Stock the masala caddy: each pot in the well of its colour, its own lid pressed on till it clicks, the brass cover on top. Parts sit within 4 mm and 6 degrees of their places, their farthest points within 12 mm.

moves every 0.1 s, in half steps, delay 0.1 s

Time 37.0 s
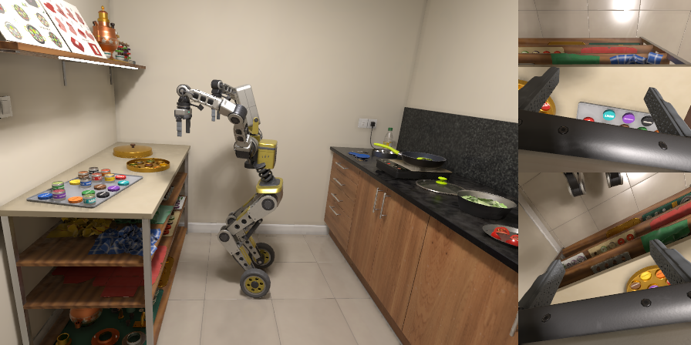C516 R433558753500600500487500401110e469525812 L406567649500600500487500401110e474536650

hold
B500500502
B500500507
B500500514
B500500522
L501500498 B500500529
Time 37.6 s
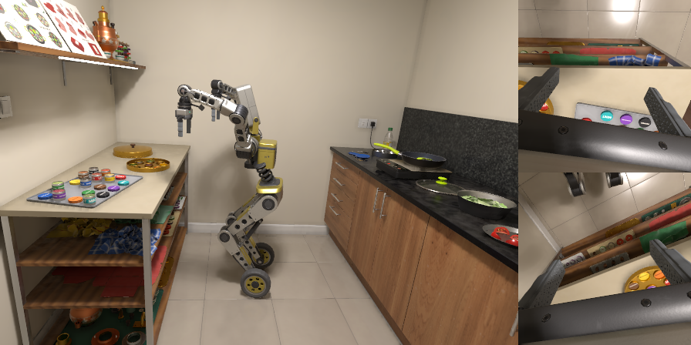C516 R433558751500600500489500401110e468525811 L408567647500600500489500401110e476536650

B500500536
B500500542
R501500498 B500500548
B500500554
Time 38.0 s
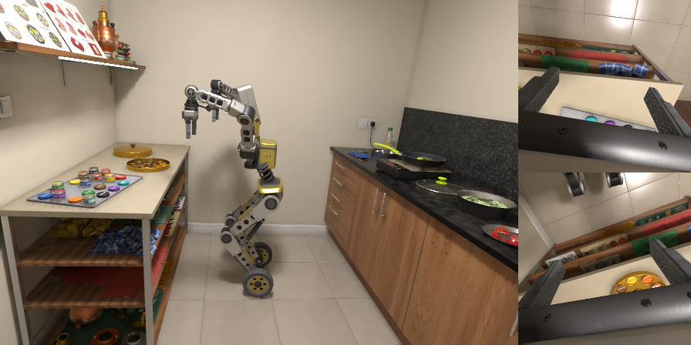C516 R434558744500600500499500400110e462525807 L419567637500600500499500400110e486536648

L503500499 B500500560
B500500565
B500500569
B500500573
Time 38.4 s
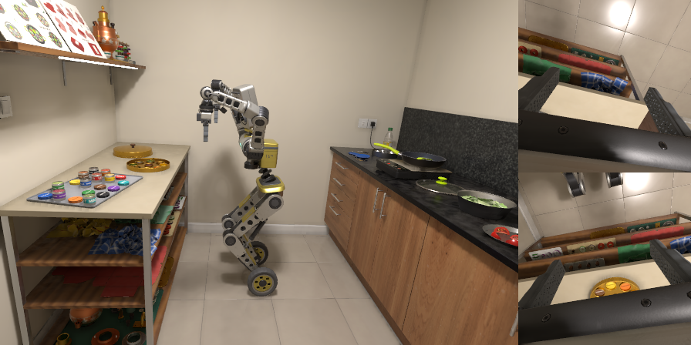C516 R436558732500600500517500401110e453525798 L441567624500600500517500401110e505537646

B500500577
B500500580
B500500581
B500500583
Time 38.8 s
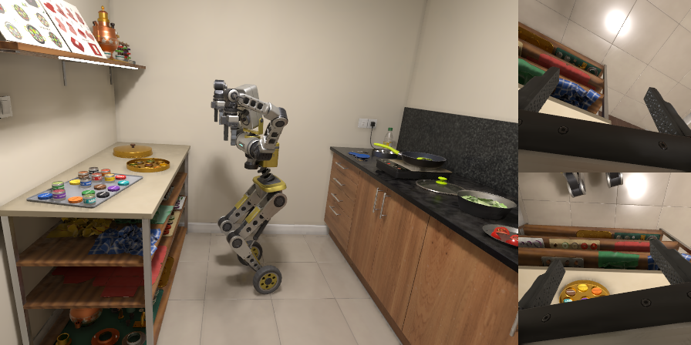C516 R442558717500600500539500408110e443525786 L472567613500600500539500408110e529537649

B500500584
B500500584
B500500584
R500500500 B500500583
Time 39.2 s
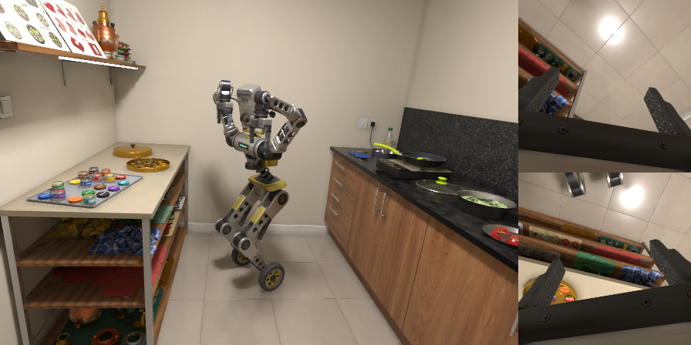C516 R453558703500600500561500420110e436525770 L507567610500600500561500421110e554537659

B500500582
B500500579
B500500577
B500500573
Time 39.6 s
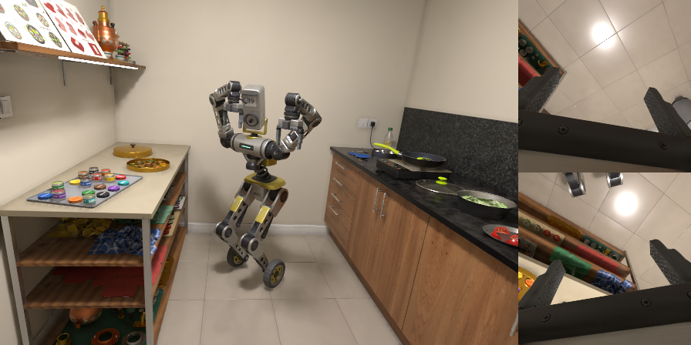C516 R466558692500600500578500438110e434525753 L542567615500600500578500438110e575537674

B500500569
B500500564
B500500560
B500500555
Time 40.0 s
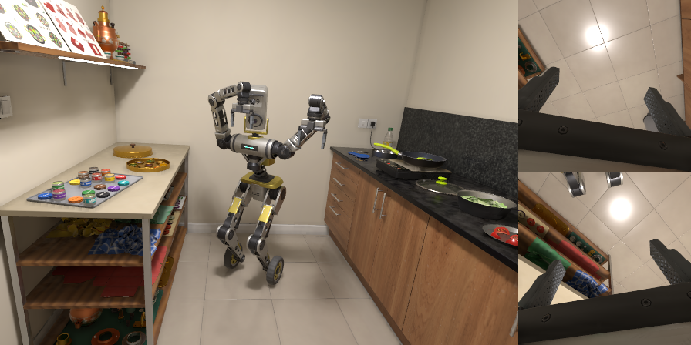C516 R480558685500600500590500456110e435525738 L569567626500600500590500456110e589537691

B500500549
L498500499 B500500542
B500500535
B500500529
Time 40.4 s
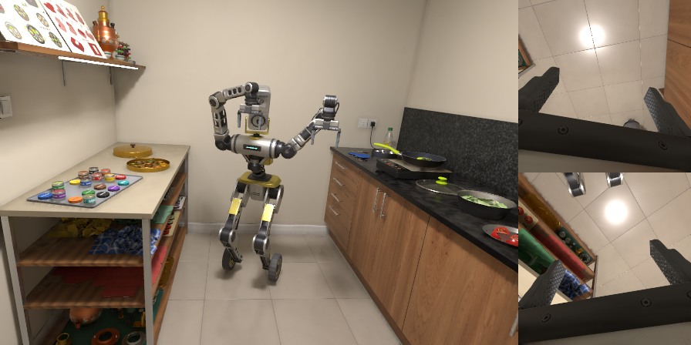C516 R490558683500600500595500470110e438525728 L587567638500600500595500470110e597537705

B500500522
R498500499 B500500515
L498500499 B500500507
B502500502
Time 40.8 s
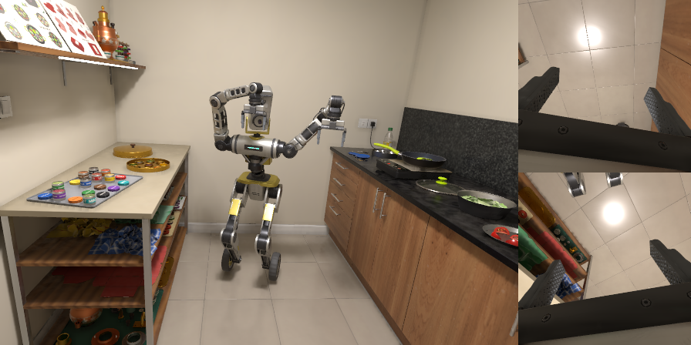C516 R494558682500600500597500476110e440525723 L595567644500600500597500476110e600536711

B507500499
B514500499
B522500500
B529500501
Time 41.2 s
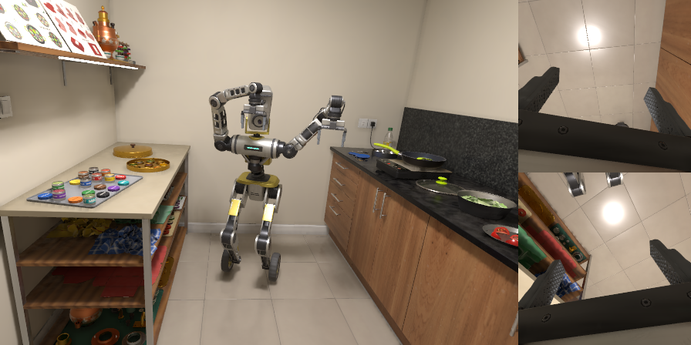C516 R494558679500600500597500477110e439525720 L594567641500600500597500477110e600536709

B536500500
B542500500
B548500500
B553500500
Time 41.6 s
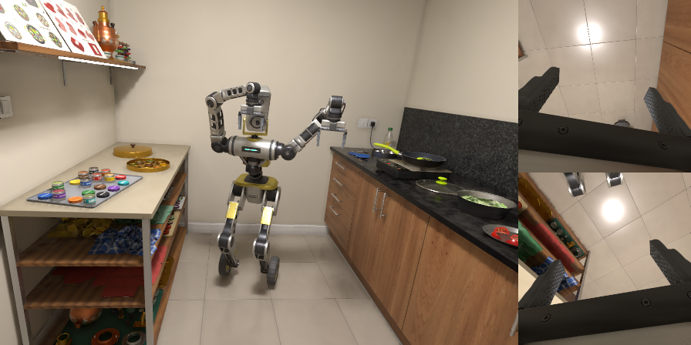C516 R490558665500600500597500477110e435525706 L591567627500600500597500477110e596536694

B558500500
B562500500
B565500500
B568500499
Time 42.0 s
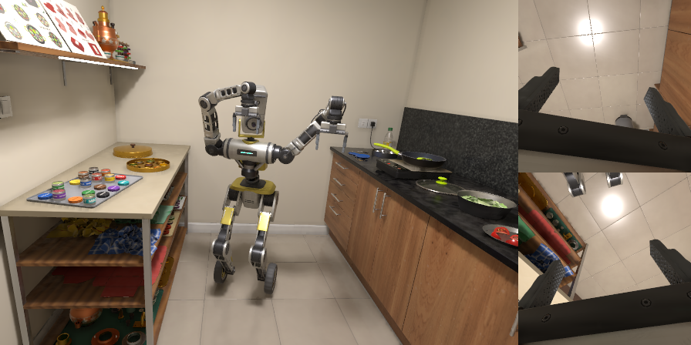C516 R485558640500600500597500477110e430525682 L585567603500600500597500477110e590536670

B570500499
B572500500
B572500500
B572500500
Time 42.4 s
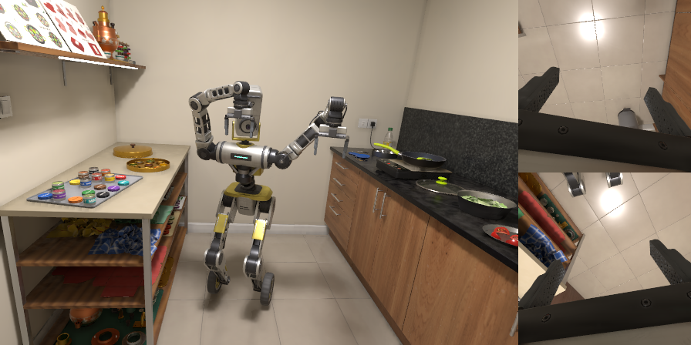C516 R477558611500600500597500476110e423525653 L578567573500600500597500477110e583536641

B571500500
B570500500
B568500500
B565500500
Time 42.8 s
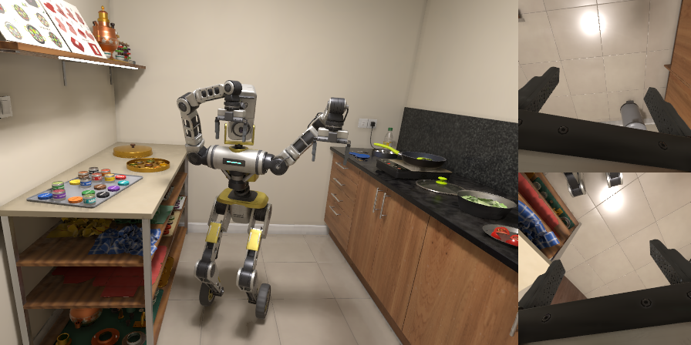C516 R470558581500600500597500476110e415525622 L571567543500600500597500477110e576536611

L500500500 B561500500
B556500499
B551500499
B546500500
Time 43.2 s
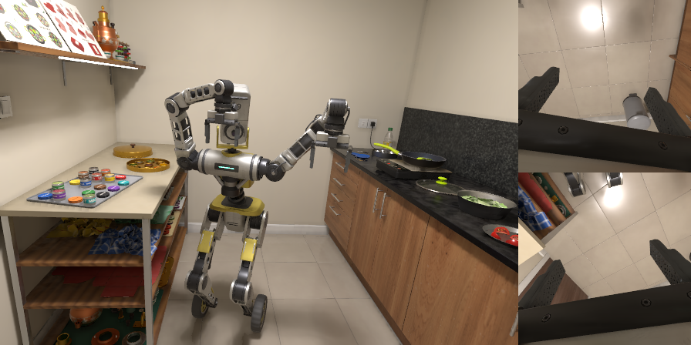C516 R464558555500600500597500476110e409525596 L564567517500600500597500477110e570536584

B541500500
B534500500
B527500500
B520500500
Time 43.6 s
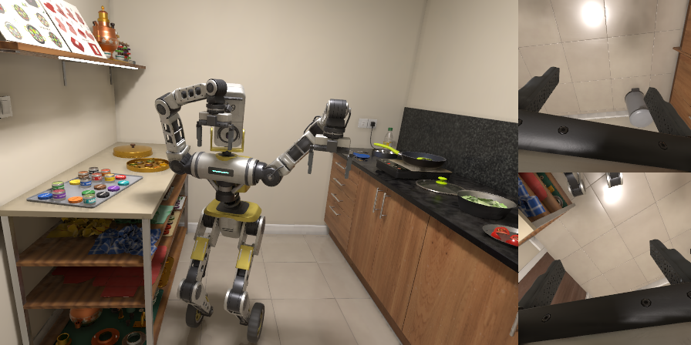C516 R459558537500600500597500476110e405525579 L560567499500600500597500476110e565536567

B514500500
hold
B501500495
B499500485
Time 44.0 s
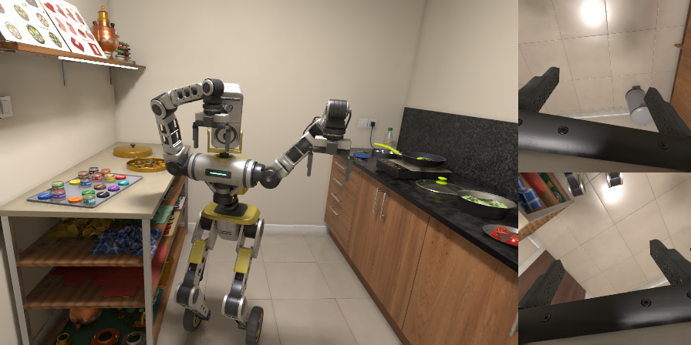C516 R458558531500600500597500476110e403525573 L558567493500600500597500476110e564536561

B500500473
R498500499 L497500496 B501500461
R497500501 B501500451
B500500442
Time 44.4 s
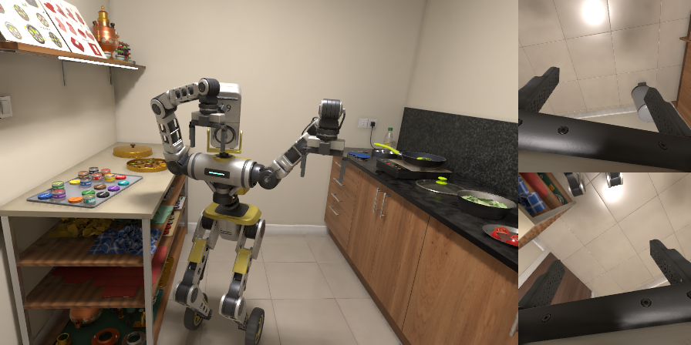C516 R453558532500600500595500469110e401525578 L550567486500600500595500469110e561536554

L497500501 B500500434
B500500428
L498500499 B500500424
B500500423
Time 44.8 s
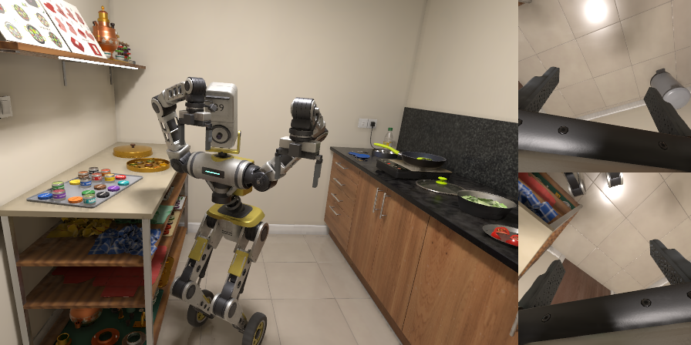C516 R440558536500600500587500451110e398525591 L526567473500600500587500452110e550536536

B500500423
B500500425
B500500430
B500500436
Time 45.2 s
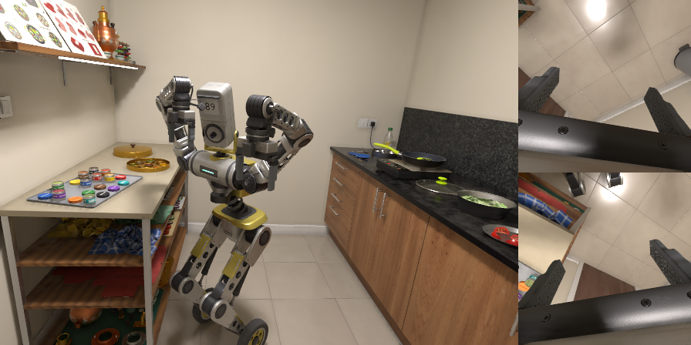C516 R426558544500600500574500433110e398525607 L495567462500600500574500433110e532536519

B500500444
B500500454
L503500499 B500500465
B500500476
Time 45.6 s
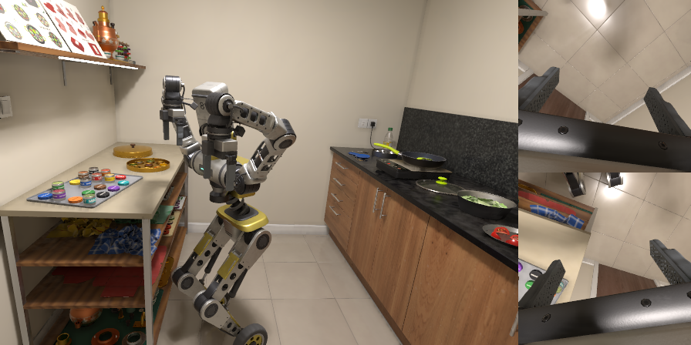C516 R416558552500600500561500421110e400525619 L471567459500600500561500421110e517536509

B500500488
R501500498 L502500501
hold
hold
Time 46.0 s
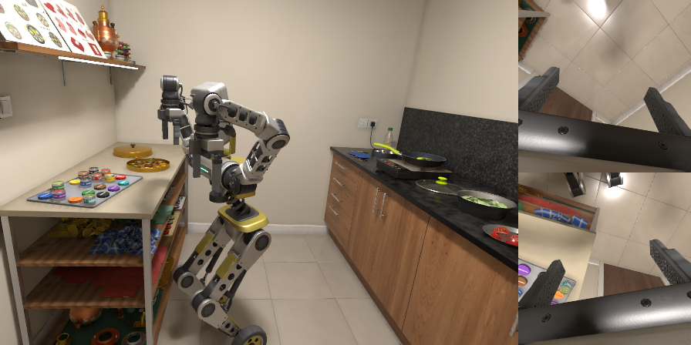C516 R414558554500600500558500418110e401525622 L465567459500600500558500418110e513536507

L500500500
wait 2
R500498500 L500498500
R500488500e500488500 L500488500e500488500
R500472500e500472500 L500472500e500472500
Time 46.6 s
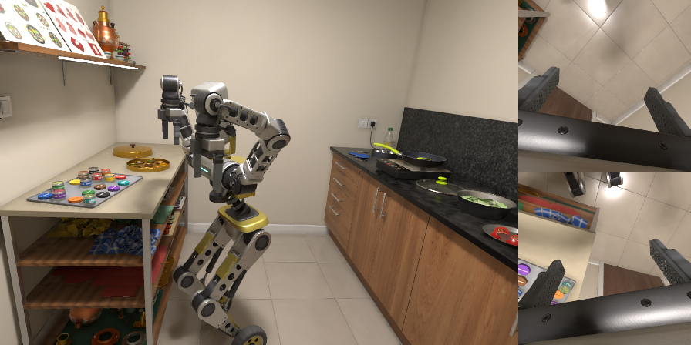C516 R414558554500600500558500418110e401525622 L465566459500600500558500418110e514536507

R500458500e500460500 L500458500e498460499
R500448500e502458496 L500448500e496454500
R500450500e501458498 L500450500e497456501
R500458500e500458500 L500456500e500458500
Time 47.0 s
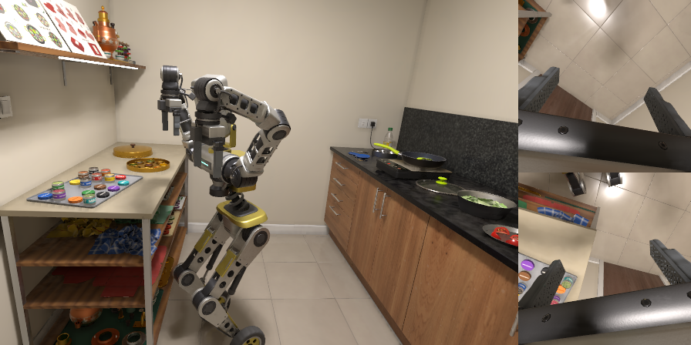C516 R414548554500600500558500418110e401517621 L465556459500600500558500418110e513529507

R500460500e500458500 L500460500e500458500
R500460500e500458500 L500460500e500458500
R500464500e499458502 L500464500e503460499
R500476500e498464504 L500476500e505466498
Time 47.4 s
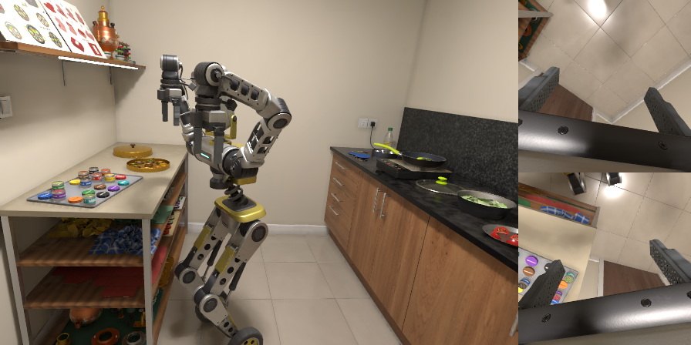C516 R414539554500600500558500418110e401508621 L465548459500600500558500418110e513519507

hold
hold
hold
hold
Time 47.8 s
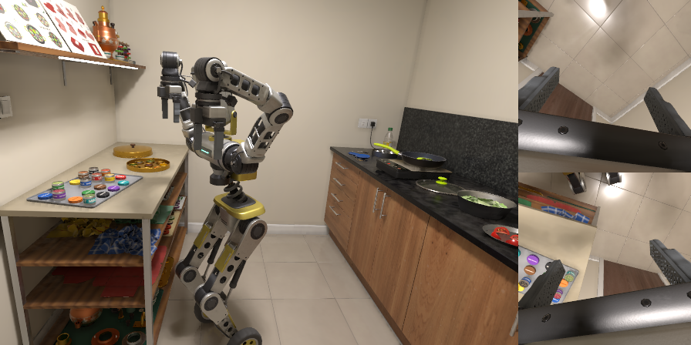C516 R414537554500600500558500418110e401504622 L465546459500600500558500418110e514515507

hold
L500500500
R496500500500502500500
R488498501498508499500
R479498503496516498500e478506507
R467498503494522499500e468510511
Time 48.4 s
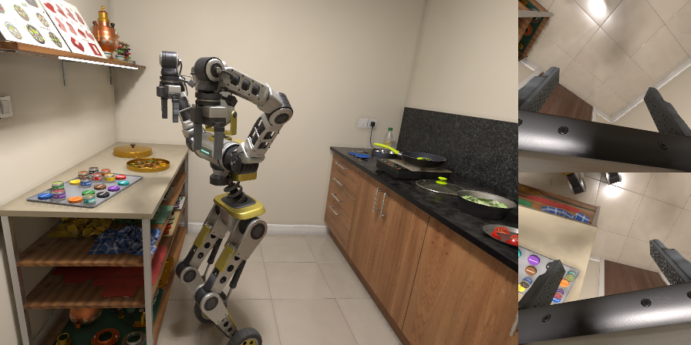C516 R413537554500600499555499417110e400504622 L465546459500600500558500418110e514515507

R455500504494528499500e461512514
R447500507493534496500e455516518
R437504509491542495500e449522521
R426506509491550495500e444528526
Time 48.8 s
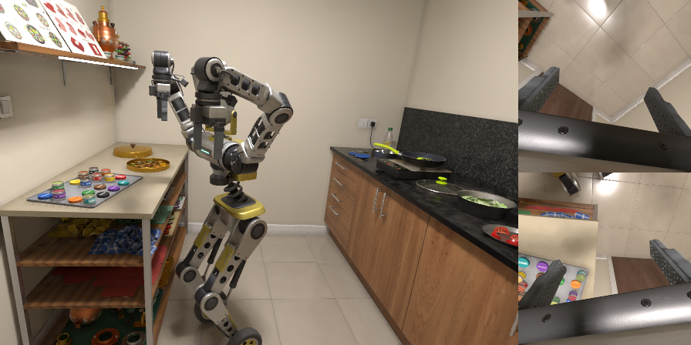C516 R404537555501600495537494407110e392506625 L465546459500600500558500418110e514515507

R416508511489556495500e441532528
R408514514488562494500e436538533
R401520519487568491500e435546539
R393526524488574489500e436554542
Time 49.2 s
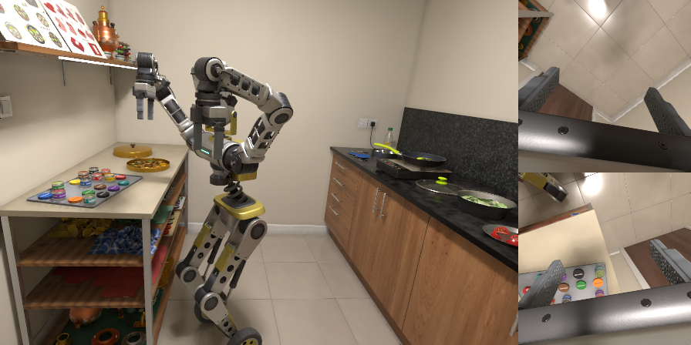C516 R387539558501599486496486401110e379513631 L465546459500600500558500418110e514515507

R385532532488580489500e439560545
R382540539488586489500e444564552
R380546547486592488500e450568555
R378552555487596487500e457572559
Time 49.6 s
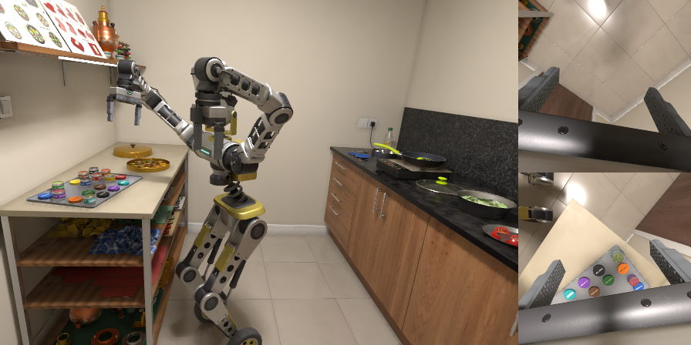C516 R362546564498597476441480422110e366526641 L465546459500600500558500418110e514515507

R380558565487598487500e465574561
R383564575487598487500e475574566
R388566584486600488500e485572569
R396568595488602489500e493570566
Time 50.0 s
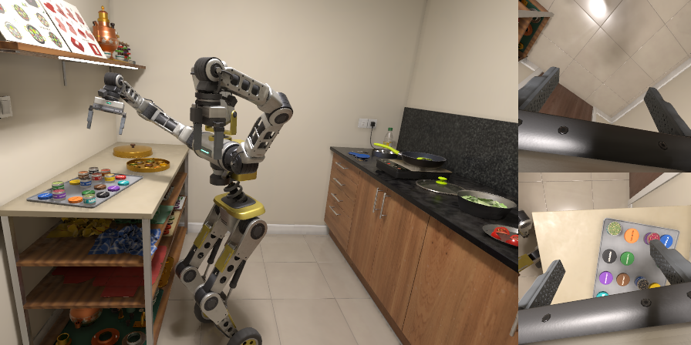C516 R336558578488595471403483484110e358542655 L465546459500600500558500418110e514515507

R405568604488602492500e502566566
R414566613489598495500e512560569
R425560617490594497500e518552565
R438556619491592500500e525544562
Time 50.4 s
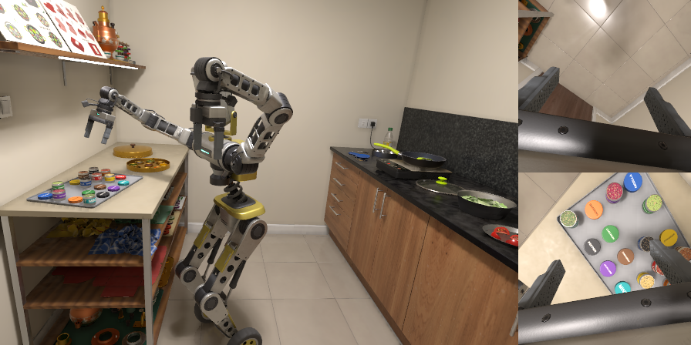C516 R315573600474593476418491556110e359557670 L465546459500600500558500418110e514515507

R448550620492586503500e527542557
R458544618493580505500e531536554
R468536612494574508500e530526547
R477528603495566509500e530520542
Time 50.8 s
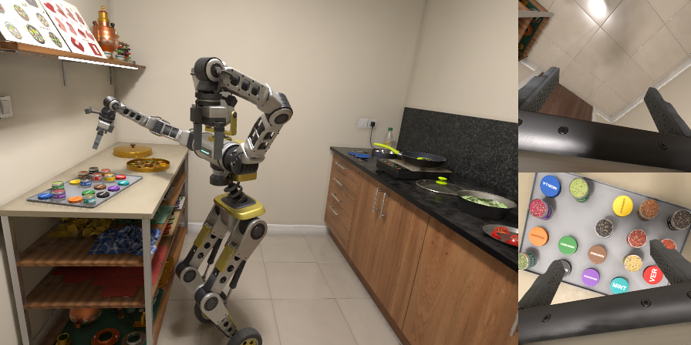C516 R303584626461592491469496595110e364566682 L465546459500600500558500418110e514516507

R484522593497556510500e528518537
R490514582497548510500
R494510569498540508500
R495506554498532508500
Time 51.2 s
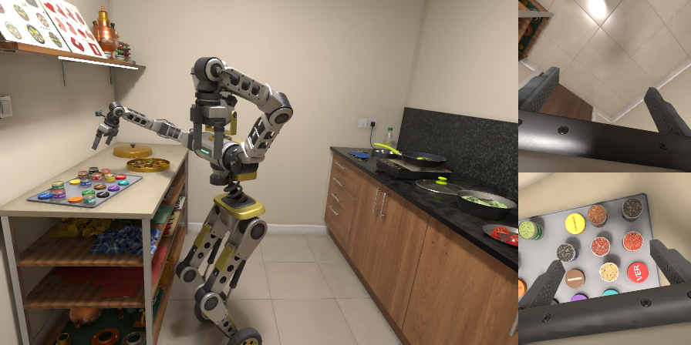C516 R300589647454589507512498599110e371569690 L465546459500600500558500418110e514515507

R499506538501522507500
R500502522501512503500
R500500509500506500500
hold
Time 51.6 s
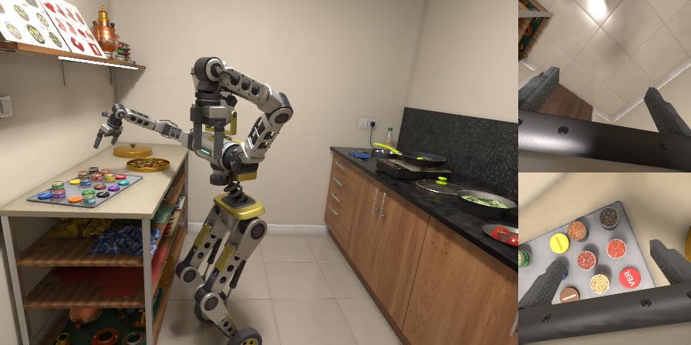C516 R299590656452587515530500595110e374570693 L465546459500600500558500418110e514515507

hold
hold
R499512502500498500460
R496528504500498500460
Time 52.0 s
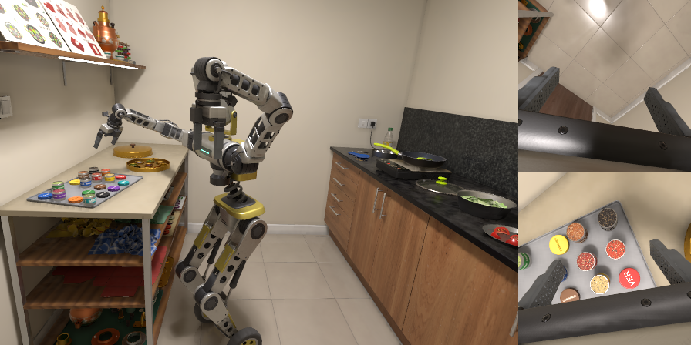C516 R299590656453587515531500595110e374570693 L465546459500600500558500418110e514515507

R493554510500500500460
R489574512500500500486
R488586514
R488586514
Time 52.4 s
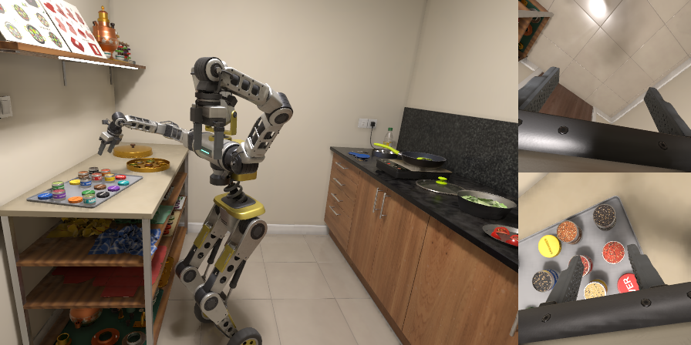C516 R297603658453587515530500595058e376571695 L465546459500600500558500418110e514515507

R489574512
R493556510
R495534506
R496518503
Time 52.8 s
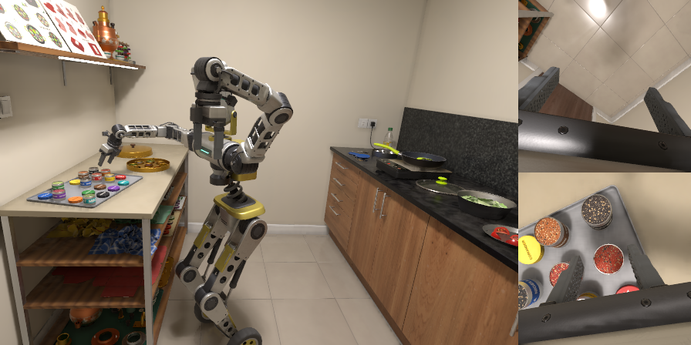C516 R295618661453587515530500595058e378572697 L465546459500600500558500418110e514515507

hold
hold
hold
hold
R502516501
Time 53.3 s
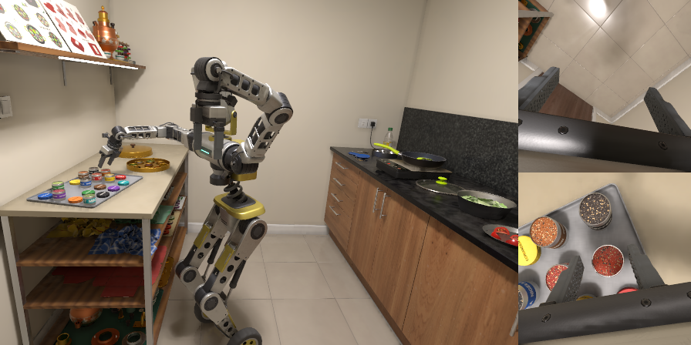C516 R295619661453587515530500595058e378572697 L465546459500600500558500418110e514515507

R502532501501502503500
R500540500
R500538500500500500500
R500526500
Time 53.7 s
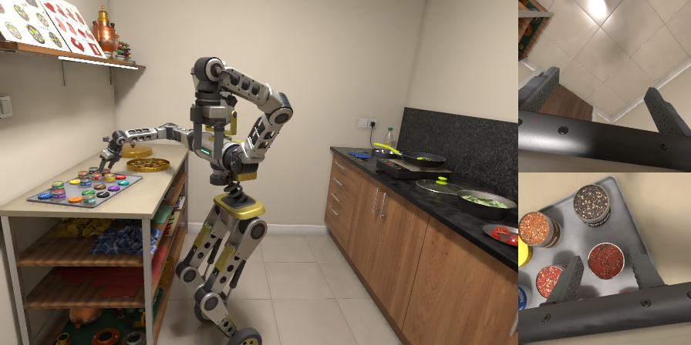C516 R295626661452586516531500595058e378572697 L465546459500600500558500418110e514515507

hold
R500502500
R500500500500500500460
R500500500500500500460
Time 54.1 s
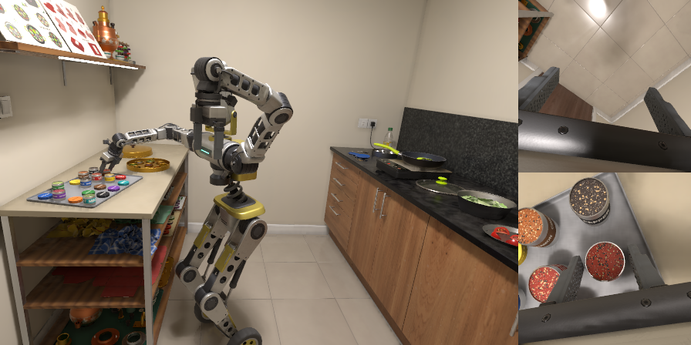C516 R295628661452586516531500595057e378573697 L465546459500600500558500418110e514515507

R500500500500500500460
R500500500500500500490
R500498500500500500490
R500486500500500500490
R504468502500502500500
R514448512500508500500
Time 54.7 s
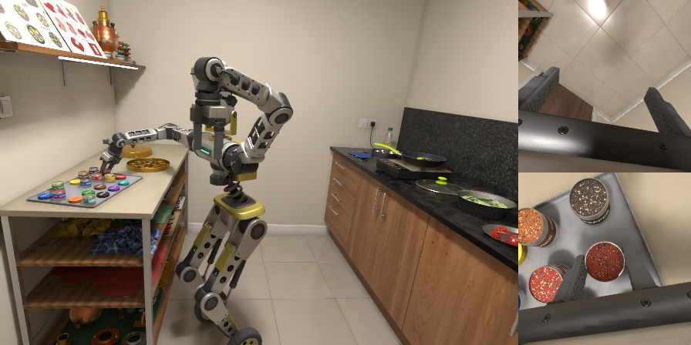C516 R295627661452586516531500595046e378573697 L465546459500600500558500418110e514515507

R528436528500514500500
R544442545500524500500
R560458555500532500500
R566474560500536500500
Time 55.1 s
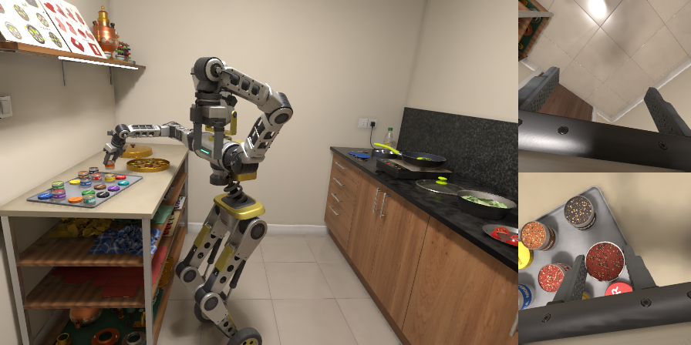C516 R301615667454586521541500591046e383571700 L465546459500600500558500418110e514515507

R568486561500536500500e550498530
R569494562501536498500
R568496561501536498500
R568498561500536500500
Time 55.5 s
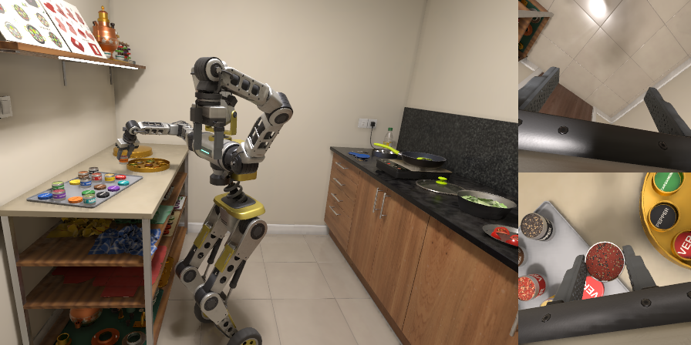C516 R316611680461586532563500577046e394570707 L465546459500600500558500418110e514515507

R568502561500536500500
R569506562500536500500e558500518
R569508559500536500500
R567508559498536499500
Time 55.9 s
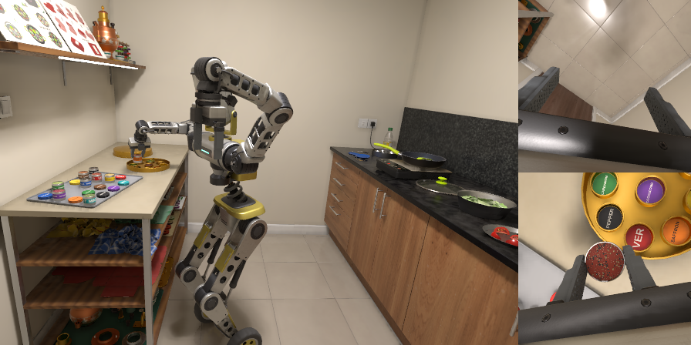C516 R330612693471586541582500558046e406569711 L465546459500600500558500418110e514515507

R566506556499534497500
R553504545501526498500
R539504533500520500500
R521502520500512500500
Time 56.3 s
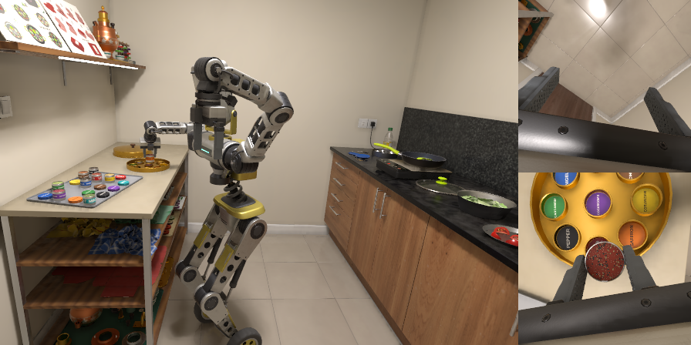C516 R344613704482586547593500537046e418568713 L465546459500600500558500418110e514515507

R511500510501506498500
hold
hold
hold
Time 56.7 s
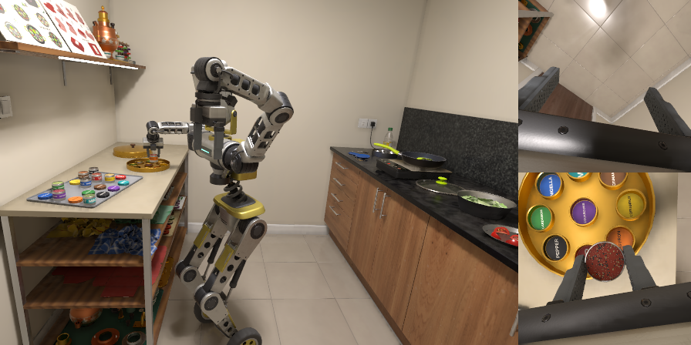C516 R347613707485586548595500531046e420567713 L465546459500600500558500418110e514515507

R506504514e517506502
R511508530e526508502
R514516539499500502500
R514526539
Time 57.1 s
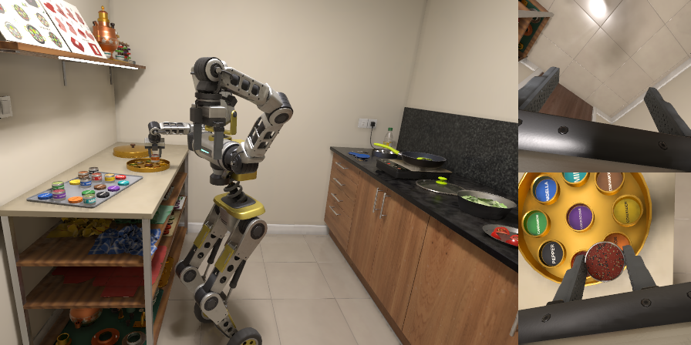C516 R349614712485587548595500531046e423568713 L465545459500600500558500418110e514515507

R512534529
R506534514
R502536505
R499538502
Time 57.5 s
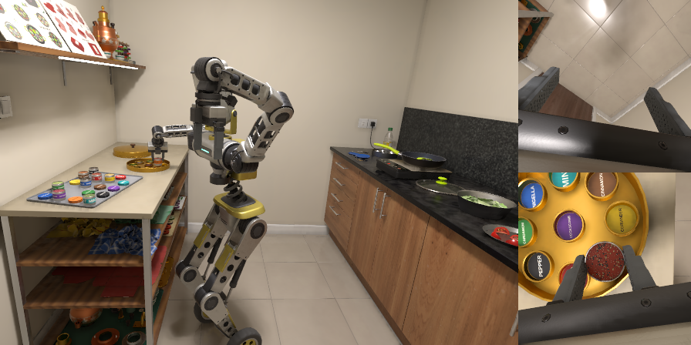C516 R351622717484587548595500531046e427568713 L465546459500600500558500418110e514515507

R500534500
R501526498
R501514498
R501508498
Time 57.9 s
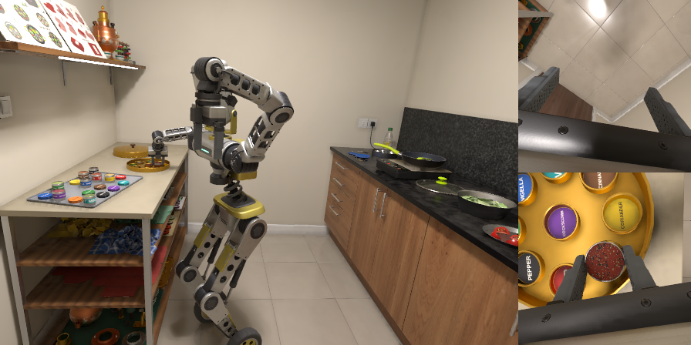C516 R351628717484586548595500531046e427568713 L465546459500600500558500418110e514515507

hold
hold
R500508500498500499510
R500508500498500499507
hold
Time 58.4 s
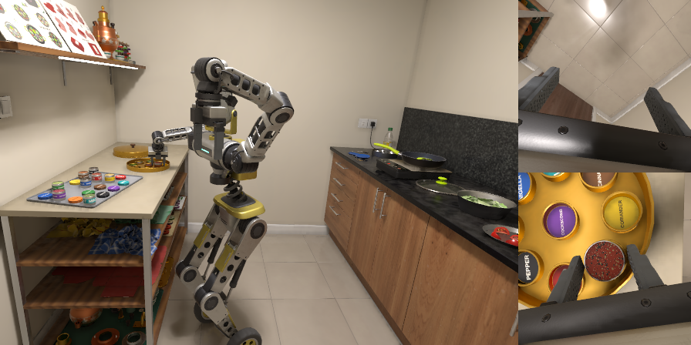C516 R351629717485586548595500531055e426568713 L465546459500600500558500418110e514515507

hold
R500490500
R500478500e503504499
R497466496e504504500
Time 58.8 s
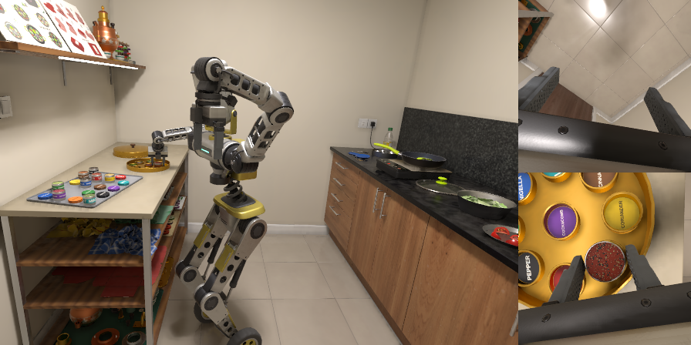C516 R351627717484587548595500531053e427568713 L465546459500600500558500418110e514515507

R488458492
R470460480500498500505
R443472462
R423482448500496500500
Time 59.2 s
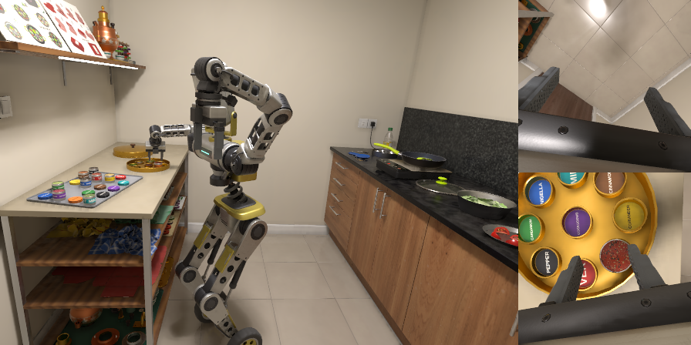C516 R346619714484587547595501531058e424568713 L465546459500600500558500418110e513516507

R414488443
R414492443502496501500
R414492440502496501500
R414492440500496500500
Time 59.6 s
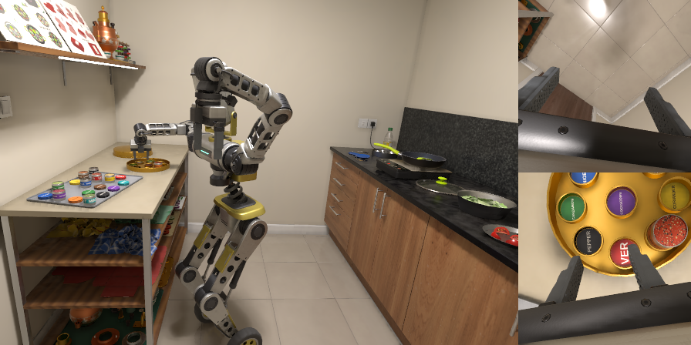C516 R328617702483586547594500534058e404569710 L465546459500600500558500418110e513516507

R413496442500496500500
R413500442500494500500
R414502440
R414506440502496501500e422510438
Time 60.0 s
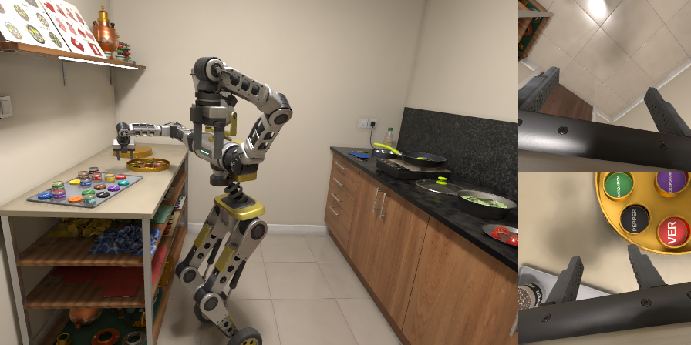C516 R309616689482587546593500537058e383572701 L465546459500600500558500418110e513516507

R413508442502496501500e427504432 Le504496500
R413510442499496502500
R413506442499494502500
R422506447
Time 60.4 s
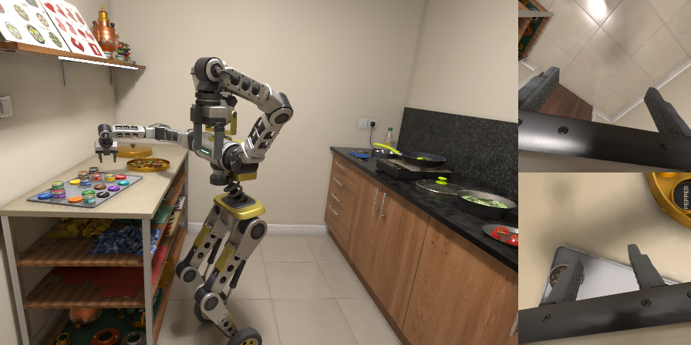C516 R290618676481587546592500539058e367573686 L465546459500600500558500418110e514515507

R434504458501496503500
R453502469
R471500483
R486500493
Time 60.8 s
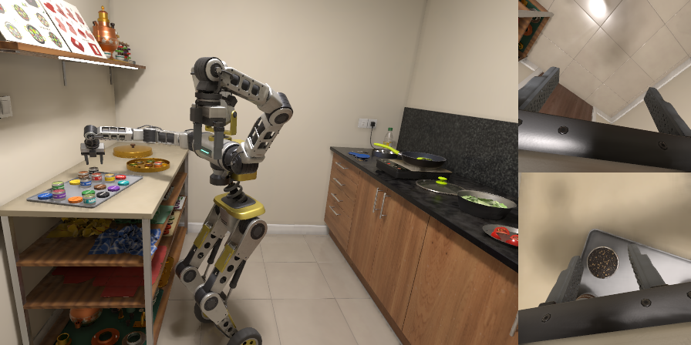C516 R278619667479586546591500541058e357574670 L465546459500600500558500418110e514515507

hold
hold
hold
R500516500
R500532500
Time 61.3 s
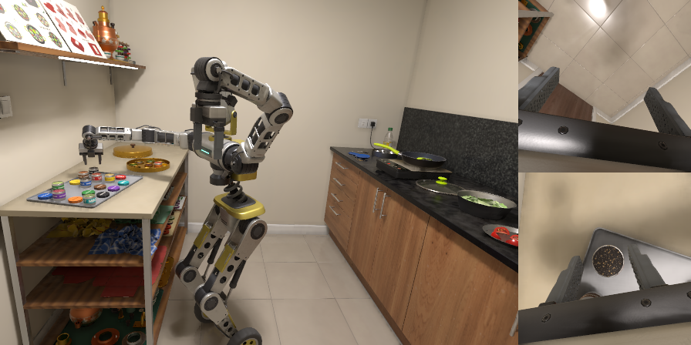C516 R277619667479586546591500541058e356574667 L465546459500600500558500418110e514515507

R502542501
R500540500
R500526500
hold
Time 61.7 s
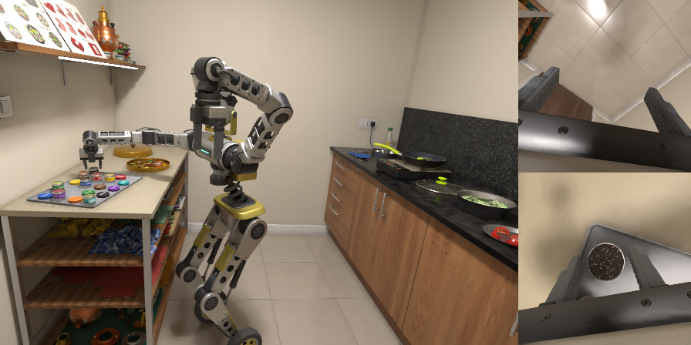C516 R277627667479586546591500541058e356577667 L465546459500600500558500418110e514515507

hold
R500500500498500499460
R500500500498500499460
R501500498500498500460
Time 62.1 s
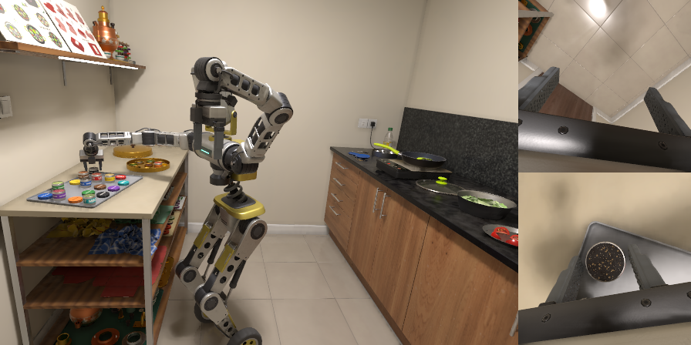C516 R277628667479587545591500541047e356578667 L465546459500600500558500418110e514515507

R501500498500498500490
R500498500500500500490
R501482503500502500490
R504464504
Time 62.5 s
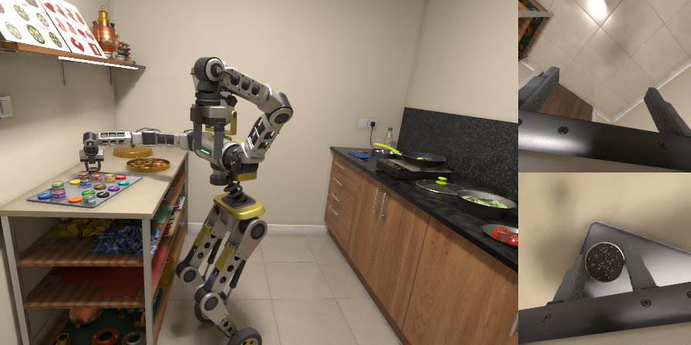C516 R277628667479587545591500542047e356577667 L465546459500600500558500418110e514515507

R520442514
R538432531
R561442549
R577462561
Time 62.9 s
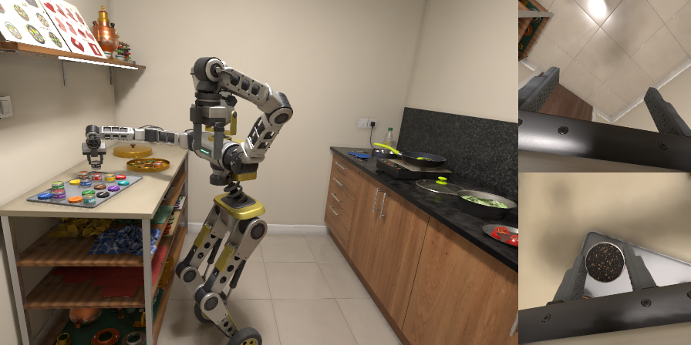C516 R281617670479587545591501542047e359574674 L465546459500600500558500418110e514515507

R585480570501502498500
R587494571
R588504569
R586508568
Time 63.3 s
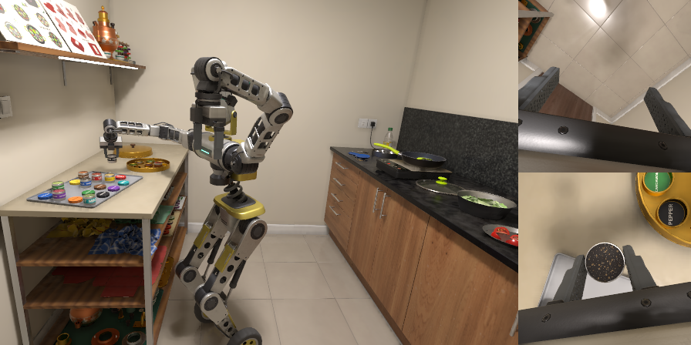C516 R298611684479586546591500541047e373572693 L465546459500600500558500418110e514515507

R573508559
R556506544e558500536
R534506526
R516504513500502500500
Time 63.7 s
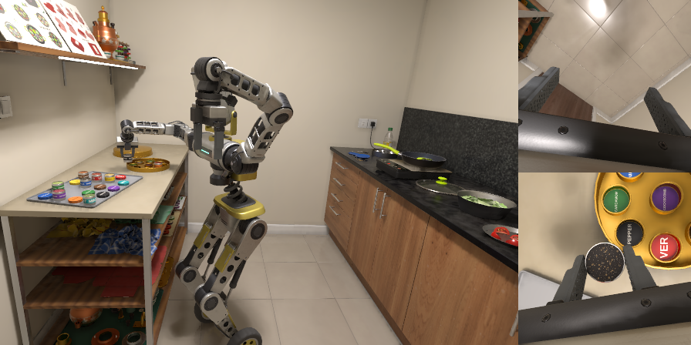C516 R314613697479586546591500541047e389571704 L465546459500600500558500418110e514516507

hold
R502500501
hold
hold
R503502520
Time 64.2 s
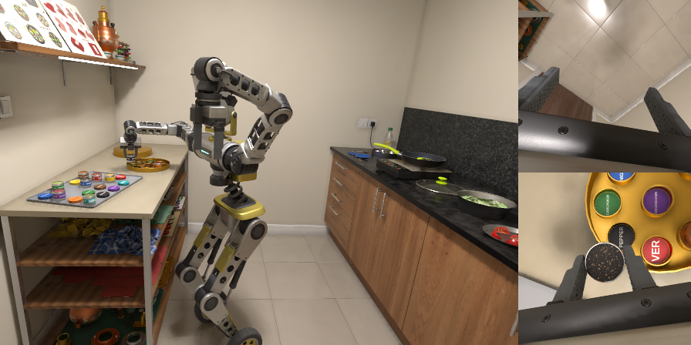C516 R316613698480586546591500540047e392571706 L465546459500600500558500418110e513516507

R509506540
R512514551
R512522551
R508530538
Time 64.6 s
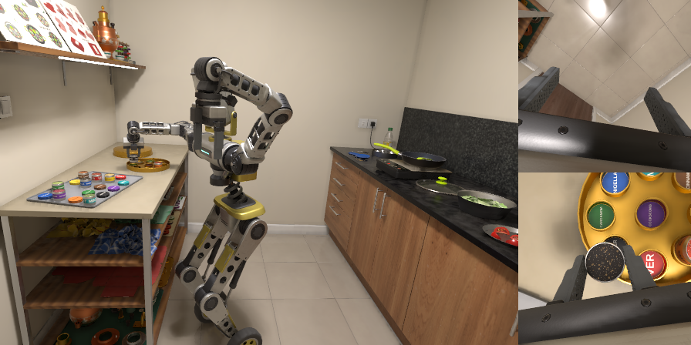C516 R318616707480586546592500540047e396570707 L465546459500600500558500418110e513516507

R505536521
R503538508e501508503
R501536503
R500532500
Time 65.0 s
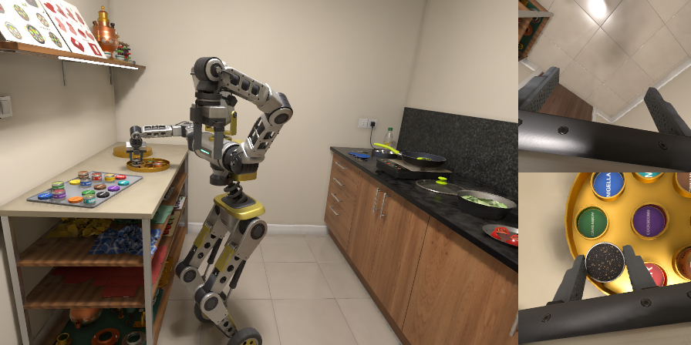C516 R319623711480586546592500540047e399570709 L465546459500600500558500418110e514516507

R501528498
R500518500
R500506500
hold
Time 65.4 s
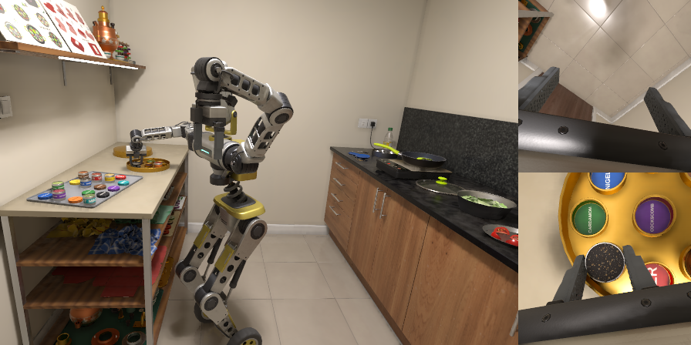C516 R319628711479586546592500540047e398571708 L465546459500600500558500418110e514515507

hold
R500504500498500499510
R500504500498500499506
hold
hold
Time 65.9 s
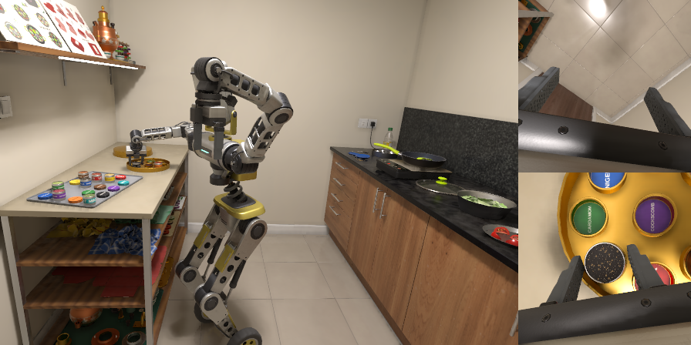C516 R319628711480587546592500540057e398571708 L465546459500600500558500418110e514515507

R500492500
R500478500
R499464493500498500500
R497458483500496500500
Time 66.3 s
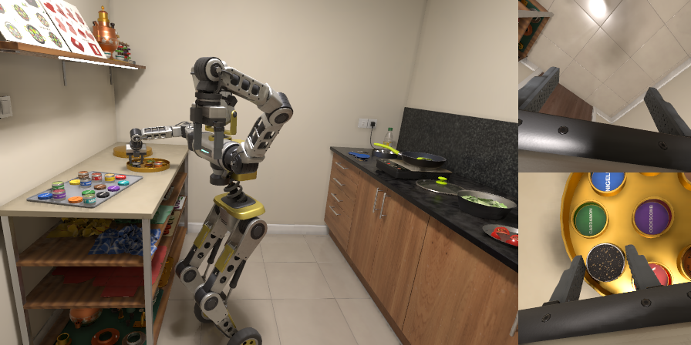C516 R319625711480587545591500540053e398571709 L465546459500600500558500418110e514515507

R494464459500490500505
R488474427501482498500
R485482405501476498500
R484488395500476500500
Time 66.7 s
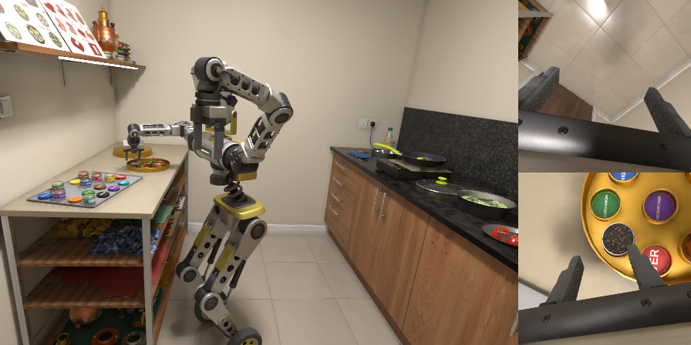C516 R317618699476587544587500549058e396570708 L465546459500600500558500418110e514515507

R484492393500476500500
R484496393500478500500
R484500395500480500500
R484504393500482500500
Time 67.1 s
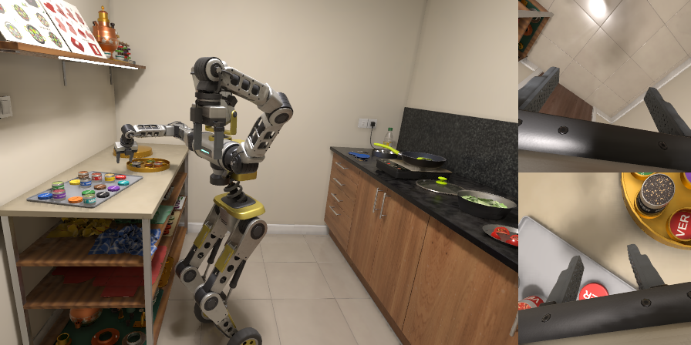C516 R314617676468587539577500564058e387571703 L465546459500600500558500418110e514515507

R484506393500484500500
R486508394500486500500
R486508403500488500500
R489506420498490499500
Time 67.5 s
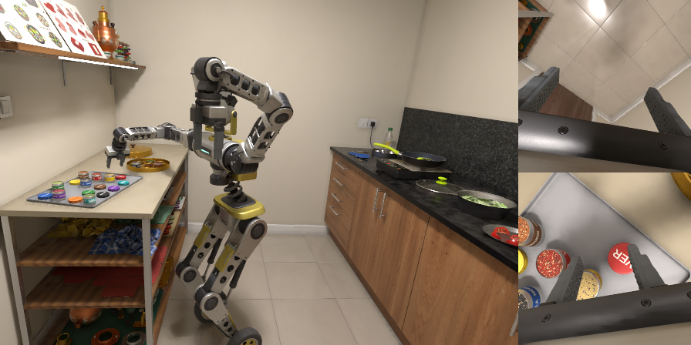C516 R311618653464586535569499572058e374572694 L465546459500600500558500418110e514515507

R492504445497494501500
R494502468499496502500
R497500485
hold
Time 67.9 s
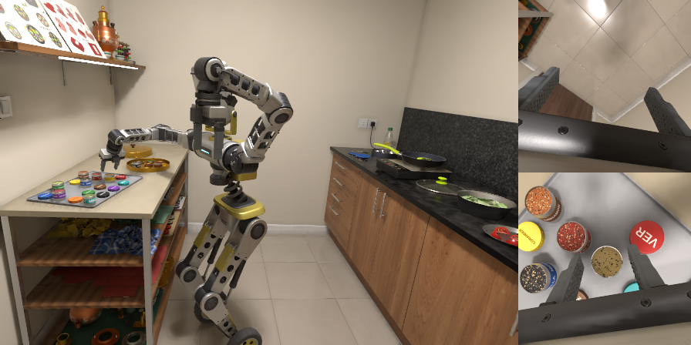C516 R309619643462586533566500575058e367574686 L465546459500600500558500418110e514515507

R501500498
hold
R500500500
R499508502
R499524502
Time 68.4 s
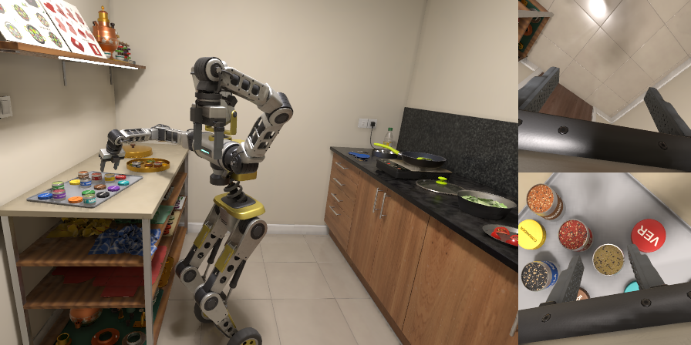C516 R309619642462586533566500575058e367574686 L465546459500600500558500418110e514515507

R501538503
R501542503
R499534502
R500518500
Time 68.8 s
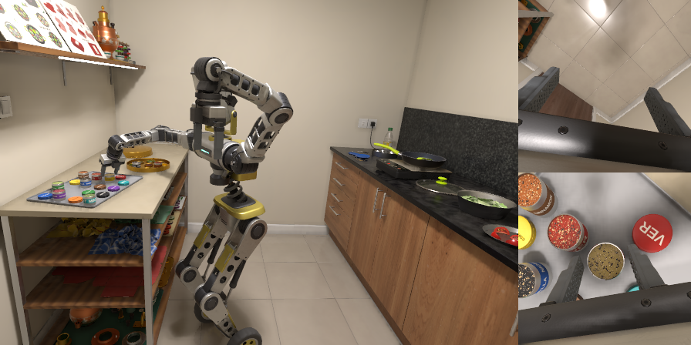C516 R309626643462586533566500575058e367575686 L465546459500600500558500418110e514515507

Re496494498
hold
R500500500
hold
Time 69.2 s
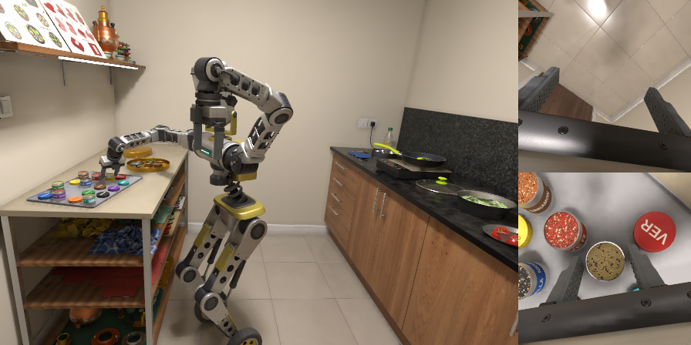C516 R309628642462586533566500575058e367575686 L465546459500600500558500418110e514515507

R500500500501500498460
R500498500501500498460
R500500500500500500460
R500500500499500502490
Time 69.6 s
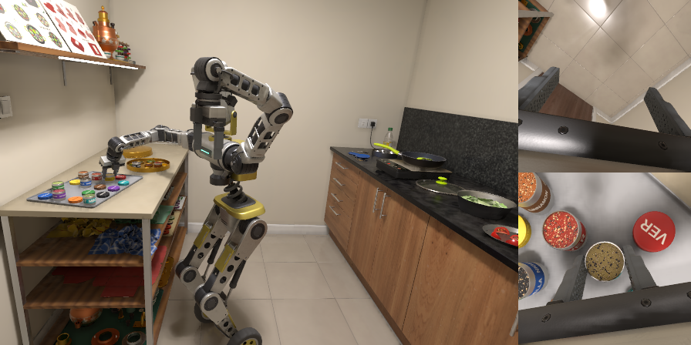C516 R309628643463587533566499575047e367575686 L465546459500600500558500418110e514515507

R500490500500500500490
R500472500500500500490
R505452512500502500500
R516436535500506500500 L500500500
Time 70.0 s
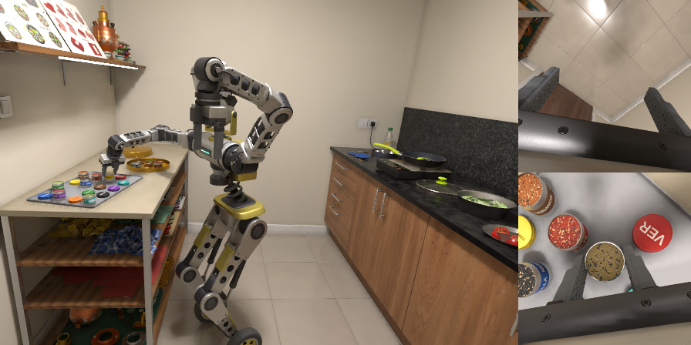C516 R309624643462587533566500575047e367574686 L465546459500600500558500418110e514515507

R528436559500510500500
R541452583500514500500
R549472599500518500500
R550484604500522500500
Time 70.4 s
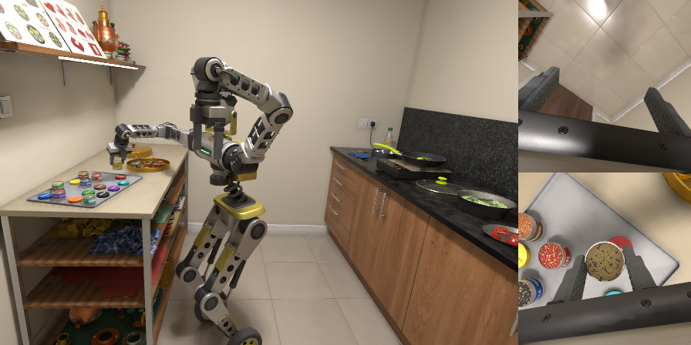C516 R316612657465587536572500569047e375572694 L465546459500600500558500418110e514515507

R550490604501524498500
R550492604501526498500e578498546
R552496605500528500500e578506540
R552500605500530500500
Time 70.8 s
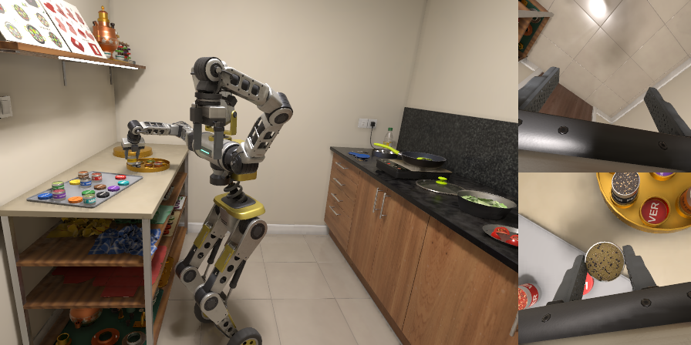C516 R327610680473587542583500555047e392571706 L465546459500600500558500418110e514515507

R552504605500530500500
R552508605501532498500
R552510605501536498500
R551510602502538501500e558486509
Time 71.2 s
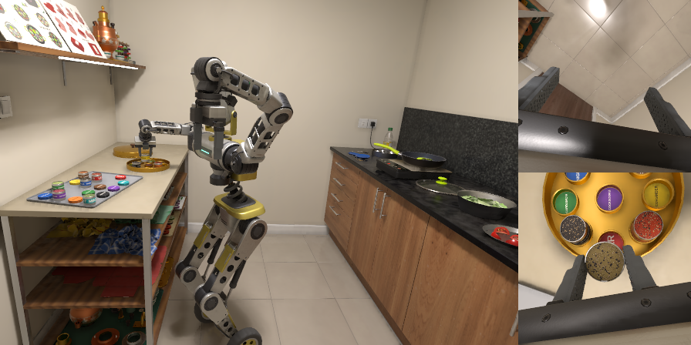C516 R339611703484587547594500534047e409571712 L465546459500600500558500418110e514515507

R546506591502534501500e551482506
R539504574500528500500e537488503
R525502548500520500500
R514502525500512500500
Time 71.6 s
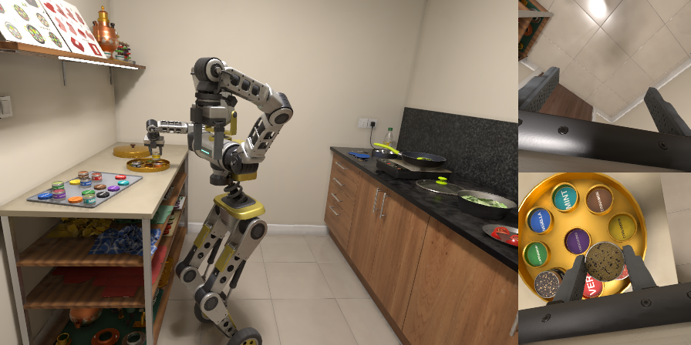C516 R348613721495587549599500511047e420569713 L465546459500600500558500418110e514516507

R506502510
hold
hold
hold
R507502517
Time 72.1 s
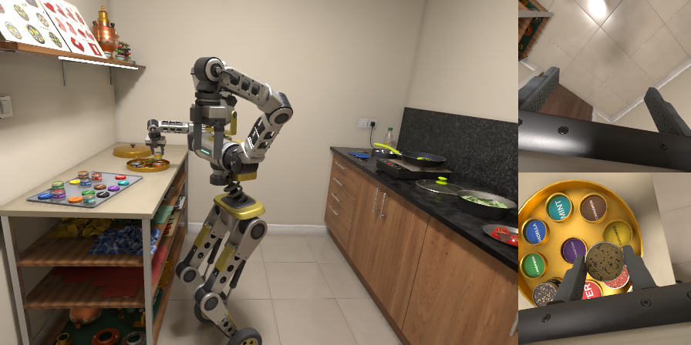C516 R349613723496587549600500507047e421568713 L465546459500600500558500418110e514515507

R516506535
R521516547502502501500
R520524548
R515530537
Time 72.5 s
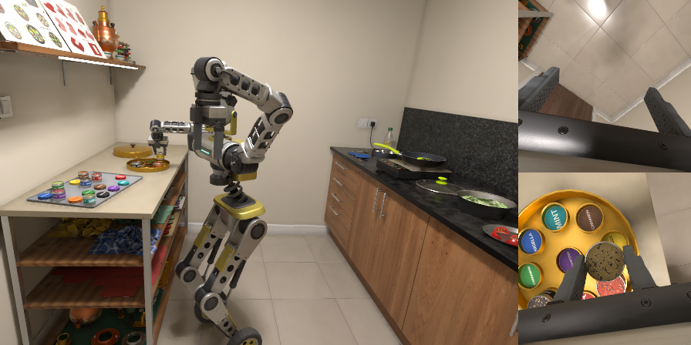C516 R352615729497587550600500507047e425568713 L465546459500600500558500418110e514515507

R508534520e509510500
R504536506e502516501
R502538501
R500534500
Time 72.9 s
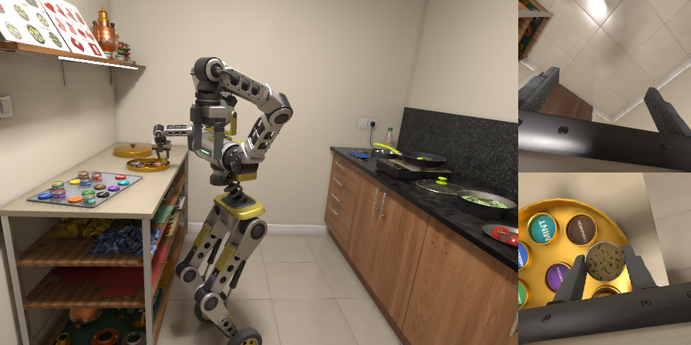C516 R354622735497586550600500507047e428570713 L465546459500600500558500418110e514515507

R500528500
R499514497
hold
R500504500
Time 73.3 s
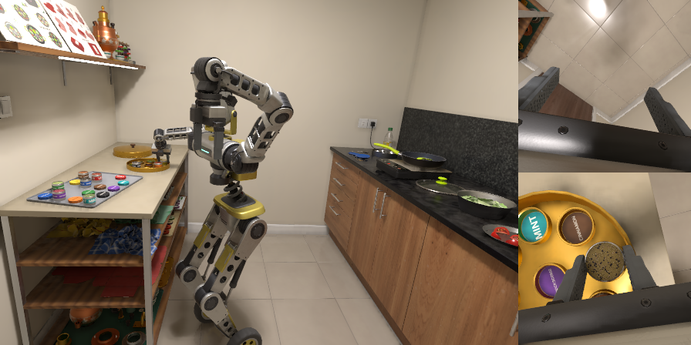C516 R354628735497586551600500507047e427570713 L465546459500600500558500418110e514515507

hold
R500504500498500499510
R500504500498500499507
hold
hold
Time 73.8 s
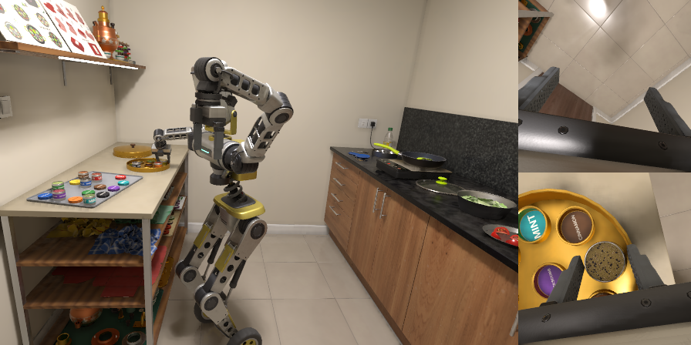C516 R354628735497587550600499507054e427571713 L465546459500600500558500418110e514515507

R501496498
R500482500
R498468499
R488460489500498500500
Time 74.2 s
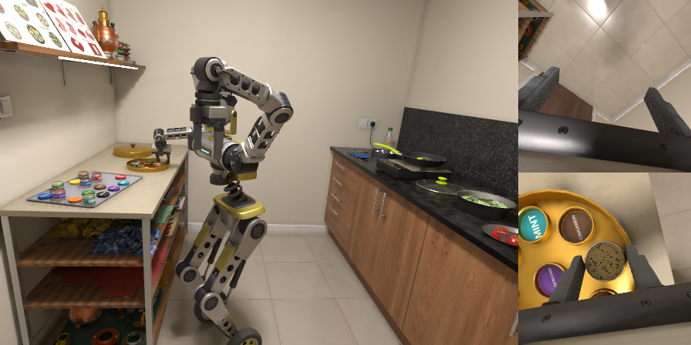C516 R354627735497587550600500507054e427570713 L465546459500600500558500418110e514515507

R473460477500496500504
R448470456500496500500e451504500
R429482437500494500500
R417490424500492500500
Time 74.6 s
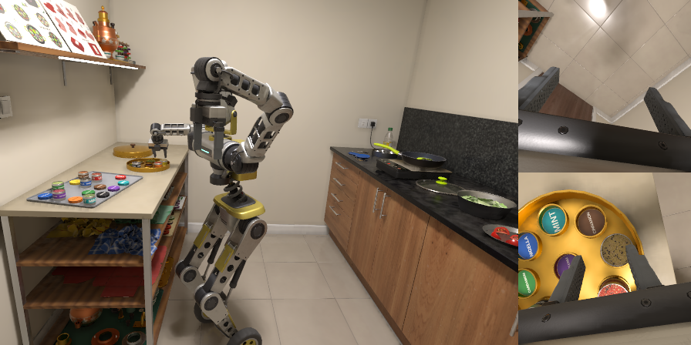C516 R348619729496587550600500509054e422569713 L465546459500600500558500418110e514515507

R420492419500494500500
R424492416500494500500
R424492415500492500500e411512473
R428494412500492500500
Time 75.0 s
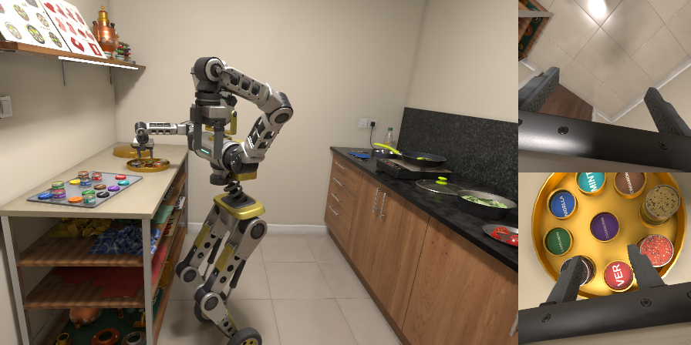C516 R331617712493587549599500514058e402569710 L465546459500600500558500418110e514515507

R432494409500492500500
R437498408502492501500
R438500406502492501500
R442504403500492500500
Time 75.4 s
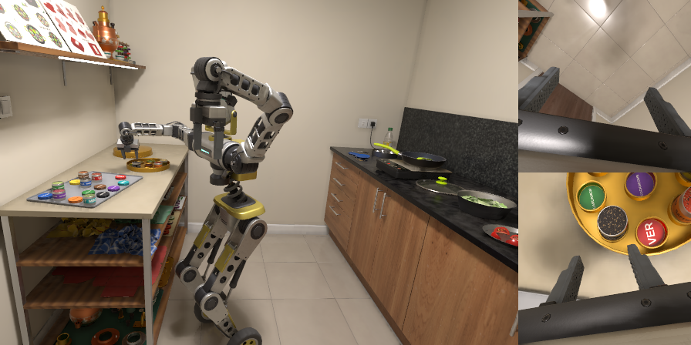C516 R316616693491587549598499520058e384571701 L465546459500600500558500418110e514515507

R444506402499492502500
R450508400499492502500
R453510398500492500500
R456510397500492500500
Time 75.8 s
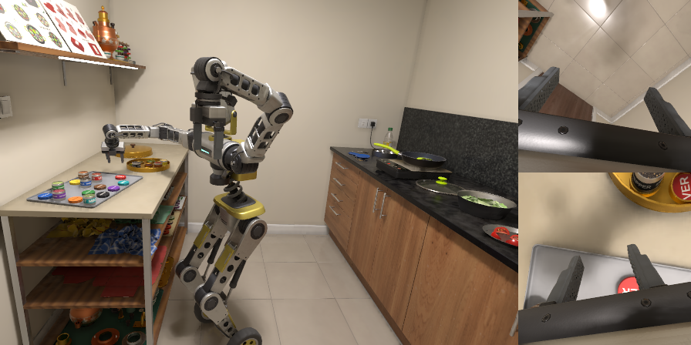C516 R304617671487587549597500526058e369573688 L465546459500600500558500418110e514515507

R459506396500492500500
R467504407499494502500
R474502424499494502500e470496440
R484502452
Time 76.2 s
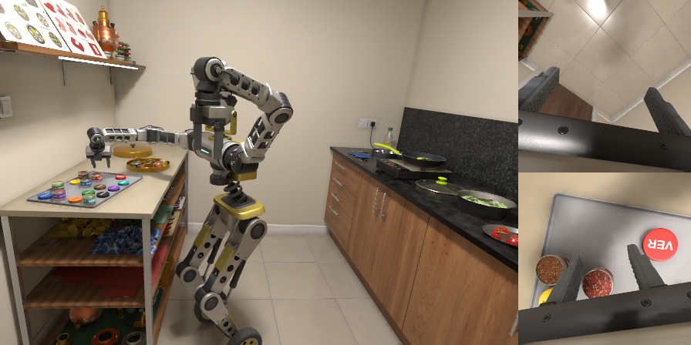C516 R295618650485586548595499530058e357575671 L465546459500600500558500418110e514515507

R493500474
R498500490
R499500497
hold
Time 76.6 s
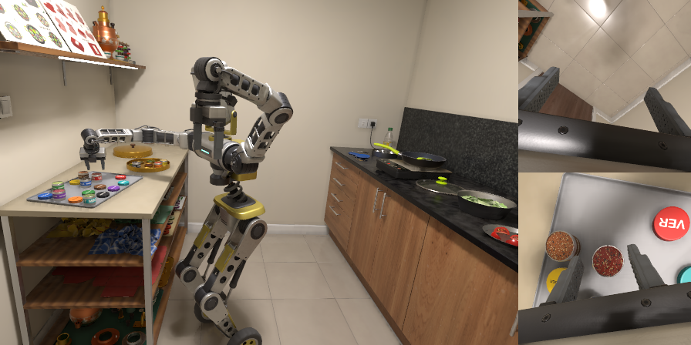C516 R293618642484586548595500532058e355574665 L465546459500600500558500418110e514515507

hold
R500518500500498500500
R502534501
R502542501
R500540500
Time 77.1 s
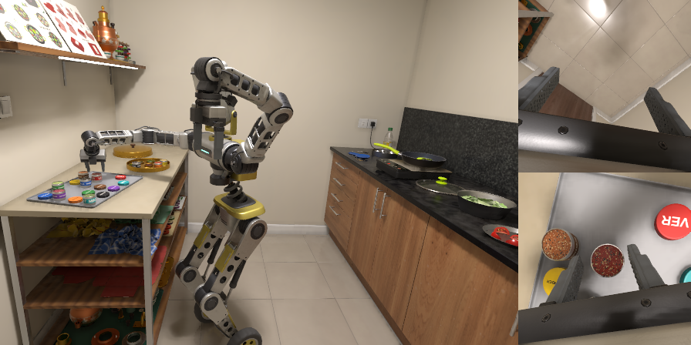C516 R293622642484586547594500533058e355575665 L465546459500600500558500418110e514515507

R500526500
R500510500
hold
R500500500500500500460
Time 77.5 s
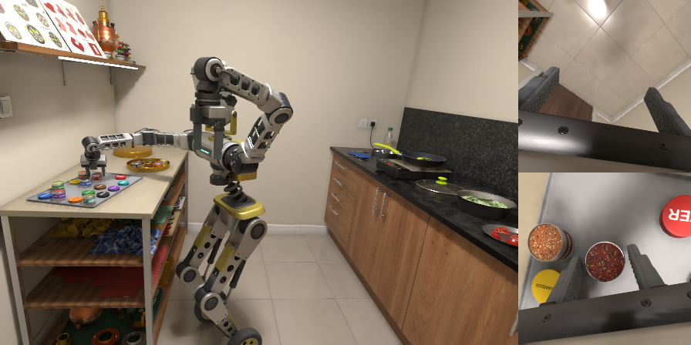C516 R293628642484586548594500533058e355577665 L465546459500600500558500418110e514515507

R500500500500500500460
R500500500500500500460
R500500500500500500490
R500498500500500500490
R500482500500500500490
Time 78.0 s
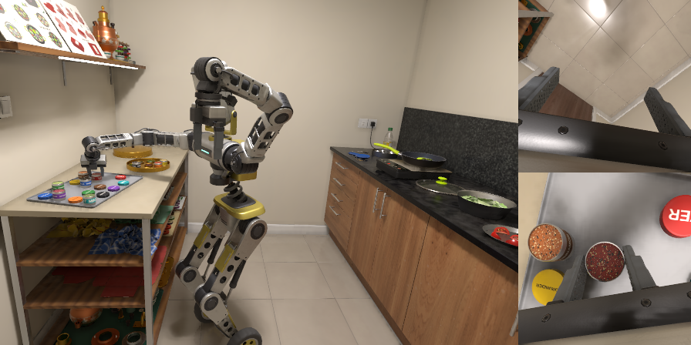C516 R293628642483586548594500533046e355577665 L465546459500600500558500418110e514515507

R499462506
R496444529
R494438555
R496446583
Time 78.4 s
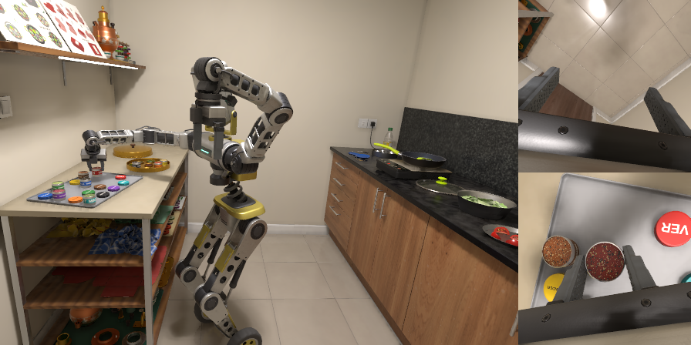C516 R293619647483586547594500533046e356575667 L465546459500600500558500418110e514515507

R500462601
R512476609
R525484609500498500500
R542492602
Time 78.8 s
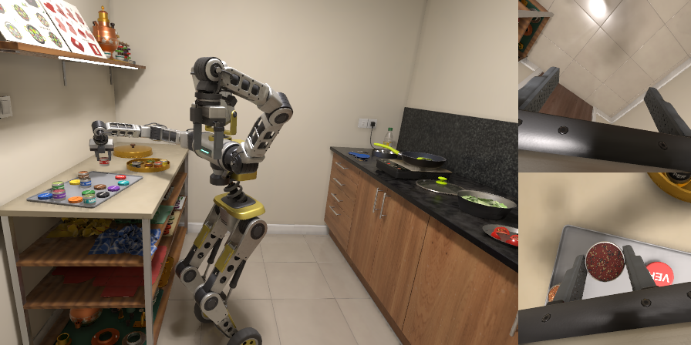C516 R294611668483587547594500533046e362572679 L465546459500600500558500418110e514515507

R560498593
R576504579
R590506566
R599508552501500498500e591498564
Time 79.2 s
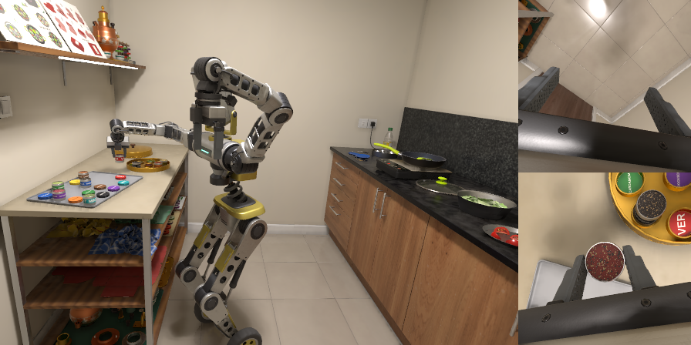C516 R308611687483586547594500534046e377572696 L465546459500600500558500418110e514515507

R604508539e591502555
R590506526
R569504515
R544504507
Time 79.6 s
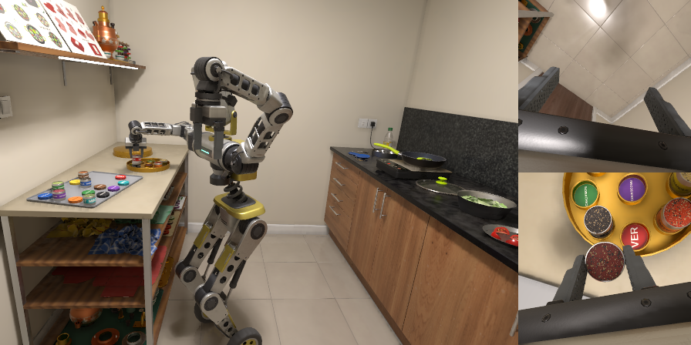C516 R328613695483586547594500534046e396571708 L465546460500600500558500418110e514515507

R521502502
hold
hold
R500500500500498500500
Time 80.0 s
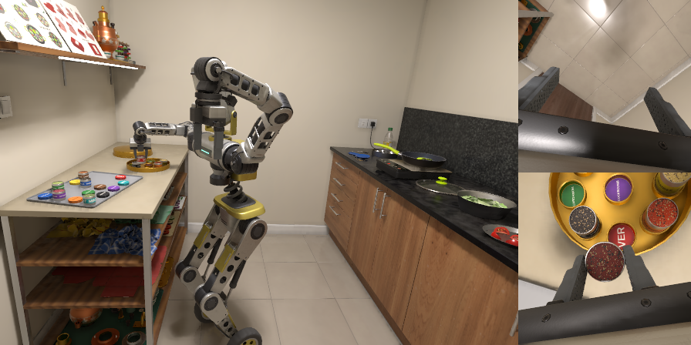C516 R333613695483586547594500534046e401571710 L465546459500600500558500418110e514515507

hold
hold
R506502519
R512506538
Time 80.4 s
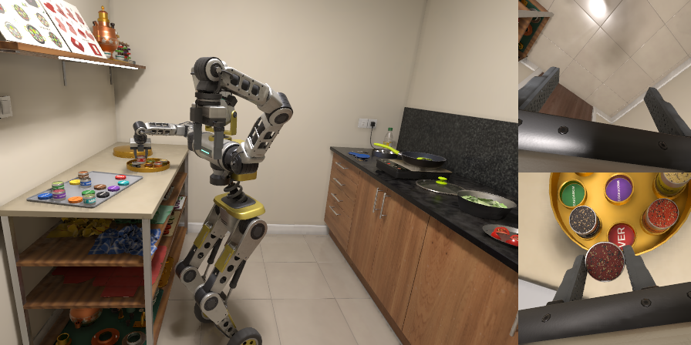C516 R333613696483586547594500535046e402571710 L465546459500600500558500418110e514515507

R516514548
R516524548
R511530537e528508507
R507534522
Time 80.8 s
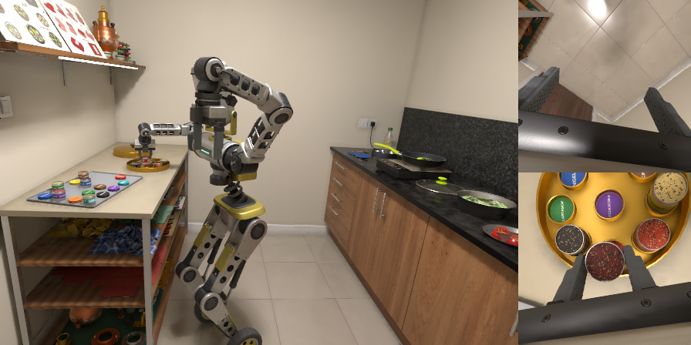C516 R336617706483587547594499535046e409570712 L465546459500600500558500418110e514515507

R503536508
R501538503
R500534500
R500528500
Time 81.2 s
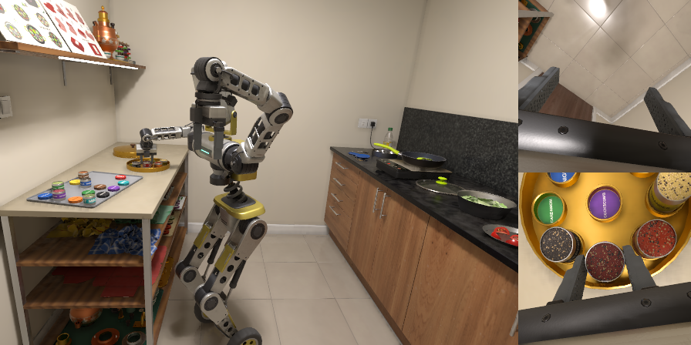C516 R337625708483586547594499535046e411571712 L465546459500600500558500418110e514515507

R500516500
hold
R500504500
hold
R500504500498500499510
R500504500498500499507
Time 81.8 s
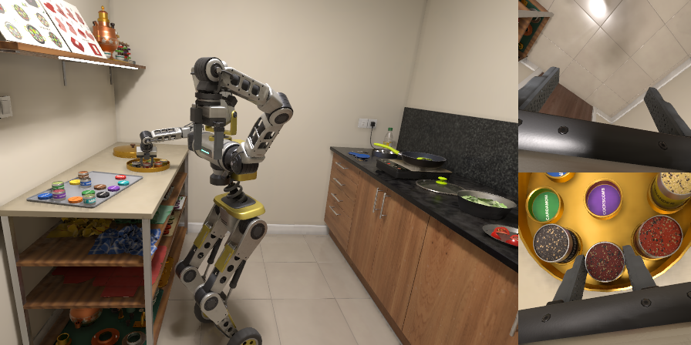C516 R336628708483586547594500535046e411571712 L465546459500600500558500418110e514515507

hold
hold
R500496500
R500482500
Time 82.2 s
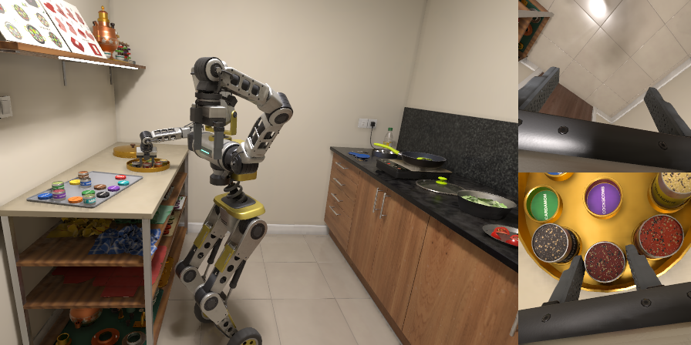C516 R336628708483587547594500535053e411571712 L465546459500600500558500418110e514515507

R499466497
R488460487
R474460476500498500505
R450470452500494500500
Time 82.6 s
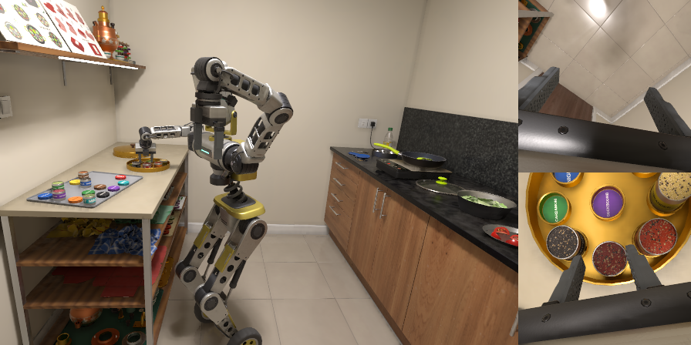C516 R335621706483587547594500535053e410571712 L465546459500600500558500418110e514515507

R432480432500492500500
R421488422502492501500
R419490421502492501500
R419492421500492500500
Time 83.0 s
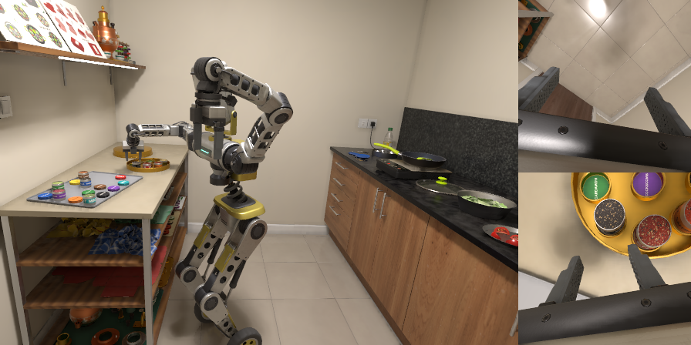C516 R320617691480587546592500540058e394571707 L465546459500600500558500418110e514515507

R417494420500492500500
R419498421500492500500
R420502419499492502500
R419504421499492502500e429500424 Le500500500
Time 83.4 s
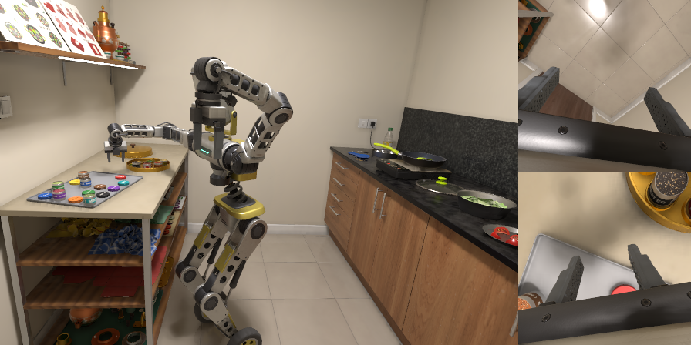C516 R302616674478587544589499545058e375572694 L465546459500600500558500418110e514515507

R419508421502490501500e432496416
R417508420502490501500
R421510422499492502500
R430506431499492502500
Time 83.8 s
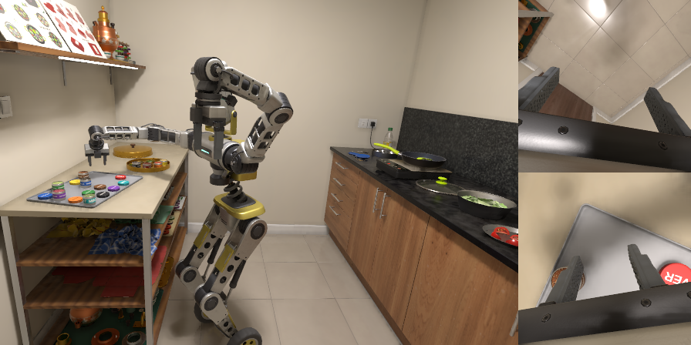C516 R285618657475587543586499551058e360573676 L465546459500600500558500418110e514515507

R443504444
R461502462499496502500
R479500480
hold
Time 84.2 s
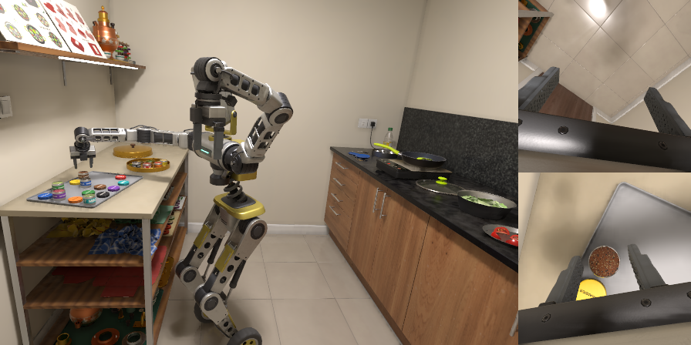C516 R274619646474587542584500554058e352573658 L465546459500600500558500418110e514515507

R497500501
R499500502
hold
R500502500
R500516500
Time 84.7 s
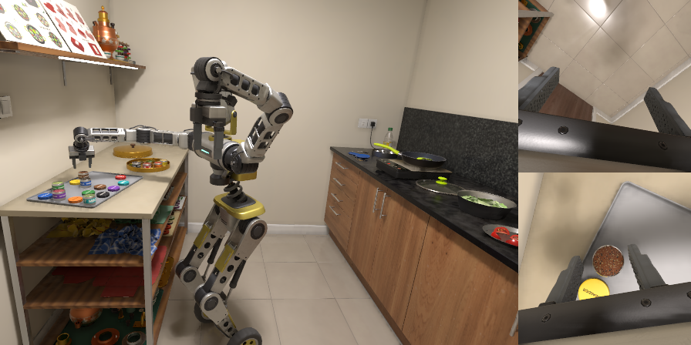C516 R274618646473587542584500554058e352573656 L465546459500600500558500418110e514515507

R501534498500498500500
R501542498
R502540501
R500526500
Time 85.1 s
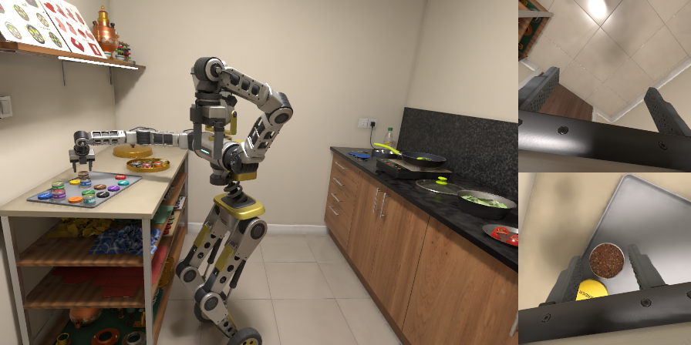C516 R274624645473587542584500555058e352575657 L465546459500600500558500418110e514515507

R500510500
hold
R500500500500500500460
R500500500500500500460
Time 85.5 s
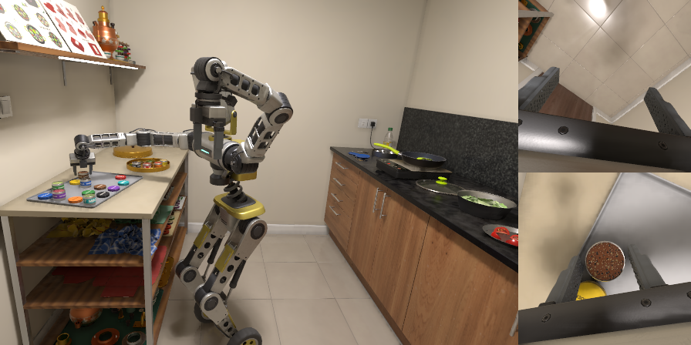C516 R274628645473587542584500555058e352577657 L465546459500600500558500418110e514515507

R500500500500500500460
R500500500500500500490
R500496500500500500490
R500482500500500500490
R503464504
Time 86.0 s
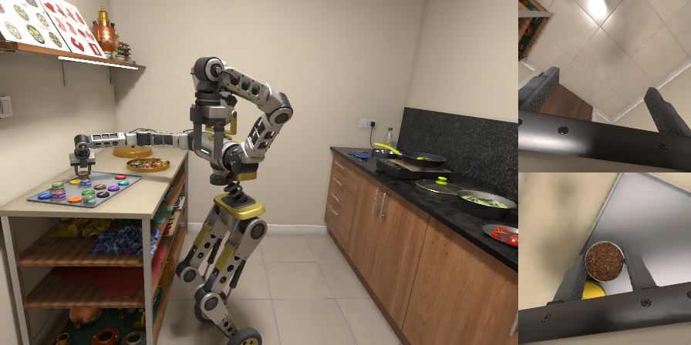C516 R274628645473587542584500555047e352577657 L465546459500600500558500418110e514515507

R516444522500502500500
R530432542500504500500
R546444564500506500500
R559464582501506498500
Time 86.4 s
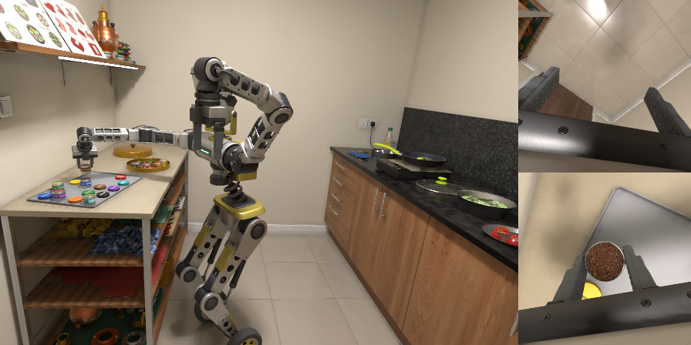C516 R277617650473587542584500553047e354573663 L465546459500600500558500418110e514515507

R567480590501508498500
R567488593500508500500
R567492593500508500500
R567492593501508498500
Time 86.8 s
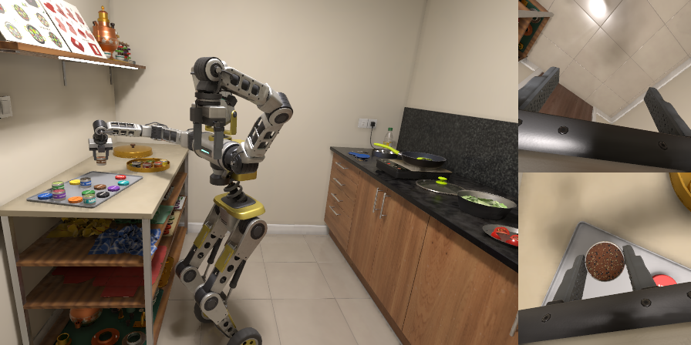C516 R291611668475586544587500549047e365572683 L465546459500600500558500418110e514515507

R567494593501508498500
R567496593500506500500
R567498593500506500500e577502559
R568502591501508498500e578506551
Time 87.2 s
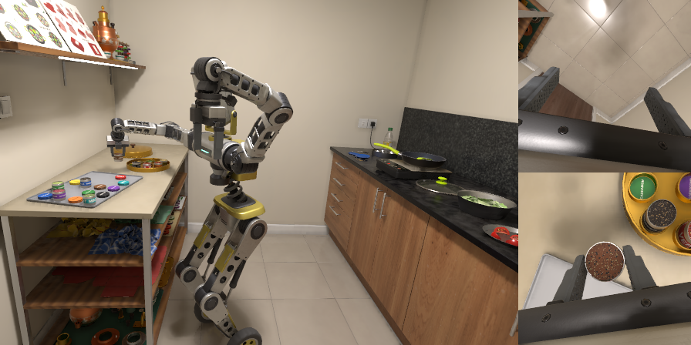C516 R305610689477586545590500545047e380571699 L465546459500600500558500418110e514515507

R568504591501508498500e578506544
R567506593500508500500e581506539
R567508593500508500500e583506531
R567508590500508500500e580506523
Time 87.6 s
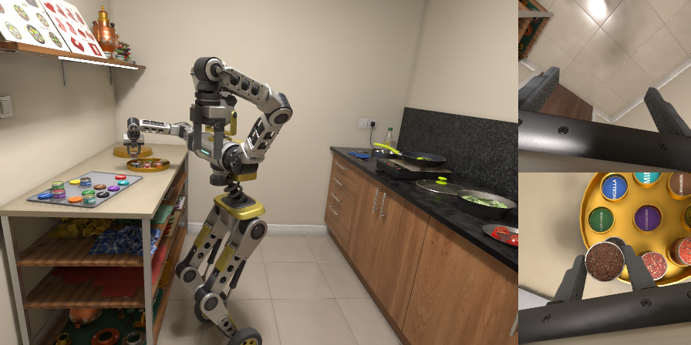C516 R320611708480586546592500539047e398573708 L465546459500600500558500418110e513516507

R567506590500508500500e579506517
R565506589500506500500e576506514
R556506575500506500500e561502508
R543504557e543504504
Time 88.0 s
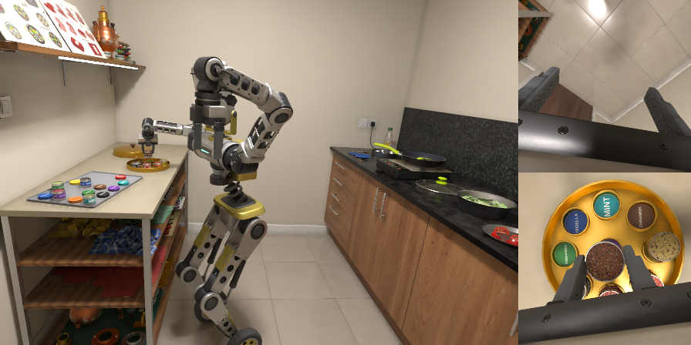C516 R334612728482587547594500535047e415574713 L465545459500600500558500418110e514515507

R525502535
R512502517500502500500
R504500504
hold
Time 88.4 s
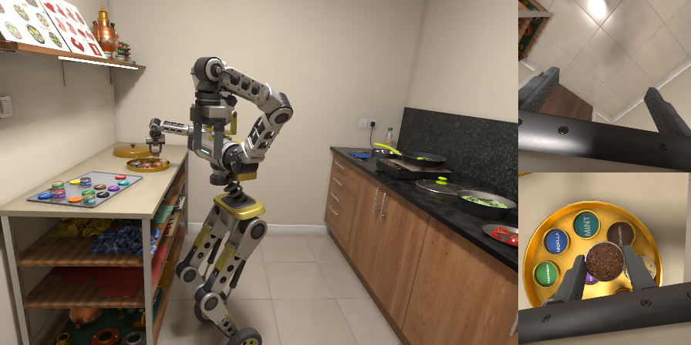C516 R341613737484587547594500533047e421574713 L465546460500600500558500418110e514515507

hold
hold
R504502518
R510506539
R513516549
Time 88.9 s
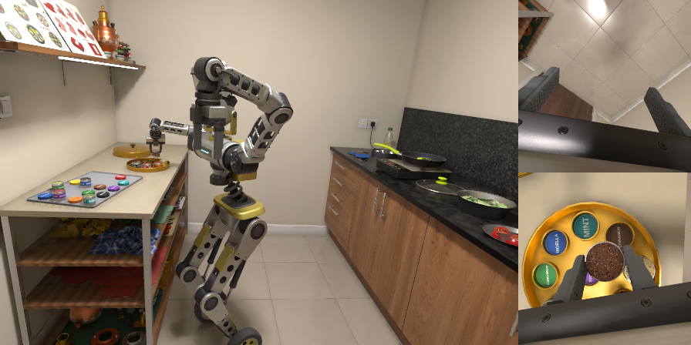C516 R341613738484587547595500532047e422574713 L465546459500600500558500418110e514515507

R511524548
R509530536
R505534521
R503538508e503516499
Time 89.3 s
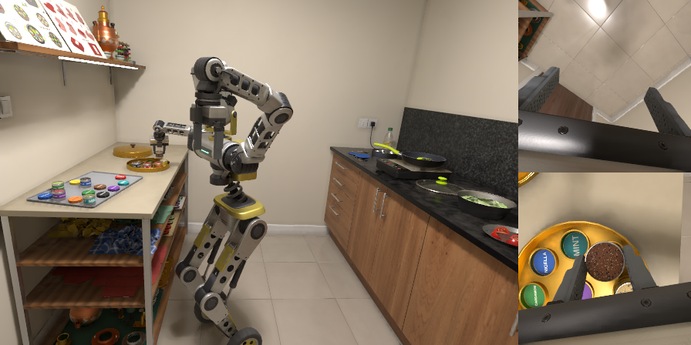C516 R344618748484587547595500532047e424575713 L465546459500600500558500418110e514515507

R501538503
R500534500
R500526500
R500516500
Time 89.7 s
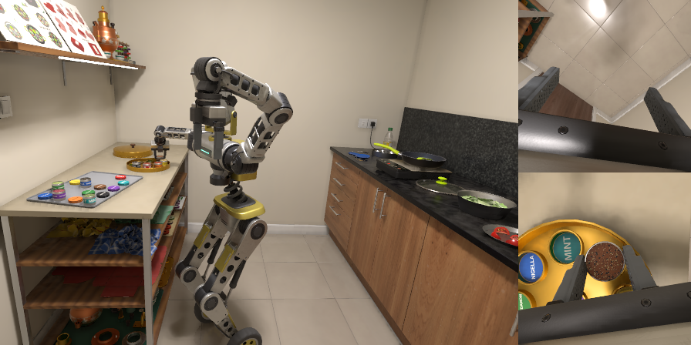C516 R344626749484587547595500532047e424577713 L465546459500600500558500418110e514515507

hold
hold
R500504500500500500510
R501504498500500500506
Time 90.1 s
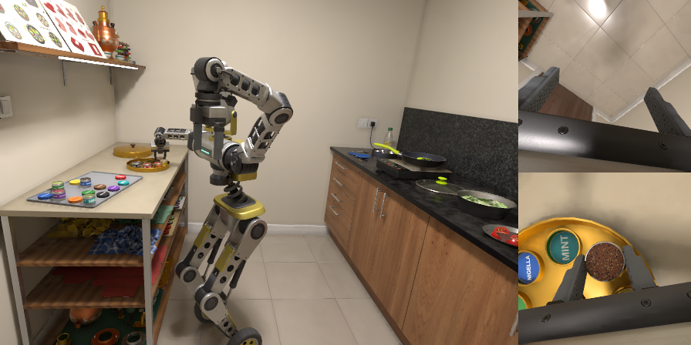C516 R344628749484586548595500532047e424578713 L465546459500600500558500418110e514515507

hold
hold
R500490500
R498476499
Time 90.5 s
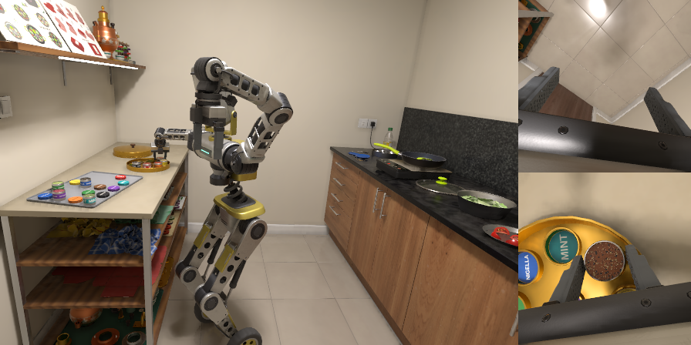C516 R344628749484586548595500532053e425578713 L465546459500600500558500418110e514515507

R496464494
R493460483
R484464461501498498505
R470476431e471500499
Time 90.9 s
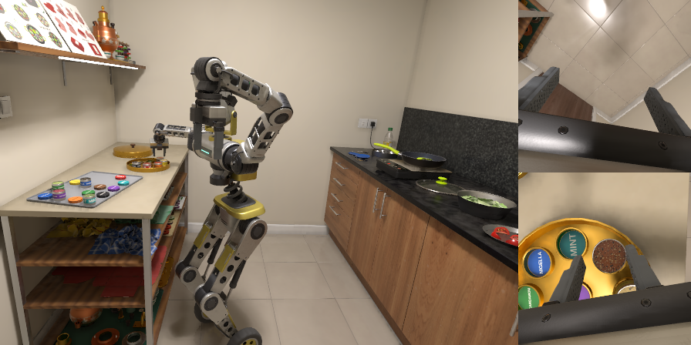C516 R343620746484586548595500532053e424576713 L465546459500600500558500418110e514515507

R460486410500496500500
R459492403
R460494401500496500500
R459494400498496499500
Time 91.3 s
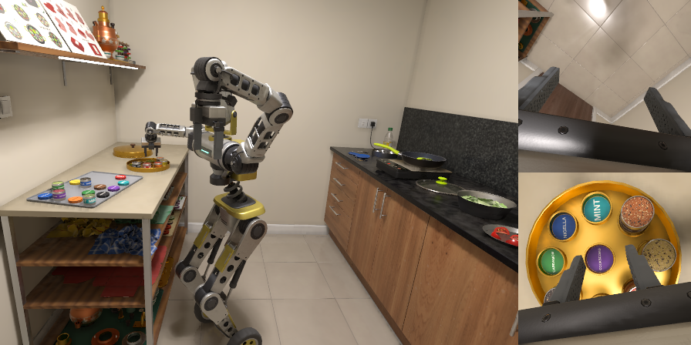C516 R335617727483586547594500535056e417575713 L465546459500600500558500418110e514515507

R459494400498496499500e435498487
R459494400500496500500e435502483
R459494400500496500500e429498480
R458496402500496500500e427494472
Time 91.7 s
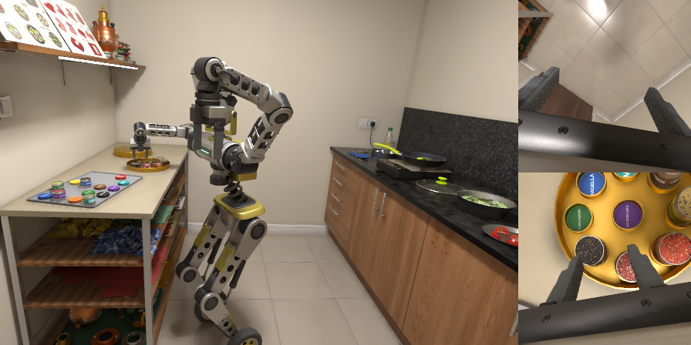C516 R326616705481586547593500538058e403574710 L465545459500600500558500418110e514515507

R459498400500496500500
R459496400499496502500
R460500401498496499500
R458502402498496499500
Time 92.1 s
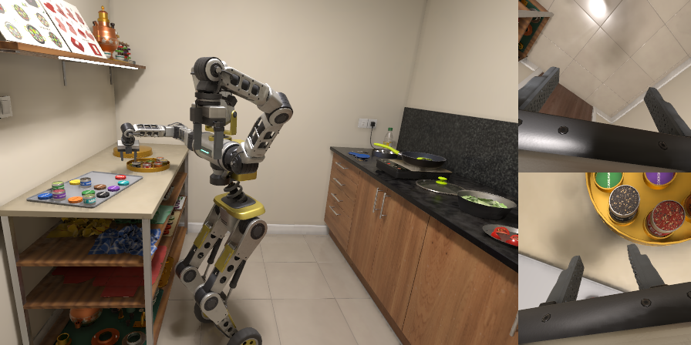C516 R317615684480586546592500540058e387573703 L465546459500600500558500418110e514515507

R458504402500496500500
R459506400500496500500
R459506400500496500500
R459506400500496500500
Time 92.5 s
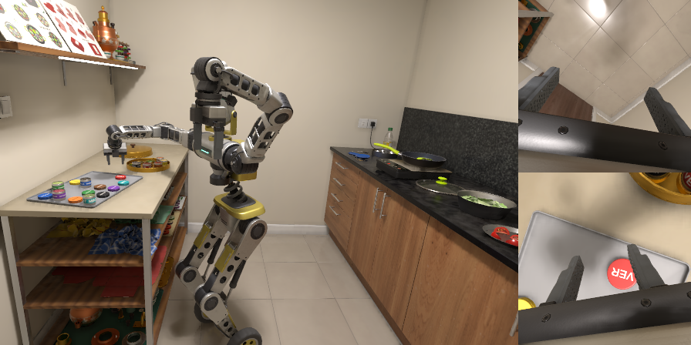C516 R308616662479587546590499543058e371572691 L465546459500600500558500418110e514515507

R459506400499496502500e445494423
R459506400499496502500e452494417
R459506403500496500500e455496412
R459506403500496500500e461498409
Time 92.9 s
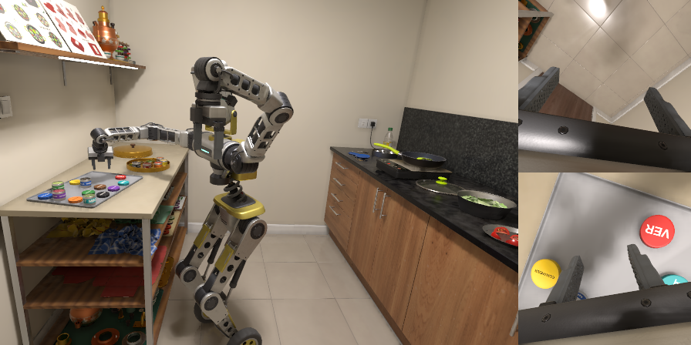C516 R299618641478587545589500545058e359571674 L465546459500600500558500418110e514515507

R461504409499496502500
R469502424499496502500
R478502446500496500500
R487500469
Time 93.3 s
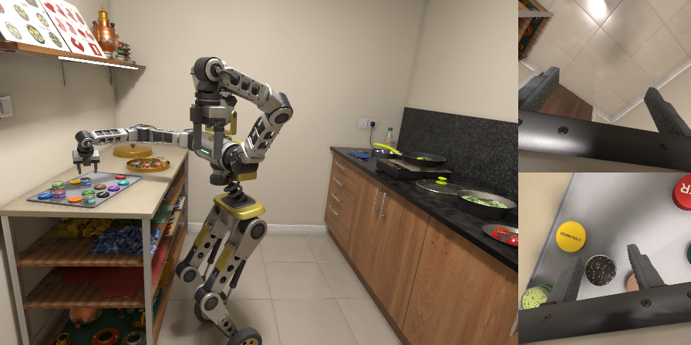C516 R292618623477587544588500547058e352571655 L465546459500600500558500418110e514515507

R492500485
hold
hold
hold
R502518501
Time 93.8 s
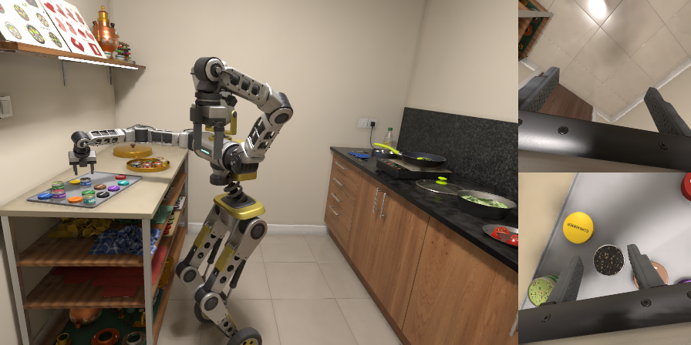C516 R290618620476587544588499548058e351571649 L465546459500600500558500418110e514515507

R504534502
R501542503
R501540503
R500526500
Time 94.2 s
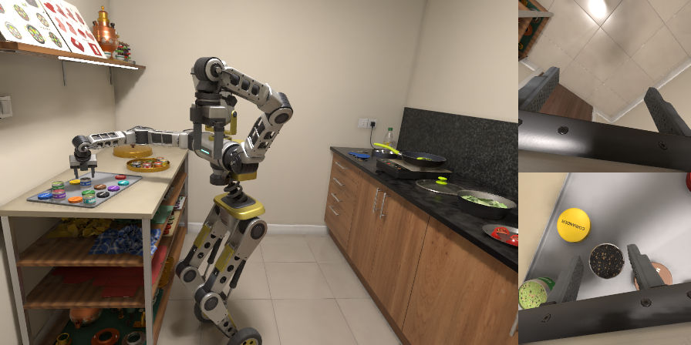C516 R290624620476586544588499548058e351573650 L465546459500600500558500418110e514515507

R501510498
hold
R500500500
R500500500500500500460
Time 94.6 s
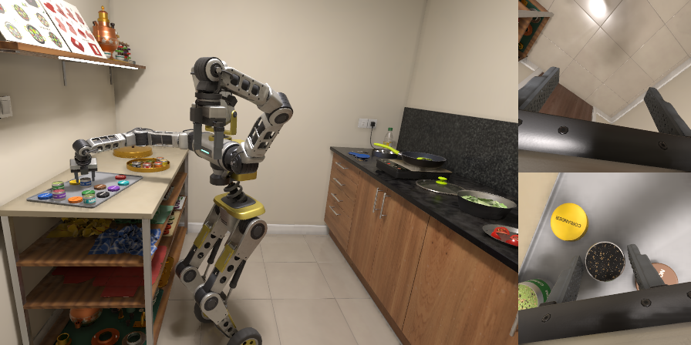C516 R290628620476586544588499548058e351575650 L465546459500600500558500418110e514515507

R500500500500500500460
R500500500500500500460
R500500500500500500490
R500496500500500500490
R500482500500500500490
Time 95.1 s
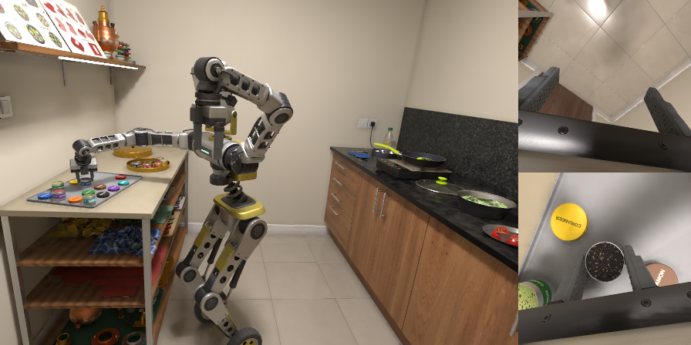C516 R290628620476586544588500548047e351575650 L465546459500600500558500418110e514515507

R500464504
R505444525
R510434547
R515444577
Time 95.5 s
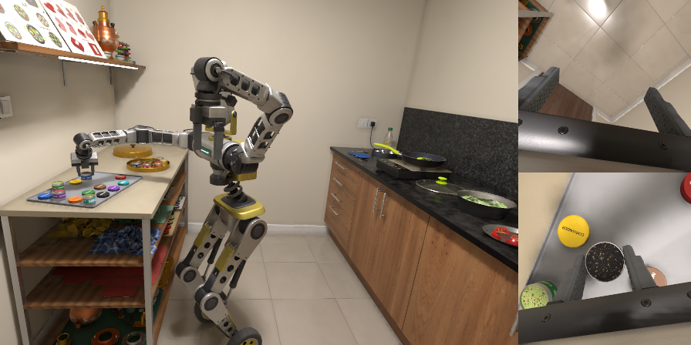C516 R291619623476586544588500548047e351572652 L465546459500600500558500418110e514515507

R518462597500500500500
R519478608
R520488611
R520492611500498500500
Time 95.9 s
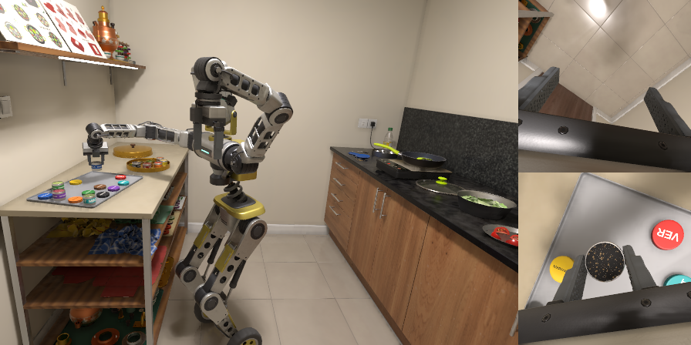C516 R295611644476587544588500548047e357569670 L465546459500600500558500418110e514515507

R520492611
R520492611
R521494609
R521498609
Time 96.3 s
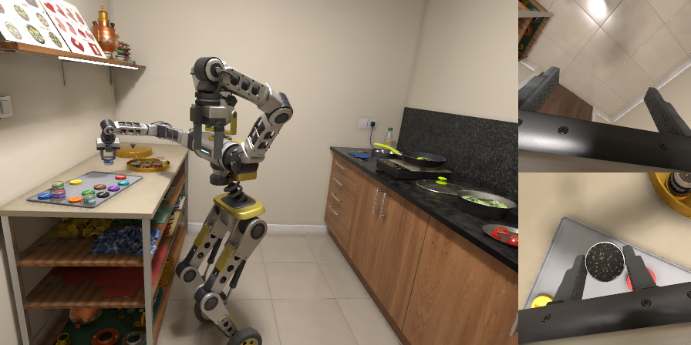C516 R299610668475587543587500549047e368570687 L465546459500600500558500418110e514515507

R520502611
R522504612
R520506611
R521508609e553510536
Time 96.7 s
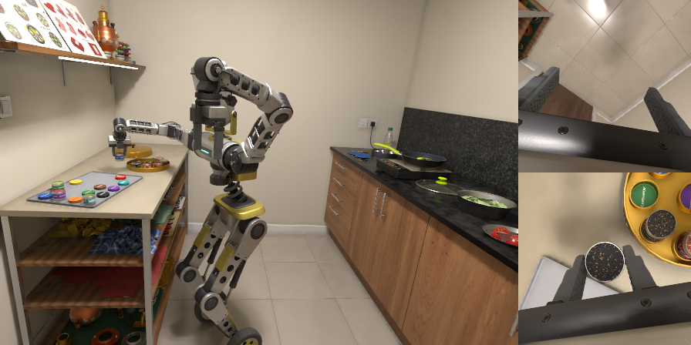C516 R304610693475587543587500549047e380572699 L465546459500600500558500418110e514515507

R521508609500498500500e553512529
R520508611e546510524
R520506607e540508518
R517506590
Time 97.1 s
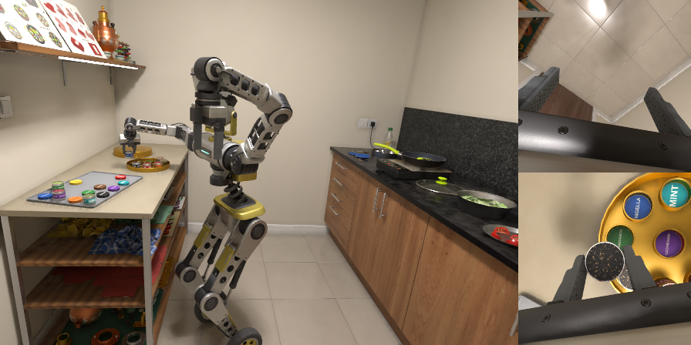C516 R308612717475587543587500550047e391574705 L465546460500600500558500418110e513516507

R513504567
R508502542
R503500520
hold
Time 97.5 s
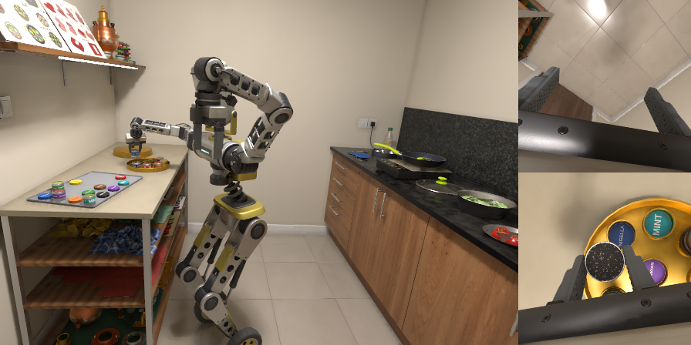C516 R311613729475587543587500550047e396575708 L465546459500600500558500418110e514515507

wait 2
R500500500
R501500503
R502502519
R503506538
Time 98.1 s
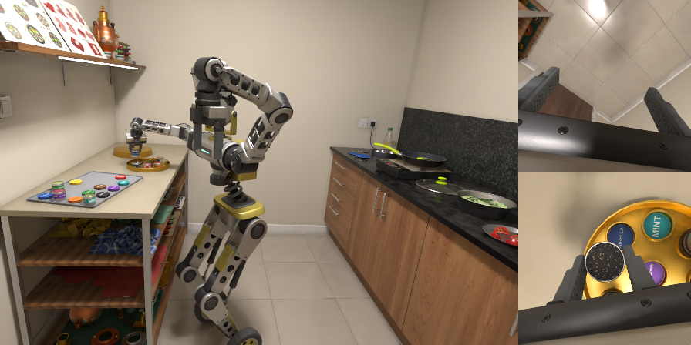C516 R311613730475587543587500550047e396575708 L465546459500600500558500418110e514515507

R506514550
R506524550
R503530538
R503534521
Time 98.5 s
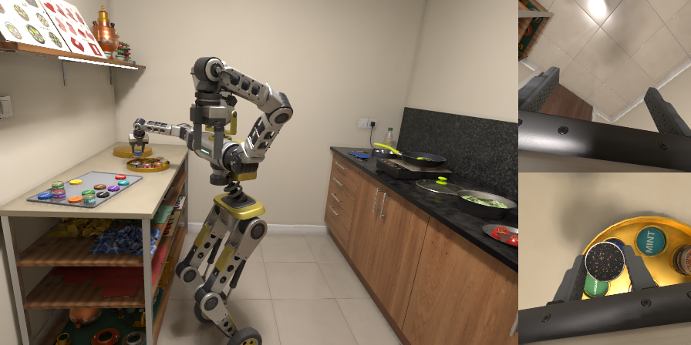C516 R312616739475587543587500550047e397575708 L465546459500600500558500418110e514515507

R501538507
R502538501e500510500
R500532500
R500526500
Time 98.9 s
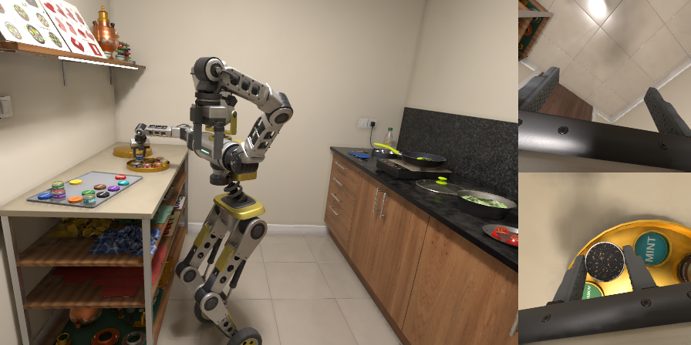C516 R312624742475587543587500550047e397575708 L465546459500600500558500418110e514515507

R500516500
hold
hold
R500504500500500500510
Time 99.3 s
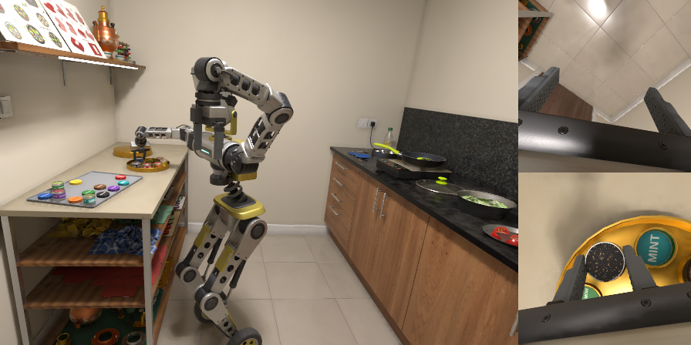C516 R312628742475587543587500550047e397576708 L465546459500600500558500418110e514515507

R500504500500500500506
hold
hold
R500496500
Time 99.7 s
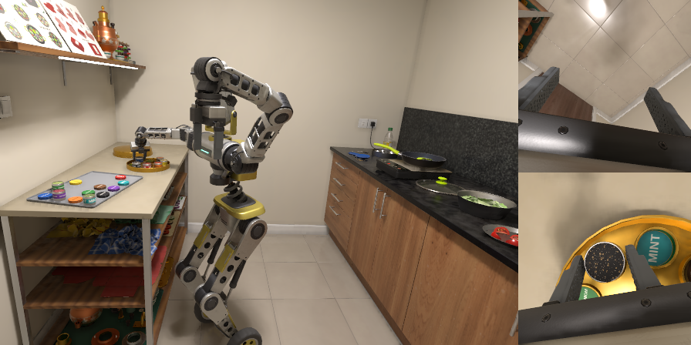C516 R312628742475587543587500550053e397576708 L465546459500600500558500418110e514515507

R500482500
R499468497
R495460484500496500500
R489460465500494500505
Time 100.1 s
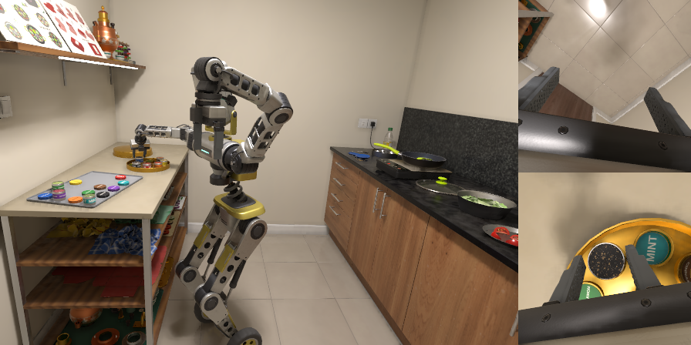C516 R312624742475587543586500550053e397576708 L465546459500600500558500418110e514515507

R479470435500488500500
R470482409500484500500
R467492396500482500500
R465494392500482500500
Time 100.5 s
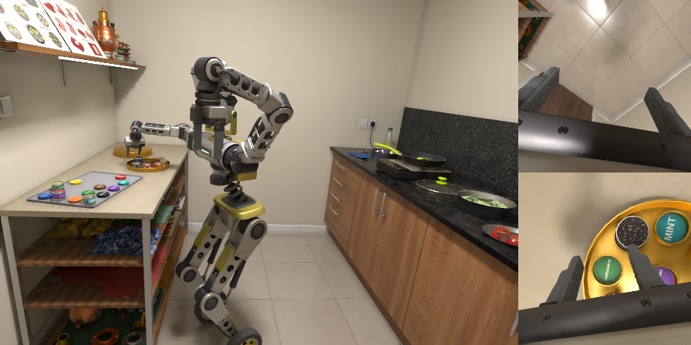C516 R307618726471586541581500559058e396574707 L465546459500600500558500418110e514515507

R466494391500482500500
R466494391500480500500
R466494391500480500500
R466494391498482499500
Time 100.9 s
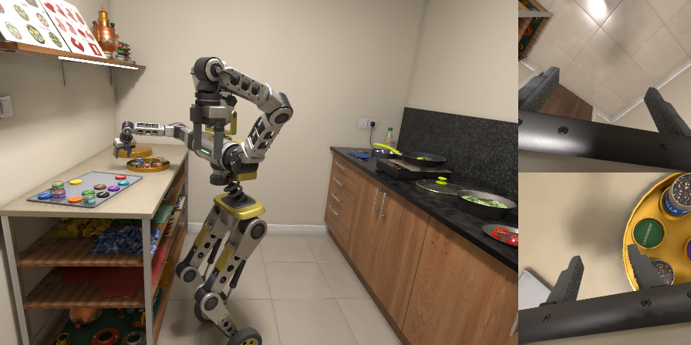C516 R300617703465586537572500569058e389573704 L465546459500600500558500418110e514515507

R466496391498482499500
R468496392500480500500
R468498392500480500500
R466498391500482500500
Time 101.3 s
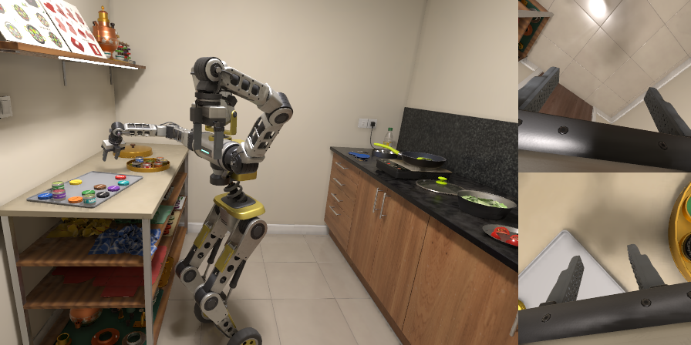C516 R292616679460586531561500579058e379572697 L465546459500600500558500418110e514515507

R466500391500482500500
R466502391500480500500e451488446 Le498500499
R465504392500480500500
R465502392499482502500
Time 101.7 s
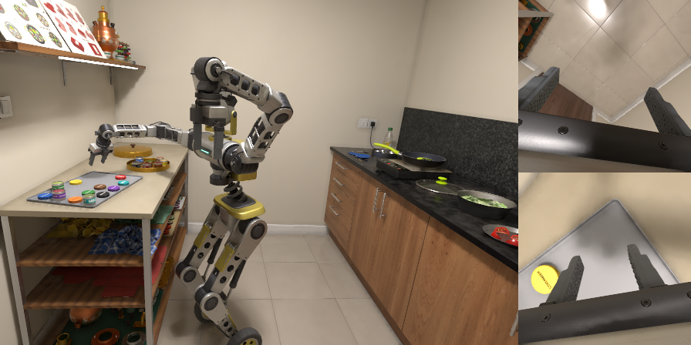C516 R285616655457587525550499587058e367571687 L465546459500600500558500418110e514515507

R468508392500482500500
R468508392500480500500
R468508390500480500500
R467506389499480502500
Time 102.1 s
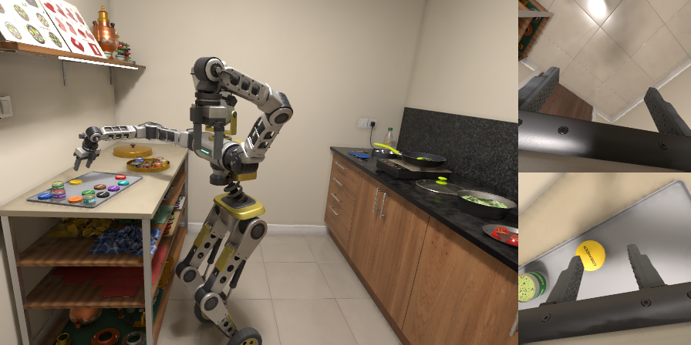C516 R278617632454587519537499593058e358570672 L465546459500600500558500418110e514515507

R466504391499482502500
R468504394500482500500
R474502406500484500500
R477502421500486500500
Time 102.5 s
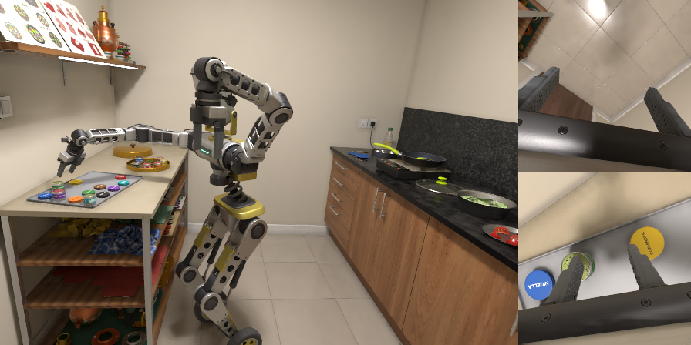C516 R271618608452587513524499597058e351570652 L465546459500600500558500418110e514515507

R485502450499490502500
R491500473
R496498491500498500500
hold
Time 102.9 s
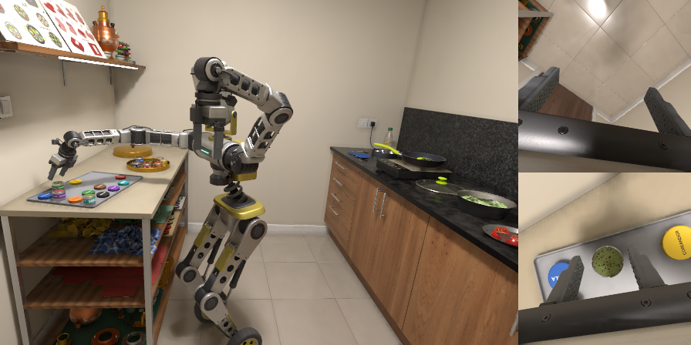C516 R268618599451586509518500598058e350571640 L465546459500600500558500418110e514515507

hold
hold
R504518502
R504534502
R503544504
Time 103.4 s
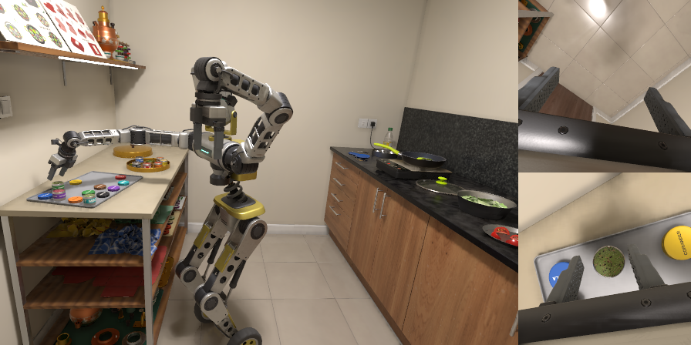C516 R268620598451587509518499598058e350571640 L465546459500600500558500418110e514515507

R501540503
R500526500
R500510500
R500502500
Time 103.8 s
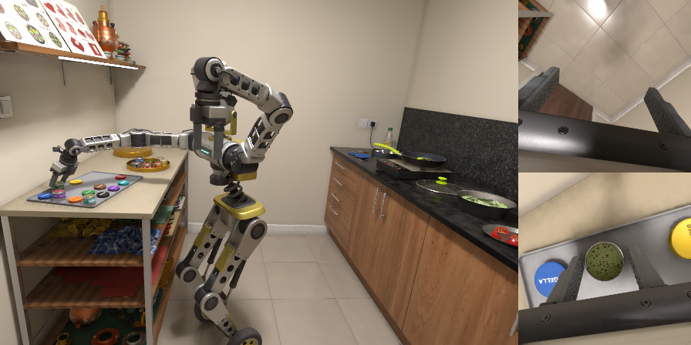C516 R268628599451587509518499598058e350575640 L465546459500600500558500418110e514515507

hold
R500500500498500499460
R500500500498500499460
R500500500500500500460
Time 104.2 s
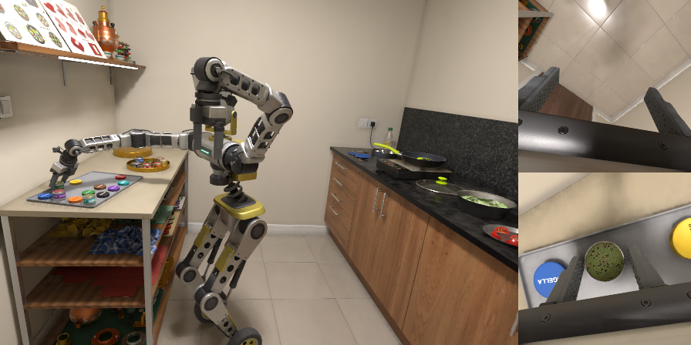C516 R268628599451587509518500598047e350575640 L465546459500600500558500418110e514515507

R500500500500500500490
R500496500500500500490
R500484500500500500490
R500466504
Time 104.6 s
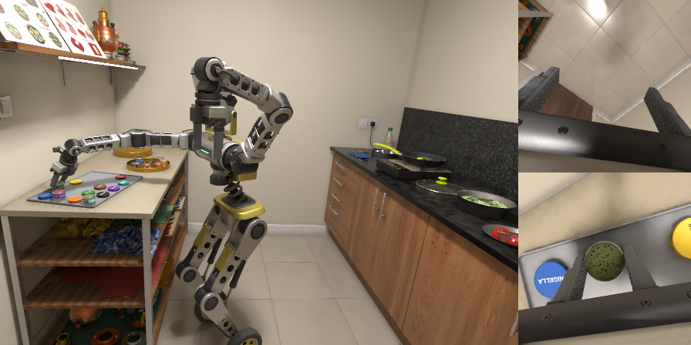C516 R268627599451587509518500598047e350575641 L465546459500600500558500418110e514515507

R507444522500504500500e503470526
R517434542500508500500e506464550
R526444569500512500500e510470573
R533464591500514500500
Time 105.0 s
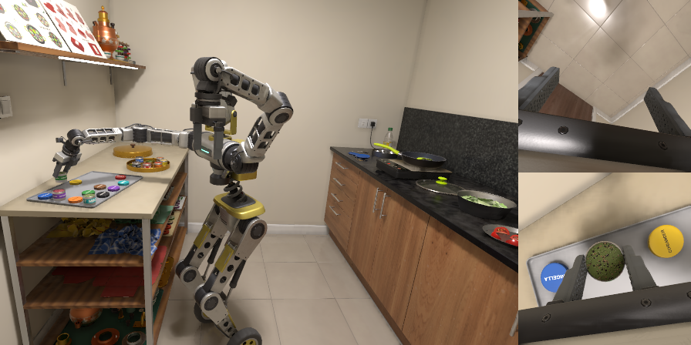C516 R271616605451587511522500598047e350569646 L465546459500600500558500418110e514515507

R536478601500516500500
R539488605500516500500
R539490605500516500500
R539492605501518498500
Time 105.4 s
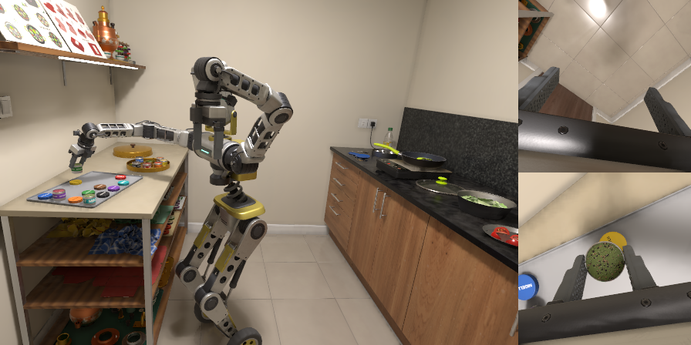C516 R279611627452586516533500594047e355567666 L465546459500600500558500418110e514515507

R537494604501518498500
R537494604500516500500
R539496605500516500500
R539498605500516500500
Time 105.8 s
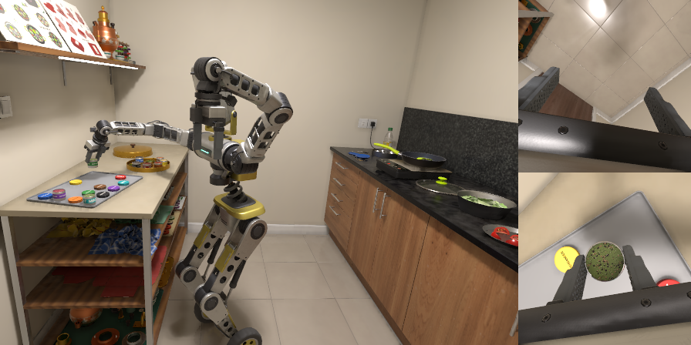C516 R287610650455586522544500590047e365569683 L465546459500600500558500418110e514515507

R540502603500518500500
R539504605501518498500
R539506605501516498500
R538506602500516500500
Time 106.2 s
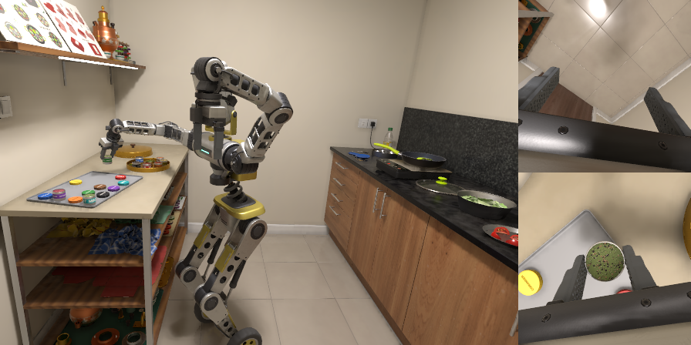C516 R296610672458587528555500583047e376571696 L465546459500600500558500418110e514515507

R538508602500518500500
R539508605500516500500e555518533 Le498500499
R539508605500516500500
R537506599500516500500
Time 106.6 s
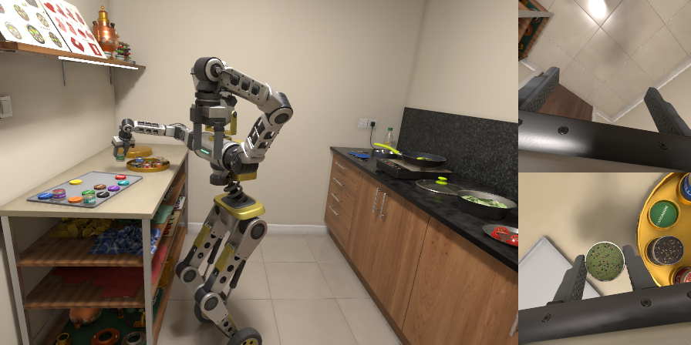C516 R304612695462587532565501576047e389574704 L465546459500600500558500418110e514515507

R530504582503514499500
R523502561503510499500
R515502537500506500500
R507502517
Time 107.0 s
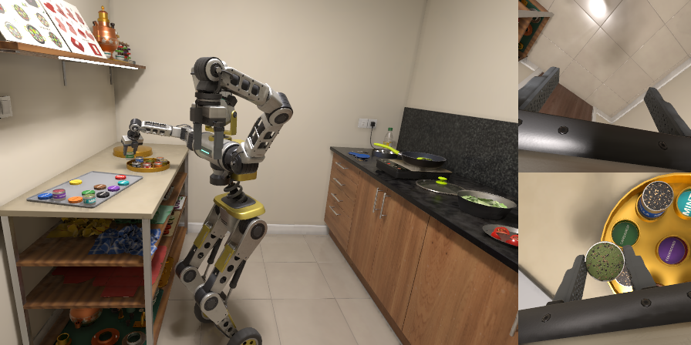C516 R310613711465587536572500570047e398576708 L465546459500600500558500418110e514515507

R502500505500502500500
hold
hold
hold
R497502519
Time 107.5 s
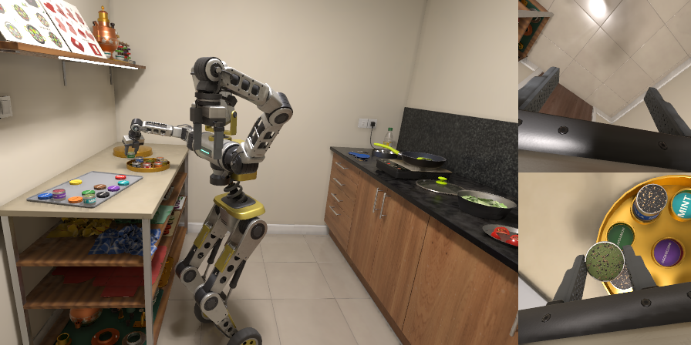C516 R311613712466587536573500569047e399576709 L465546459500600500558500418110e514515507

R496506538
R494516551e506508501
R493524550
R495530536
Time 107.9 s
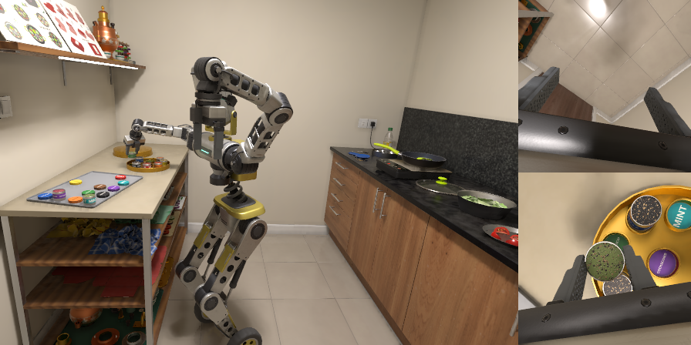C516 R310615719466587536573500569047e399576709 L465546459500600500558500418110e514515507

R499534520
R500536509
R501538503
R500536500
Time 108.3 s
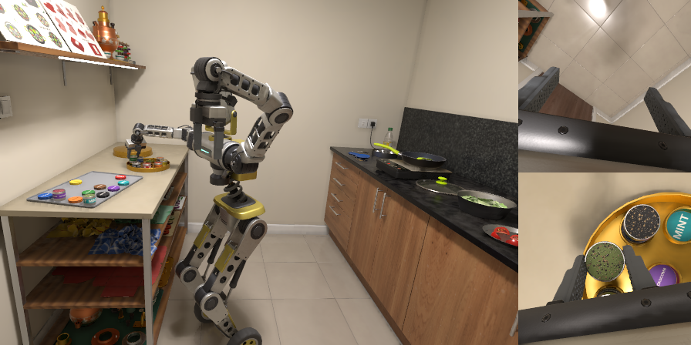C516 R309622725466587536572500569047e400577709 L465546459500600500558500418110e514515507

R501528498
R502516501
hold
R500504500
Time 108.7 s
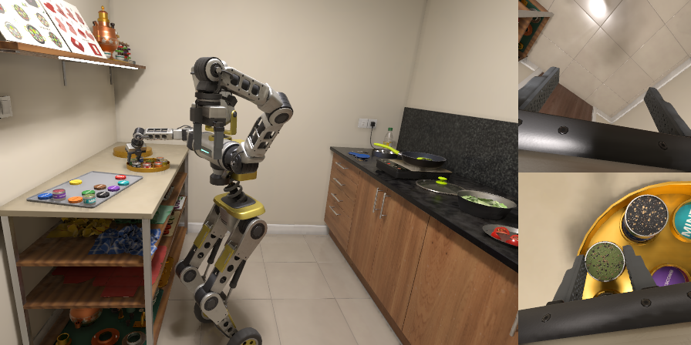C516 R309628725465586537572500569047e400577709 L465546459500600500558500418110e514515507

hold
R500504500500500500510
R500504500500500500506
hold
hold
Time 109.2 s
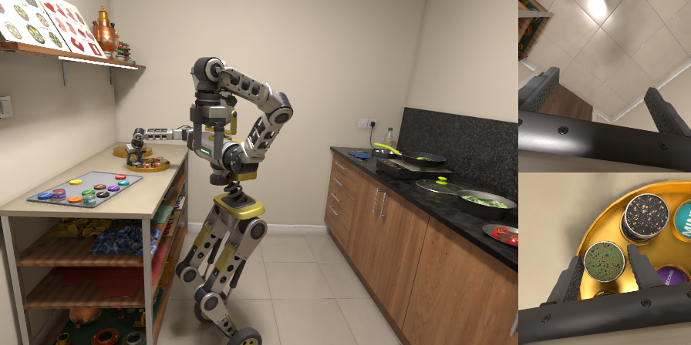C516 R309628725466587536572500569053e400577709 L465546459500600500558500418110e514515507

R500496500
R500482500
R499466497
R497458483500498500500e498504499
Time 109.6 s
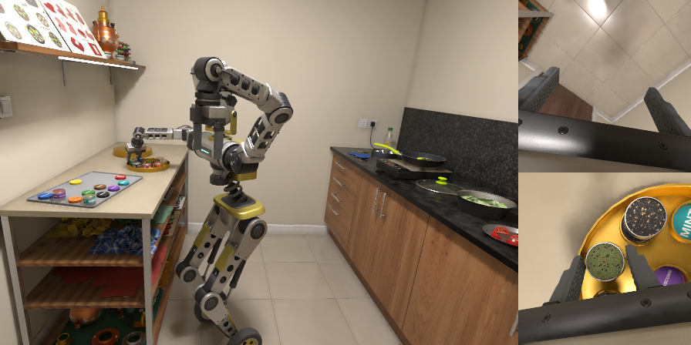C516 R309626725465587536572500569053e400576709 L465546459500600500558500418110e514515507

R494460463500496500505
R488472431500494500500
R484484402500492500500
R483492388500492500500
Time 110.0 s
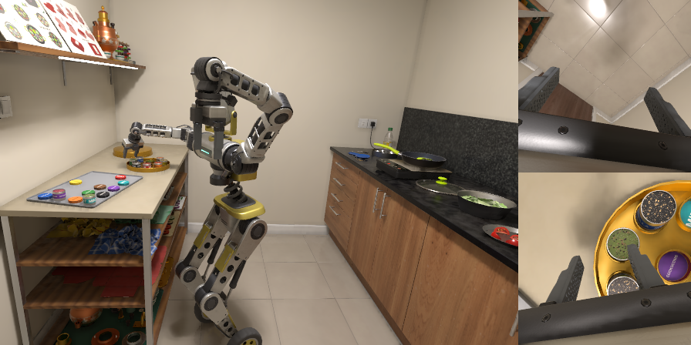C516 R307618714464586535570500571058e398576708 L465546459500600500558500418110e514515507

R481494387500492500500
R481494387500490500500
R482494385500490500500
R482494385498492499500
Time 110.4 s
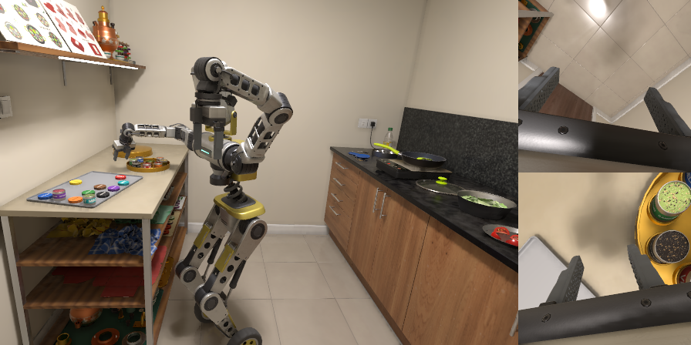C516 R303617689462586533565500576058e390574705 L465546459500600500558500418110e514515507

R481494387498492499500
R481494387500490500500
R484496386500490500500
R484498386500490500500e441486443
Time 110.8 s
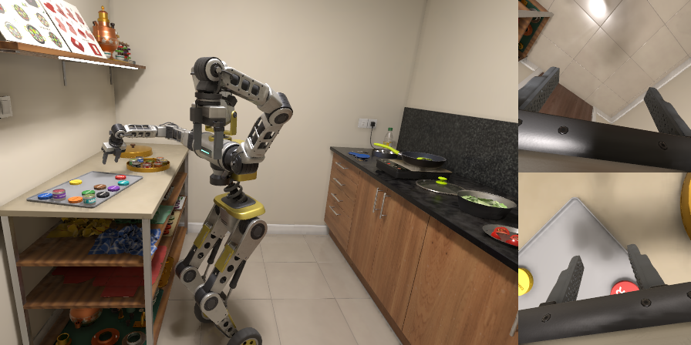C516 R299616664460586530560500580058e377572696 L465546459500600500558500418110e514515507

R481500387500490500500e444484438
R481500387500490500500e445482432
R481502387500492500500
R482502385498492499500
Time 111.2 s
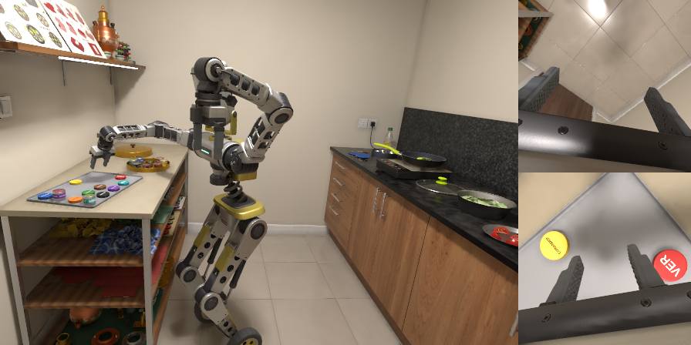C516 R295616640458586528554500584058e365569683 L465546459500600500558500418110e514515507

R484506386498490499500
R483506388499490502500
R481506387499490502500
R482506385500490500500
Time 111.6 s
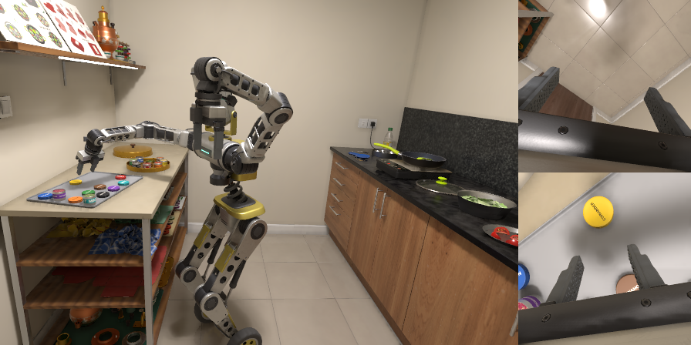C516 R291617615456586524548500588058e355567665 L465546459500600500558500418110e514515507

R482508385500490500500
R482506385500490500500
R485504389500490500500
R485502401499492502500
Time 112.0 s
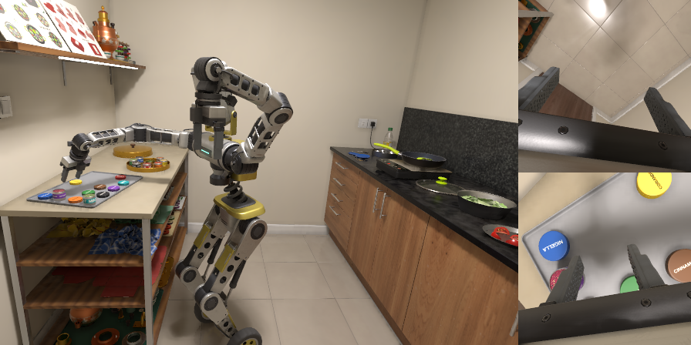C516 R288618590455587522542499591058e350568643 L465546459500600500558500418110e514515507

R488502418499494502500
R491502446
R495500470499496502500
hold
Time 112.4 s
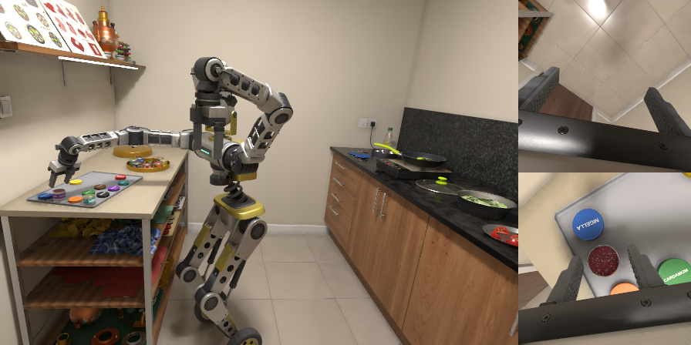C516 R285619575454587520539500592058e351569624 L465546459500600500558500418110e514515507

R498500499500500500500
hold
hold
R500516500
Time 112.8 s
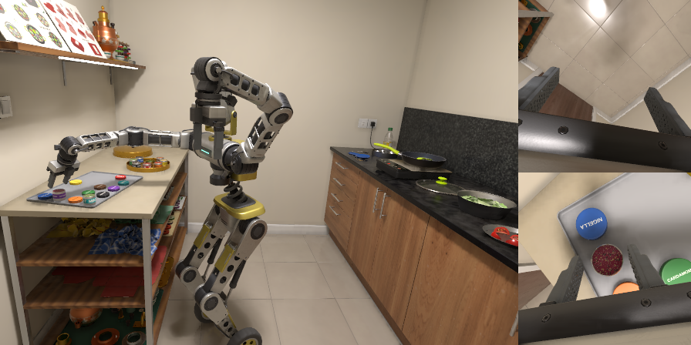C516 R285619574454586519538500592058e352569623 L465546459500600500558500418110e514515507

R497532501
R498542499
R498540499
R500524500
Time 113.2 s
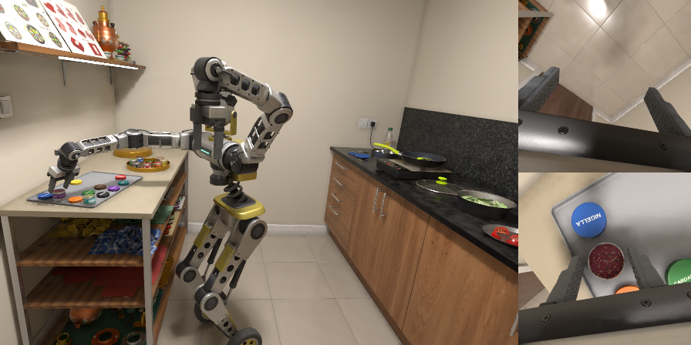C516 R285625574454587519538500592058e352572622 L465546459500600500558500418110e514515507

R500510500
hold
hold
R500500500500500500460
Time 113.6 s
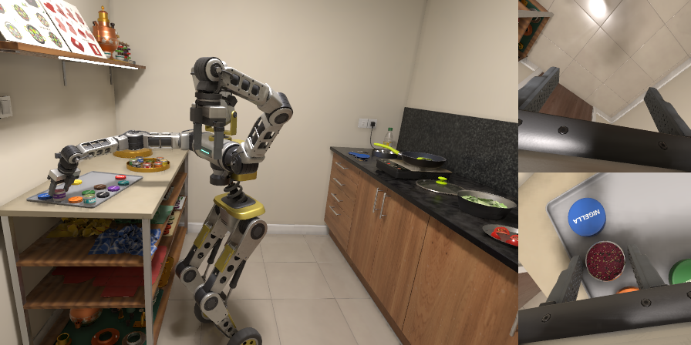C516 R285628574454586519538500592058e352574622 L465546459500600500558500418110e514515507

R500500500500500500460
R500500500500500500460
R500500500500500500490
R500496500500500500490
R499482502500500500490
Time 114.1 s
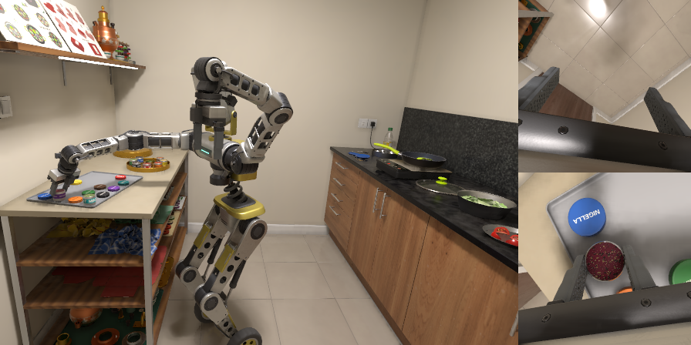C516 R285628574454586519538500592046e352574622 L465546459500600500558500418110e514515507

R502464505
R509444522498502499500
R515434546500506500500
R522444576500508500500
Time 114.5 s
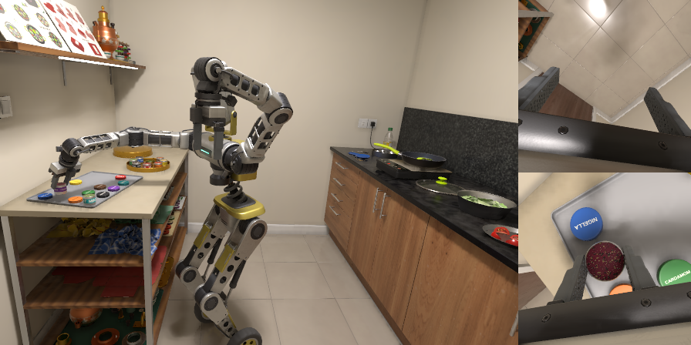C516 R286619578454587519539500592046e351570626 L465546459500600500558500418110e514515507

R532466597500510500500e497476604
R535482608501512498500e507482611
R537490608501514498500
R536494610501514498500
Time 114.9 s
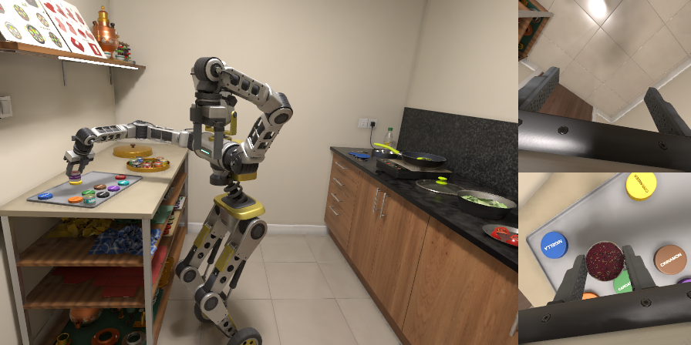C516 R292612598455586523546500589046e351565646 L465546459500600500558500418110e514516507

R536494610500512500500
R536494610500512500500
R534494609501514498500
R534496609501514498500
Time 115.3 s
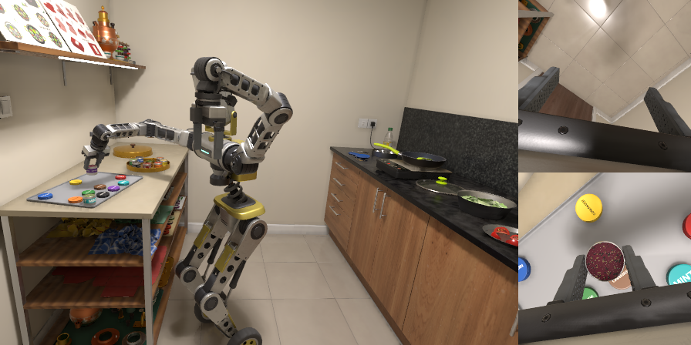C516 R300610622457586527554501584046e356566668 L465546459500600500558500418110e513516507

R534498609500512500500
R536498610500512500500
R537498608501512498500
R535500608501512498500
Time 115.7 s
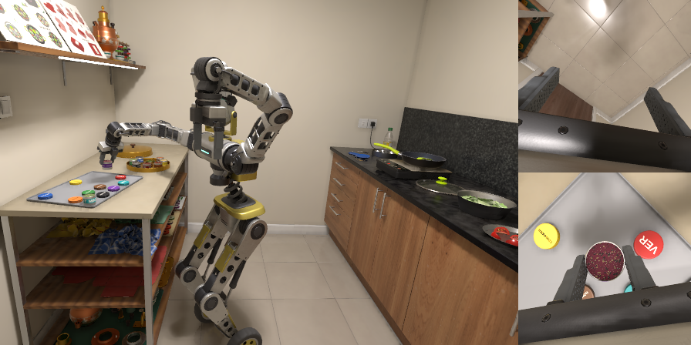C516 R308610645460587530561501579046e368569687 L465546459500600500558500418110e513516507

R535504608500512500500
R535504608500514500500
R535506608502514501500
R535506608503512499500
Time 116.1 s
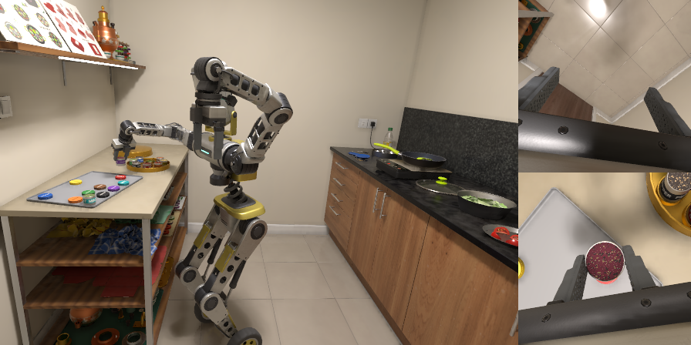C516 R316610669464587534569501573046e383573701 L465546459500600500558500418110e513516507

R537506608501512498500e579524538
R537506608500512500500e577528530
R535506608500512500500e573524524
R535506608500512500500e570520517
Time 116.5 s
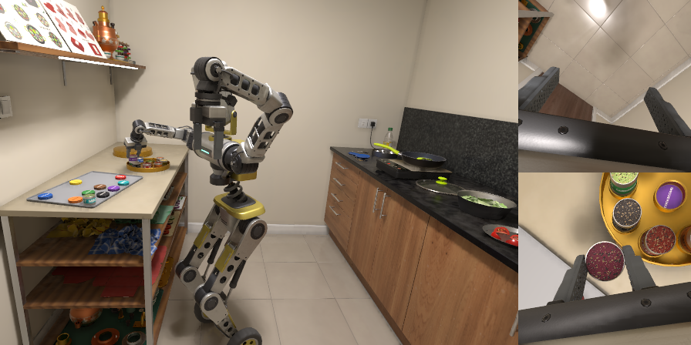C516 R324612692467587537575500566046e400578709 L465546460500600500558500418110e514515507

R534504605500512500500
R530504587500510500500
R522502567502508501500
R511502539
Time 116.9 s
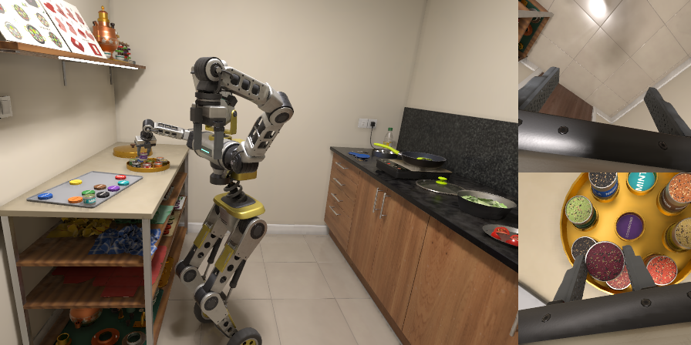C516 R330613713470587539580501560046e413581712 L465546460500600500558500418110e514515507

R506502519500502500500
hold
hold
hold
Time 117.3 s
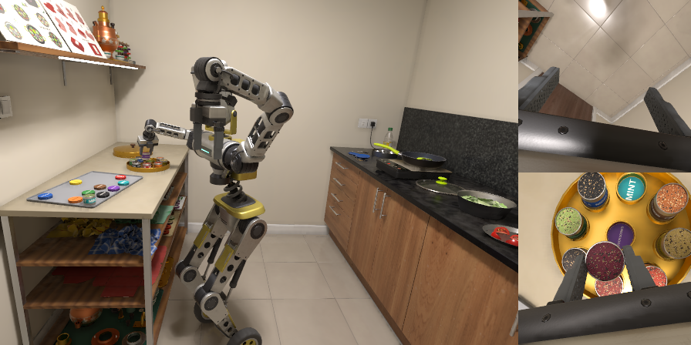C516 R332613717470587540581500559046e416581712 L465546459500600500558500418110e514515507

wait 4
R500502518
R498506539
R499514551e511508501
R499522551e509510500
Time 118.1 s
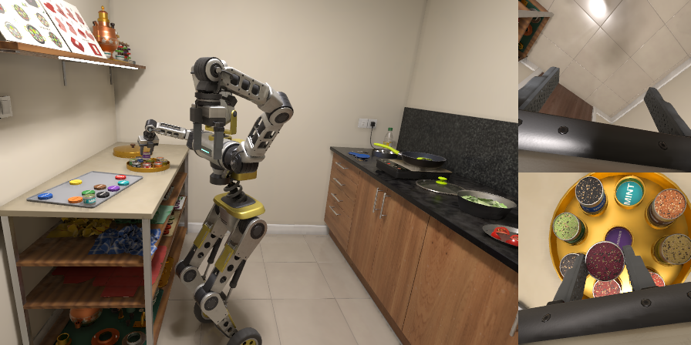C516 R331614721470587540581500559046e417581712 L465546459500600500558500418110e514515507

R501530538503502499500e509508500
R501534521
R500538509500500500500
R499538502
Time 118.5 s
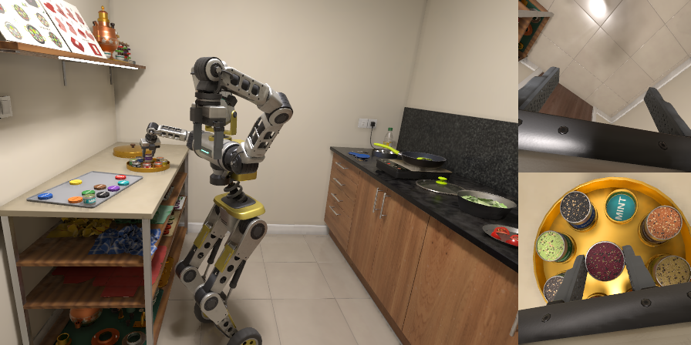C516 R331620729471587541581499558046e418583712 L465546459500600500558500418110e514515507

R500534500
R501526498
R501514498
R500504500
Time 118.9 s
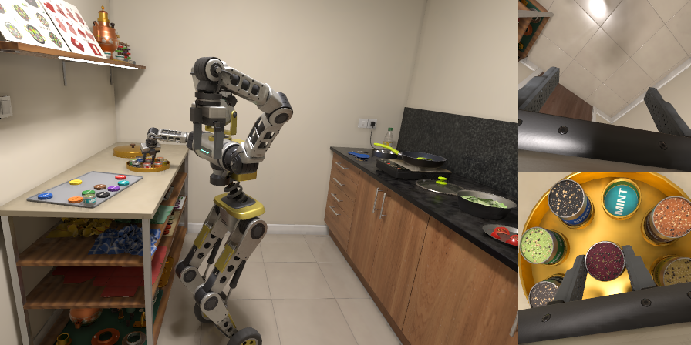C516 R331627729471587540581500559046e419583712 L465546459500600500558500418110e514515507

hold
hold
R500504500500500500510
R500504500500500500507
hold
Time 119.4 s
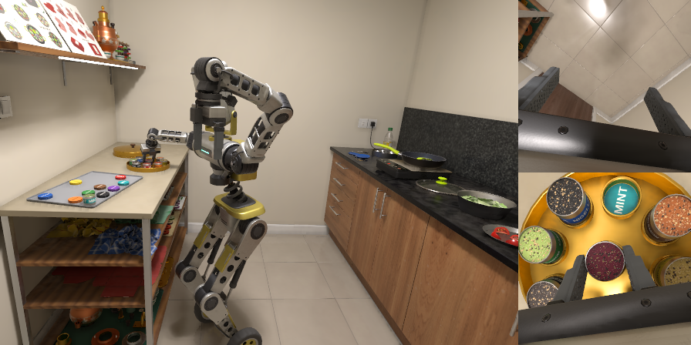C516 R331628729471587541581500559048e419583712 L465546459500600500558500418110e514515507

hold
R500490500
R500472500e500500500
R500460491e496498500
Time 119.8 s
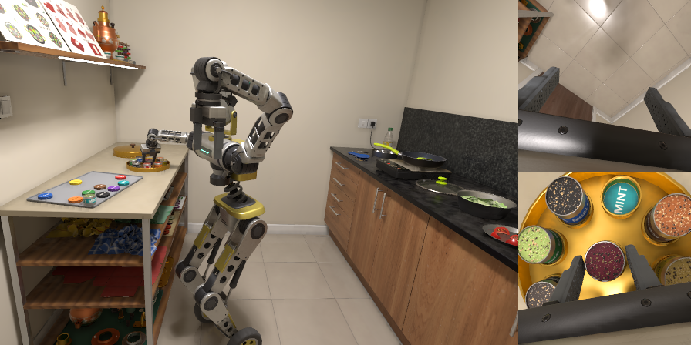C516 R331627729471587541581500559053e419583712 L465546459500600500558500418110e514515507

R499458475500498500500e496498500
R496466446500496500505e491496500
R493480416500492500500e479494498
R493490395500490500500e472494497
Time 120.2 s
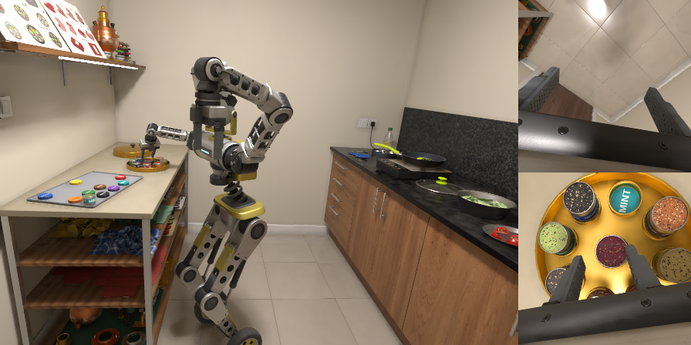C516 R331619723470587540580500560058e418583712 L465546459500600500558500418110e514515507

R493494386500490500500e466496496
R493496385500492500500e456494493
R493496385500492500500
R494494387499490497500
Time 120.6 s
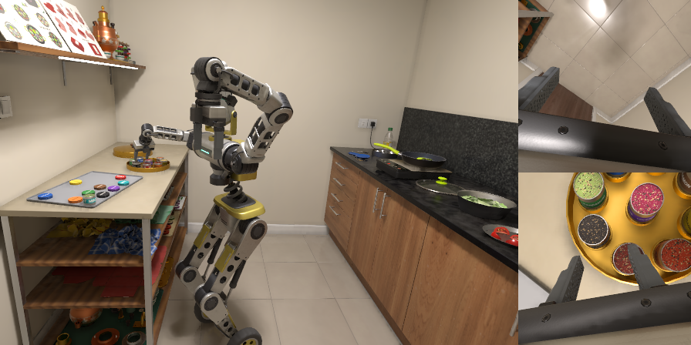C516 R329617700467586538576500565058e411582711 L465546459500600500558500418110e514515507

R494494387499490497500
R493494386500490500500
R493496385500490500500
R493496386498490499500
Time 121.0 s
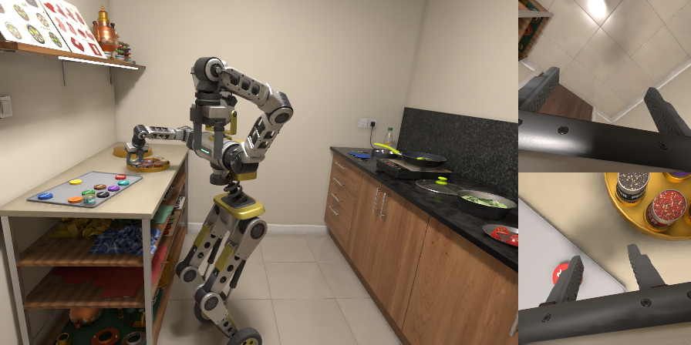C516 R328616675465586536571500571058e396577708 L465546459500600500558500418110e514515507

R493498386498490499500
R493498386500490500500
R493500385500490500500
R493502385498490499500
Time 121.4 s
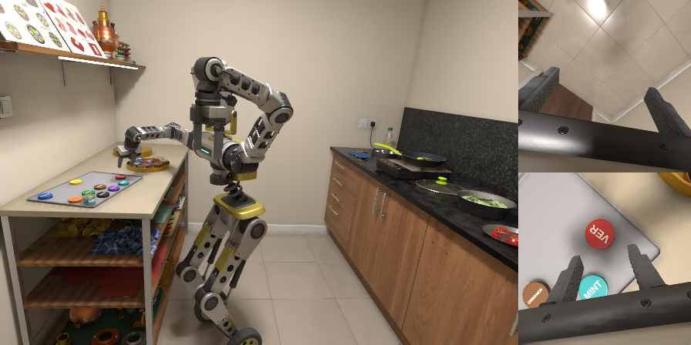C516 R327615650462586533565499576058e378572697 L465546459500600500558500418110e514515507

R493502386498490499500
R493504386500490500500e436476414
R493504386499490502500e443472404
R493504385499490502500e451480406
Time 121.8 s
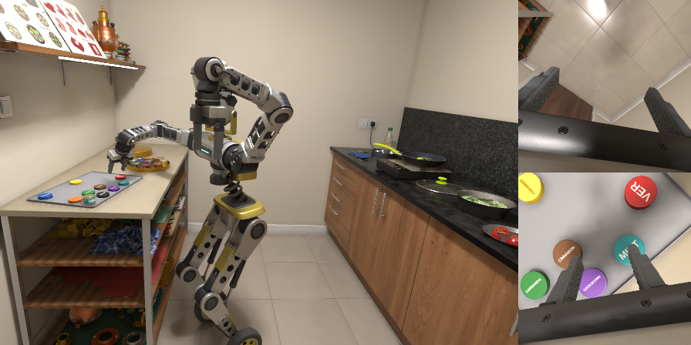C516 R325616625460587531560499580058e362567679 L465546459500600500558500418110e514515507

R495506385498490499500
R495508385498490499500
R493506386500490500500
R493506386500490500500
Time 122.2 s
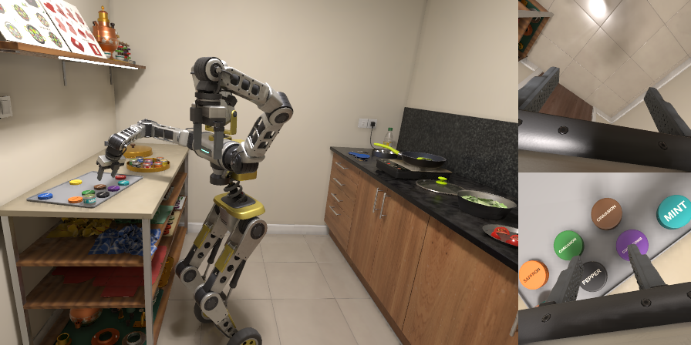C516 R324617601458587527554500584058e353564657 L465546459500600500558500418110e514515507

R493504385499490502500
R493504394499490502500
R495502408500490500500
R496502433
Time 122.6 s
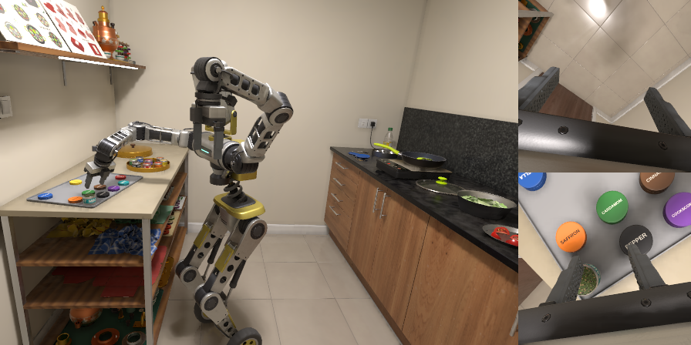C516 R322618576456586525548499588058e350565634 L465546459500600500558500418110e514515507

R498500461497496501500
R498498481
hold
hold
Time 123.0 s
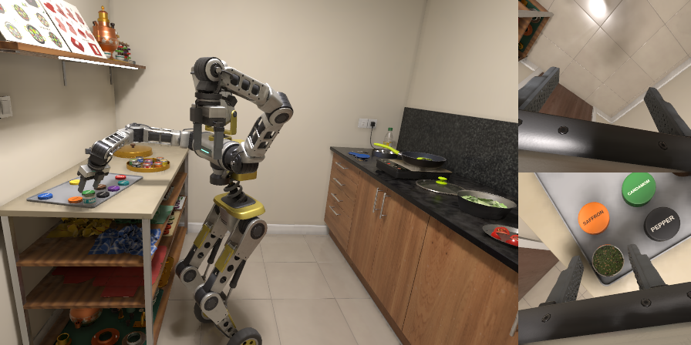C516 R322618566455587523545500589058e352565625 L465546459500600500558500418110e514515507

hold
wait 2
R499500502
hold
hold
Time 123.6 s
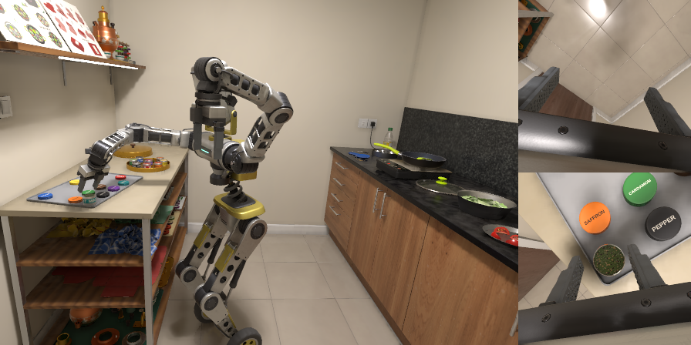C516 R322618566455587522545500589058e352565625 L465546459500600500558500418110e514515507

hold
R501518503e500500500
R501534503
R501542503
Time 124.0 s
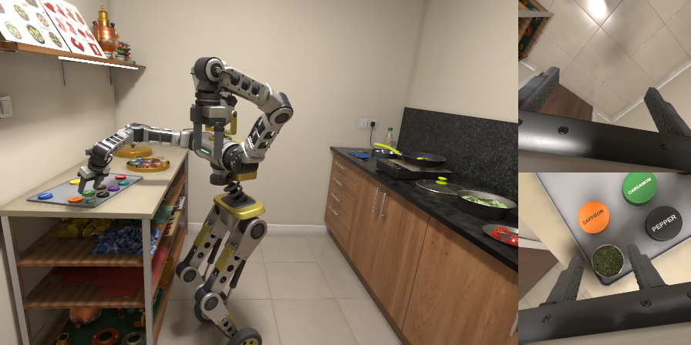C516 R322621567455586523545500589058e351565626 L465546459500600500558500418110e514515507

R502540501
R500528500
hold
hold
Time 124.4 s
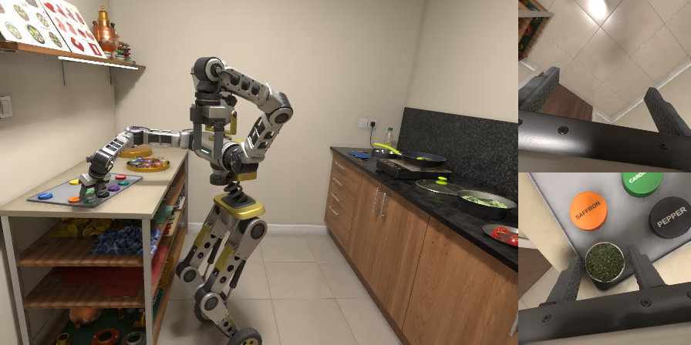C516 R322628567455587523545500589058e351568625 L465546459500600500558500418110e514515507

R500500500500500500460
R500500500501500498460
R500500500501500498460
R500500500500500500490
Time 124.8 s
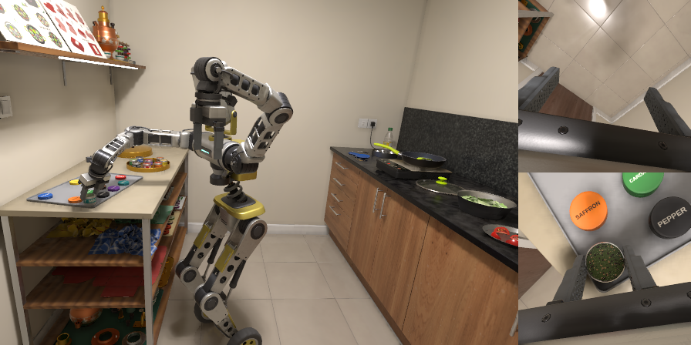C516 R322628567456587523545500589047e351568625 L465546459500600500558500418110e514515507

R502498501500500500490
R502484501500500500490
R500464504
R500444522
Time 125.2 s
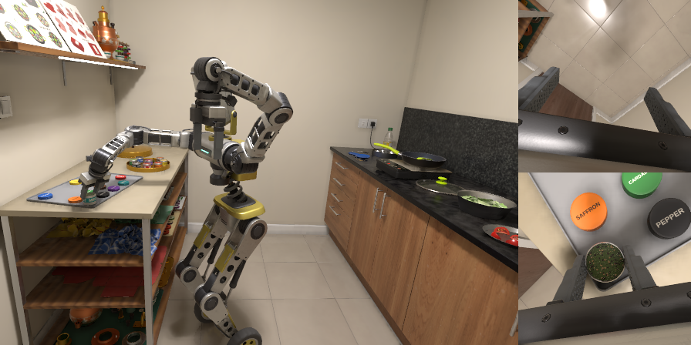C516 R322625567456587523545500589047e351568625 L465546459500600500558500418110e514515507

R501434547
R503444578500502500500
R506464599500504500500
R505484610
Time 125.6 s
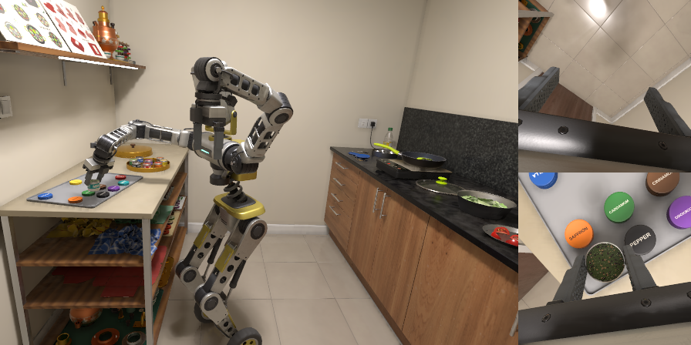C516 R322613579456587523546500589047e351562636 L465546459500600500558500418110e514515507

R503492614502504501500
R503496614503506499500
R503494614
R506494613500504500500
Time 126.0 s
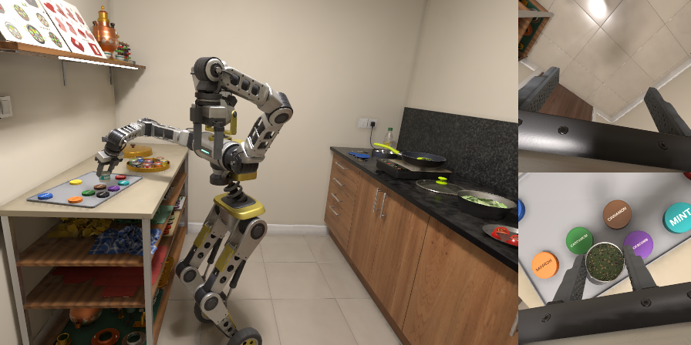C516 R323612604456587524548500588047e353563659 L465546459500600500558500418110e514515507

R506494613500506500500
R504494612
R504494612500506500500
R504496612500506500500
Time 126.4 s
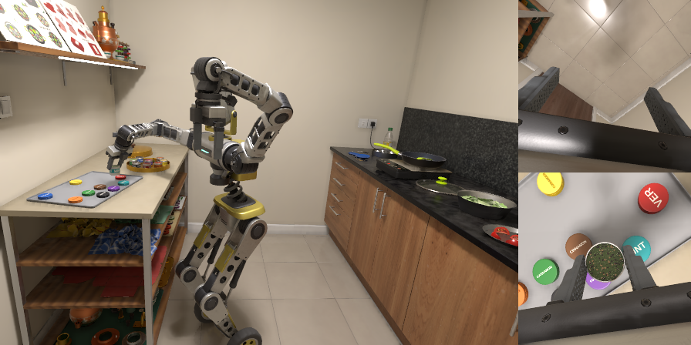C516 R324610628457587525551500586047e364566681 L465546459500600500558500418110e514515507

R505496615502506501500
R505498615503506499500
R504498612501506498500e583534558
R504500612500506500500e584540551
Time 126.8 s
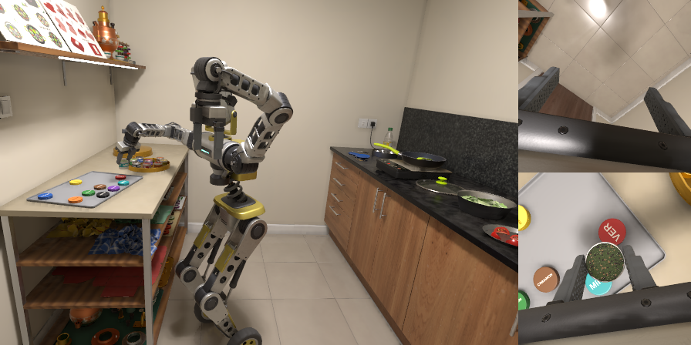C516 R325610653458587528555500584047e380572699 L465546459500600500558500418110e514515507

R504502612500506500500
R506504613502506501500
R506504613502508501500
R504504612500508500500
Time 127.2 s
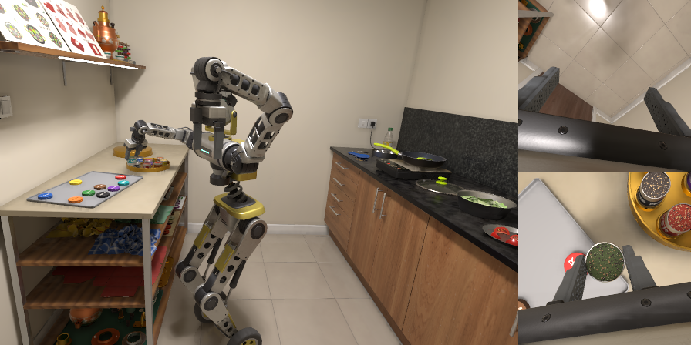C516 R326610677459587529558500581047e398580708 L465546459500600500558500418110e514515507

R503504614500506500500e561522513
R506506613502506501500e552518508
R505506610502508501500e544514507
R504504612500508500500e534510504
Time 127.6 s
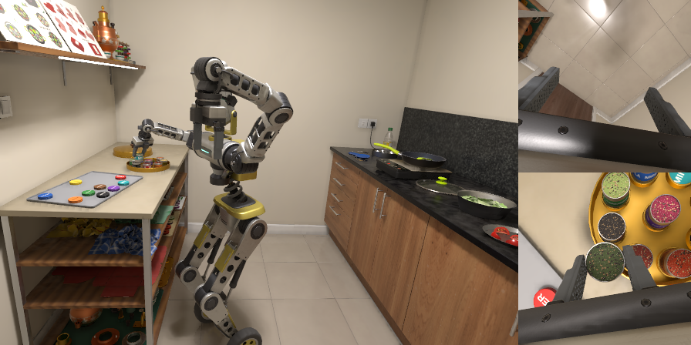C516 R327612702461587531562500578047e411584711 L465546459500600500558500418110e514515507

R505504615500508500500e528506503
R506504613502508501500e520506501
R506502608502508501500
R503500591500506500500
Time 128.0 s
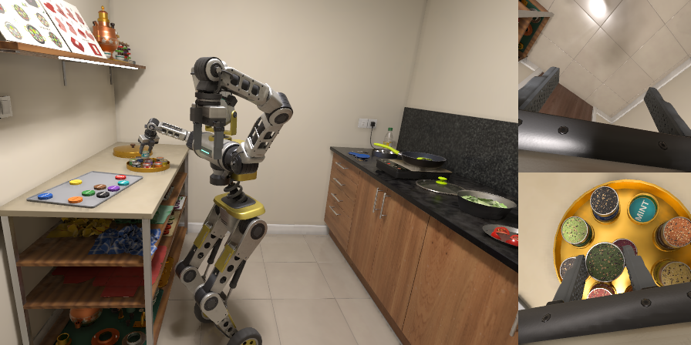C516 R328613726463587533567500574047e417586712 L465546459500600500558500418110e514515507

R503502569500506500500
R500502540
R500500518502502501500
R500500504
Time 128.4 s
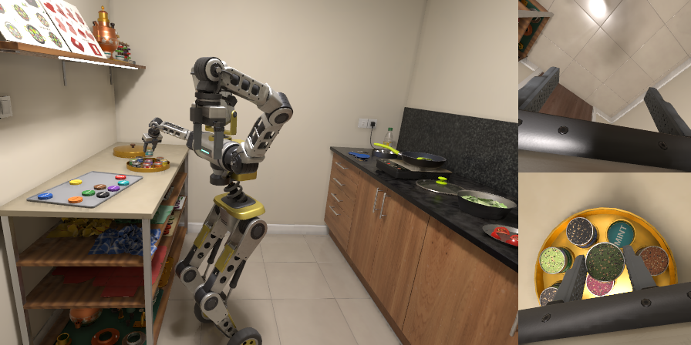C516 R329613739464587535569500572047e418585712 L465546459500600500558500418110e514515507

hold
R500500500
hold
R498500504
R495502518
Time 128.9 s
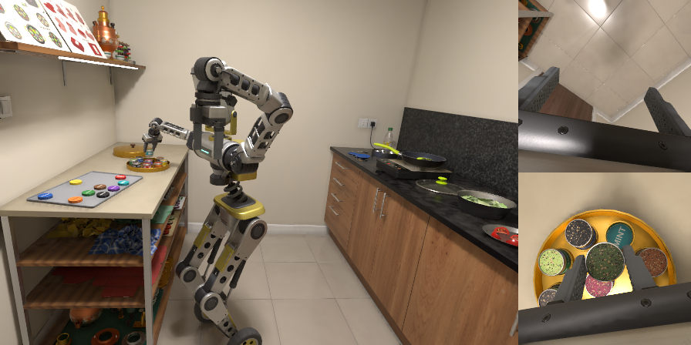C516 R329613740464587535570500572047e418585712 L465546459500600500558500418110e514515507

R493506537
R489514548e481504497
R489522548
R493530537
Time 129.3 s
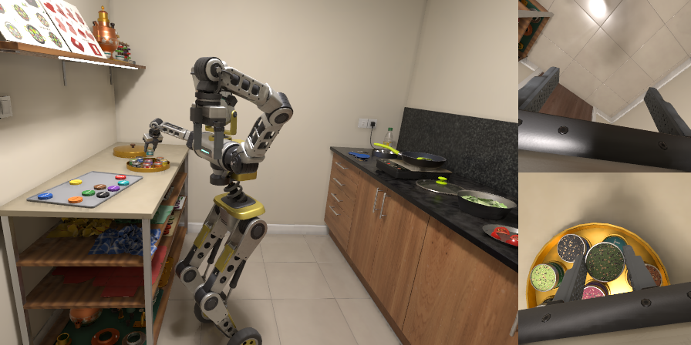C516 R327615748464587535569500572047e415585712 L465546459500600500558500418110e514515507

R496534521
R498536508
R499536502
R500534500
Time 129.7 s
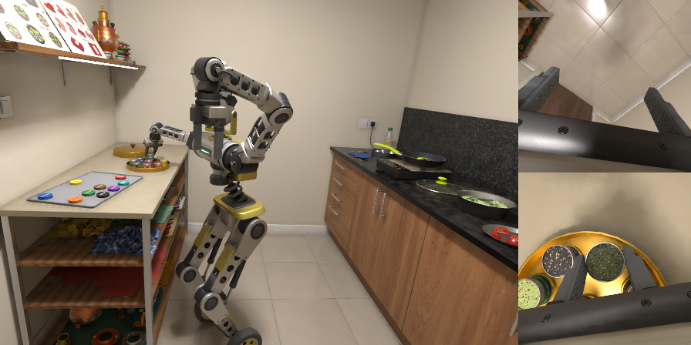C516 R326623752464587535569500572047e414586711 L465546459500600500558500418110e514515507

R500528500
R500516500
hold
R503504499
hold
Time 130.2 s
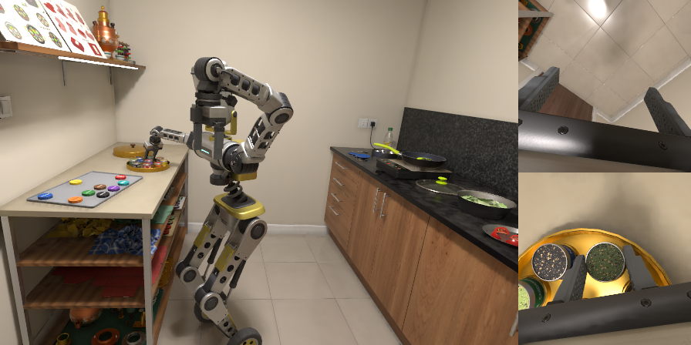C516 R326627752464586535570500572047e414586711 L465546459500600500558500418110e514515507

hold
R502504501498500499510
R502504501498500499507
R500498500
R500484500e498502499
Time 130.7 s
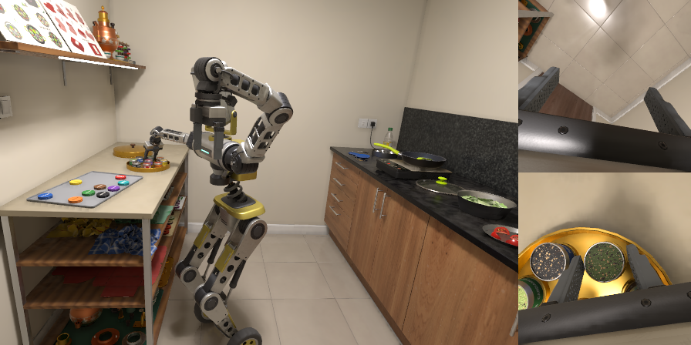C516 R326628752464587535570500572054e415587711 L465546459500600500558500418110e514515507

R499468497e496498500
R498460486e497494501
R496460469500500500513
R493470438
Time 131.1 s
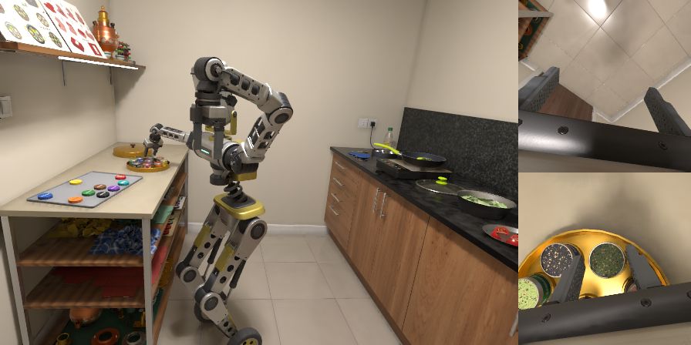C516 R326622750464587534569500572054e414586711 L465546459500600500558500418110e514515507

R489480411
R489486398e496500500
R489490394e487502498
R488492391e481498497
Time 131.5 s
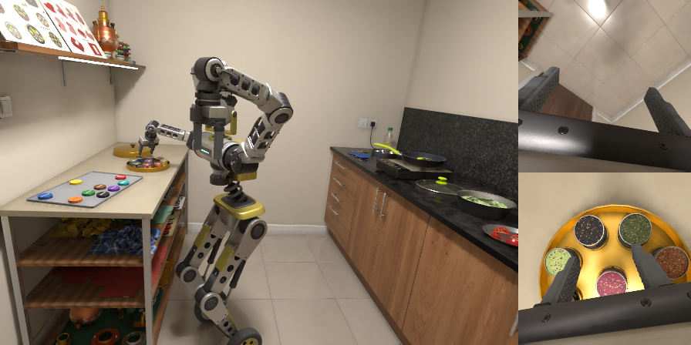C516 R324617733464587535570500572067e414585711 L465546459500600500558500418110e514515507

R488492391500498500500e471490496
R488496391e469492495
R488500391e459490493
R487502393e452488489
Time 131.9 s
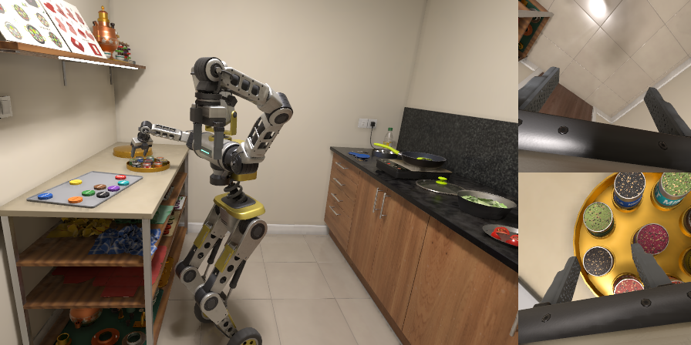C516 R322616710464586535569500572067e409584711 L465546459500600500558500418110e514515507

R489506394
R488508391
R490510392
R487512393
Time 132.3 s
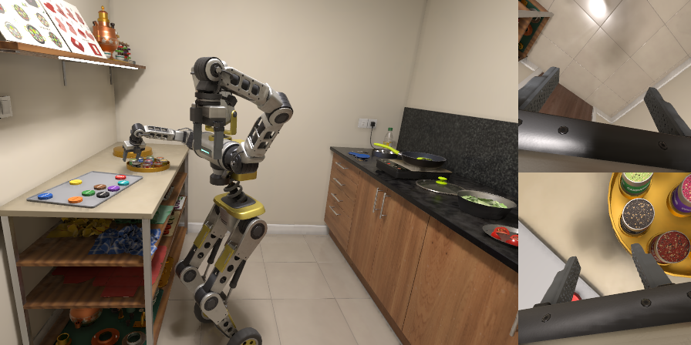C516 R319617686464586535569500572067e398580708 L465546459500600500558500418110e514515507

R487516397
R492524413
R495530435
R496528464
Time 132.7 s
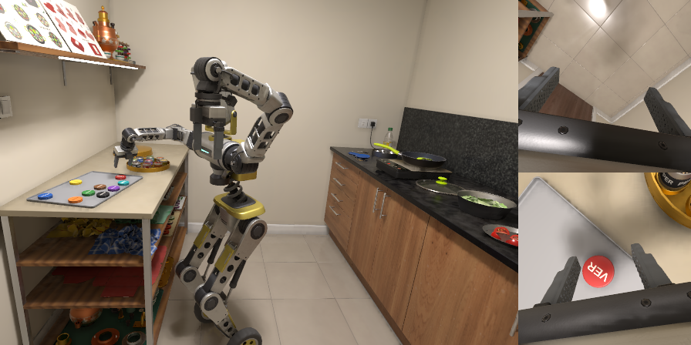C516 R317620665464586535569500572067e383574701 L465546459500600500558500418110e514515507

R496518487
R499508497
R500502500
R500500500500498500500
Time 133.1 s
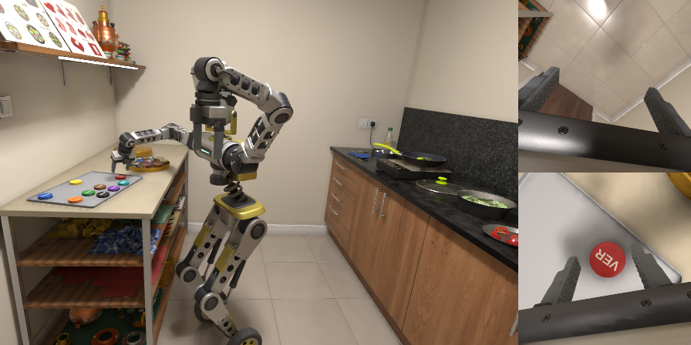C516 R316624660464587535569500572067e380573698 L465546459500600500558500418110e514515507

hold
hold
R500516500
R500534500
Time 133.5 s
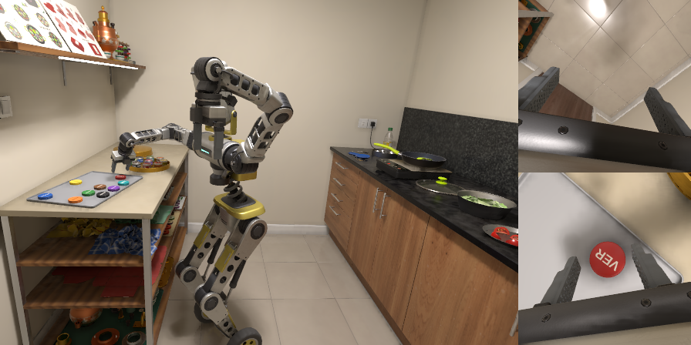C516 R316624660464586534568500573067e380573698 L465546459500600500558500418110e514515507

R500544500
R500542500
R500526500
R500510500
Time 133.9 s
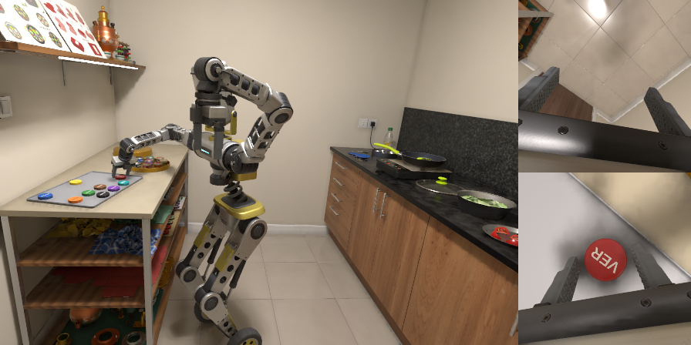C516 R316633660464586535569500573067e379573698 L465546459500600500558500418110e514515507

R500502500
hold
R500500500500500500460
R500500500500500500460
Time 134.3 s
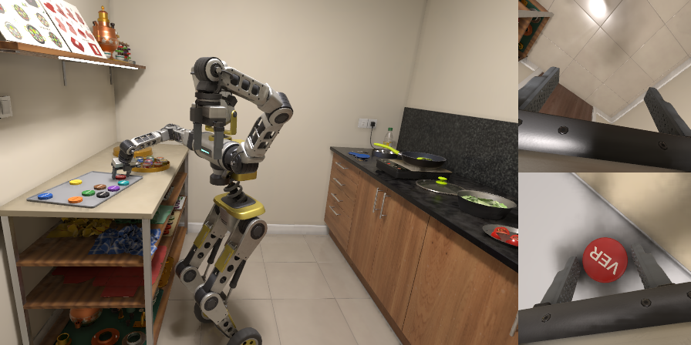C516 R316634660463586534568500573067e379573698 L465546459500600500558500418110e514515507

R500500500500500500490
R500500500500500500490
R500498500500500500490
R500486500
R501470503
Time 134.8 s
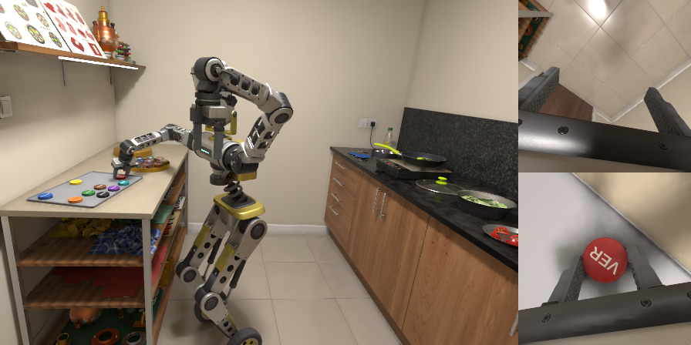C516 R316634660464586535568500573054e379573698 L465546459500600500558500418110e514515507

R507450513500502500500
R515438528500506500500
R527442549500508500500e545518527
R539454569500512500500e559528534
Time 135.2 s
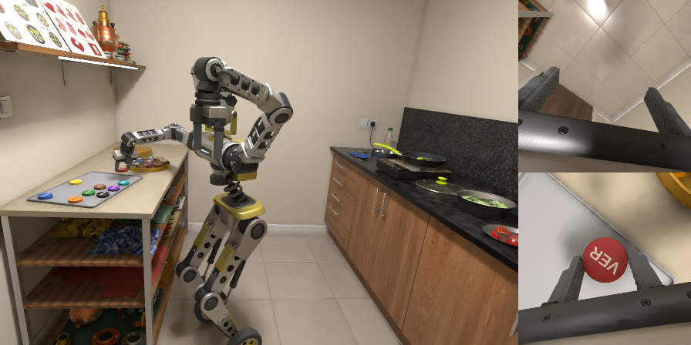C516 R318622664464587535570500571054e382574700 L465546459500600500558500418110e514515507

R546474582500514500500e571534536
R548488587501514498500
R548500587501514498500
R545506583501514498500
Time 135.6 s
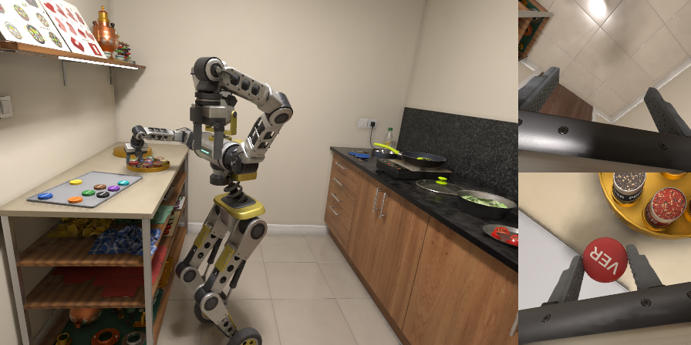C516 R328617682468587538577500564054e397580707 L465546459500600500558500418110e514515507

R536506565500512500500
R527504545502508501500
R514502525502504501500e523512503
R506500514
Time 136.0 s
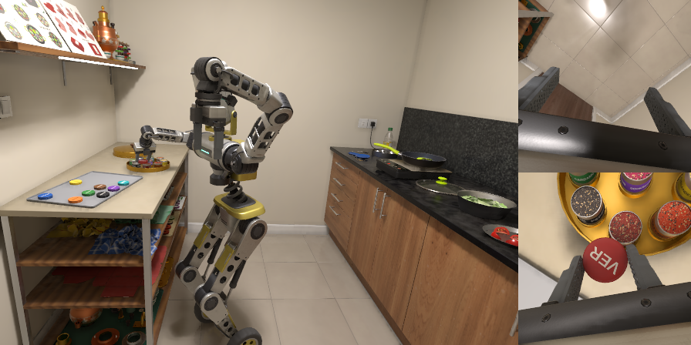C516 R336619694471587541581500558054e410583711 L465546459500600500558500418110e514515507

hold
hold
hold
hold
R503500521
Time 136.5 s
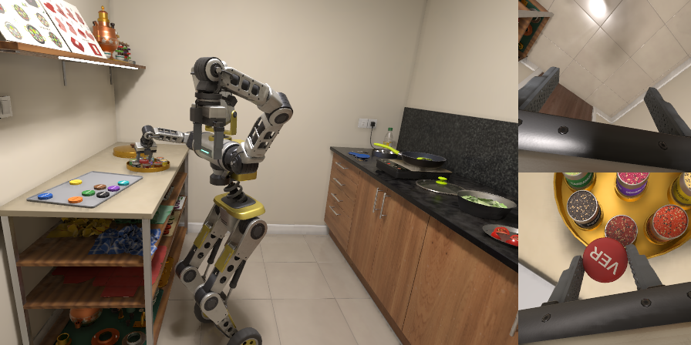C516 R336619696471587541582500558054e412585711 L465546459500600500558500418110e514515507

R502502544
R502506553
R502508548
R501512530
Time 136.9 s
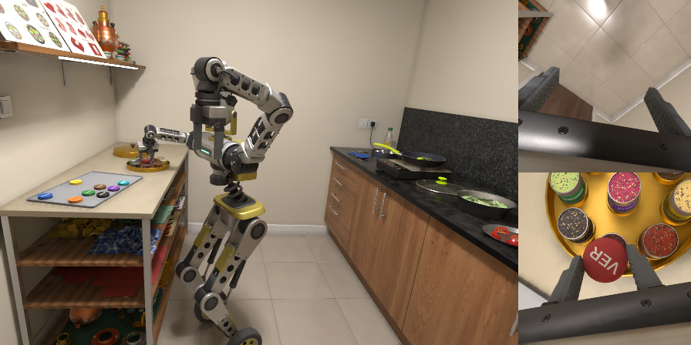C516 R336619704471587541582500558054e416585712 L465546459500600500558500418110e514515507

R500514513
R500518504
R500518500e501508498
R500518500
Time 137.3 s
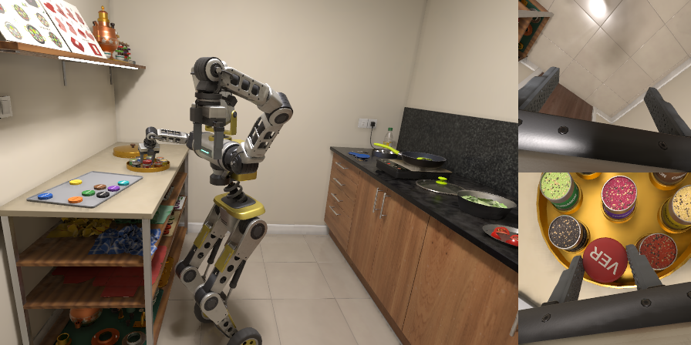C516 R337623707471587541582500558054e418585712 L465546459500600500558500418110e514515507

R500518500
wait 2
R500506500
hold
R500506500498500499510
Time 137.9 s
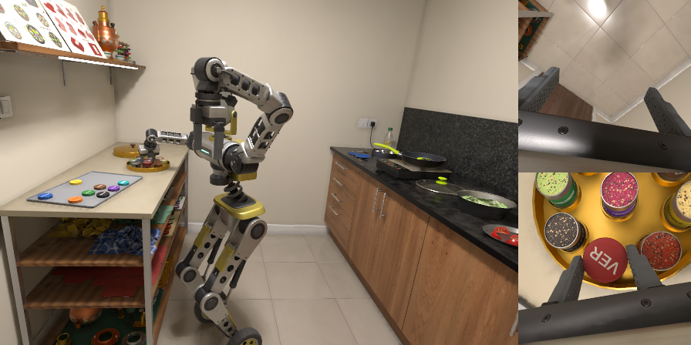C516 R336625707471586541582500558054e419586712 L465546459500600500558500418110e514515507

R500506500498500499506
R500500500
R501480498
R500466500
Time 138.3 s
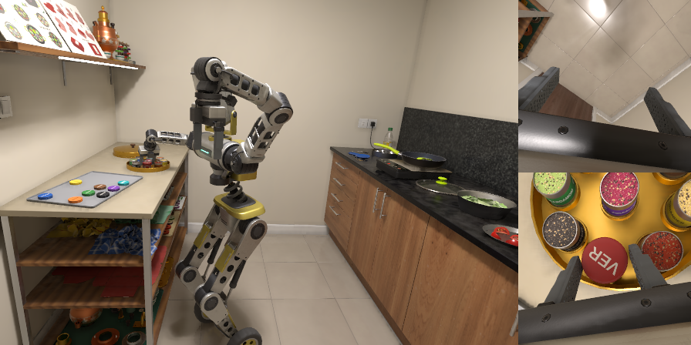C516 R337626707471587541582500558060e419586712 L465546459500600500558500418110e514515507

R496474503
R495490506
hold
hold
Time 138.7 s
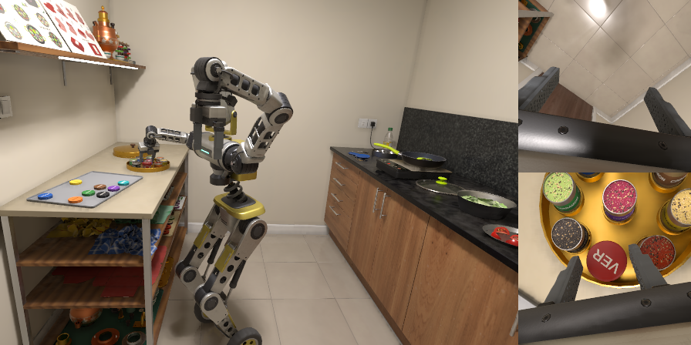C516 R336621708471587541582500558060e418585712 L465546459500600500558500418110e514515507

R499500502500500500466
hold
R500500500
hold
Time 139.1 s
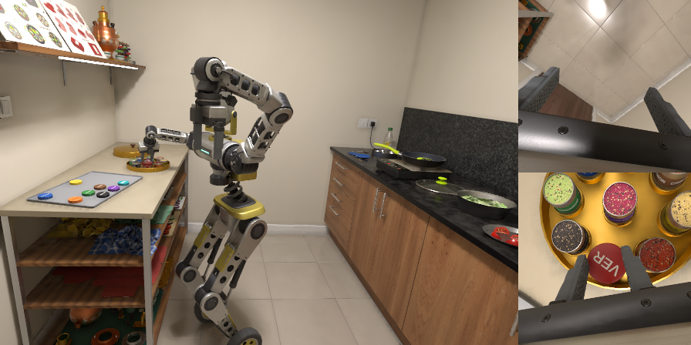C516 R336621708471587541582500558028e418585712 L465546459500600500558500418110e514515507

R500502500
R500512500
R500522500
R500530500e503508499
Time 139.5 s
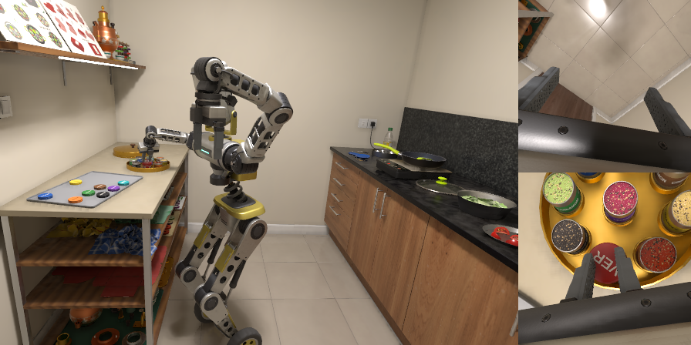C516 R336622708471587540582500558026e418585712 L465546459500600500558500418110e514515507

R500538500
R500544500
R501550503
R501552503
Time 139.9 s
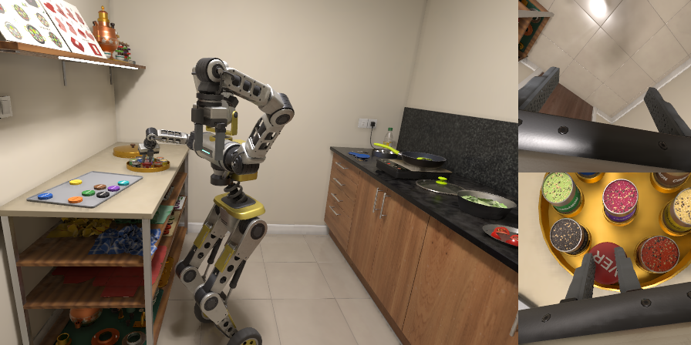C516 R336623708469585543582501558026e418586712 L466546459499600500558501418110e514515507

hold
hold
R501524503
R500498500
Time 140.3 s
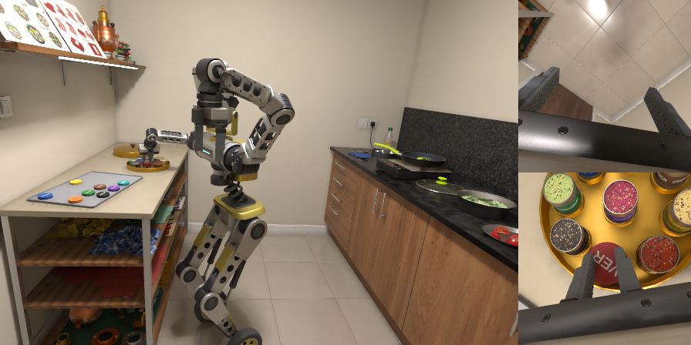C516 R336623708469584544582501558026e418586712 L466546459499600500558501418110e514515507

R491484491e483498498
R481476475498500499540e471500496
R465478446
R449484423
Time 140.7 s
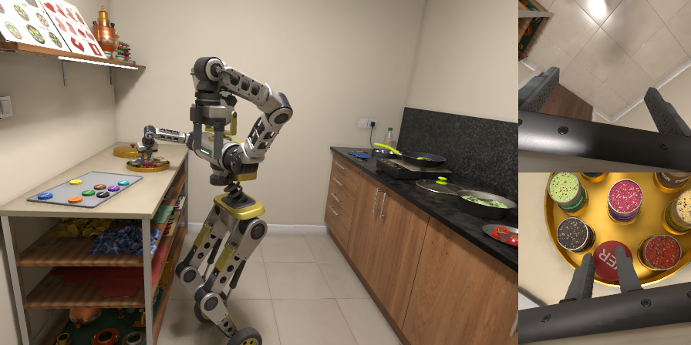C516 R334620705471587541582500558041e415585711 L465546459500600500558500418110e514515507

R444488407500498500500
R445490400
R450490399
R454492396498498499500
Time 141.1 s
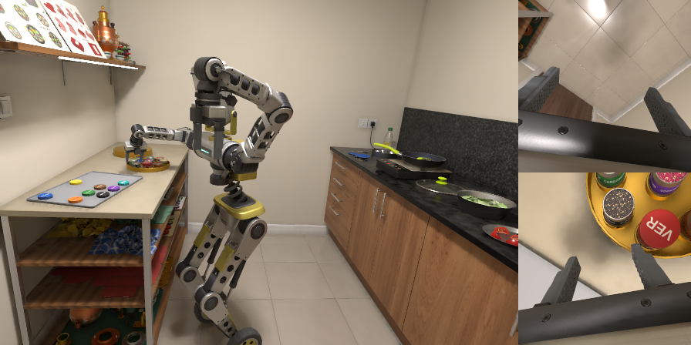C516 R323617687471586541581500558066e396579707 L465546459500600500558500418110e514515507

R459494394
R465498392500498500500
R470502391
R476506389499498502500
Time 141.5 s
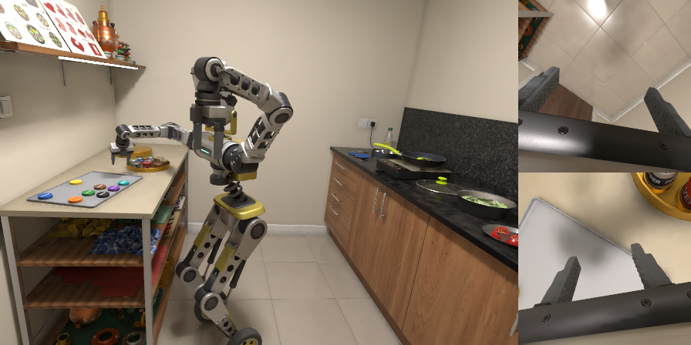C516 R314615664471587541581499559066e377571696 L465546459500600500558500418110e514515507

R480508389e436472423
R485510387500496500500
R490510387
R495516390
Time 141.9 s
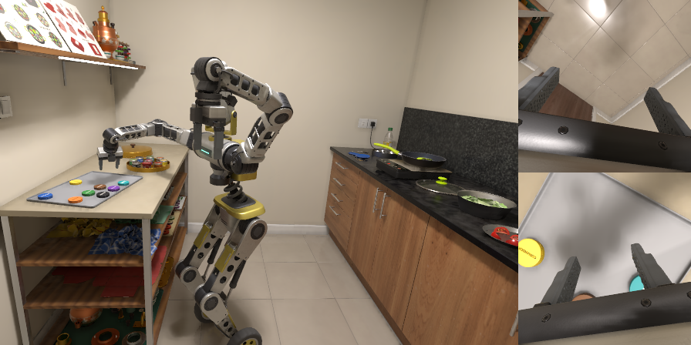C516 R309617640470586540580500560066e362566679 L465546459500600500558500418110e514515507

R500524408497498501500
R503530428
R501526458
R499520484
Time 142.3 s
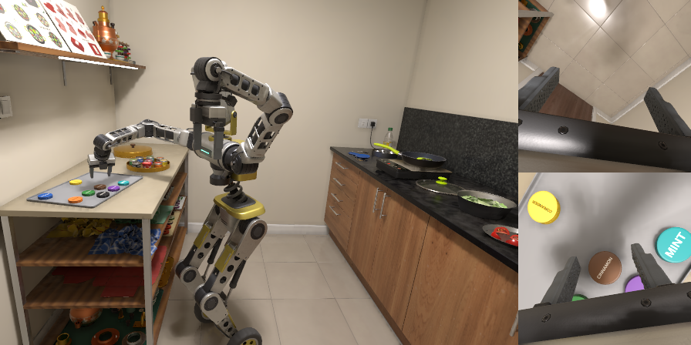C516 R309622619469587540579500561066e354565663 L465546459500600500558500418110e514515507

hold
R500504500
hold
hold
R502516501
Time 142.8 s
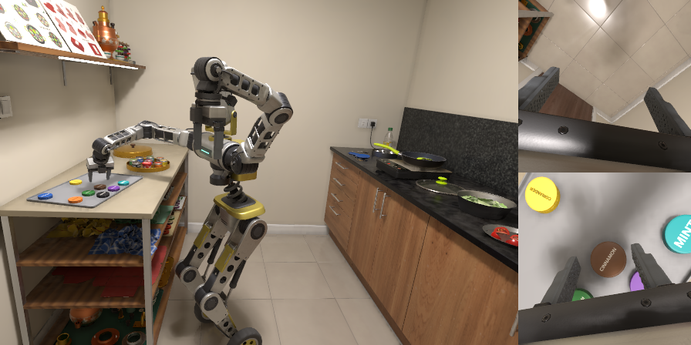C516 R309624617469587539579500561066e354566661 L465546459500600500558500418110e514515507

R502534501
R499544502
R500540500
R500526500
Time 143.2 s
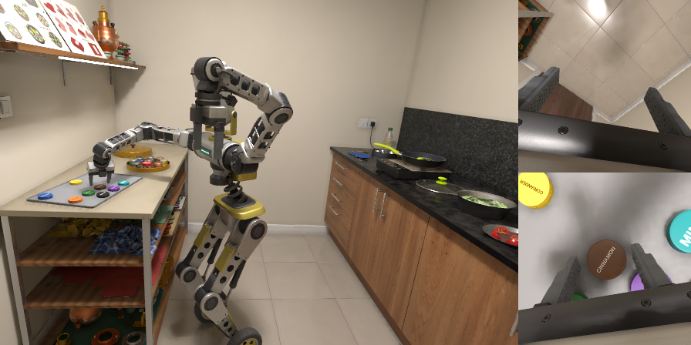C516 R309630617469587539579500561066e353568661 L465546459500600500558500418110e514515507

R500510500
R500504500
R500502500501500498460
R500500500501500498460
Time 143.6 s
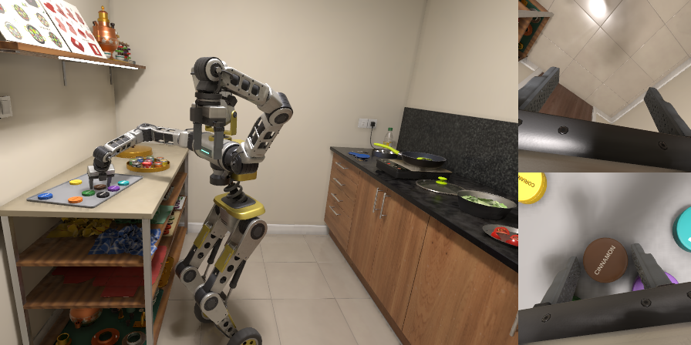C516 R309634617469587539579500561066e353570660 L465546459500600500558500418110e514515507

R500498500500500500460
hold
R500500500
hold
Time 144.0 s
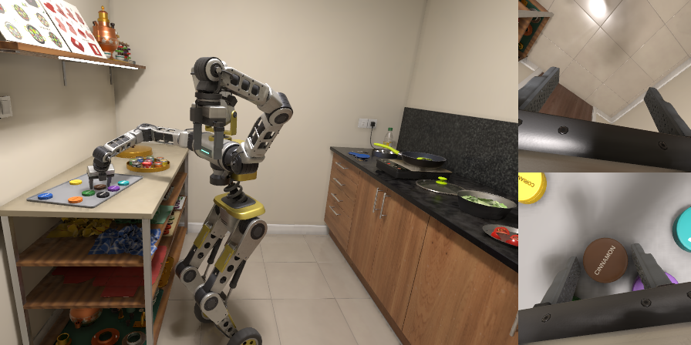C516 R309634617470587539579500561066e353569660 L465546459500600500558500418110e514515507

R500500500500500500460
R500500500500500500490
R500498500500500500490
R500482500500500500490e502484501
R500464504e504478506
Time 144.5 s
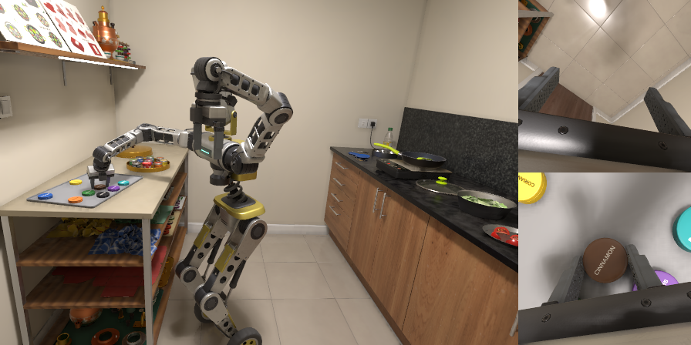C516 R309634617470587539579500561054e353569660 L465546459500600500558500418110e514515507

R502444523
R502434550500504500500
R502444580500506500500
R503462600500508500500
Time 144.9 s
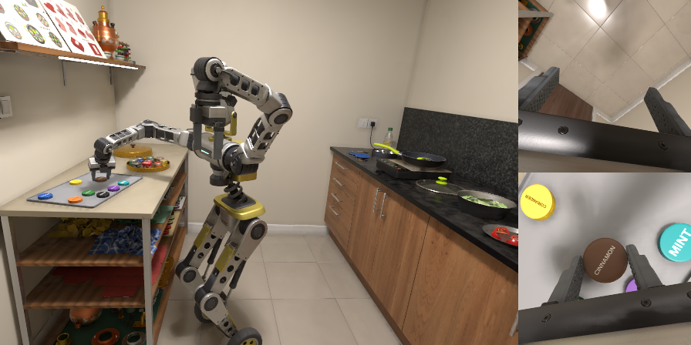C516 R309623623470587539580500561054e356565666 L465546459500600500558500418110e513516507

R507480611501510498500
R509488615503510499500
R512492614502508501500
R515492613500508500500
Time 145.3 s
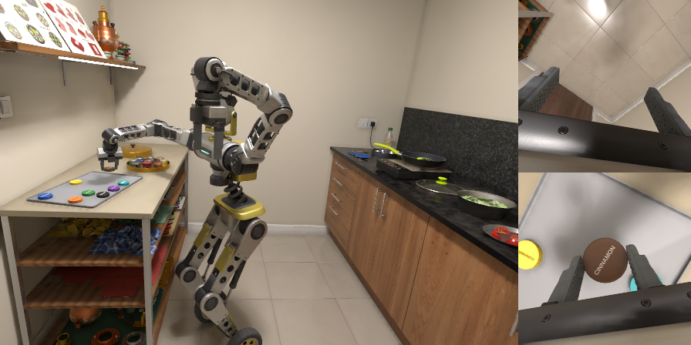C516 R310617646473587542583499555054e365567683 L465546459500600500558500418110e513516507

R519494613500510500500
R524494613502510501500
R526496612502508501500
R529498611500508500500
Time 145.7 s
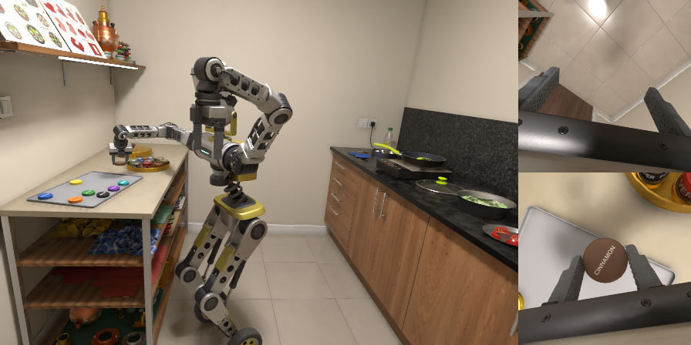C516 R315616670475587543587500550054e379573698 L465546459500600500558500418110e513516507

R532502610500510500500
R534504609501510498500
R537506608503510499500e570532526
R541508606502510501500e571532523
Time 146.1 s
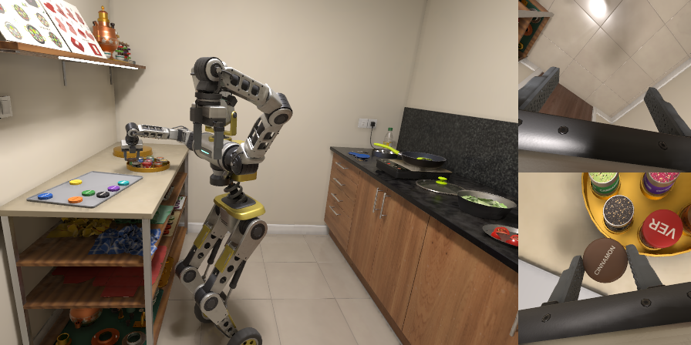C516 R321616694478587544590500544054e394579707 L465546459500600500558500418110e513516507

R544510603500508500500e567522518
R548508605500508500500e564516515
R549504603500510500500e560516510
R550504600500510500500e557514507
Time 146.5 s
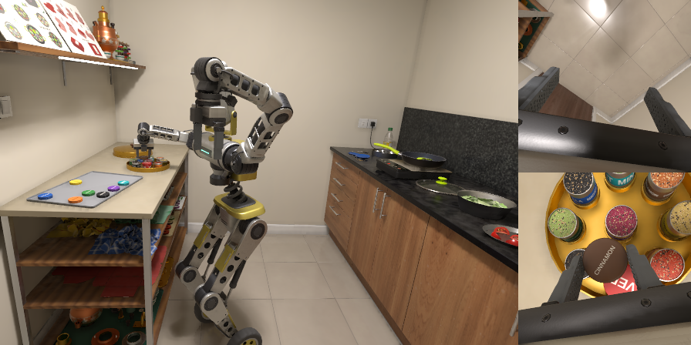C516 R331618717481587546592500538054e409584711 L465546459500600500558500418110e514515507

R543504583502506501500e547510504
R534502562502504501500e535506502
R521500538
R511500519500502500500
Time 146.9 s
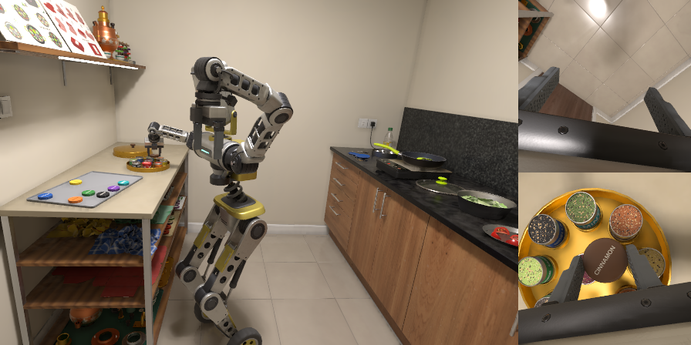C516 R340619735483587547594500533054e420587712 L465546459500600500558500418110e514515507

hold
R500500500
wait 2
R500500500
R501500503
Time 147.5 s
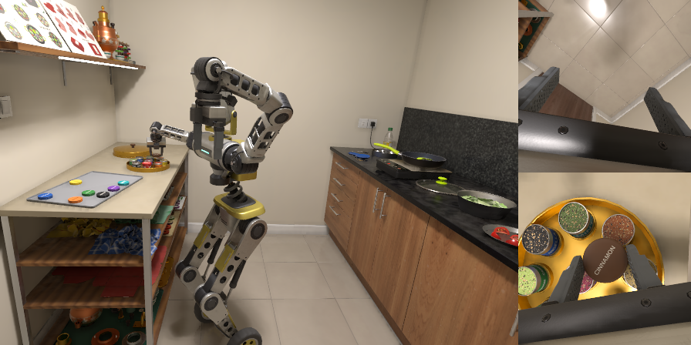C516 R342618737484587547595500532054e421587712 L465546459500600500558500418110e514515507

R505502521
R511502541
R513506549
R510508546
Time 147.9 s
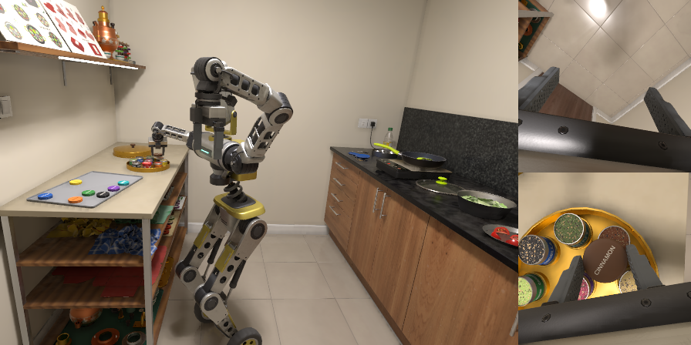C516 R343619743484587547595500532054e422586712 L465546459500600500558500418110e514515507

R507512530
R503514513
R501516503
R500518500e501510498
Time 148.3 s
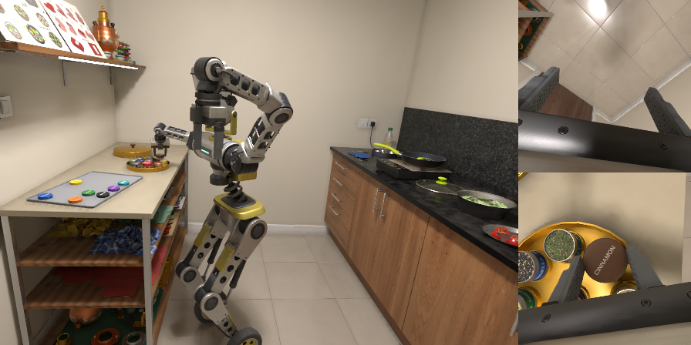C516 R344622749484587547595500532054e423586712 L465546459500600500558500418110e514515507

R500520500e499514497
R500518500e498506499
hold
hold
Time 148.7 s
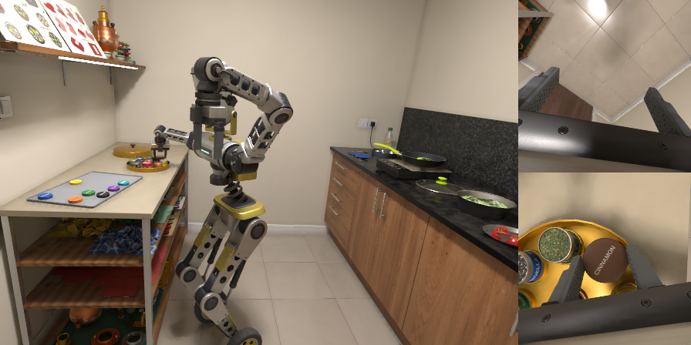C516 R344625749484586548595500532054e424588712 L465546459500600500558500418110e514515507

hold
R500506500498500499510
R500506500498500499506
hold
R500500500
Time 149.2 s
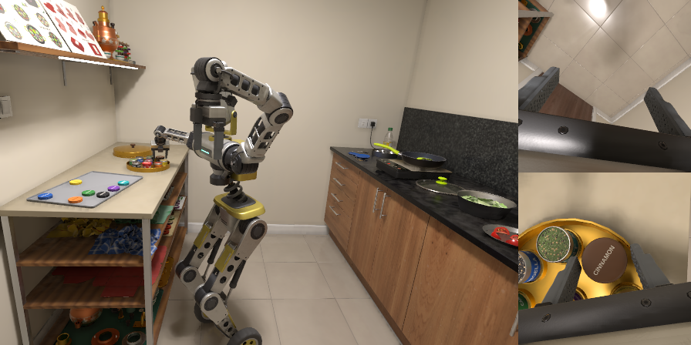C516 R344626749484587547595500532060e424588712 L465546459500600500558500418110e514515507

R500496500
R500482500
R500468500
R499474502
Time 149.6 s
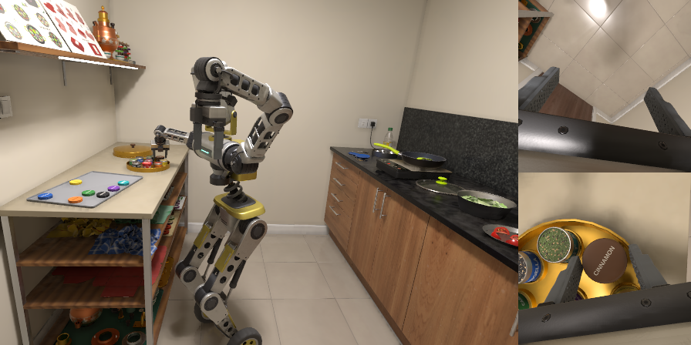C516 R344624749484587547595500532060e423588712 L465546459500600500558500418110e514515507

R497488505
R496498507
hold
hold
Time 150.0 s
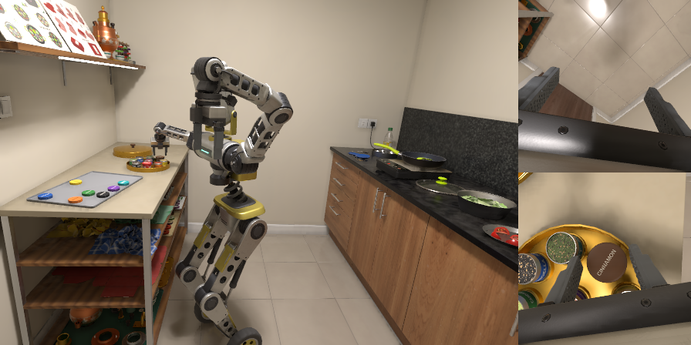C516 R344621750484587547595500532060e423586712 L465546459500600500558500418110e514515507

R500500500502500501466
hold
hold
hold
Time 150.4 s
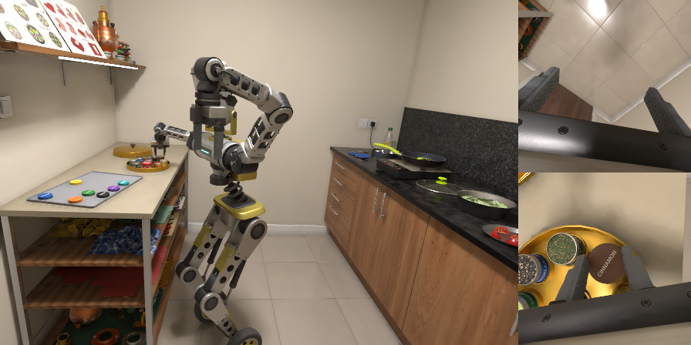C516 R344621750484586548595500532028e423586712 L465546459500600500558500418110e514515507

R501502498
R501512498
R500522500
R499530502e499514497
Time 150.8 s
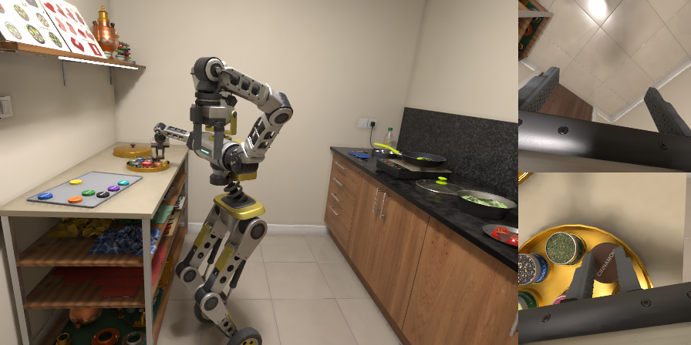C516 R344622749484586548595500532026e423586712 L465546459500600500558500418110e514515507

R500538500
R499544502
R499550502
hold
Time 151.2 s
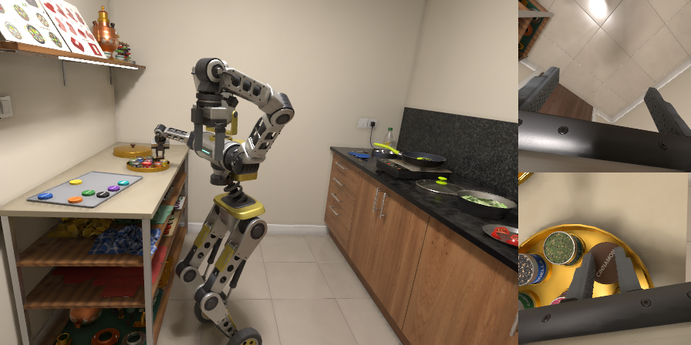C516 R344623749482585550595501532026e423588712 L466546459499600500558501418110e514515507

hold
R501550503491500495500
hold
R499546502
R499522502
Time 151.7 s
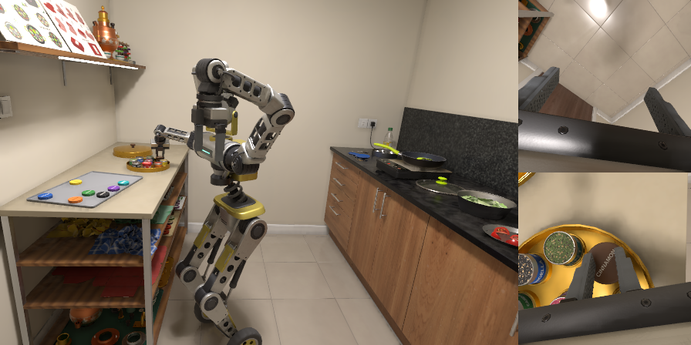C516 R344623749482584551595500532026e423588712 L466546458499600500558501418110e514515507

R500498500
R498484490
R496476473497496501540e496500500
R491478442498490499500e498502499
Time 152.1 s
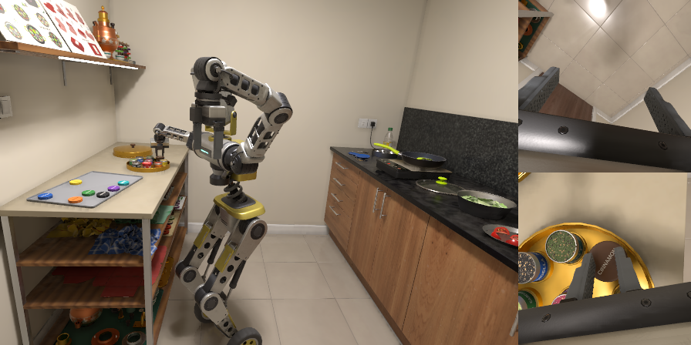C516 R344621748484586548595500533027e423586712 L465546460500600500558500418110e514516507

R488486418498484499500e498502499
R484490400500482500500e500500500
R484492393500482500500e491500500
R484492393500482500500e480498499
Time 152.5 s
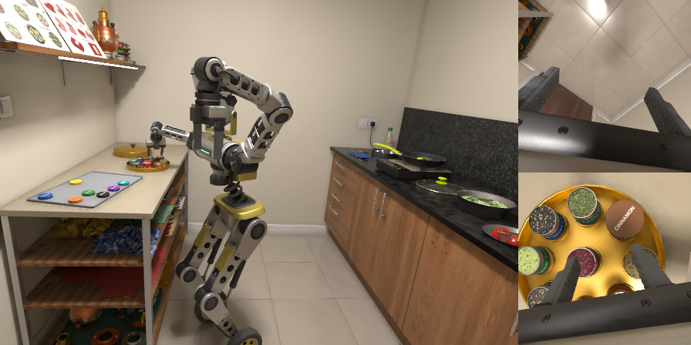C516 R341617730478586546590500543066e423587712 L465546459500600500558500418110e514515507

R484492393498480499500e476498499
R484494393498480499500e470496498
R484494393500482500500e461492498
R484498393500482500500e455492495
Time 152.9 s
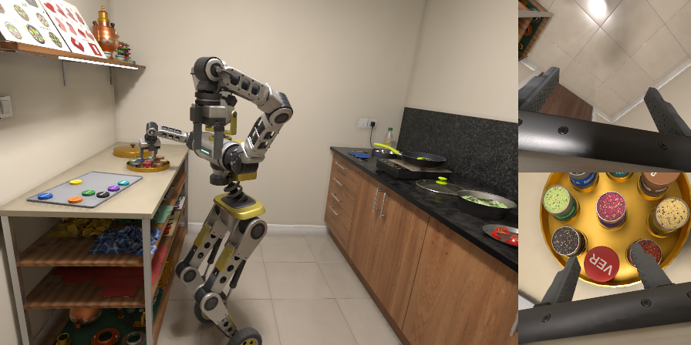C516 R338615706472586542583500556066e418586712 L465545459500600500558500418110e514515507

R484500393498480499500
R483502393498480499500
R484506393500482500500
R484506393500482500500
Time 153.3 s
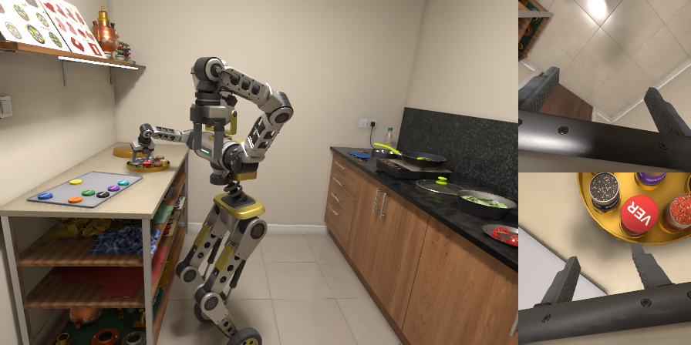C516 R334615683467586538574499567066e407583710 L465546459500600500558500418110e514515507

R484508393498480499500
R485508392498480499500
R487510393500482500500
R487512393500482500500
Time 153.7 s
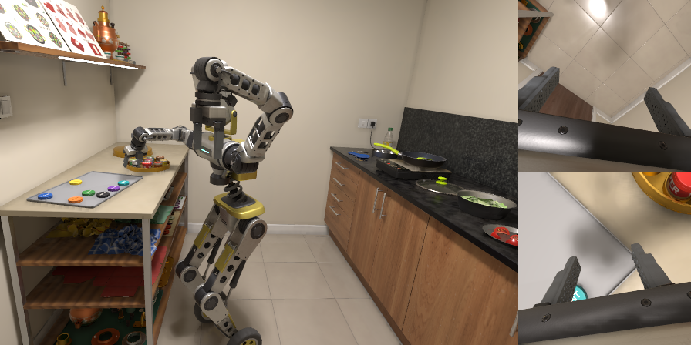C516 R331617660462586533564499577066e391577705 L465546459500600500558500418110e514515507

R484514398498480499500
R487522415498484499500
R491530437497488501500
R495526466
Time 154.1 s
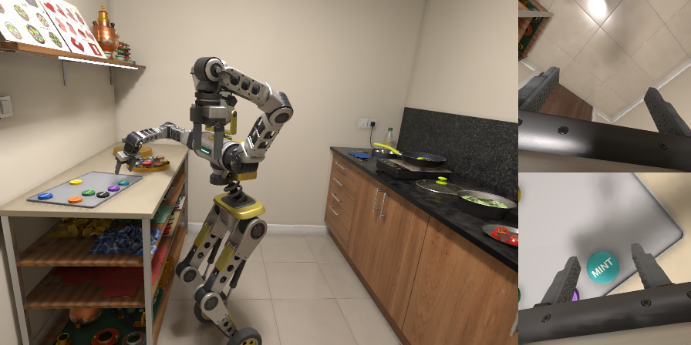C516 R328621640459587528554499584066e375571694 L465546459500600500558500418110e514515507

R497518487500498500500
hold
R500502500
hold
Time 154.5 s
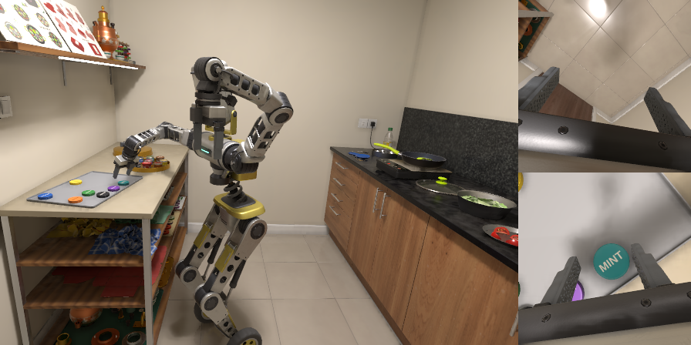C516 R328624637458587527553499585066e371570691 L465546459500600500558500418110e514515507

hold
R505500503
R512500504
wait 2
R500502500
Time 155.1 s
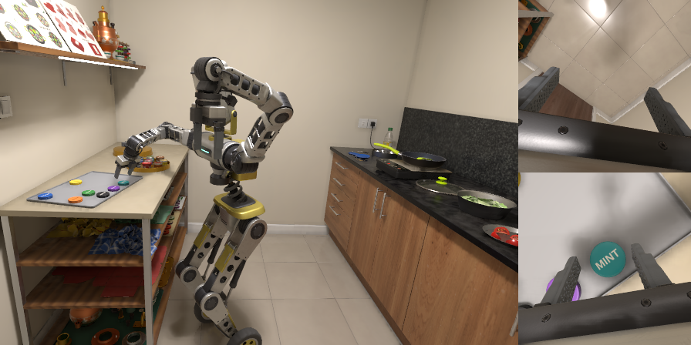C516 R329624637458587527553499585066e372571692 L465546459500600500558500418110e514515507

hold
hold
hold
R500516500
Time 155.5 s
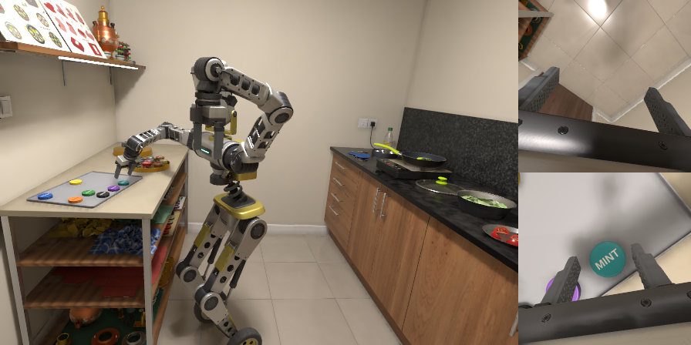C516 R329624637458587527553499585066e372571692 L465546459500600500558500418110e514515507

R500534500
R499544502
R500540500
R500526500
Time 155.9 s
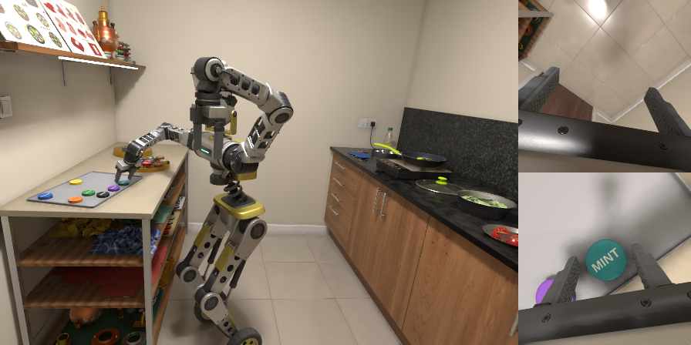C516 R329632638458587527553499585066e372571691 L465546459500600500558500418110e514515507

R500510500
R500502500
R500500500499500502460
R500500500499500502460
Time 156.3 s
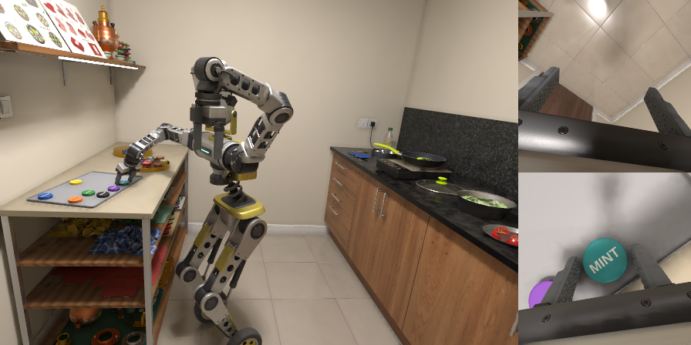C516 R329634637458587527553500585066e371572691 L465546459500600500558500418110e514515507

R500500500500500500460
R500500500500500500490
R500498500500500500490
R500486500500500500490
R501468503
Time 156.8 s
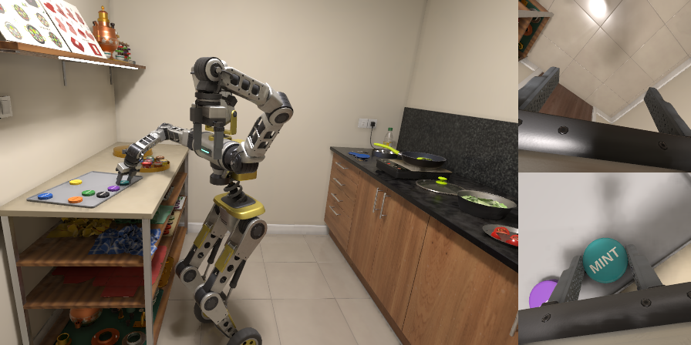C516 R329634638457586527553500585054e371572691 L465546459500600500558500418110e514515507

R500448518
R499434538500504500500
R498442566500508500500
R498458589500508500500e568526548
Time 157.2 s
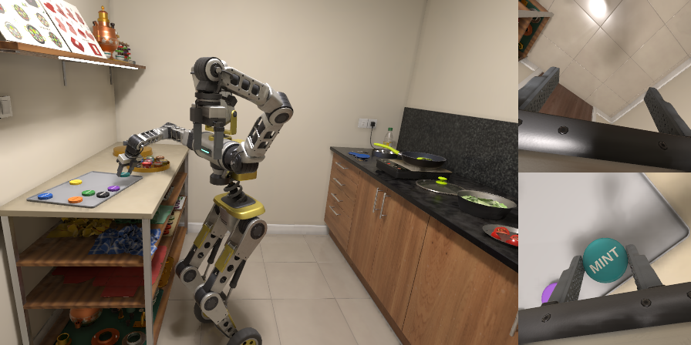C516 R329622643458586527554500584054e376572695 L465546459500600500558500418110e514515507

R498476602500510500500e577536548
R499486605500510500500e576536541
R498490606500510500500e573528533
R499492607503510499500e568528525
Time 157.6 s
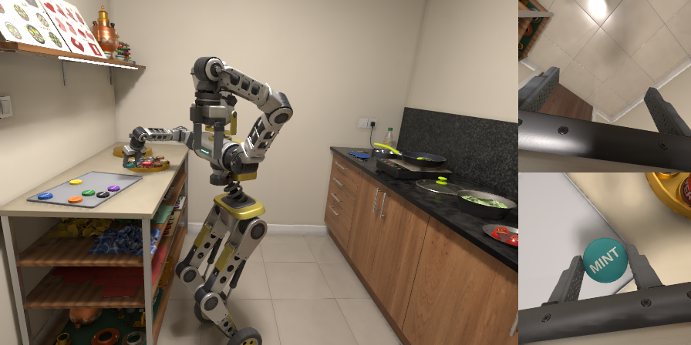C516 R329617665460587529560501580054e391578705 L465546459500600500558500418110e514515507

R498492606502512501500e563524521
R498496606500512500500e557520516
R498498606500510500500e551520510
R498500606502510501500
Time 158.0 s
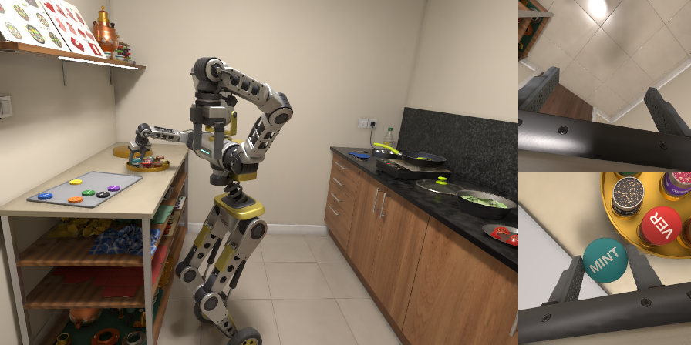C516 R328616688463587532566500575054e405583710 L465546459500600500558500418110e514516507

R498504606502510501500
R498508606502510501500
R498508606500510500500e521508502
R499508605500512500500e515508501
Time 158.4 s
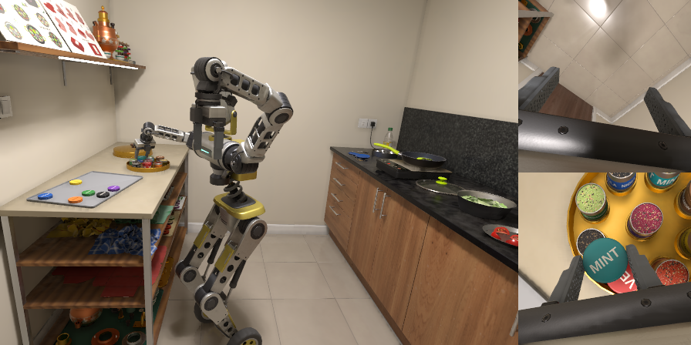C516 R328617711465587536571500570054e414585711 L465546459500600500558500418110e514515507

R497508604502512501500e504504500
R499506600502510501500e502498501
R499504582500508500500e496498500
R499502560500506500500
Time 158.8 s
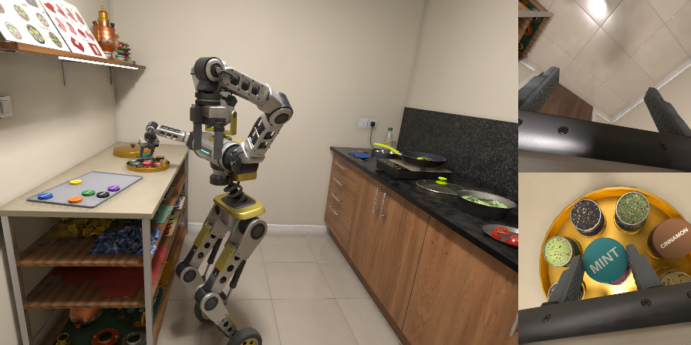C516 R328619733468587538577500564054e416586711 L465546459500600500558500418110e514515507

R496498534
R499498515502502501500
R500500504
hold
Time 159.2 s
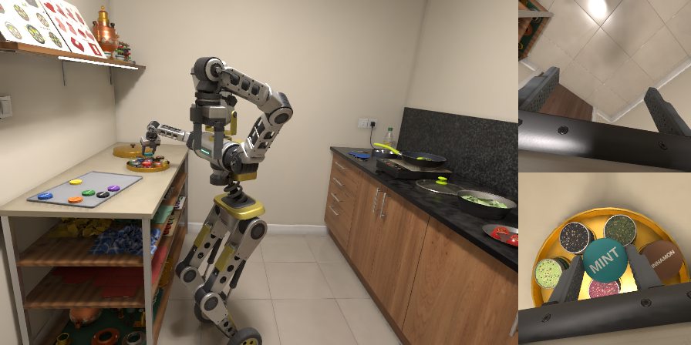C516 R327618740469587539578500562054e415586711 L465546459500600500558500418110e514515507

R500500500
hold
R500500504
R498502521
R497502541
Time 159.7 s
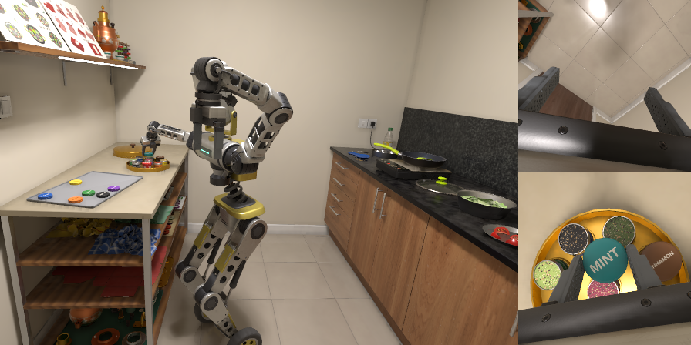C516 R327619741469587539578500562054e415586711 L465546459500600500558500418110e514515507

R498504548
R497508546
R498512530
R500516513e496508498
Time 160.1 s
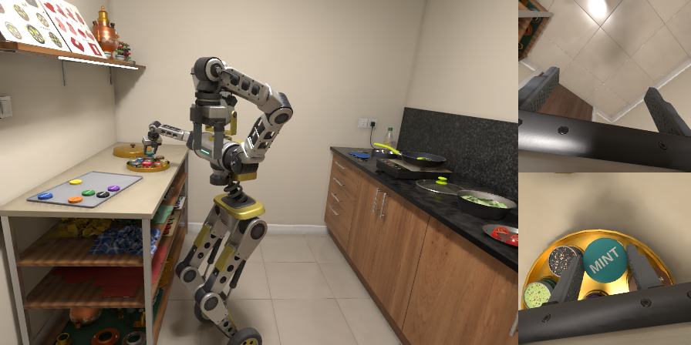C516 R327620751469587539578500562054e413584711 L465546459500600500558500418110e514515507

R499516502
R500518500
R500518500
R500518500
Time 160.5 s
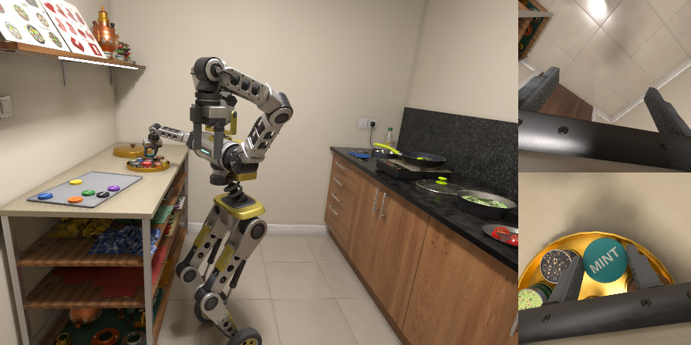C516 R327624751469587539578500562054e413586711 L465546459500600500558500418110e514515507

hold
hold
hold
R502506501498500499510
R502506501498500499506
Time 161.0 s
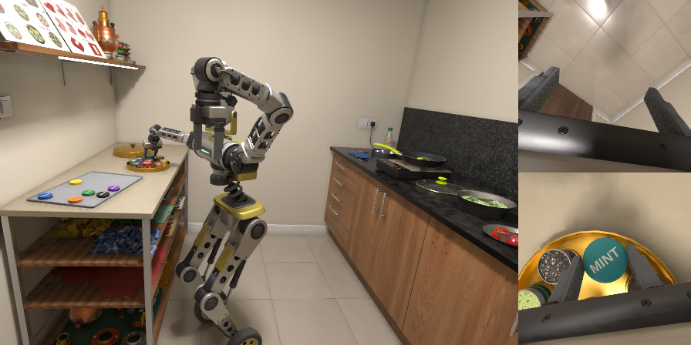C516 R327625751469586539578500562054e413586711 L465546459500600500558500418110e514515507

hold
hold
R498496499
R498480499
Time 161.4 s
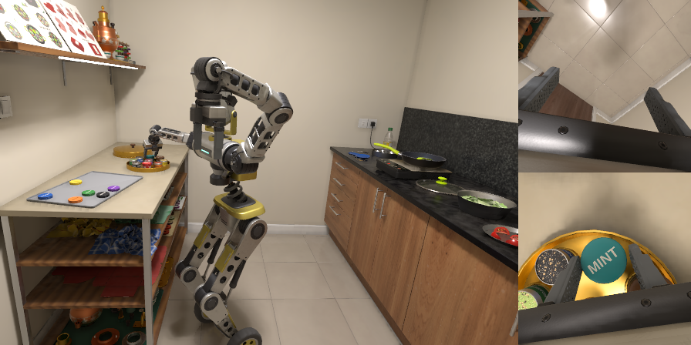C516 R327626751469587539578500562060e413586711 L465546459500600500558500418110e514515507

R500468500
R498474504
R495490506
R496498504
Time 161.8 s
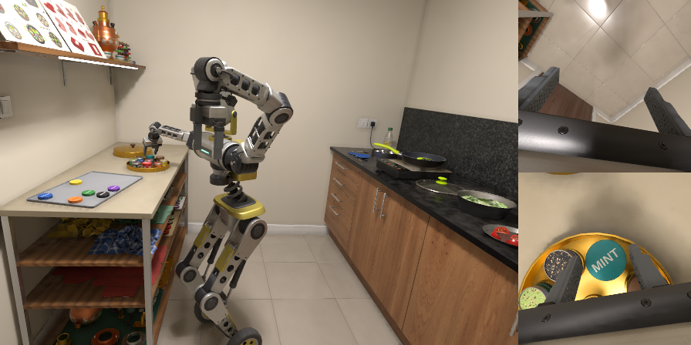C516 R326621752469587539578500562060e412585711 L465546459500600500558500418110e514515507

hold
hold
R500500500500500500466
hold
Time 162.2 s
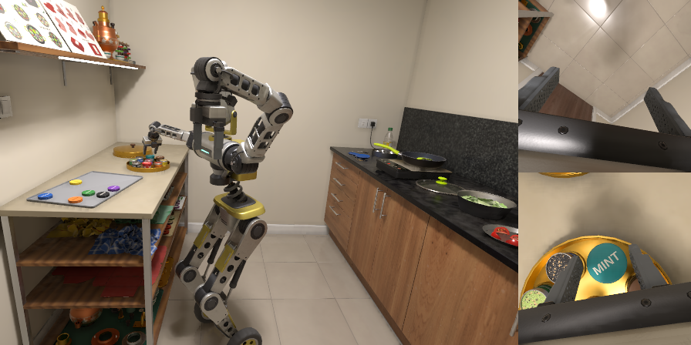C516 R326620752469587539578500562060e411584711 L465546459500600500558500418110e514515507

hold
hold
R500502500
R500512500
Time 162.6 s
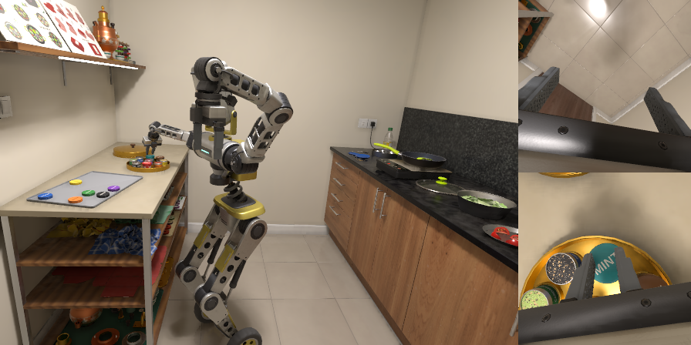C516 R326621752469587539578500562026e411584711 L465546459500600500558500418110e514515507

R500524500
R500530500e501514498
R500538500
R500544500499500497500
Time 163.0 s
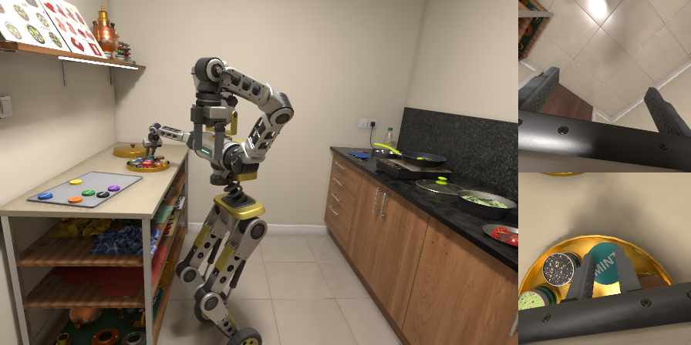C516 R326622752468586540578501562026e412585711 L466546459500600500558500418110e514515507

R500550500
R500552500
hold
L492494507
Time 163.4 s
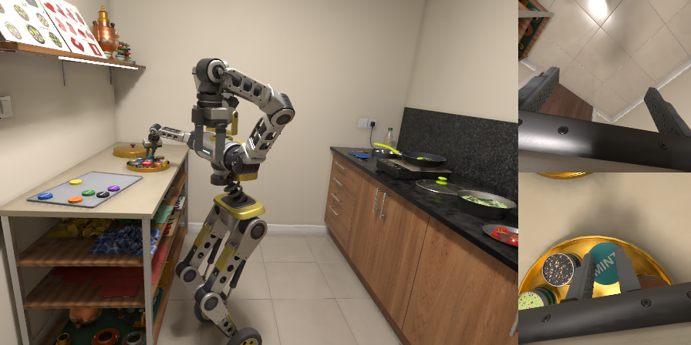C516 R326622752466584542578500562026e413586711 L466546459499600500558501418110e514515507

hold
R499548502 L489494508
R500524500
R500498500
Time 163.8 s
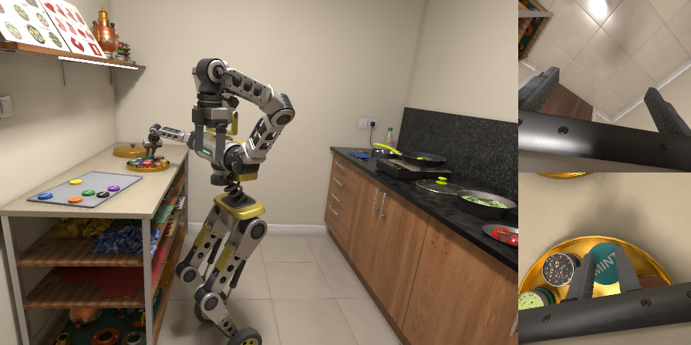C516 R326622752467584542578500562026e413586711 L466546459499600500558501418110e514515507

R499484488
R498476472496498498540
R500478442498496499500e509504500
R500486415500494500500e513510500
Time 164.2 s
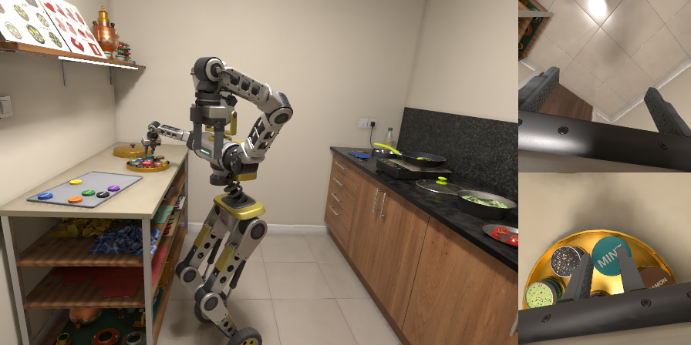C516 R326619748469587539578500563047e412584711 L465546459500600500558500418110e514515507

R500492399500494500500e513508500 L500500500
R501494393500492500500e504502500
R501494391500492500500
R501494391498494499500
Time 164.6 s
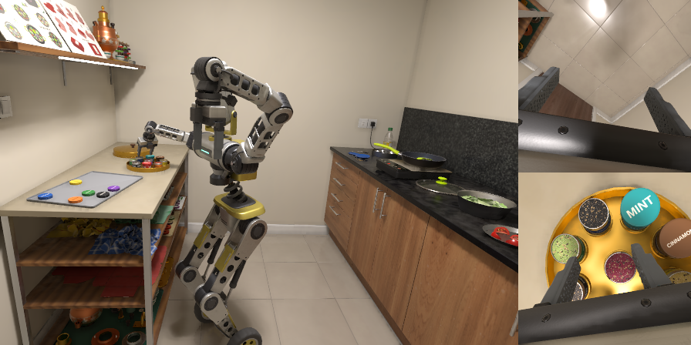C516 R326617726466586538574500567066e414586711 L465546459500600500558500418110e514515507

R501494391498494499500e483498498
R500494390498492499500e475498496
R499496392500492500500e467494494
R501498393500494500500
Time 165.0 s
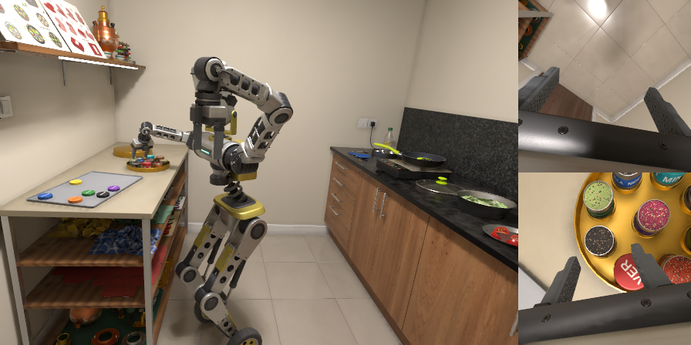C516 R326616703465587536571500571066e411585711 L465545459500600500558500418110e514515507

R501498393498494499500
R501500393498492499500
R501502393500492500500
R501504393500492500500
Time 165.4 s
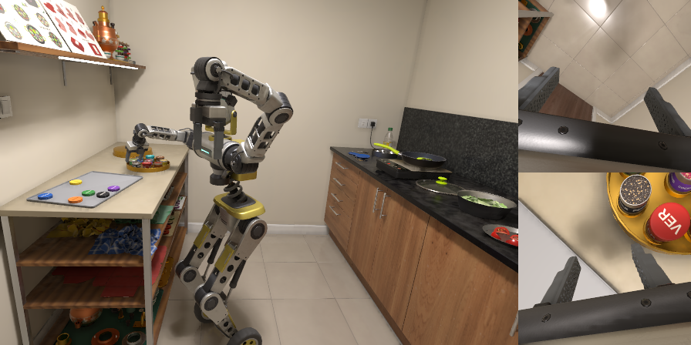C516 R326615679463586534567500574066e401581709 L465546459500600500558500418110e514515507

R500504390498494499500
R500506390498494499500
R501508393500492500500
R501508393500492500500
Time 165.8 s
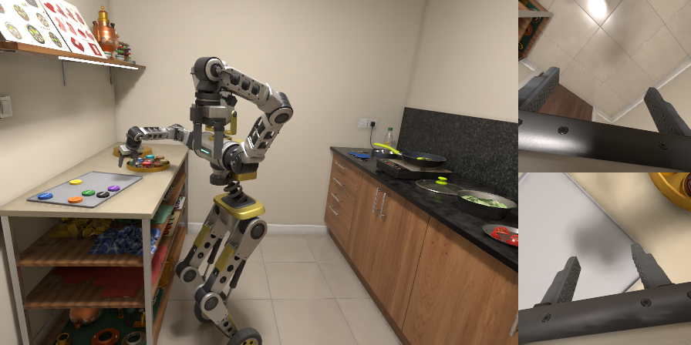C516 R326616656461586532563500577066e385575702 L465546459500600500558500418110e514515507

R501506393498492499500
R501506393498494499500
R501510393500494500500e432470421
R501514397500492500500e441468414
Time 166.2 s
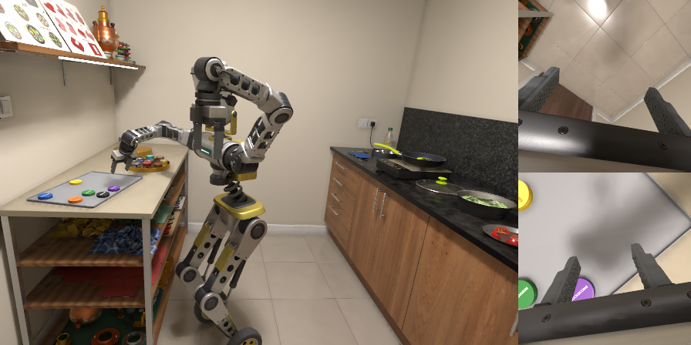C516 R326618632460587530559500580066e369569688 L465546460500600500558500418110e514515507

R499520414
R501528436498496499500
R500526464
R500518487
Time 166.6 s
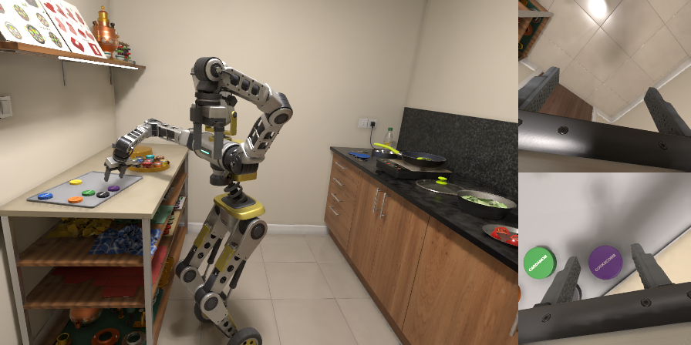C516 R327623616459587529556499583066e358564672 L465546459500600500558500418110e514516507

hold
R500504500
hold
hold
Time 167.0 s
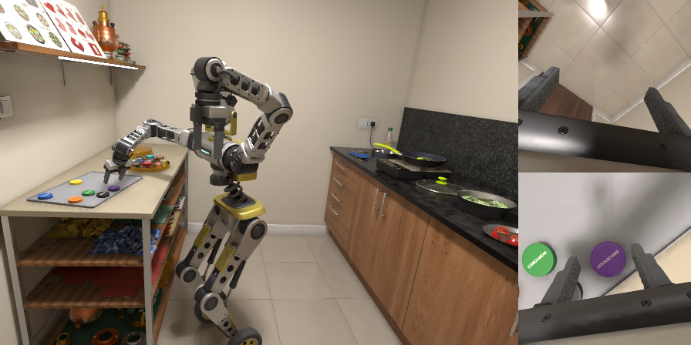C516 R327624615459587528556500583066e357565670 L465546459500600500558500418110e513516507

R499516502
R501534503
R501544503500498500500
R500540500
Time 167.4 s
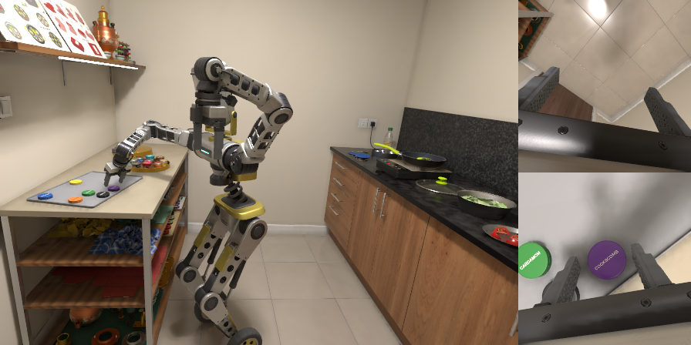C516 R327629615459587528556500583066e357566670 L465546459500600500558500418110e514516507

R501526498
R500510500
R500502500
hold
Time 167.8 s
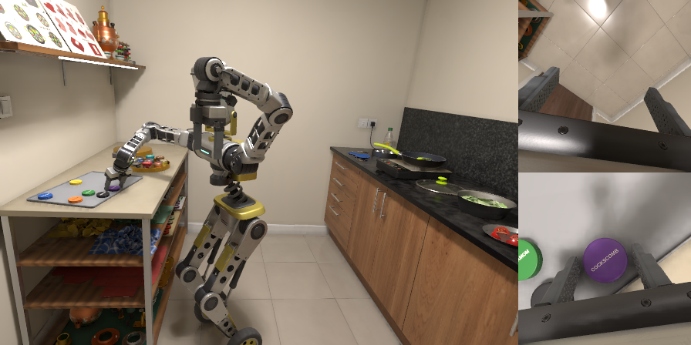C516 R327634615459587528555500583066e357568669 L465546459500600500558500418110e514516507

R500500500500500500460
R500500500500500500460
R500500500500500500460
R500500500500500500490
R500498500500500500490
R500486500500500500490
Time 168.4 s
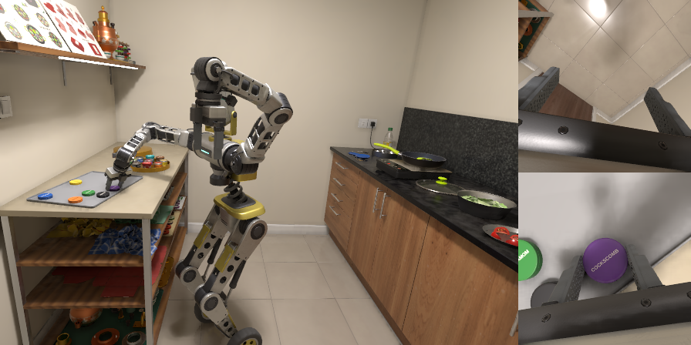C516 R327634615459587528556500583054e357568669 L465546459500600500558500418110e514516507

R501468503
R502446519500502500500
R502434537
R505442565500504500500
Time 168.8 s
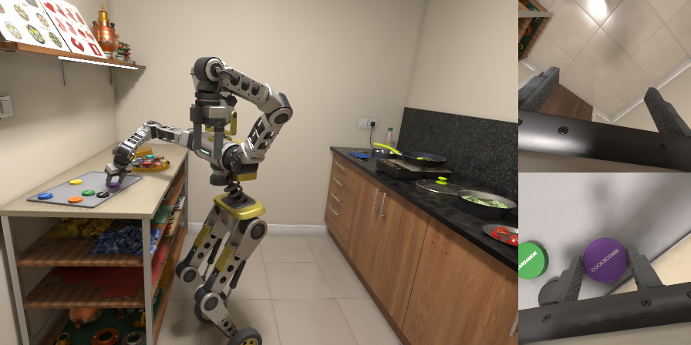C516 R327627617459587528556500583055e358567672 L465546459500600500558500418110e514516507

R504458589500506500500
R506476604502508501500
R507486606502508501500
R507490606500506500500
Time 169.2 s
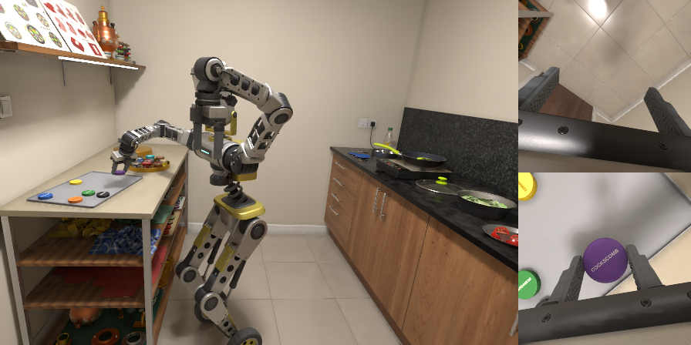C516 R328618634460587529559500581054e369569688 L465546460500600500558500418110e514516507

R505492606500506500500
R505494606502506501500
R507496606502508501500e584540547
R507498606500508500500
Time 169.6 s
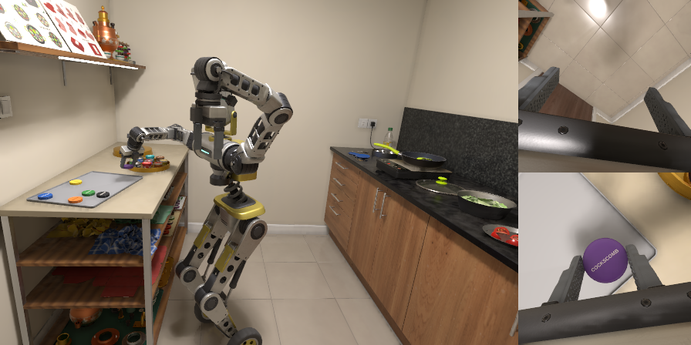C516 R329616657461587531563500578054e386576703 L465546459500600500558500418110e514516507

R507502605500506500500
R507504606503506499500
R507506606503508499500
R505508606500508500500e563522512
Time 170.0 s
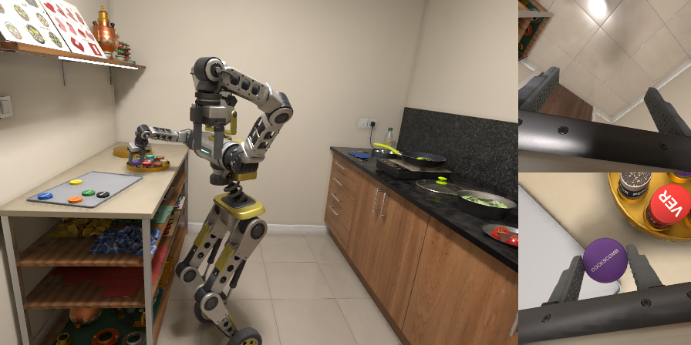C516 R331616680463587533566500575054e404583709 L465546459500600500558500418110e514515507

R507510606500506500500e559522507
R507508605500506500500e549514505
R507506600502506501500e541510503
R505504583502506501500
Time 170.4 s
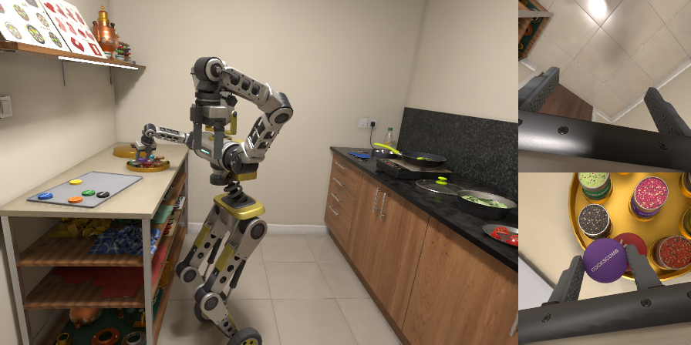C516 R332618703465587535570500571054e416587711 L465546459500600500558500418110e514515507

R503502560
R501500534500502500500
R501498516
hold
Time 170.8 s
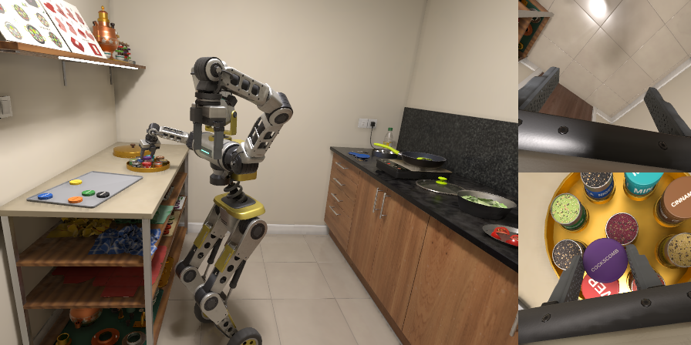C516 R333619717466587536572500569054e421587712 L465546459500600500558500418110e514515507

R500500500
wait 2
R500500500
R498500504
R497502523
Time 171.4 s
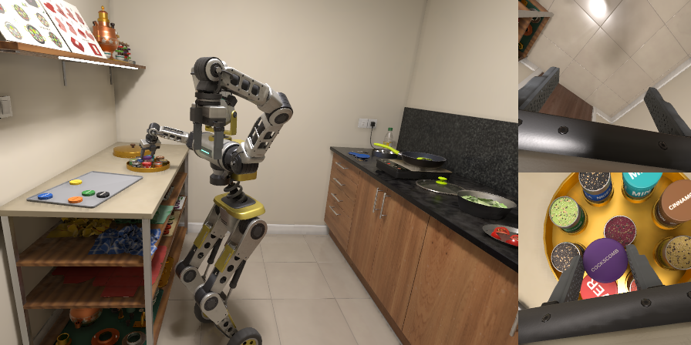C516 R333618718466587536572500569054e421587712 L465546459500600500558500418110e514515507

R495502540
R495506549e501508498
R493508546
R496512529
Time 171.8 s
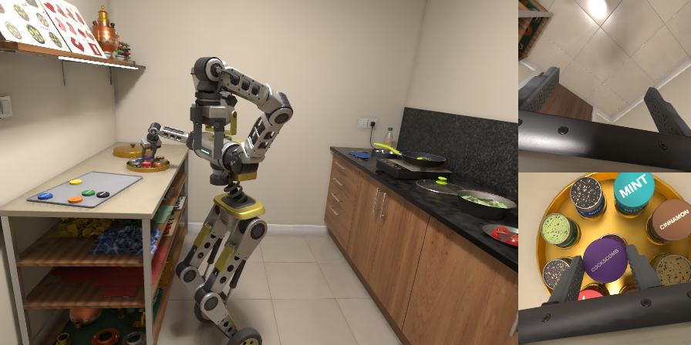C516 R332619726466587536572500569054e421588712 L465546459500600500558500418110e514515507

R498514513
R500516504
R500518500
R500518500
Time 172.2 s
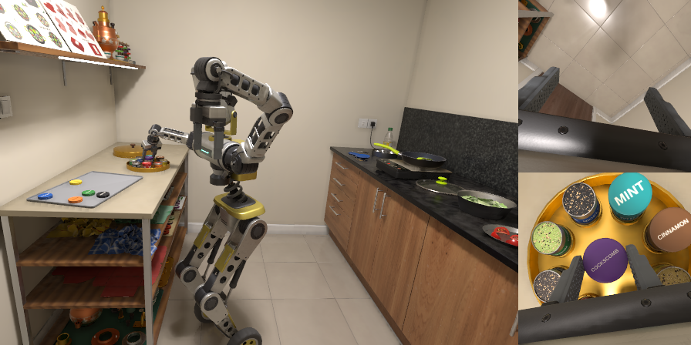C516 R331623729466587536572500569054e421588711 L465546459500600500558500418110e514515507

R500518500
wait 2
R500506500
hold
R500506500500502500510
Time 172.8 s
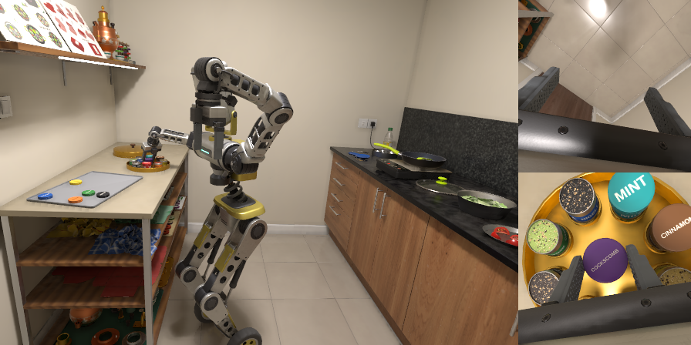C516 R331625729465586536572500569054e421588711 L465546459500600500558500418110e514515507

R500506500500502500506
R500500500500500500500
R501482498
R500468500
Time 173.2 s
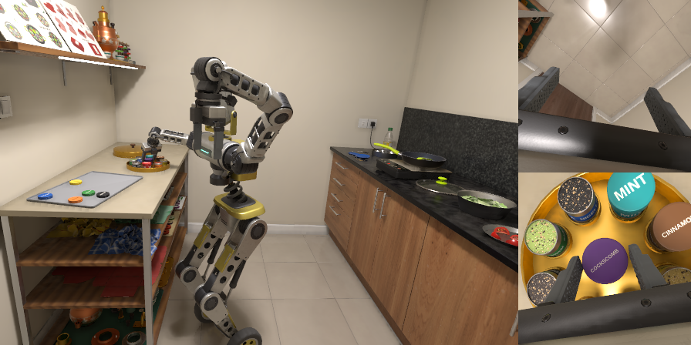C516 R331625729466586537573500569060e421589711 L465546460500600500558500418110e514515507

R496474503
R496488504
hold
R497500501
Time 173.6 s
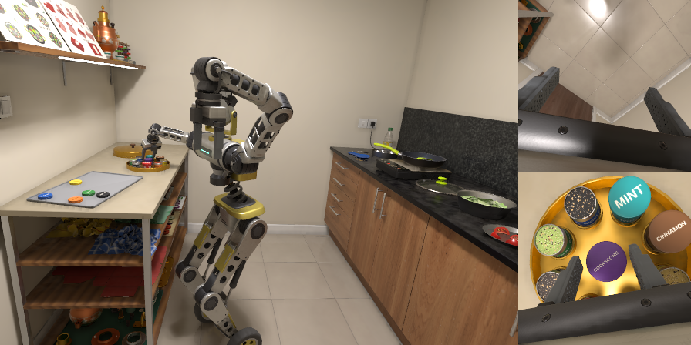C516 R331621730466587536573500569060e421587712 L465546459500600500558500418110e514515507

R499500502500500500466
hold
hold
hold
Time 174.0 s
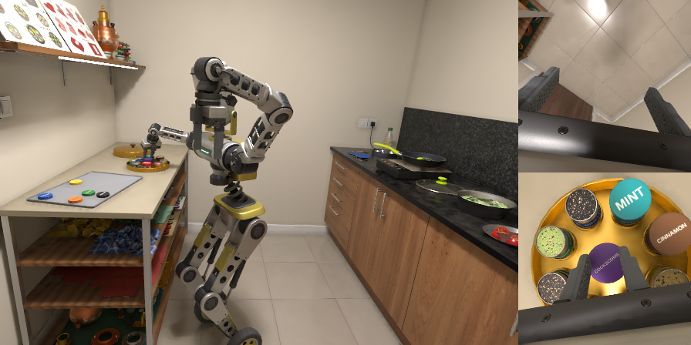C516 R331620730466587536573500569026e420587712 L465546459500600500558500418110e514515507

R500504500
R500512500
R500522500e504512497
R500530500
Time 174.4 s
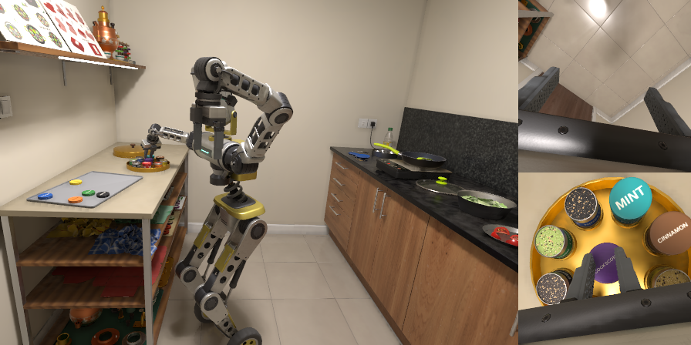C516 R331622730466587536572500569026e420587712 L465546459500600500558500418110e514515507

R500540500
R500546500
R500552500
hold
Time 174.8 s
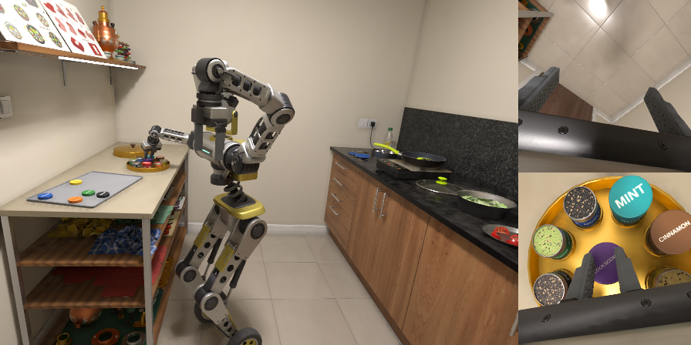C516 R331623730463585538573500569026e421588711 L466546459499600500558501418110e514515507

hold
hold
R499524502
R500498500
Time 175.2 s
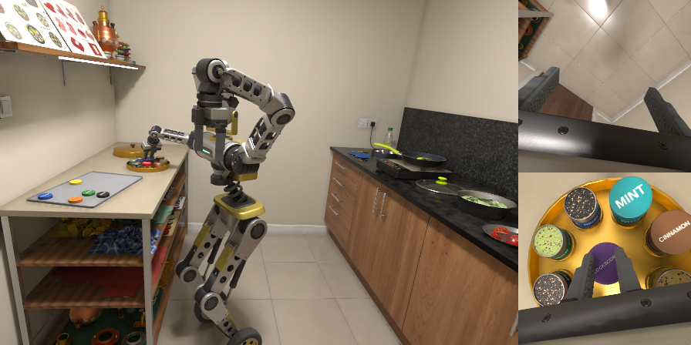C516 R331623730463584539573500569026e421588711 L466546459499600500558501418110e514515507

R494484490e487498500
R486476475498500499540
R471476447
R456484424498498499500
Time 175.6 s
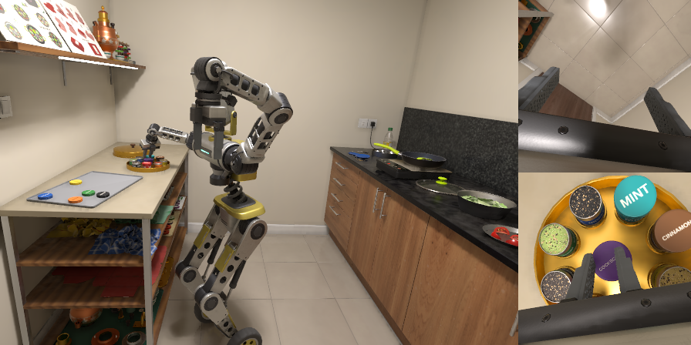C516 R329620727465586537573500569035e418588712 L465546459500600500558500418110e514516507

R447490410e435484492
R445492405e430484487
R446492403500498500500e426478483
R445492405e428474479
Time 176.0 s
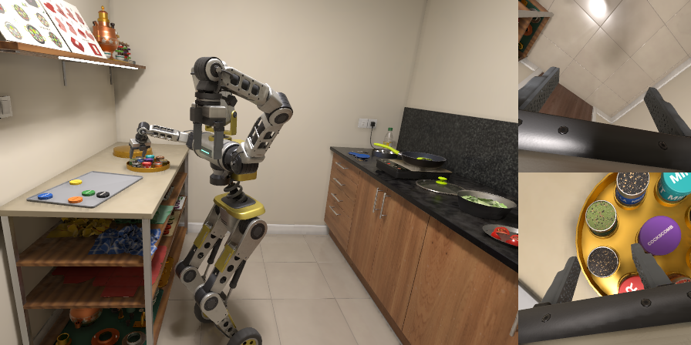C516 R319617709465587536572500569066e405584710 L465546459500600500558500418110e514515507

R447492406
R445494405
R445498405500498500500
R445500405
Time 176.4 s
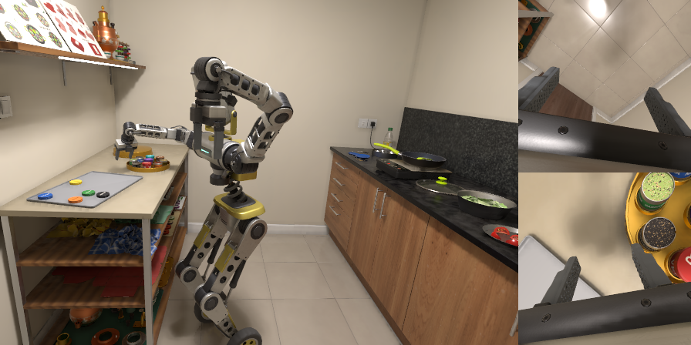C516 R307615689465587536572500570066e388577704 L465546459500600500558500418110e514515507

R447502406
R446504403499498502500
R445506405
R447506406500498500500
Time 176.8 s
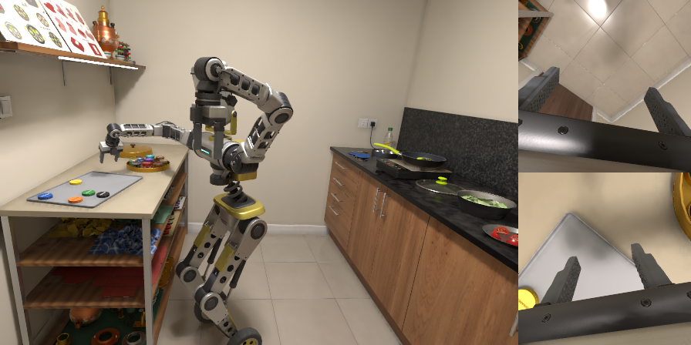C516 R295616668465587536571500571066e372570692 L465546459500600500558500418110e514515507

R447508406e439478413
R445508405e446482408
R445508405499498502500e450490400
R449514407e459496399
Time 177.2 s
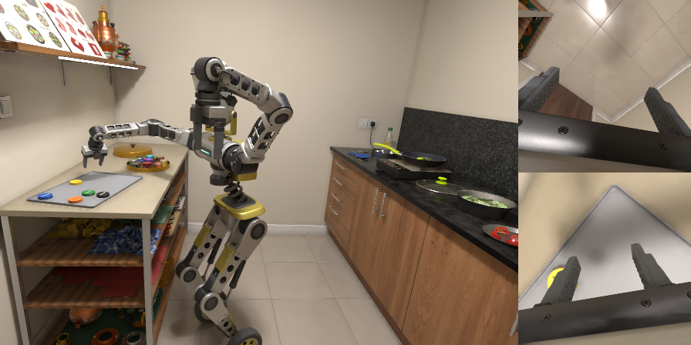C516 R283617647465587536570499571066e359565673 L465546459500600500558500418110e514515507

R456522424e468508408
R466528443500498500500
R482528469
R493520487
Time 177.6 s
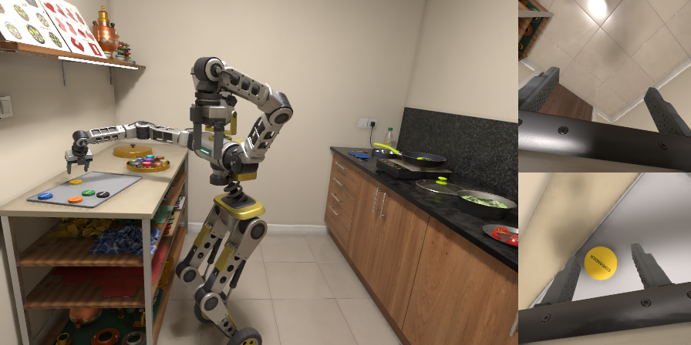C516 R274622631465587535570499572066e352566653 L465546459500600500558500418110e514515507

hold
hold
hold
R499518502
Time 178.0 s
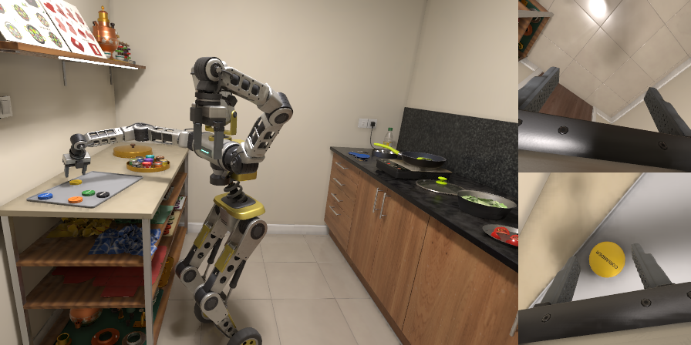C516 R273624629464587535569500572066e351568651 L465546459500600500558500418110e514515507

R498536499499500502500
R498544499
R500540500
R500526500
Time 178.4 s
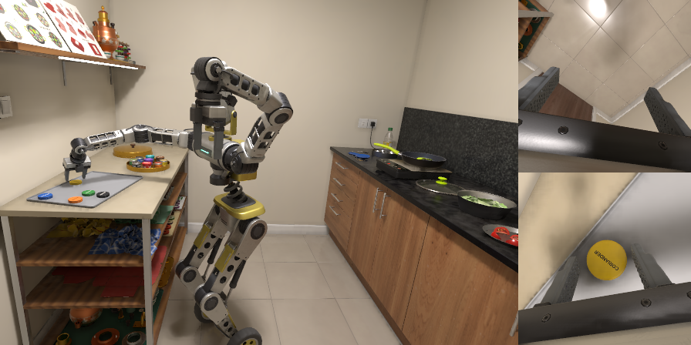C516 R273630629464586535569500572066e351570650 L465546459500600500558500418110e514515507

R500510500
hold
R500500500500500500460
R500500500500500500460
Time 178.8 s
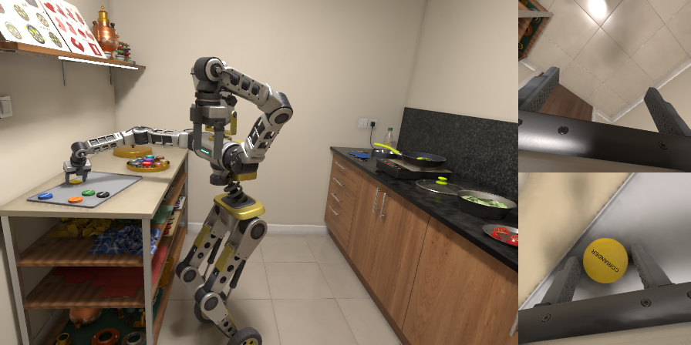C516 R273634629463586535569500572066e351572650 L465546459500600500558500418110e514515507

R500500500500500500460
R500500500500500500490
R500498500500500500490
R500484500500500500490
R503466504
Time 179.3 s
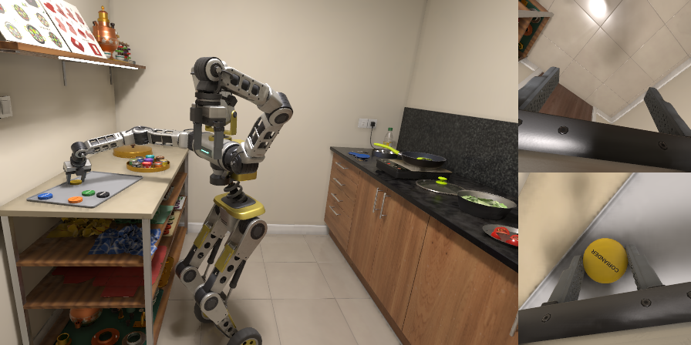C516 R273634629463586535569501572054e351572650 L465546459500600500558500418110e514515507

R514446516500504500500
R528434534500508500500
R544442558500512500500
R559460577501516498500
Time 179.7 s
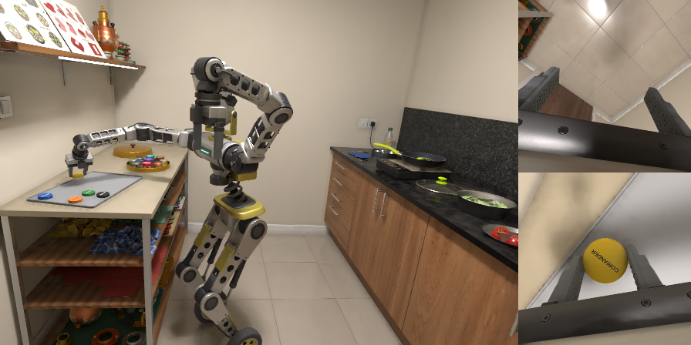C516 R276623632464586536571501570054e352567656 L465546459500600500558500418110e514515507

R566478587501520498500
R569488589501520498500
R569492589500520500500
R569492589500520500500
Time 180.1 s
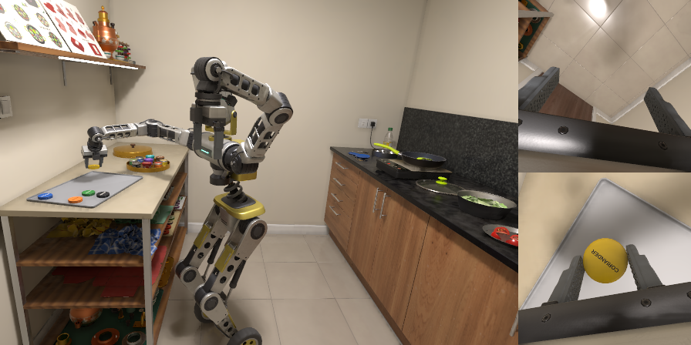C516 R289617650469586540580500560054e360566676 L465546459500600500558500418110e514515507

R571494590499520497500
R569496589501520498500
R570498587500520500500
R570500587500520500500
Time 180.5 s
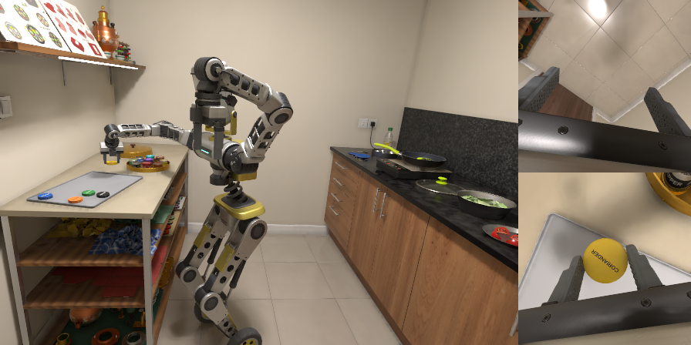C516 R304616669475587544588501548054e373570692 L465546459500600500558500418110e514515507

R571502590501520498500e571532550
R569504589501520498500e572538543
R568506586500520500500
R568508586500520500500
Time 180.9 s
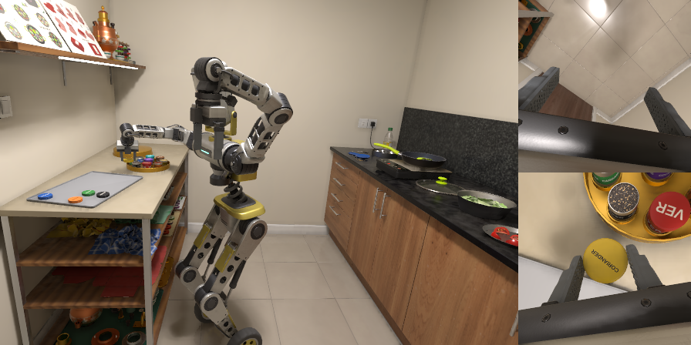C516 R320616688482587547594500535054e388577704 L465546459500600500558500418110e514515507

R572510588501520498500e579506531
R570510587501520498500e584486529
R570506587501520498500e584472525
R566504583500518500500e579474517
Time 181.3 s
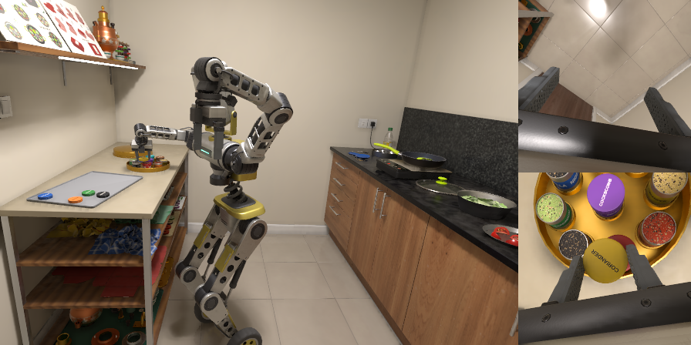C516 R335618707490587549598500520054e405579710 L465546459500600500558500418110e514515507

R555502568500516500500e560484510
R541502552500512500500e546494506
R525500531e526500502
R512500515502504501500
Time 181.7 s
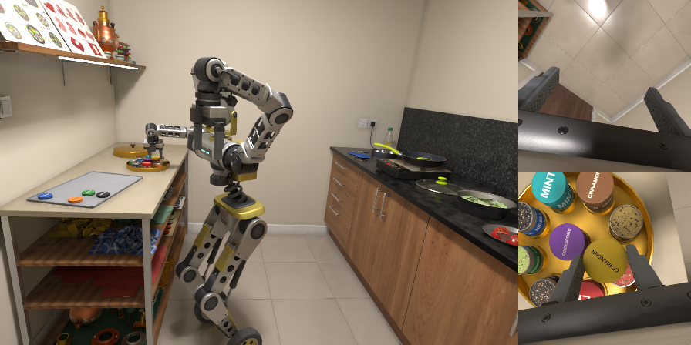C516 R347618722495587550600500509054e419576713 L465546459500600500558500418110e514516507

hold
hold
hold
hold
R511500519
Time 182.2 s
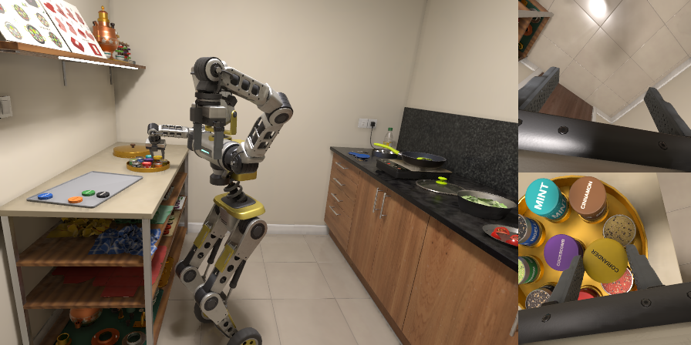C516 R349618724496586550600500507054e421576713 L465546459500600500558500418110e514515507

R521502538498498499500
R526506547
R523508543500500500500
R515512528
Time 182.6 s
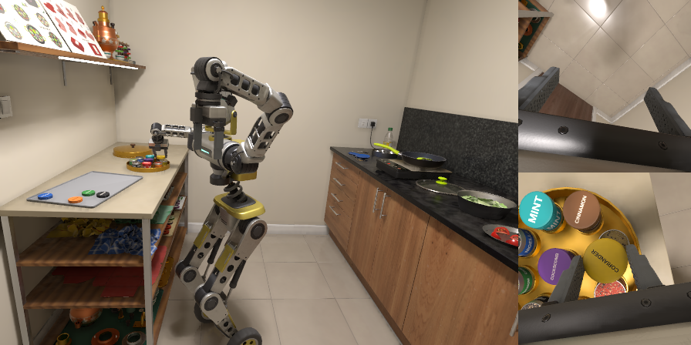C516 R352619731496587549600500508054e426575713 L465546460500600500558500418110e514515507

R508516511e507508499
R501518503e498510499
R500518500
R500518500
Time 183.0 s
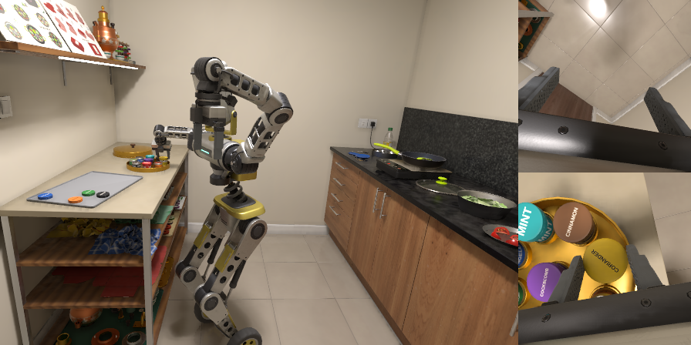C516 R354622734496587550600500508054e428576713 L465546459500600500558500418110e514515507

R500516500
R500510500
hold
hold
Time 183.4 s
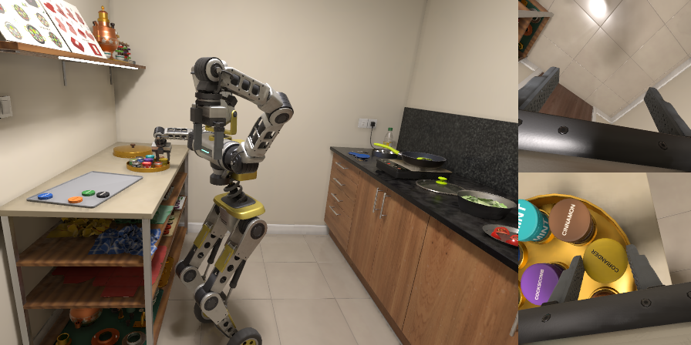C516 R354625734496586550600501508054e428577713 L465546459500600500558500418110e514515507

R500506500498500499510
R500506500498500499506
hold
hold
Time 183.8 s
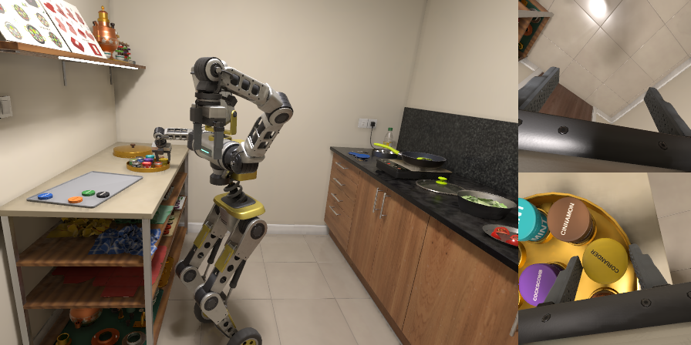C516 R354626735496587550600500508060e428577713 L465546460500600500558500418110e514515507

R501490498
R500472500
R499468502
R499482506
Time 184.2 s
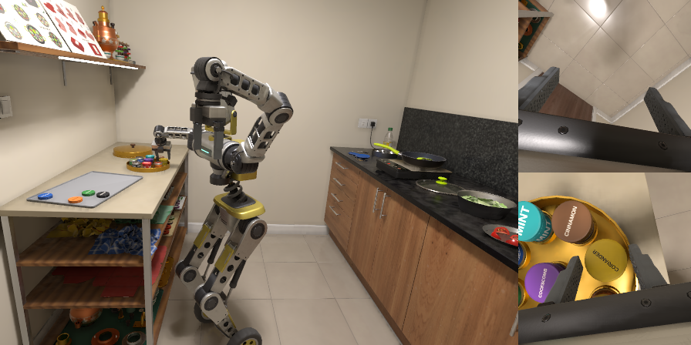C516 R354622734496587550600500508060e428576713 L465546459500600500558500418110e514515507

R499496506
hold
hold
R500500500500500500466
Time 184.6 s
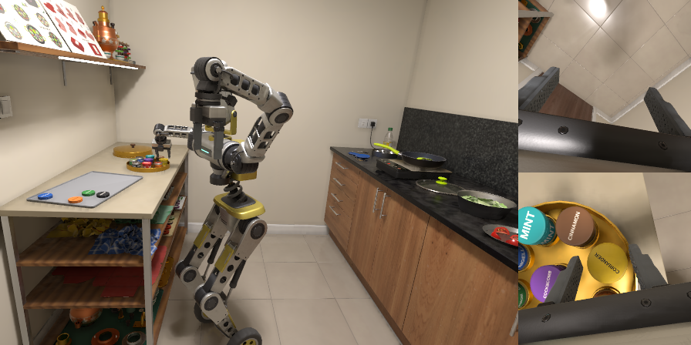C516 R354621735496587550600500508060e428575713 L465546459500600500558500418110e514515507

hold
hold
hold
hold
R500510500
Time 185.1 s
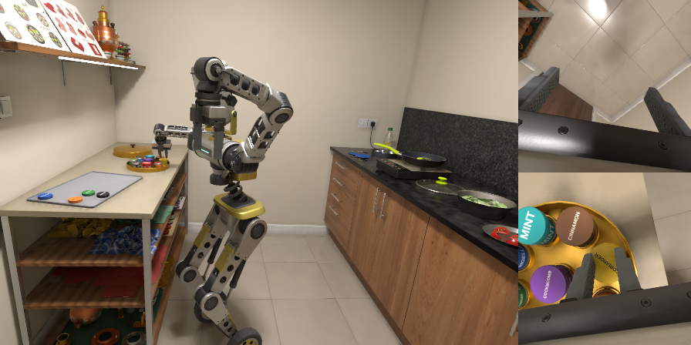C516 R354621735496587550600500507026e428575713 L465546459500600500558500418110e514515507

R500522500
R500530500e498514499
R500534500e498514499
R500540500
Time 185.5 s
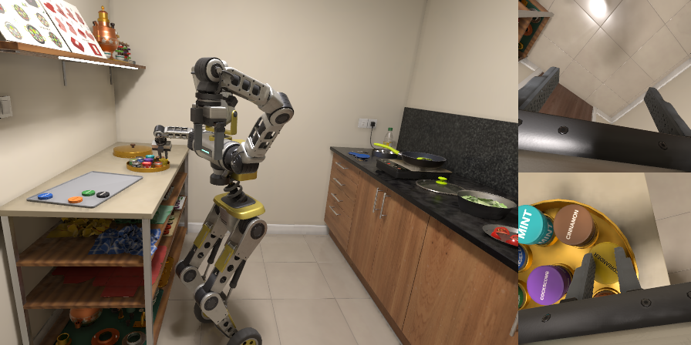C516 R354622735495586551600501507026e428576713 L466546459500600500558500418110e514515507

R500544500
R500546500
hold
hold
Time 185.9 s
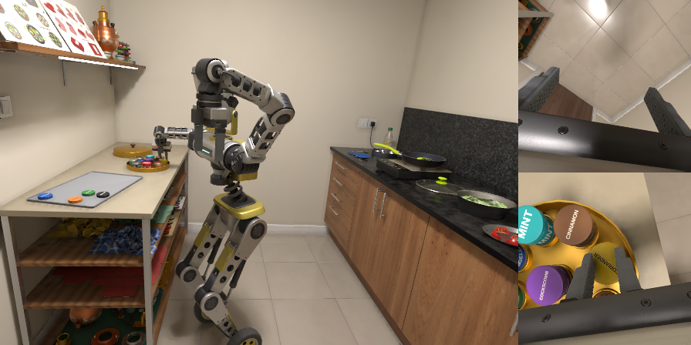C516 R354623735495585553600501507026e428576713 L466546459499600500558501418110e514515507

R499520502
R500496500
R496484489494496499500
R490474470497492501540
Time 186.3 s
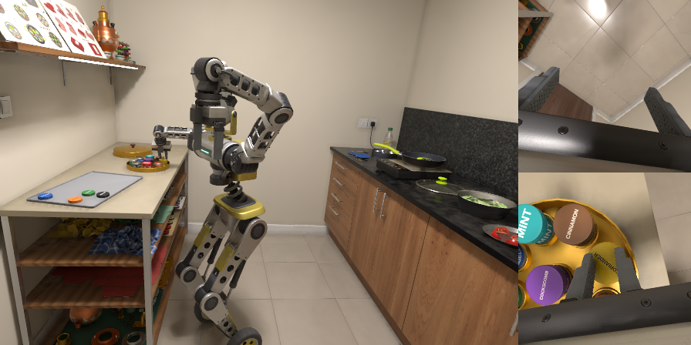C516 R354622735496586550600500508026e428576713 L465546460500600500558500418110e514515507

R478478437500486500500e484502501
R467486411500480500500
R462492398500476500500
R462494393500474500500
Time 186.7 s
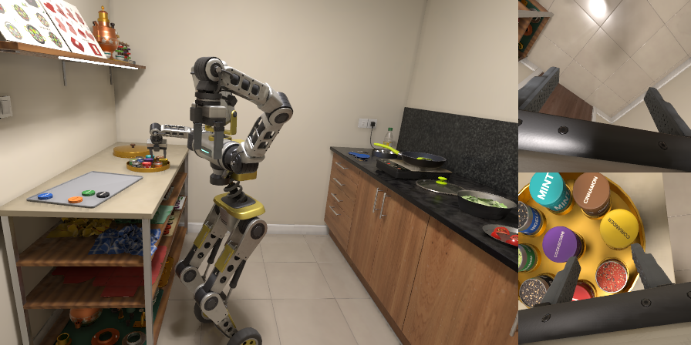C516 R349618720490587549598500520066e424576713 L465545460500600500558500418110e514515507

R461494391500474500500e442500495
R461494391498474499500e433504491
R463494392498474499500
R463494392500474500500
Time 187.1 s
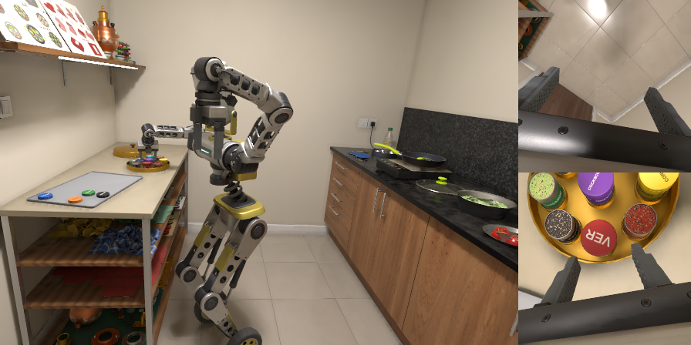C516 R340616697481587546592500539066e412575712 L465546459500600500558500418110e514515507

R461496391500474500500
R461498391498474499500
R461498391500474500500
R463498392500474500500
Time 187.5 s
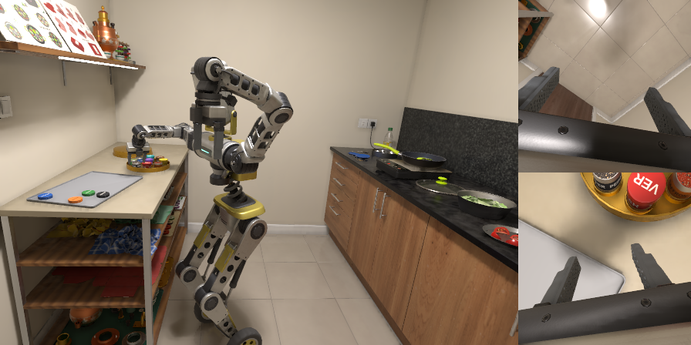C516 R332615673472587542583500556066e395573707 L465546459500600500558500418110e514515507

R463502392498474499500
R461504391497474501500
R461504391499474502500
R464506390500474500500
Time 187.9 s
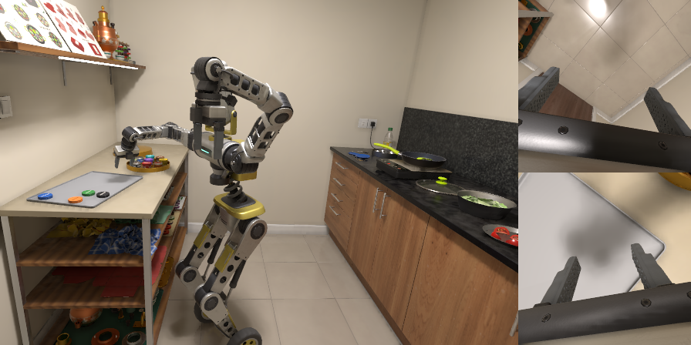C516 R324616649465587535571500571066e377572696 L465546460500600500558500418110e514515507

R464506390500474500500
R462506389499474502500e442492424 Le500502500
R461506391499474502500
R463506392500474500500
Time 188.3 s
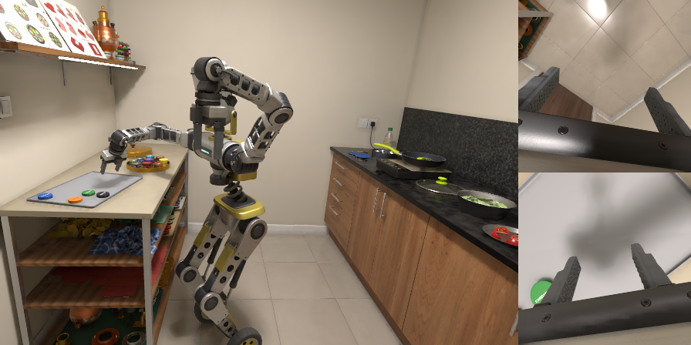C516 R316617625458586528556500583066e363571680 L465546459500600500558500418110e514515507

R464510390500474500500
R465512392497474501500
R470520409497478501500
R477528430500484500500
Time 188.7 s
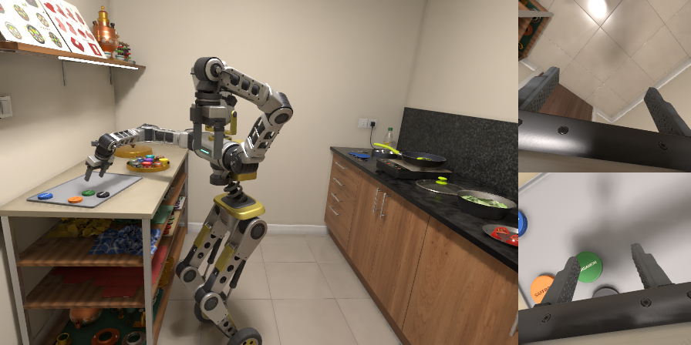C516 R308619602454587520539500592066e354571662 L465546459500600500558500418110e514515507

R487528460500490500500
R494520486
R498510499
hold
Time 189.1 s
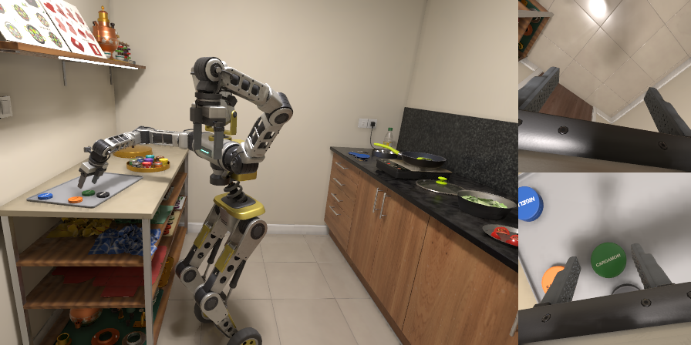C516 R306624594453587517534500594066e352573654 L465546459500600500558500418110e514515507

hold
hold
R502518501
R502534501
R502544501e500508500
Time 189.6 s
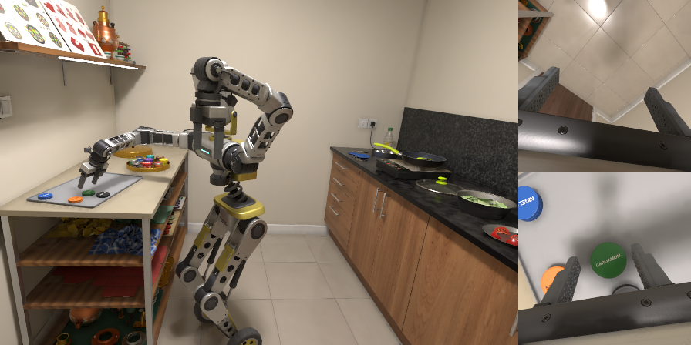C516 R306626595453587517534500594066e352574654 L465546459500600500558500418110e514515507

R500540500
R500526500
hold
R500502500
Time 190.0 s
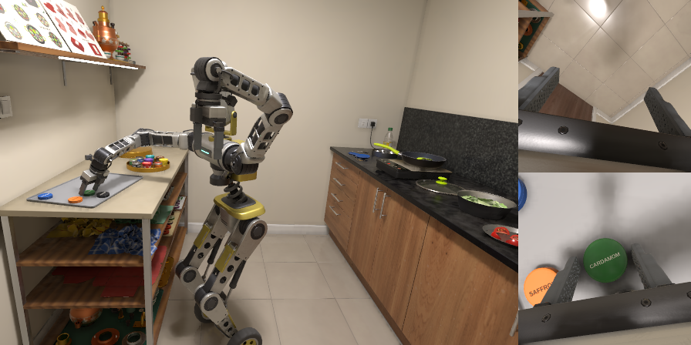C516 R306634595453587517534500594066e352576654 L465546459500600500558500418110e514516507

R500500500500500500460
R500500500500500500460
R500500500500500500460
R500500500500500500490
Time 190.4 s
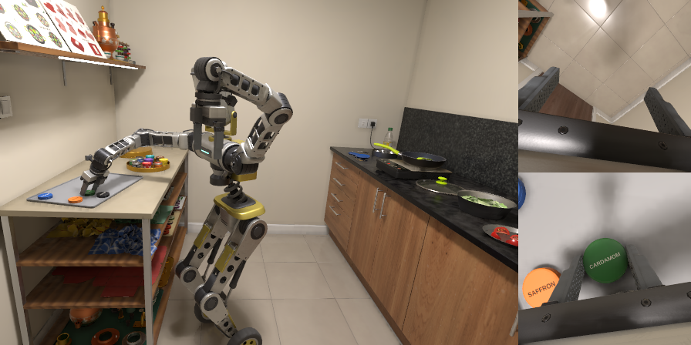C516 R306634595453587517534500594054e352576654 L465546459500600500558500418110e514516507

R500498500500500500490
R500484500500500500490
R501466503
R501446521500502500500
R502434541500504500500
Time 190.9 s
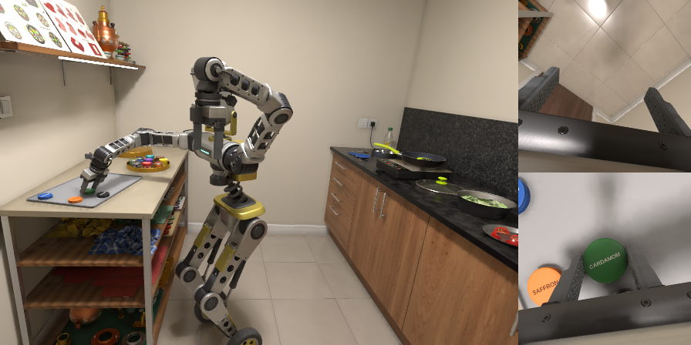C516 R306630595453587517534500594054e352575655 L465546459500600500558500418110e514516507

R502444571500508500500
R504462594500512500500
R502476606500512500500
R503486609501512498500
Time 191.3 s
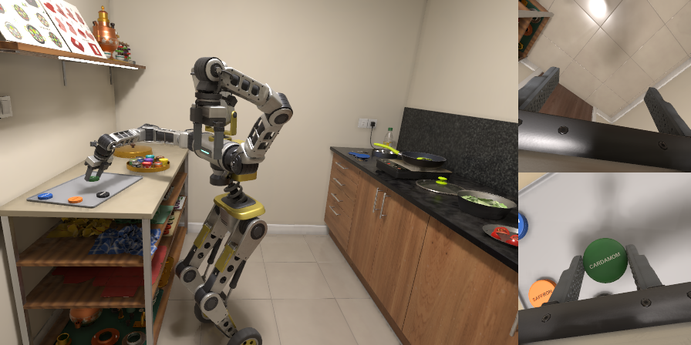C516 R307619609454587519539501592054e355571667 L465546459500600500558500418110e514516507

R505492610501512498500
R505492610502514501500
R503492609502514501500
R503494609500512500500
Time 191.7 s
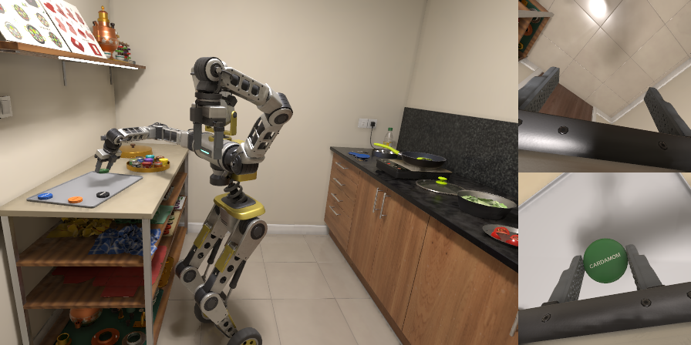C516 R307616633456587523547500588054e365571684 L465546459500600500558500418110e514516507

R503498609500512500500
R505500610500512500500
R505502610500512500500
R505504610500514500500
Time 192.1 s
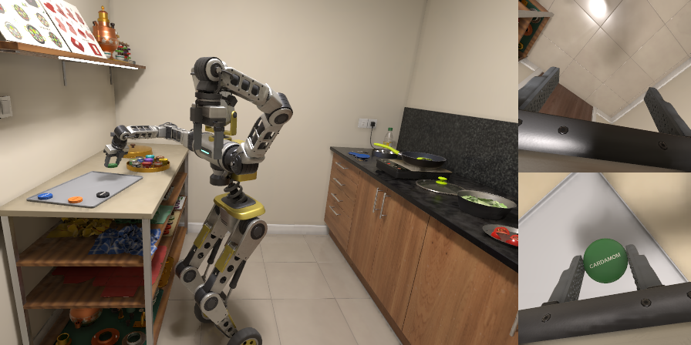C516 R308616656458587527555500584054e378572697 L465546459500600500558500418110e514516507

R503506609502514501500
R503506609502512501500
R506508608500512500500e548508524 Le500498500
R506508608500512500500e544512520
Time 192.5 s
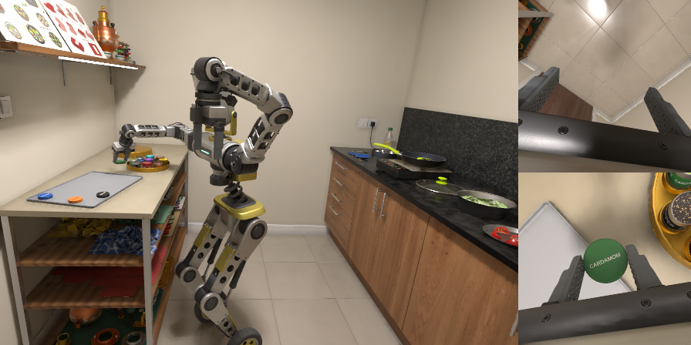C516 R309617680461586531563500578054e390572705 L465546459500600500558500418110e514516507

R504508607500512500500
R505506606500512500500
R503502587500510500500
R503500564502508501500
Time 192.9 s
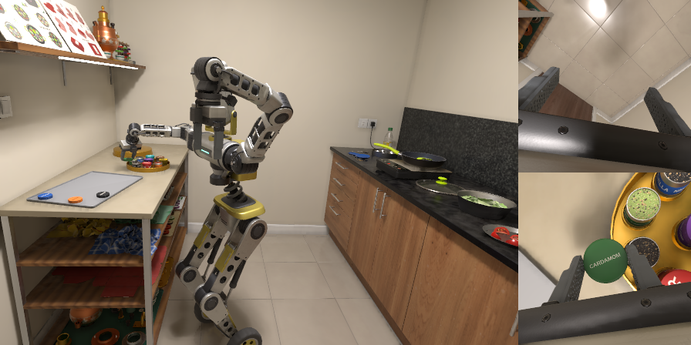C516 R310618704464587534570500572054e398574708 L465546459500600500558500418110e514515507

R501500538
R500500518500502500500
R499500506
hold
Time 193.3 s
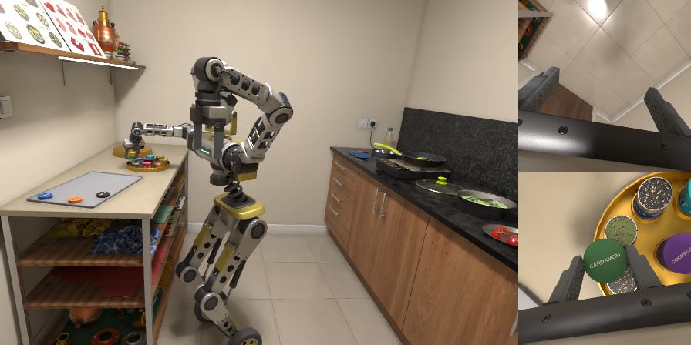C516 R311618713465587536572500569054e400574709 L465546459500600500558500418110e514515507

hold
hold
R501500498
R501500503
R498500521
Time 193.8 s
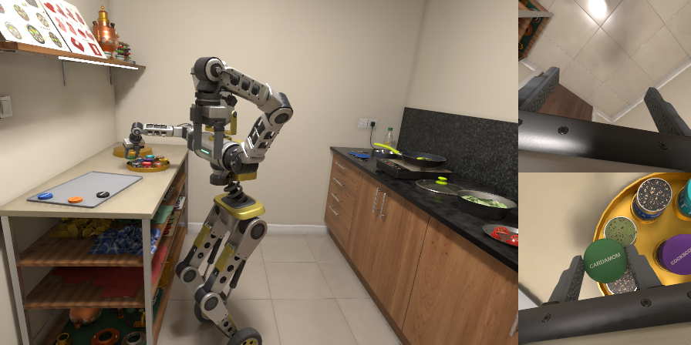C516 R311618713465587536572500569054e400574709 L465546459500600500558500418110e514515507

R494502542
R493506548
R495508545
R496510529e498506499
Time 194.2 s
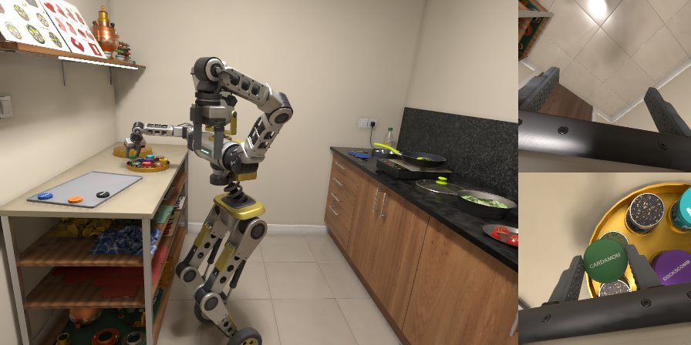C516 R310619721466587536572500569054e400574709 L465546460500600500558500418110e514515507

R498514513502502501500e498508499
R499516502
R500518500500500500500
R500520500
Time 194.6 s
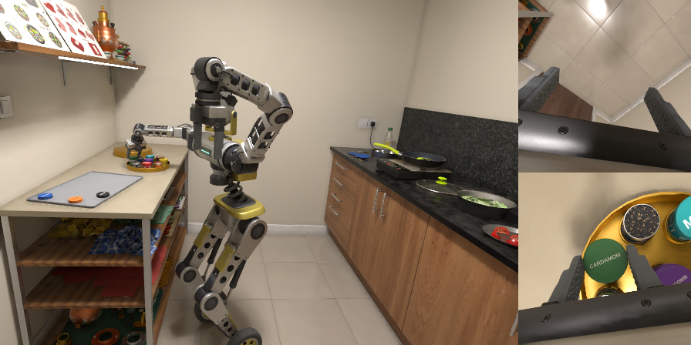C516 R309622725465586537573500569054e400574709 L465546459500600500558500418110e514515507

R500516500
R500510500
hold
hold
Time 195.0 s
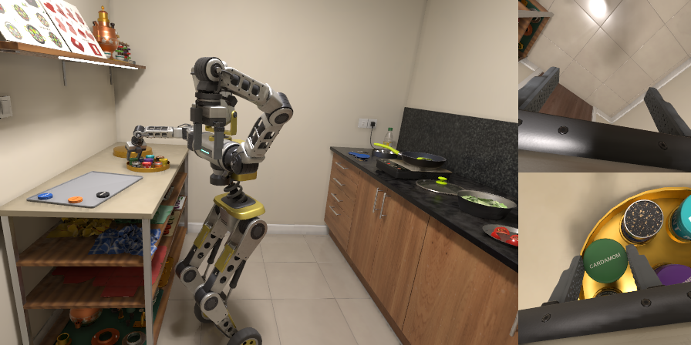C516 R309624725465586537573500569054e400574709 L465546459500600500558500418110e514515507

R500508500499500497510
R500508500499500497506
hold
hold
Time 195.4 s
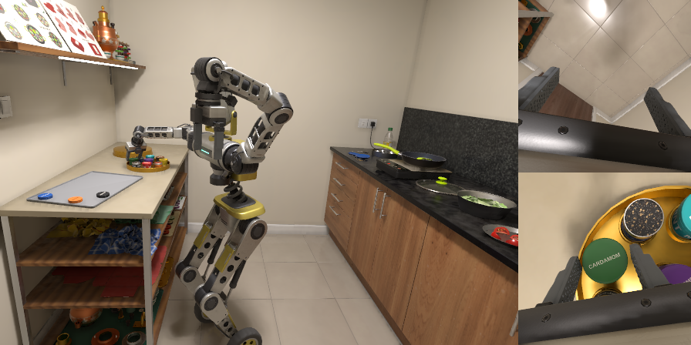C516 R309625725466587537573499569060e400574709 L465546459500600500558500418110e514515507

R500494500
R500480500
R500468500
R499476502
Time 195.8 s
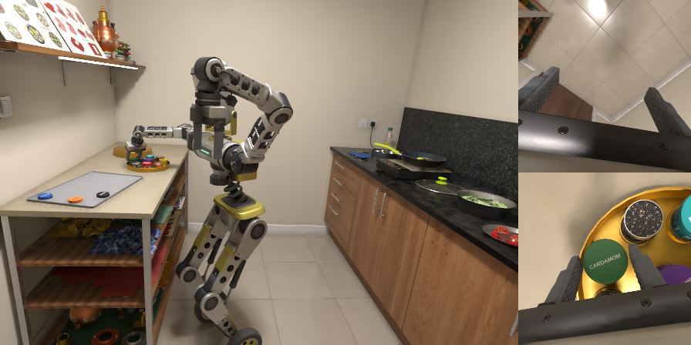C516 R309624725466587536573500569060e400574709 L465546459500600500558500418110e514515507

R496490504
hold
hold
hold
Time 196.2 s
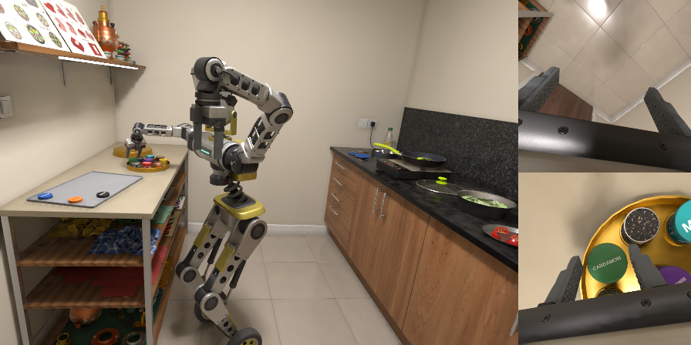C516 R308620725466587536573500569060e399574709 L465546459500600500558500418110e514515507

R500500500500500500466
hold
hold
hold
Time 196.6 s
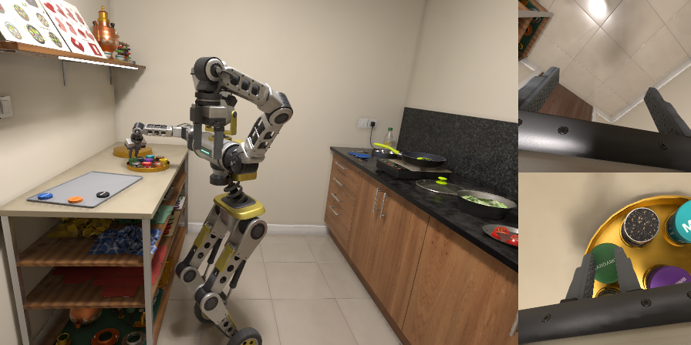C516 R309620725466587536573500569026e399574709 L465546459500600500558500418110e514515507

R500506500
R500518500
R500528500
R500532500
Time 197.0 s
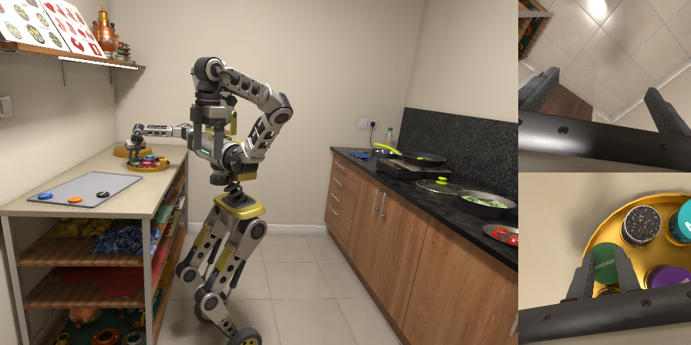C516 R308622725466586537573500569026e399574709 L465546459500600500558500418110e514515507

R502542501
R501546503
R501550503
hold
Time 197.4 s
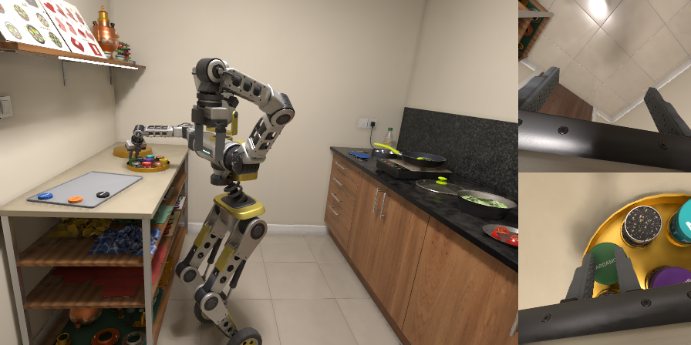C516 R308622725463585538573500569026e400573709 L466546459499600500558501418110e514515507

hold
R501522503
R500496500e496506498
R502484487e498506499
R504474471497498501540
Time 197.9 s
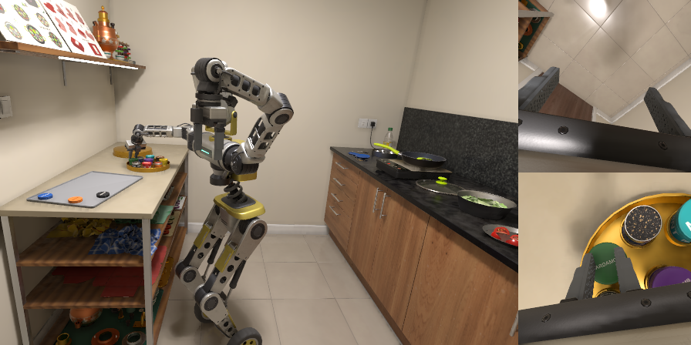C516 R308622725466586537573499569026e399574709 L465546460500600500558500418110e514516507

R508478437
R510486409500498500500
R512492392501496498500
R514492388500496500500
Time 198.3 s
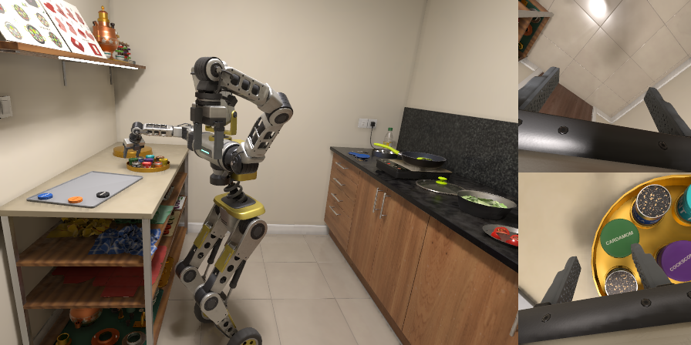C516 R310618713465586536572500570066e399574709 L465546460500600500558500418110e514515507

R514494388500496500500e474500489
R512494387e463504484
R512494387498496499500
R514494388
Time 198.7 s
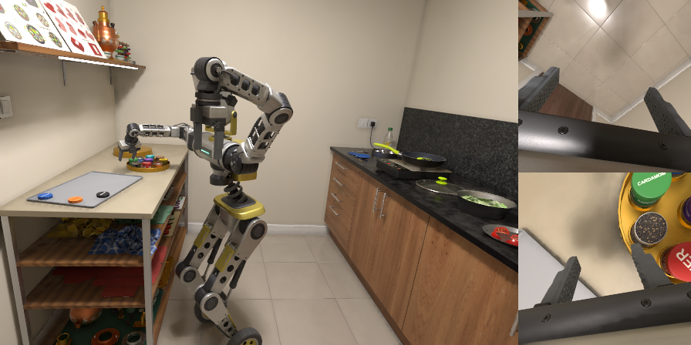C516 R313616688464586536570500572066e394574707 L465546459500600500558500418110e514516507

R514496388498496499500
R512498387500496500500
R512500387500496500500
R515500386
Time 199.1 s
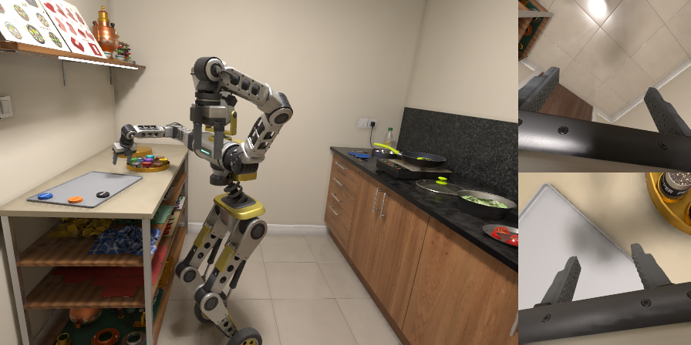C516 R316615664463586534568500574066e383572700 L465546459500600500558500418110e513515507

R515504386499496497500
R512506387e436492432
R512506387500496500500e440490425
R512506387e441494418
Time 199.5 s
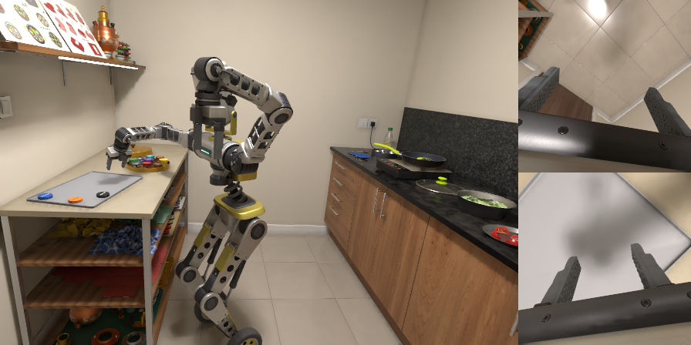C516 R319616639463587533566499575066e368571687 L465546460500600500558500418110e514515507

R513508390500496500500e448494413
R514510388e453494407
R514510388500496500500e459498403
R513512390500496500500e467506405
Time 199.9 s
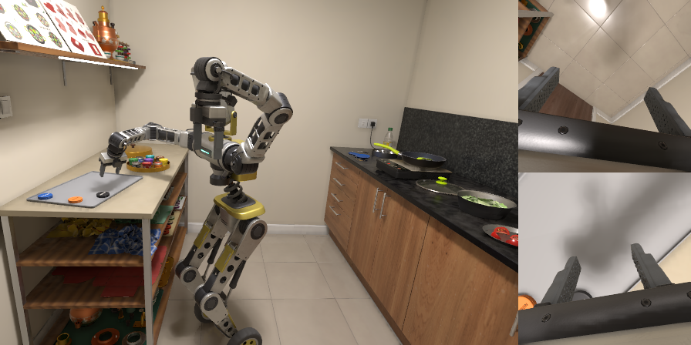C516 R322617615462586533564500577066e356570668 L465546459500600500558500418110e513516507

R511520407498496499500
R509530428
R505528460
R501520485499498502500
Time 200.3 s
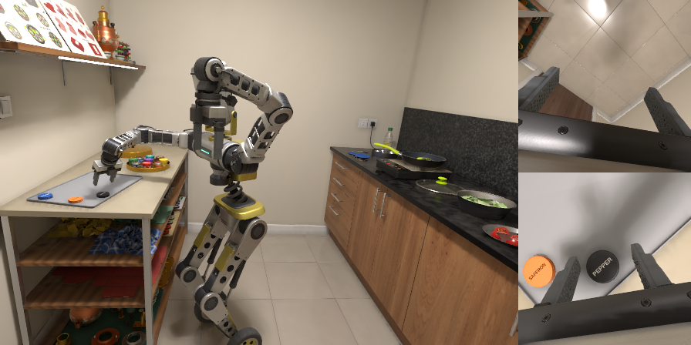C516 R324622595461587532562499578066e351572650 L465546459500600500558500418110e514515507

R499510497
hold
R500500500
hold
R500502500
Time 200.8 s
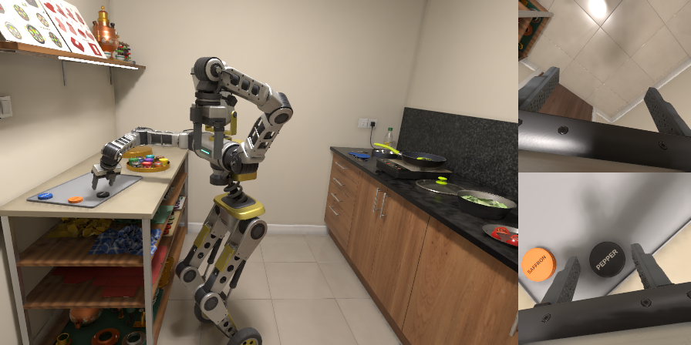C516 R324624593460586531562500579066e351573648 L465546459500600500558500418110e514515507

R500518500
R498534499
R498542499
R500540500
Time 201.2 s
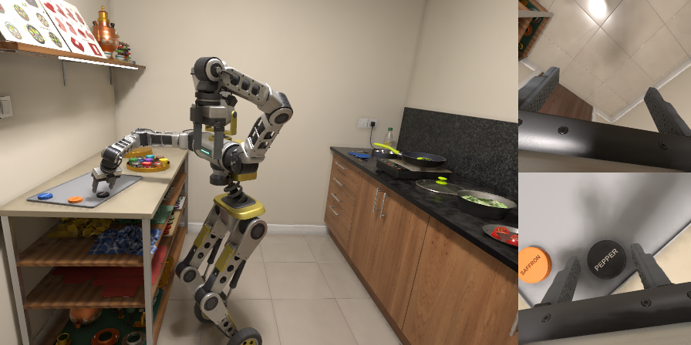C516 R324629593460586531562500579066e351575647 L465546459500600500558500418110e514515507

R500526500
R500512500
hold
hold
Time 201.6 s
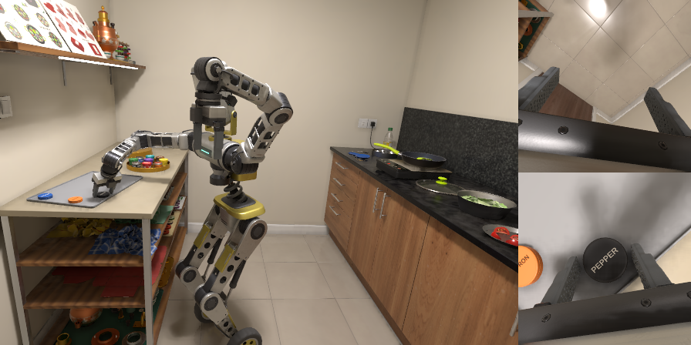C516 R324634593460586531562500579066e351577647 L465546459500600500558500418110e514515507

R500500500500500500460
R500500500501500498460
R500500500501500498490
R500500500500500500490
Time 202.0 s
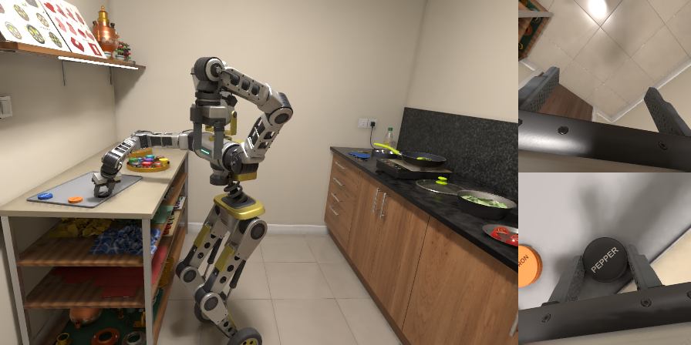C516 R324634593461587531562499579054e351577647 L465546459500600500558500418110e514515507

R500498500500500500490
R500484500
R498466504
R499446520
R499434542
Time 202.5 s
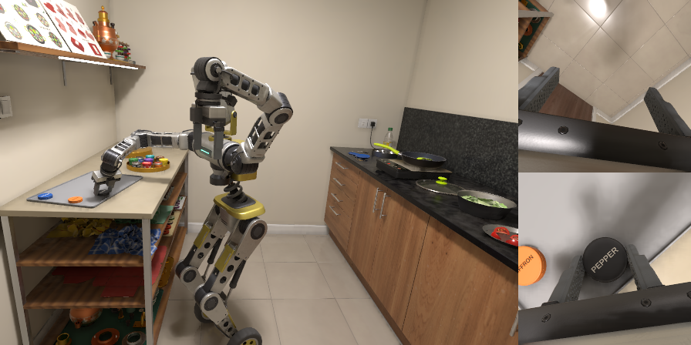C516 R324630593461587531562499579054e351576647 L465546459500600500558500418110e514515507

R498442571500502500500
R498460593500504500500
R497476604
R497486608500504500500
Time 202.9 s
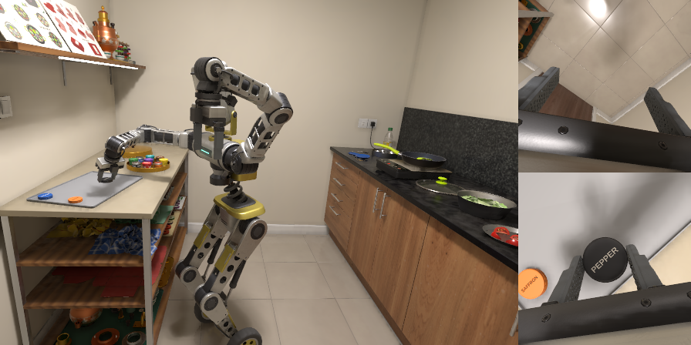C516 R324619607461587531563500578054e354571661 L465546459500600500558500418110e514515507

R497490608
R497492608500504500500
R497494608
R499496609503504499500
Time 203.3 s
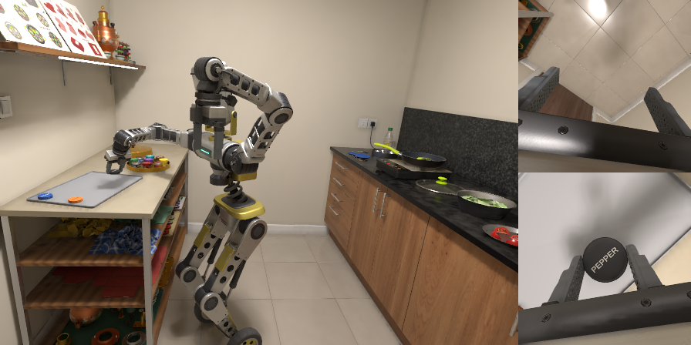C516 R323616630462587532564500576054e364571682 L465546459500600500558500418110e514515507

R498498611
R497502608500502500500
R497504608500504500500
R497506608e576508550 Le502500501
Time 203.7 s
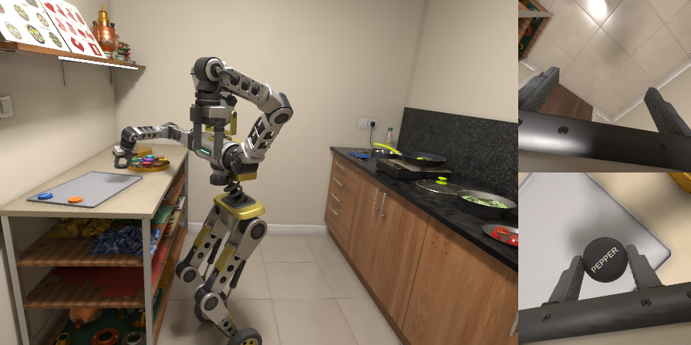C516 R323616654463587533566500575054e379572698 L465546459500600500558500418110e514515507

R497508608500504500500e573512542
R497510608
R497508608502504501500
R497506604
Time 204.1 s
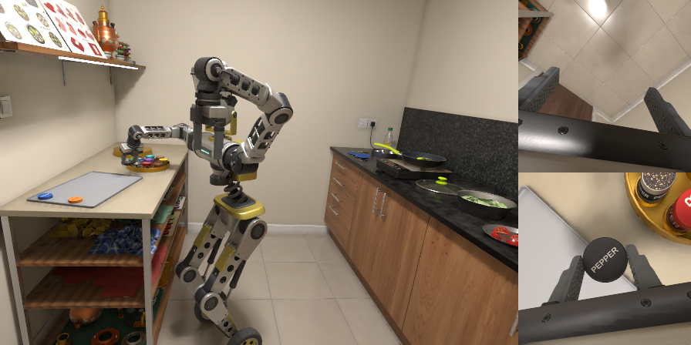C516 R322618678464587534568500574054e395574707 L465546459500600500558500418110e514516507

R499504587500502500500
R499502564500502500500
R499500538e516508504
R498500517
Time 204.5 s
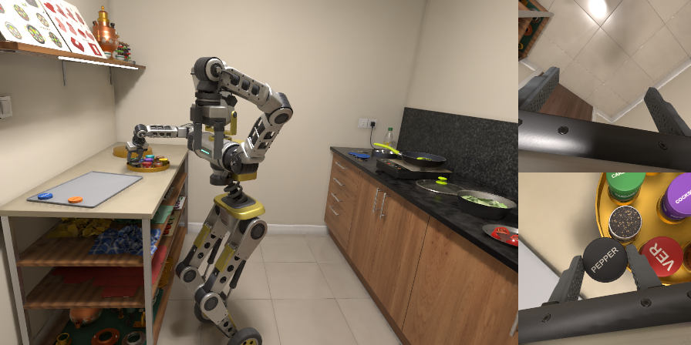C516 R321619697464587535569500572054e405574711 L465546460500600500558500418110e514515507

R499500506
R501500503
hold
hold
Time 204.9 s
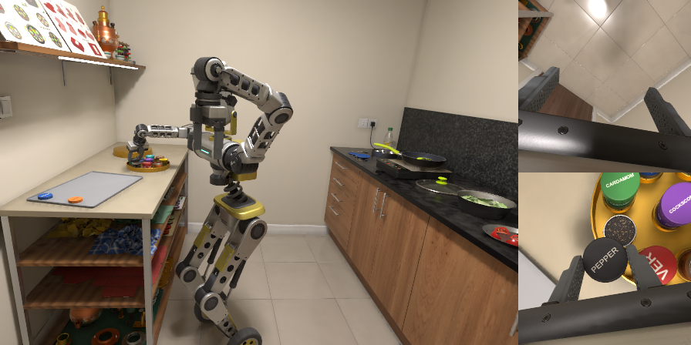C516 R321619699464587535569499572054e406575711 L465546459500600500558500418110e514515507

hold
hold
R496500521
R492502543
R491506549
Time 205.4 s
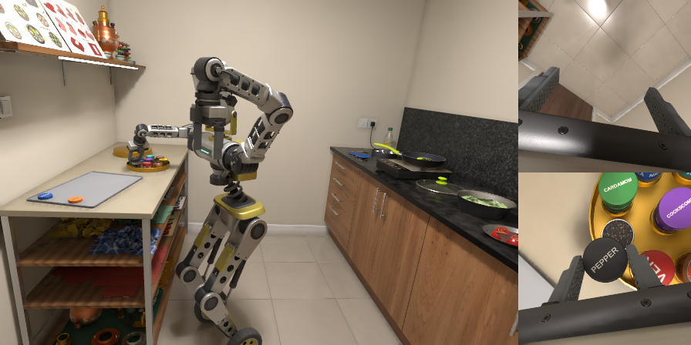C516 R321619702464587535569499572054e406575711 L465546459500600500558500418110e514515507

R492508543
R494512529
R498516513
R500518504
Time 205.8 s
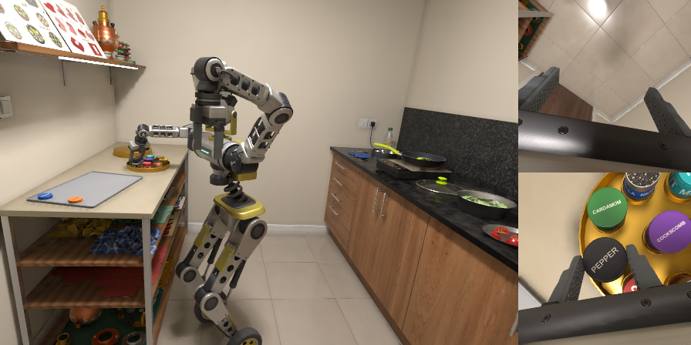C516 R319621710464587535569500572054e408574711 L465546459500600500558500418110e514515507

R502518501
R500518500
R500516500
R500510500
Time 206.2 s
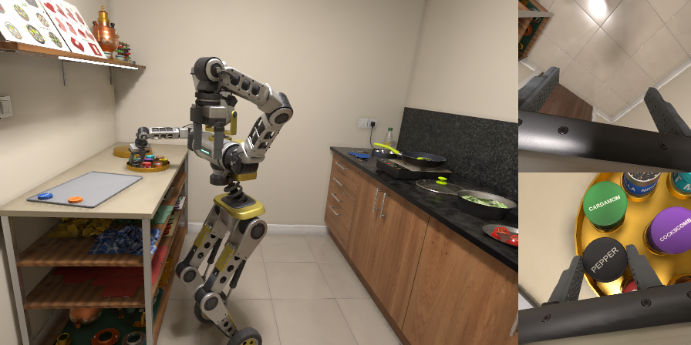C516 R319625710464587535569500572054e408574711 L465546459500600500558500418110e514515507

R500506500
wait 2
R500506500500500500510
R500506500500500500506
hold
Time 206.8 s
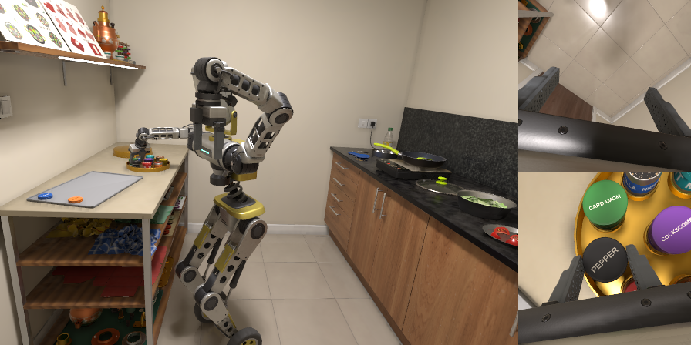C516 R319625710464586535569500572054e408574711 L465546459500600500558500418110e514515507

hold
R500488500
R500472500e498506499
R499470502
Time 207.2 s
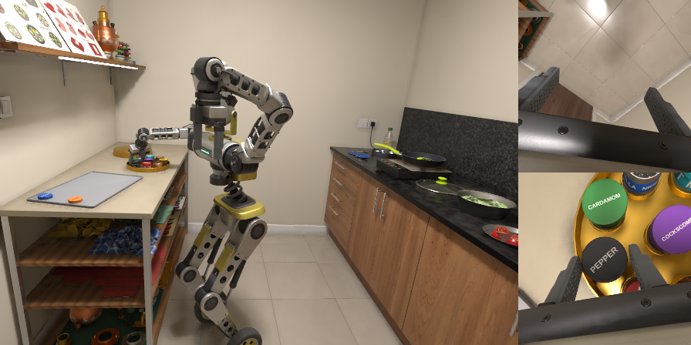C516 R319625710464586535569500572060e408574711 L465546459500600500558500418110e514515507

R496482504
R493496505
hold
hold
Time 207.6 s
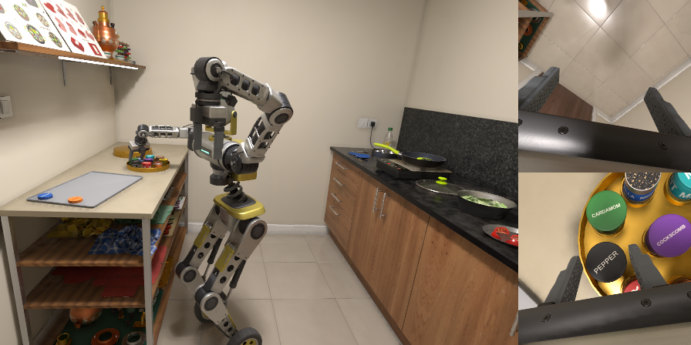C516 R318621711464586535569500572060e408575711 L465546459500600500558500418110e514515507

R500500500500500500466
hold
hold
hold
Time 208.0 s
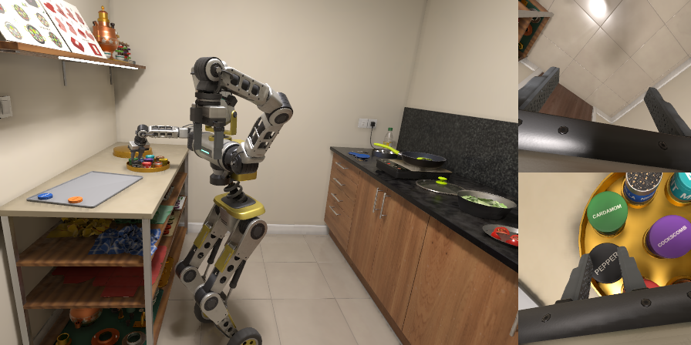C516 R318621711464587535569500572026e407575711 L465546459500600500558500418110e514515507

hold
R500510500
R500522500
R500532500
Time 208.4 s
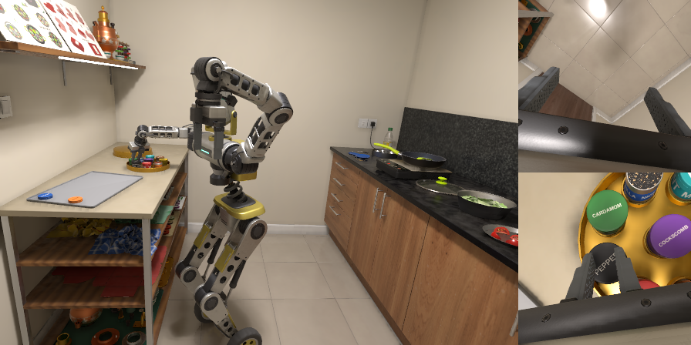C516 R318622711464586535569500572026e407575711 L465546459500600500558500418110e514515507

R502540501
R502546501
R502552501
hold
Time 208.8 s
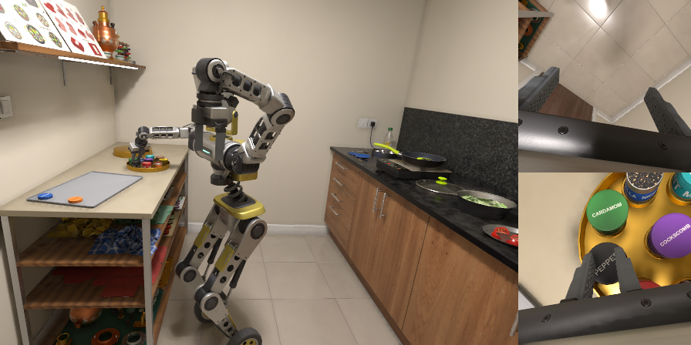C516 R318622711461585537569501572026e408574711 L466546459499600500558501418110e514515507

hold
hold
R502524501
R500498500
R498486490e492502498
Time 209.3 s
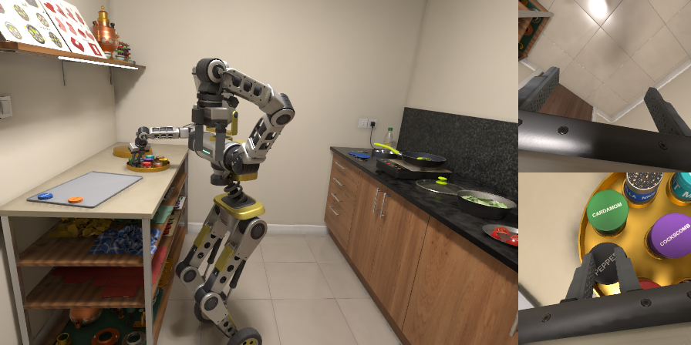C516 R318622711462585537569500572026e408574711 L466546459499600500558500418110e514515507

R498476472496500498540e490506497
R495476439
R491484412
R487492397500498500500
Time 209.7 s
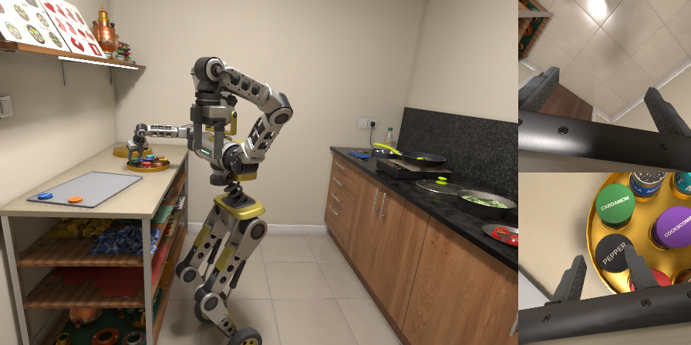C516 R318619704464587535569500572065e405575711 L465545459500600500558500418110e514515507

R487494393
R490494392
R490494392
R488494391
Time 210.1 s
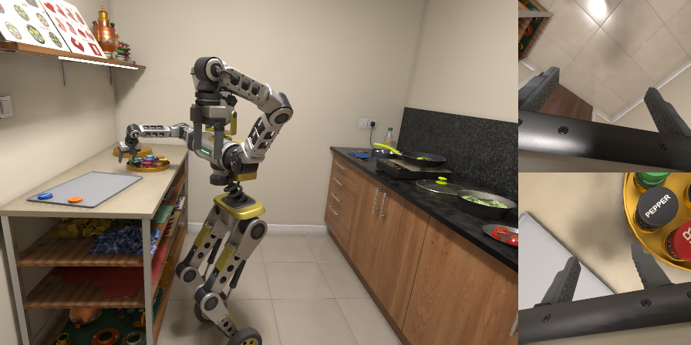C516 R315617681464587534569500573066e393573706 L465546459500600500558500418110e514515507

R488494391500498500500
R488496391
R489496394
R487498393
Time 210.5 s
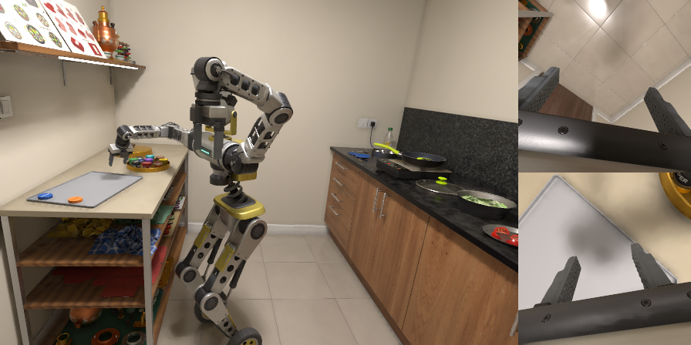C516 R313616658463586534568500573066e377572696 L465546459500600500558500418110e514515507

R488500391498498499500e434490426 Le500500500
R488502391
R487500393500498500500
R490506392
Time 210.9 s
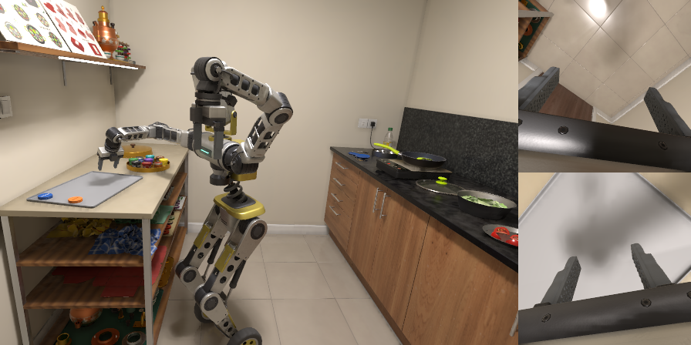C516 R310615634463587534568500574066e363570680 L465546459500600500558500418110e514515507

R490506392
R488506391
R487508393499498502500
R489508394
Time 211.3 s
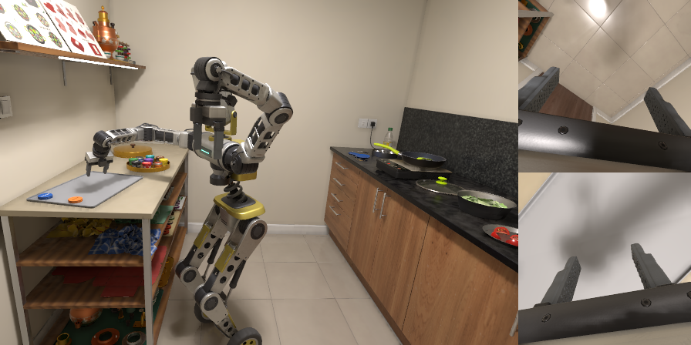C516 R308616611464587534567499574066e353570659 L465546459500600500558500418110e514515507

R489508394e487496393
R488508391500498500500
R489510394
R491520412
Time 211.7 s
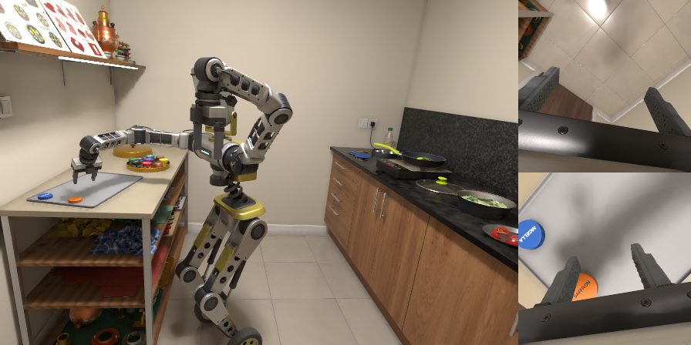C516 R305618587463587534567499574066e350570636 L465546459500600500558500418110e513516507

R492530436
R496528464
R498518486
R499510497
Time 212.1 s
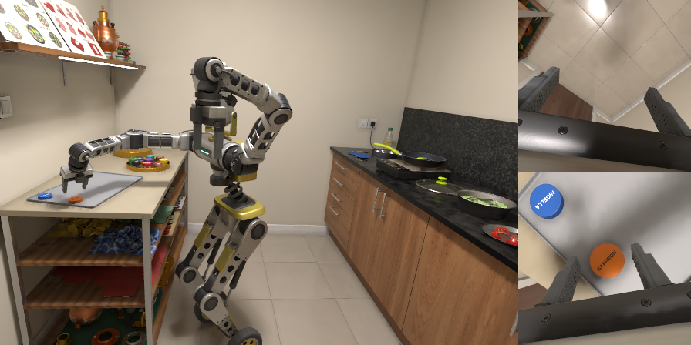C516 R304623573463587534566499575066e352573620 L465546459500600500558500418110e513516507

hold
hold
hold
R501516503
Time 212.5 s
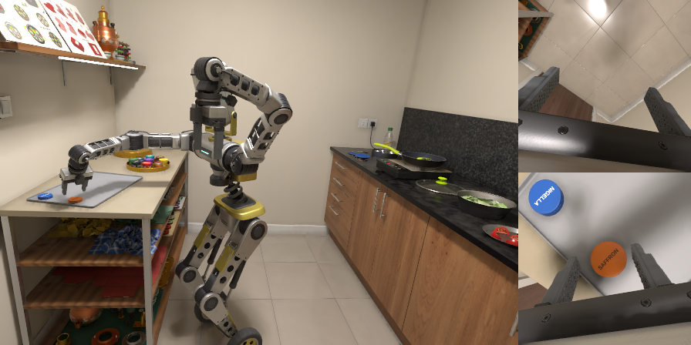C516 R303624572463587533566500575066e352573620 L465546459500600500558500418110e513516507

R501534503
R501544503
R500540500
R501526498
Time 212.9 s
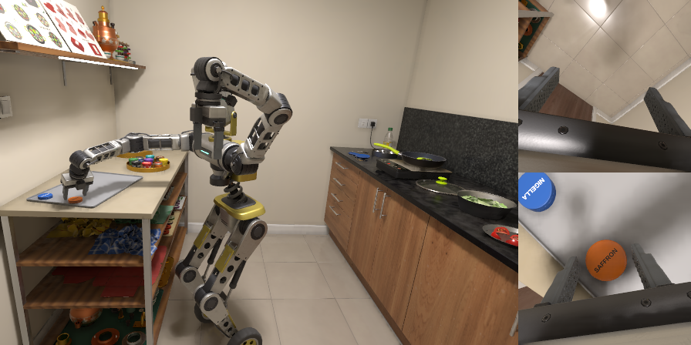C516 R304631573463587533566500575066e352576620 L465546459500600500558500418110e513516507

R501512498
hold
R499500502
R499500502500498500460
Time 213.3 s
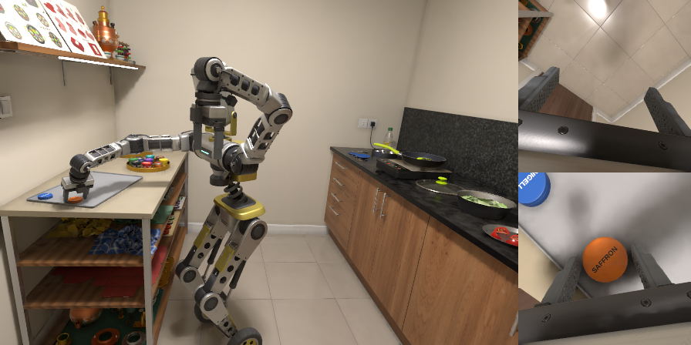C516 R304634572463587533566500575066e353578620 L465546459500600500558500418110e513516507

R500500500500498500460
R500500500500500500460
R500500500500500500490
R500496500500500500490
R500482500500500500490
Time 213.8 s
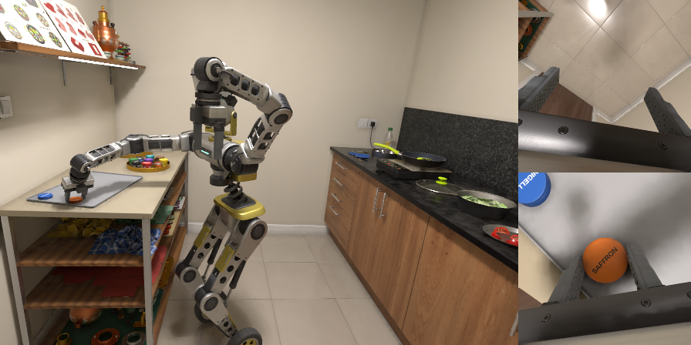C516 R304634573462587533566500575054e352578620 L465546459500600500558500418110e513516507

R498466504
R496446521
R493434544
R492444574498502499500
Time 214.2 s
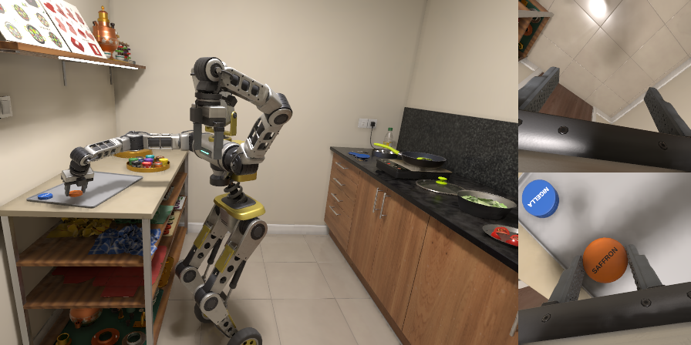C516 R303625576462586533566500575054e352575623 L465546459500600500558500418110e513516507

R491464597500504500500
R492480608500506500500
R496488610500506500500
R500492610501508498500
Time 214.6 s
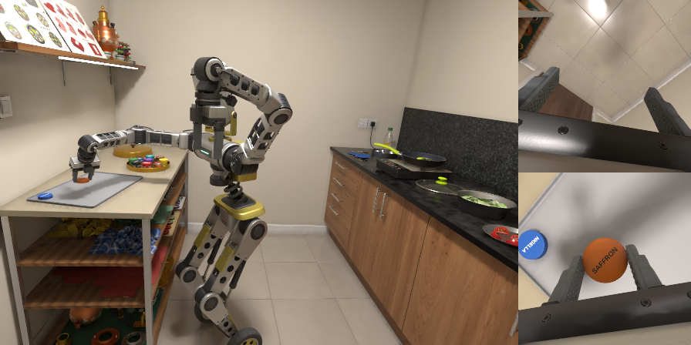C516 R302618596463587533568501573054e350571641 L465546459500600500558500418110e513516507

R504494612501510498500
R508494612500512500500
R514492610502512501500
R518494610502514501500e534494582
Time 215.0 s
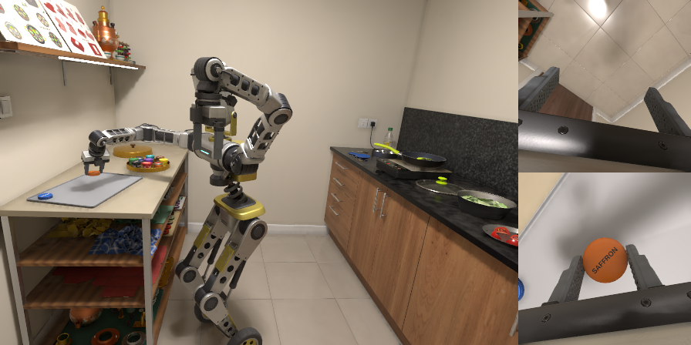C516 R303616621466587536573501568054e354571662 L465546459500600500558500418110e513516507

R522496607501516498500
R528498608501520498500
R532500608500522500500
R538502607500522500500
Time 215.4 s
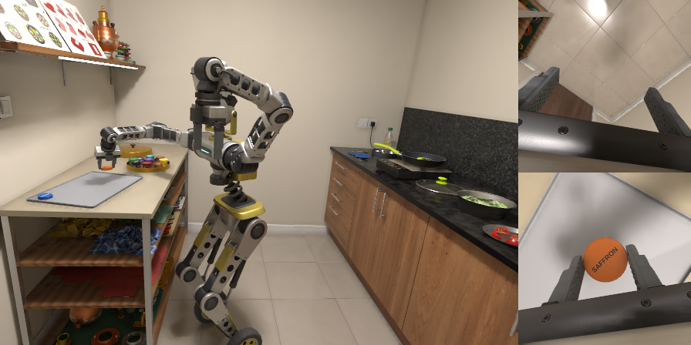C516 R308615644471587541581500558054e362570680 L465546459500600500558500418110e514515507

R543502605500524500500
R547504602501526498500
R550506600501528498500
R556508598500530500500
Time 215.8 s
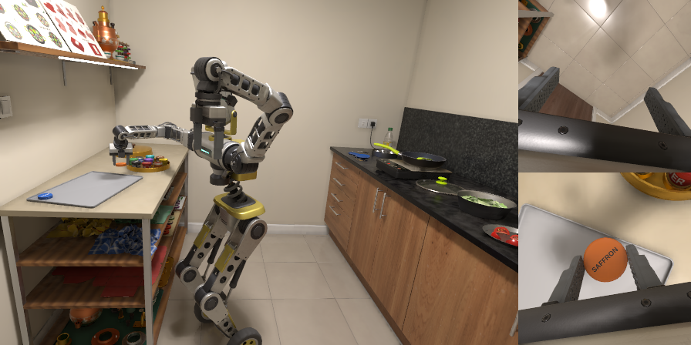C516 R318616667479587545590500543054e375572695 L465546459500600500558500418110e514515507

R559506595500530500500e570506547
R563506592500532500500e574508540
R567506590501532498500e574510535
R572506588501534498500e575500534
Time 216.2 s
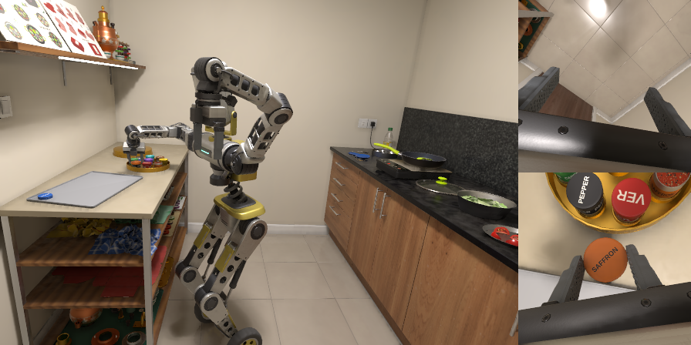C516 R331618687490587548598500520054e391573705 L465546459500600500558500418110e513516507

R573504582500534500500e576484527 Le504498502
R562502567500530500500e564472519
R547500549500522500500e546466510
R528500530501512498500e527470505
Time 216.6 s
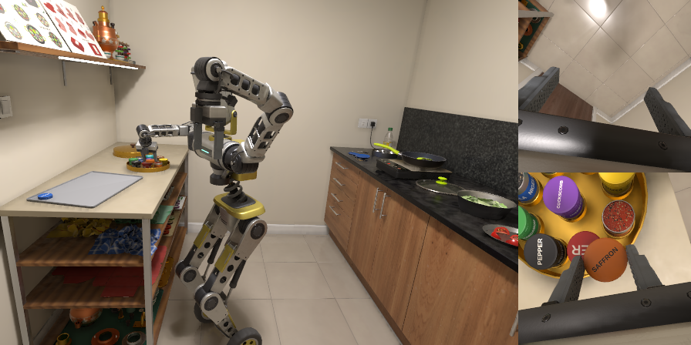C516 R345618703501587549600500497054e406570711 L465545460500600500558500418110e514515507

R513500513501506498500e511482501
hold
hold
hold
R505502521
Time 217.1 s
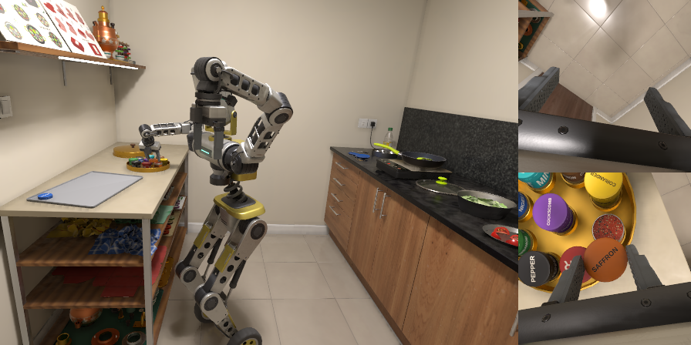C516 R348618706504587550600500493054e410566712 L465546459500600500558500418110e514515507

R512502542
R516502548
R512504542501500503500
R509510527
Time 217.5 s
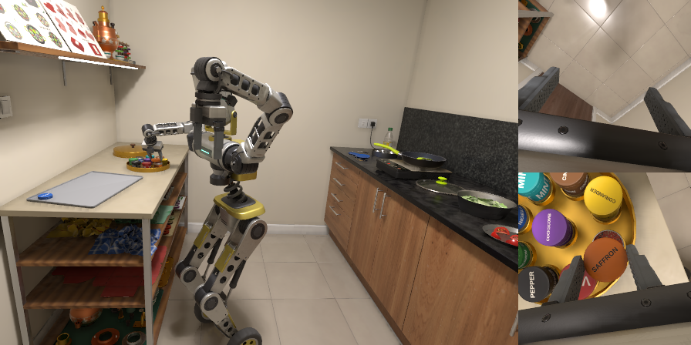C516 R350619713504587550600499493054e415565712 L465546460500600500558500418110e514515507

R505514512500500500500
R501518503
R500518500
R498518499
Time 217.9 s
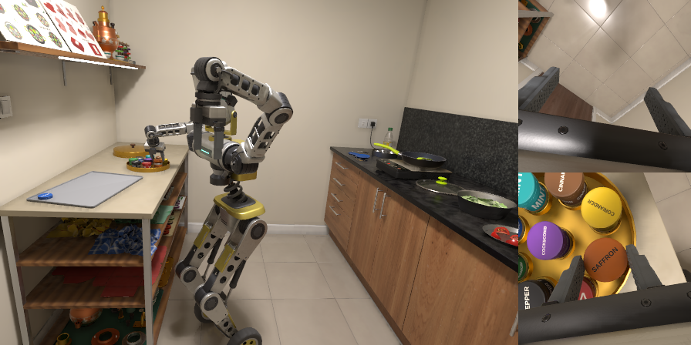C516 R351622717503587550600500493054e417565713 L465546459500600500558500418110e514515507

R500516500
R500512500
hold
hold
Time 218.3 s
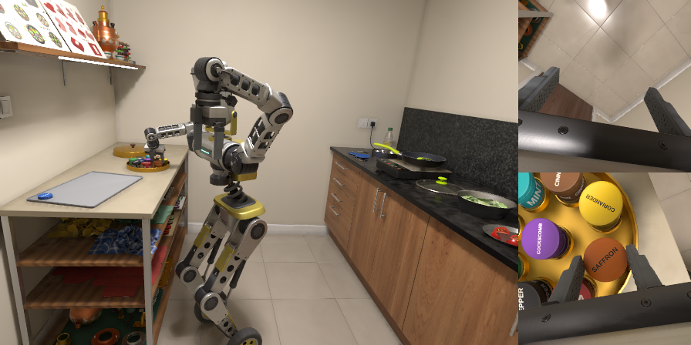C516 R351624717503586550600501493054e417565712 L465546459500600500558500418110e514515507

R500506500498500499510
R500506500498500499506
hold
hold
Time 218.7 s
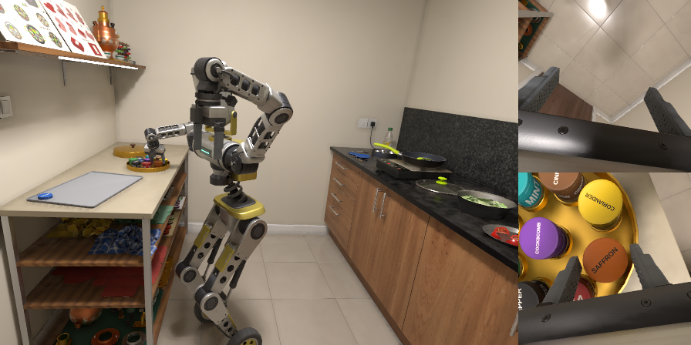C516 R351625717503587550600500493060e416565712 L465546460500600500558500418110e514515507

R500496500
R500484500
R500472500
R500478504
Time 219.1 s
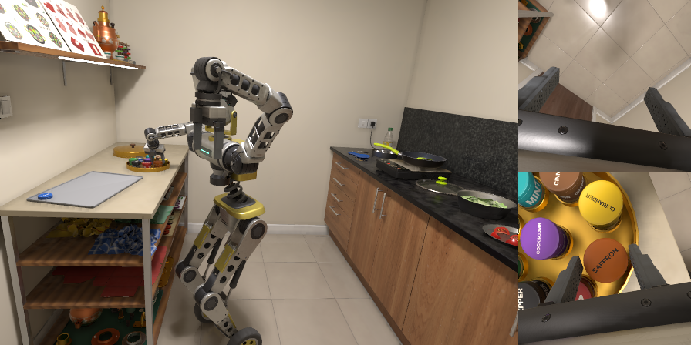C516 R351624717503587550600500493060e417564712 L465546459500600500558500418110e514515507

R502490510
hold
hold
R500500500500500500466
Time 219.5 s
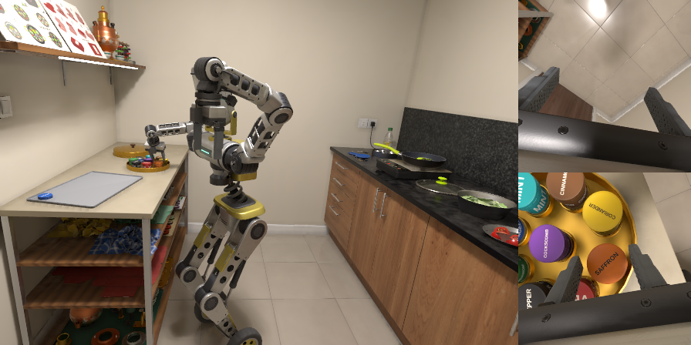C516 R351621718503587550600500493060e418564713 L465546460500600500558500418110e514515507

hold
hold
hold
R500502500
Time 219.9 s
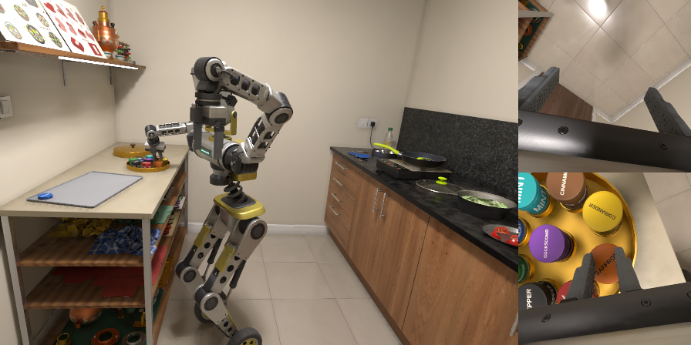C516 R351621718503587550600500493026e418564713 L465546459500600500558500418110e514515507

R500512500e496510500
R500522500
R498528499
R500534500
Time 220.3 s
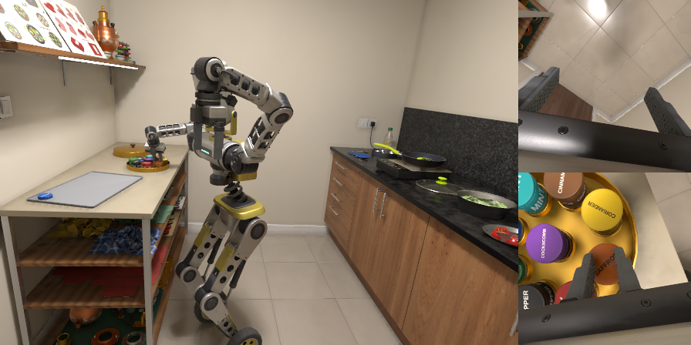C516 R351622718503586550600501493026e417565713 L465546459500600500558500418110e514515507

R498540499
R498544499
R497546501
hold
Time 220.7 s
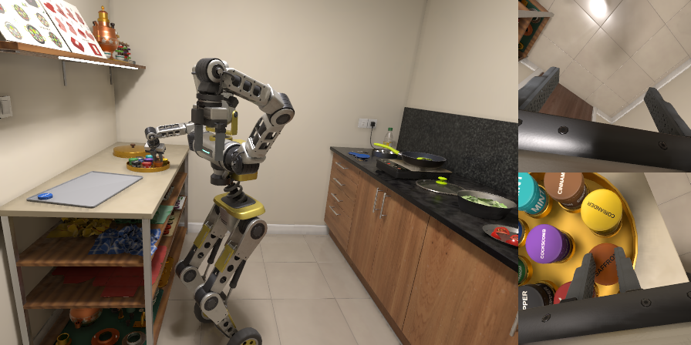C516 R352622718503585552600501493026e417565713 L466546459499600500558501418110e514515507

R496508504498500499500 L492496507
hold
hold
hold
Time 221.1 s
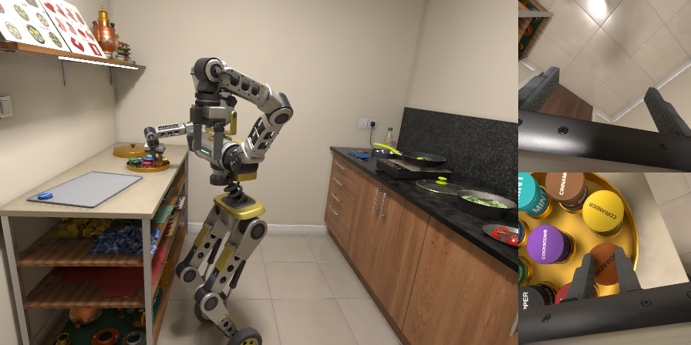C516 R351622718504585552600500493026e416564712 L465546459500600500558500418110e514516507

hold
R498498499496500500500
R497488496493498501500
R493484487496494500500
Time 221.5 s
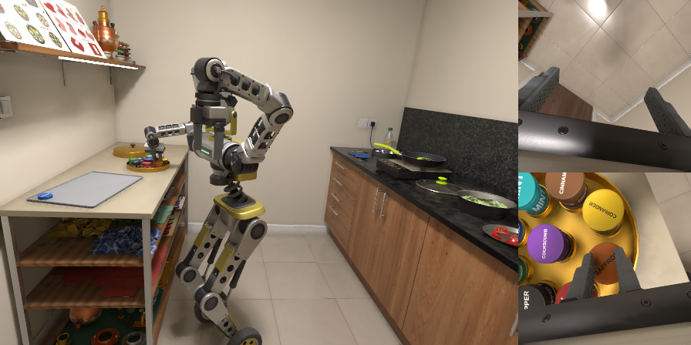C516 R351622718503586551600500493026e417564712 L465546460500600500558500418110e514515507

R483486471497488501540
R465490444500478500500
R453494425500468500500e452512493
R446496412500464500500
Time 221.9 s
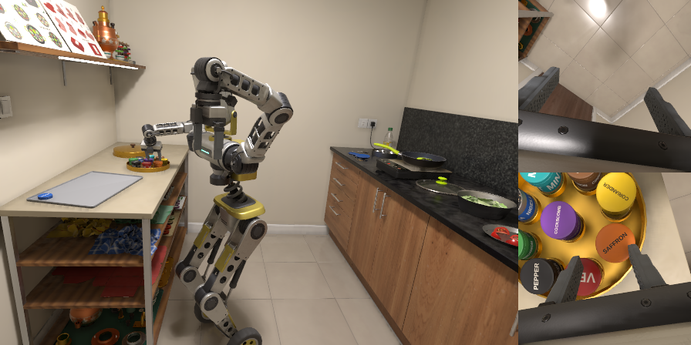C516 R346619709497587549600500505066e414564712 L465546460500600500558500418110e514515507

R443496408500462500500
R441496408500462500500
R441494408500462500500
R443494408500462500500
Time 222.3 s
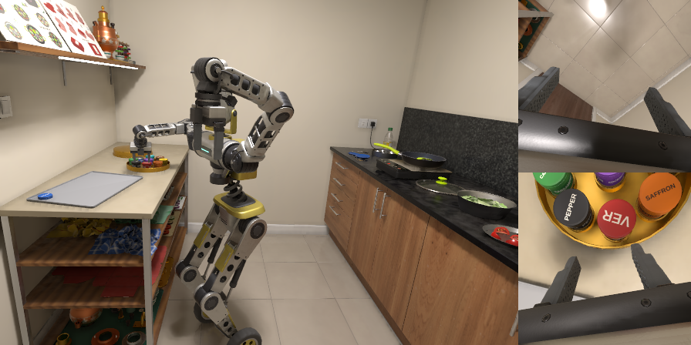C516 R333618690484587547594500533066e401566709 L465546459500600500558500418110e514515507

R443496408500462500500e433520468
R441496408499462502500
R442494406499462502500
R444494407500464500500
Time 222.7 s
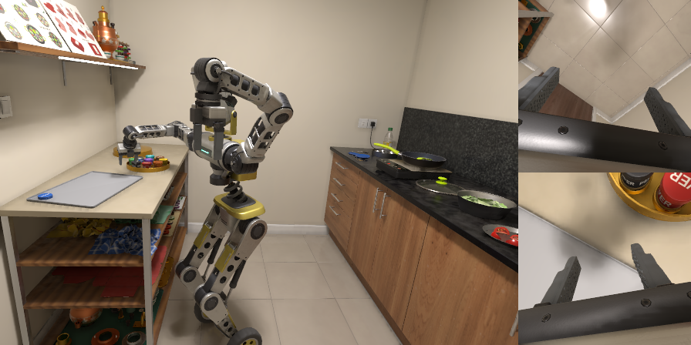C516 R321617670471587540581500558066e386570703 L465546459500600500558500418110e514515507

R444498407500462500500
R442500406500462500500
R445500405500462500500
R445500405499462502500
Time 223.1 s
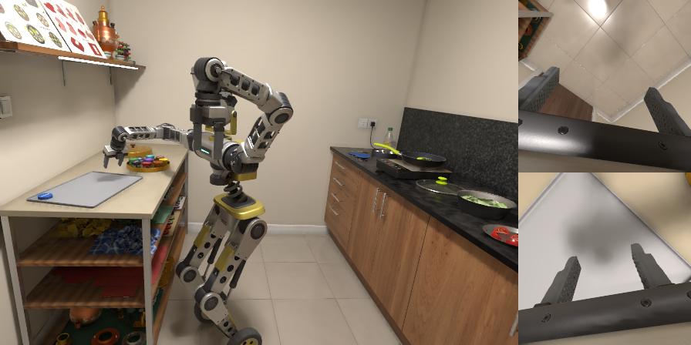C516 R309616649461587531562500579066e373573692 L465546460500600500558500418110e514515507

R444502407499462502500
R445504405497462501500e457504443
R445504405500462500500e461502440
R445504405500462500500e463502436
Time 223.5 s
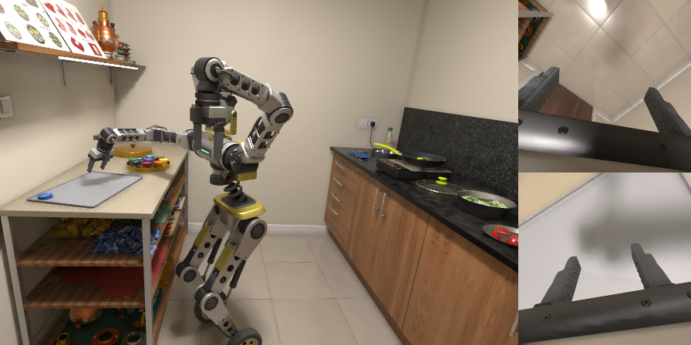C516 R297617629454587518537500593066e363575680 L465546460500600500558500418110e514515507

R445506405499462502500
R447506406499462502500
R448506404500462500500
R448506404500462500500
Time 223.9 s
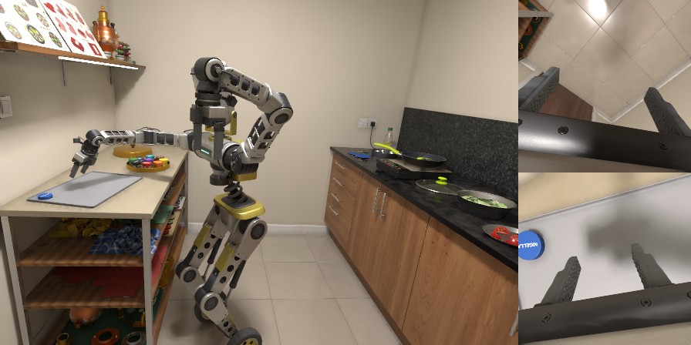C516 R285618608451587505510500600066e355576665 L465546459500600500558500418110e514515507

R448506404497462501500
R447508406497464501500
R448510408499464502500
R458518420499468502500
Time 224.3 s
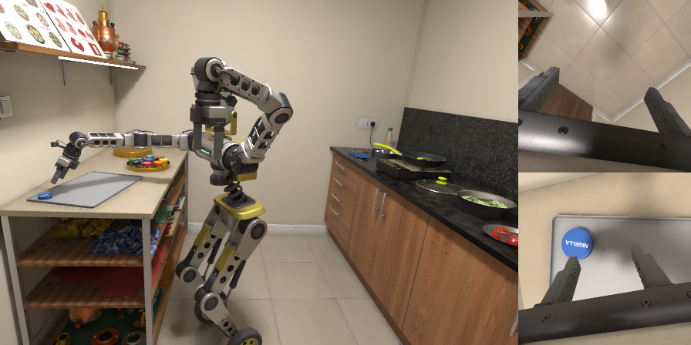C516 R274620587452587491482500598066e351577646 L465546460500600500558500418110e514515507

R467526441499476502500
R481526468500486500500
R490520488
R496510498
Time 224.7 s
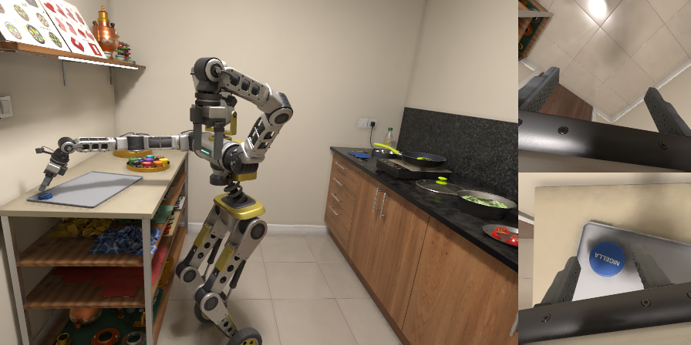C516 R268624576454587484467500594066e351578629 L465546459500600500558500418110e514515507

R500504500
hold
hold
hold
hold
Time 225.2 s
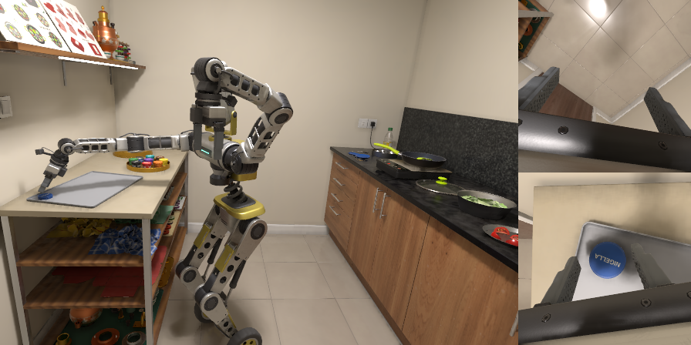C516 R268625576454587484467500594066e351579628 L465546459500600500558500418110e514515507

R502516501499500502500
R502532501
R502540501
R500536500
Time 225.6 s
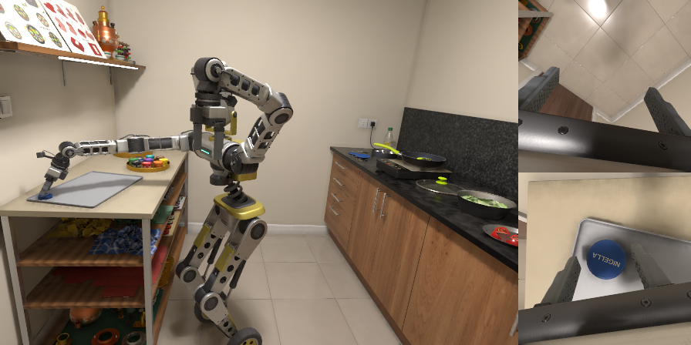C516 R268630576453587483467500594066e351581629 L465546460500600500558500418110e514515507

R500524500
R500510500
hold
hold
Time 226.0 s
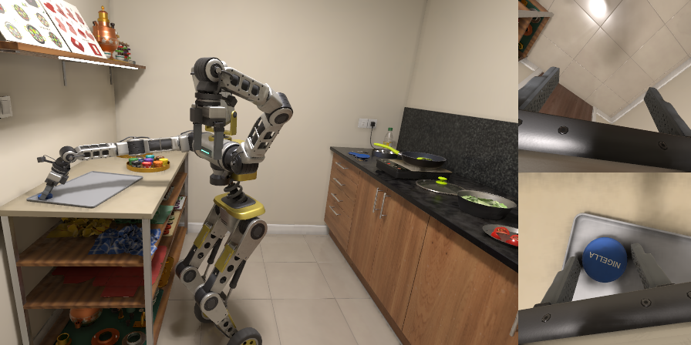C516 R268634576453587483467500594066e351583629 L465546459500600500558500418110e514515507

R500500500500500500460
R500500500500500500460
R500500500500500500460
R500500500500500500490
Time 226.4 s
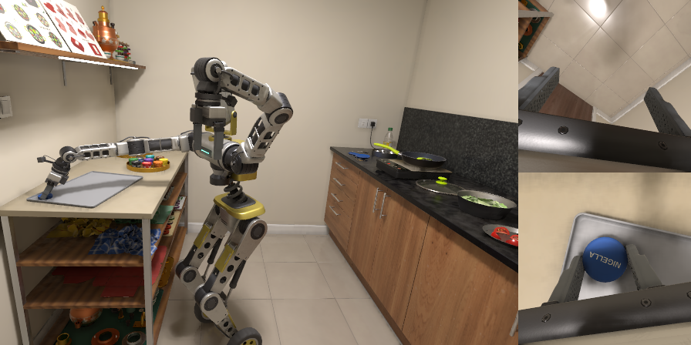C516 R268634576453587483467500594054e351583629 L465546459500600500558500418110e514515507

R500496500500500500490
R500482500500500500490
R500464504500502500500
R504444522500508500500
R509434545500516500500
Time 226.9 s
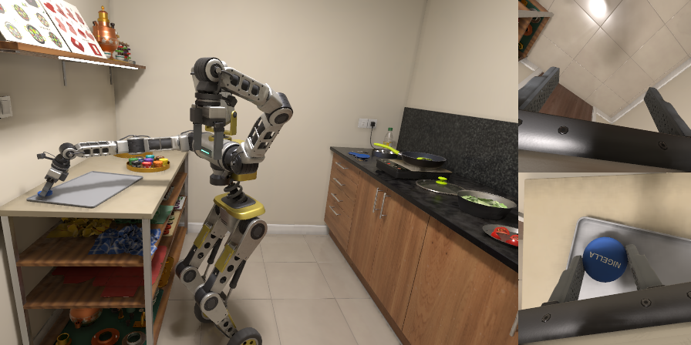C516 R268629577453587484468500595054e351581629 L465546459500600500558500418110e514515507

R515446573500526500500
R523464592501534498500
R524480602501538498500
R524490602500538500500
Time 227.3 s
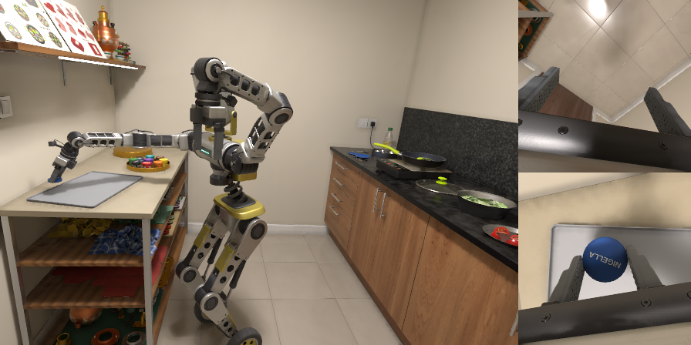C516 R272618594450587494489500599054e350577645 L465546459500600500558500418110e514515507

R524496602500538500500
R525496605500538500500
R526496603501538498500
R526494603501540498500
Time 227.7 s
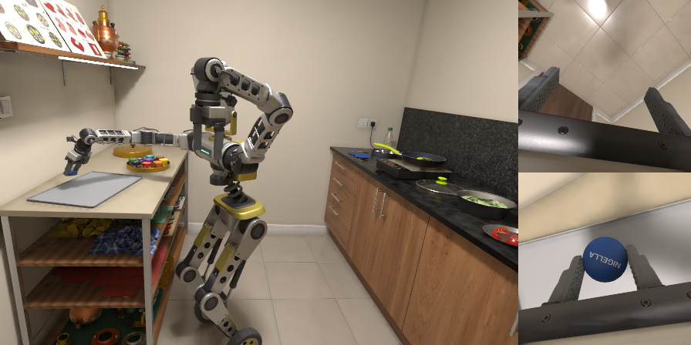C516 R277617616450586508517500599054e354576661 L465546459500600500558500418110e514515507

R524494602500540500500
R524496602500538500500
R527498601501538498500
R527498601501538498500
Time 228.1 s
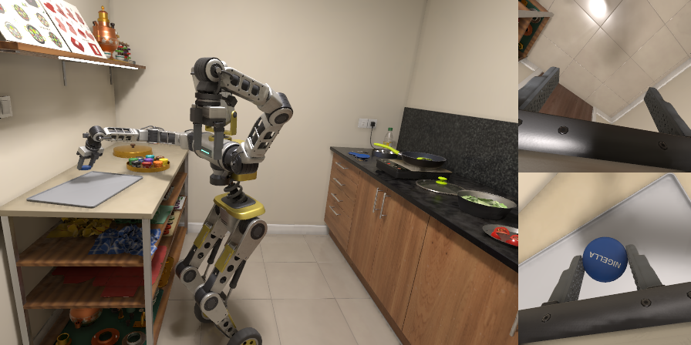C516 R283616638455587522545500589054e359576674 L465546459500600500558500418110e514515507

R527498601500538500500
R529500602500538500500
R529500602500538500500
R527502601500538500500
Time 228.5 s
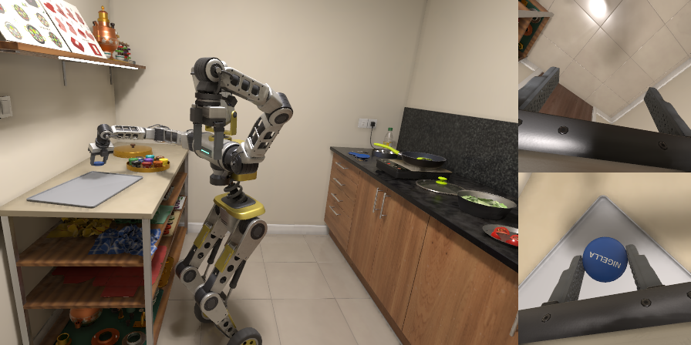C516 R289616660463587534568500573054e365575684 L465546459500600500558500418110e514515507

R528504599500538500500
R528504599501538498500
R530504600501538498500
R530506600500538500500
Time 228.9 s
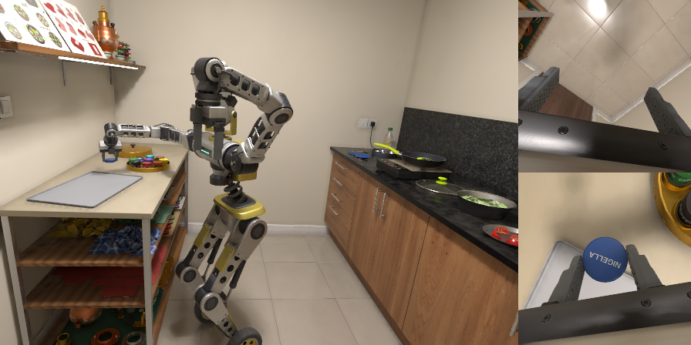C516 R295616682475587543586500551054e372574692 L465546459500600500558500418110e514515507

R530506600500538500500
R529506598500538500500
R529506598500538500500
R529504598500538500500
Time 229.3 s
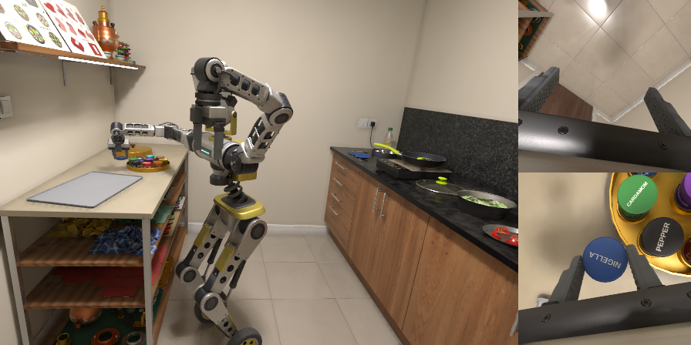C516 R302618704488587548597500524054e377572696 L465546459500600500558500418110e514515507

R529504598500538500500
R528502595502536501500
R523502579502530501500
R518500558500522500500
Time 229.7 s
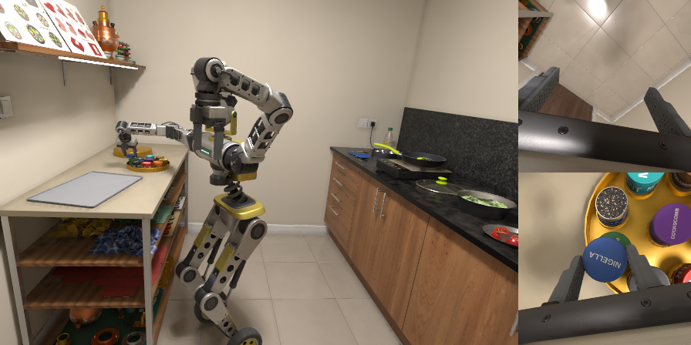C516 R308618724501587550600501496054e379572698 L465546460500600500558500418110e514515507

R510500534501514498500
R505500516
R502500505502502501500
hold
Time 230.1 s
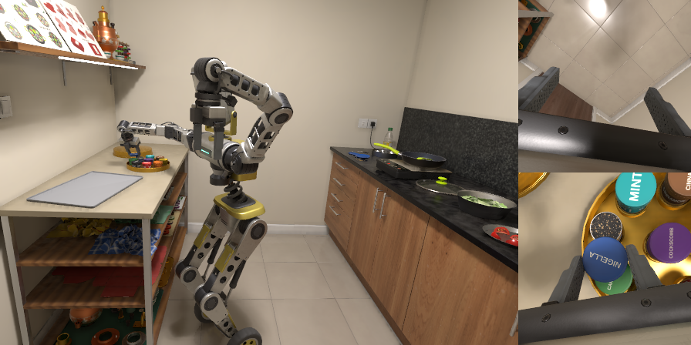C516 R310619731506587550599500488054e378572697 L465546459500600500558500418110e514515507

hold
hold
R505500521
R513502540
R516506548
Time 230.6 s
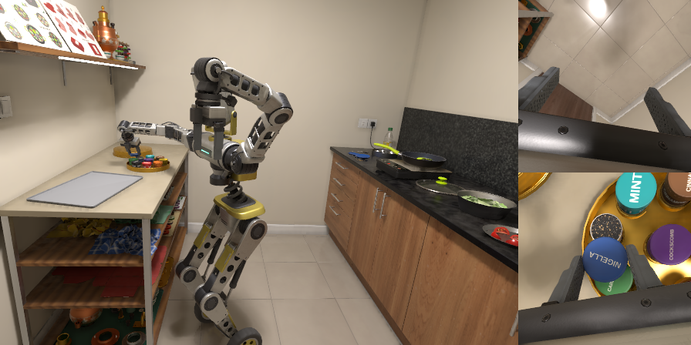C516 R310619732506587550599500487054e379572698 L465546459500600500558500418110e514515507

R511508544
R506512528
R503516513
R503516504
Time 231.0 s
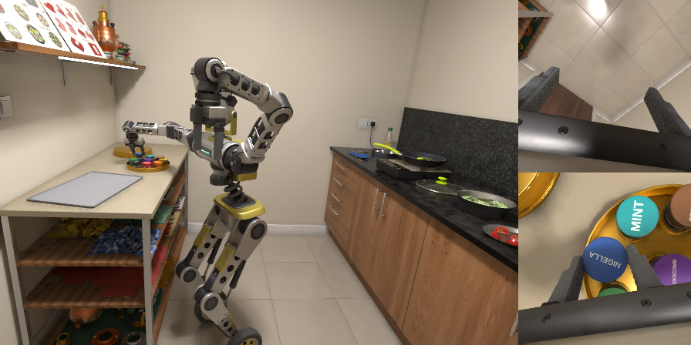C516 R313620741506587549599500487054e380571699 L465546459500600500558500418110e514515507

R500518500
R500518500498500499500
R500518500
R500512500
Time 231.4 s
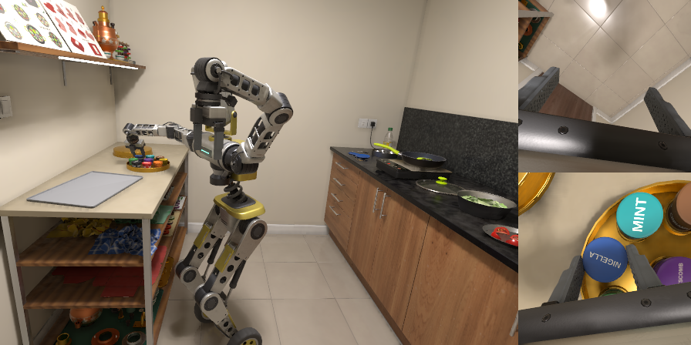C516 R313624742506587549599500487054e380572698 L465546459500600500558500418110e514515507

hold
hold
R500506500500500500510
R500506500500500500506
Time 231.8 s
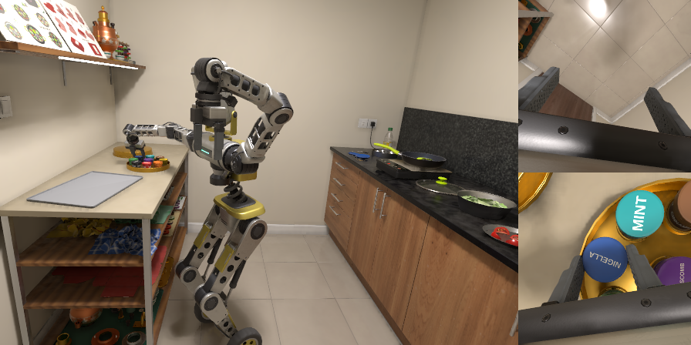C516 R313625742506587550599500487054e380572698 L465546459500600500558500418110e514515507

R500500500
R501480498
R498466499
R500474504
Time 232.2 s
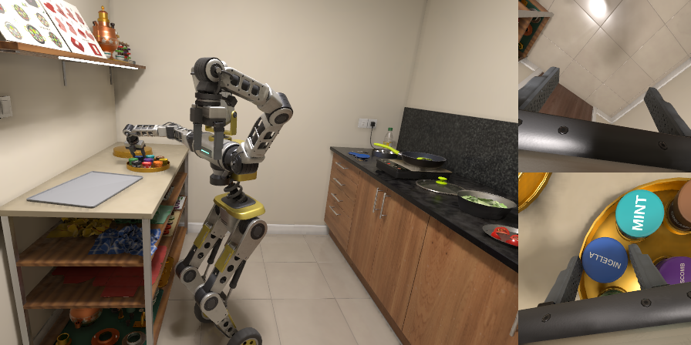C516 R313624742506587550599500487060e380572699 L465546459500600500558500418110e514515507

R500490509
hold
hold
R500500500
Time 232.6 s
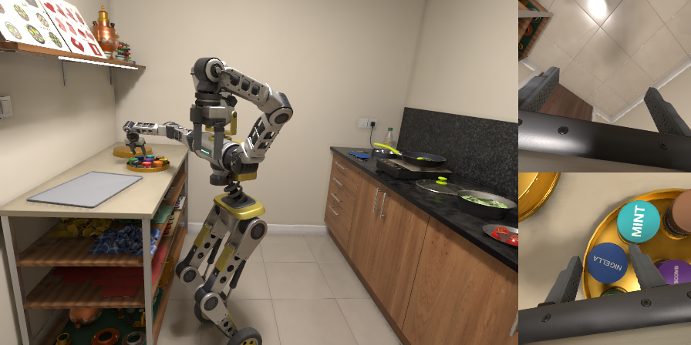C516 R313621743506587550599500487060e380572698 L465546459500600500558500418110e514515507

R500500500500500500466
hold
hold
hold
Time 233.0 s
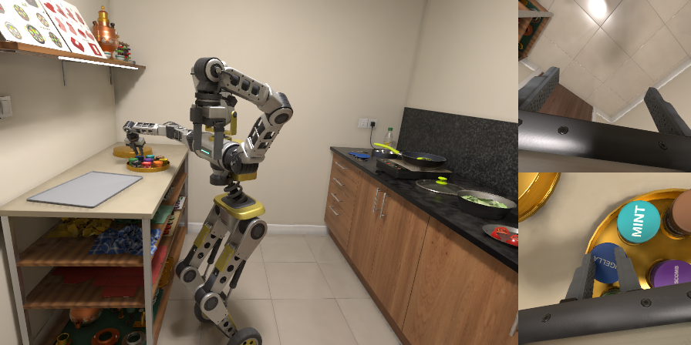C516 R313621743506587550599500487026e380572698 L465546459500600500558500418110e514515507

R500506500
R500518500
R500526500
R500530500
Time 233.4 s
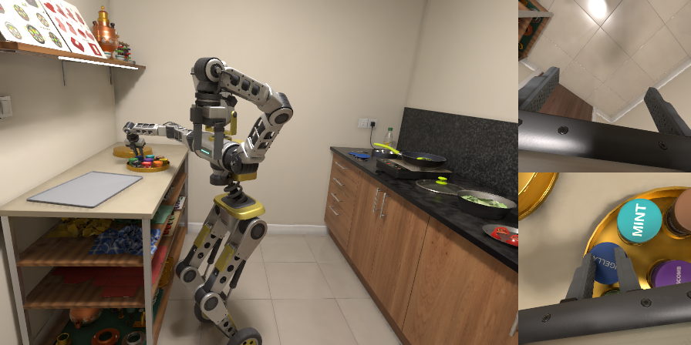C516 R313622743506586550599501487026e380572698 L465546459500600500558500418110e514515507

R500538500
R500544500
R499548502
R495510506498500499500
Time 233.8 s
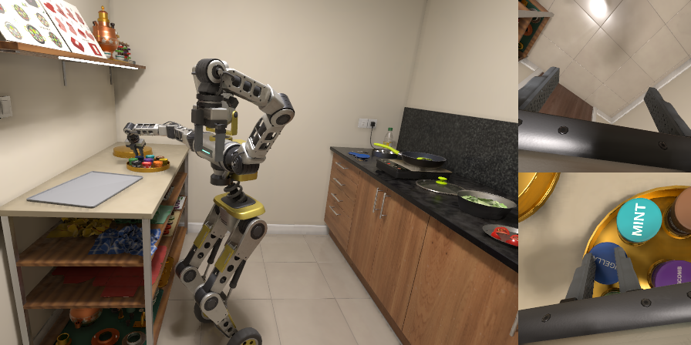C516 R313622743505586551599502487026e380572698 L466547458499600500558501418110e514515507

L491494509
hold
hold
hold
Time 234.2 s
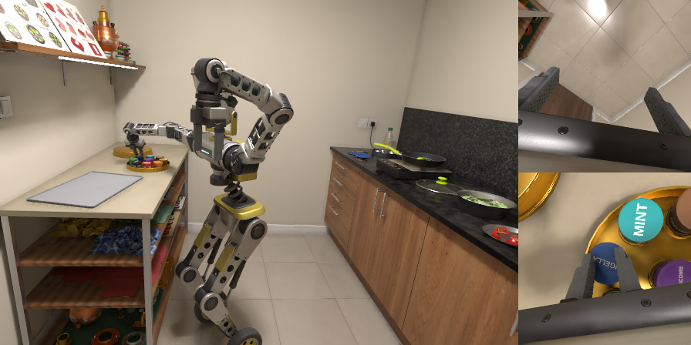C516 R313622743505586551599502487026e380572698 L465546459500600500558500418110e514516507

hold
R498508504
R499506502
R499504502
R501494503498500499500
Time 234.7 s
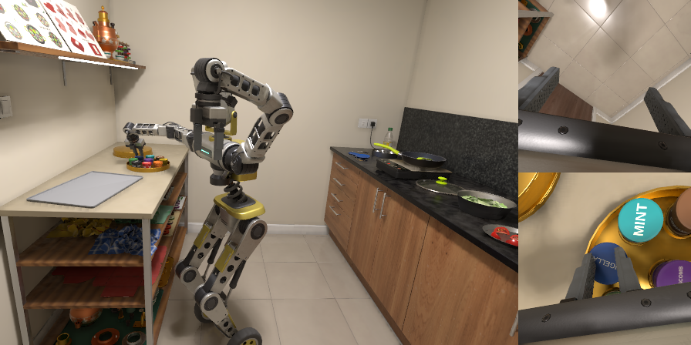C516 R313622743505586551599502487026e380572698 L465546459500600500558500418110e514516507

R503482504499500497540
R502472501499500497540
R503460495500500500526
R506444483500498500500
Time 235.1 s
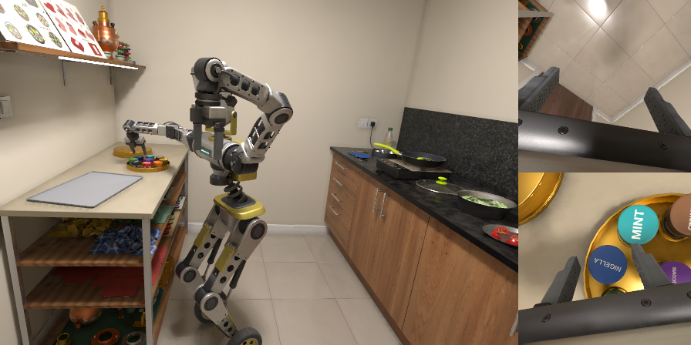C516 R313618743507586550599500487066e380572698 L465546459500600500558500418110e514515507

R514434467500494500500
R525438446500490500500
R534452425500488500500
R539468414500486500500
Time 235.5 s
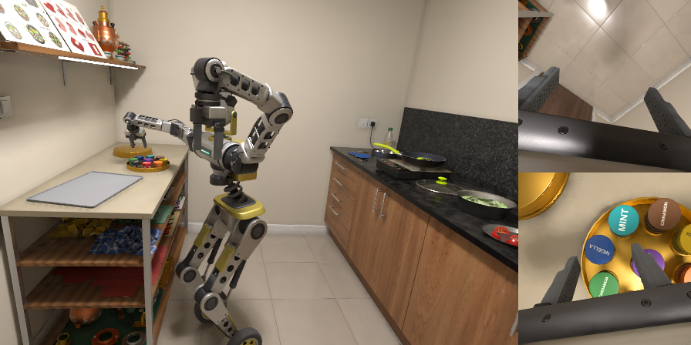C516 R317605734503586550600500493069e385569702 L465546459500600500558500418110e514515507

R540480408500486500500
R541494406498484499500
R542502405498484499500
R543508405498486499500
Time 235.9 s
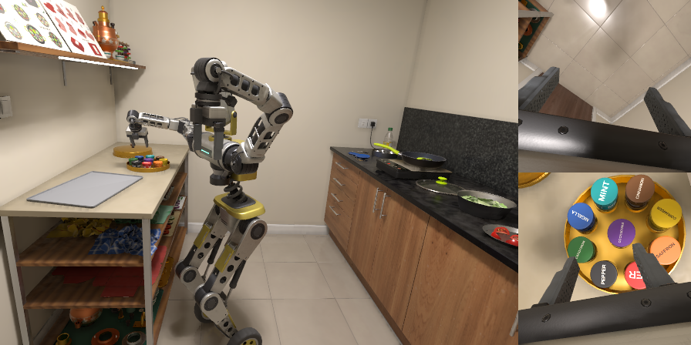C516 R326601714497586551600501504070e395566707 L465546459500600500558500418110e514515507

R538510412498486499500e514478503
R532510429499488497500e507472499
R524508447499492497500e504482500
R514504469e499486497
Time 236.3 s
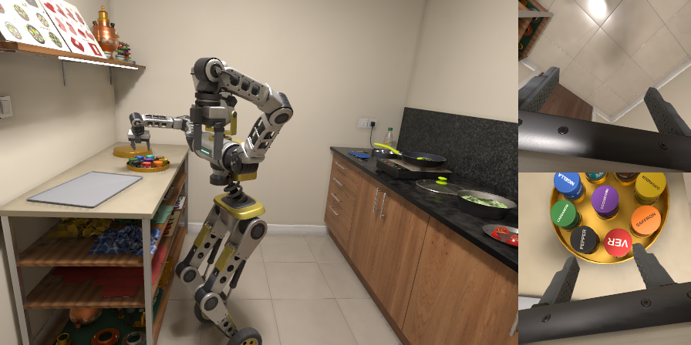C516 R333602698493586551599500514070e398562708 L465546459500600500558500418110e514515507

R505502485498498499500
hold
hold
hold
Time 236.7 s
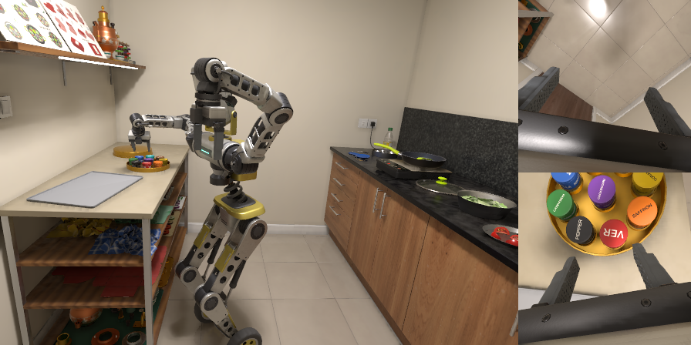C516 R335602695492586550599500515070e398560708 L465546459500600500558500418110e514515507

B500500502
B500500508
B500500519
R499500497 B500500531
L503500499 B500500543
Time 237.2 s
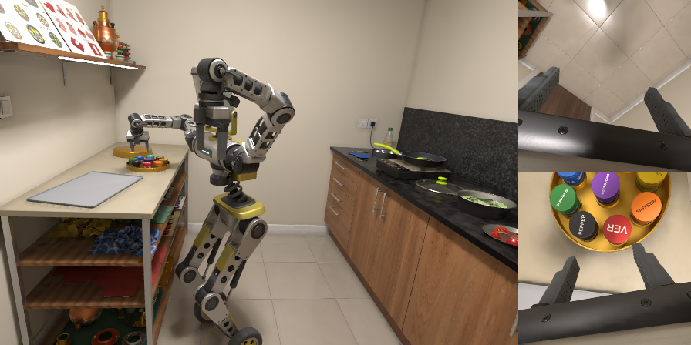C516 R332603691491586550598500518070e396560706 L469546460500600500560500420110e516515508

R499500497 B500500553
B500500562
L502500501 B500500569
B500500573
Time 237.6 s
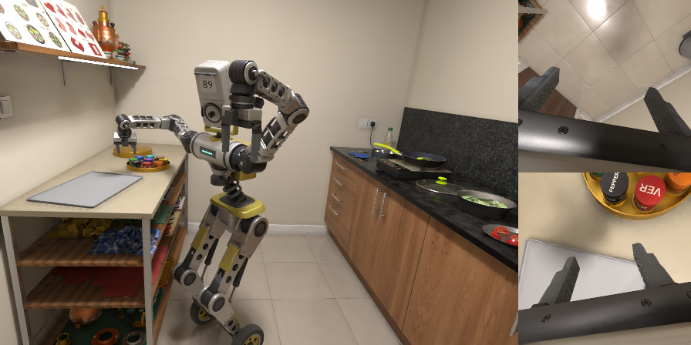C516 R320603669483586548594500533070e380560693 L490546461500600500571500430110e530515517

R501500498 B500500576
B500500577
B500500577
B500500573
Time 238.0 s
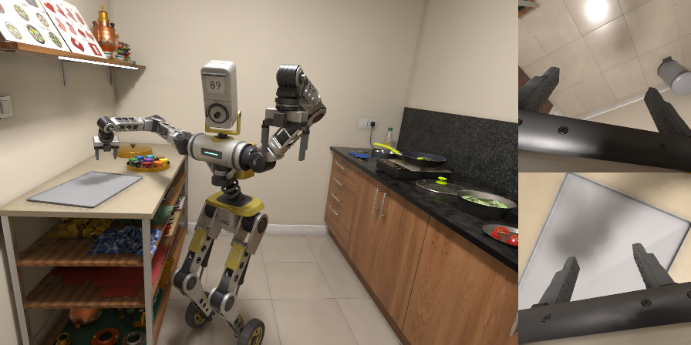C516 R308603634473586543585500553070e361560671 L521546470500600500585500448110e547516533

B500500568
B500500561
B500500553
R499500502 B500500543
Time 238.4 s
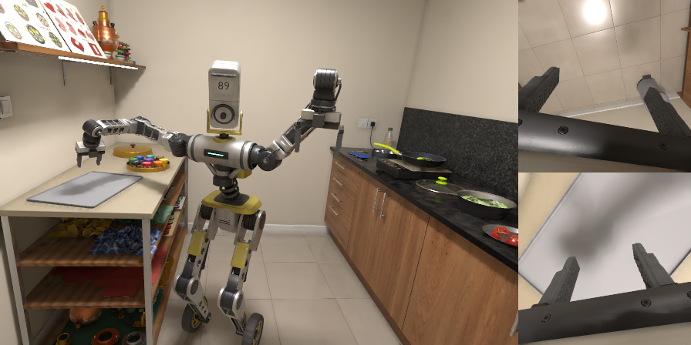C516 R305603600465586536572500570070e349560648 L547546485500600500594500467110e560516551

B500500532
L498500499 B500500520
R499500502 B500500508
R498500504 L496500498 B497500502
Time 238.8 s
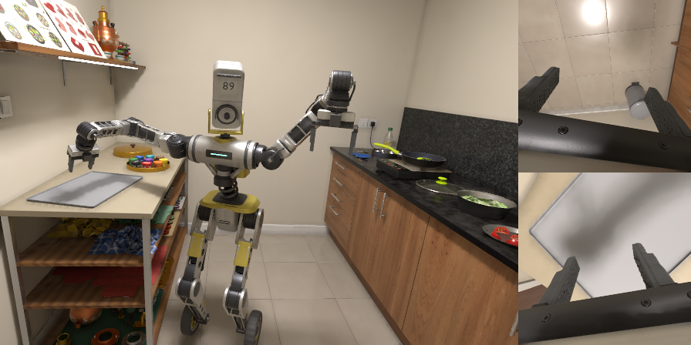C516 R306602584461586533564500577070e345560636 L559546493500600500597500477110e564516561

L498500499 B491500501
B484500503
B478500504
B472500505
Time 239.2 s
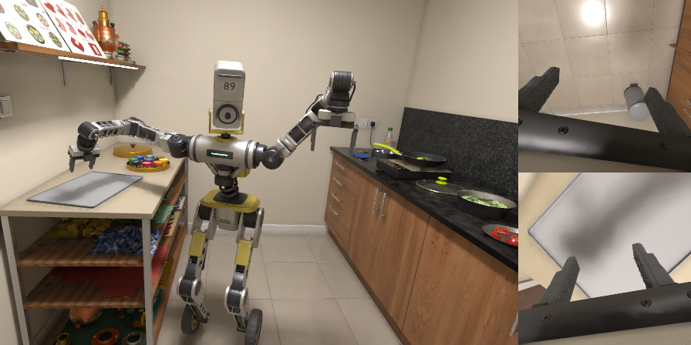C516 R306603586461586532564500577070e345560639 L560546497500600500597500477110e565515565

B466500507
B460499508
B455499509
B451500509
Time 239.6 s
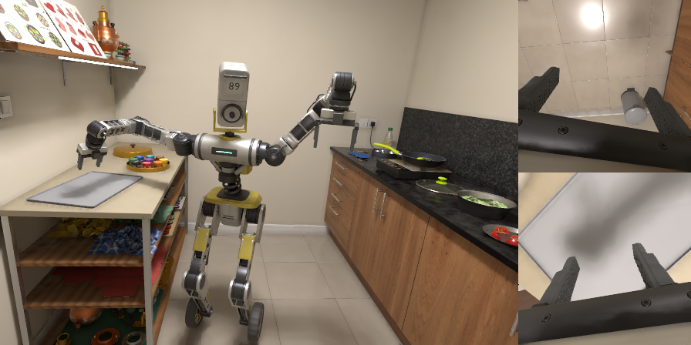C516 R310602597460586531562500578070e348560650 L565546513500600500598500479110e569515581

B446500510
B442499511
B438499512
B434499513
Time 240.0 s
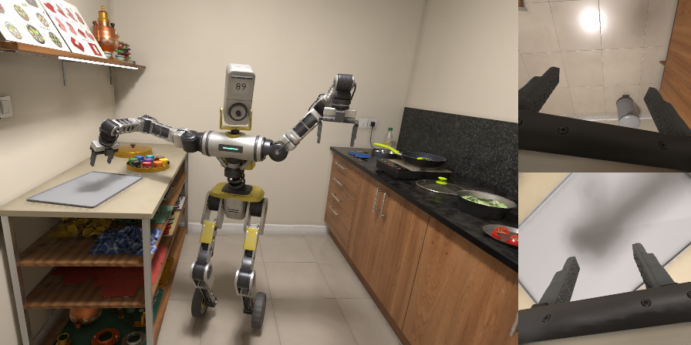C516 R315602615459586530560500580070e352560669 L573546538500600500598500482110e574515606

B432499514
B430499514
B428499514
B427499514
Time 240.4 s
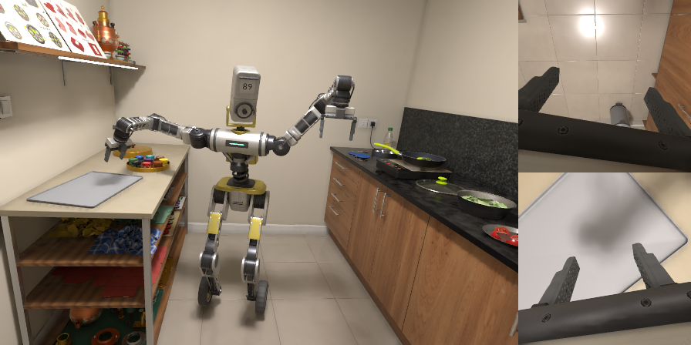C516 R321602637458586529557500582070e355560693 L581546571500600500599500486110e580515639

B426499514
B426500514
B427500514
B429499514
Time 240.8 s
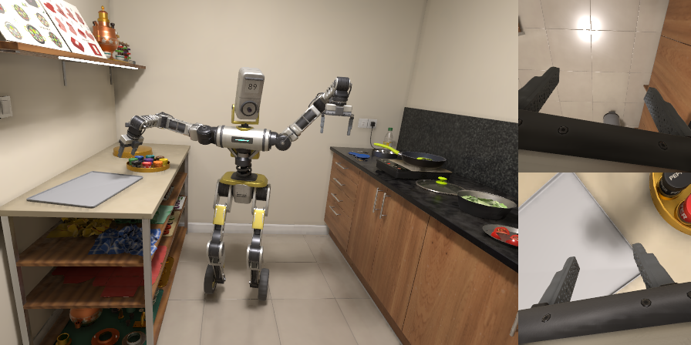C516 R326603663457586527553500585070e358560719 L589546608500600500600500490110e586515675

B430499513
B432499513
B435499512
B439499512
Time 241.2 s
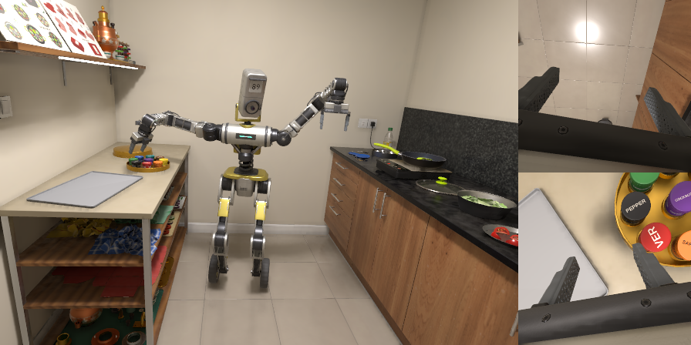C516 R330602687456586525550500587070e360560745 L595546642500600500600500494110e589515710

B442499511
B446500511
B451500510
B456500508
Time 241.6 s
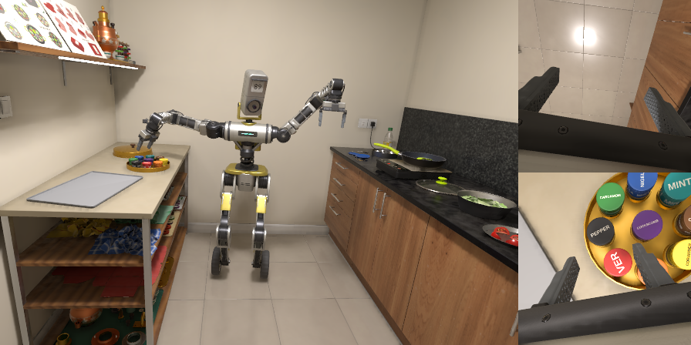C516 R333602707455586523546500589070e361560766 L599546672500600500600500498110e591515739

B461499507
B467500506
B473500506
B479500504
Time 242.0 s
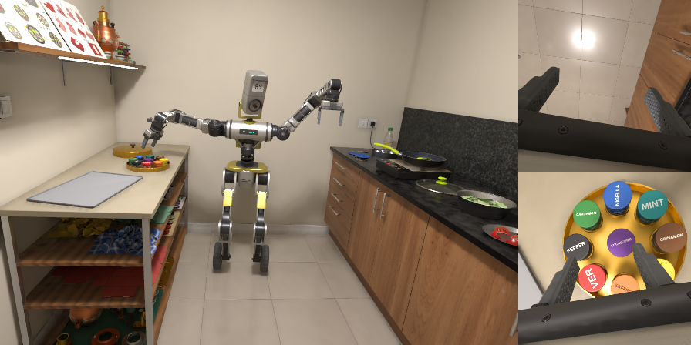C516 R334602721455586522544500590070e361560780 L601546692500600500600500500110e591515759

B485500503
B492500501
hold
hold
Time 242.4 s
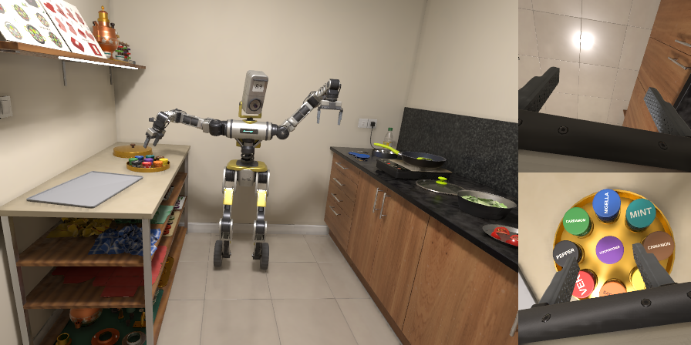C516 R335602726455586522544500590070e361560786 L602546700500600500600500501110e591515767

hold
hold
R492500512500498500484e506486514
R480500526500494500500e514472530
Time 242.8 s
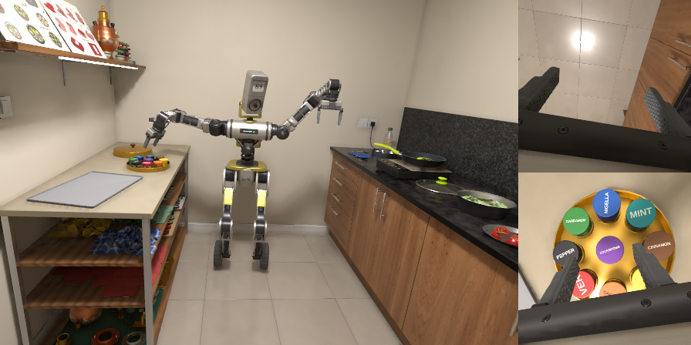C516 R335602726455586522544500590070e360560786 L602546699500600500600500501110e591515766

R462496548500490500500e525464553
R448494568500486500500e533470568
R440492579500484500500e538480575
R437492580500482500500
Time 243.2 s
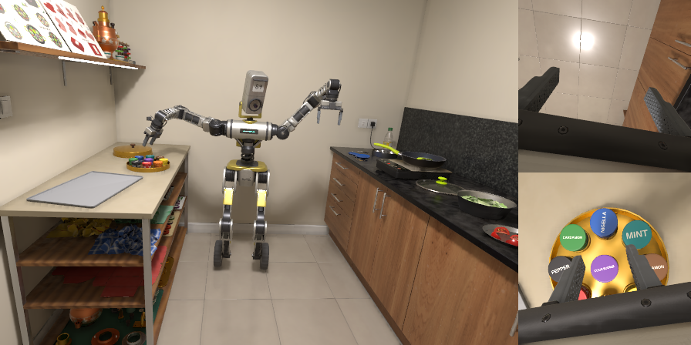C516 R327602736453586519537500593054e365554796 L602546699500600500600500501110e591515766

R437490580500482500500e537500564
R437490580500484500500e534512557
R438494583500484500500e531514549
R438496583500482500500
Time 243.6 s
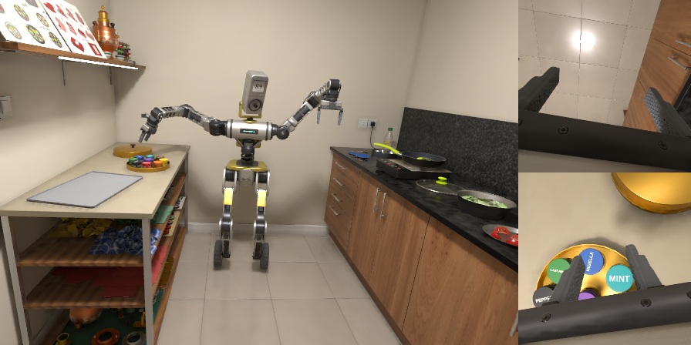C516 R314600753451586513525500597054e373553810 L602546699500600500600500501110e591515766

R437498580500482500500
R437502580500482500500
R437506580500482500500
R439508581500482500500
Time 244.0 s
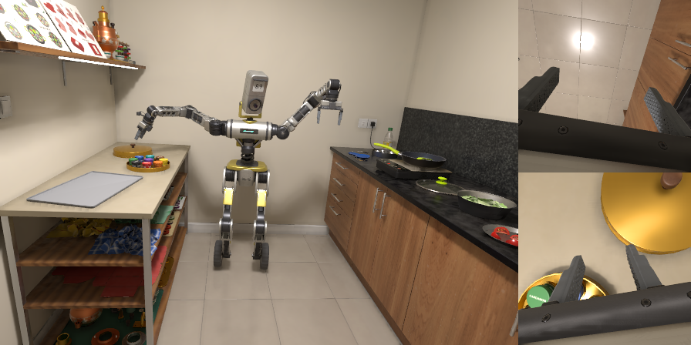C516 R300600771450587506512500599054e379556818 L602546699500600500600500501110e591515766

R439512581502482501500e497528505
R437516580502484501500e494532499
R438518578500484500500e485532490
R441520576500482500500
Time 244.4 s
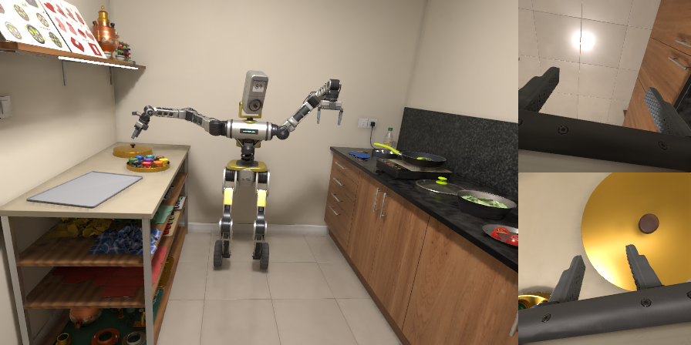C516 R286602788450587500500500600054e379561819 L602546699500600500600500501110e591516766

R450522564501486503500
R462522548501490503500
R477520527502494501500
R490516511
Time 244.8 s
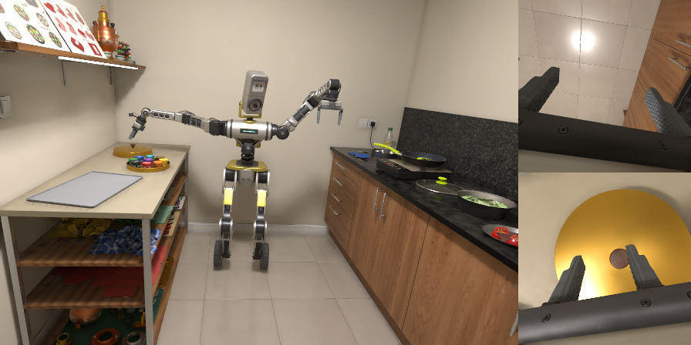C516 R276607803450587494489501599054e374567815 L602546699500600500600500501110e591515766

R497508501500498500500
hold
hold
hold
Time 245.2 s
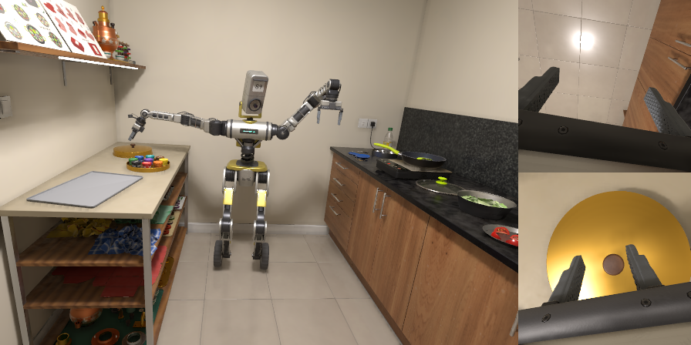C516 R274609804450587494488500599054e373568814 L602546699500600500600500501110e591515766

hold
R507506508
R513516513
R512536513
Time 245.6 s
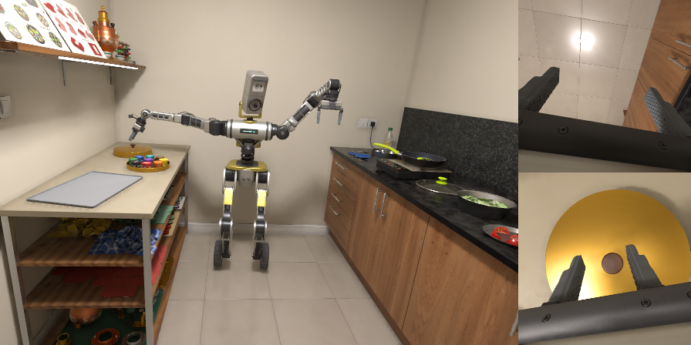C516 R275610805450587494488500599054e374568815 L602546699500600500600500501110e591515766

R506552505
R502546501
R500528500
R500512500
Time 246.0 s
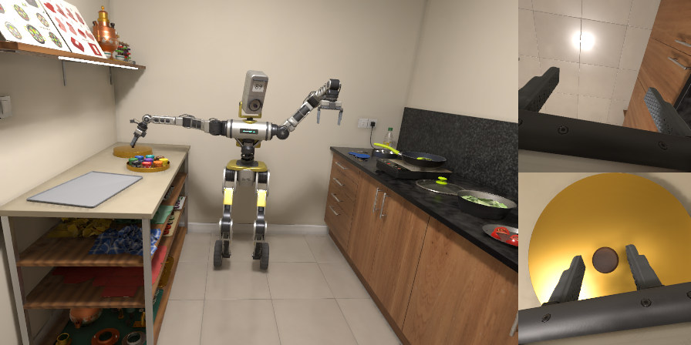C516 R277619806450587493488500599054e376573817 L602546699500600500600500501110e591515766

R500506500
hold
hold
R500500500500500500460
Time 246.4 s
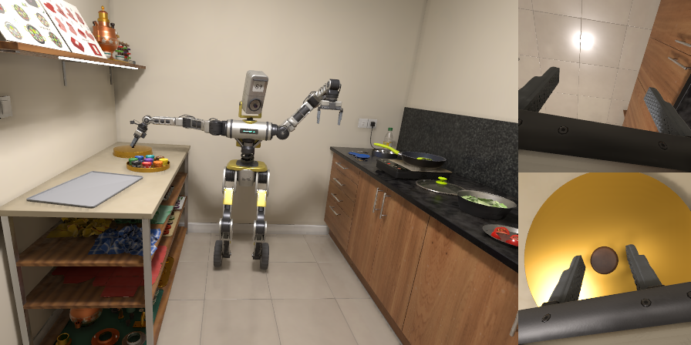C516 R277620806450587494488500599054e376573817 L602546699500600500600500501110e591515766

R500500500500500500460
R500500500500500500460
R500500500500500500490
R500498500500500500490
R500488500500500500490
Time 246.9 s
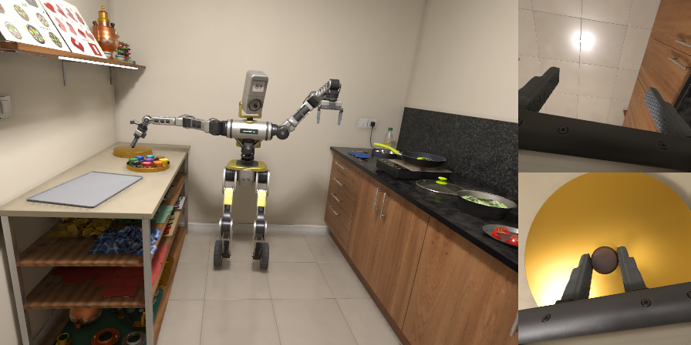C516 R277620806450587494488500599033e376573817 L602546699500600500600500501110e591515766

R500474500
R501450494
R505432485e502472501
R515428458e503472504
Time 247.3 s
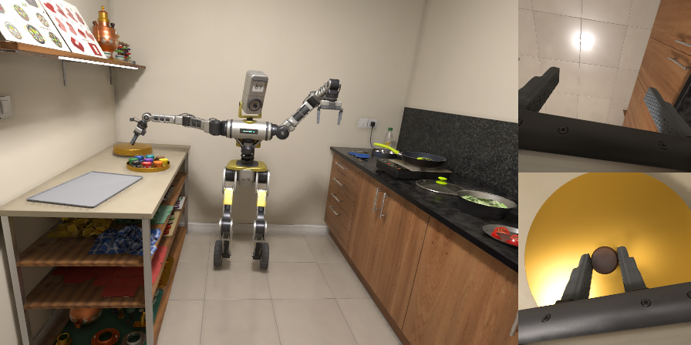C516 R277614806451587494488500599033e375571817 L602546699500600500600500501110e591515766

R523440433502498501500e509470505
R531460413
R538476403499498502500
R543482398497496501500
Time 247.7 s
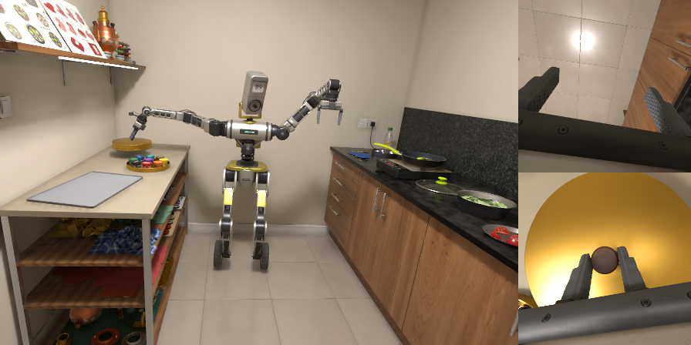C516 R282603790451587494487499599033e376564817 L602546699500600500600500501110e591516766

R548486401e499486497
R552488403500496500500e497492496
R557492406500496500500
R562496408500496500500
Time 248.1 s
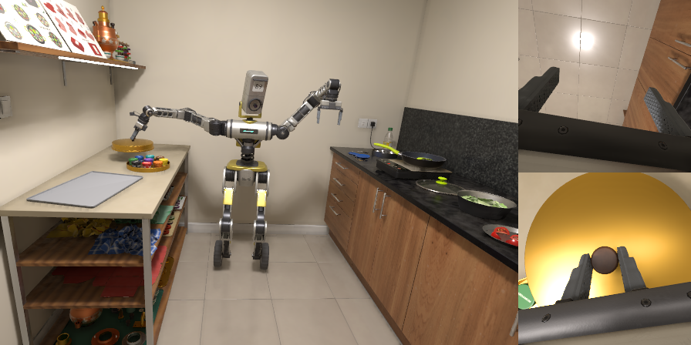C516 R292601769451587493485500599033e377561817 L602546699500600500600500501110e591515766

R565498412
R568502414500496500500
R573504418
R576506422498496499500e487500482
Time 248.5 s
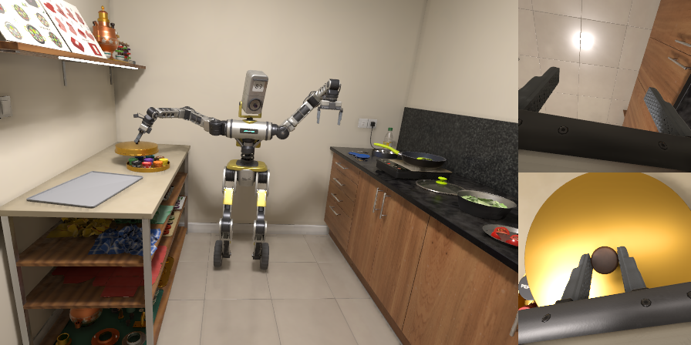C516 R307602749451587492483499598033e375557814 L602546699500600500600500501110e591515766

R578506425e484502478
R577504432499496502500e483500476
R572504442e482500473
R557504457500498500500
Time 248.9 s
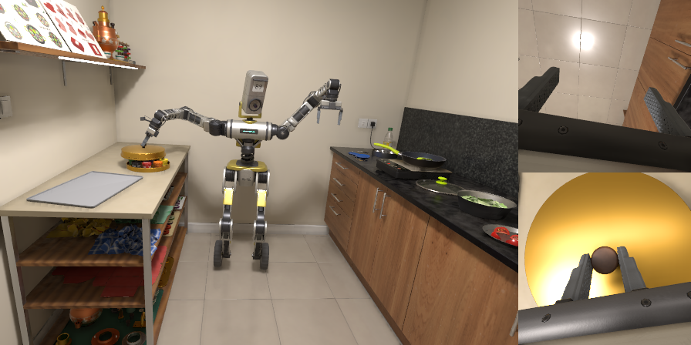C516 R323604734450586491481499598033e371557809 L602546699500600500600500501110e591515766

R540502471
R522500482
R511500492
R505500498
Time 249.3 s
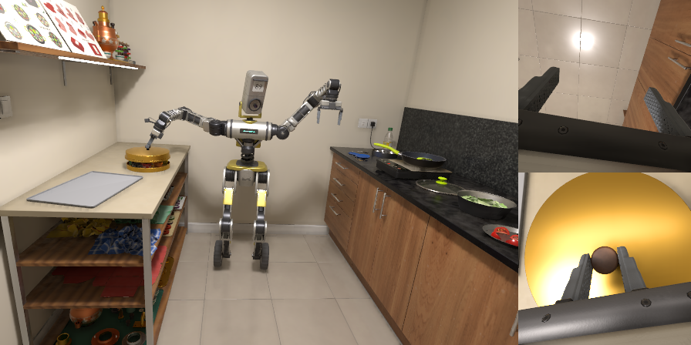C516 R331605728451587490480500598033e369557805 L602546699500600500600500501110e591515766

hold
hold
hold
R500508500
R500522500
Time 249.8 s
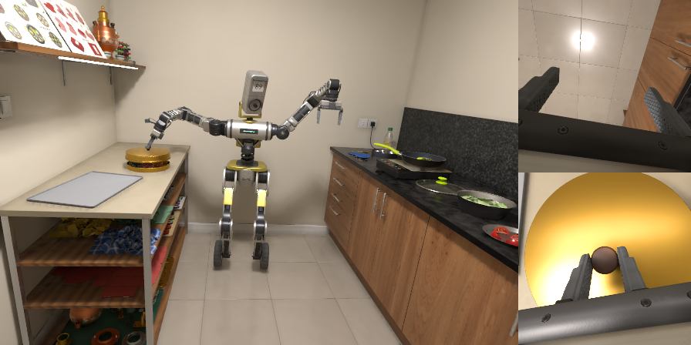C516 R331605728451587490480500598033e369557805 L602546699500600500600500501110e591515766

R503530499500498500500
R503530499
R502524501
R502520501
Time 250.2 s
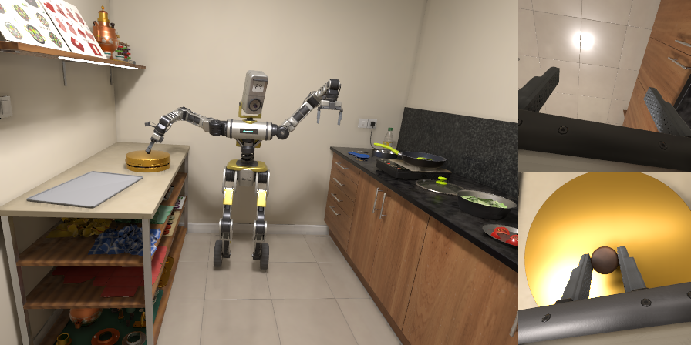C516 R331611728451587490479500598033e369557805 L602546699500600500600500501110e591515766

R502516501
R502512501
R502506501
hold
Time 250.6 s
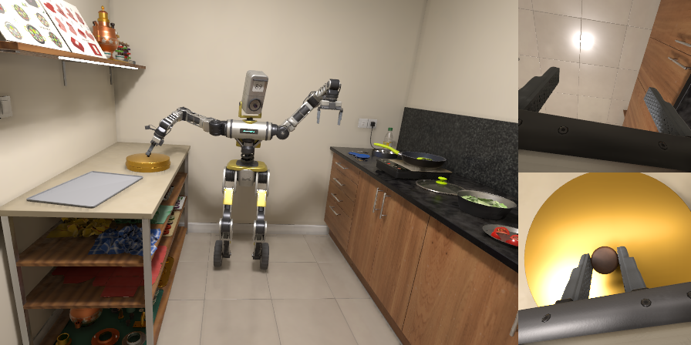C516 R331615728451587490479500598033e368557804 L602546699500600500600500501110e591515766

hold
R500506500500500500517
hold
R500504500
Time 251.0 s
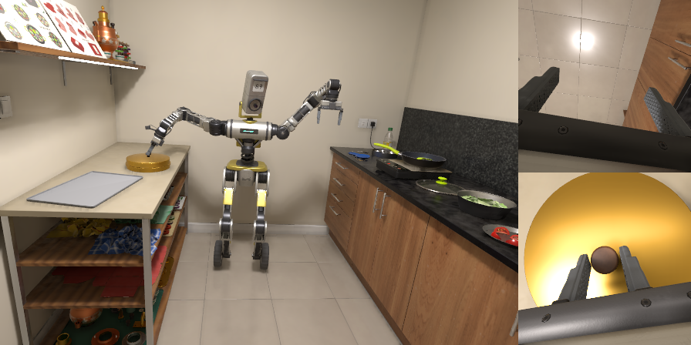C516 R331616728450586490479500598050e368557804 L602546699500600500600500501110e591515766

hold
R500496500
R500482500
R502462501
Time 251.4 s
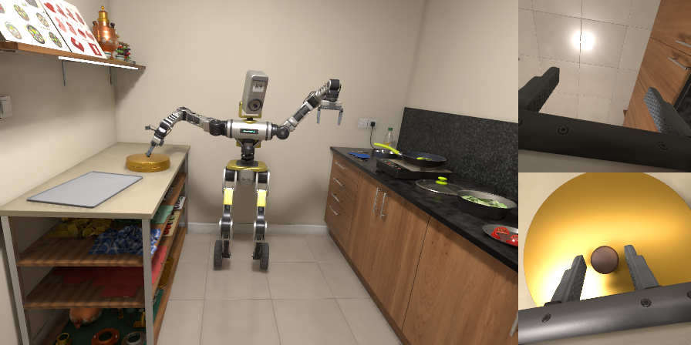C516 R331616728451586490479500598050e368557804 L602546699500600500600500501110e591515766

R507430504e505498507
R517406506e506500510
R539406515
R561420526
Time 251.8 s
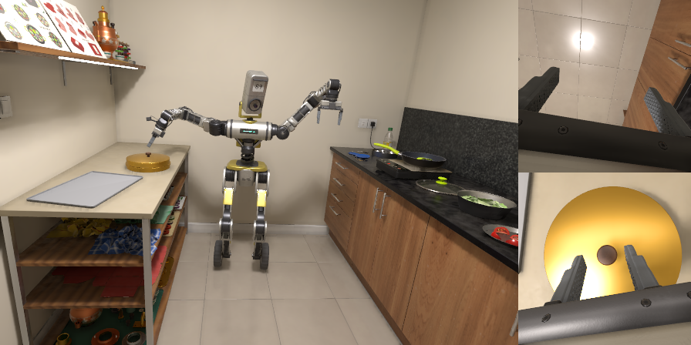C516 R334599729451586489479500598050e369557806 L602546699500600500600500501110e591515766

R574448531
R576476532
R557494524
R533500514
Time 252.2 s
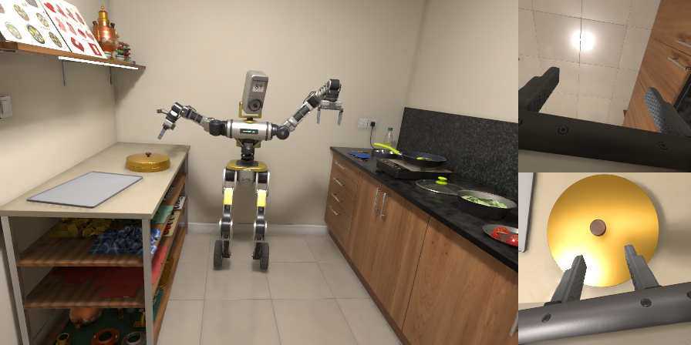C516 R349590735450586489479500598050e374555812 L602546699500600500600500501110e591515766

R513502505
hold
hold
hold
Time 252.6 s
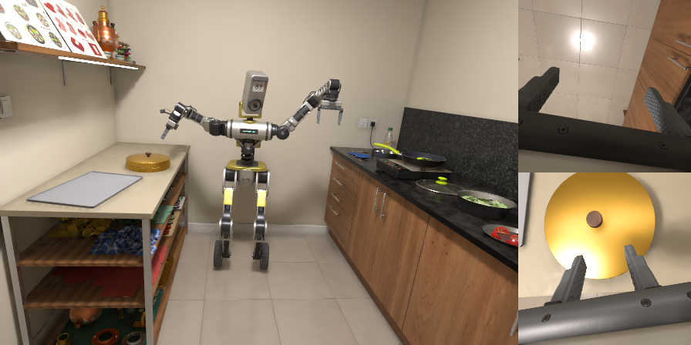C516 R352590737451586490479500598050e375555813 L602546699500600500600500501110e591515766

hold
hold
hold
hold
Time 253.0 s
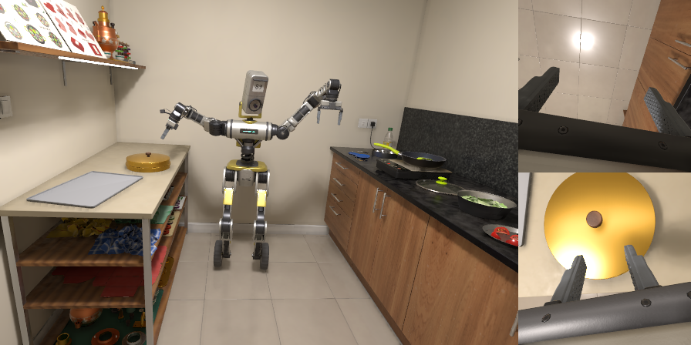C516 R352590737451586490479500598050e375555813 L602546699500600500600500501110e591515766

hold
hold
hold
hold
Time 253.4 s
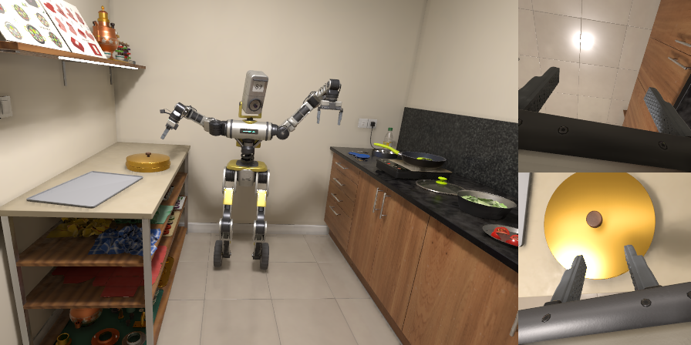C516 R352590737451586490479500598050e375555813 L602546699500600500600500501110e591515766

done
